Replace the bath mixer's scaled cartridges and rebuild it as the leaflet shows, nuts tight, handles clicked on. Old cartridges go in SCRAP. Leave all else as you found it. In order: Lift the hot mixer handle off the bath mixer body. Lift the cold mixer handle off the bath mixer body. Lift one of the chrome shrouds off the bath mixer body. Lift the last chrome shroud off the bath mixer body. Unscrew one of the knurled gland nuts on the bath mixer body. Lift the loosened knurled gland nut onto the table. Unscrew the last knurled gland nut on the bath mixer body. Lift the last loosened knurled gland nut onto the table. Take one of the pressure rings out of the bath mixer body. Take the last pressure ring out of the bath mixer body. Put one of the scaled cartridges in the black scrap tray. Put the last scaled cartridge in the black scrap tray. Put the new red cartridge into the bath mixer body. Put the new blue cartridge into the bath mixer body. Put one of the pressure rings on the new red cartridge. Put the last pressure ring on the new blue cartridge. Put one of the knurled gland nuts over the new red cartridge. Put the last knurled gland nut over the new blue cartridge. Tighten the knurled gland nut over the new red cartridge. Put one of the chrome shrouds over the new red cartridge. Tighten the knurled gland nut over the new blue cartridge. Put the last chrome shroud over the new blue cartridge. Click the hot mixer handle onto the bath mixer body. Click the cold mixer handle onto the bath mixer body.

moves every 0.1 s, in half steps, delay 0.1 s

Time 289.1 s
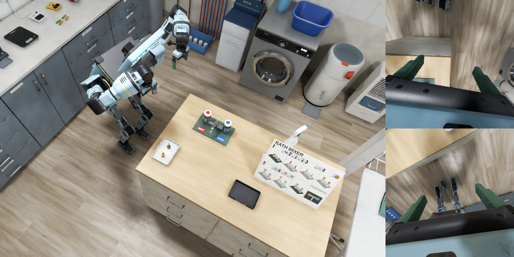C558 R459828507500600499436499423110e396803474 L507831585501600500564500577110e500790661

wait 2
L502500502
L505498507498500500500
L508496513e496504516
L510494517498502500500e491504519
L511494522496502499500e493506525
L515494526494502501500e492510531
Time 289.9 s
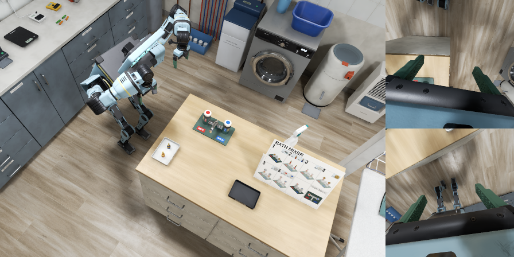C558 R459828507500600499436499423110e396803474 L508831588501600498565501576110e499791664

L518494531494504501500e491512535
L520494535494504499500e491516537
L519494539492506499500e490520541
L518496543492506501500e490524545
L520500545492508501500e490528545
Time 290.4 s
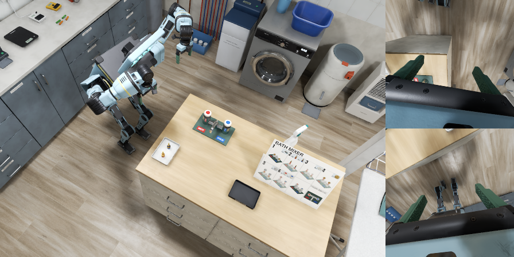C558 R459828507500600499436499423110e395803474 L514829598500600491568507573110e497796676

L520502547490510503500e490532547
L518504547488512502500e492538547
L516508547488514502500e494542548
L514512546486516502500e494548546
L515516542486518502500e496552542
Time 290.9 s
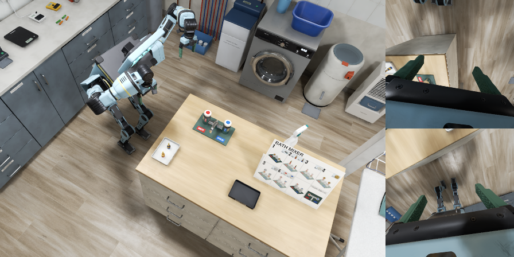C558 R459828507500600499436499423110e395803474 L519830611496598480576516563110e495808690

L513520538486522502500e501556538
L510524534484524502500e506558533
L508528527484528502500e510562530
L507530521484532502500e515564522
L504532513482534502500e518564515
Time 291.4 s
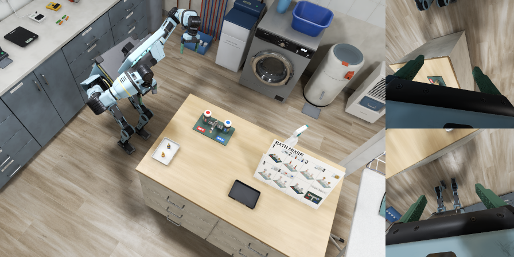C558 R459828507500600499436499423110e395803474 L522837620487593466588527540110e497825698

L501534504482536500500e521564509
L501534496482540498500e528562500
L498532488482542496500e533562492
L495530479482546496500e536556485
L492528473483548494500e539550479
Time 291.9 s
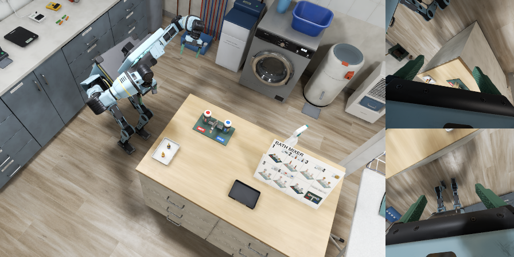C558 R459828507500600499436499423110e395803474 L522845620475587458596529504110e503839699

L488524468485550492500e542546469
L487520462485552488500e545540462
Re500500500 L485518458485552488500e546530458
L484514455488552486500e547522454
L481508449486556482500e550512446
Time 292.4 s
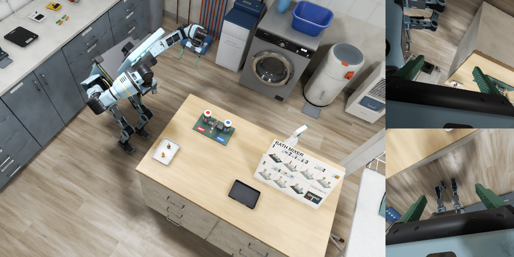C558 R459828507500600499436499423110e395803474 L519852611463584460588519457110e514851690

Re500498502 L483506445488552482500e544500443
L487502448488548482500e540492443
L489498448490548483500e538484443
L489496446492546481500e534476442
Re500498502 L487496448493544479500e528472441
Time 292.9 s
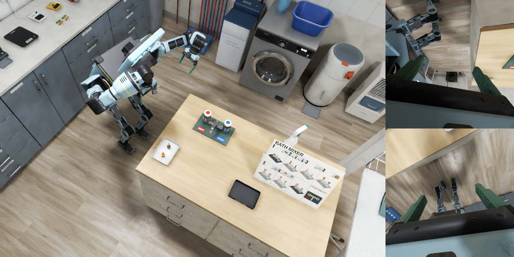C558 R459828507500600499436499423110e395802474 L515853596460587471557499418110e526850674

L484496451495540479500e522468444
Re502506498 L484494455497538477500e517460446
L487492458499538478500e513456449
L489492462501536478500e508456453
L488492466501532478500e504456456
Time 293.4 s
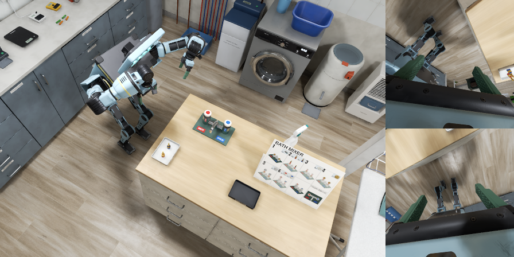C558 R459828507500600499436499423110e396803474 L511851583469593483519488403110e532840658

L488494472503530480500e499454464
L491494475505528480500e496454467
L493494477505524480500e494456471
L494494481504522482500e491458477
L496494483504518484500e491464479
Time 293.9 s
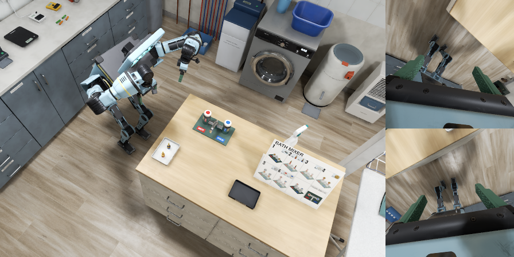C558 R459828507500600499436499423110e395803474 L508849575484599493489491401110e532828648

L498496486504516486500e492472481
L497496490504514488500e492474483
L499496492503512490500e492476487
L499496494503510490500e493482489
L499498496503506492500
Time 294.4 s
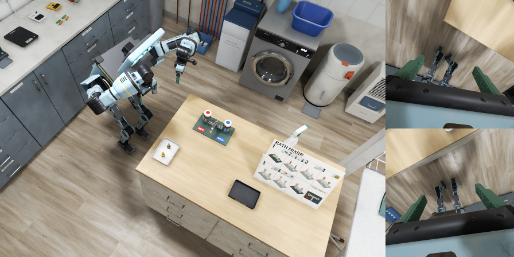C558 R459828507500600499436499423110e395803474 L507848572496600498473497404110e530819643

L499498496503504496500e495488495
hold
hold
hold
hold
B500502499
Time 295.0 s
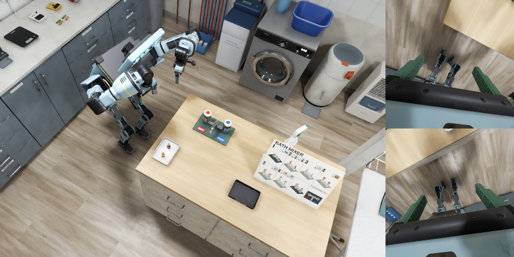C558 R459828507500600499436499423110e396803474 L507848571500600500470500405110e528817641

B500505497
L502500502 B501507495
B501509494
B501511493
B501512492
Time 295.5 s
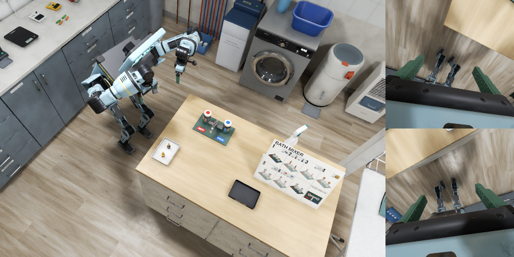C558 R460828509500600499435499424110e396803477 L509848571500600500468500405110e532817642

B502514491
B502516489
B502518488
B502520487
B502522485
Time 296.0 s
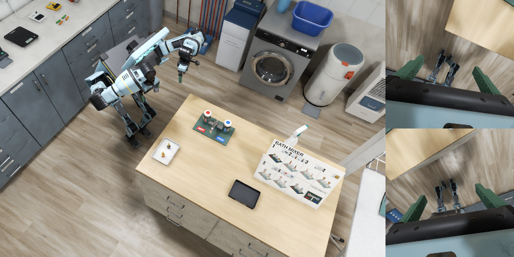C558 R463828512500600499432499427110e398803483 L515847573500600500465500406110e541817642

B502524484
B503526483
B503527482
B503528481
B503529481
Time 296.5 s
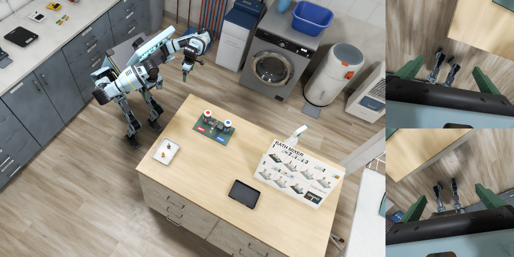C558 R467828517500600499428499431110e400803491 L522847575500600500459500409110e551817642

B503531480
B503533479
B504534478
B504535477
B504535476
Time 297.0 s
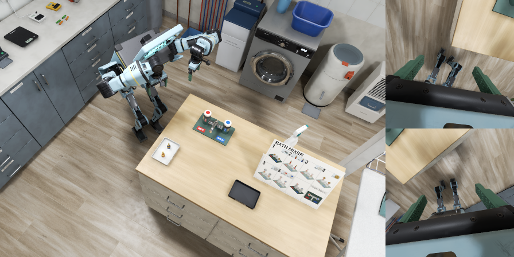C558 R473828524500600499422499437110e405803504 L533847577500600500452500412110e567817642

B504536476
B504537475
B505538475
B505539474
B504539474
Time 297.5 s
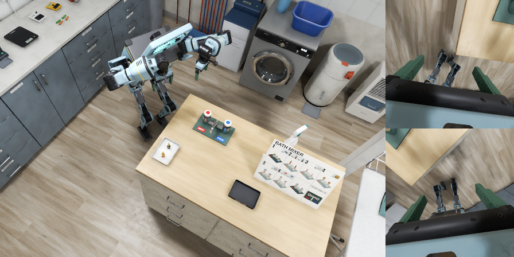C558 R481828531500600499417499445110e411803517 L545847579500600500444500417110e586817640

B504539474
B505540474
B505540473
B504540473
B504540474
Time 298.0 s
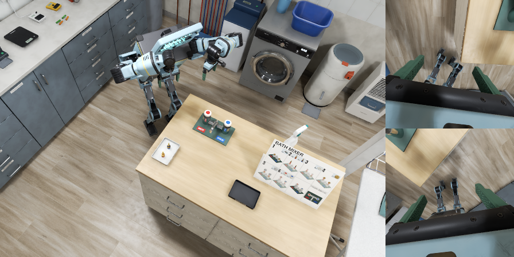C558 R490828538499600500412499453110e419803531 L559847578500600500436500423110e606817635

B505540474
B505540474
B504539474
B504538474
B505538475
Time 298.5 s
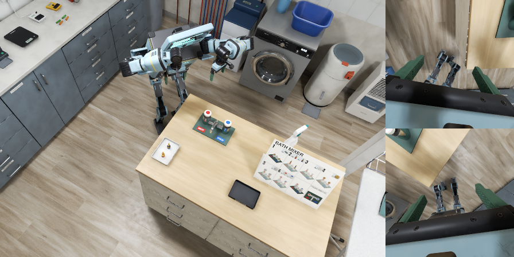C558 R501828543499600500407499463110e429803544 L573848577500600500429500430110e625817629

B505538475
B504537476
B504536476
B504535477
B503534477
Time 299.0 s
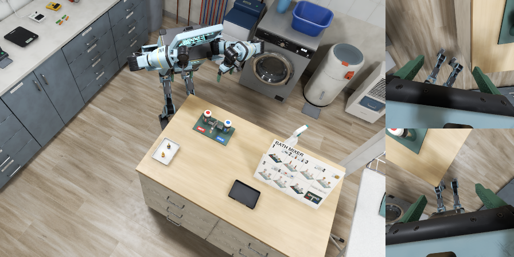C558 R511828548499600500404499471110e439803555 L586848575500600500422500437110e642817621

B503532478
B504531479
B504530481
B503529481
B502527482
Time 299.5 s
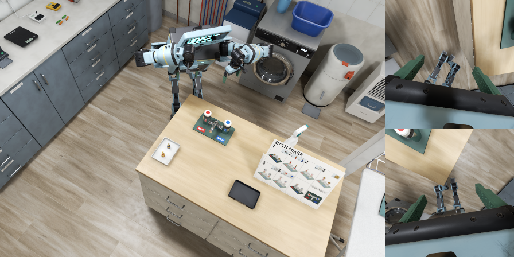C558 R520828551499600500402499480110e450803566 L597848571500600500417500444110e659817612

B502526483
B503524484
B503522485
B502520487
B502519488
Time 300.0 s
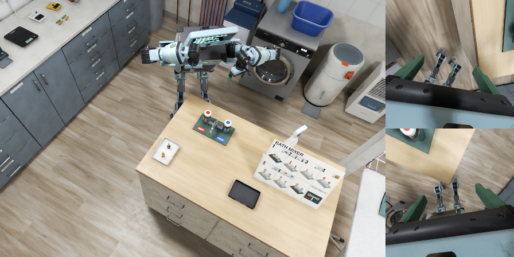C558 R526828553499600500401499486110e457803571 L605848568500600500414500449110e667817606

B502517489
B501515490
B501513491
B501511492
B501509494
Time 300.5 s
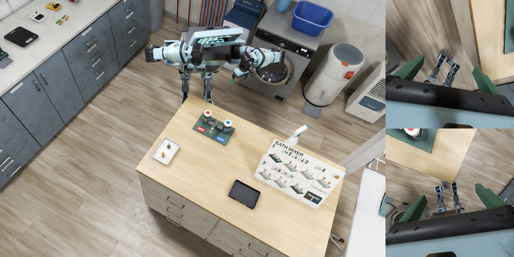C558 R531828554499600500401499490110e462803575 L610848566500600500412500453110e674817601

B501507496
B500505497
B500503498
hold
hold
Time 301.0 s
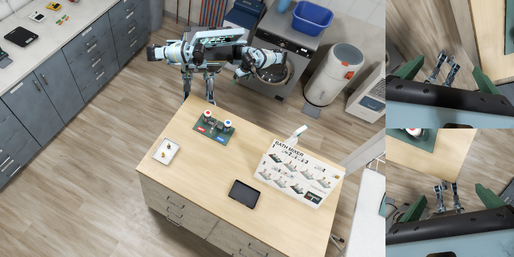C558 R533828554499600500400499492110e464803576 L612848565500600500411500454110e677817599

hold
B501502498
B503506493
B506511486
B509517479
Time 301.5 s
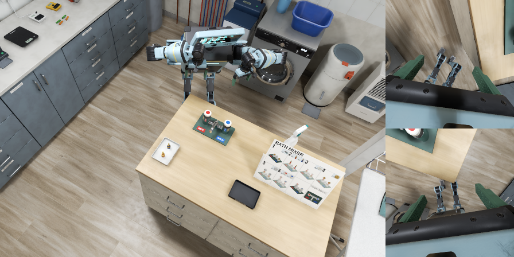C558 R532828554499600500400499492110e465803576 L612847564500600500411500455110e677817598

B512522473
B514525469
B516528465
B518531461
B519534458
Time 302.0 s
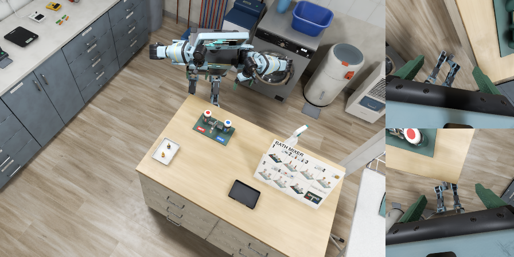C558 R534828551499600500400499503110e469803580 L614847553500600500406500465110e682817579

B520535456
B521535455
B520535456
B519534458
B518531460
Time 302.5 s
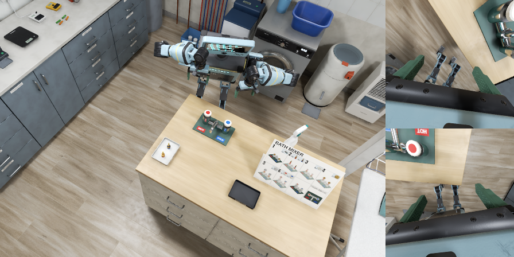C558 R536828545499600500402499521110e478803586 L615848532500600501402500483110e687817543

B517529463
B515526467
B512522472
B510517478
B507512484
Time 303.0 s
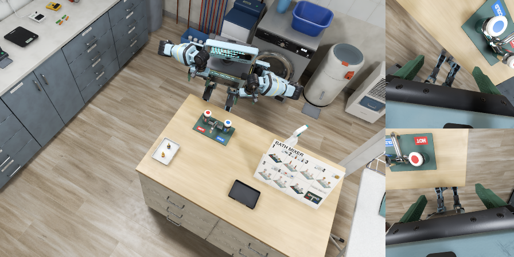C558 R536828541499600500406499533110e483803589 L613848518500600501400500494110e686817524

B504507491
hold
hold
R513512482500514500484
R528528457500530500467
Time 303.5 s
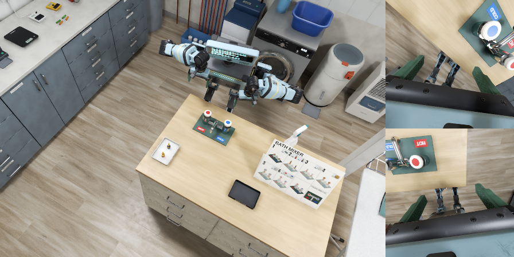C558 R536828540499600500407499536110e484803589 L612847515500600501400500497110e685817518

R543540437500534500500
R550546426500534500479
R553550424500534498500e555506449
R550548426498534498500
R540538439498534500500
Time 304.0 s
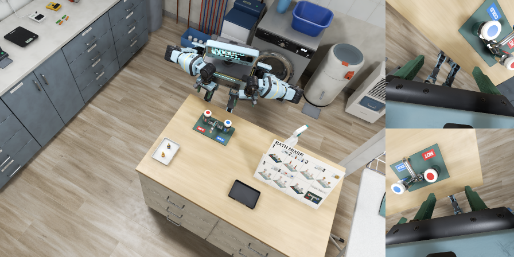C558 R547839524500600501422499562066e495804577 L612848515500600500400500497110e685817518

R530528458498532500500
R515514478498520500500
hold
R500500500
hold
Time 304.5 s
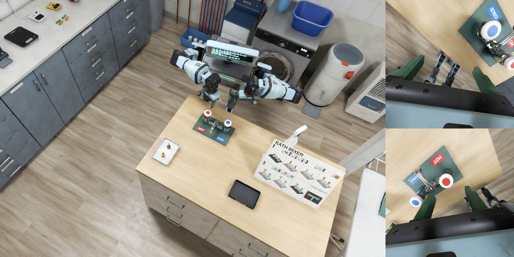C558 R554845514500600500437500578066e503806571 L612847515500600500400500497110e685817518

R502504500
R504528497
R507558493
R507580491
R510586489e492530483
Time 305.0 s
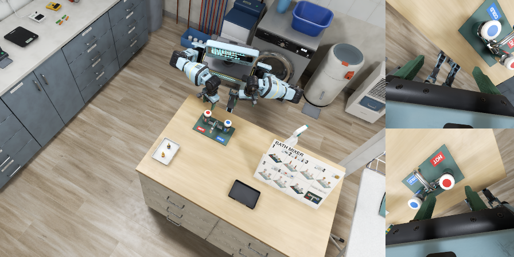C558 R555852513500600500437500577066e502808569 L612847515500600500400500497110e685817518

R507578493e494524487
R502564498
R498542500500502500500
R500522500
R500510500
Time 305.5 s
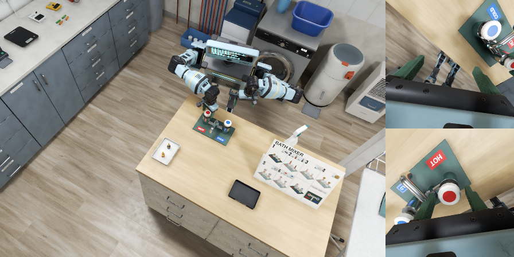C558 R556870512500600500437500578066e500815566 L612848515500600500400500497110e686817518

hold
hold
R500500500500500500460
R500500500500500500460
R500500500500500500460
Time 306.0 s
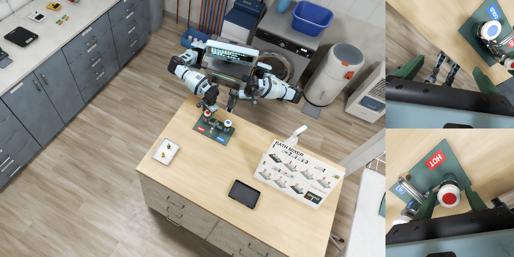C558 R556872512500600500437500578061e500816566 L612847515500600500400500497110e686817518

R500498502500500500460
R500498502500500500490
R500500500500500500490
R500502500502500500490
hold
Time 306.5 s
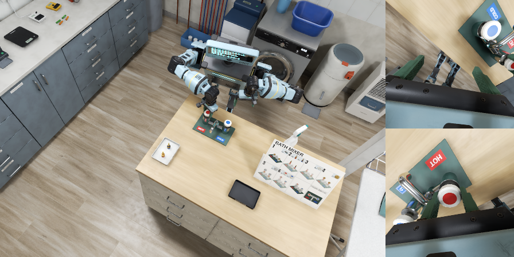C558 R556871511500600500437500578046e500816566 L612847515500600500400500497110e686817518

hold
hold
hold
R500480502500514500500
R500458500500528500500
R496450497500534500500
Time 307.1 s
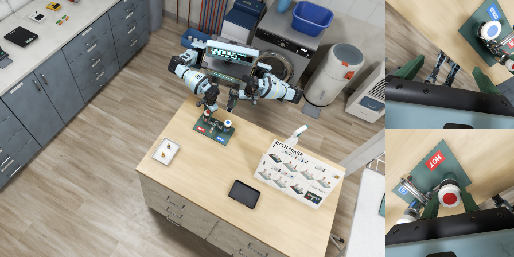C558 R556869511500600500443500582046e500815566 L612848515500600501400500497110e686817518

R491460493500534500500 L498502498500502500484
R478486481500534500500 L482508483500514500500
R462512469500534500500e496502501 L464518467500528500474
R445532456500534500500 L444528450500534500500
R436544449500534500500 L434532439500534500486
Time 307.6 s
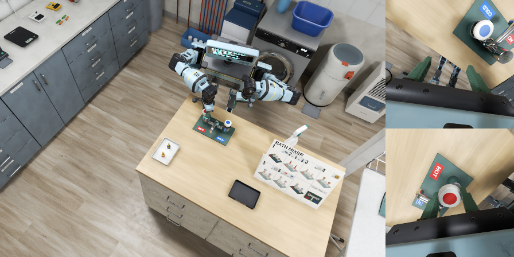C558 R550864506500600500473500596046e502812567 L607850510500600501401500512077e682818516

R432552447500534500500 L430534436498534502500e435514475
R432554447498534500500 L434534439498534502500e436512479
R434554447498534500500 L448526451498534502500
R438550449500534500500 L462518465498532502500
R453540461500534502500 L480510481498520500500
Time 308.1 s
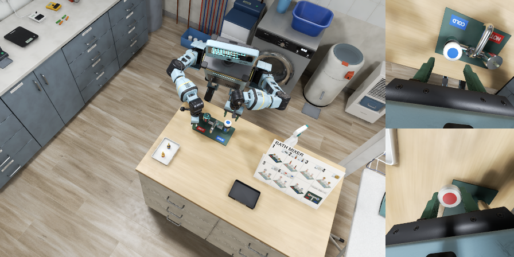C558 R532879492501600500505500600046e499821563 L590858495500600501410500543066e665823509

R467528473500532502500
R484514486498520502500
hold
R500498500500500500500
hold
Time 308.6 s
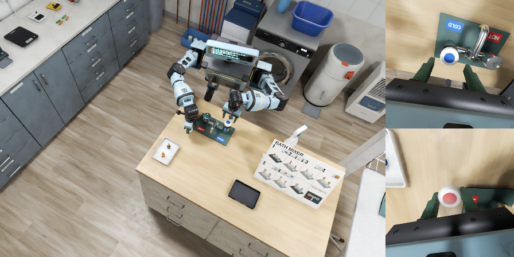C558 R525884487500600500524501597046e500826560 L589859494500600500412500548066e662824508

hold
R500518500 L501512494
R500536500 L499528492
R500544500 L499546494
R500540500 L500552498e507518495
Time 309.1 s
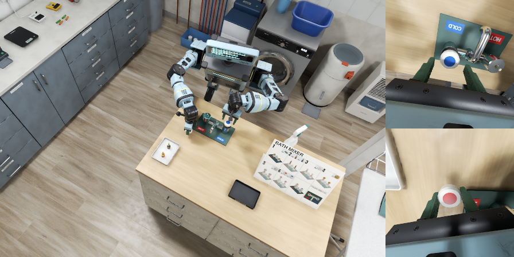C558 R526889487500600500524500597046e500828560 L588863493500600500412500548066e662825508

R500532502 L502540500
R500522502 L500522500
R500512500 L500510502
hold
L500500498
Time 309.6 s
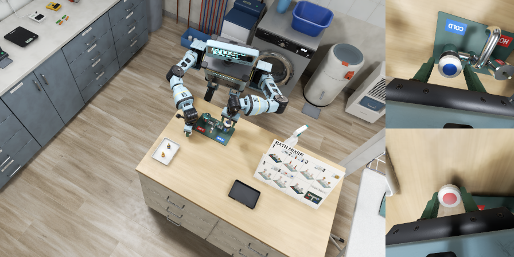C558 R525894487500600500524501597046e499831560 L589871493500600500412501548066e663829507

L500500498500500500460
L500500498500500500460
L498500498500500500460
L498500498500500500460
L500500498500500500490
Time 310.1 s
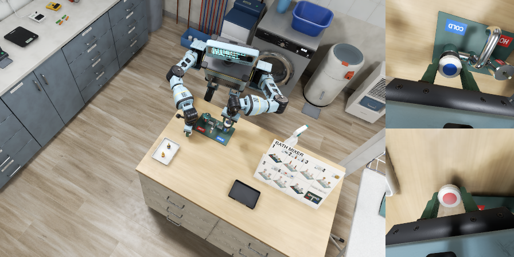C558 R525894487500600500524500597046e499831560 L589871493500600500412500548047e663829507

L500500498500500500490
L500500498500500500490
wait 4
R500504500500500500520 L500478498500504500500
R500502500e502494500 L500458498500510500500
R500500500 L504452497500514500500
R500492500500502500500 L513462492500516500500
R500470500500514500500 L531488482500516500500
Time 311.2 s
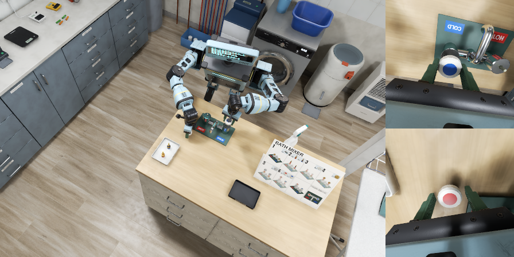C558 R525895487500600500524500597066e499831560 L589864492500600500415500553046e663826508

R502444500500528500500 L548516472500516500500
R506440503500534500500 L559542466500518500500e554524503
R511448508502534498500 L566558462500518500500
R520458517502534498500 L568568461500516500500
R535464527500534500503 L566570462500516500500
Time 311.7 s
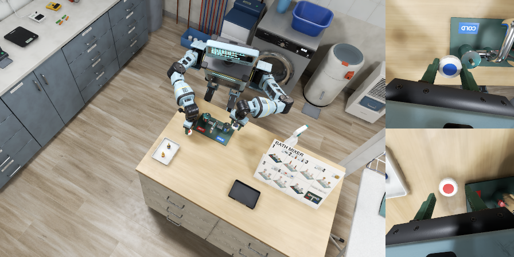C558 R527883488500600500546500589066e500825561 L602870485500600500425500566046e674831508

R549462541500534500500 L555558469500514500500
R560456548500534500500e509448521 L537540479500510500500
R564454553502534500500 L517520490500506500500
R565458555502534500500
R567470555502534500500e506474515
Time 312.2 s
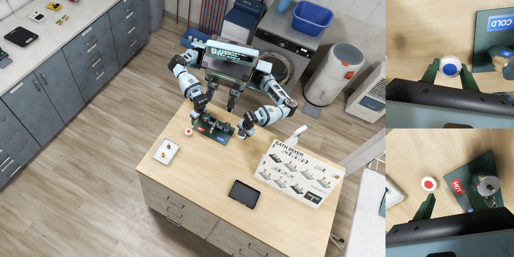C558 R540871499500600500573500569069e502812567 L615883477500600500433500574046e684840509

R566480553500534498500e501490506 L500498500
R551490541500534498500e498500502
R534494529502532500500e498504498
R518498515502520500500e501504496
hold
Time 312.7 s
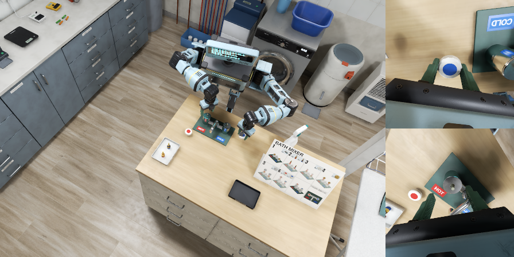C558 R555866511500600500591500543069e503809569 L615883477500600500433500574046e684840510

hold
R500500500
R500502500 L500502500
R502508498 L500516500
R502518498 L500532500
R500534498 L500540500
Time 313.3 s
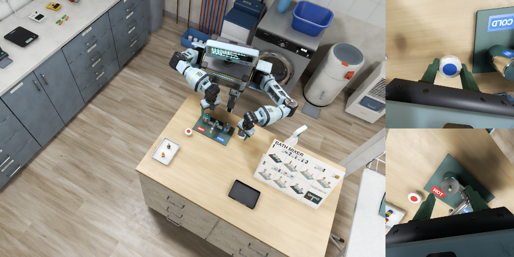C558 R556867512500600500592500540069e503809568 L615885477500600500433500574046e684840509

R500548498 L500540500e506512501
R500550500 L500532500e504506501
R500544502 L500522502
R500530500 L500512502
R500520500
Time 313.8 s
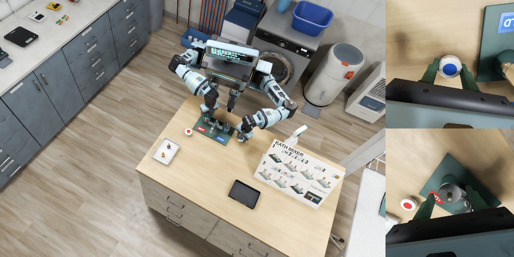C558 R556878511500600500592500540069e501814566 L614894477500600500433500574047e685843509

hold
hold
R500500500500500500460
R500500500500500500460
R498500500500500500460
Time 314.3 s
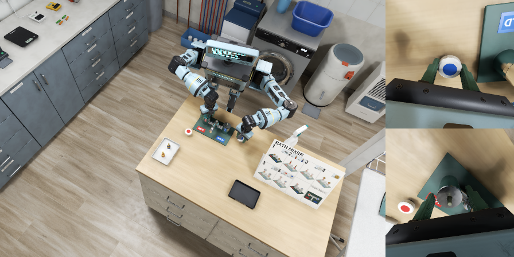C558 R556881512500600500592500540058e501815565 L614894477500600500433500574046e685844509

R498500500500500500460
R500500498500500500490
R500500498500500500490
R500500500500500500490
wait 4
R500474500500516500500 L500502500500500500520
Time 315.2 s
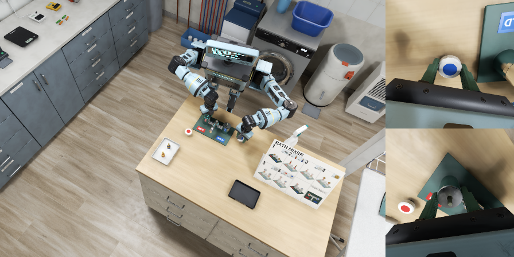C558 R556881512500600500592500540051e501815565 L614894477500600500433500574046e685844509

R500448500500530500500 L500500500
R502428500500534500500
R500424500500534500500 L500494500
R494436499500534500500e503486508 L500470500500502500500
R484458498502534500500e490506503 L498444500500506500500
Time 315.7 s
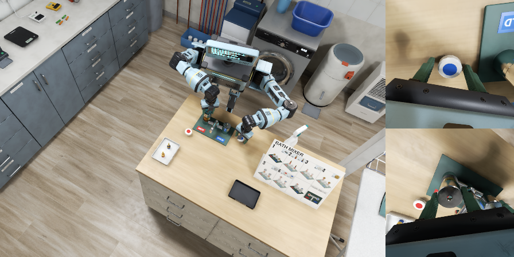C558 R556867511500600500599500517051e503809569 L614893477500600500433500574066e685843509

R464490497502534500500e473518502 L494438501500510500500
R444518495500534500500e460520509 L487440506500512500500
R428544492500534500500 L474444517500512500500
R420560493500534500500 L458444525500514500503
R418570493500534500500 L445444531500514500500
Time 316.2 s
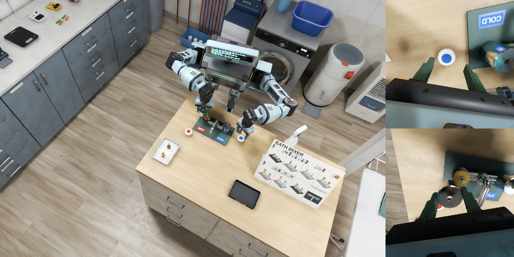C558 R545866510500600500599500484051e495813571 L611878479500600500440500580066e682837509

R420568491500534500500 L439446536500512500500e448466493
R436556493500534500500 L432460539500512500500e442466494
R456538496500532500500 L430478541500512500500e440476494
R476520499500518502500 L441490534500510500500
R492506499500506502500 L456494524500508500500
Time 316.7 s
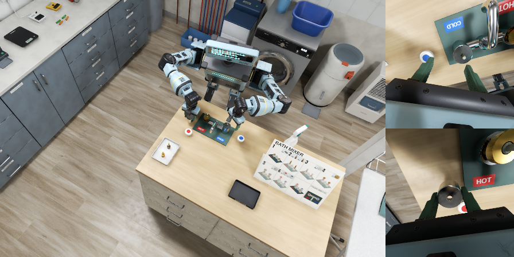C558 R526882509501600500588500453051e485820574 L594866489500600500450500587069e667829507

L478498513
hold
hold
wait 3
L500500498
hold
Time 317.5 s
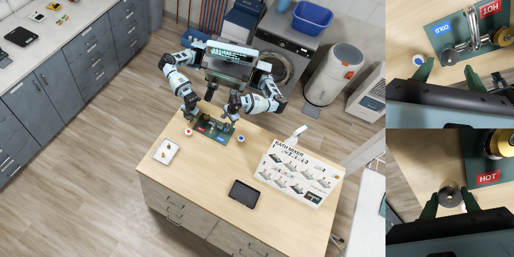C558 R525883509500600500587500451051e484820574 L588865493500600500454500589069e662828507

hold
hold
R500516500 L500508502
R500532500 L502520502
R500540500 L502538500
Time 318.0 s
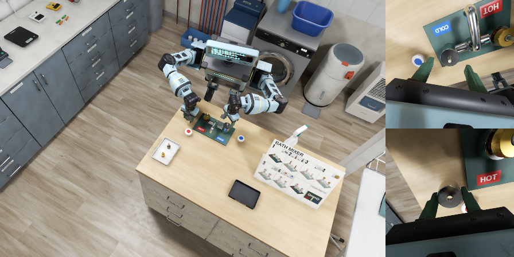C558 R525885509500600500587500451051e484821574 L588866493500600500454500589069e662829507

R500540500 L500550500
R500532500 L500550500e505520495
R500522500 L500542500e508516497
R500512500 L502530502e506510499
L500520500
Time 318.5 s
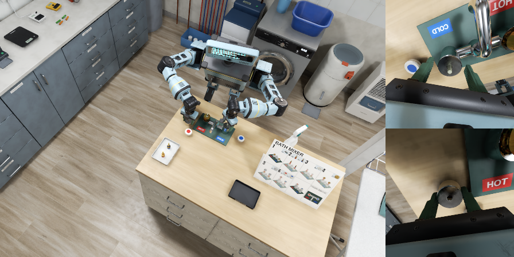C558 R525893508500600500587500451051e483824573 L588878493500600500453500589069e664834505

hold
L500502500
L500500500502500500460
L500500500502500500460
L500500500500500500460
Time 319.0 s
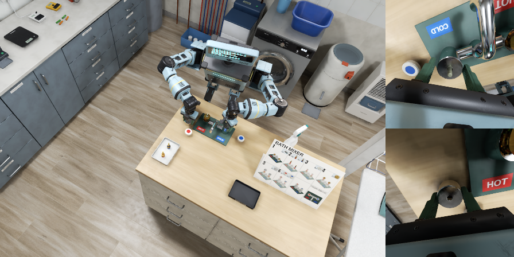C558 R525893508500600500587500451051e483825573 L589880493500600500453500588054e664835505

L500500500500500500490
L500500500500500500490
L500500500500500500490
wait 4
R500502500500500500519 L498476498500496500500
R500500500 L498448498500490500500
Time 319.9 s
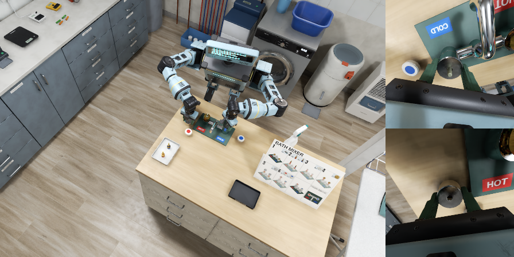C558 R525893508500600500587500451051e483825573 L589880493500600500453500588051e664835505

L500428500500486500500
R500494500500502500500 L500424500500484500500e490458511
R500472500500514500500 L503436494500484500500
R502450500500528500500e509468509 L506456485500484500500
R506442501500534500500e513462510 L513490465500482500500
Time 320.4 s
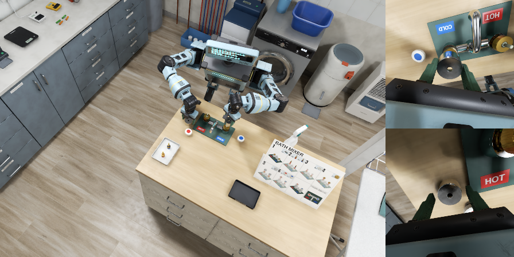C558 R525889508500600500583500445070e484823573 L589862492500600500441500581051e663827507

R514444502500534500497 L520520444498482500500
R532448502500534500500 L526546427500484500500
R550448505502534500496 L529562419500484500500
R566446507502534500500 L531568417498482500500
R576446508500534500497 L531566421498484500500
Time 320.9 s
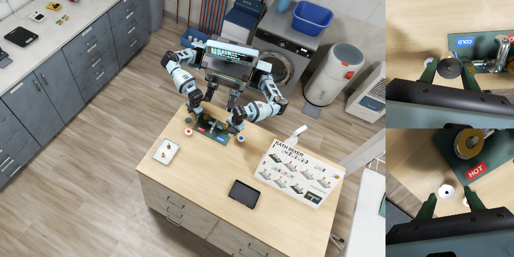C558 R534874509500600500561500420063e489814574 L595871474500600501429499570051e664831506

R582460509500534500500e541486481 L525554437498486500500e499522496
R584476509500534498500e538500475 L516538454498488500500
R570488507500534498500e535498480 L507520475
R550494505500538500500e526502483
R526498503502556500500e513504490
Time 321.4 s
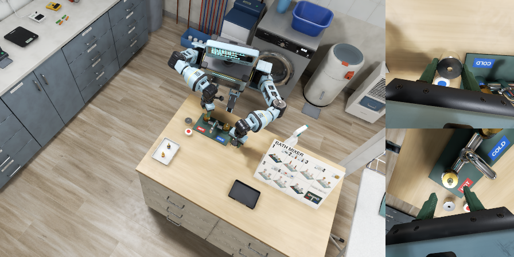C558 R554866511500600500531500405060e501809569 L600882461500600500422500563051e663837505

R508500501502574500500
R500500500500584500500
R500500500500580500500
R500500502500550500500
hold
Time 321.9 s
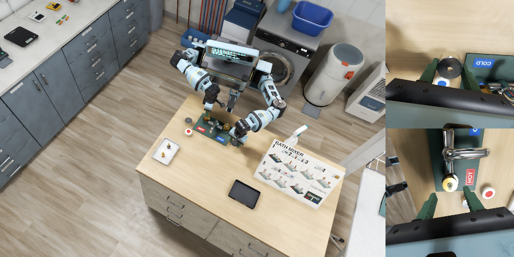C558 R556866512499600500463500407060e504806570 L600882462500600500422500563051e663837505

R498500500500502498500
hold
L500502500
R500508498 L500516500
R501520496 L500532500
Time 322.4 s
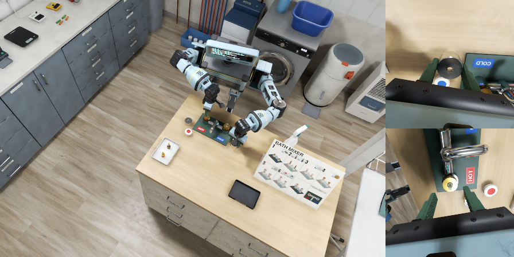C558 R556866512500600500462500407060e504807570 L600883462500600500422500563051e663837505

R501540496 L500540500
R500554498 L500540498
R500554500 L500532500
R500546502 L500524500
R500532500 L500512500
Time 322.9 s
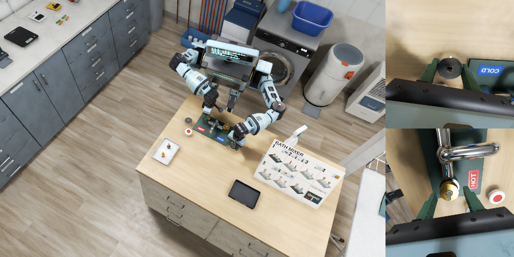C558 R556878511500600500462500407060e503811567 L600892461500600500422500563051e664842504

R500520500
R500510500
hold
hold
R500500498500500500460
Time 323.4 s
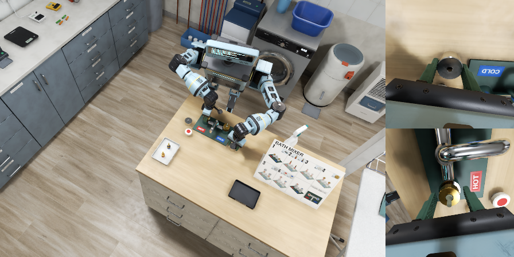C558 R556882511500600500462500407060e502813566 L600893461500600500422500563051e664843504

R498500498500500500460
R500500500500500500460
R498500498500500500490
R498500498500500500490
R498500498500500500490
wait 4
R498500498500456502500 L500504500500500500519
R498500498498410502500 L500500500
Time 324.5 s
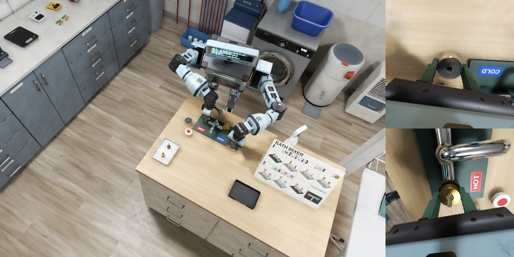C558 R556882511500600500466500406042e502814566 L600893461500600500422500563051e664843504

R498500498498392500500
R498500498498392500500e491522493 L500494500
R501500496498392500500 L500474500500502500496
R501500496498392500500 L500450500500506500493e494470503
R501500496498392500500 L499436504500508500500
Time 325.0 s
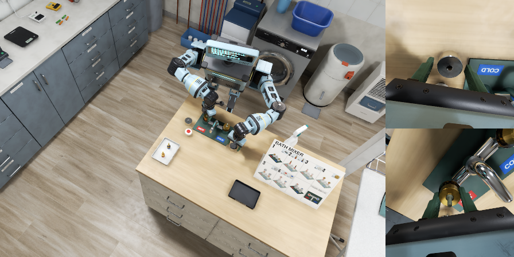C558 R556882511500600501553501416042e500819564 L600890462500600500423500563067e664842504

R500500498498392498500 L500434514500508500497
R500500498498392498500 L500430532502508500500
R500500498498392498500e492518497 L498428544500510500500
R502500498496392497500 L500438542500508498500
R502500498498392498500 L502454533502506498500
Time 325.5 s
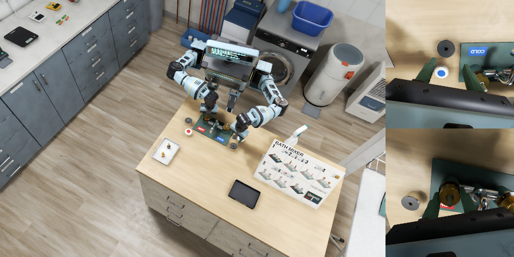C558 R556882511499600501600501502042e498825562 L600872468499600499428500569060e666833506

R502500498498392498500 L500476516
R502500500500392498500e494516497
R500500500500392498500 L500500500500500500500
R500500500500392498500
R500500500500394498500
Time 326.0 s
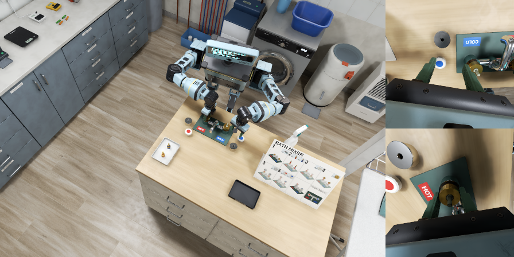C558 R556882511499600500550500587042e497830561 L600865472500600500430500571060e666830507

R500500500500392500500e498512498
R500500500500392500500
R500500502500392500500
R498500502500392500500
R498500500500392500500
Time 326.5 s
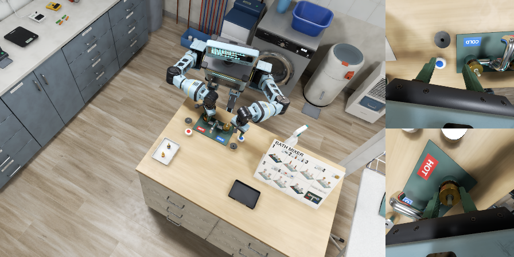C558 R556881511500600500452500588042e496834560 L600865472500600500430500571060e666830507

R498500500498392500500e498506500
R498500500498392500500 Le500492502
R498500500498392500500
R496500499500394500500
R496500499500392500500
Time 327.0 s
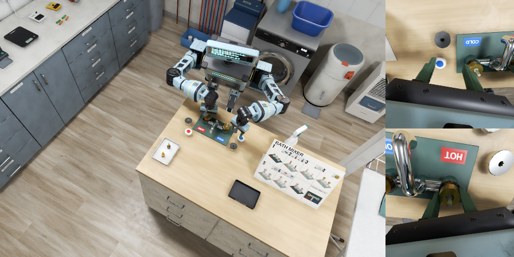C558 R556881511500600500400500495042e496838559 L600865472500600500430500571060e666829507

R496500499500400500500
R496500499500438500500
hold
hold
R496502499500500500500
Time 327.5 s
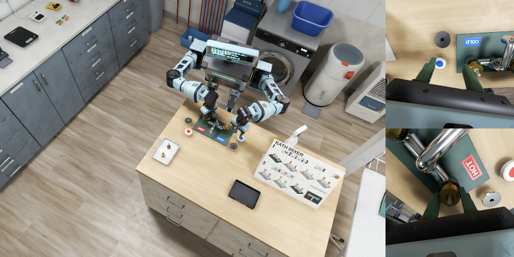C558 R556881511500600500420500440042e496840559 L600865472500600500430500571060e666829507

hold
hold
R496502499500548500511
R496502499500594500500
R498500500500610498500e497486504
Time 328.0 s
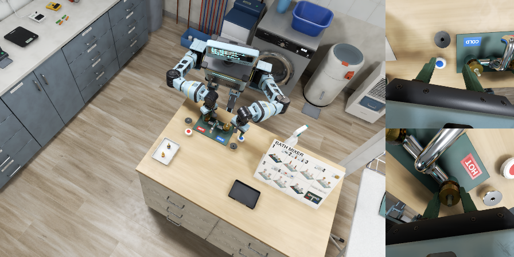C558 R556881511500600500408500461052e496839559 L600865472500600500430500571060e666829507

R502498500500610498500
R502500500500608500500
R500504500502608500500
R500500500502610500500e501482504
R500498500500610500500
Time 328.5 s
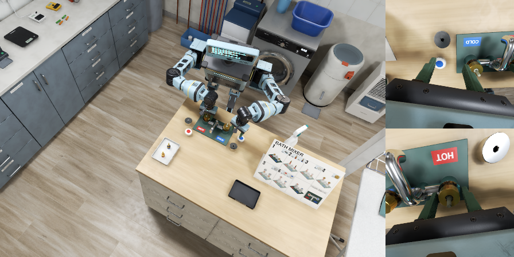C558 R556882511500600500414500550053e496837560 L600865472500600500430500571060e666829507

R500498500500610500500
R500498500500608500500
R500502500500608500500
R502500500500610500500e501484504
R500498500500610500500
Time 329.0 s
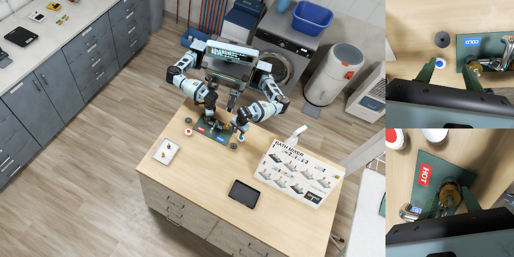C558 R556882511500600500500500600053e496833561 L600865472500600500430500571060e666829507

R500498500500608500500
R500500500500610498500e503480504
R500500500500610498500
R500500500502608500500
R502500500502608500500
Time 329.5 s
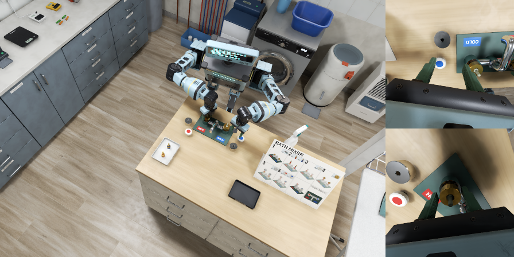C558 R556881511500600500586500550053e497828562 L600865472500600500430500571060e666829507

R502500500500610500500
R500500500500610500500e507476505
R500500500502608500500
R500500500502608500500
R500500500500608500500
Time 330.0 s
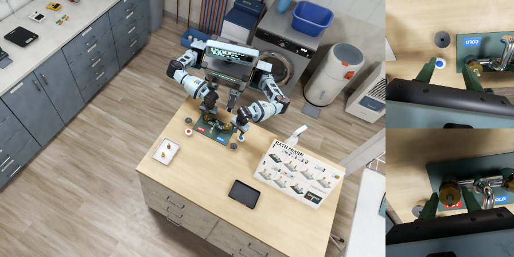C558 R556881511500600500587500451053e498822563 L600865472500600500430500571060e666829507

R500498500500610500500e511472508
R500500500502610500500
R502500500502602500460
R500500500500566500460
R500500500500528500460
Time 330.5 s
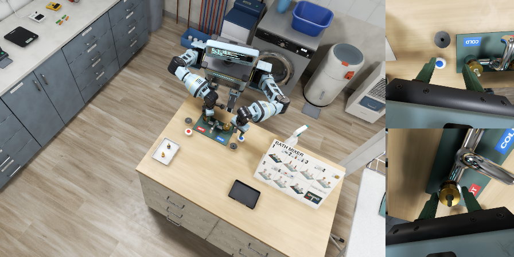C558 R556881511500600500504500400049e501816565 L600865472500600500430500571060e666829507

R500500500500508500490
R500500500500502500490
R500500500500500500490
hold
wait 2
R500500500500452500500
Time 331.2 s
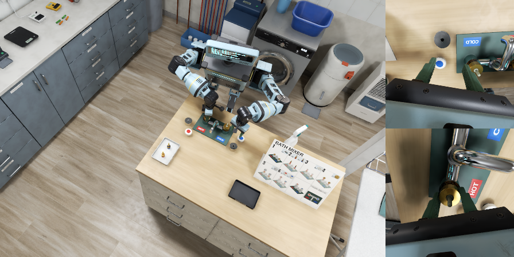C558 R556881511500600500491500400042e501815565 L600865472500600500430500571060e666829507

R498500500500406500500
R498500500498392500500e491518495
R498500500498392500500
R498500498498390500500
R498500498498390500500
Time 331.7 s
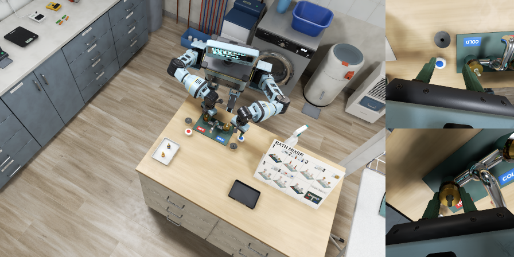C558 R556881512500600501570501429042e499820564 L600865472500600500430500571060e666829507

R500500498498390500500
R500500498498390498500
R500500498498390498500
R500500498498390498500e494516497
R500500498498390498500
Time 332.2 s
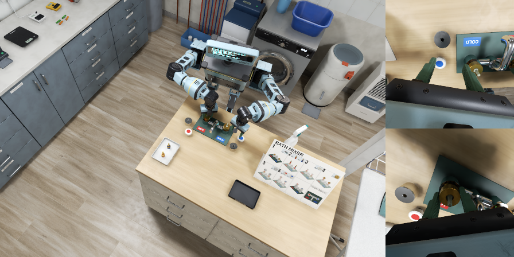C558 R556881512499600501597501525042e497826562 L600865472500600500430500571060e666829507

R500500498498390498500
R500500498498390498500
R500500498500390498500
R500500498500390498500e498510498
R500500498500390500500
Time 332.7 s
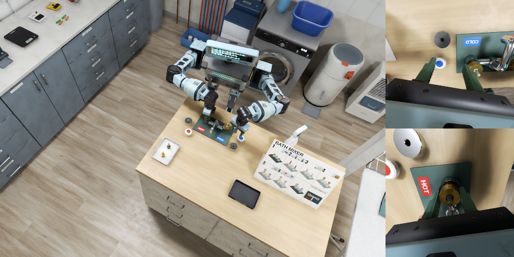C558 R556881512500600500527500596042e496831561 L600865472500600500430500571060e666829507

R500500498500390500500
R500500500500390500500
R500500500500390500500
R500500500500390500500
R500500500500390498500e498506500
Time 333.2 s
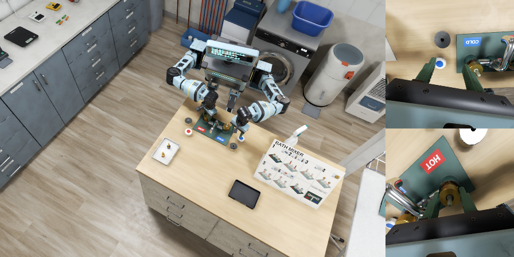C558 R556881511500600500423500564042e496836560 L600865472500600500430500571060e666829507

R500500500500390498500
R500500500498390500500
R500500500498390500500
R500500500498390498500
R500500500500398498500
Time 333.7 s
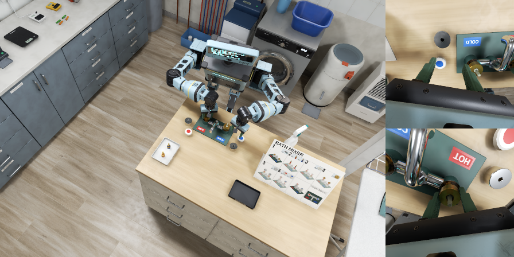C558 R557881511500600500403500475042e496838559 L600865472500600500430500571060e666829507

R498500500500436500500
R498500500500478500500
hold
hold
R498500500500546500511
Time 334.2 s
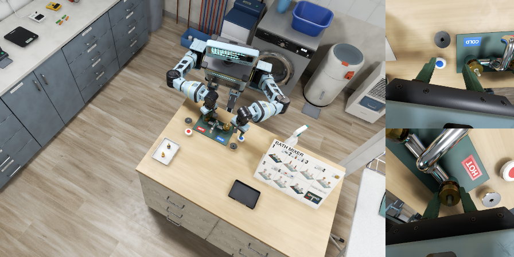C558 R557881511500600500420500440042e496840559 L600865472500600500430500571060e666829507

R498500500500592500500e497488504
R500500500500610500500
R502500500500610500500
R502502500502608498500e499486504
R500500500500608498500
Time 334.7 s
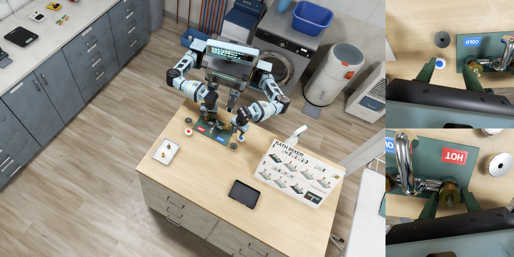C558 R557881511500600500402500522053e496838559 L600865472500600500430500571060e666829507

R498500502500610500500
R500498500500610500500
R500500500502610500500
R500500500502608500500
R500500500500608500500e501482504
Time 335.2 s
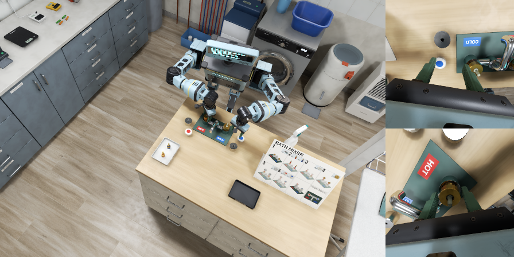C558 R556881511500600500470500595053e496834560 L600865472500600500430500571060e666829507

R500500500500610500500
R500498500500610500500
R500500500500608500500
R502500500500608500500
R500500500500610500500e503478506
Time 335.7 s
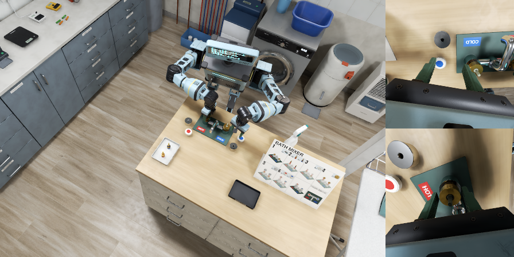C558 R556881511500600500567500575053e497830561 L600865472500600500430500571060e666829507

R500500500500610500500
R500500500500610500500
R500500500500608500500
R500500500502608498500e505476507
R500500500502610498500
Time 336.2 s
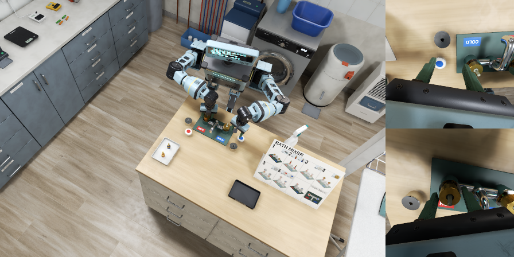C558 R556881511500600500598500481053e497825563 L600865472500600500430500571060e666829507

R500498500500610500500
R502500500500608500500
R502500500502608500500
R500500502502610500500
R500498500500602500460
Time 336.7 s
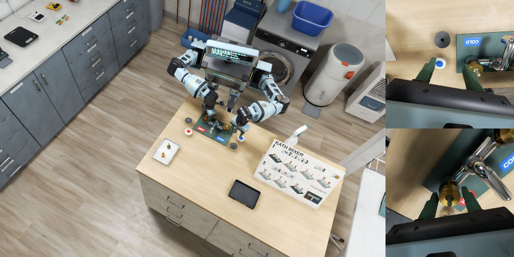C558 R557881511500600500533500406053e499819564 L600865472500600500430500571060e666829507

R500500500500566500460
R500500500502528500460
R500500500502508500490
R500500500500502500490
R500500500500500500490
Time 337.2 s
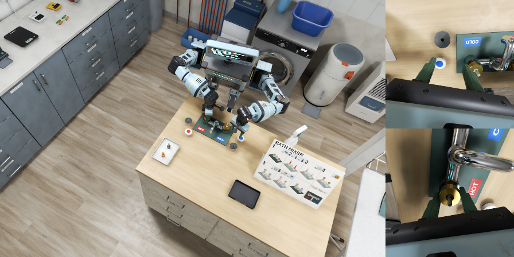C558 R556881511500600500491500400042e501816565 L600865472500600500430500571060e666829507

hold
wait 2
R500500500500454500500e498506498
R500500500500406500500
R500500500500392500500
R500500500498392500500
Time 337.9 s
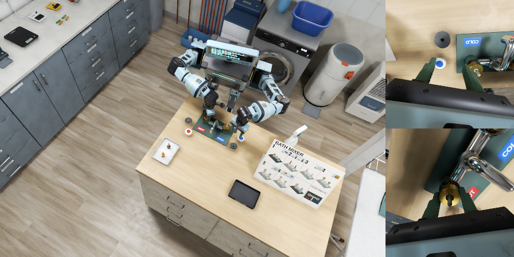C558 R556881511500600500535500406042e500818565 L600865472500600500430500571060e666829507

R500500500498390500500
R500500498498390500500e495516495
R500500498498390500500
R500500498498390500500
R500500498498390498500
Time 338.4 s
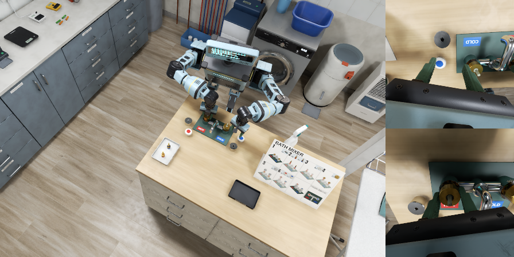C558 R556881512499600501600501494042e498825562 L600865472500600500430500571060e666829507

R500500498498390498500
R500500498498390498500
R500500498498390498500e494512499
R500500498498390498500
R500500498500390498500
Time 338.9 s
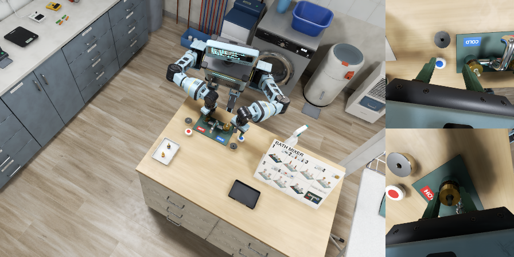C558 R556881512499600500564500577042e497829561 L600865472500600500430500571060e666829507

R500500498500390500500
R500500498500390500500
R500500500500390498500
R500502500498390498500e498508498
R500502500498390500500
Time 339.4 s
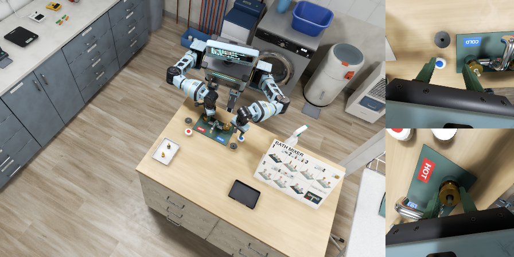C558 R556881511500600500466500594042e496834560 L600865472500600500430500571060e666829507

R500502500498390500500
R500502500498388500500
R500502500498388500500
R500502500500390500500
R500502500500390500500
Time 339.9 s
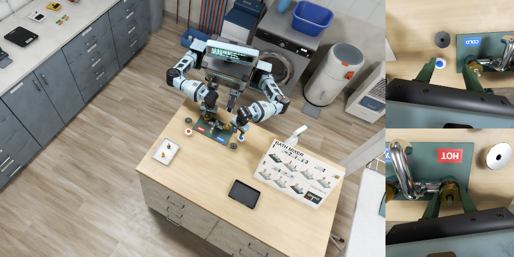C558 R556881511500600500401500517042e496837559 L600865472500600500430500571060e666829507

R500502500500390500500e498510500
R498502500500398500500
R498502500500438500500
R498502500500478500500
hold
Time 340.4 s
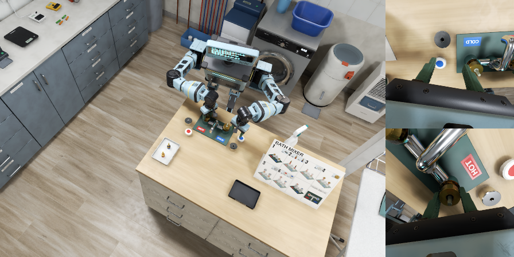C558 R557881511500600500419500441042e496840559 L600865472500600500430500571060e666829507

hold
R498502500500546500511
R498502500500594500500
R498502500500610498500e497486504
R502498500500610498500
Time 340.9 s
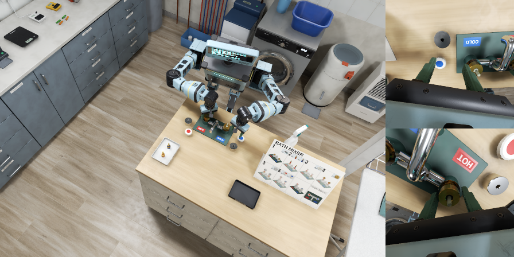C558 R556881511500600500402500481053e496839559 L600865472500600500430500571060e666829507

R500498500500610500500
R500500500502610500500
R500500500502608500500
R500500500500608500500e499480506
R500500500500610500500
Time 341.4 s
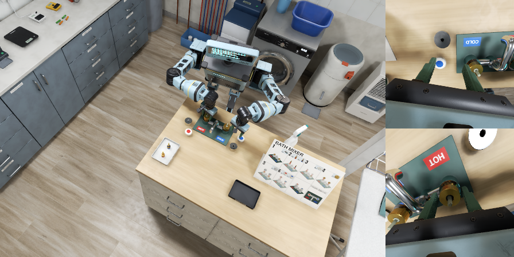C558 R556881511500600500442500581053e496835560 L600865472500600500430500571060e666829507

R500500502500610500500
R500500500500608500500
R500500500500608500500
R500500500500610500500
R500500500500610500500e501484504
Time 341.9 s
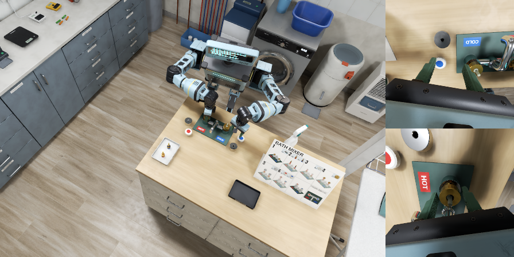C558 R556881511500600500531500595053e496832561 L600865472500600500430500571060e666829507

R500500500500608498500
R500498500502608498500
R500500500502610500500e505478505
R502500500500610500500
R502500500500608500500
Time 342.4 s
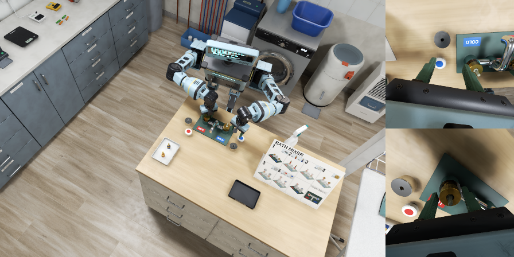C558 R556881511500600500599500511053e497826562 L600865472500600500430500571060e666829507

R500500500502608500500
R500498500502608500500e509476505
R500500500500610500500
R500500500500610500500
R500500500502608500500
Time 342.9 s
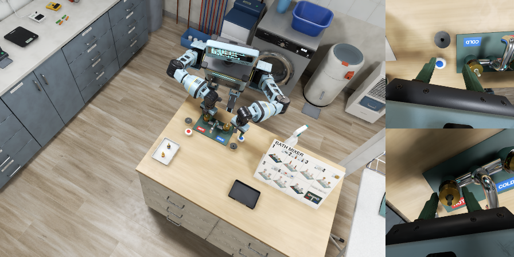C558 R556881511500600500568500426053e498821564 L600865472500600500430500571060e666829507

R500500500502608500500
R500500500500602500460e513472508
R500500500500566500460
R500498500500528500460
R500500500500508500490
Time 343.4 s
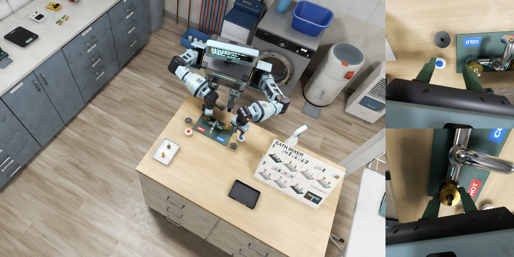C558 R556881511500600500493500400043e501816565 L600865472500600500430500571060e666829507

R500500500500502500490
R500500500500500500490
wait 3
R500500500500454500500
R500500500500406500500
R500500500500392500500
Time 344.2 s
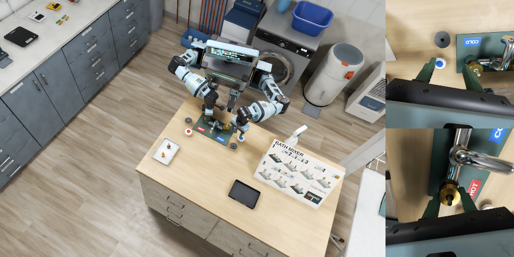C558 R556881511500600500515500401042e500818565 L600865472500600500430500571060e666829507

R500500500500392500500
R500500500500390500500
R500500500498388500500e495516495
R500500500498390500500
R500500500498390500500
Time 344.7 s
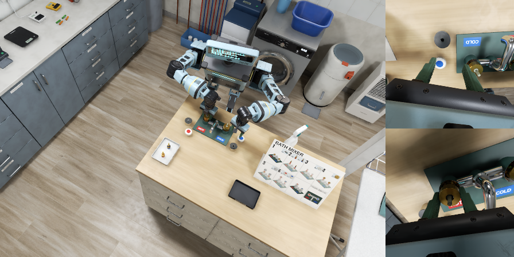C558 R556881511500600500589500454042e498823563 L600865472500600500430500571060e666829507

R500500500498390500500
R500500500500390500500
R500500500500390500500
R500500500500390498500e496512497
R500500500500390498500
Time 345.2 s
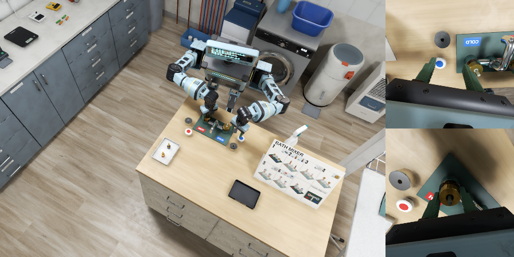C558 R556881511500600500584500554042e497829561 L600865472500600500430500571060e666829507

R500500500500390500500
R500500500498390500500
R500500500500390498500
R500500500500390500500
R500500500498390500500e498512498
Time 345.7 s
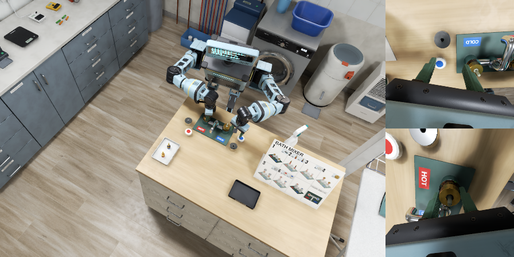C558 R556881511500600500496500600042e496833560 L600865472500600500430500571060e666829507

R500500500500390500500
R500500500500390500500
R500500500498390498500
R500500500498390498500e496510499
R500500500498390500500
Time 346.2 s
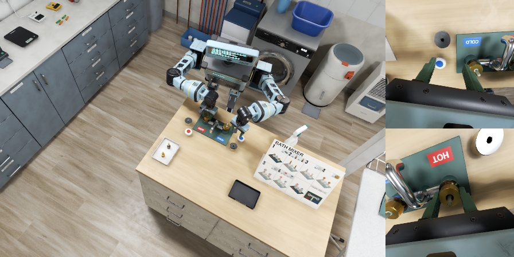C558 R556881511500600500412500547042e496837559 L600865472500600500430500571060e666829507

R500500500500390500500
R500500500500390498500
R498500500500398498500
R498500500500436500500
hold
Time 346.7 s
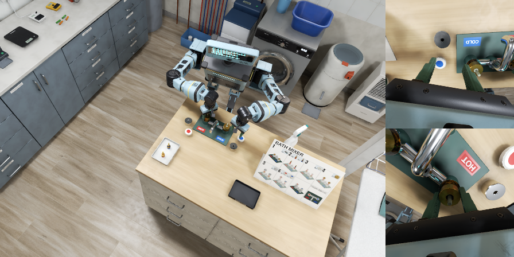C558 R556880511500600500414500449042e496840559 L600865472500600500430500571060e666829507

hold
hold
R500500500500546500511e497490504 Le500502500
R500500500500592500500
R500500500500608498500
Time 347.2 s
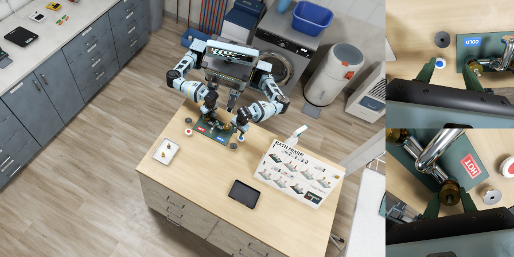C558 R556881511499600500408499461053e496839559 L600865472500600500430500571060e666829507

R500500500500610498500
R500500500502610500500e499486504
R500500500502608500500
R500498500500608500500
R500500500500610500500
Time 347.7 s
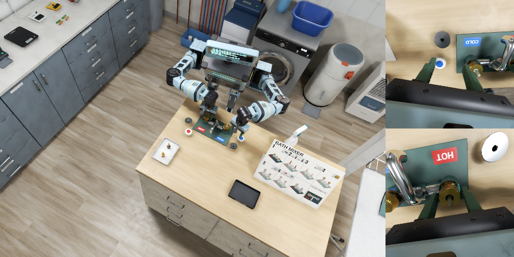C558 R556881511500600500414500551053e496836560 L600865472500600500430500571060e666830507

R500500500500610500500
R500500500500608500500e501480504
R500500500500608500500
R500500500500610500500
R500500500500610498500
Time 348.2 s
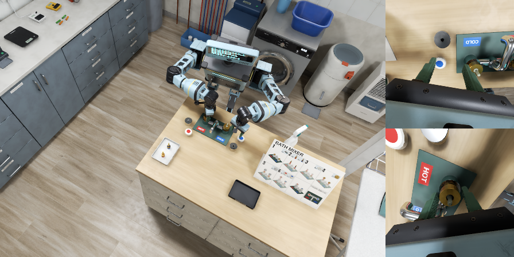C558 R556881511500600500500500600053e496832561 L600865472500600500430500571060e666829507

R500500500500610500500
R500500500502610500500e503482504
R502498500500608500500
R500498500500608500500
R500500500500608500500
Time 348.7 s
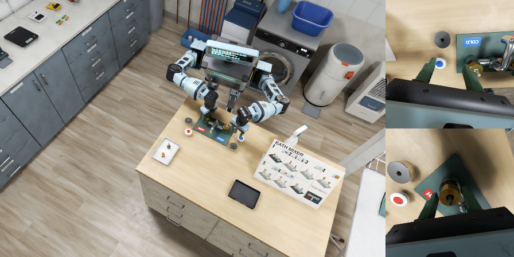C558 R556880511500600500587500550053e497828562 L600865472500600500430500571060e666830507

R500500500502610500500e505480505
R500500500502610500500
R500500500500610500500
R500500500500602500460e505476509
R500498500500566500460
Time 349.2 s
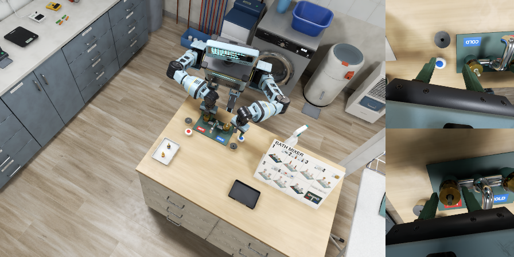C558 R556881511500600500587500450053e498823563 L600865472500600500430500571060e666829507

R502500500500528500460
R500500500500508500490
R500500500500502500490
R500500500500500500490
hold
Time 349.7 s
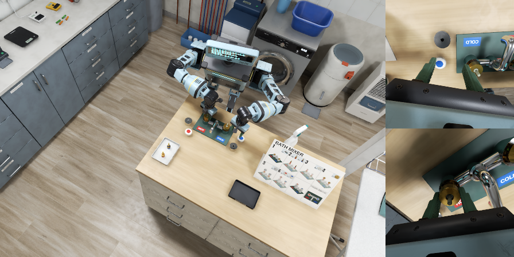C558 R556880511500600500567500426041e499821564 L600865472500600500430500571060e666829507

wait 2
R500500500500456500500
R500500500500414500500
R500500500500400500500
R500498500500400500500
R500498500498400500500
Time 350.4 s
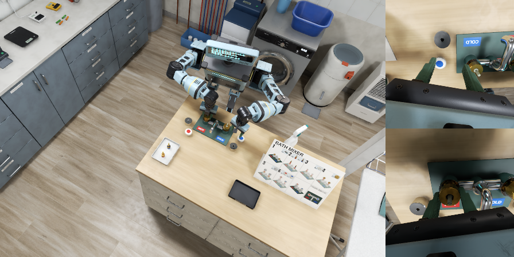C558 R556880511500600500597500477041e498824563 L600865472500600500430500571060e666829507

R500498500498400500500e496512497
R500498500498398500500
R500498500498398500500
R500498500498400500500
R500498500498400500500
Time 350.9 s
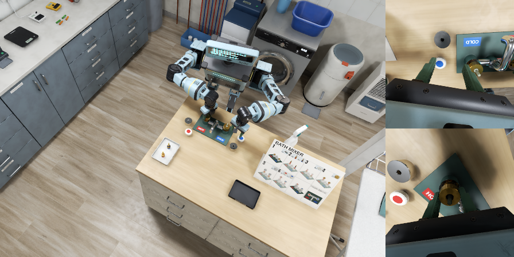C558 R556880511500600500574500567041e497829561 L600865472500600500430500571060e666830507

R498496500498398498500e494512499
R498496500498398498500
R498496500498400500500
R498496500498400500500
R498496500498400500500e498504500
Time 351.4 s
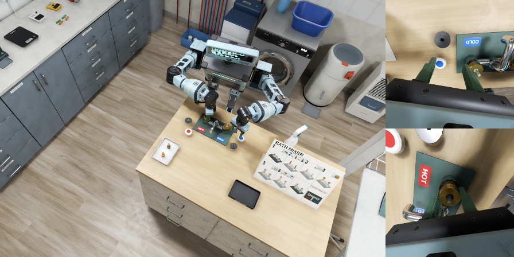C558 R557880512500600500478500598041e496834560 L600865472500600500430500571060e666829507

R498496500498400500500
R498496498498398500500
R498494498498398498500
R498494498498400498500
R498494498498400498500
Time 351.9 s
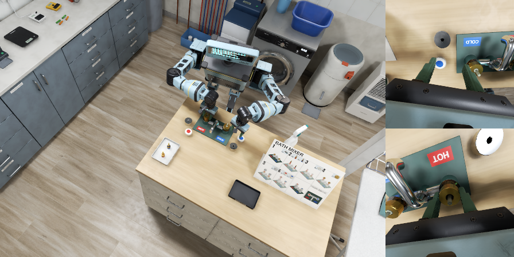C558 R557880512500600501412499547041e496836559 L600865472500600500430500571060e666829507

R498494498498398498500
R500494500498400498500e498500502
R500500500500400500500
R500498500500406502500
R502498500500442500500
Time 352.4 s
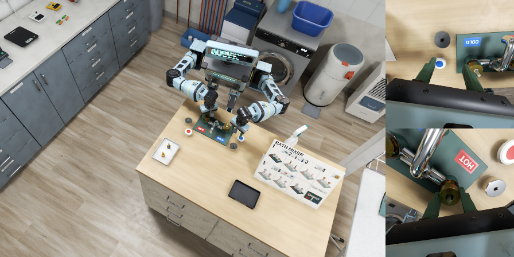C558 R556879511500600500415500448041e496839559 L600865472500600500430500571060e666830507

R502502500500480500500
hold
R500500500
R500496500
R500482500
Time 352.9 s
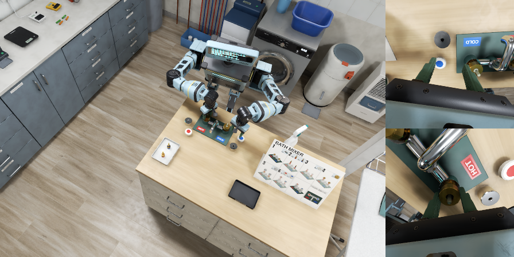C558 R556879511500600500419500441041e496839559 L600865472500600500430500571060e666830507

R500466500
R500452500
R500442502
R497446508
R494460513e494464513 L497500504500502500500
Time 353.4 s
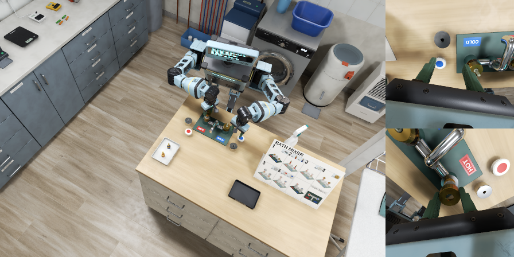C558 R556868512500600500419500441041e498834559 L600865472500600500430500571060e666830507

R486488532e472468525 L487500524500516500500
R477514551e451492532 L474500547500528500500
R469542568e437522534 L460502569500534500500
R464558576e432528539 L455498579500536500500
R466568576 L461498567500534500500
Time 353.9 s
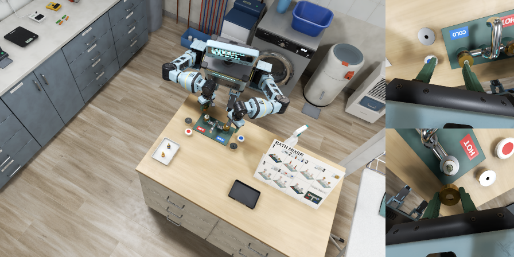C558 R551871524500600500419500441041e489831566 L593865484500600500447500585060e665829507

R468570572 L473500549500532500500
R476558557 L487502524502520500500
R483540540 L497500508
R491520521
hold
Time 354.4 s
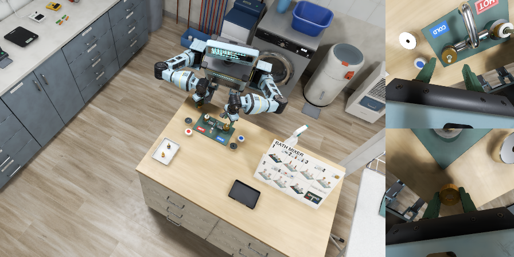C558 R544886540500600500419500441041e475840575 L588865493500600500463500593060e662829507

L500500500
hold
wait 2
R500528500 L500526500
R498554500 L500554500
R498546500 L500566498e509530493
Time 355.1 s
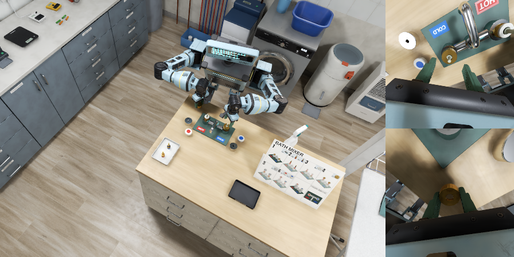C558 R544888540500600500419500441041e475841575 L588867493500600500463500593060e662830506

R500524500 L502560500e509524495
R500516502 L502542502e506516497
R500516502 L500522500
R500510500 L500510500
hold
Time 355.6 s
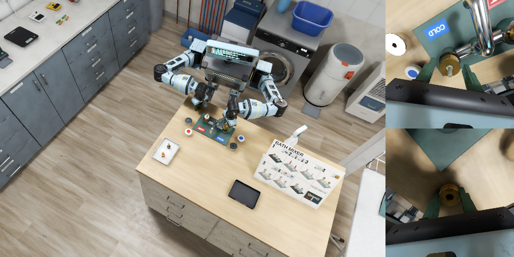C558 R543896540500600500419500441041e474846576 L588881493500600500463500593060e664836505

R500506500
L500500500500500500460
L500500500500500500460
L500500498500500500460
L498500500500500500460
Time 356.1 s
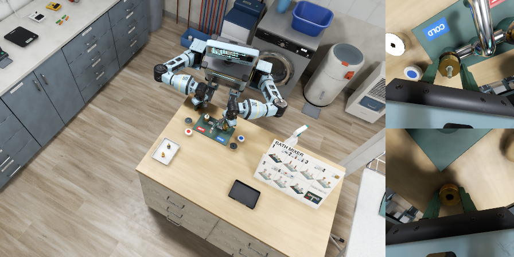C558 R543896540500600500419500441041e474846575 L589881493500600500463500593042e664836505

L498500500500500500490
L498500500500500500490
L498500500500500500490
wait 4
R500504500500500498519 L498500500500456500500
R500500500 L498500500500410500500e502492502
L498500500500392500500
R500494500500498500496 L498500500500390500500e499484504
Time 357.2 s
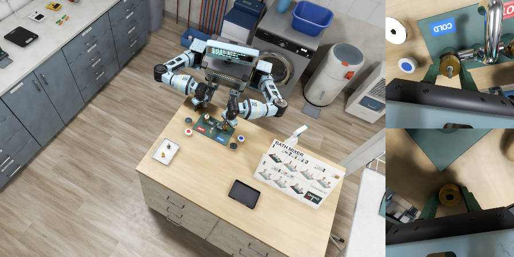C558 R543896540500600500419500441060e474846576 L589881493500600500428500569042e664835505

R500476498e502480500 L498500500500390500500
R500452498500500500495 L500500500502390500500
R501434494 L500500500502390500500e499484504
R502424486500500500497 L500500500502392500500
R504416472 L500500498500392498500
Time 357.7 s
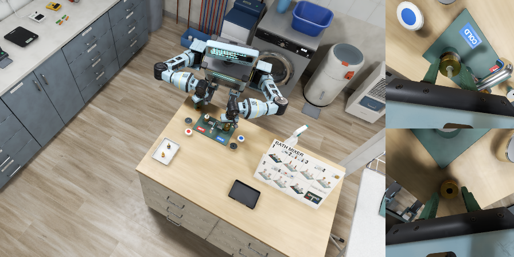C558 R543887540500600500420500440051e475841576 L588881493500600500401500483042e665831506

R507414465 L500500498500392498500e497486504
R506428469 L500500498500392498500
R505450476 L500500500502390498500e497482506
R502474486 L500500500502390498500
L502500500502392498500
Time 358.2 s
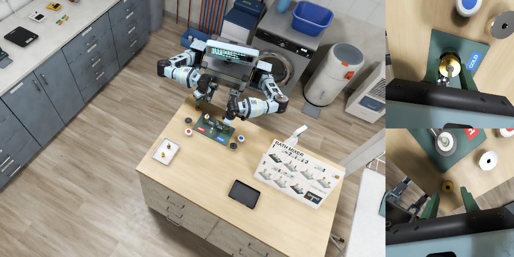C558 R545867532500600500420500440048e481831573 L588881493500600499464499407042e664827507

L502500500502392498500e497482506
L502500500502392498500
L502500500502392500500e497484506
L502500500502392500500
L502500500502392500500e497480508
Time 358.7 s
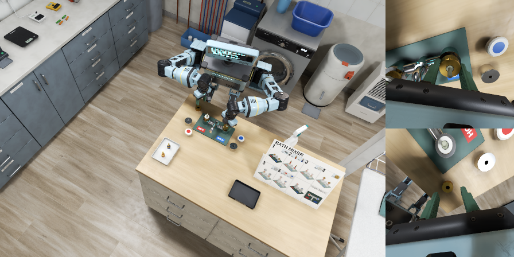C558 R545866532500600500420500440048e481830572 L588881493500600499569499427042e664822509

L502500500502392500500
L502500500502392500500e497478510
L500500500502392500500
L500500500502392500500
L500500500500392500500e496476512
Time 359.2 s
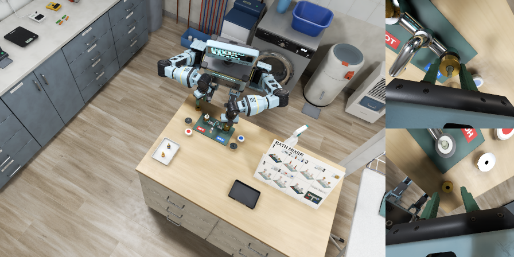C558 R545866532500600500420500440048e481830572 L588881492500600500599500511042e663817511

L500500500500392500500
L500500500500390500500e494474513
L500500500500392500500
L500500500500400498500e490474515
L500500500500438498500
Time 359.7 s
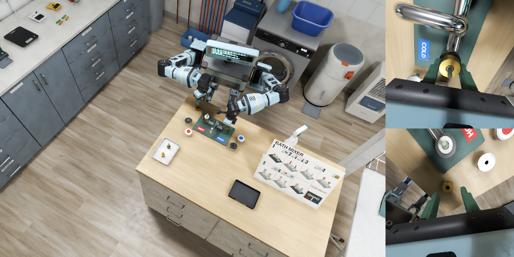C558 R545866532500600500420500440048e481830572 L588881493500600500541500591042e661811514

L500500500500478500500
hold
hold
L498500500500546500511e513542478
L500500500500594500500
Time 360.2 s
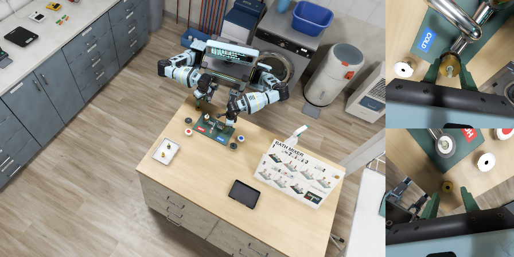C558 R545866532500600500420500440048e481830572 L588881493500600500515500599042e661809516

L500500500500608500500
L500500500500608500500
L500502500500610500500
L500502500500610500500
L500500500500608500500e503518492
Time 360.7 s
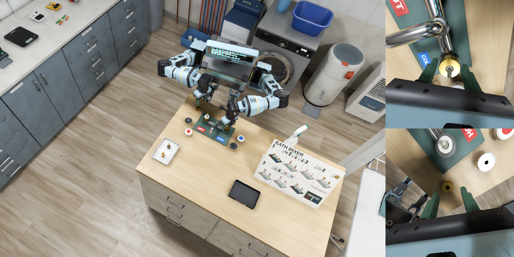C558 R545866532500600500420500440048e481830572 L588881493500600500590500544053e664820510

L500500500500608500500
L500500500500610500500e503516494
L500500500500610500500
L500500500500610500500e503516494
L500500500500608500500
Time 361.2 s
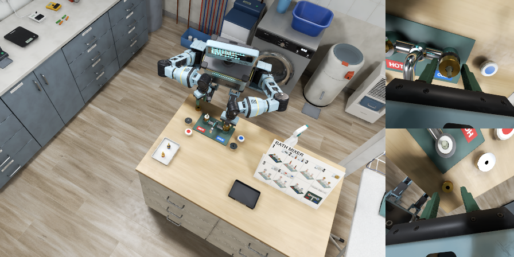C558 R545866532500600500420500440048e481830572 L588881493500600500577500437053e664826508

L500500500500608502500e501512496
L500502500500610500500
L500500500500610500500
L500500500500610500500e499514496
L500500500500608500500e498506498
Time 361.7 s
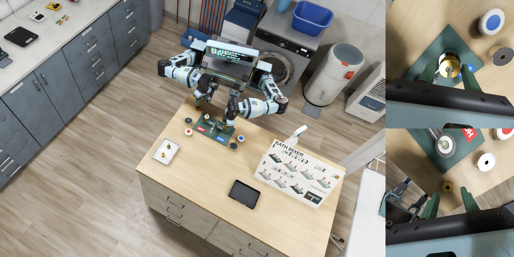C558 R545866532500600500420500440048e481830572 L588881493500600500495500400053e665830507

L498500500500608502500e500500500
L500500500500610502500
L500500500498610500500e500508498
L500500500498608500500
L500500500500608500500
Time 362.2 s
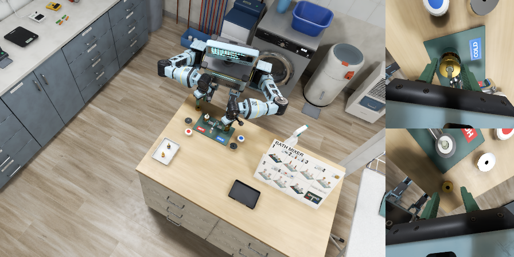C558 R545866532500600500420500440048e481830572 L588881493500600500407500463053e664833506

L500500500500610500500e502510498
L500500500500610502500
L500500500500608500500
L500500500500602500460e498508498
L500500500500568500460
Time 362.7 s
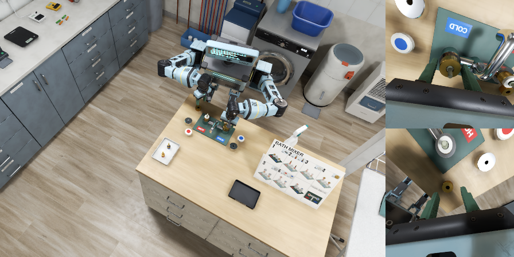C558 R545866532500600500420500440048e481831572 L589881493500600500415500553053e664836505

L500500500500528500460
L502502500500508500460
L500502500500502500490
L500502500500500500490
L500502500500498500490
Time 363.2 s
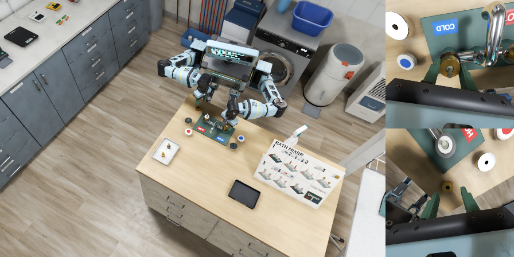C558 R545866532500600500420500440048e481830572 L588881493500600500436500577041e664836505

hold
hold
hold
L500502500500454500500
L500502500500408500500e502490502
L500502500500390500500
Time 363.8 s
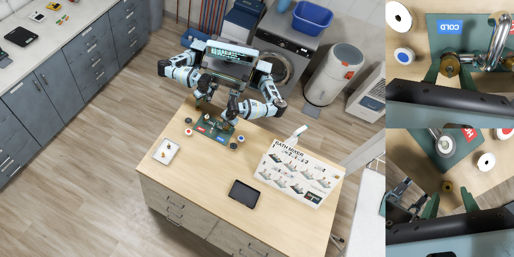C558 R545866532500600500420500440048e481830572 L588881493500600500420500560041e664836505

L500502500500388500500
L500502500500390500500e501484504
L500502500500390500500
L500502500500390500500
L500502500502390500500e501486504
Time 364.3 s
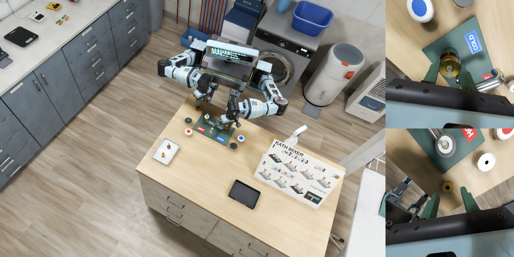C558 R545866532500600500420500440048e481830572 L588880493500600500408500460041e664833506

L500502500502390498500
L500502500502390498500
L500502500502390498500e499486504
L500502500502390498500
L500502500502388500500e499482506
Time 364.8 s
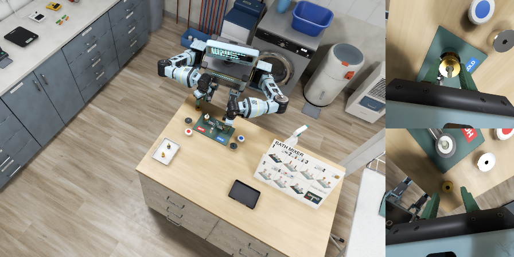C558 R545866532500600500420500440048e481830572 L588880493500600499488499401041e665829507

L500502500502390500500
L500502500502390500500
L500502500502390500500e497484506
L500502500502390500500
L500502500502390500500e499484506
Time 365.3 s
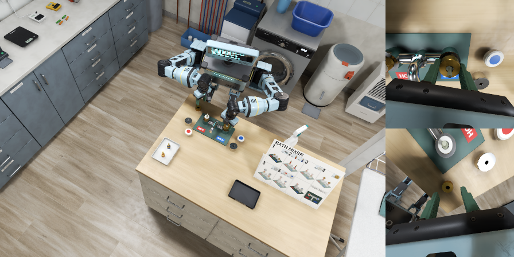C558 R545866532500600500420500440048e481830572 L588880493500600499586499449041e664823509

L500502500502390500500e499480508
L500502500502390500500
L500502500502390500500e499482508
L502502500502390502500
L502502500502390500500e499478510
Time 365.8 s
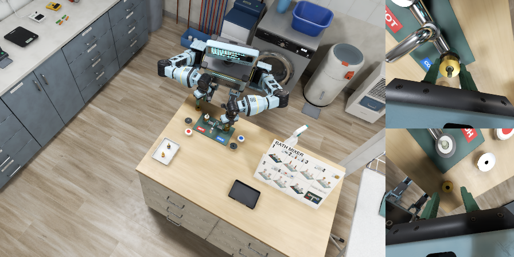C558 R545866532500600500420500440048e481830572 L588880493501600499592500539041e663819511

L502502498502390500500
L502502498502390500500e494478511
L502502498500396500500
L502502500500436500500
L502502500500478500500
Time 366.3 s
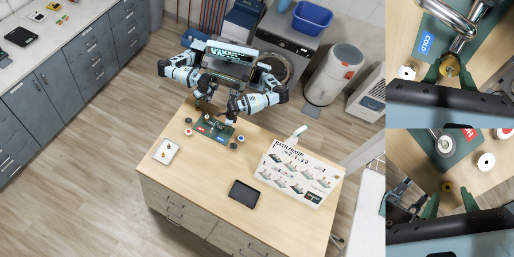C558 R545866532500600500420500440048e481830572 L588880493500600500516500599041e662812514

hold
hold
L502502500500548500512
L502502500500594500500e511540479
L500500498500608500500
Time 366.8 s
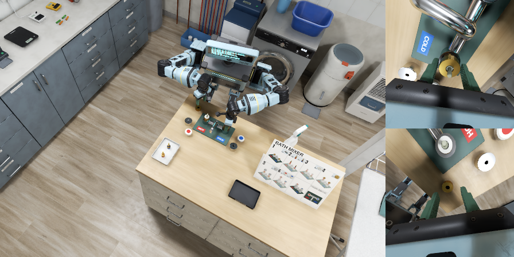C558 R545866532500600500420500440048e481830572 L588880493500600500538500593053e662813513

L500500498500608500500
L500500500500610502500e505520493
L498500502500610502500
L500498500500610500500
L500500500500610500500e501514494
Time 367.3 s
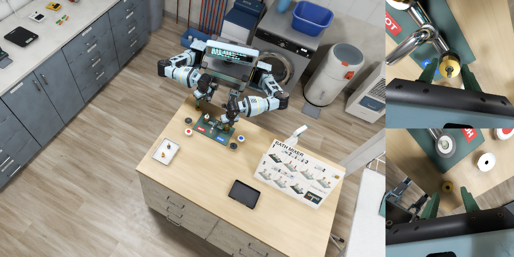C558 R545866532500600500420500440048e481831572 L588880493500600500599500514053e664822510

L500502500500608500500
L500500500500608500500
L500500500500610500500e501518494
L500500500500610502500
L500500500498608502500e503512496
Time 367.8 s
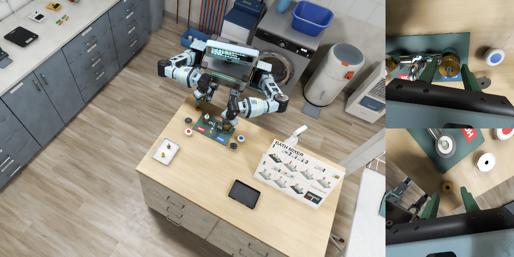C558 R545866532500600500420500440048e481830572 L588880493500600500562500422053e664827508

L500500500498608500500
L500500500500610500500
L498500500500610500500e501514496
L500500500500606500500e500500500
L500500500500604500500e500500500
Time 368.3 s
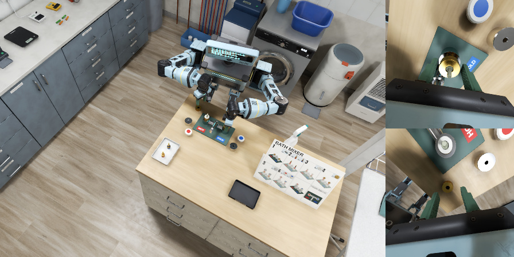C558 R545866532500600500420500440048e481830572 L589880493500600500456500410053e665831506

L500500500500606500500
L500500500498608500500e502508498
L500502500498608502500
L500500500500608502500
L500500500500610500500e500510498
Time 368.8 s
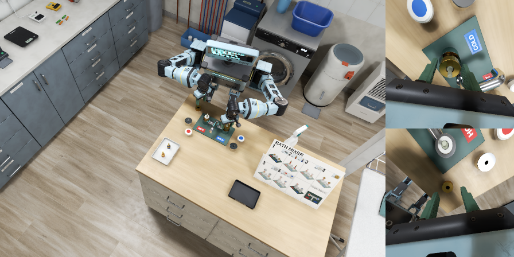C558 R545866532500600500420500440048e481830572 L589880493500600500402500481053e665833506

L500500500500610500500
L498500500500610500500
L500500500500604500460e500508498
L500500500500570500460
L500500500500532500460
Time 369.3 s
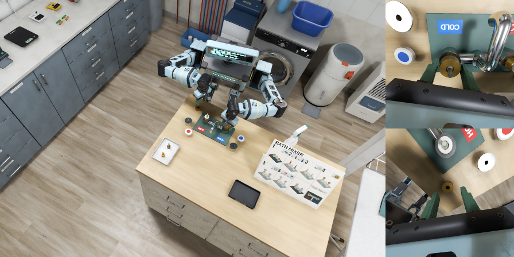C558 R545866532500600500420500440048e481830572 L588880493500600500430500572043e664836505

L500500500500510500490
L500500500500502500490
L500500500500498500490
hold
hold
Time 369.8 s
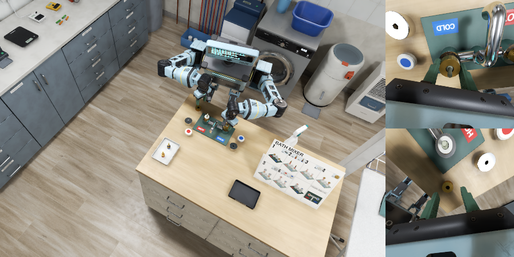C558 R545866532500600500420500440048e481830572 L588880493500600500436500577041e664837505

hold
L500500500500454500500
L500500500500408500500
L500500500500392500500e503484504
L500500500500390500500
L500500500500390500500
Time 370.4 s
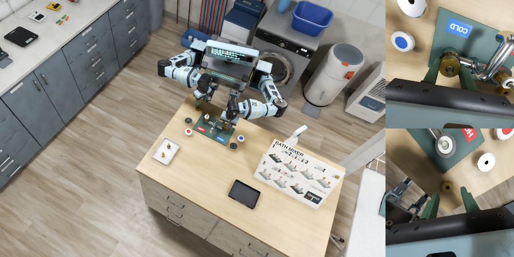C558 R545866532500600500420500440048e481831572 L588880493500600500402500522041e664834506

L500500500500390500500e502490502
L500500500500390500500
L500500500500390498500e499484504
L500500500502390498500
L500500500502390500500e501486504
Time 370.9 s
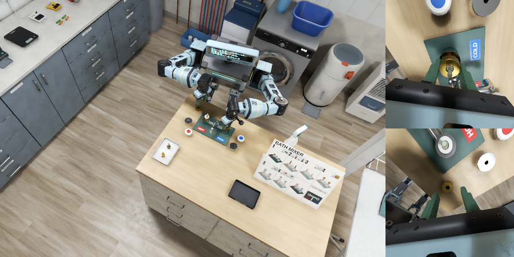C558 R545866532500600500420500440048e481830572 L588880493500600500425500434041e664832506

L502500500502390498500
L502500500502390498500e497480506
L502500500502390498500
L500500500502390498500
L502500500502390498500e497484506
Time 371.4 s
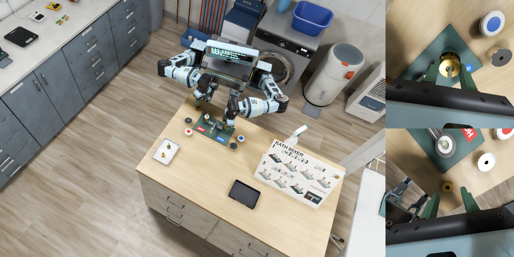C558 R545866532500600500420500440048e481830572 L588880493500600499520499402041e665827507

L502500500502390500500
L502502500502390500500e499482506
L502502500502390500500
L500502500502390500500e497480508
L502502500502390500500
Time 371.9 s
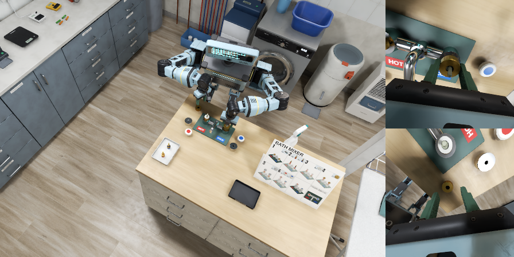C558 R545866532500600500420500440048e481830572 L588880493500600499595499468041e664823509

L502502500502390500500
L502502500502390500500e499482508
L502502500502390500500
L502502500502390500500e496476512
L502502500500390500500
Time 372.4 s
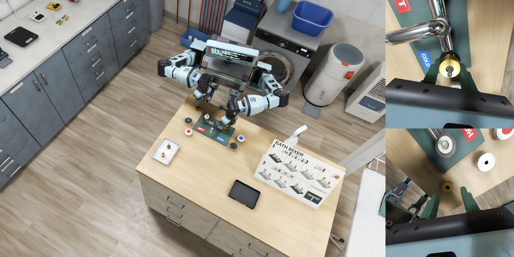C558 R545866532500600500420500440048e481830572 L588880493500600500575500566041e663817511

L502502500500398500500
L502502500500436500500
hold
L502502500500496500500
hold
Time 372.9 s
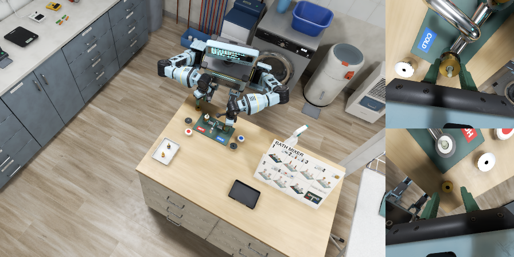C558 R545866532500600500420500440048e481830572 L588880493500600500515500599041e662813513

hold
L502502500500548500512e501506496
L502502500500594500500
L500500500500610500500
L498500500500610500500e503522490
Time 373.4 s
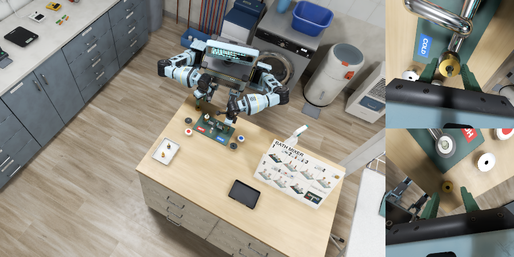C558 R545866532500600500420500440048e481830572 L589880493500600500547500588053e663815512

L498500498500608502500
L500500500500610502500e505522491
L502500500500610500500
L500500500500608500500e501514494
L498500500500608500500
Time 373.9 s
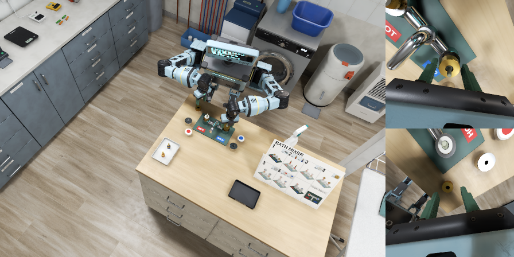C558 R545866532500600500420500440048e481830572 L589880493500600500600500504053e664821510

L500500500500610500500
L500500500500610500500e501516494
L500500500500608502500
L500500500500608502500
L500502500500610500500e501512496
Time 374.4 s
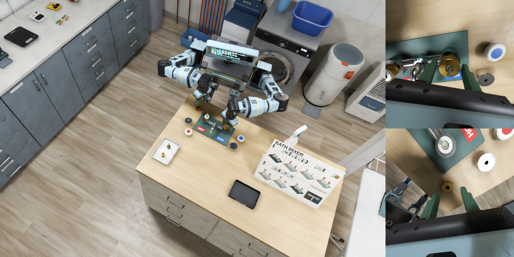C558 R545866532500600500420500440048e481830572 L588880493500600500554500416053e664826508

L500500500498610500500
L498500500498608502500
L500500500500608500500e501514496
L500500500500608500500
L500500500500610500500e499514496
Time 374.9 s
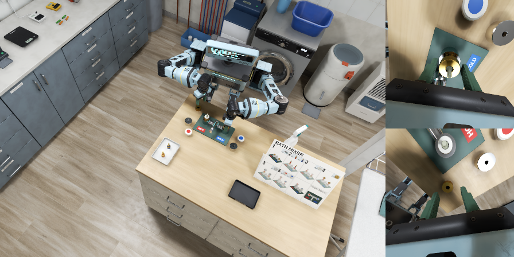C558 R545866532500600500420500440048e481830572 L589880493500600500455500410053e664830507

L500500500500610500500
L500500500500608502500e502508498
L500502500500608502500
L500500500498610500500
L500500500498602500460e496508497
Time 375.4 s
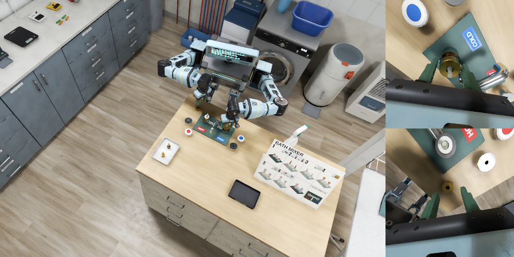C558 R545866532500600500420500440048e481830572 L588880493500600500400500493053e664834506

L500500500500566500460
L500500500500528500460
L500500500500508500490
L500500500500502500490
L500500500500500500490
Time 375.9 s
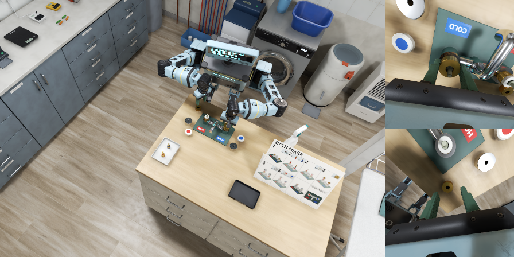C558 R545866532500600500420500440048e481830572 L588880493500600500410500544042e664835505

hold
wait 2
L500500500500454500500
L500500500500406500500
L500500500500392500500e505484505
L500500500500390500500
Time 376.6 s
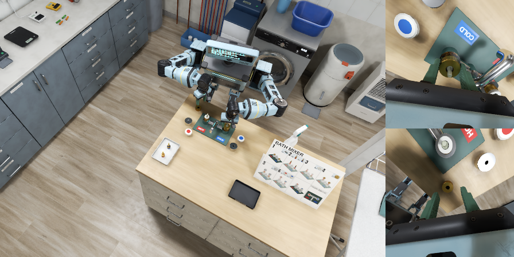C558 R545866532500600500420500440048e481830572 L588880493500600500400500501042e664835505

L500500500500390500500
L500500500500390500500e499484504
L500500500502390500500
L500500500502390500500
L500500500502390500500e497486504
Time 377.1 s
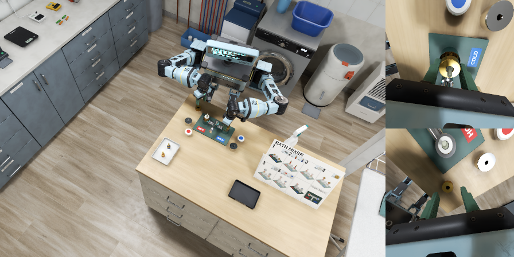C558 R545866532500600500420500440048e481830572 L588880493500600500449500414042e665831506

L500500500502390498500
L500500500502390498500e497482506
L500500500502390500500
L500500500502388500500
L500500500502390500500e497482506
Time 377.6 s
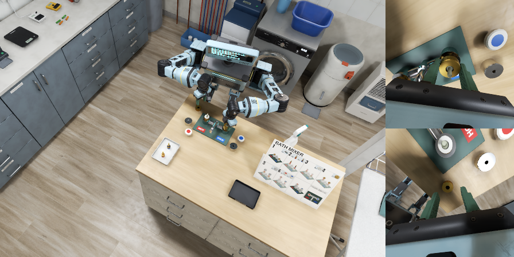C558 R545866532500600500420500440048e481830572 L588880493500600499549499413042e665827508

L500500500502390500500
L500500500502390500500e499480508
L500500498502390500500
L500500498502390500500
L500500498500390500500e499480508
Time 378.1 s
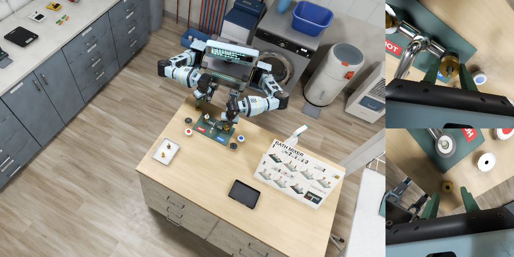C558 R545866532500600500420500440048e481830572 L588880493500600500600500499042e664822509

L502500498500390500500
L502500498500390500500e496474512
L502500498500390500500
L502500498500390498500
L502500498500398498500e492478511
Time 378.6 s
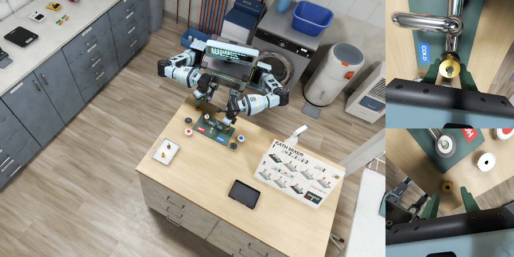C558 R545866532500600500420500440048e481830572 L588880493500600500551500586042e663816512

L502500498500436498500
hold
hold
L502500500500500500500
hold
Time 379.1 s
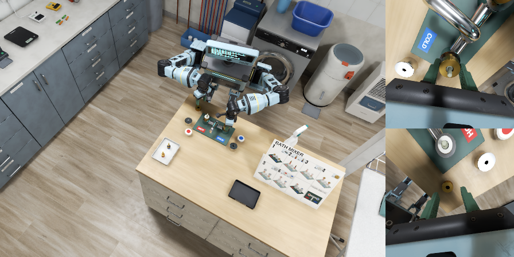C558 R545866532500600500420500440048e481830572 L588880493500600499515501599042e662813514

hold
L502500500500548500511
L502500500500594500500e506522489
L502500500500608500500
L500500500500608500500e503520490
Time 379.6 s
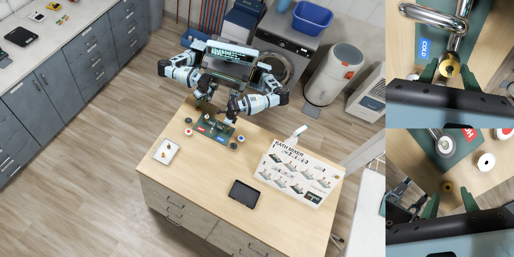C558 R545866532500600500420500440048e481830572 L589880493500600500564500577053e663817512

L500502500500610500500
L500500500500610500500e503522490
L500500500500608500500
L498500500500608500500e501514494
L498500500500610500500
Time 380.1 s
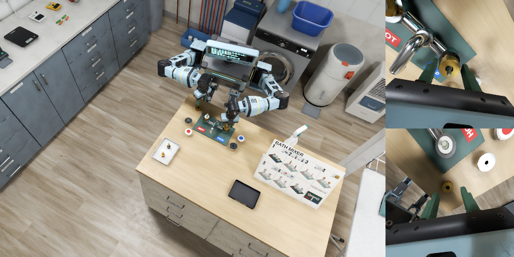C558 R545866532500600500420500440048e481830572 L588880493500600500600500494053e664822510

L500500500500610500500
L500500498500608502500e503516494
L500500498500608502500
L500500502500608500500
L500502502498608500500e499512496
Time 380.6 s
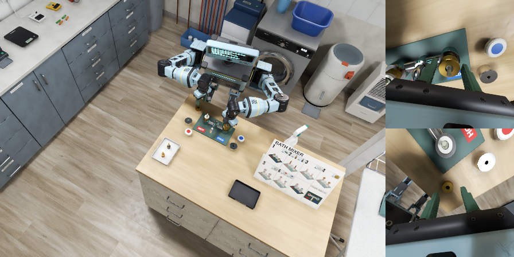C558 R545866532500600500420500440048e481830572 L588880493500600500537500407053e664828507

L500500500498610500500
L500500500500610500500
L500500500500608500500e501514496
L500500500500608502500
L500500500500610500500e499514496
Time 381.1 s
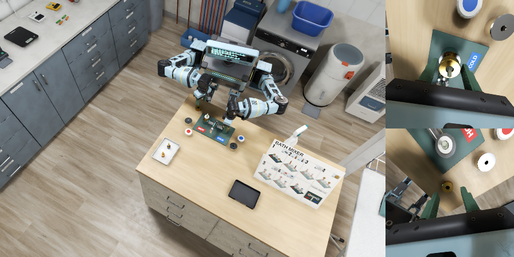C558 R545866532500600500420500440048e481830572 L588880493500600500447500415053e664830506

L500500500500610500500
L498500500500608500500e498508498
L500500500500608500500
L500500500500608502500
L500500500500602502460e500508498
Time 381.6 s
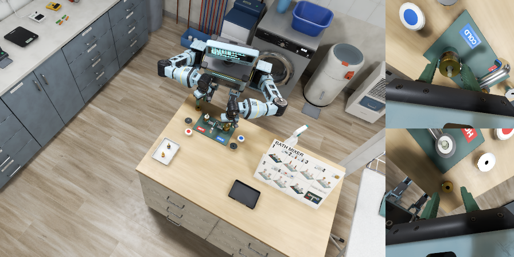C558 R545866532500600500420500440048e481830572 L588880493500600500400500503053e664834505

L500500500498568500460
L500500500498528500460
L500500500500508500490
L500500500500502500490
L500500500500500500490
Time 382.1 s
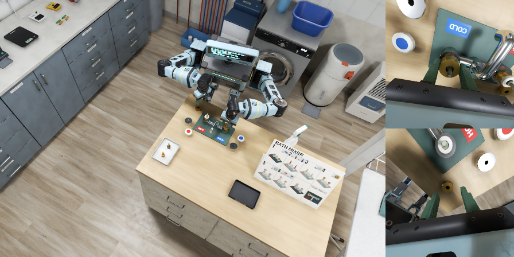C558 R545866532500600500420500440048e481830572 L588880493500600500410500543042e664835505

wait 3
L500500500500454500500
L500500500500406500500
L500500500500390500500e501484504
L500498500500390500500
L500498500502390500500
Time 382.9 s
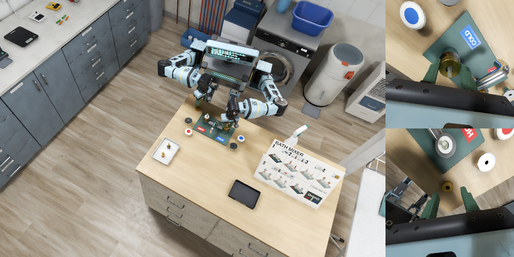C558 R545866532500600500420500440048e481830572 L588880493500600500402500479042e664834506

L500498500502392500500e501484504
L500498500502390498500
L500498500500390498500
L500498500502390498500e501482506
L500498500502390498500
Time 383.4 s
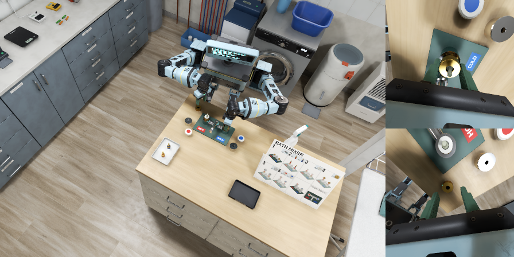C558 R545866532500600500420500440048e481830572 L588880493500600500469499405042e665831506

L500496500502390498500
L500496500502390500500e497480506
L500496500502390500500
L500496500502390500500
L500496500502390500500e497484506
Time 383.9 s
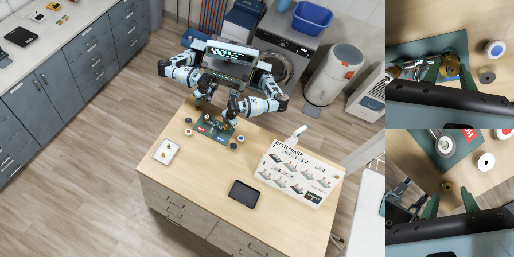C558 R545866532500600500420500440048e481830572 L588880493500600499566499425042e664825508

L500496500502390500500
L500496498502390500500e499480508
L500496498500390500500
L500494498500390500500e499476510
L502494498500390500500
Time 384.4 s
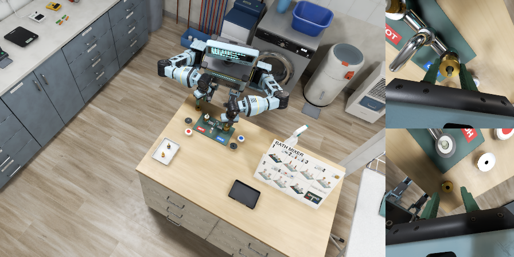C558 R545866532500600500420500440048e481830572 L588879493500600500598500520042e664821510

L502494498500390500500e496474512
L502494500500390498500
L502498500500390498500
L500500500500398500500e494478511
L500500500500438500500
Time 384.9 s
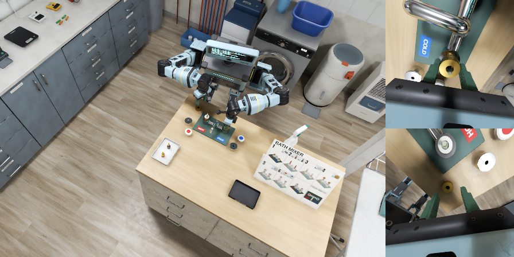C558 R545866532500600500420500440048e481830572 L589879493500600500524500597042e663813513

L500500500500478500500
hold
hold
L500482500
L500464500
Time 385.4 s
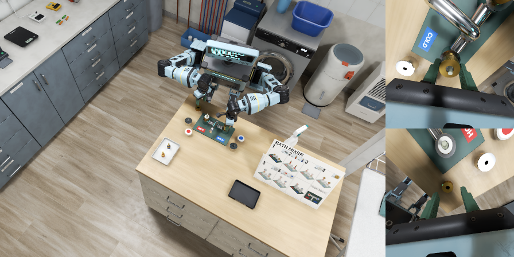C558 R545866532500600500420500440048e481830572 L589878493500600500514500599042e662813514

L500450500
L500444502
L506448501
R503500496 L516462502e514500502
R513500476 L536488505e536512499
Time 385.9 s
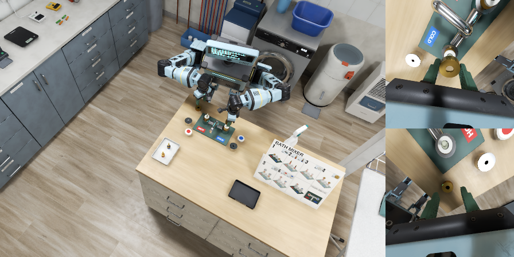C558 R545866532500600500420500440048e481830572 L590865493500600500514500599042e663809516

R526500453 L557516508e557520500
R540500431 L573542510e575542496
R545500421 L583558511
R539500433 L583568511
R527500451 L577568512
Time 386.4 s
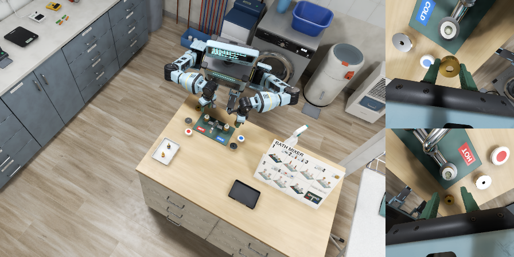C558 R554866516500600501420500440048e492830564 L608874495500600500514500599042e680817516

R514500474 L561556510
L541540508
L520522505
L506506501
hold
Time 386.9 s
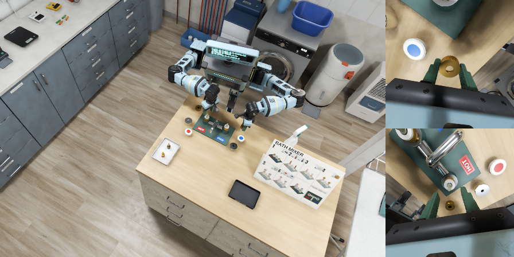C558 R556866511500600500420500440048e499830560 L620886497500600500514500599042e694826518

hold
R500508502 L500514500
R502520502e494502503 L500532500
R500548500 L500540500
R500568500 L498538500
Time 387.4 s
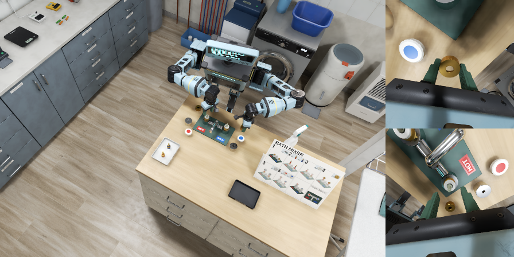C558 R556869511500600500420500440048e498830560 L620890497500600500514500599042e694827518

R500556500 L500532500
R500528500 L500522500
R502510502 L500510502
L500506502
hold
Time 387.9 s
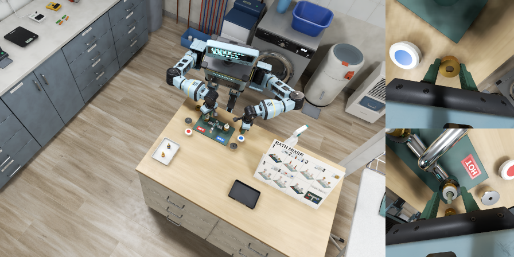C558 R556879512500600500420500440048e496836560 L620896497500600499514501599042e694830517

R498500498500500500460
R500500498500500500460
R500500500500500500460
hold
hold
hold
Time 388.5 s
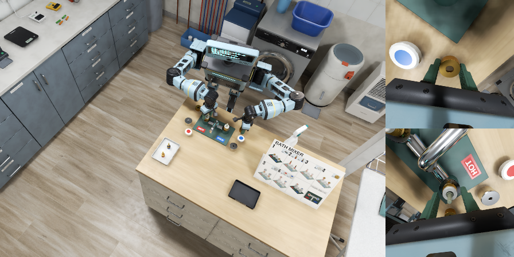C558 R556879512500600500420500440041e496836560 L620896497500600499514501599042e694830517

R500500500500500500466
hold
hold
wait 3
R500484498 L500502500502500500518
R500466498 L500500500
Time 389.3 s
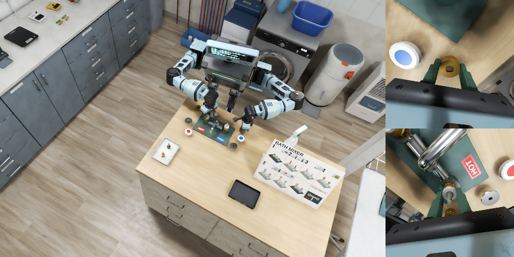C558 R556879512500600500420500440029e496836560 L620896497500600499514501599042e694830517

R500450500
R500442502 L500494500
R496448503 L500474500e499482506
R487462508 L500452500
R469490518 L494442499
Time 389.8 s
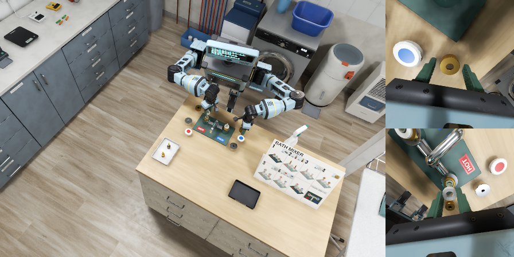C558 R556866512500600500420500440029e498830560 L620892496500600500514500599060e694829517

R454518530 L484442498500500500495
R438544538 L466442495
R432560543e425534544 L448438493500500498496
R430568543e427536551 L435436491
R434568542e435534552 L429436488500500500497
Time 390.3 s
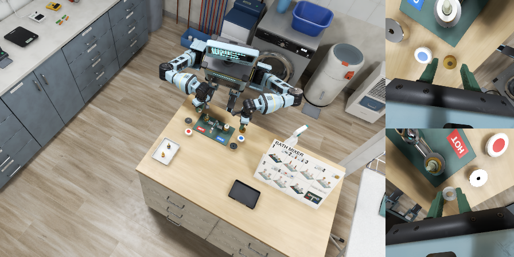C558 R541875521500600500420500440029e484834569 L611875495500600500514500599051e687821517

R449556534e450534542 L423450488
R465538524e468526530 L419468489
R482522512e484512516 L431486491
R493508505 L449494491
L472498496
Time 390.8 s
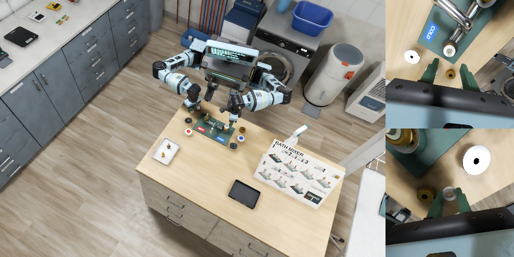C558 R530886528500600500420500440029e472842579 L590865493500600501514499599048e664814513

hold
L500500500
hold
R500502498 L500502498
R500516498 L500520498
R500532500 L500542500
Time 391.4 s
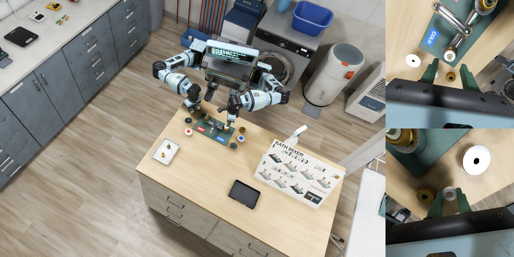C558 R530887528500600500420500440029e472842579 L589866493500600500514500599048e663814513

R500540500 L500554500e503514494
R500540500 L500552500
R500534500 L500536500
R500522500 L500522500
R500512500 L500510500
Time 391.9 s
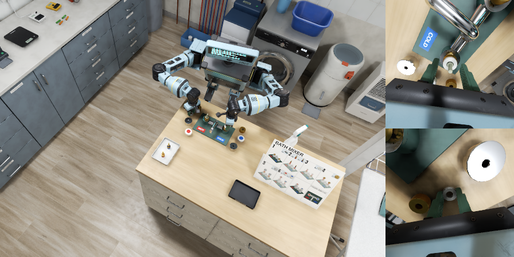C558 R530897528500600500420500440029e471847578 L589878492500600500514500599048e664818511

hold
L500500500
L500500500500500500460
L500500500500500500460
L500500500500500500460
L500500500500500500467
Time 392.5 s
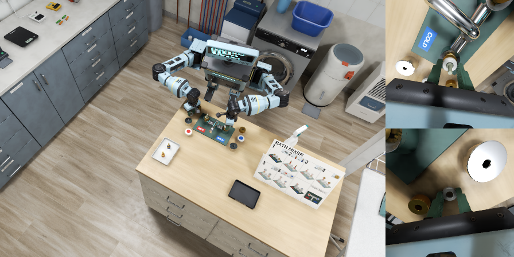C558 R530897528500600500420500440029e471847578 L589878493500600500514500599029e664818511

hold
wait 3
R500502500500500500519 L498484498
R500500498 L498466498
L500450500
R502496500 L502442500
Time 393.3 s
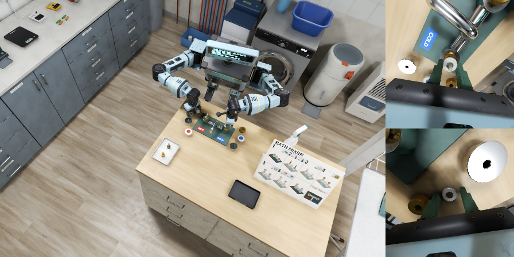C558 R530897528500600500420500440048e471848578 L588875492500600500514500599029e664817512

R502486500 L506448499
R500472500 L515462496
R504456497 L533488492e527494508
R513444492500500500494 L552514489e548506506
R529436482 L573534486e566520505
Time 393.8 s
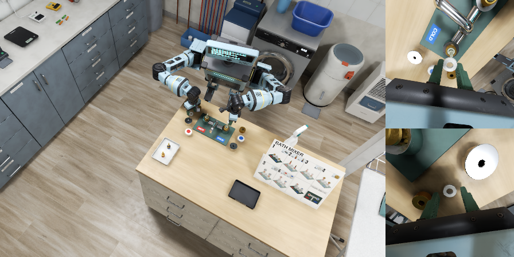C558 R531891527500600500420500440048e472845578 L592864492500600500514500599029e666813514

R544432472500500500493 L587546483
R555428465e556454457 L593550482
R560430462500500500495e562454458 L593552480
R564442458e568460457 L591552482e577550516
R564458458 L587550483e572556518
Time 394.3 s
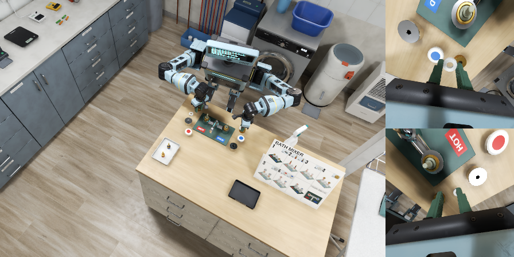C558 R545870518500600500420500440030e488832566 L618877486500600500514500599029e691825517

R557476463 L571538485
R544490472 L550526491
R522496485 L523514495
R507500495 L506506499
hold
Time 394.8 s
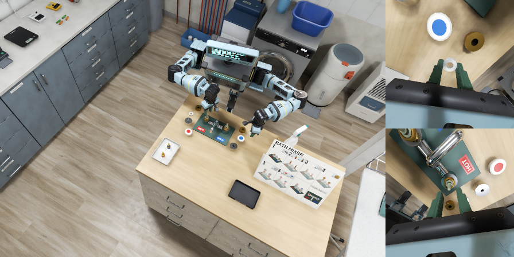C558 R556866511500600500420500440030e498829560 L632885483500600500514500599029e700832520

hold
R500508500 L500516500
R500518502 L500532500
R500538502 L500542500
R500550500 L500542500
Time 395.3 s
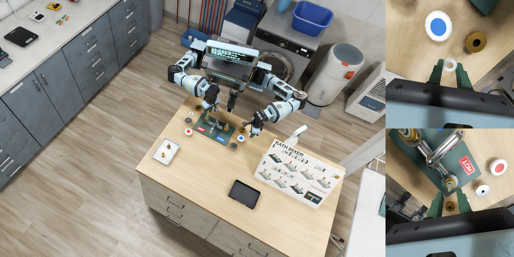C558 R556868511500600500420500440030e498830560 L632889483500600500514500599029e700833520

R500542500 L500532500
R500524500 L500522500
L500512500
hold
hold
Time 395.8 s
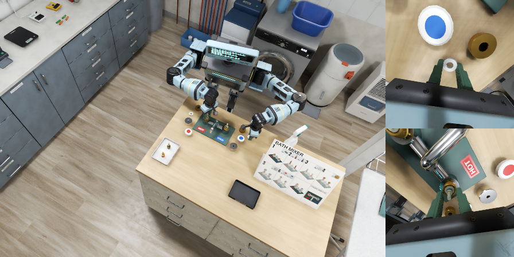C558 R556876511500600500420500440030e496835560 L632896483500600500514500599029e700836519

R500500498500500500470
hold
hold
hold
R500500500
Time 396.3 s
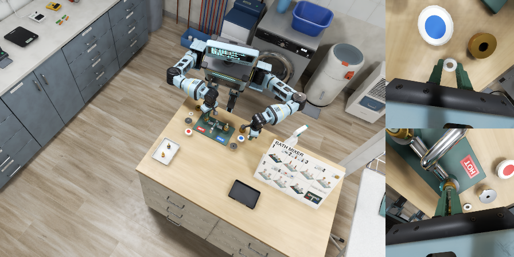C558 R556876511500600500420500440007e496835560 L632896483500600500514500599029e700836519

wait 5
R500500498
hold
hold
hold
R500466498500502500500 L500502500500502500519
R498436500500506500500 L500500500
R494432501500508500500
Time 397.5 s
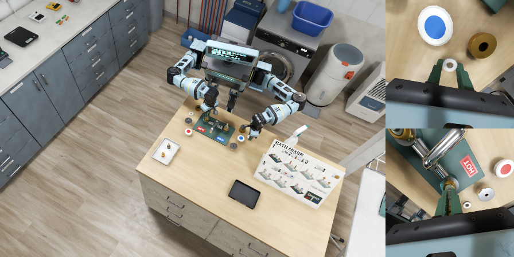C558 R556871511501600500419500441007e497834560 L632896483500600500515500599039e700836519

R487444506500508500500 L500496500
R466456516500508500500e479472521 L500486500
R444462525500510500500 L498472500
R427462533500510500500 L494454501
R421458536500508500500 L490442503500500500495e492472503
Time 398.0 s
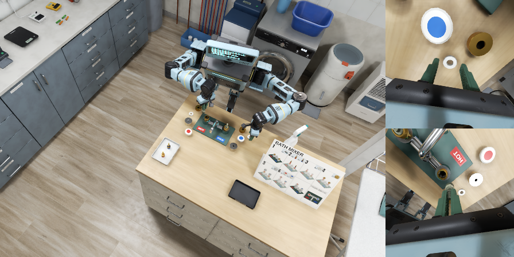C558 R547858515500600500414500449007e493826565 L632892483500600500515500599048e700835519

R433464531502506500500e458476545 L473446504
R453476522502506500500e473470539 L452456510500500500493
R476488511e487480522 L432456513
L417450517500498500495
L409448518
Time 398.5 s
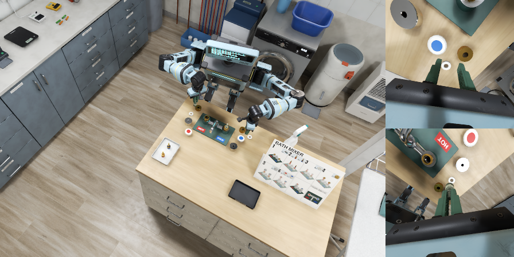C558 R534851521500600500412500453007e483821575 L617876487500600500515500599032e688825516

L409448518500500500500
L407456520e417464487
L407468520e416468491
L421480516e430480493
L444492511e450490495
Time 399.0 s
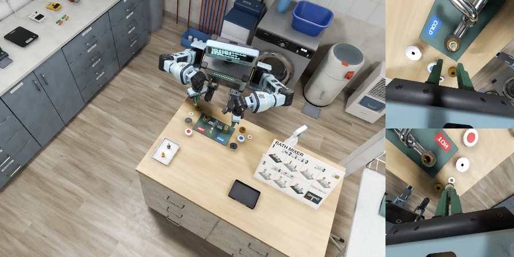C558 R534851521500600500412500453007e483821575 L594866492500600500515500599032e670817513

L473498504
L494500501
hold
hold
L500516500
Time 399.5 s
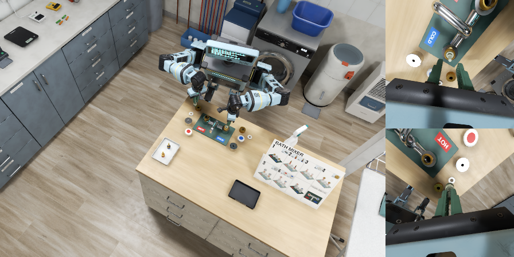C558 R534851521500600500412500453007e483821575 L589865493500600500515500599032e663816512

L500534500
L500542500
L500538500
L500530502
L500518500
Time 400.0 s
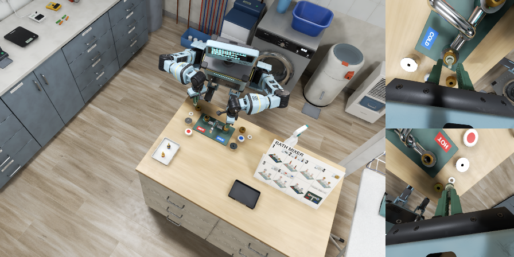C558 R534851521500600500412500453007e483821575 L589874493500600500515500599032e664819511

L500510500
hold
hold
L500498500500500500468
hold
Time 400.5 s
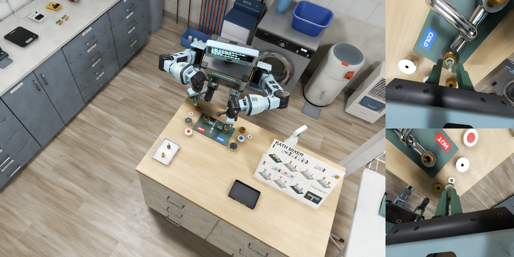C558 R534851521500600500412500453007e483821575 L588876493500600500515500599031e664820510

L500500500
hold
hold
hold
L500468500
L500432500e494468513
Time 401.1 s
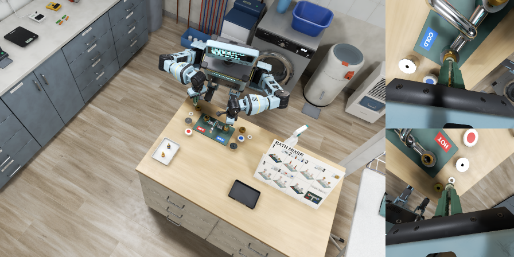C558 R534851521500600500412500453007e483821575 L589875493500600500515500599007e664820510

L496408499e487458518
L494406499e481462518
L492420499e480470515
L492442499e482476512
L496472499
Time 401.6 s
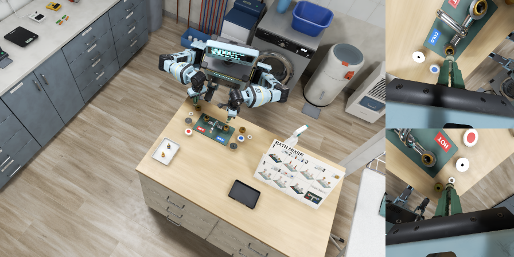C558 R534851521500600500412500453007e483821575 L587851493500600500515500599007e660810515

L498492500
hold
L500500500
B500500499
B500498497
B499495492
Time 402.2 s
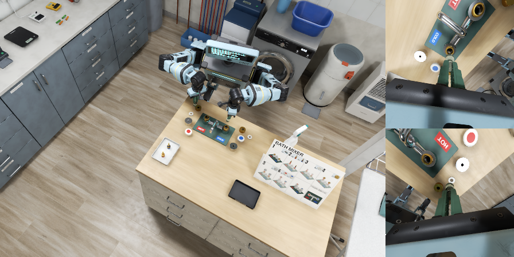C558 R534851521500600500412500453007e483821575 L587850493500600500515500599007e659810515

B497491487
B495486482
B494482477
B492479471
B491476467
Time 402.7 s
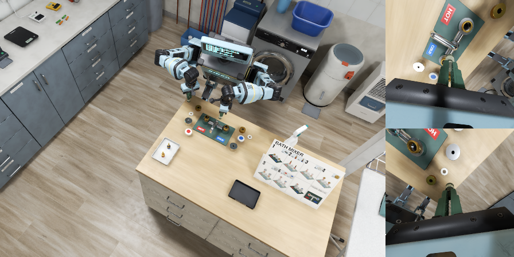C558 R521851531500600500409500459007e476821586 L572850499500600500521500598007e648810516

B490473463
B490470460
B489468457
B488466454
B487465452
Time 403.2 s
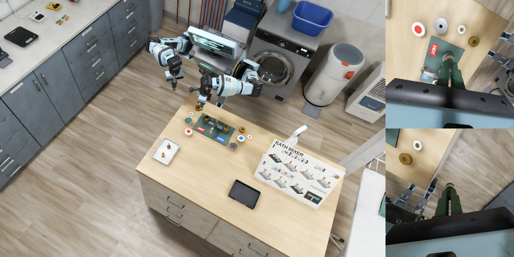C558 R492851559500600500403501475007e456821623 L537850518500600500538500593007e613810523

B486464451
B486463450
B486463449
B486463449
B486464450
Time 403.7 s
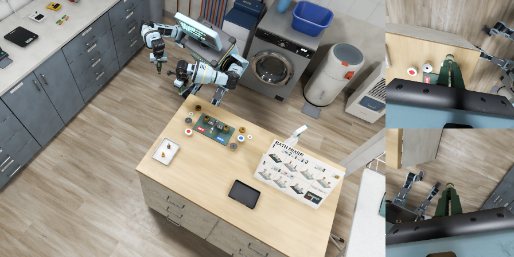C558 R468851592501600500400501492007e444821658 L505850545500600500553500585007e584810535

B487465452
B488466455
B489468457
B490471460
B490473463
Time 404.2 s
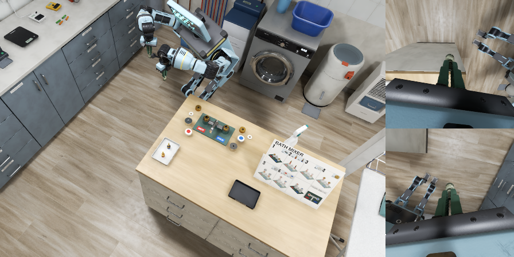C558 R450851630501600500400501510007e438821700 L478850577500600500567500574007e554810553

B491476468
B493479472
B494483477
B496487482
B497491487
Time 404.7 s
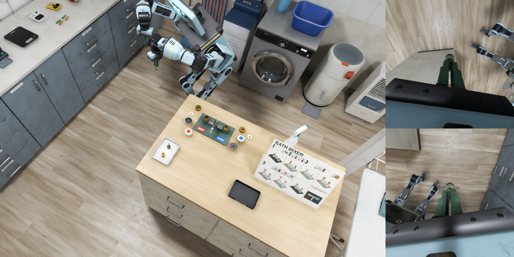C558 R442851655501600500402501521007e438821728 L464850599500600500575500566007e535810569

B498494492
hold
B504500501
B510500503
B516499505
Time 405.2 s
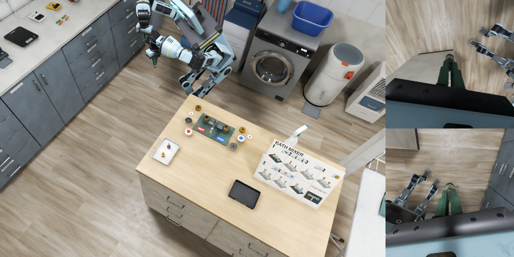C558 R441851659500600500403500522007e438821733 L462850603500600500576500565007e531810572

B522498507
B527498509
B533498510
B538498512
B543498513
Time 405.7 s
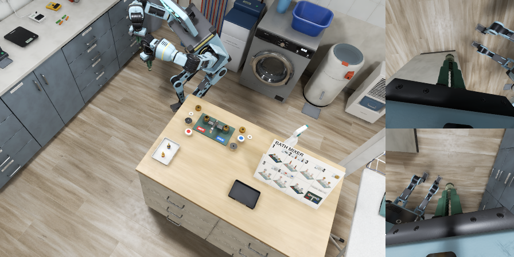C558 R429851649500600500402500519007e425821724 L452850593500600500574500567007e523810566

B548498515
B552498516
B556498518
B560497519
B563497520
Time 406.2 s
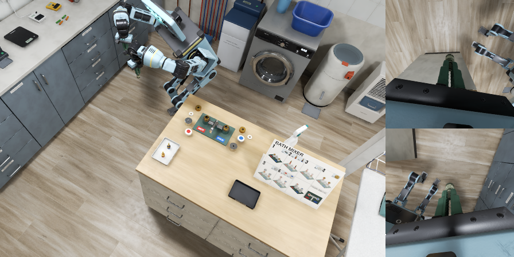C558 R406851628500600500401500513007e399821704 L432850574500600500570500572007e506810551

R498500500 B565497520
B567497521
B570497522
B571497523
B572498523
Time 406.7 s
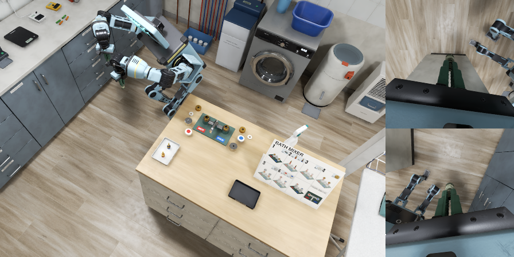C558 R379851599500600500400500505007e366821675 L409850547500600500564500577007e485810531

B573498523
B572497522
B572497522
B571497522
B569497522
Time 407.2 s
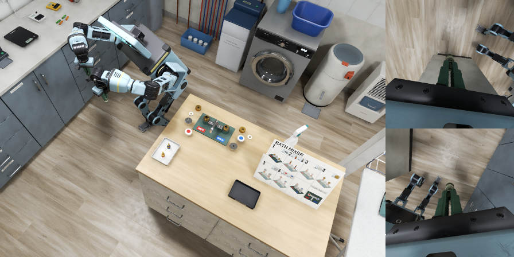C558 R352851566500600500400500496007e333821640 L387850517500600500557500582007e464810507

B567497522
B564497521
B561497519
B558498518
B555498517
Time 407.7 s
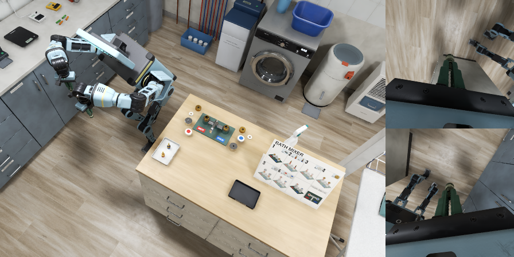C558 R330851533500600500401500488007e305821605 L369850487500600500550500587007e447810484

B550498516
B545498514
B541498513
B536498511
B530498509
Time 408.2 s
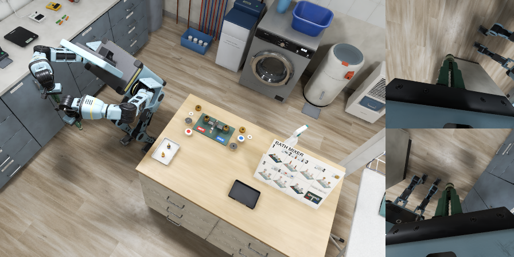C558 R317851509500600500401500483007e287821578 L358850465500600500545500589007e435810465

B524498508
B519499506
B513500504
B507500502
B503499502
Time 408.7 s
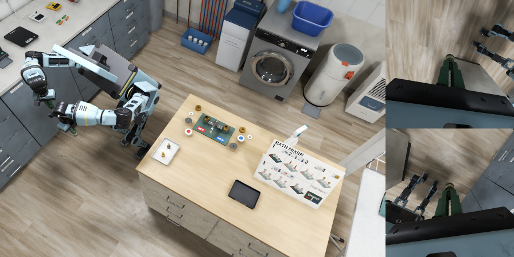C558 R311851499501600500402501481007e279821566 L354850456500600500543500590007e430810457

B504499503
B508499506
B513499510
B517498515
B522498518
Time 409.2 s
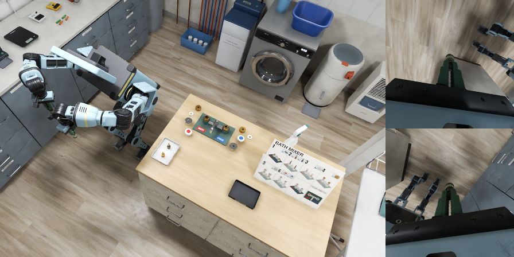C558 R310851492500600500403500478007e275821558 L354850451500600500540500592007e430810453

B526497521
B530497525
B534497529
B539496532
B542496534
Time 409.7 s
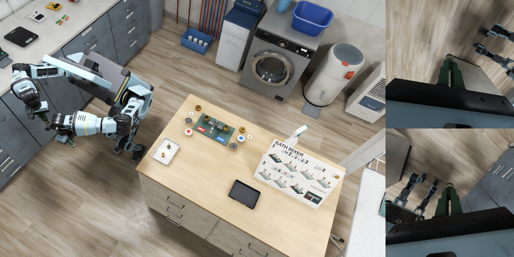C558 R308851473500600500405500469007e269821538 L355850436500600500532500595007e431810446

B546496537
B549496540
B552495544
B555495546
B559495548
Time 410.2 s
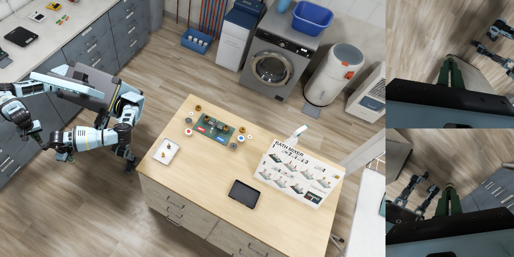C558 R308851439500600500411500455007e259821498 L360850409500600500517500599007e433810431

B562496550
B564496553
B565495554
B567495556
B569495558
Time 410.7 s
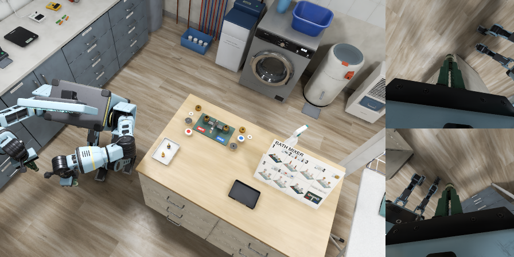C558 R316851395500600500422500438007e256821445 L373850376500600500497500600007e440810413

B571495559
B573495559
B573495560
B574495561
B574495561
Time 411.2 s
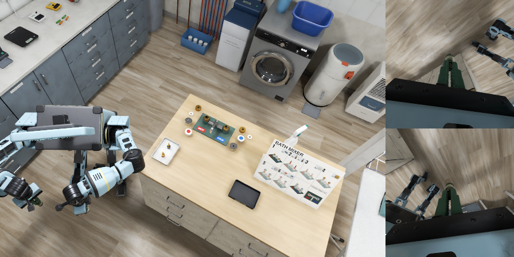C558 R335851348500600500438501422007e266821383 L395850342500600500474500597007e452810394

B574495561
B573495561
B573495561
B573495560
B572495559
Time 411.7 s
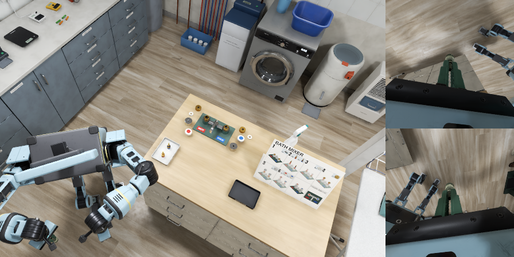C558 R366851306500600500458501409007e290821324 L426850314500600500452500588007e469810378

B570495558
B568495556
B567495555
B565495554
B562495552
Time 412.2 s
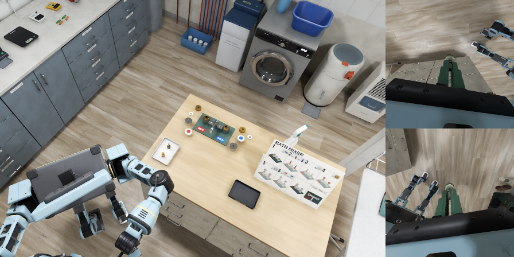C558 R407851271500600501480501402007e333821266 L463850294500600500433500574007e491810364

B560495549
B557495547
B554496545
B551496542
B548496539
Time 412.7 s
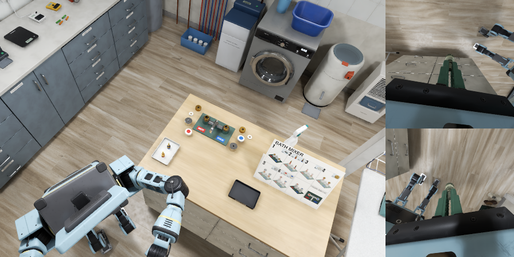C558 R439851253500600501497501400007e363821239 L490850285500600500422500562007e505810360

B544496536
B540496533
B536496530
B532496527
B528497524
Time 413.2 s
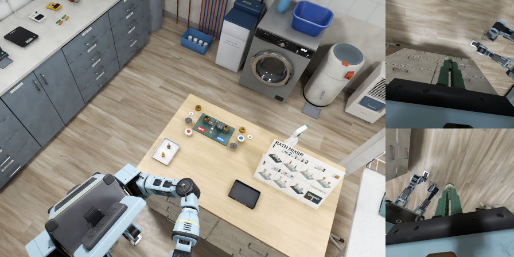C558 R468851243500600500511500401007e399821216 L514850281500600500414500551007e521810357

B524498520
B520498516
B515498512
B511499509
B506499505
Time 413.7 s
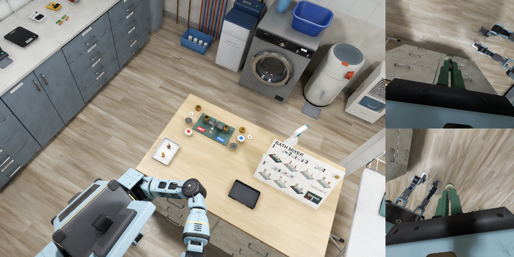C558 R480851240500600500516501401007e411821210 L524850280500600500411500546007e526810357

hold
hold
hold
hold
hold
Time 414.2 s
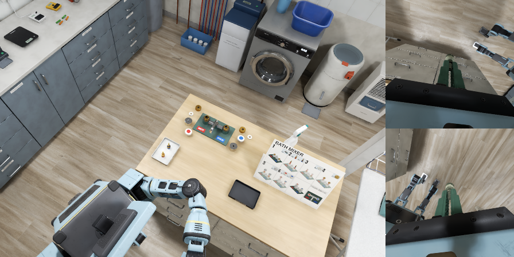C558 R481851240500600500517500401007e413821209 L525850281500600500411500545007e527810357

hold
B502499504
B505497510
B509495517
B512493522
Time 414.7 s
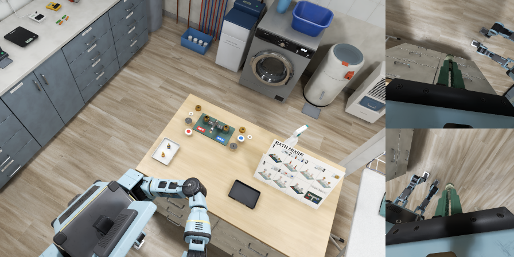C558 R484851240500600500519500402007e418821207 L527850282500600500410500543007e527810358

B515491528
B518489534
B521487540
B525486545
B528485550
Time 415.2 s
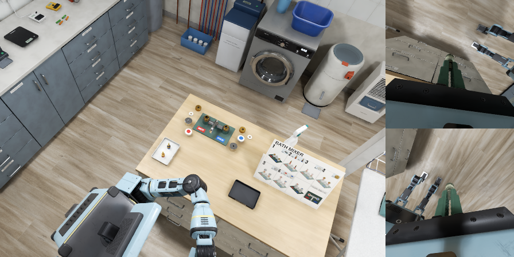C558 R499851240500600500531500405007e434821200 L536850287500600500405500532007e527810362

B530484555
B532483560
B534481564
B537480568
B539479571
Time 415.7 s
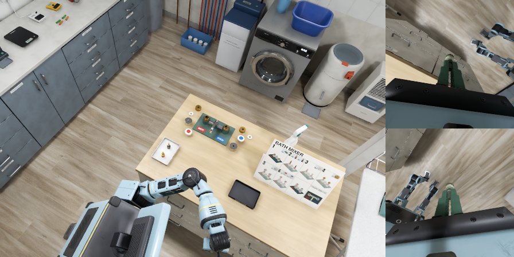C558 R530851247500600500554500416007e480821192 L554850302500600500400500507007e527810373

B541479574
B542478577
B543478580
B544477582
B545477582
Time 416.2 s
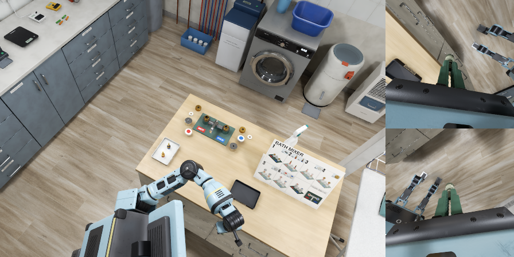C558 R560851263500600500574500433007e521821196 L569850323500600500402500480007e524810382

B546476583
B546476584
B546476584
B546477584
B545477583
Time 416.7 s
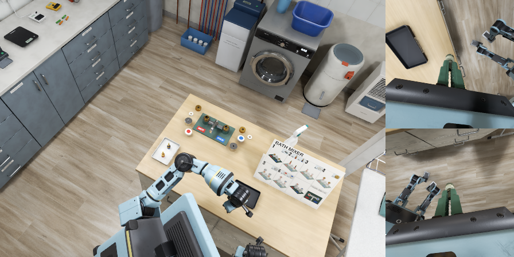C558 R589851291499600500592501460007e573821215 L578850351500600500413500450007e517810393

B544477581
B544477579
B542478577
B541479575
B539479572
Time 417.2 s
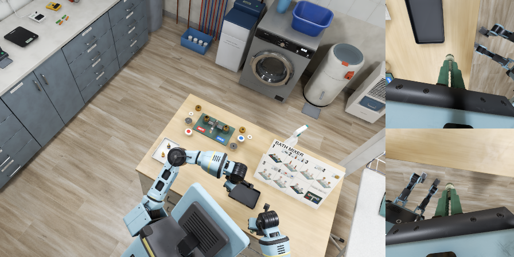C558 R606851326499600500599501490007e615821249 L579850379500600500432500426007e507810401

B537480568
B534481564
B532482560
B530484555
B528485550
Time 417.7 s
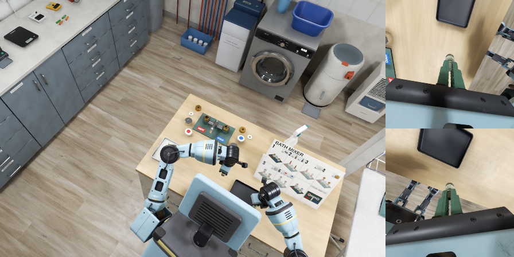C558 R612851357500600500599501515007e640821286 L572850402500600500453500412007e497810405

B524486545
B521488540
B518490535
B515491529
B512492523
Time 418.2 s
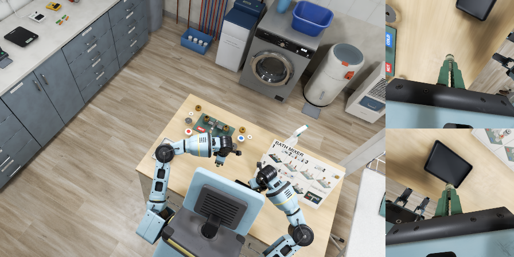C558 R612851377500600500595500530007e651821312 L565850415500600500467500406007e490810406

B509494517
B506497511
hold
hold
hold
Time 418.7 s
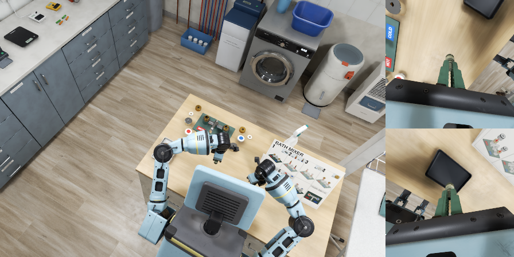C558 R611851383500600500594500534007e654821322 L563850418500600500472500404007e488810406

hold
hold
hold
hold
hold
R499528506 L491534505
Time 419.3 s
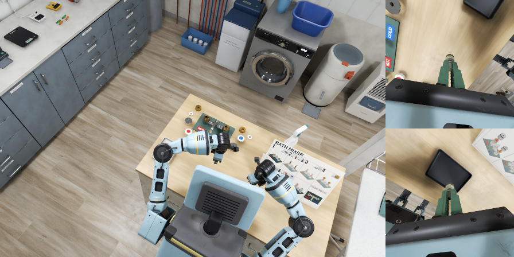C558 R611851382500600500594500534007e654821322 L563850418500600500472500404007e488810406

R496558514 L485568510
R495576522 L482578514
R495582524 L485564510
R495588522e504540515 L489536505
R495586520e502534512
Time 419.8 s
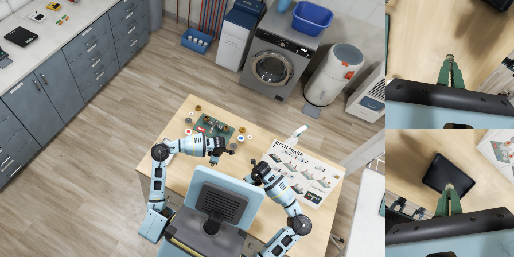C558 R610866386500600500594500534007e655829325 L559865421500600500472500404007e483817410

R496576512 L500500500
R497564504
R500544500
R500524498
R500510498
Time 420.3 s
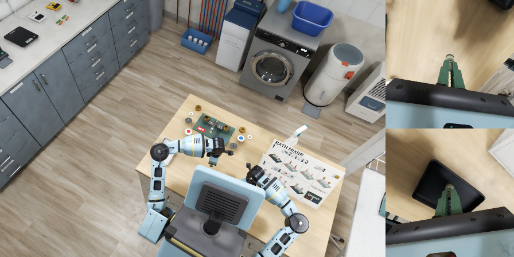C558 R610886389499600500594501534007e656837327 L559867421500600500472500404007e482817411

hold
hold
R500504500498500500523
R500500500
hold
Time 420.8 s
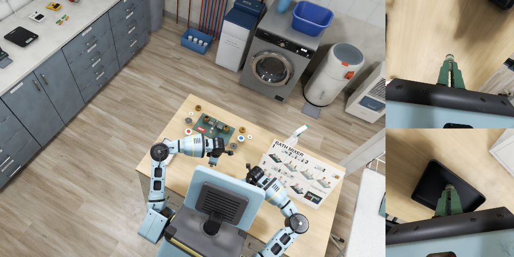C558 R610886389500600500594500534014e656838327 L559867421500600500472500404007e482817411

R500492500
R500470498500506500500
R500446500500514500500
R504440501500518500500
R512448498500522500500 L503500496
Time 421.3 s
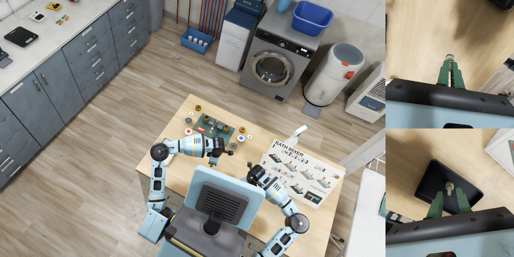C558 R610880389500600500596500530030e656835327 L559867421500600500472500404007e482817410

R535460497500524500500 L518500484500504500500
R557468496500524500500e516482474 L537500467500508500500e531490494
R577468494500524500500e521484466 L555500451500512500500e550486491
R588464492500524500500e521488464 L565498440500514500500e562486488
R594462492500524500500e521490462 L569498435500516500500
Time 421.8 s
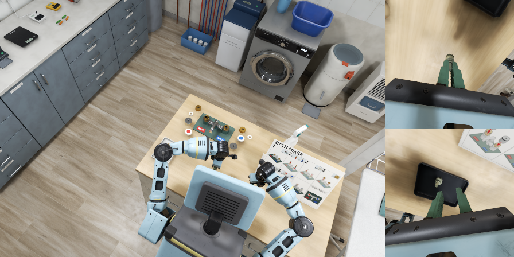C558 R621869388500600500600500508030e658829321 L566867414500600500466500406007e489815409

R596462493500524500500e516490470 L572500433500516500500
R596462493500524500500e511488475 L572500433500516500500
R594460494500524500500 L572500433500516500500
R594460492500524498500 L571500435500516498500
R588464494500522498500 L571500435500516498500
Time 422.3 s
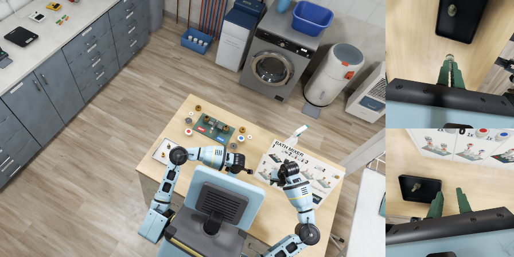C558 R648858386499600500599501485030e662826313 L586867396499600500452500412007e509813404

R571472495500520498500 L569500435500516500500
R549480496500514500500 L565500438500514500500e568498459
R525490497500508500500 L553500453500512498500
L536498469500510498500
R500500502 L516500484
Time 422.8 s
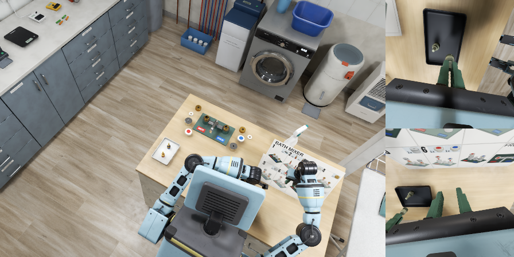C558 R664851385499600500595501469030e662824312 L604867379500600500441500420007e528814394

L504500497
L500500500
hold
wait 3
R498500498
hold
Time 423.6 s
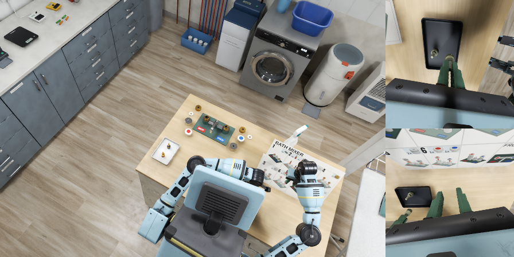C558 R664851385500600500595500469030e662824312 L606867377500600500439500421007e530815393

hold
hold
R503476506500506500500 L502514498
R507452511500514500500 L502532498
R506446513500516500500 L504546499
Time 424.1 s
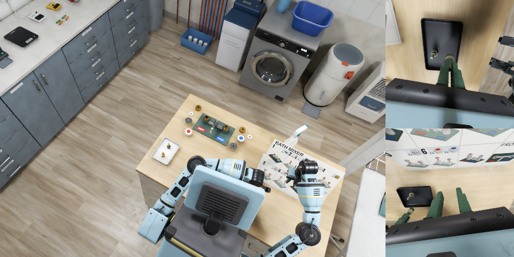C558 R665847385499600500594501466030e661823313 L606869376500600500439500421007e530815393

R505454511500514498500 L504554499
R503474506500508498500 L504560497e507522507
L500558498e503520508
L500542498e503516506
L500526500
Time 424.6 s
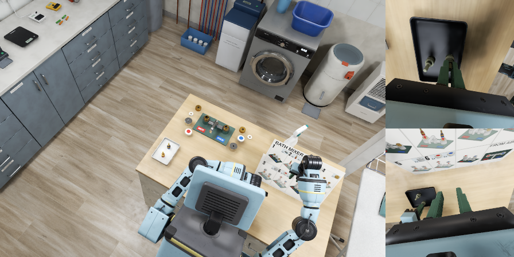C558 R665839387500600500591500458030e656818318 L607884376500600500439500421007e532821395

R500500500 L500512500
hold
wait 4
R502500502
hold
hold
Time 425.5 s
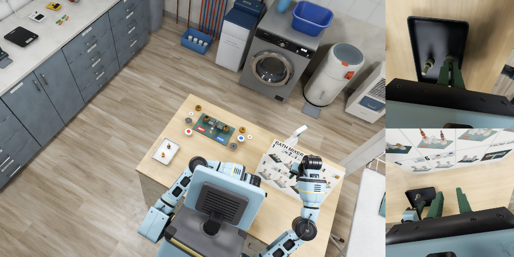C558 R665839387500600500591500458030e656818318 L607885376501600500439501421007e532822396

hold
L500504500500500502523
L500500500
hold
L500492500
L500470500
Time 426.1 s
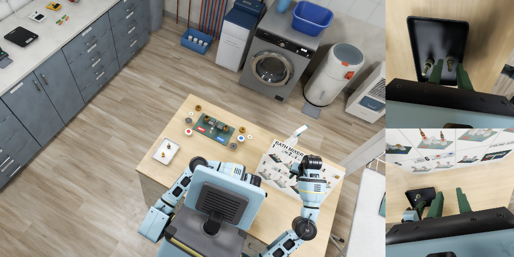C558 R666840387500600500591500458030e656818318 L607886376500600500439500421030e533822395

L500446500
L496442503
R496500499 L488450511
R474504501 L472464525e468478510
R447508501 L455474538e450482524
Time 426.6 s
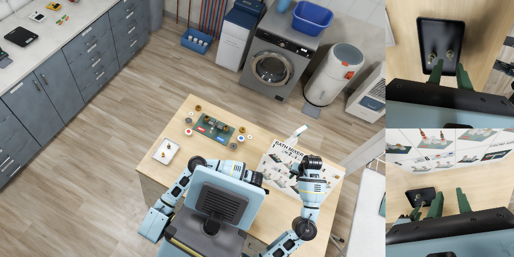C558 R665839387500600500591500458030e656818318 L606874377500600500439500421030e531818395

R421510500 L437476552e433488535
R405512499 L425474561e420488538
R397514498 L421472564e417488533
R397514498 L421472564e415492529
R397514498 L421472564e420496524
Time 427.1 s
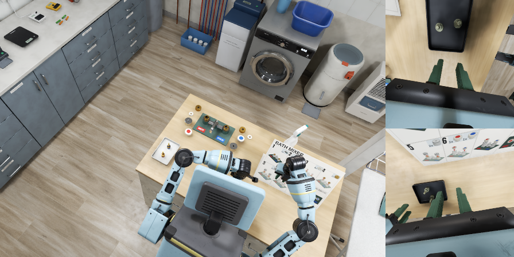C558 R644842387501600501591499458030e657818317 L589866392500600500439500421030e512814403

R397516500e481492520 L421472566e419498519
R397516500e477490523 L421472566e421502516
R397514500e472490527 L423472566500500500500e424502512
R397514498e468492530 L423472564e428504509
R397512498500500502500e464492531 L423472564e433504503
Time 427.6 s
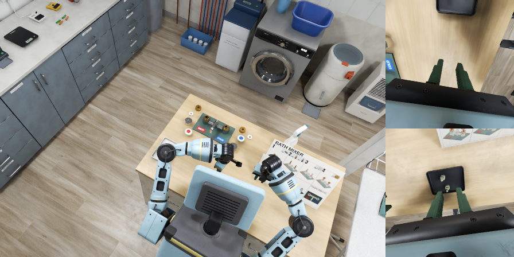C558 R616847387501600501591499458030e651817322 L567858410500600500439500421030e490814408

R401514499e461492533 L423472564e437506502
R405514499e459492533 L425472563e444506499
R423512500 L441478551
R446508499 L459486535
R474502501500500502500 L481492518
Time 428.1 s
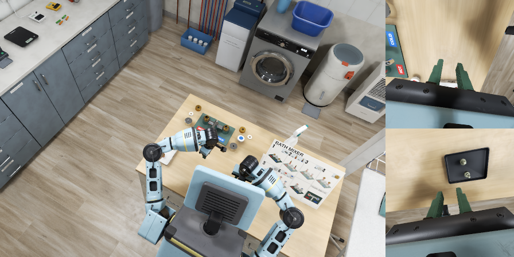C558 R590851387501600500591500458030e641814331 L547851426500600500439500421030e474815409

L495498505
L500500500
hold
hold
hold
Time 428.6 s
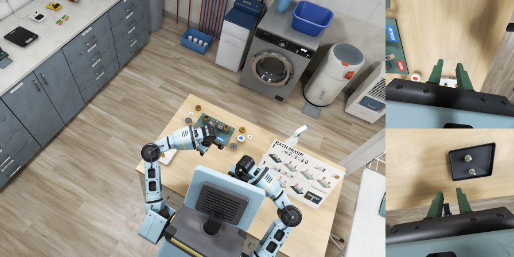C558 R586851387500600500591500458030e639814332 L544850429500600500439500421030e472816409

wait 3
B500501500
B500503500
B500506500
R498500500 B500510500
B500513500
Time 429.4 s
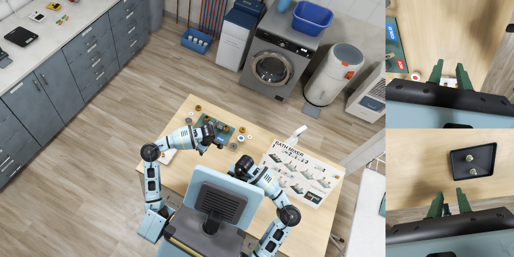C558 R585851388500600500591500458030e638814333 L543850429500600500439500421030e471816409

B500516500
B500520500
B500523500
B500525499
L498500500 B500527499
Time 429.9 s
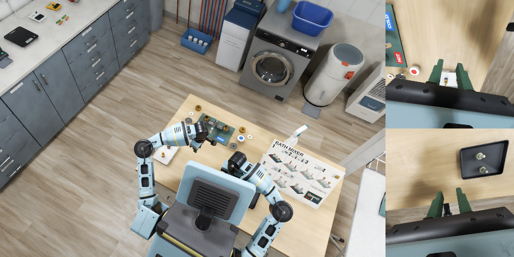C558 R576851393500600500591500458030e630814337 L533850435500600500439500421030e463816414

B500529500
B501531500
B501533500
B500535500
B500537500
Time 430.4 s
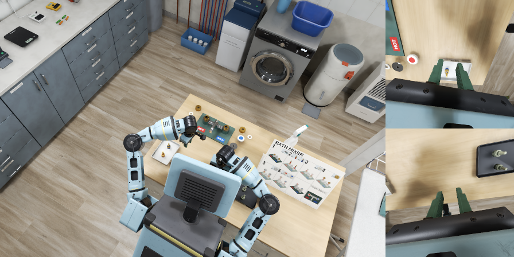C558 R559851402500600500591500458030e612814347 L517850444500600500439500421030e445816424

B500538499
B500538499
B500538500
B501538500
B501539500
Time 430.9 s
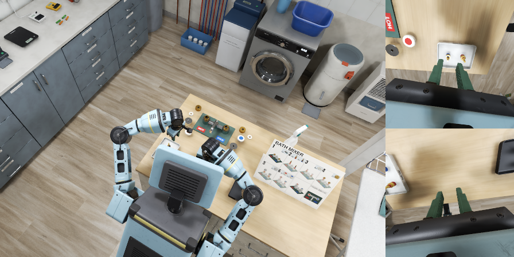C558 R543851411500600500591500458030e597814355 L501850453500600500439500421030e431816433

B500538500
B500537500
B500536499
B500535499
B500533500
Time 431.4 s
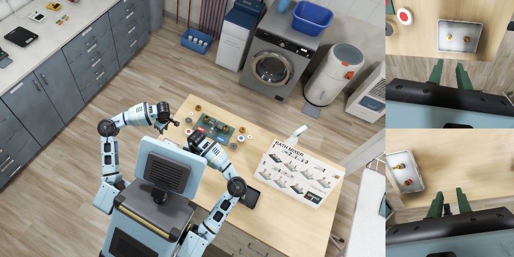C558 R525851421500600500591500458030e579814366 L483850463500600500439500421030e413816443

B500532500
B500530500
B500527500
B501524500
B501522500
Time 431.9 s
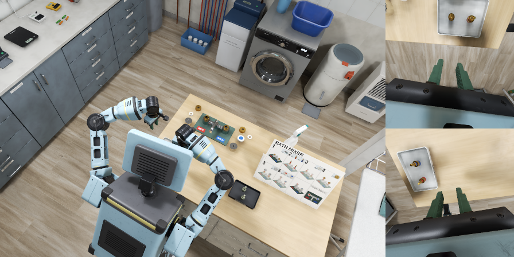C558 R510851430500600500591500458030e564814374 L468850472500600500439500421030e398816451

B500519500
B500516500
B500513500
B500510500
B500506500
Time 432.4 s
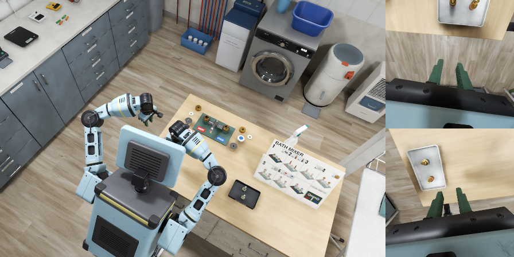C558 R503851434500600500591500458030e556814379 L461850476500600500439500421030e389816456

B500503500
hold
hold
hold
hold
R487516506 L496518514
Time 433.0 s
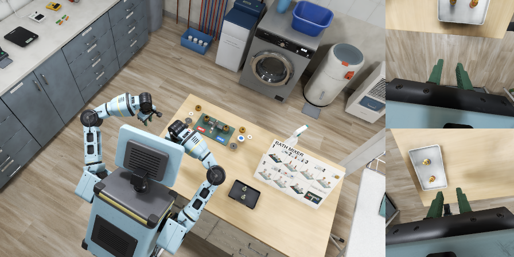C558 R502851435500600500591500458030e554814380 L460850477500600500439500421030e388816457

R472536514 L490538529
R458554525 L484556544
R452564530 L483566552
R448568527 L485572554
R450566526500500500500 L485568552e494532511
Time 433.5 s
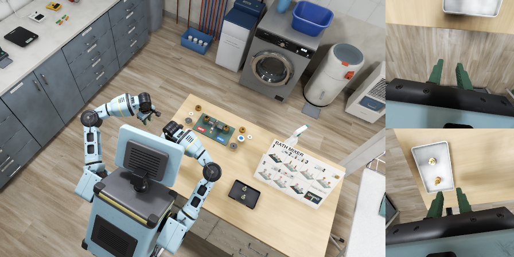C558 R494862439500600500591500458030e549819386 L457861485500600500439500421030e386822460

R461552521 L486552541e497522508
R474534515 L490536529e496514503
R487516506 L496518514
hold
R500500500
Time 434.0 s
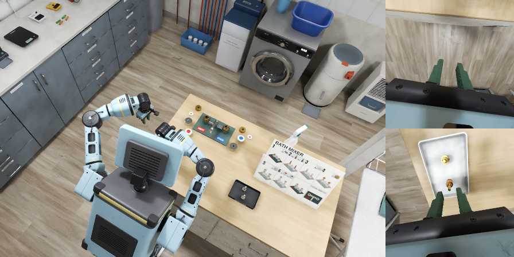C558 R484874444500600500591500458030e543825393 L454874495500600500439500421030e385828462

hold
R500502500
R497516496
R495532493
R497548496e503514504
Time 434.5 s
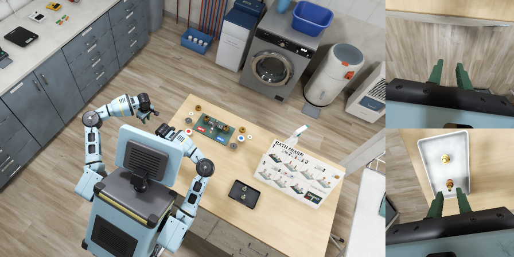C558 R484876444500600500591500458030e543825393 L454874495500600500439500421030e385828462

R498554498
R500540498
R500522500
R500510500
hold
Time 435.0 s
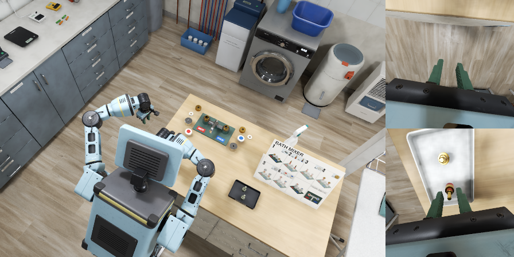C558 R484886443500600500591500458030e544829394 L454874495500600500439500421030e385827462

hold
R500498500500500500470
hold
R500500500
hold
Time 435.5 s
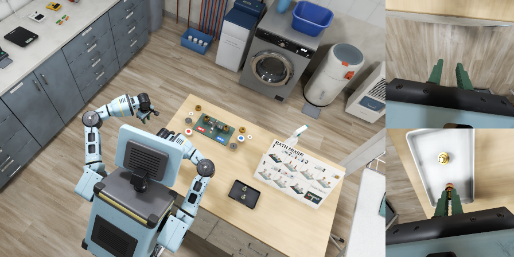C558 R483886443500600500591500458007e544830394 L454874495500600500439500421030e385827462

hold
hold
R500472500
R500444500
R503438496
R507448491 L503500496
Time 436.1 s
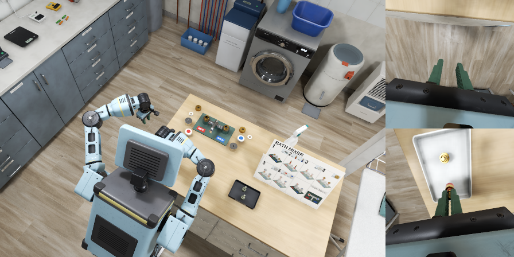C558 R484879443500600500591500458007e544827393 L454874495500600500439500421030e385827462

R519460478 L516500484
R533468464 L535500468
R545466450e550476458 L555500453
R555462439 L567500440
R557460433 L569498435
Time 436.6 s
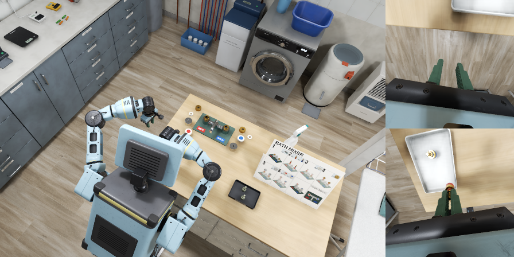C558 R493867432500600501591501458007e554820383 L465874485500600500439500421030e391826462

R558460431 L569500435e553482497
R557460433 L571500437
R559460433 L571500437
R557460435e547490434 L569502437
R555462439e541490435 L565500440
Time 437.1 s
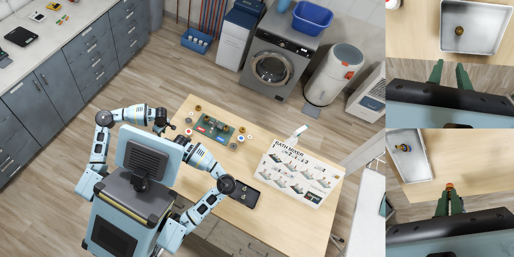C558 R509856414500600501591501458007e569817366 L484874467500600500439500421030e407823461

R543470451e531494448 L551498452
R529480466 L536500469
R514490484 L518502486
L504500497
hold
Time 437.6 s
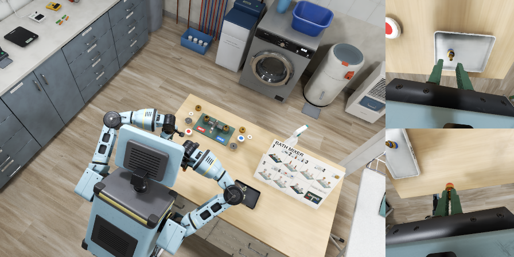C558 R517851406500600500591500458007e574816357 L493874460500600500439500421030e415822459

hold
L499512496
L499526494
L499544496
L498552498
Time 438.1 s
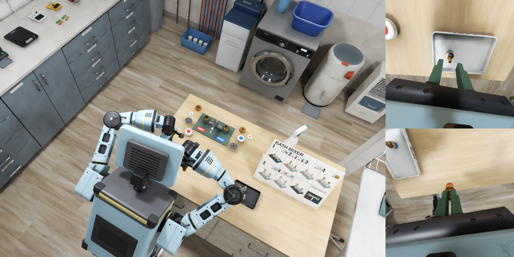C558 R516851406500600500591500458007e574816357 L493879459500600500439500421030e415824460

L498542500e501512504
L500522500
L500508498
hold
hold
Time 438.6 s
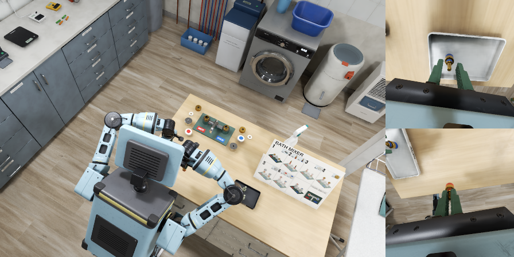C558 R516851406500600500591500458007e574816357 L492885459500600500439500421030e415826461

L500500500500500500470
hold
hold
hold
hold
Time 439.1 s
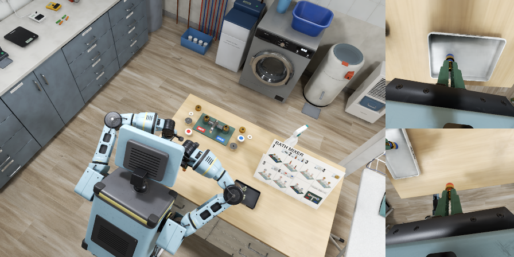C558 R516851406500600500591500458007e574816357 L492886459500600500439500421007e415826461

hold
L500474500
L500450502
L498442502
L491444505
L476448513
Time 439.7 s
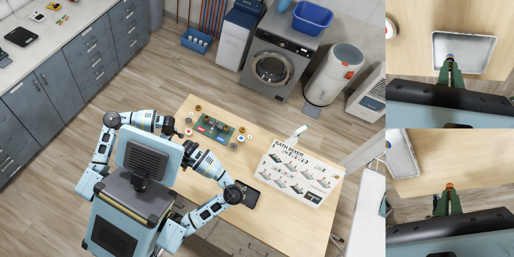C558 R516851406500600500591500458007e574816357 L492876459500600500439500421007e415823460

L463448521
L452444526e456478496
L446436529e452476494
L443436531e453476492
L446440529
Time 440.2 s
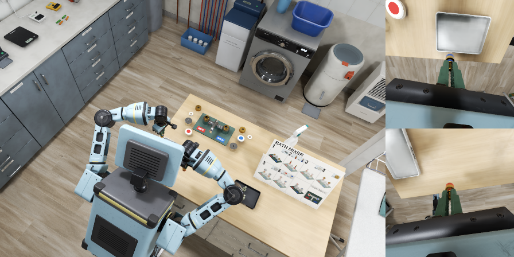C558 R516851406500600500591500458007e574816357 L480860466500600500439500421007e405817459

L457452522
L472466516
L487484508
hold
L500500500
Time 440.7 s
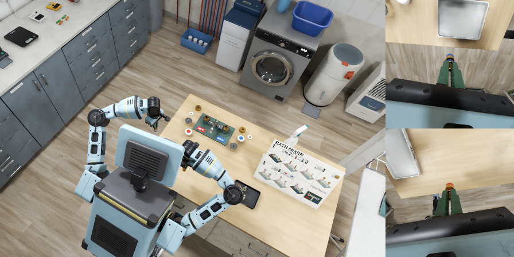C558 R516851406500600500591500458007e574816357 L471850470500600500439500421007e398814457

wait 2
B500501500
B499504500
B499507501
B498510501
B498513501
B497516502
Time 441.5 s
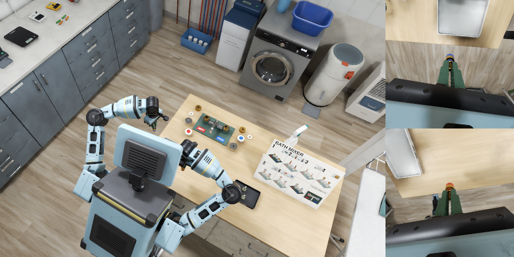C558 R514851407500600500591500458007e572816359 L469850471500600500439500421007e395814458

B497518502
B496520502
B496523502
B496526502
B495528503
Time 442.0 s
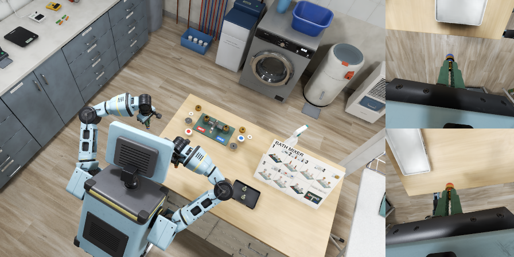C558 R502851411500600500591500459007e559816364 L456850475500600500439500420007e381814462

B495529503
B495531503
B494533503
B494534504
B494535504
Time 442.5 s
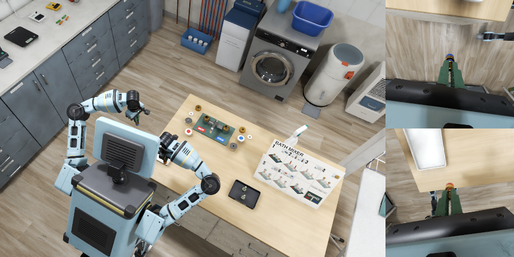C558 R487851417500600500591500460007e545816370 L440850481500600500440500420007e366814466

B493537504
B493538503
B493539503
B493539504
B493539504
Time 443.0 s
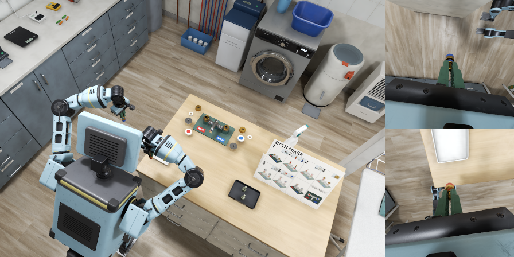C558 R465851424500600500592500461007e525816378 L418850487500600500441500419007e345814472

B493539504
B493539504
B494538504
B494537504
B493537504
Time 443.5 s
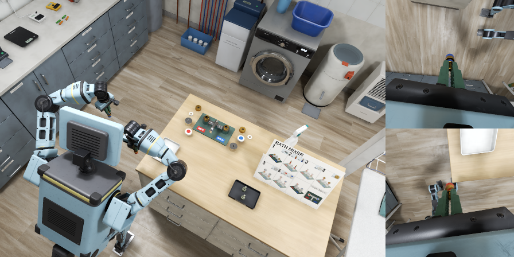C558 R443851432500600500593500462007e504816387 L395850494500600500443500418007e322814478

B493536503
B494535503
B495534503
B495532503
B495530503
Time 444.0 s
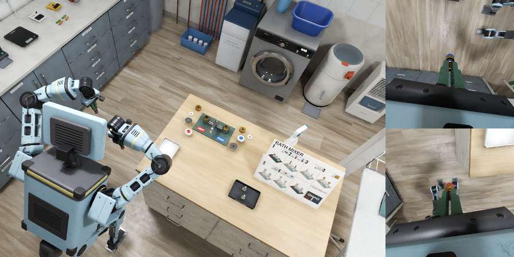C558 R421851439500600500593500464007e481816395 L373850501500600500444500417007e298814483

B495528503
B495526503
B495523502
B496521502
B497519502
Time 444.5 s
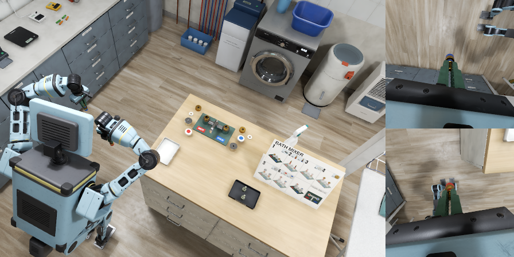C558 R406851444500600500594500465007e467816400 L357850505500600500445500417007e283814486

B498516502
B498513501
B498510501
B498508501
B499505501
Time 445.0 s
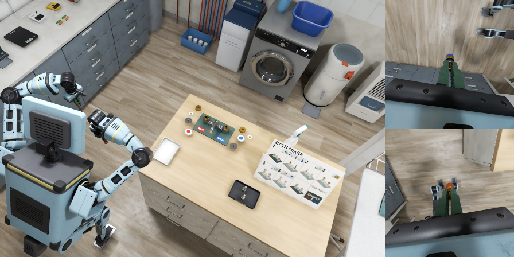C558 R399851446500600500594500465007e460816403 L349850507500600500445500416007e276814488

hold
B502501499
B506501498
B511503497
B515504496
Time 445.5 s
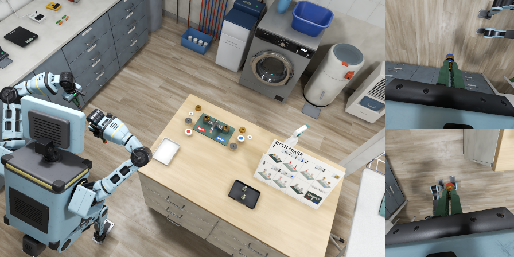C558 R398851447500600500594500465007e460816404 L349850507500600500445500417007e276814489

B520505495
B524506494
B528507493
B533508492
B537509491
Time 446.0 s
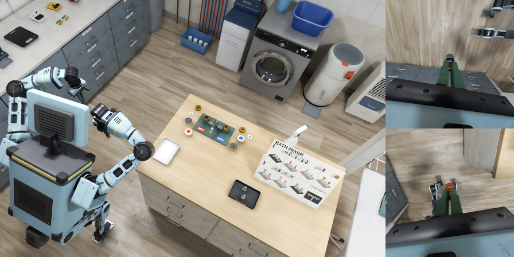C558 R402851457500600500593500463007e463816413 L354850519500600500443500418007e281814502

B540510490
B544510489
B548511488
B551512487
B554513486
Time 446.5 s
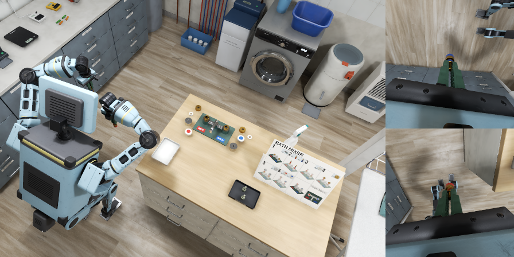C558 R410851478500600500591500459007e469816431 L364850541500600500440500420007e291814527

B557513485
B560514484
B563514484
B565515484
B566516483
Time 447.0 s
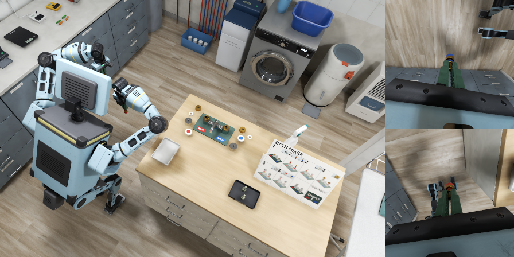C558 R424851505500600500589500454007e480816455 L381850571500600500435500424007e307814562

B568516483
B570516483
B571516482
B571516481
B572516482
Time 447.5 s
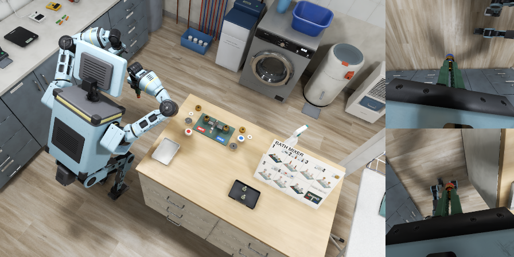C558 R441851537500600500586500448007e494816483 L403850606500600500431500428007e328814601

B572517482
B572517482
B572517481
B571516482
B570516482
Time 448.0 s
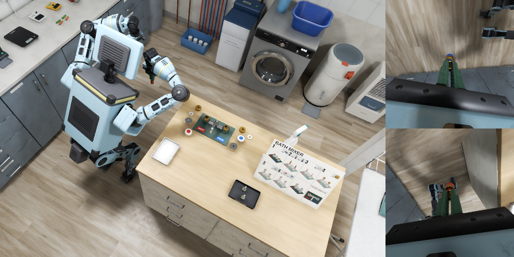C558 R461851569500600500582500442007e510816511 L429850640500600500426500433007e354814641

B569516483
B567516483
B565515483
B563514484
B561514485
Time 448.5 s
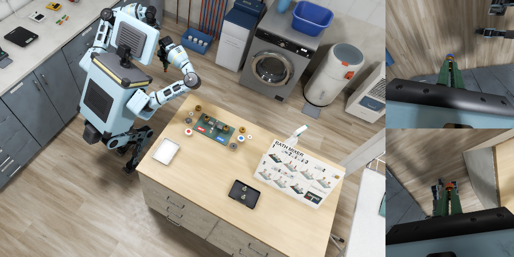C558 R483851598500600500578500437007e528816536 L455850671500600500421500438007e380814676

B559514485
B556513485
B553512487
B549512488
B546511488
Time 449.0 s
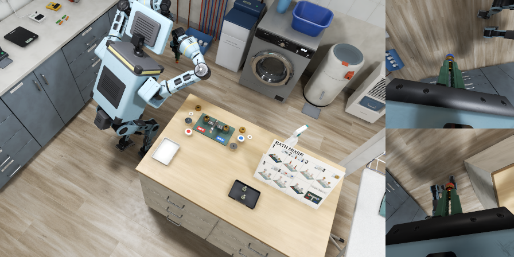C558 R503851621500600500574500433007e544816557 L479850696500600500418500443007e405814705

B542510489
B538509490
B534508491
L498498498 B531507492
B526507494
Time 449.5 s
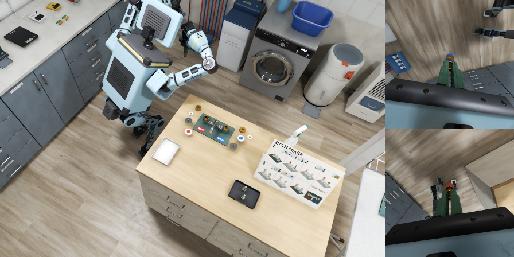C558 R517851636500600500571500430007e556816571 L497850712500600500416500446007e423814725

B522506495
B517504496
B513503496
B508502498
hold
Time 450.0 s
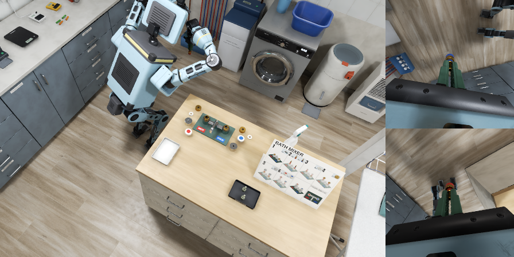C558 R525851644500600500570500428007e562816578 L506850720500600500415500448007e432814734

hold
hold
hold
hold
hold
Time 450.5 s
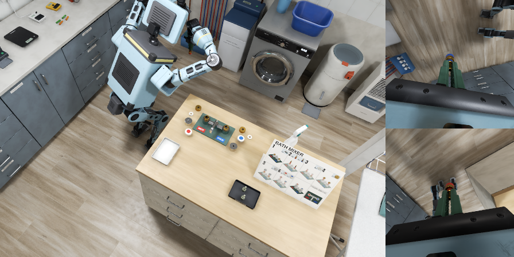C558 R525851644500600500570500428007e562816579 L506850720500600500415500448007e432814735

hold
hold
hold
B501501497
B503503493
B506505488
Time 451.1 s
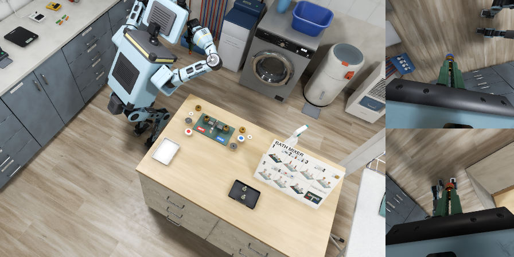C558 R526851644500600500569500428007e562816578 L507850720500600500414500448007e433814735

B508507484
B509508479
B511510475
B513511471
B515513468
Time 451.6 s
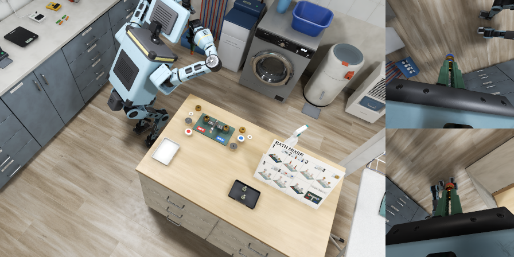C558 R529851643500600500564500423007e561816576 L517850721500600500411500455007e443814741

B517515464
B518516460
B520517456
B522518452
B524520448
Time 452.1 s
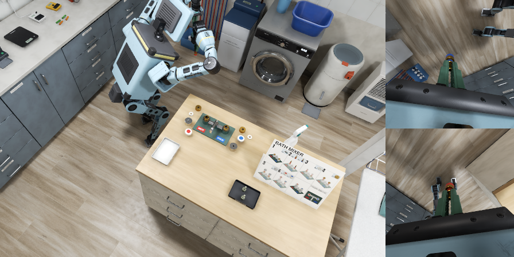C558 R538851641500600500549500413007e557816568 L538850719500600500404500471007e471814752

B525521445
B527523442
B529524439
B530524436
B531525433
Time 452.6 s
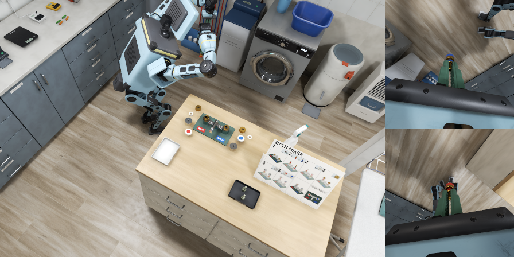C558 R547851637500600500531500405007e552816562 L563850713500600500400500491007e499814758

B533527430
B534528428
B535528426
B536528424
B537529421
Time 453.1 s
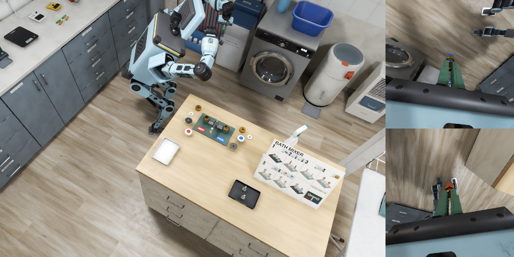C558 R559851626500600500501500400007e540816553 L597850695500600500402500521007e554814756

B538530420
B538531419
B539531417
B540531416
B540532415
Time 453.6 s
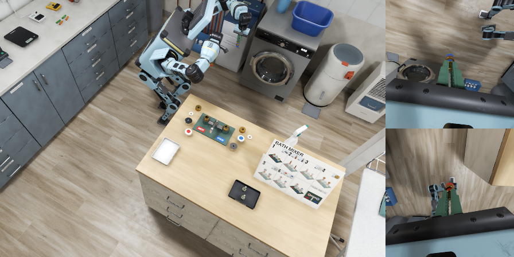C558 R566851614500600500473500404007e529816549 L622850669500600500412500548007e593814742

B540532415
B541532414
B541532414
B541532414
B541532414
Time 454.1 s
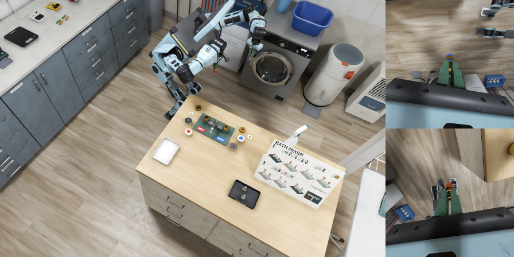C558 R570851598500600500443500418007e514816549 L641850631500600500433500574007e637814710

B540532414
B540532415
B540532416
B539531417
B539530418
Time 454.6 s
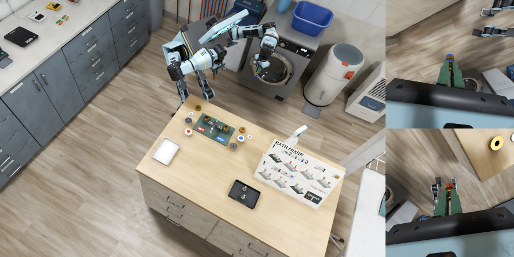C558 R569851581500600500419500441007e500816553 L647850590500600500460500592007e669814666

B538530420
B537530422
B536529424
B535528425
B534527428
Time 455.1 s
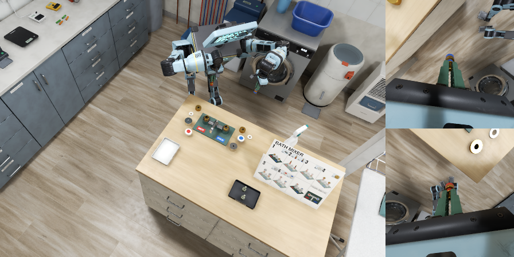C558 R562851566500600500405500470007e486816562 L639850548500600500492500600007e684814608

B532527430
B531526433
B530524436
B529523439
B527523441
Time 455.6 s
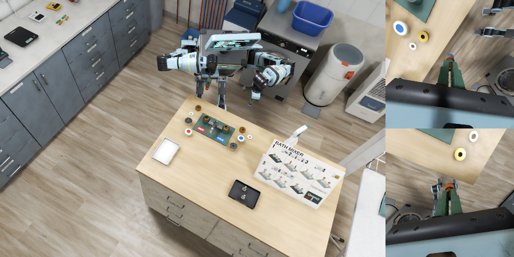C558 R554851557500600500400500493007e481816570 L625850522500600500515500599007e684814573

B525522445
B524520448
B522518452
B520517456
B519516460
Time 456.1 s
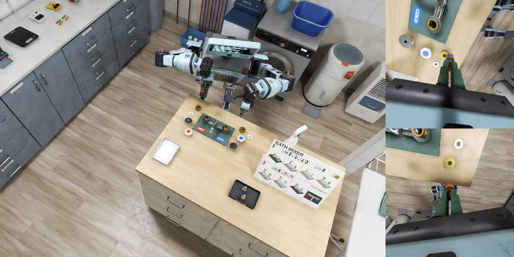C558 R546851550500600500401500513007e476816579 L608850502500600500535500594007e676814540

B517515463
B515513467
B513511471
B511510475
B509509479
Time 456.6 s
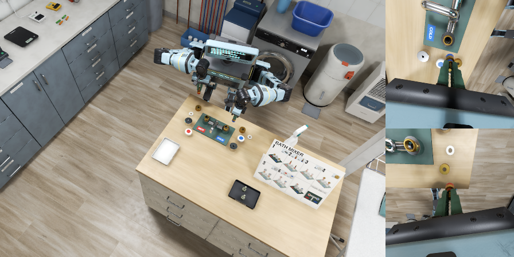C558 R540851547500600500403500526007e475816585 L596850492500600500547500588007e667814519

B507507484
B506505488
B504503492
hold
hold
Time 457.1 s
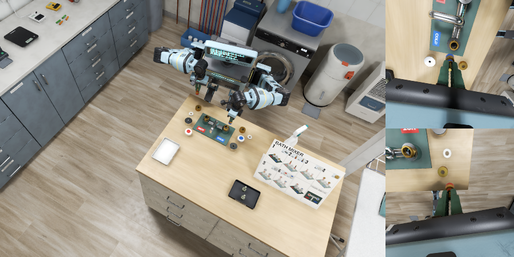C558 R538851546500600500405500531007e474816587 L590850488500600500551500586007e662814510

hold
hold
hold
R511506479500486500500 L519512496500488500500
R522512459500470500500 L541526493500476500500
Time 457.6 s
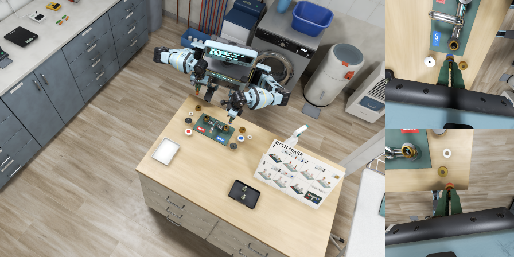C558 R538851546500600500404500529007e474816587 L591851488500600500550500587007e662814510

R533518438500466500500 L562538486502472500500
R538522424500466500500 L571542485502472500500
R541524421500466500500e552512442 L560536490500472500500
R541524421498466502500 L541526493500474500500
R541524421498466500500 L521512497
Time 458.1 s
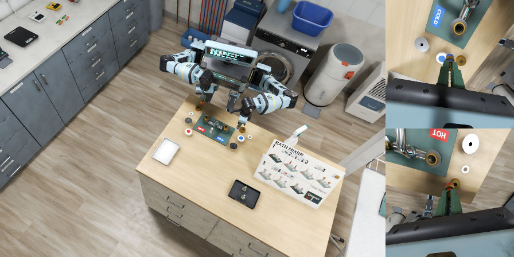C558 R549857525500600501400500494007e488821570 L607861485500600500523500597007e679820511

R539522422498466500500 L506504499500496500500
R530518439498466500500
R522512459498468500500
R511506479498480500500
hold
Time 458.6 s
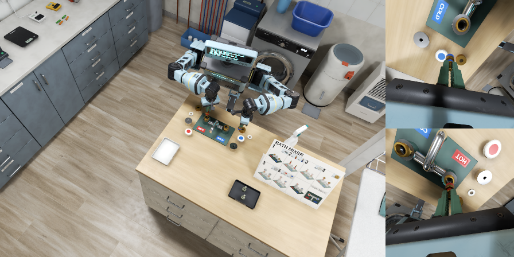C558 R556862511500600501406500467007e498825561 L608861485500600500521500598007e680821511

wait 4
R500498502
hold
hold
hold
R502524500
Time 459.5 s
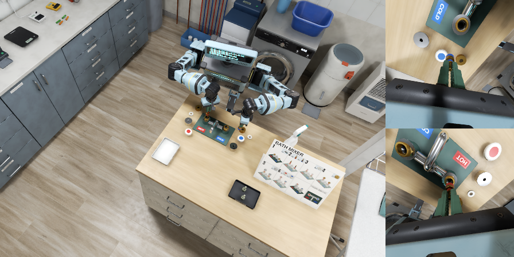C558 R556862511500600500406500466007e499825561 L608861485500600500522500598007e680821511

R502550502
R502560502
R500554500e490524497
R500542500e494512499
R500524500e496508499
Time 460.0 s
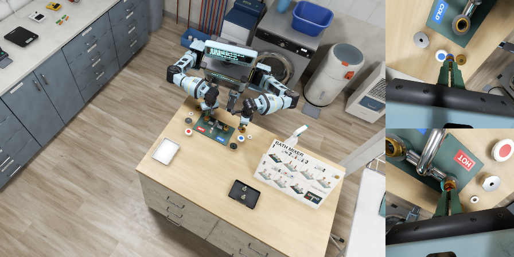C558 R556874511500600500406500466007e497831560 L608861485500600500522500598007e680821511

R500510502
hold
hold
R500502500502500500523
R500500500
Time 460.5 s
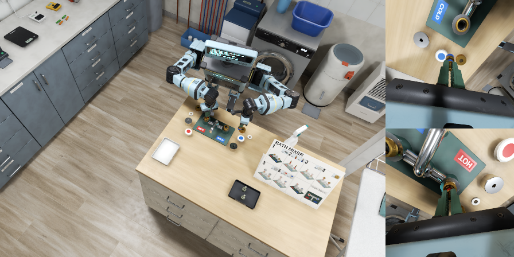C558 R556876512500600500406500466008e496832560 L608861485500600500522500598007e680821511

hold
hold
hold
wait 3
R500484500500498500500
R500458500500494500500
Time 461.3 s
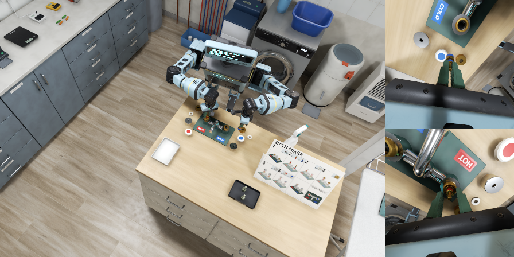C558 R556876512500600501406500466030e496832560 L608861485500600500522500598007e680821511

R498444502498492500500
R493448507498490500500
R478470515500490500507 L487498504
R456500526500490500500 L466500514
R439528536502488500514 L442500523e456482494
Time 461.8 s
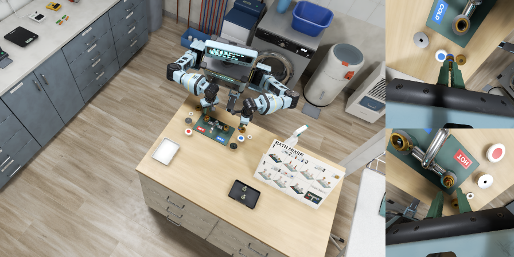C558 R554865513500600500409500459030e495827562 L607861485499600500522500598007e679821511

R432552541502488500500e430530541 L426498528e441478492
R432570541500490500518e427536545 L428498529e439484492
R436578540500490500500 L442500523e452490494
R445574535500490500500 L466500514
R460558527500490500500 L487500504
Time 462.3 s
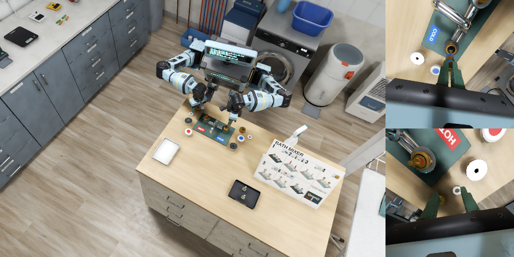C558 R537880524500600500414500450048e477836573 L590861492500600500522500598007e665817509

R476536517
R491514507
hold
hold
R498516500 L500514500
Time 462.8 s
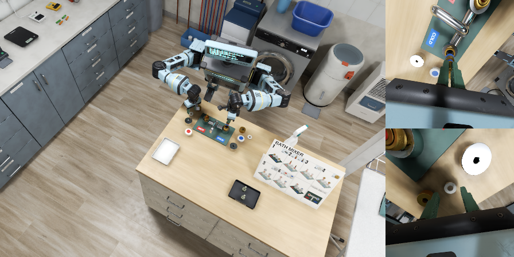C558 R531888528500600500416500446048e471841578 L589861493499600500522500598007e664816509

R498530500 L500532500
R498532500 L500540500
R500526500 L502540502
R500520500 L502538502
R500516500500500500460 L500536500
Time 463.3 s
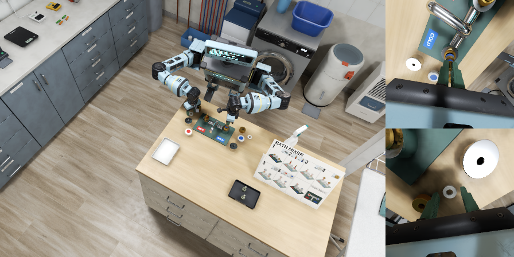C558 R530895528500600500416500446048e471845578 L589870493500600500522500598007e665821507

R500510500500500500460 L500530500
R500502500500500500460 L500520500
R500498500500500500466 L500510500
hold
hold
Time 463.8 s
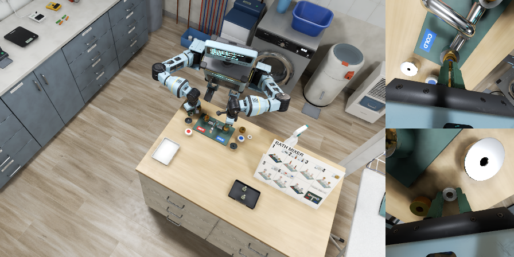C558 R530897528500600500416500446030e471845578 L589876493499600500522500598007e665823506

hold
hold
L500502500500500500523
L500500500
R500492500
R500480500 L500494500
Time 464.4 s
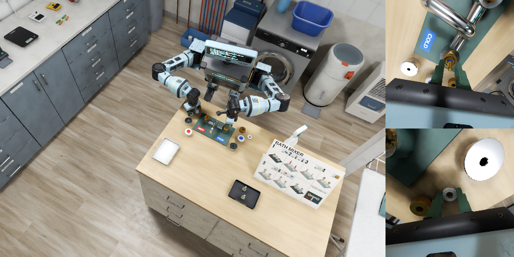C558 R530897528500600500416500446030e471845578 L589876493500600500522500598030e665823506

R504462497 L500470500e497480508
R513448492 L500446500
R528438484 L504444499
R544434474e541458467 L512458498500500500505
R555428465e554452461 L529482494
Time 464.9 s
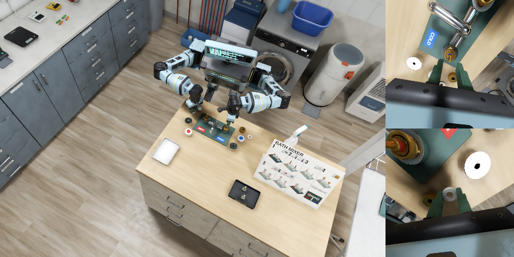C558 R536882524500600500416500446030e476837573 L590865492500600500522500598031e665818509

R560424462 L548504490500500500508
R566432458 L569522485
R568444457 L583534483500500500505e573524512
R560464462 L587546483
R544480472 L585550485500500500504
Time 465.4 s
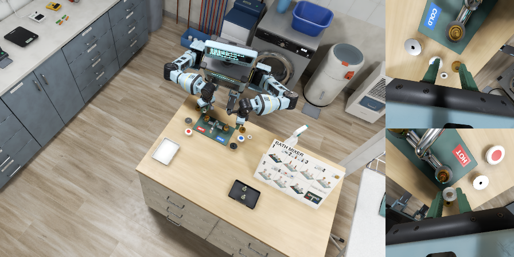C558 R553865513500600501416500446030e495827562 L609871488499600500522500598044e683824511

R522492485 L583552485
L579550482
R500500500 L573550484
L562546488e543526522
L539534493
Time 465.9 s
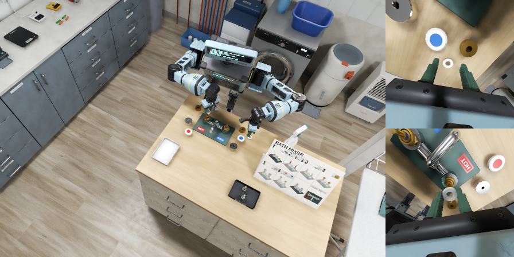C558 R556864511500600500416500446030e498827560 L629885484500600500522500598048e700834517

L517520496
L504508499
hold
L500500500
hold
R500502500 L500502500
R500518500 L500514500
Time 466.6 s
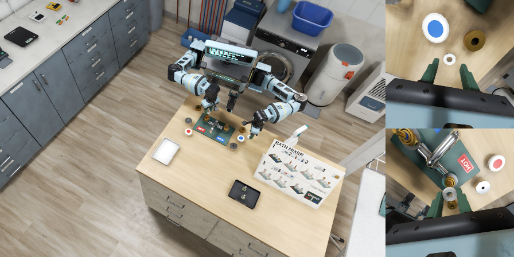C558 R556864511500600500416500446030e498827560 L632888484500600500522500598048e701836518

R502536502 L500528498
R502544502 L500532498
R500542500 L500526500
R500540500 L500520502
R500538500 L500516500500500500460
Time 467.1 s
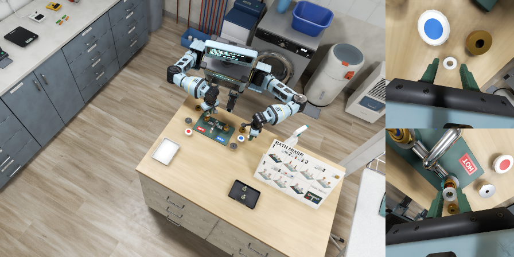C558 R557874512500600500416500446030e496833559 L632894483500600500522500598048e701838518

R500530500 L500508500500500500460
R500520500 L500502500500500500460
R500510500 L500500500500500500467
hold
hold
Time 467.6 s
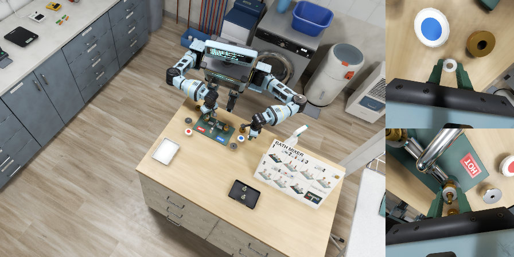C558 R557880512500600500416500446030e496835559 L632896483500600500521500598030e701839518

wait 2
R500500500500500500518
Re502494500 L500498500
L500492500
R500496500 L500482500
R500482500500498500500 L496464501
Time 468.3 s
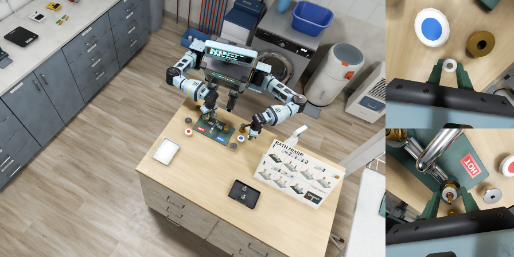C558 R557880512500600500416500446048e496835559 L632895483500600500522500598030e701839518

R500468500500496500500 L486448502e488470498
R500454500500496500500 L465444507
R500446502500496500504 L444446513
R497450506500494500500 L425448514
R494460513500494500504 L417446515
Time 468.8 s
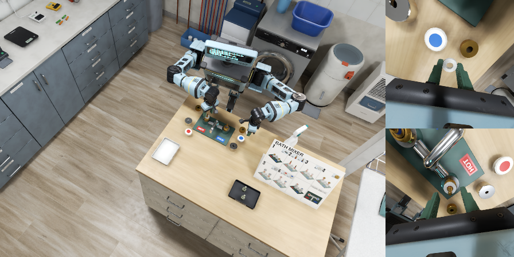C558 R557870512500600500417500444051e497830560 L624882485500600500521500598030e696832515

R484482532500494500500 L413446519
R475508553500494500504 L411448518e422454483
R466534570500496500500 L409452518
R463552578502496500500e434522540 L413458519
R464564576502494500500 L429472515
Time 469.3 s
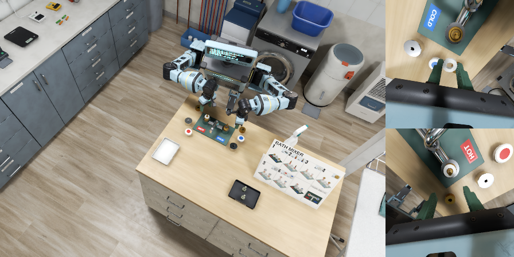C558 R552868523500600499421500439059e488830566 L600868490500600500522500598030e675821510

R469570568502494500500 L448484509500500500500
R477560553500496500500 L473494504
R485542538500496500500 L492498501
R493520521
R497506506502500500500
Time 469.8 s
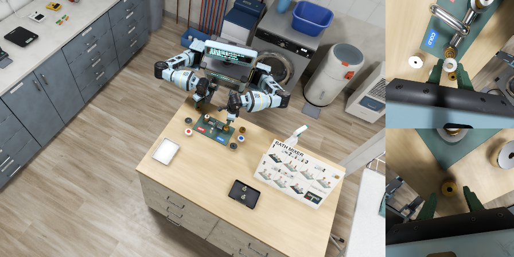C558 R544884539500600499424500435059e475838575 L588864493500600500522500598030e664817509

hold
hold
R500518500 L500518500
R500536500 L500534500
R500544500e494520499 L500542500
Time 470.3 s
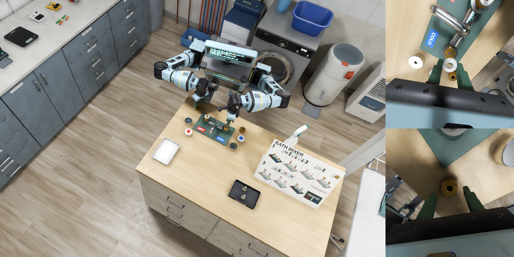C558 R543888540500600500424500435059e474841575 L588866493500600500522500598030e664819508

R500542500e496516499 L500542500e504510497
R500532500e498514500 L502542502e505514495
R500520500500500500460 L500538502
R500510500500500500460 L500532500
R500504500500500500460 L500522500
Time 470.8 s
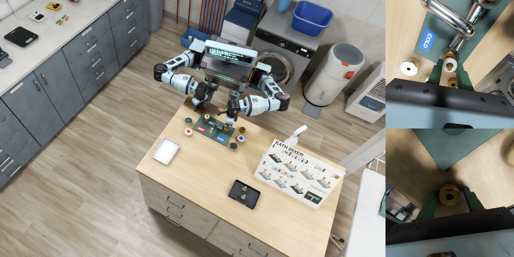C558 R543896540500600500424500435055e474844575 L589876493500600500521500598030e665822507

R500500500500500500460
R500500500500500500490 L500504500
R500500500500500500490
R500500500500500500490
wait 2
L500502500500500500518
hold
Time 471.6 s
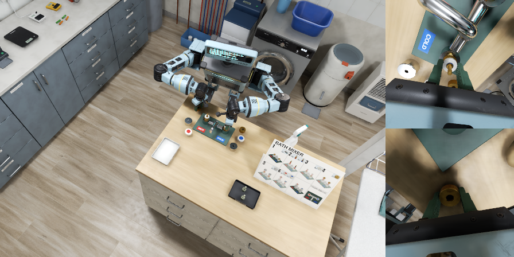C558 R543896540500600500424500436041e474844575 L589879493500600500522500598030e665824506

hold
L500496500
R498492500 L500484500
R500482498 L500468500
R503464494 L500454500
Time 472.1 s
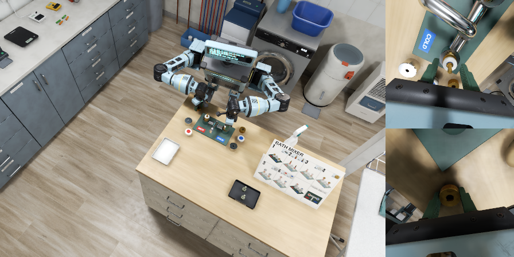C558 R543895540500600500424500436041e474844575 L589877493500600500522500598048e665823506

R506446489 L500446500500500500503
R514436470 L506448501
R523432451 L516460502500500500504e511480512
R528428441e547458468 L538484503e533492510
R531424436e553456469 L559508508500500500504e555508509
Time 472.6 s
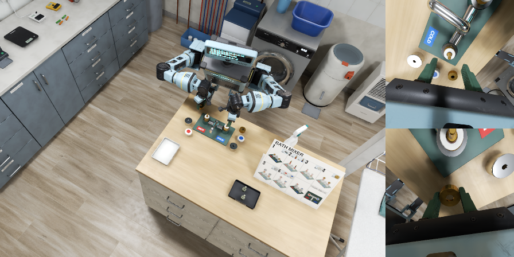C558 R548877530500600501424500435041e482834569 L593865493500600500522500598055e668818509

R534432428e561462466 L575532510e575522512
R536444424e567470465 L585552511e585534515
R531464434498500500500 L583566511e582542517
R523480451 L575570510
R510494473 L557558510
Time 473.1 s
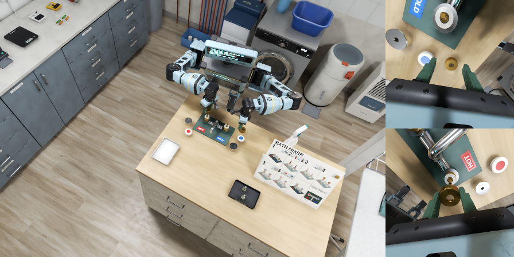C558 R556864512500600501424500435041e498827561 L614879496500600499521501598059e690827513

R501498492 L539542507
L520522503
L506506501
R500500500
hold
R502502500 L500502500
R502516500 L500518500
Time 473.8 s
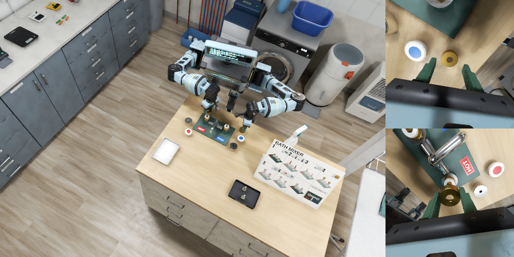C558 R556864511500600500424500436041e498827560 L620885497500600500521500598059e695831515

R502532498 L502534500502500500500
R500542498 L502542500
R500546500 L500542500
R500546500 L500532500
R500542500 L500520500500500500460
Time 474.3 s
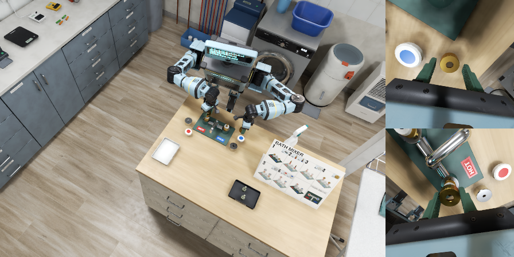C558 R557873511500600500424500436041e497832559 L620893497500600500521500598059e695835514

R500532500 L500508500500500500460
R500522500 L500502500500500500460
L500500500500500500460
R500504500 L500500500500500500490
L500500500500500500490
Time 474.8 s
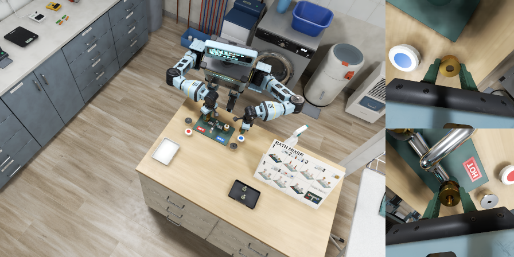C558 R557880511500600500424500435041e496836559 L620896497500600500521500598042e695836514

L500500500500500500490
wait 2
R500504500500546500500 L500492498e500492502
R500504500502592500500e499486504 L500482498e499486504
R500504500502608500500 L496458499e497480504
R502504502502608500500 L494436497e492474503
R502504502502610500500 L491422495e490470503
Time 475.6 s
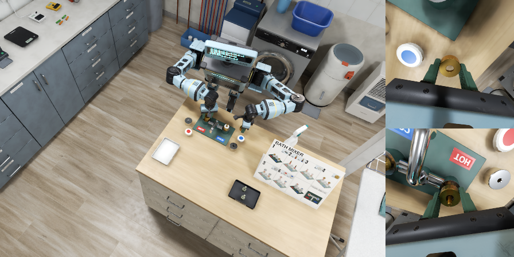C558 R556880511500600500400500494041e496833560 L619889496500600500521500598042e695834514

R504504503502610498500 L489418494e484466502
R504504503502610498500 L487416494e480464501
R504504501502608498500 L487422494e476464501
R506504501502610498500 L489440494
R506504501502610498500 L492458497
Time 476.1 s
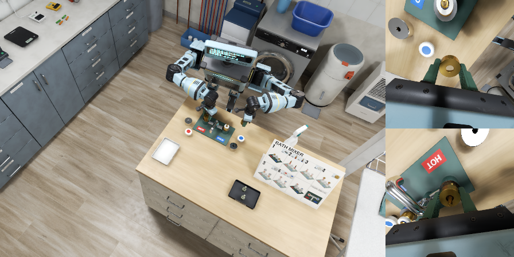C558 R556880511499600500453500588041e497828561 L616866495500600501521499598042e690823515

R506504501502610498500 L496480497
R506504499502610498500e505478507
R508504499500608498500 L502500498
R508504499500610498500 L502500498498500500500
R508504497500610498500
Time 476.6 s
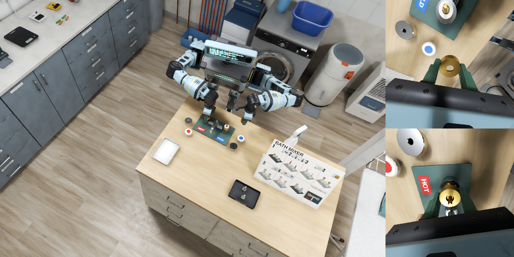C558 R556880512499600500542500591041e497823562 L615863495500600500521500598042e689822515

R506504497500608498500
R507504495500608498500e511476506
R507504495500610498500
R507504495500610498500
R505502495500610498500
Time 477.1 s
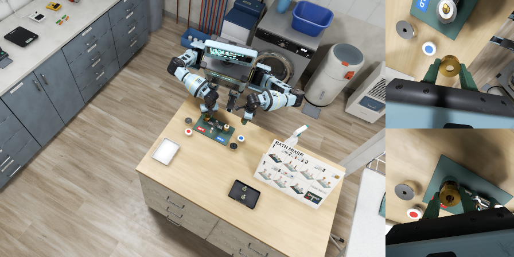C558 R556881512499600500599501511041e500817564 L615863495500600500521500598042e689822515

R505502495500610498500
R505502495500610498500e517472508
R505502495500610498500
R503502494500610498500
R503502494500610498500
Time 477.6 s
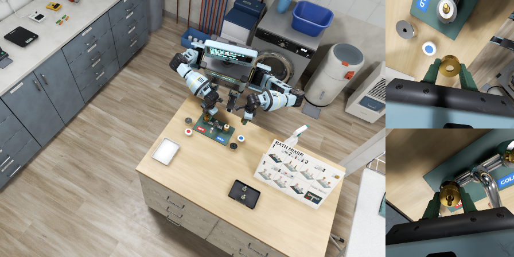C558 R557881512499600500552501414041e505809567 L615863495500600500521500598042e689822515

R503502496500610498500e525470511
R503502496500610498500
R503502496500602500500
R502502498500564500500
R502502498
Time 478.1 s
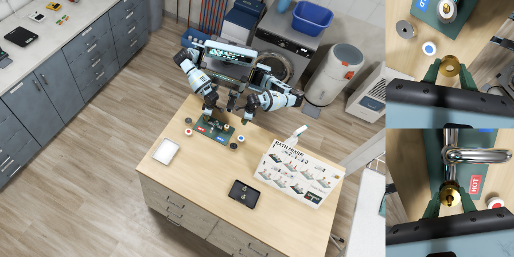C558 R557881511500600500469500405041e510803569 L615863495500600500521500598042e689822515

hold
L500500500
R502504498500494500512
R502504500500454500500e466538483
R502504498500412500500e451560477
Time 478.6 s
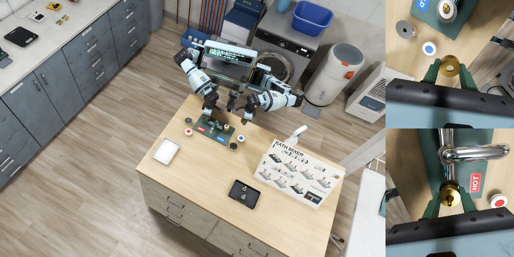C558 R557881511499600500471500404050e511802569 L615863495500600500521500598042e689822515

R496500497498396498500
R498498500498392500500
R500498502500390500500
R502502500500390500500
R500502498498392500500
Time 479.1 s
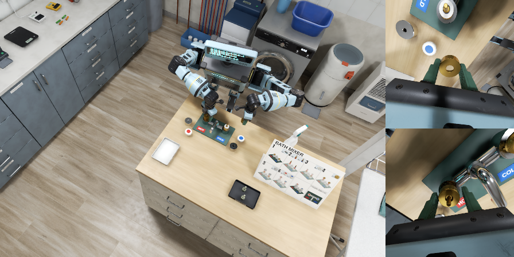C558 R557881511500600501565500424053e501815565 L615863495500600500521500598042e689822515

R500500500498392500500e491518495
R500500502500392500500
R500500500500390500500
R498500500498390500500
R500500500498392500500
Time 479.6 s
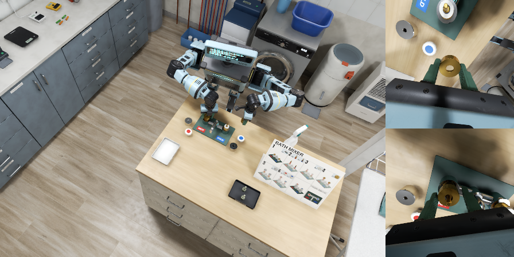C558 R557881511500600500598500518053e499821563 L615864495500600500521500598042e689822515

R500500500500392500500e497520494
R500500500500390500500
R500502500498392500500
R500500500498392500500e497516496
R500500500500394500500e502500498
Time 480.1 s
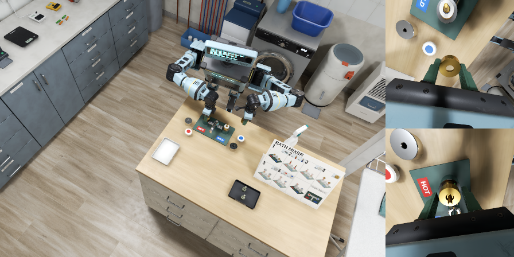C558 R557881511500600500535500594053e497828561 L615864495500600500521500598042e689822515

R500500500500394500500
R500500500500394500500
R500502500500392500500
R500500500498392500500e499514496
R500500500498392500500
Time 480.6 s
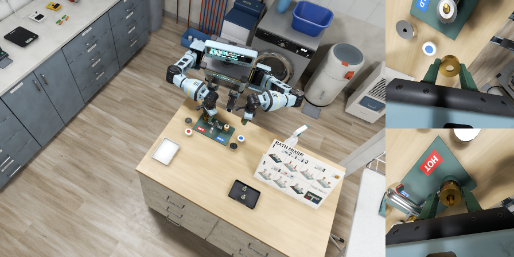C558 R557881511500600500431500572053e496832560 L615864495500600500521500598042e689822515

R500500500500390500500
R500500500500390500500e501512496
R500500500500390500500
R500500500500396500460
R500500500500430500460
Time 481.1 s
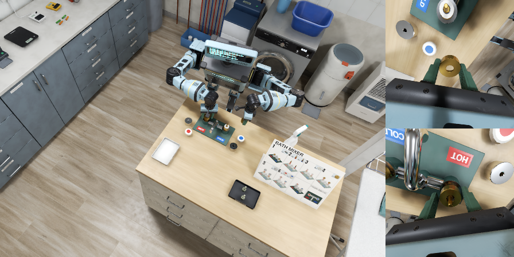C558 R557881511500600500402500478053e496836559 L615864495500600500521500598042e689822515

R500502500500468500460
R502500500500490500460
R502500500500498500490
R502500500500500500490
R500500500500500500490
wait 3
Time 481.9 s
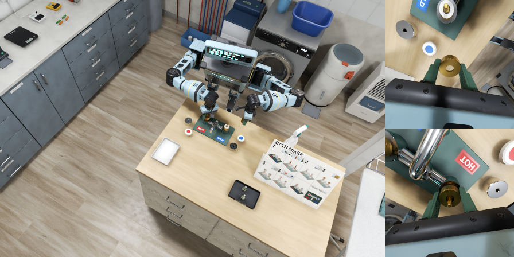C558 R557881511500600500407500464042e496836559 L615864495500600500521500598042e689822515

R502500500500548500500
R502500500500594500500e499486504
R502500500500610500500
R502500500500610500500
R502500500500610500500e504482503
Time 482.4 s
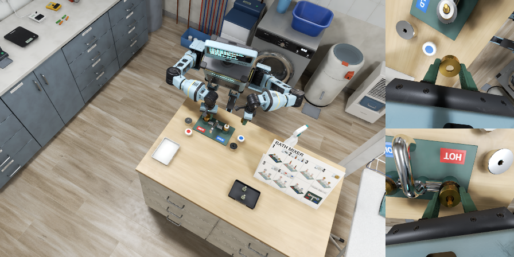C558 R556881511500600500404500529042e496834559 L615864495500600500521500598042e689822515

R504500501502610500500
R504500501502610500500
R504500501502612500500e505478505
R506500499502612500500
R506500499502610500500
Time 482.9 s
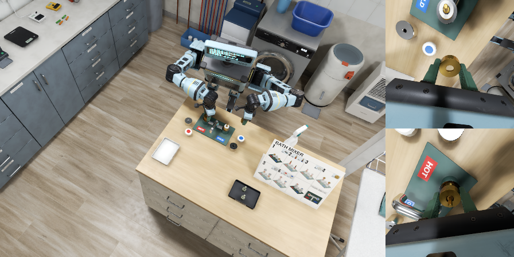C558 R556881511500600500477500597042e496829561 L615864495500600500521500598042e689822515

R506500499502610500500
R506500497502610498500
R506500497500610498500e509474505
R506500497500612498500
R507500495500612498500
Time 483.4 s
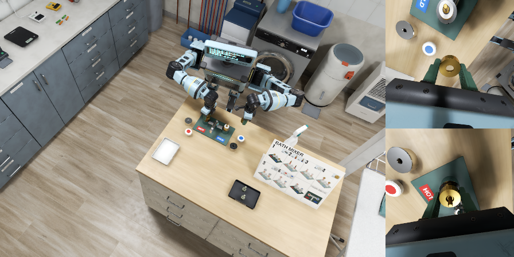C558 R556881512499600500572500569042e497824562 L615863495500600500521500598042e689822515

R505500495500610498500
R505500495500610498500
R505500495500612498500e513474506
R505500495500610498500
R503500494500610498500
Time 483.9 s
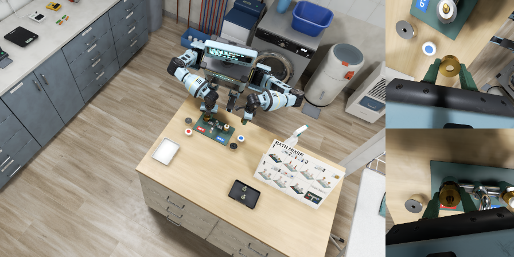C558 R556881512499600500596501472042e500818564 L615863495500600500521500598042e689822515

R503500494500612498500
R503500494500612498500e517472508
R503500494500610498500
R503500496500610500500
R503500496500612500500
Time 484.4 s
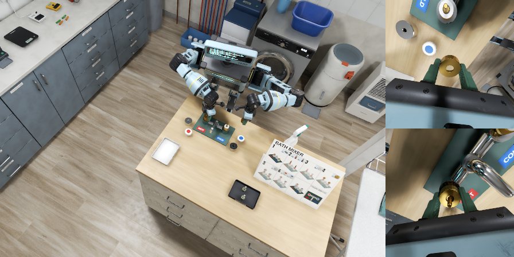C558 R557881512500600500524500403042e504811566 L615864495500600500521500598042e689822515

R503500496500604500500
R502500498500564500500
hold
R502500498500504500500
hold
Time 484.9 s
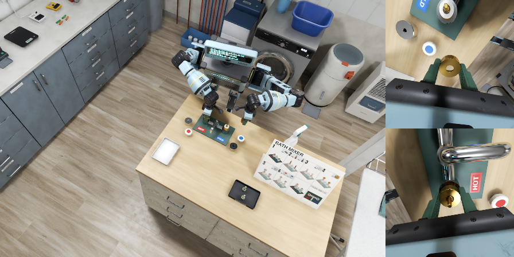C558 R557882511500600500465500406042e507806568 L615864495500600500521500598042e689822515

R502500498500494498511
R502500498500454498500
R502500500500412500500e476534487
R498500500500394502500
R498500500500392500500
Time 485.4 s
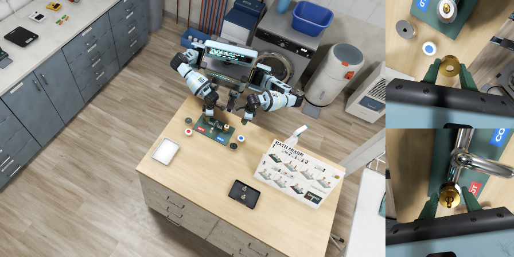C558 R557881511500600500519500402053e503811566 L615864495500600500521500598042e689822515

R498500500500392500500
R500500500498390500500
R500500500498390500500
R500502500500392500500
R500502500500392500500
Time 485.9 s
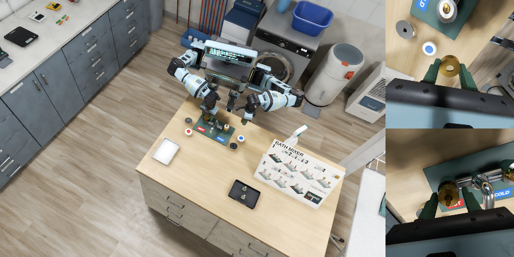C558 R557881511500600500590500457053e500818564 L615864495500600500521500598042e689822515

R500500500498392500500e491522495
R500500500498390500500
R500500500500390500500
R500500500500392500500e497516496
R500500500500392500500
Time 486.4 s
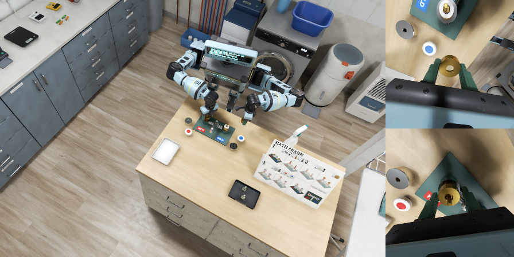C558 R557881511500600500583500556053e497825562 L615864495500600500521500598042e689822515

R500500500500390500500
R500500500498392500500e496512497
R500500500498394500500e498502500
R500500502500394500500
R500502500500394500500
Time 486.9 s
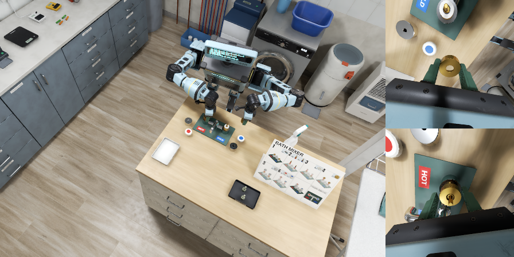C558 R557881511500600500495500600053e497828561 L615863495500600500521500598042e689822515

R498502500500394500500
R498500500500392500500e498512498
R500500500500390500500
R500500500500390500500
R500500500500392500500
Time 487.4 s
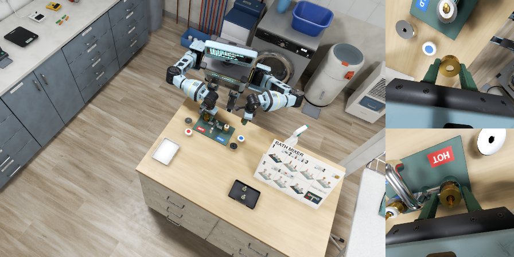C558 R557881511500600500412500547053e496833560 L615864495500600500521500598042e689822515

R500500500498392500500e498510498
R500500500498396500460
R500500500500428500460
R500502500500468500460
R502502500500490500490
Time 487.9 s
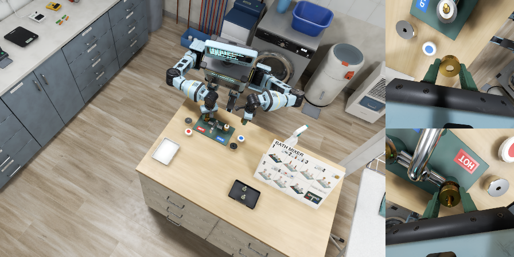C558 R557881511500600500406500466043e496836559 L615864495500600500521500598042e689822515

R502502500500498500490
R502502500500500500490
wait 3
R502502500500548500500
R502502500502594500500
R502502500502610500500e501482504
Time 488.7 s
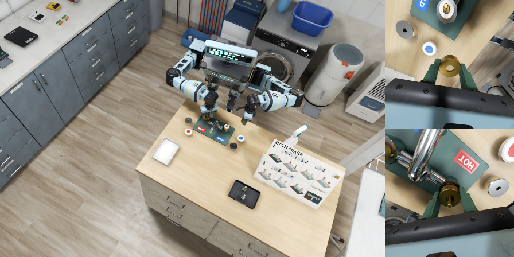C558 R557881511500600500403500477042e496836559 L615864495500600500521500598042e689822515

R502502500500612500500
R502502500500612500500
R504502501500610500500
R504502501500612500500e503480504
R504502499502612500500
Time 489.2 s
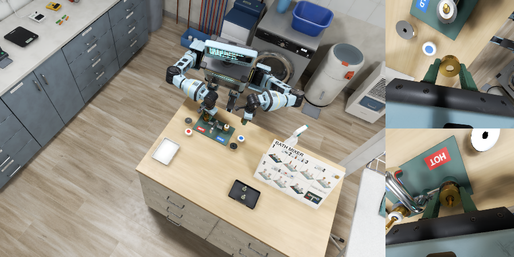C558 R556881511500600500431500572042e496832560 L615864495500600500521500598042e689822515

R504502499502610498500
R506502499500610498500
R506502499500612500500
R506500497500612500500e507478505
R506500497500612498500
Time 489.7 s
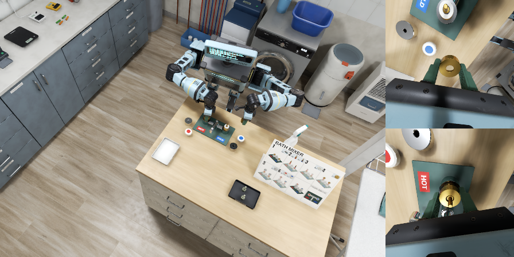C558 R556881512500600500528500596042e496828561 L615863495500600500521500598042e689822515

R504500497500612498500
R504500497500610498500e509474505
R505500495502610498500
R505500495502612498500
R505500495500612498500
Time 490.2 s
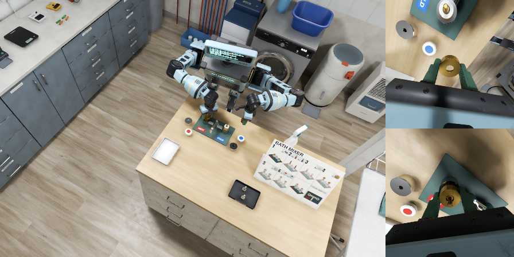C558 R556882512499600500597501524042e498821563 L615863495500600500521500598042e689822515

R505500495500612500500e513474508
R503500494500612500500
R503500494500612500500
R503500494500610500500
R503500496500610500500e519470509
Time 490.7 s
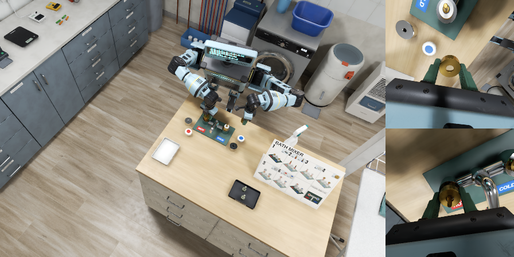C558 R557882512500600501561500421042e502814565 L615863495500600500521500598042e689822515

R503500496500612500500
R503500496500612500500
R503500496502604500500
R502500498502564500500
R502500498502524500500
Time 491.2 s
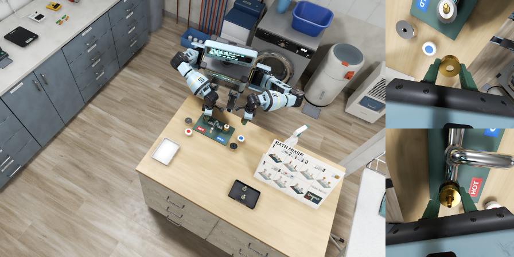C558 R557882511500600500475500403042e506807567 L615864495500600500521500598042e689822515

hold
hold
R502500498500454500511
R502500498500408500500e485520492
R500500500500392500500
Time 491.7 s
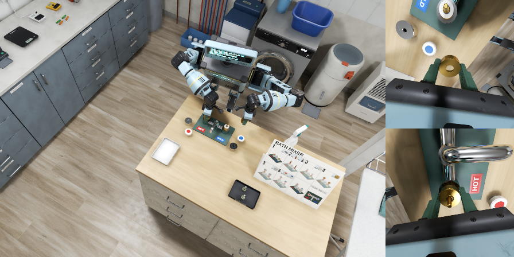C558 R557882511500600500478500402048e506808567 L615864495500600500521500598042e689822515

R500500500500392500500
R500502500500390500500
R498500500498390500500
R498500500498392500500
R500500500500392500500e491520495
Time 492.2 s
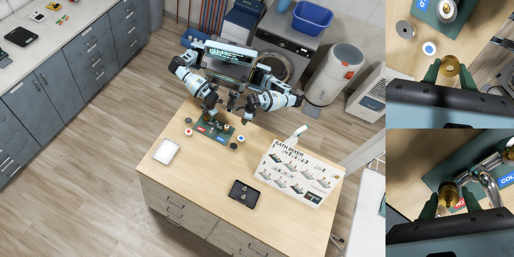C558 R557882511500600500573500431053e501816564 L615864495500600500521500598042e689822515

R500500500500390500500
R500500500498390500500
R500502500498392500500
R500502500500392500500
R500500500500390500500e495518495
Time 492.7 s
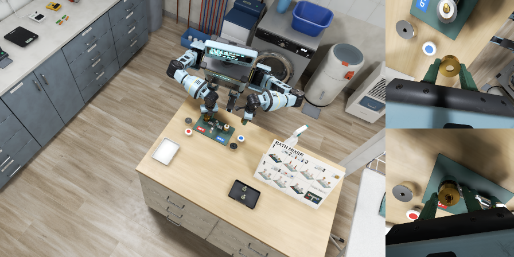C558 R557882511500600500593500537053e498824562 L615864495500600500521500598042e689822515

R500500500498390500500
R500500500498390500500
R500500500500392500500
R498500500500392500500e499514496
R500500500500392500500
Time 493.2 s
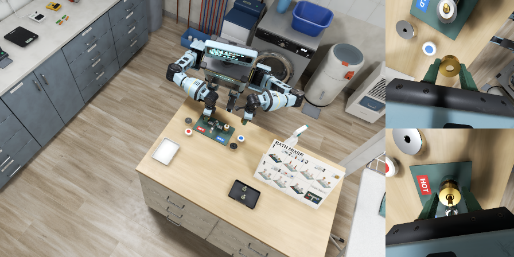C558 R557882511500600500514500599053e497829561 L615864495500600500521500598042e689822515

R500500500500392500500
R500500500498390500500
R500502500498390500500
R500500500500392500500e498512498
R500500500500392500500
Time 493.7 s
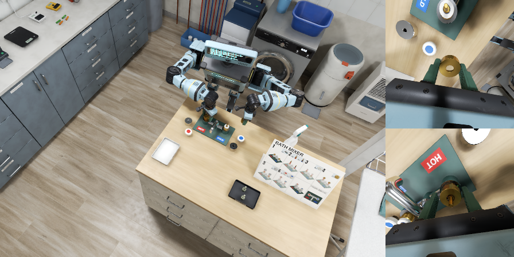C558 R557882511500600500422500563053e496834560 L615864495500600500521500598042e689822515

R500500500500390500500
R500502500500390500500
R500500500500398500460e500508498
R500500500500434500460
R500500500498472500460
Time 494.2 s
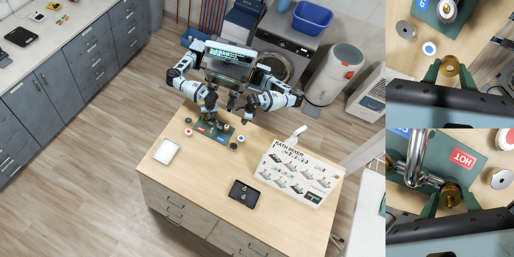C558 R557882511500600501403500476052e496837559 L615864495500600500521500598042e689822515

R502500500498492500490
R502500500500498500490
R502500500500500500490
hold
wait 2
R502500500500546500500
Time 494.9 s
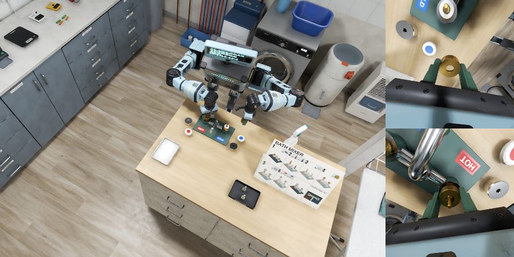C558 R557882511500600500407500464042e496837559 L615864495500600500521500598042e689822515

R502500500500594500500
R502500500500610500500e499486504
R502500500502610500500
R502500500502612500500
R504500501502612500500e503480504
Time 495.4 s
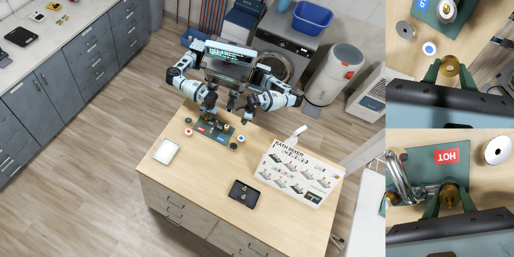C558 R556882511500600500417500556042e496834560 L615864495500600500521500598042e689822515

R504500501500612500500
R504500501500612500500
R506500499502612500500
R506500499502612500500
R506500499500612500500e507474505
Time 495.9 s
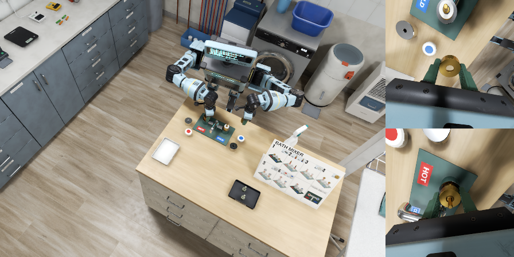C558 R556882511499600500497500600042e496830561 L615863495500600500521500598042e689822515

R506500497500610498500
R506500497500610498500
R506500497500612498500
R507500495500612498500
R505500495500612498500e511474506
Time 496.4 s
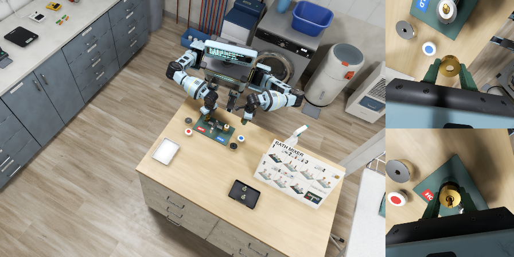C558 R556882512499600500590501544042e497824562 L615864495500600500521500598042e689822515

R505500495500612498500
R505500495500612498500
R505500495500612500500
R503500494500612500500
R503500494500612500500e515470508
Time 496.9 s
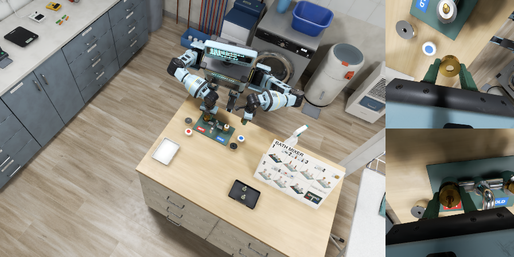C558 R557882512500600500589500453042e500818564 L615863495500600500521500598042e689822515

R503500494500612500500
R503500496500612500500
R503500496500612500500
R503500496502612500500
R503498496502604500500
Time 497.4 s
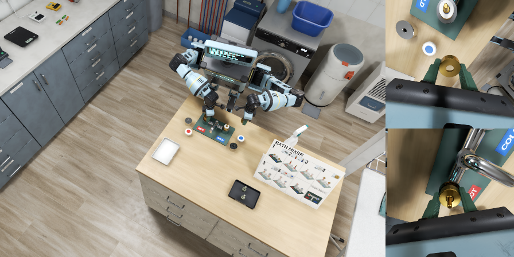C558 R557882511500600500493500400042e504810566 L615864495500600500521500598042e689822515

R500498498502566500500
hold
hold
R502498498500502500500
hold
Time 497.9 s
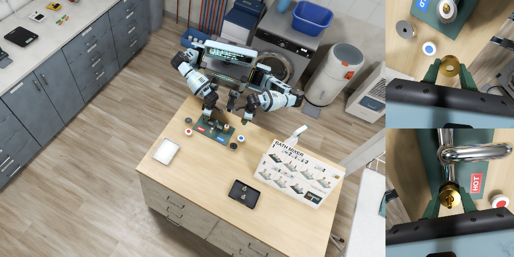C558 R557882511500600500466500406042e506808567 L615864495500600500521500598042e689822515

hold
R502498498500454500511e496508497
R502498498500408500500
R500500500500394500500
R498500500500392500500
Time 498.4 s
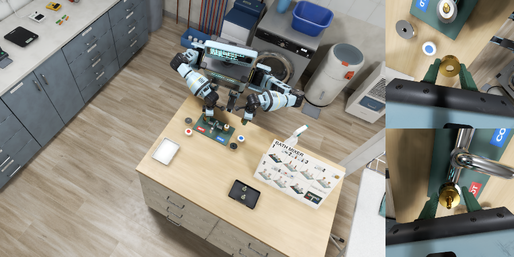C558 R557882511500600500519500402053e504811566 L615864495500600500521500598042e689822515

R498502500500392500500
R500502500498392500500e487522492
R500500500498392500500
R500500502498392500500
R498502500500392500500
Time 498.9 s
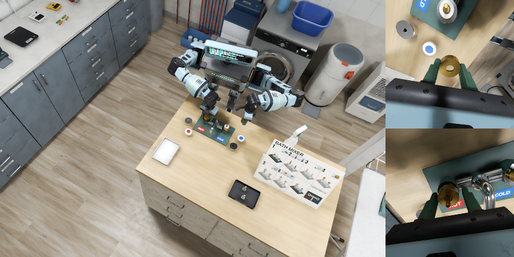C558 R557882511500600500590500456053e500817564 L615864495500600500521500598042e689822515

R498500500500390500500
R500500500500392500500e495518495
R502500500498392500500
R502500500498390500500
R500500500500392500500
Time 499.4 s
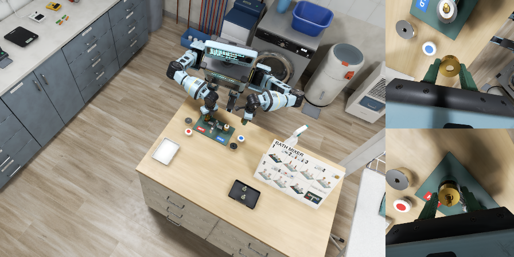C558 R557882511500600500583500555053e498824562 L615864495500600500521500598042e689822515

R498500500500392500500
R500500500500392500500e496512497
R500502500498392500500
R500500500498390500500
R498500500500392500500
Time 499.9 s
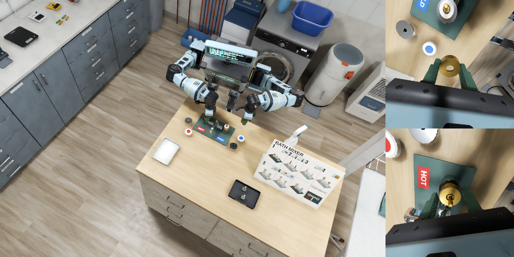C558 R557882511500600500495500600053e497829561 L615864495500600500521500598042e689822515

R500500500500392500500
R500500500500392500500e501512496
R500500500500390500500
R500500500500392500500
R500502500500392500500
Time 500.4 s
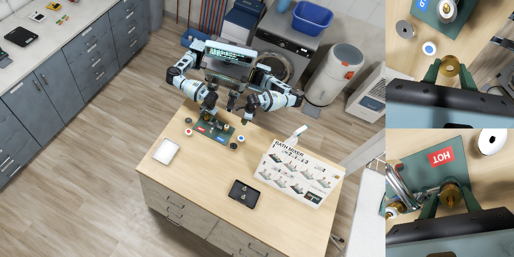C558 R557882511500600500412500547053e496834559 L615864495500600500521500598042e689822515

R500500500498392500500
R500500500498398500460e498506500
R500500500500434500460
R500500500500472500460
R502498500500492500490
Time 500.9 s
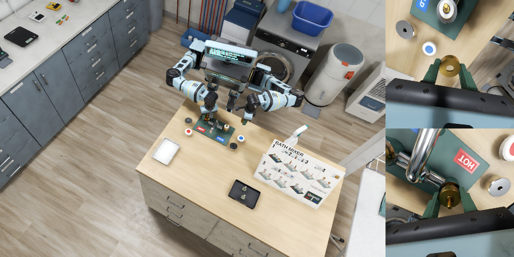C558 R557882511500600500405500468042e496837559 L615864495500600500521500598042e689822515

R502498500500498500490
R502498500500500500490
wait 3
R502500500500546500500
R502500500500592500500
R502500500500610500500
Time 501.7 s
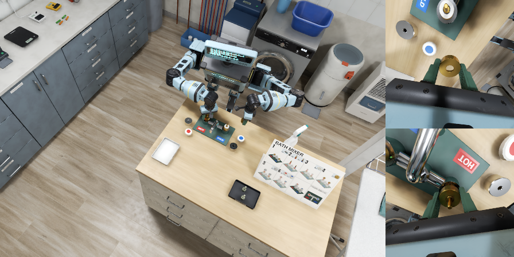C558 R557882511500600500402500479042e496837559 L615864495500600500521500598042e689822515

R502500500502612500500e501482504
R502500500502610500500
R504500501502610500500
R504498501500612500500
R504498501500612500500
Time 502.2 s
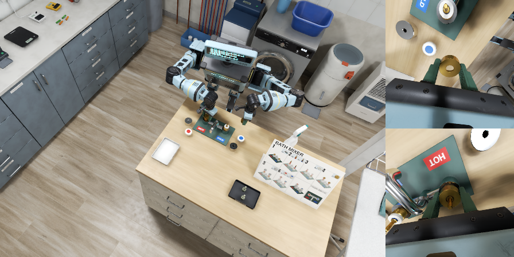C558 R556882511500600500432500573042e496833560 L615864495500600500521500598042e689822515

R506498499502610500500e505478505
R506498499502610500500
R506498499500612500500
R506498497500612498500
R506498497500612498500
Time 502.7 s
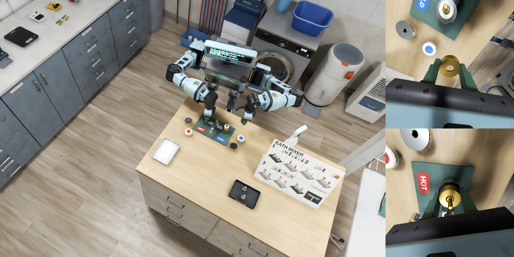C558 R556882512499600500529500596042e496828561 L615864495500600500521500598042e689822515

R506498497500610498500e507476505
R505498495500610498500
R505498495500610498500
R505498495500612498500
R505498495500612498500e511476506
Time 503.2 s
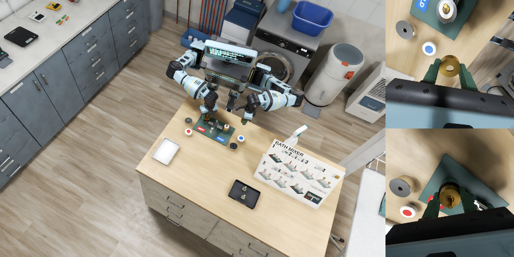C558 R556882512499600500597501524042e498823562 L615863495500600500521500598042e689822515

R505498495500612500500
R503498494500612500500
R504498497500612500500e513470510
R504498499500614500500
R506498499500616500500
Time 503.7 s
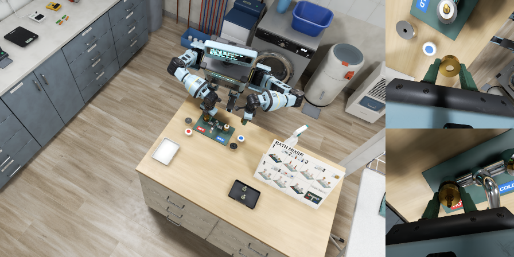C558 R556883511500600500570500429042e500816564 L615864495500600500521500598042e689822515

R504498499500616500500
R504500497500612498490
R501500496500606498490e521470511
R500500498500568500490
R500500498502526500490
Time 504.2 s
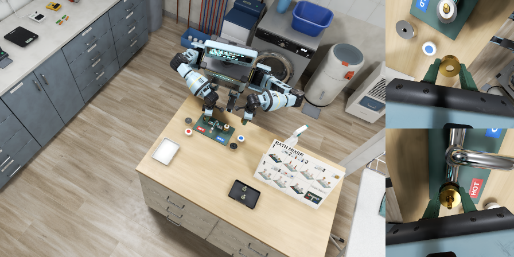C558 R557882511500600500476500403042e505809567 L615864495500600500521500598042e689822515

hold
R498500500500504500500
hold
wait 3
R500500500500504500518
hold
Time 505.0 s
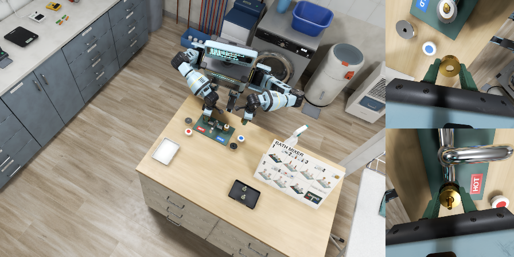C558 R557882511500600500466500406042e506808567 L615864495500600500521500598042e689822515

hold
R502496500
R502480500
R500458500
R500440498
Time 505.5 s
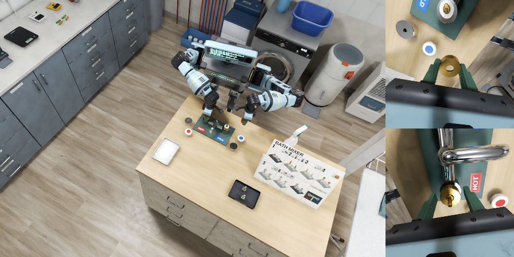C558 R557879511500600500465500406060e506807567 L615864495500600500521500598042e689822515

R500434500500500500503 L496500499
R494444499 L480500497
R486458498500500500503 L460500497
R464482497 L438500496
R444504497500500500503 L424498494
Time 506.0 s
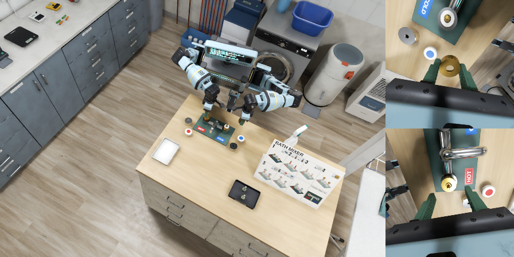C558 R555865511500600500465500406066e507802571 L609864494500600500521500598042e685821514

R424526494 L418498493500498500500e426482482
R412540492 L422500492e429484486
R412554492e440538508 L440500494e445490491
R420560493 L460500497e464496495
R438552496 L480500497e482498498
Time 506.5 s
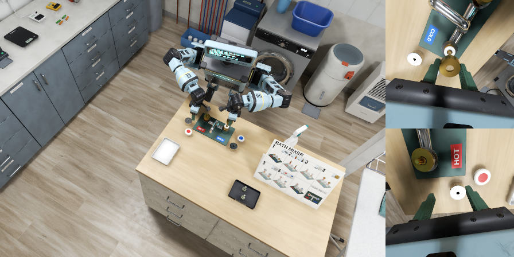C558 R533875509500600500465500406069e493808574 L590864493500600500521500598042e666817509

R458536496
R480518497 L502498500
R494506499
hold
hold
R498514500 L500516500
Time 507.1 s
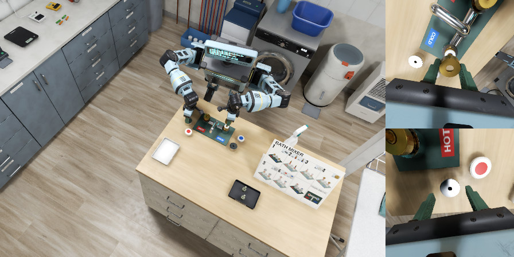C558 R525882508500600500465500406069e487813575 L589864493500600500521500598042e664817509

R498532500 L500534500
R498546500 L502544500
R500548500 L500544500
R500536500 L500544502
R500522500500500500460 L500540502
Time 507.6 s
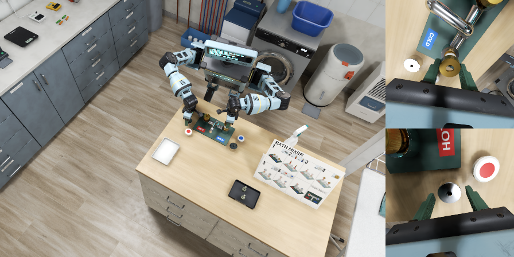C558 R525890508500600500465500406069e487816573 L589872492500600500521500598042e665821507

R500510500500500500460 L502530500
R500502500500500500460 L502522500
R500500500500500500490 L500510500
R500500502500500500490
R502500500500500500490
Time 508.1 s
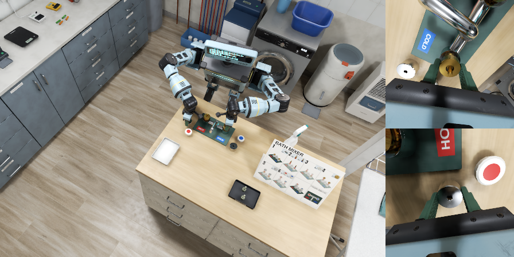C558 R525893508500600500465500406051e486818573 L589879493500600500521500598042e665824506

R500500500
R500500500
hold
hold
R500492500 L500502500500546500500e500502500
R500478500 L500502500500592500500
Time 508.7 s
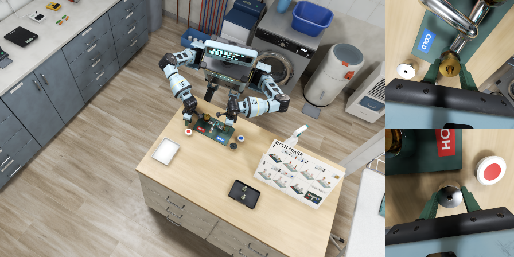C558 R525893508500600500465500406051e486818573 L589879493500600500521500598042e665824506

R502454500 L500502500500608500500
R506434501 L500502500500610502500e501516494
R510422501 L500502500500610502500
R514418502 L500502500500610502500e501512496
R518418502e511480506 L500502500500610502500
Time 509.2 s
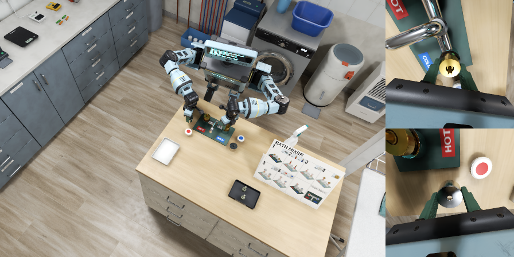C558 R526880509500600500465500406051e488812575 L588880492500600500592500540042e665828505

R516422502e510486503 L500502500500610502500
R510442501 L500502500500608502500
R508460501 L500502500500608502500
R504480501 L500502500500610502500e504516497
L500502500502610502500
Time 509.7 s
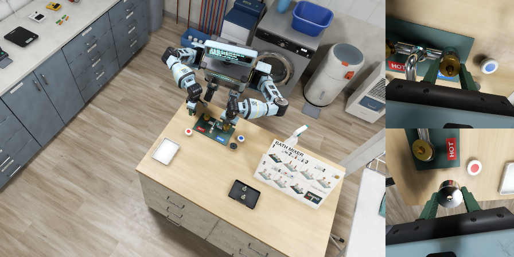C558 R529862509500600500464500407051e491808577 L588880492501600500581499442042e664832503

R500500500 L502502500502608502500e503516496
L502502500502608502500
L502502500502608502500e504510499
L502502500502608500500
L502502500500608500500
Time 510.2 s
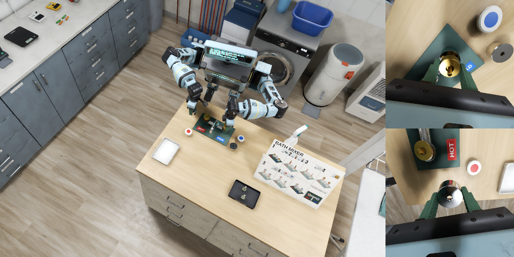C558 R530861509500600500464500407051e491808577 L588880493500600500481500402042e664836502

L502502500500608500500e502510498
L502502500500610500500
L502502500500608500500
L502502500500608500500e502510498
L502502500500610502500
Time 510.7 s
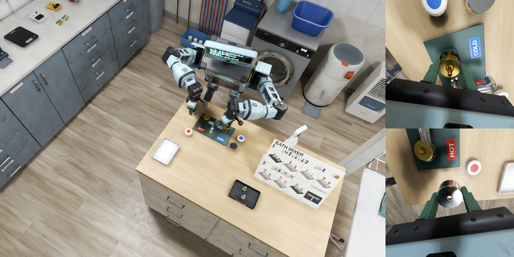C558 R530861509500600500464500407051e491808577 L588880493500600500410500456042e664839502

L502502500500608502500
L500502500500608502500e502512498
L500502500500608502500
L500502500500610502500e502510498
L500502500500610502500
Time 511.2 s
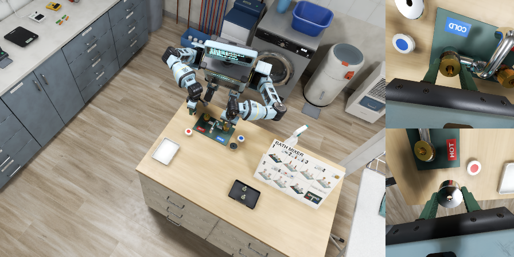C558 R530861509500600500465500407051e491807577 L589880493501600500416500555042e663841501

L500502500500600502500e502504498
L500502500500562502500
L500502500502522502500
L500502500502504500500
hold
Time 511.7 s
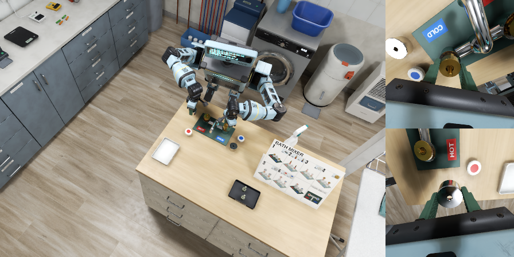C558 R530861509500600500465500407051e491807577 L589880493500600500471500596042e664842501

L500502500502492500511
L500502500502454500500
L500502500502412500500
L500500500500394500500e502492502
L500500500500390498500
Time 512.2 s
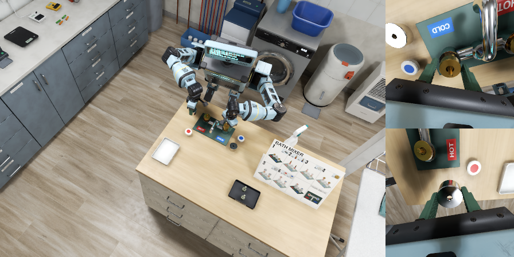C558 R530861509500600500464500407051e491807577 L589880493500600500441500581053e664843501

L500498500500390500500e500488502
L500500500500390500500
L500500500500390500500e504490503
L500500500502392500500
L500498500502392500500e500488502
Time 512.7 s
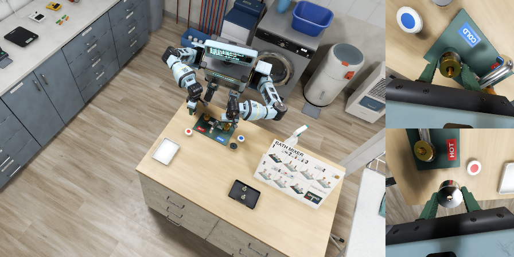C558 R530861509500600500464500407051e491807577 L589880493500600500401500489053e664840502

L500500500500390498500
L500500500500390498500e498488502
L500502500500392500500
L500500500500392500500e503484504
L500500500502390500500
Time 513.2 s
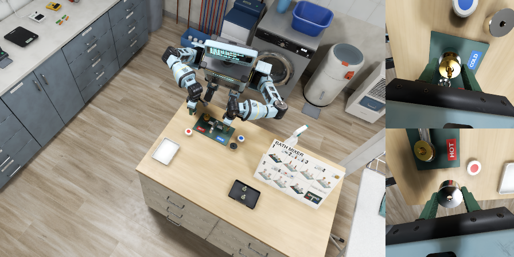C558 R530861509500600500465500407051e491807577 L589880493500600500458500409053e665837502

L500498500502390500500
L498498500500392498500e498488502
L500500500500392498500
L500500500500390500500e501484504
L502502500502390500500
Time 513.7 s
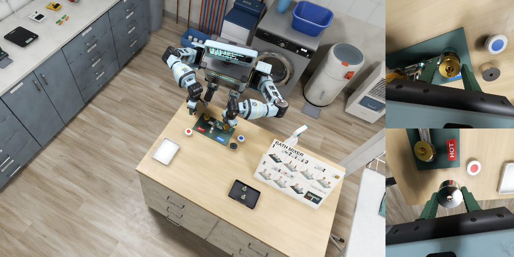C558 R530861509500600500465500407051e491807577 L588880493500600500557500418053e665834503

L500500500500392500500e499486504
L500500500500392498500
L500500502500390500500e499480506
L500500500500390500500
L500498500500390500500
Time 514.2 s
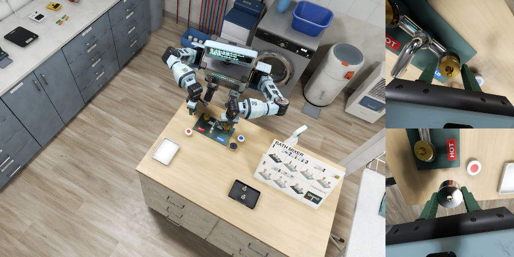C558 R530861509500600500464500407051e491807577 L588880493500600500600500508053e665829504

L498500500502392500500
L500500500502398500460e499482506
L500500500500432500460
L500500500500472500460
L500500500500492500490
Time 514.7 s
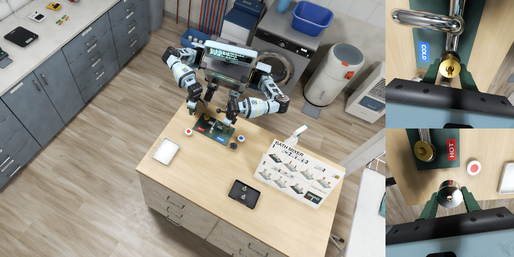C558 R530861509500600500465500407051e491807577 L589880493500600500555500583043e665826505

L500500500500498500490
L500500500500500500490
hold
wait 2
L500500502500548500500
L500500502500594500500
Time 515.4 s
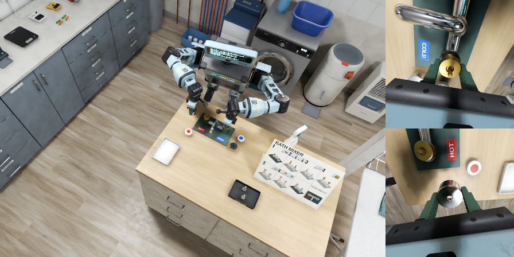C558 R530861509500600500465500407051e491807577 L589880493500600500556500583042e665826505

L500500502500610500500e503512496
L500500502500610502500
L500500502500610502500
L500500502500612502500e503514496
L500500502500612502500
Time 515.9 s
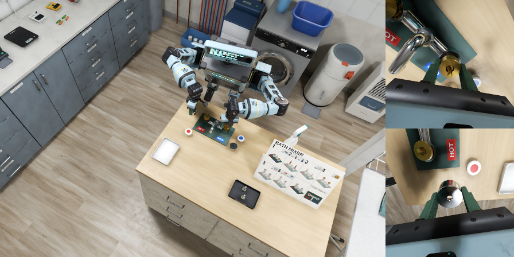C558 R530861509500600500464500407051e491807577 L588880492501600500600499495042e665830504

L500500502500612502500
L502500502500610502500e503514496
L502500502500610502500
L502500502502612502500
L502500500502612502500e504510499
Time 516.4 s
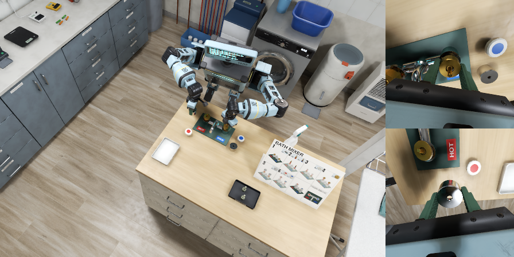C558 R530861509500600500465500407051e491807577 L588880493500600499546499411042e664834503

L502500500502610502500
L502500500500610500500
L502500500500612500500e502510498
L502500500500610500500
L502500498500610500500
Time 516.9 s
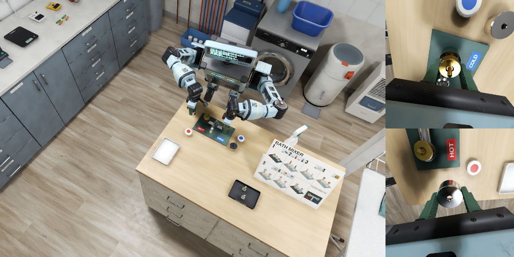C558 R530861509500600500464500407051e491807577 L588880493500600500445500416042e664837502

L502500498500610500500e500510498
L502500498500610500500
L500500498500610502500
L500500498500610502500e498510498
L500500498500610502500
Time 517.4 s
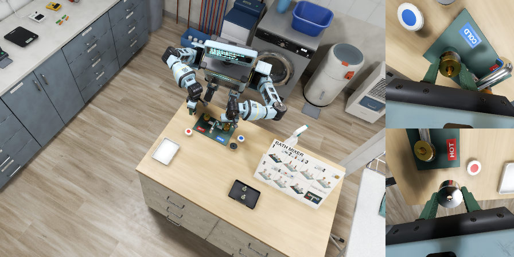C558 R530861509500600500465500407051e491807577 L588880493500600500400500505042e664840501

L500500498500610502500e500508498
L500500498500610502500
L498500498500610502500e500506498
L498500498500602502500
L498500500500564502500
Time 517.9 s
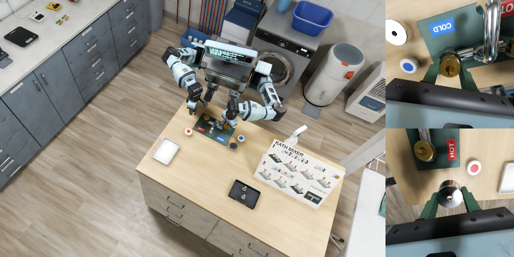C558 R530861509500600500464500407051e491807577 L589880493501600500454500589042e663842501

hold
L498500500
hold
L498500500502492502511
L498500500502454502500
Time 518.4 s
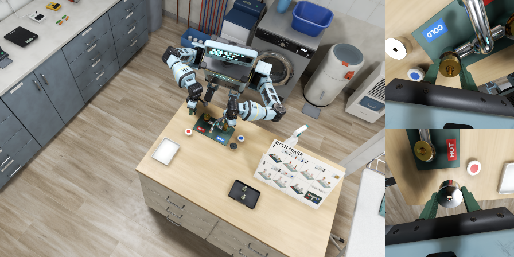C558 R530861509500600500464500407051e491807577 L589881493501600500470500595042e663843501

L498500500500412500500e502492500
L500500500500394500500
L500500500500392500500e504488503
L502500500502392500500
L500500500502390500500
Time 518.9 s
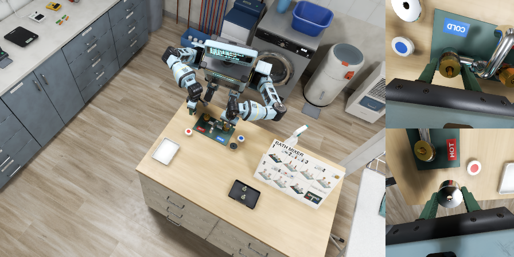C558 R530861509500600500465500407051e491807577 L588880493500600500405500531053e664841501

L500502500500390498500e500490502
L500500500500390498500
L500498500500392500500e500488502
L500500500500392500500
L500500500500390500500e500488502
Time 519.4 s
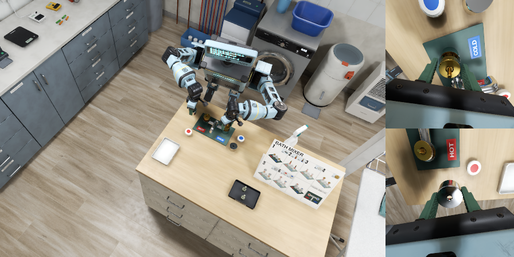C558 R530861509500600500465500407051e491807577 L588880493500600500419500442053e664839502

L500500500502390500500
L500500500502392500500e503484504
L500502500500392498500
L502498500500390498500
L500498500500390500500
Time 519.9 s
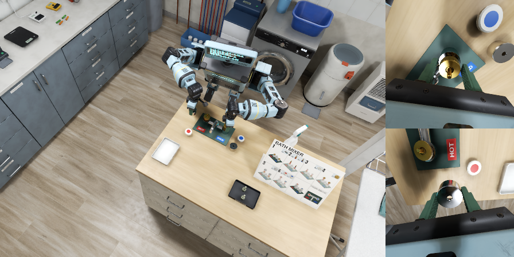C558 R530861509500600500464500407051e491808577 L588881493500600500509500400053e665836503

L500500500500392500500e501484504
L500500500500392500500
L500500502502390500500
L500500500502390500500e501484504
L500500498500392498500
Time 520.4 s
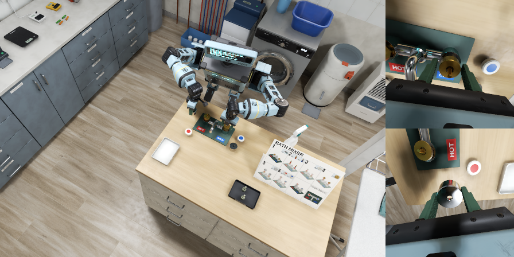C558 R530861509500600500465500407051e491808577 L588881493500600500591500458053e665833503

L500500500500392498500
L500502502500390500500e501488504
L500500500500390500500
L500498500500392500500e501482506
R500498500 L500500500500398500460
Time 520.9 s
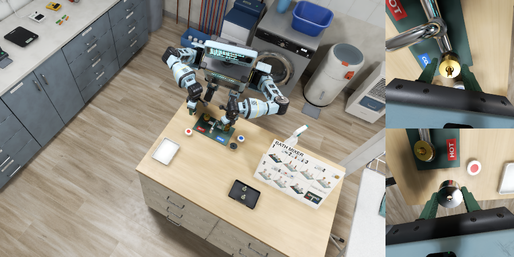C558 R530861509500600500464500407051e491807577 L588881493500600500583500556053e665829504

L500500500500432500460
L500500500500472500460
L500500500500492500490
L500500500500500500490
L500500500500500500490
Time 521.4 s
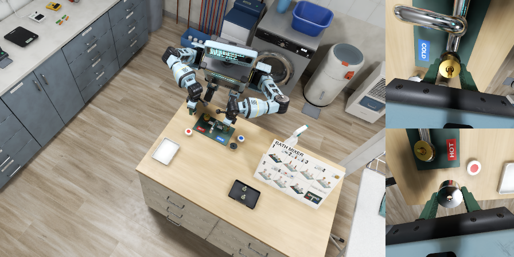C558 R530861509500600500464500407051e491807577 L588881493500600500552500585042e665826505

hold
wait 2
L500500500500548500500
L500500500500594500500e501512496
L500500500500608502500
L500500500500608502500e503512496
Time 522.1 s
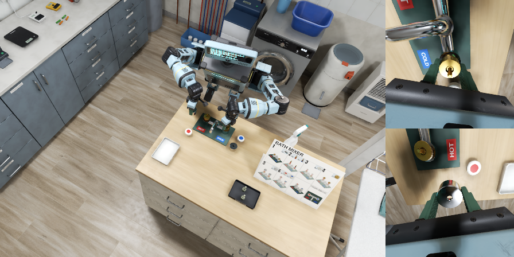C558 R530861509500600500464500407051e491807577 L588881493500600500589500545042e665829504

L500500500500610502500
L500500500500610502500
L500500500500610502500e504516497
L500500500500610502500
L500500500500610502500e502510498
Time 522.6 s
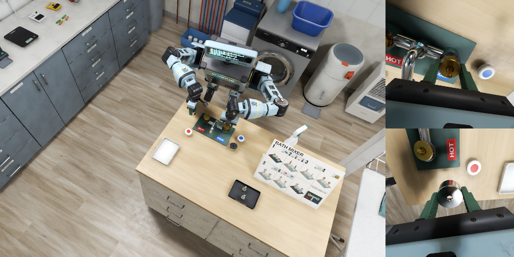C558 R530861509500600500464500407051e491808577 L588881493501600500584499445042e665833503

L500500500500610502500
L500500500502610502500
L500500500502610502500e501514496
L500500500502610502500
L500500500502610502500e502510498
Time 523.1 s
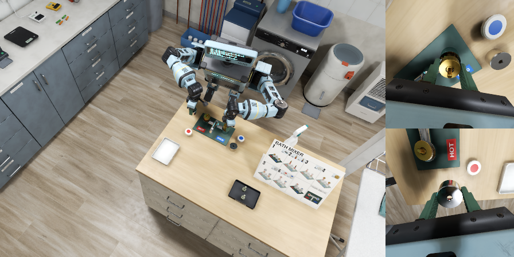C558 R530861509500600500465500407051e491807577 L588881493500600500505500400042e664836502

L500500500502610502500
L500500500500610500500
L500500500500610500500e500510498
L500500500500610500500
L500500500500610500500e498508498
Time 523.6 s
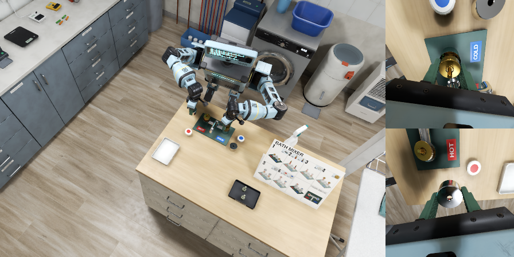C558 R530861509500600500464500407051e491807577 L588881493500600500416500445042e664839502

L500500500500610502500
L500500500500612502500
L500500500500610502500e498508498
L500500500500610502500
L500500500500610502500e500506498
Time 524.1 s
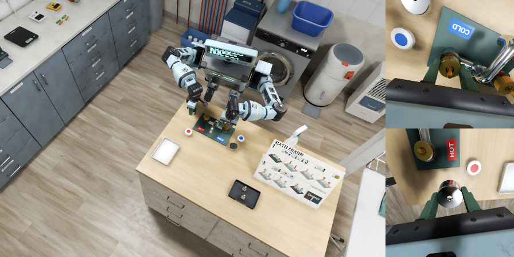C558 R530861509500600500464500407051e491807577 L588881493501600500416501554042e663842501

L500500500500610502500
L500500500500602502500
L500500500500564502500
hold
L500500500502504502500
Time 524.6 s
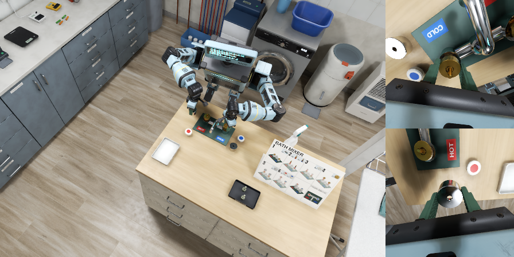C558 R530861509500600500464500407051e491807577 L589881493501600500471500596042e663844501

hold
hold
L500500500502454500511e504488501
L500500500502408500500
L500498500502392500500
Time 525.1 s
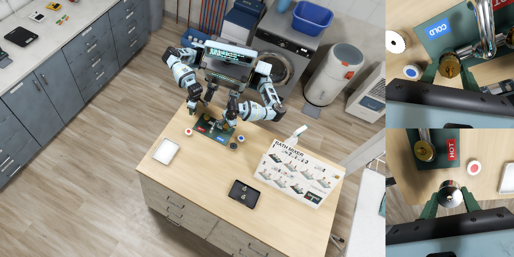C558 R530861509500600500464500407051e491807577 L589881493500600500449500586053e663843501

L500500500500390500500
L500500500500390500500e504490503
L500500500500390500500
L500500500500390498500e502488502
L500500500500392498500
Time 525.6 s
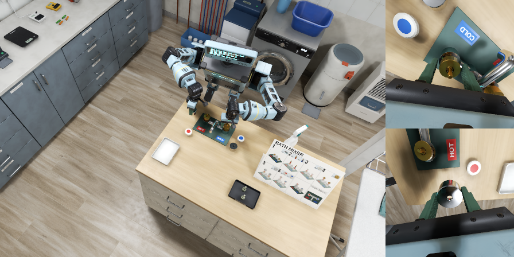C558 R530861509500600500464500407051e491807577 L589881493500600500401500489053e664840502

L500500500500392500500e500488502
L500500500502390500500
L500500500502390500500
L500500500500392500500e500488502
L500500500500392498500
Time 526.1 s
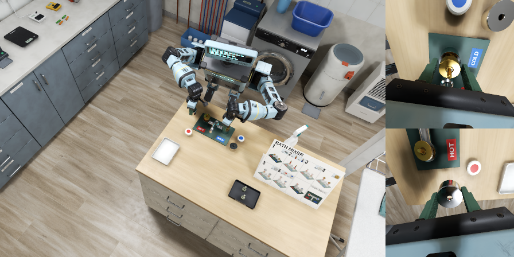C558 R530861509500600500465500407051e491807577 L588881493500600500459500409053e664838502

L500500500500390500500e501482504
L500502500500390500500
L500498500500392500500
L500498502502392500500
L500500500502390500500e501484504
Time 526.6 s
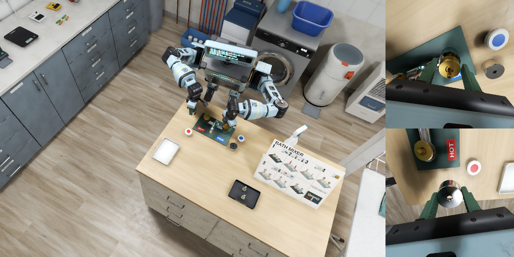C558 R530861509500600500464500407051e491807577 L588881493500600500549500413053e665835503

L500500500500390498500
L500500500500392498500
L500500500500392500500e501486504
L500500500500390500500
L502500500502390500500
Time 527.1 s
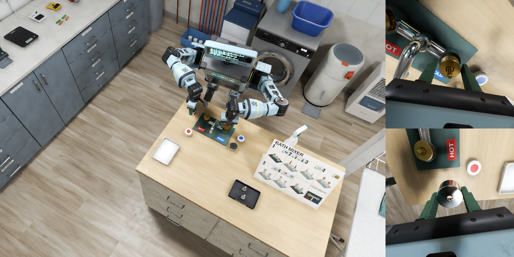C558 R530861509500600500464500407051e491807577 L588881493500600500600500498053e665831504

L500500500502392500500e499486504
L500500500500392500500
L500498500500398500460
L502500500500432498460e499488504
L500500500500470500460
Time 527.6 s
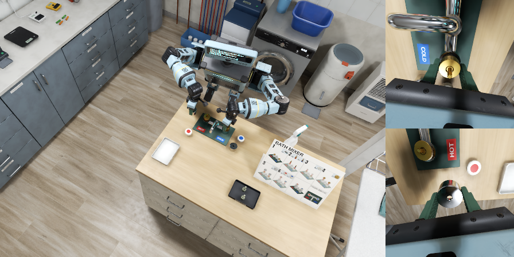C558 R530861509500600500464500407051e491807577 L588881493500600500558500581042e665828505

L500500500500492500490
L500500500500500500490
L500500500500502500490
hold
L500500500500500500500
hold
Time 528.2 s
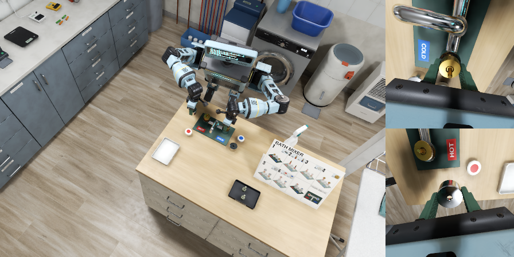C558 R530861509500600500464500407051e491807577 L588881493500600500552500585042e665827505

hold
L500500500500546500500
L500500500500594500500e501512496
L500500500500610500500
L500500500500608502500
L500500500500608502500e499514496
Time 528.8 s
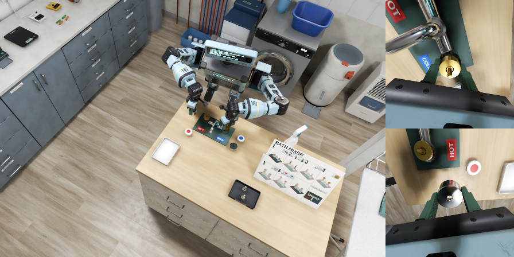C558 R530861509500600500464500407051e491807577 L588881493500600500594500535042e665829504

L500500500500610502500
L500500500500610502500e503514496
L500500500500610502500
L500500500500610502500e500508498
L500500500500610502500
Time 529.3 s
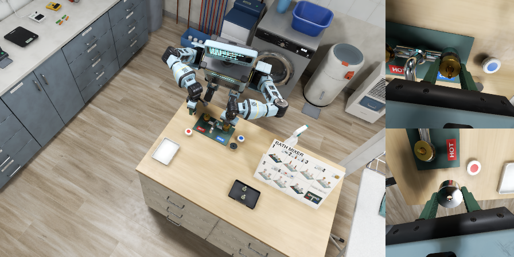C558 R530861509500600500464500407051e491807577 L588881493501600500578499437042e664833503

L500500500500610502500
L500500500502610502500e504510499
L500500500502610502500
L500500500500610500500
L500500500500610500500
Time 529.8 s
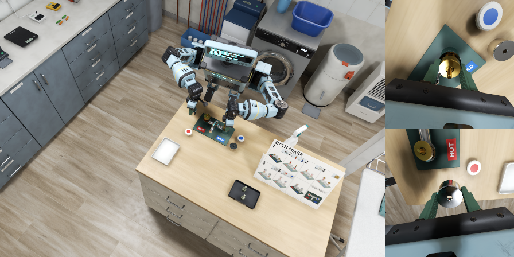C558 R530861509500600500464500407051e491807577 L588881493500600500474500403042e664837502

L500500500500610500500e500510498
L500500500500610500500
L500500500500610502500e498508498
L500500500500610502500
L500500500500610502500
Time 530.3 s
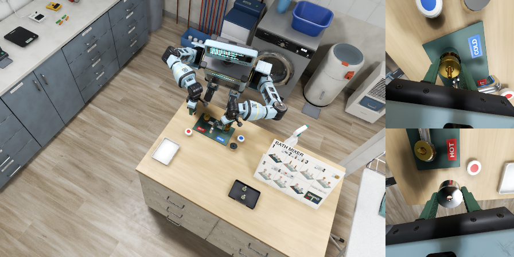C558 R530860509500600500465500406051e491807577 L588881493500600500407500464042e664840502

Re502502500 L500500500500610502500e500508500
L500500500500610502500
L500500500500610502500
L500500500500610502500e502508498
L500500500500610502500
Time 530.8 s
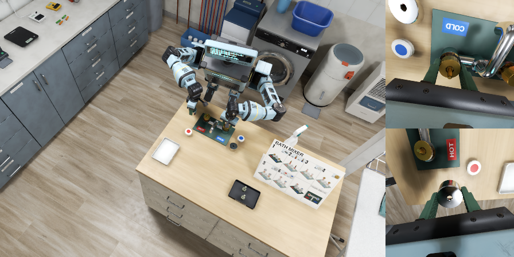C558 R530861509500600500464500407051e491806577 L588881493501600500422501563042e663842501

L500500500500602502500
L500500500502564502500e502500500
L500500500502524502500
hold
hold
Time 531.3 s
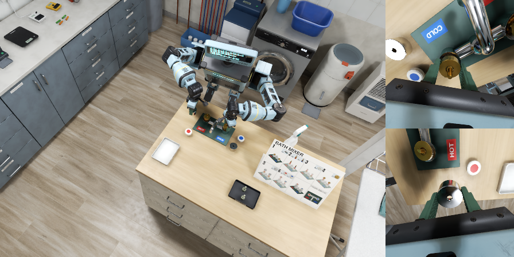C558 R530861509500600500465500407051e491807577 L588881493500600500471500596042e664843501

L500500500502452500511
L500500500502406500500
L500500500502392500500
L500500500500392500500e500488500
L500500500500392498500
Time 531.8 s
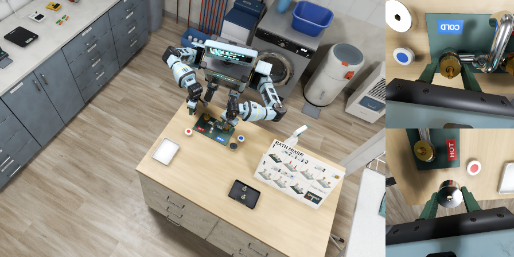C558 R530861509500600500465500407051e491807577 L588881493500600500419500559053e664843501

Re502500500 L500498500502392500500e502488502
L500500500502392500500
L500500500500392498500
L500500500500392498500e498488502
L500500500500392500500
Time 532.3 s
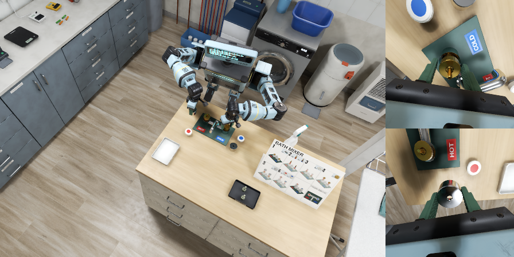C558 R530861509500600500464500407051e491807577 L588881493500600500408500461053e664840501

L500500500500390500500e506490503
L500500502500392500500
L500500500500392500500e500488502
Re496506497 L500500500502392500500
L500500500502392500500e503484504
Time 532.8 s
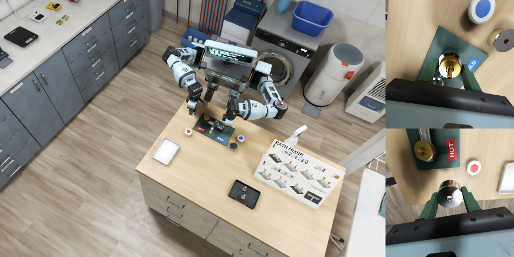C558 R530860509500600500465500407051e491806577 L588881493500600500487500401053e665837502

L500500500502390498500
L500498500500392498500
L500500500500392498500
L500500500500392500500e503484504
L500500500500392500500
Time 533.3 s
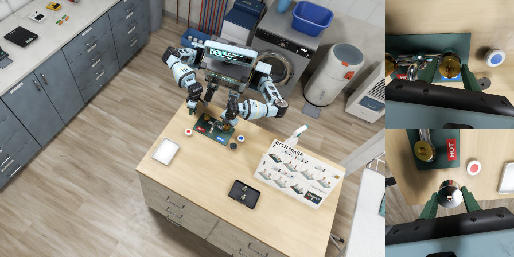C558 R530861509500600500464500407051e491808577 L588881493500600500578500438053e665834503

L500500500500392500500
L500500500500390500500e499484504
L500500500500390500500
L500500500502392500500
L502502500502392500500e501488504
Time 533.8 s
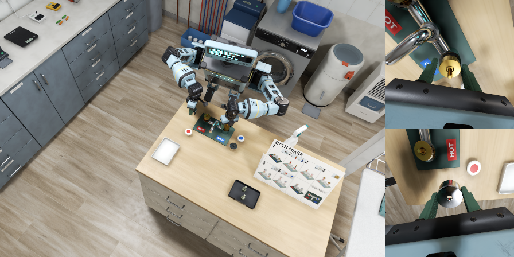C558 R530861509500600500465500407051e491807577 L588881493500600500593500536053e665830504

L500498500500398500460
L500498502500434500460
L500500500500472500460
L500500500500492500490
L500500500500498500490
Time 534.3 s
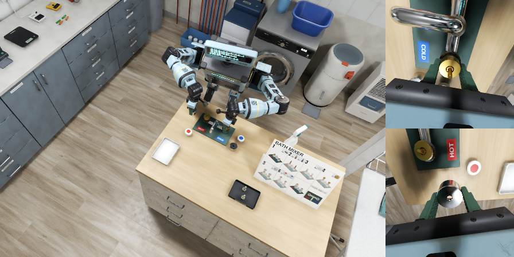C558 R530861509500600500465500407051e491808577 L588881493500600500555500583042e665828505

L500500500500500500490
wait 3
L500500500500546500500e500500500
L500500500500594500500
L500500500500608500500
L500500500500608500500e501514496
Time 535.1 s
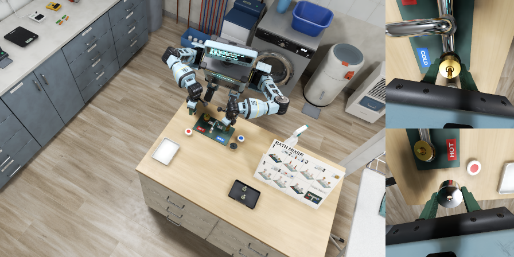C558 R530861509500600500464500407051e491808577 L588881493500600500586500551042e665830504

L500500500500610502500
L500500500500610502500
L500500500500610502500e501514496
L500500500500608502500
L500500500500608502500e502508498
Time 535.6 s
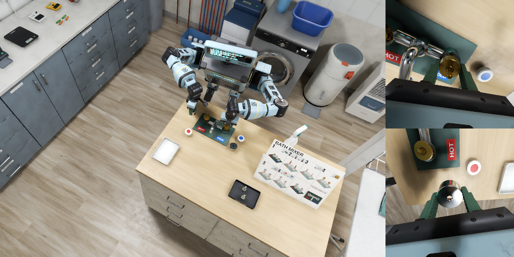C558 R530861509500600500464500407051e491808577 L588881493501600500592499461042e664833503

L500500500500610502500
L500500500500610502500
L502500500502610502500e504510499
L502500500502610502500
L502500500500608500500
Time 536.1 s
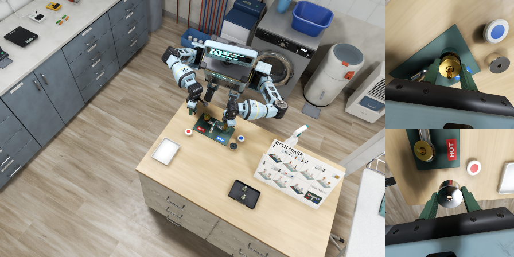C558 R530861509500600500464500407051e491808577 L588881493500600500513500401042e665836502

L502500500500608500500
L500500500500610500500e498510498
L500500500500610500500
L500500500500610500500e498508498
L500500500500610502500
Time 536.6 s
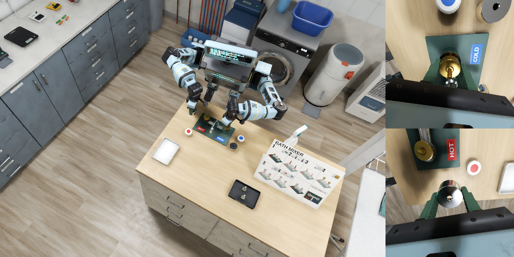C558 R530861509500600500465500407051e491808577 L588881493500600500422500438042e664840502

Re502496500 L500500500500610502500e502506500
L500500500500612502500
L500500500500612502500
L500500502500612500490e498508498
L500500500500614502490
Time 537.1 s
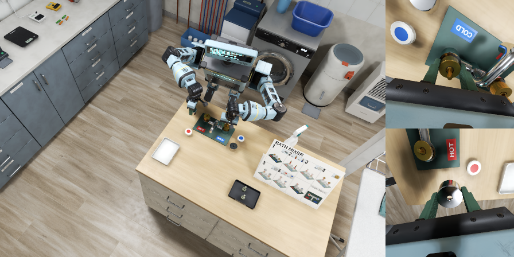C558 R530861509500600500465500407051e491807577 L588882493500600501406500534043e664842501

L500500502500614502460e502504498
L500500500500606502490
L500500500500568500490
L500500500500526502490
hold
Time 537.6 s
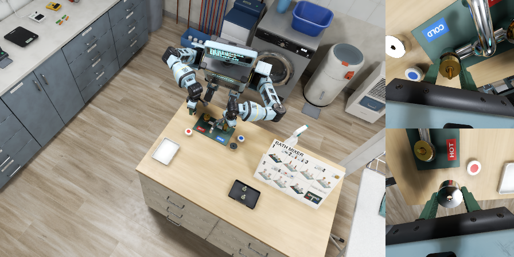C558 R530861509500600500465500407051e491807577 L589882493501600500468500595042e663844501

hold
hold
hold
L500500500500504500519
hold
hold
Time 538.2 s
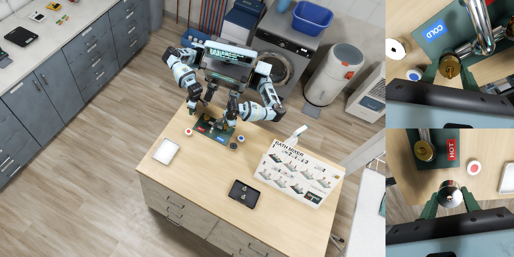C558 R530861509500600500464500407051e491807577 L589882493500600500470500596056e664844501

hold
hold
hold
L500488500500496500500
L500468500500490500500
L500450500500486500500
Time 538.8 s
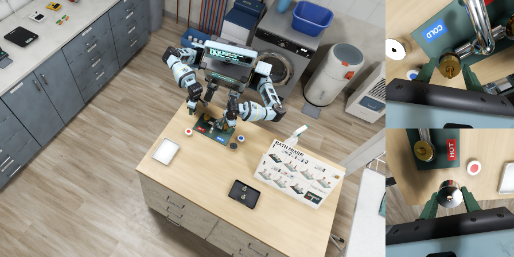C558 R530861509500600500464500407051e491807577 L589881493500600500470500595060e664843501

L500436500500480500500
R510500501 L501436496500478500503e493456507
R530500502 L501448492500478500500e497452510
R552500503 L509470477500476500506e503466508
R572500506 L518496456502476500500e509486505
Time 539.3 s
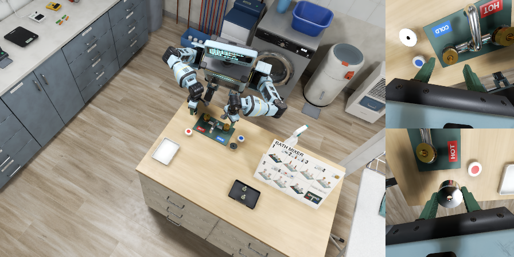C558 R532861509500600500464500407051e492807576 L589865492500600500454500589063e662834503

R580498507 L525516433500476500500
R580498507 L529534417500476500500
R568498505 L530548413500478500504
R552500503 L529560417500478500500
R530500502 L526556429498480500500
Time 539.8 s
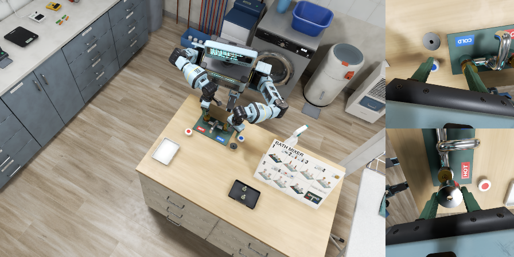C558 R554861511500600500465500406051e505804571 L596872471500600501433499574070e664838502

R512500502 L519544446498482500500
L512528469498488500500
L504512488
hold
L500500500
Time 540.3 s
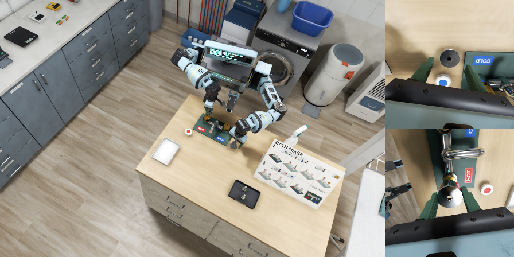C558 R556861511500600500465500407051e505804570 L600881461500600500425500566070e664841501

hold
R498510500 L500510500
R498526502 L500528500
R498538502 L500542500e504512499
R498542500 L500546500
R500542500 L500540500
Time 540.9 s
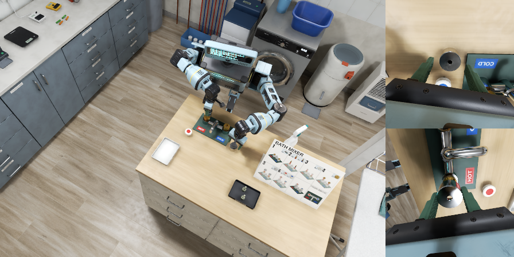C558 R556866512500600500464500407051e504805570 L600886461500600500425500566070e665843501

R500542500 L500528500
R500542500 L500514500500500500460
R500540500 L500504500500500500460
R500534500 L500500500500500500460
R500526500 L500500500500500500460
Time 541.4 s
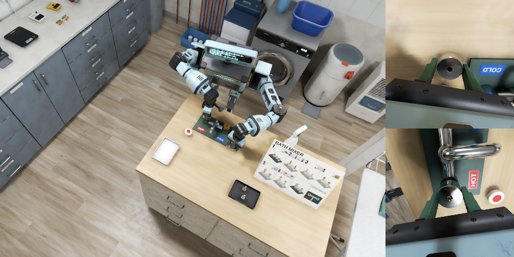C558 R556877511500600500464500407051e503810567 L600893461500600500425500566051e666846501

R500516500 L500500500500500500490
L500498500500500500490
L500498500500500500490
hold
L498500500
hold
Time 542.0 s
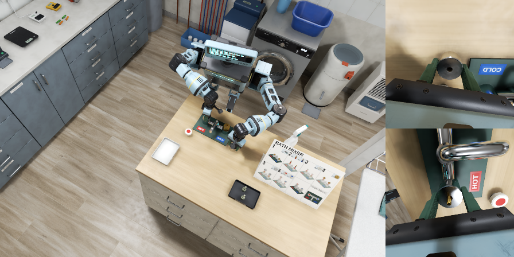C558 R556881511500600500465500406051e503811566 L600893461500600500425500566051e666846501

hold
hold
R500502500500500500519
R500500500
hold
R500494500
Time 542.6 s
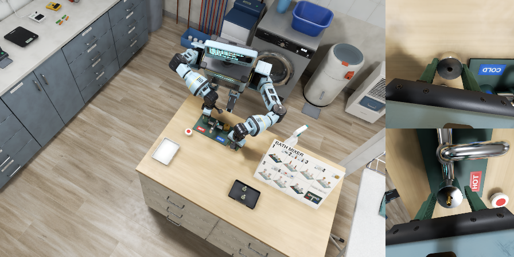C558 R556881511500600500465500406070e503811566 L600893461500600500425500566051e666846501

R500480500
R500464500 L500498500
R500450500 L500490500
R498442500 L500480502
R496446497 L499464506
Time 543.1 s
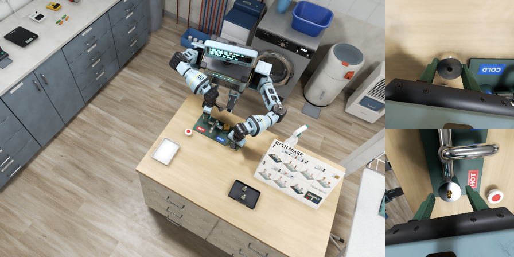C558 R556872511500600500465500406070e503807569 L600891461500600500425500566051e665845501

R491458493500500500497 L496450514
R478480483 L487440535
R464502471 L478438556e501466506
R447518457 L475434567e495462505
R434528449 L472428573e491460507
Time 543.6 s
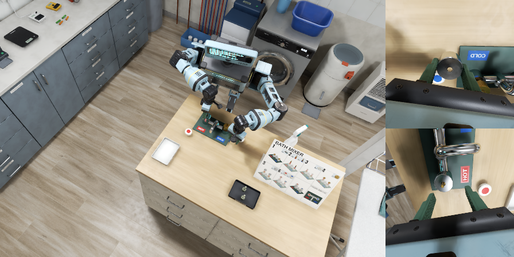C558 R550866506500600500465500406067e502809568 L597876471500600500425500566051e665837502

R431538446 L471430579
R432546447 L471438581e487456510
R434548447 L477458568e490452513
R438548451 L481478552
R453538461 L490490527
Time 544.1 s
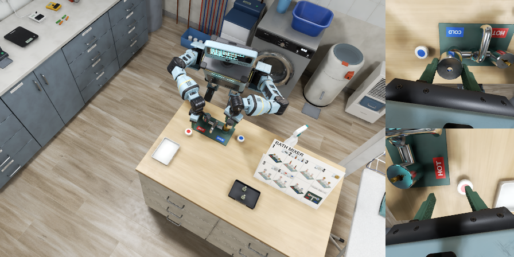C558 R533876493500600501465501406067e500818563 L590862489500600499425501566051e663828504

R467528473 L497498508
R484514486
hold
hold
hold
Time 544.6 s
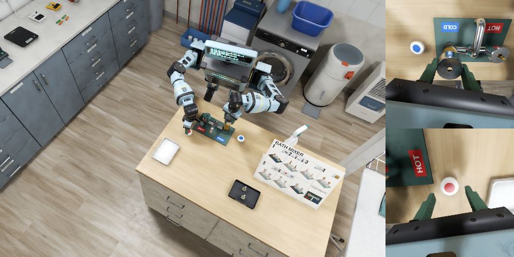C558 R525882487500600500465500406067e500824561 L588860493500600500425500567051e662826505

R500514498 L500518500
R502530498 L500534500
R502548500 L500542500
R500554500 L500542500
R500542500 L500542500e504514497
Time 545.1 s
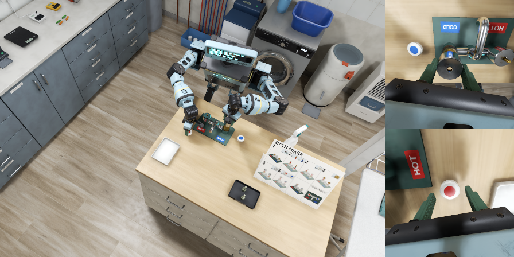C558 R526888487500600500465500406067e500826560 L588866493500600500425500566051e663829504

R500524500500500500460 L500542500
R500508500500500500460 L502540502
R500502500500500500460 L502540500
R500500500500500500460 L500530500
R500500500500500500490 L500520500
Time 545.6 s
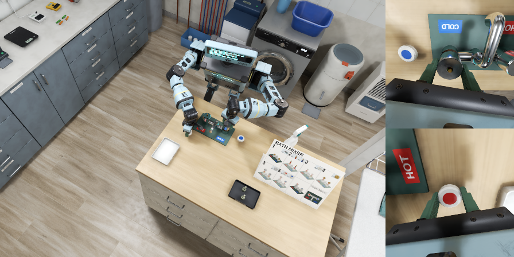C558 R526894487500600500465500406047e499829559 L589878493500600500425500567051e664834503

R500500500500500500490 L500510500
R500500500500500500490
hold
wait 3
L500502500502500500519
L500500500
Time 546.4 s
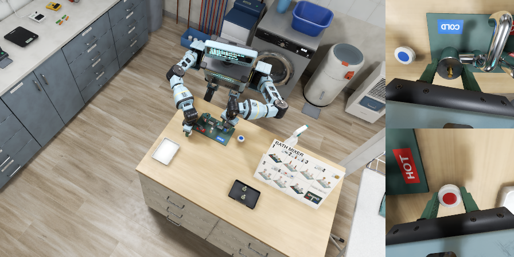C558 R526894487500600500465500406047e499829559 L589880493500600500425500566051e665836502

L500500500500500500500
R500498500 L500496500
R500492500 L500482500
R502482500 L500464500
R506466503 L500448500e497468508
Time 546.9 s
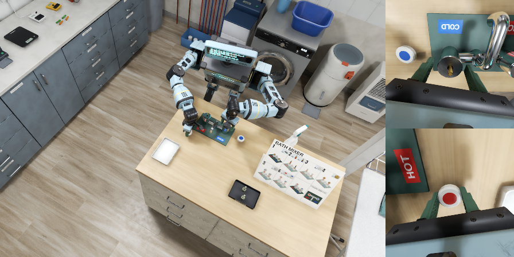C558 R526893487500600500465500406047e499829559 L589878493500600500425500566070e665835503

R511450510 L500440500
R525444522 L504444497
R542446534e504454519 L511458493500500500497
R555442544 L528482484
R562436549 L546504472
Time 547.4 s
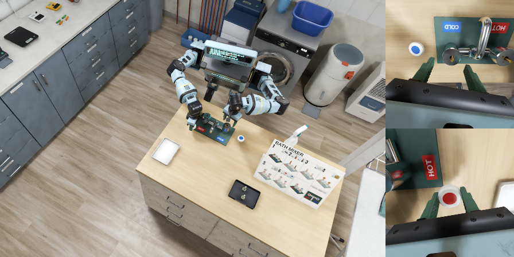C558 R534878494500600500465500406047e500818564 L592864491500600500425500566067e666829505

R564434551 L564524462
R564434551 L574540457e561528508
R564434551 L572554459e561532510
R562436549 L563562464e555532511
R549448539 L548556472
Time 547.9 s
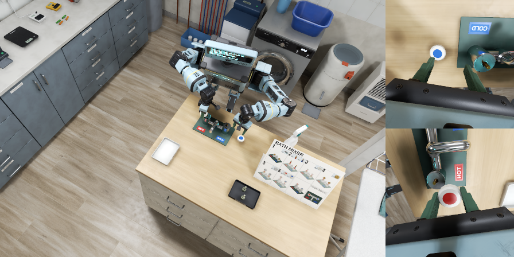C558 R550862507500600500464500407047e503808569 L608874481500600501425500566067e678835506

R533464527 L533538478
R517482512 L518520488
hold
hold
hold
R498520500 L498514500
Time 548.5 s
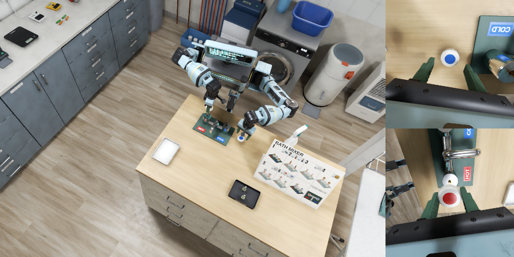C558 R556855511500600500464500407047e506802571 L615881477500600500425500566067e685839508

R498540502 L498532500
R498552502 L498548500
R500554500 L498552500
R500542500 L500542500
R500524500 L500524500500500500460
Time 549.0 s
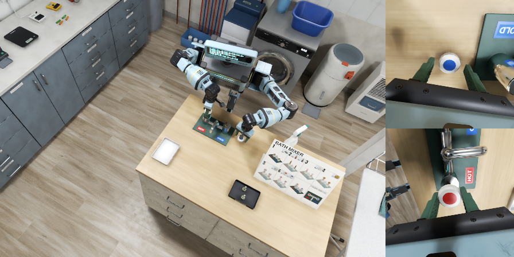C558 R556866512500600500464500407047e504806569 L614891477500600500425500566067e685844507

R500520500 L500508502500500500460
R500524500 L500502502500500500460
R498530500 L500500500500500500460
R498526500 L500502500500500500490
R498524502 L500502498500500500490
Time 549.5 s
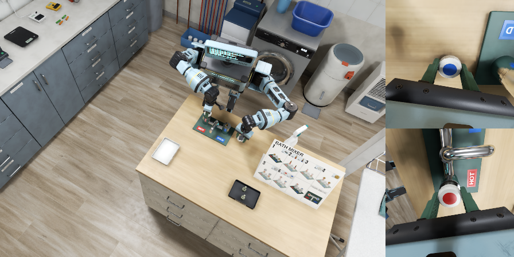C558 R556872512500600500465500406047e503808568 L614894477500600500425500566046e685845507

L498502498500500500490
R498522502 L498502498
hold
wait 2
R498510502 L498492498
R498498502 L498480500
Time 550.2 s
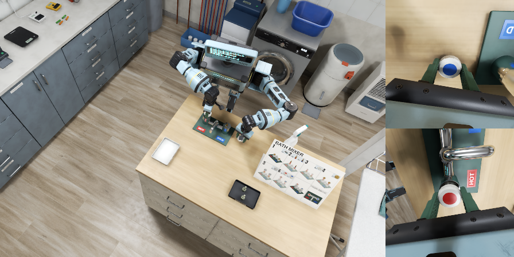C558 R556872511500600499465500406047e503808568 L614894477500600500425500566046e685845507

R498496502 L494450501e494474501
L491422505e486460500
L485404510e480456499
L478400513e474458499
L476400515e468450500
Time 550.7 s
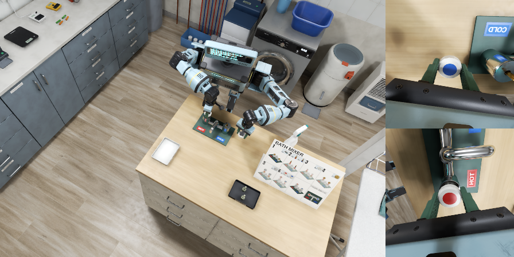C558 R556872511500600500465500406047e503808568 L612878478500600500425500566046e683838507

L478406515
L482422512
L487446508
L493472505
hold
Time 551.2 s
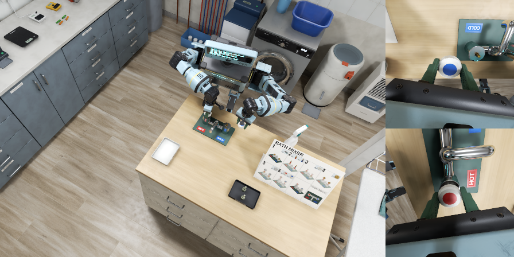C558 R556872511500600500465500406047e503808568 L607855482500600500425500566046e675827507

hold
hold
R498498500502500500520
R498500500
hold
R502496500
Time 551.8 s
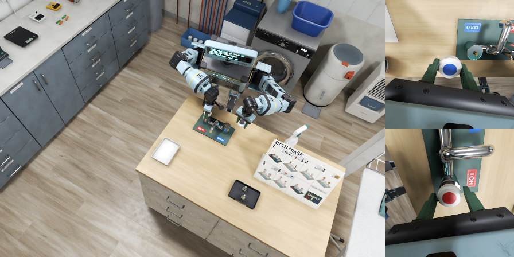C558 R556872511500600500465500406067e503808568 L607854482500600500425500566046e675827507

R502472500 L500500500
R500446502
R495440505
R488450513 L496500501
R474468527e478478531 L478500511
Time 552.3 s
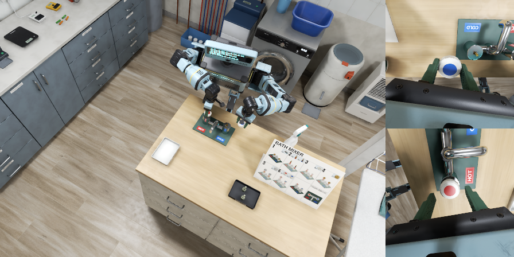C558 R556863512500600500465500406067e504805570 L607854482500600500425500566046e675827507

R458480545e456482543 L459500523
R441482563e429500547 L437498536
R432480574e412518551 L426498543
R425480575e414524557 L437500536
R427480575e424516569 L456500524
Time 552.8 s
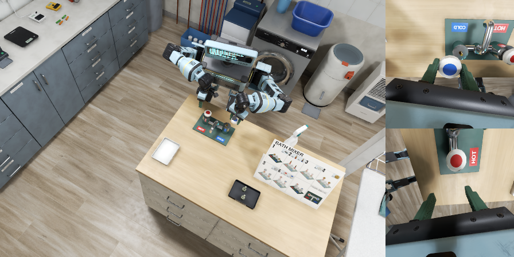C558 R543855525500600500464500407067e489804582 L594854489500600500425500566046e665824506

R429480577e428522569 L480498511
R429480579e430532567 L495498505
R427480577 L500500500
R427480575
R427480577
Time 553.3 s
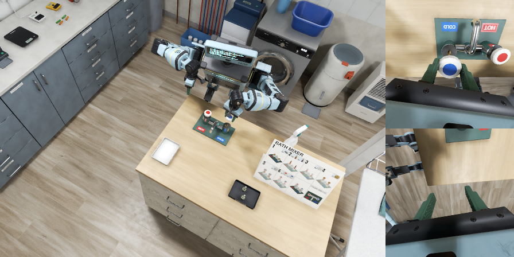C558 R523850546500600500464500407067e470810601 L588854493500600500425500566046e661823506

R432480574e458538571
R444484559e469536554
R460490541e481524540 L500500500
R479494521e491512521
hold
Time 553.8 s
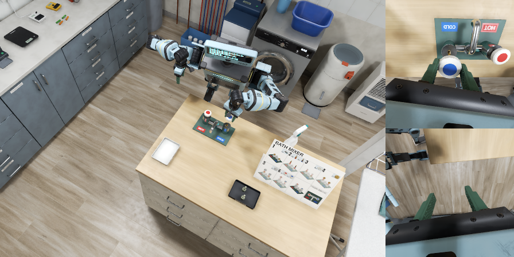C558 R507845564501600500464500407067e460819619 L588854493500600500425500566046e661824506

hold
hold
L500518500
L500538500
L500554498e511522493
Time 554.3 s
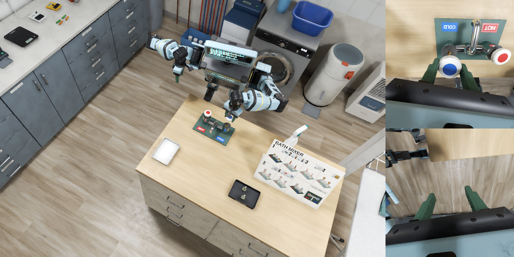C558 R506845564500600501464501407067e460819620 L588856493500600500425500566046e661824505

L498554498e511518495
L500540500
L500524500
L500522500
L500526500
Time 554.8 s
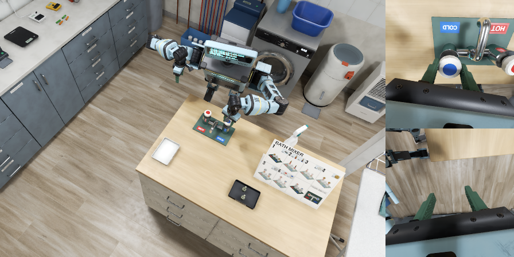C558 R506845564500600501464501407067e460819619 L588867492500600500425500566046e663829504

L498534498
L500526498
L498522498
hold
hold
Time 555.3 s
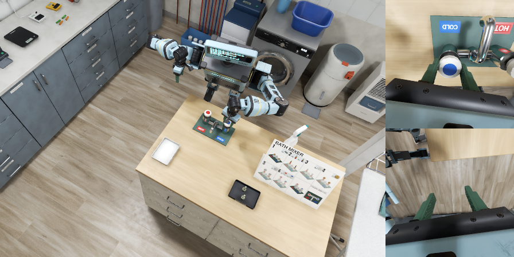C558 R506845565500600500464501407067e460819619 L588871493500600500425500566046e664831503

L498510500
L500498500
L500496500
hold
hold
L500498500500500500520
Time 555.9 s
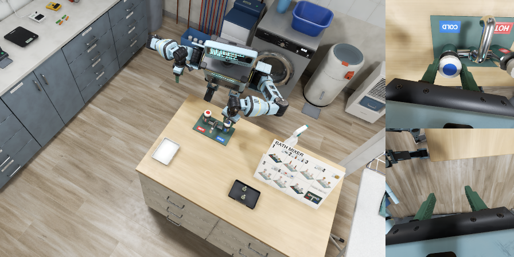C558 R506845564500600501464501407067e460819619 L588871493500600500425500566046e664831503

L500500500
hold
R500500500 L500496500
L500474500
L500448500e491472507
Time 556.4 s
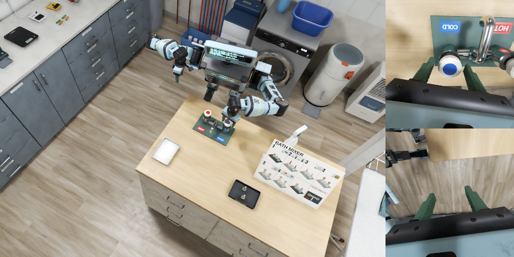C558 R506845564500600501464501407067e460819619 L589870493500600500425500566066e664831503

L504442503e497468510
L511450508e503476508
L528464518e521484509
L547474528e543490512
L565474541e558494516
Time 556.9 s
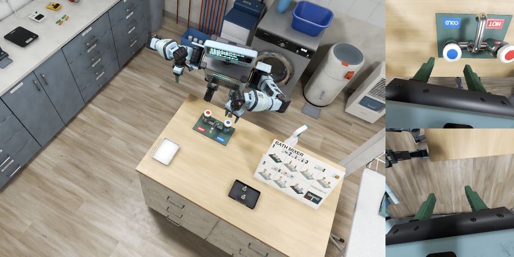C558 R506845564500600501464501407067e460819619 L594856496500600500425500566066e668825506

L578472549e570496521
L582470551e573492528
L582468551
L582468551
L578472549
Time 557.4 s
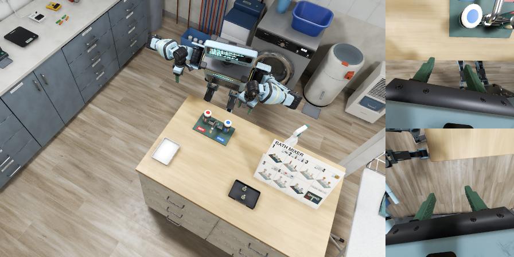C558 R506845564500600501464501407067e460819620 L616848510499600499425500566066e688824514

L563478539
L543484528
L520490515
hold
L500500500
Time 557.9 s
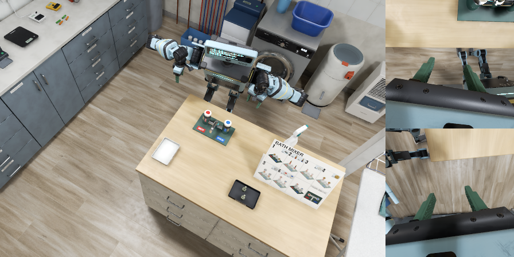C558 R506845564500600501464501407067e460819620 L627844516499600500425500566066e696825518

hold
hold
hold
hold
hold
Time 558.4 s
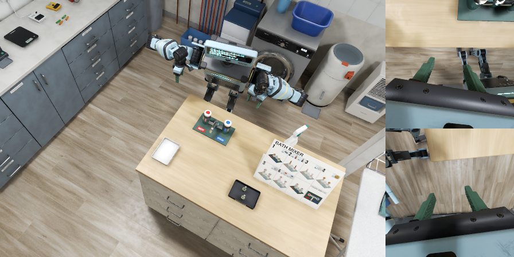C558 R506845564500600501464501407067e460819619 L627844516500600500425500566066e696825518

hold
hold
hold
hold
hold
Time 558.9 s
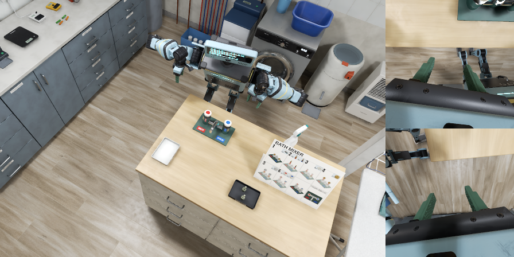C558 R506845564500600501464501407067e460819619 L627844516500600500425500566066e695825518

done
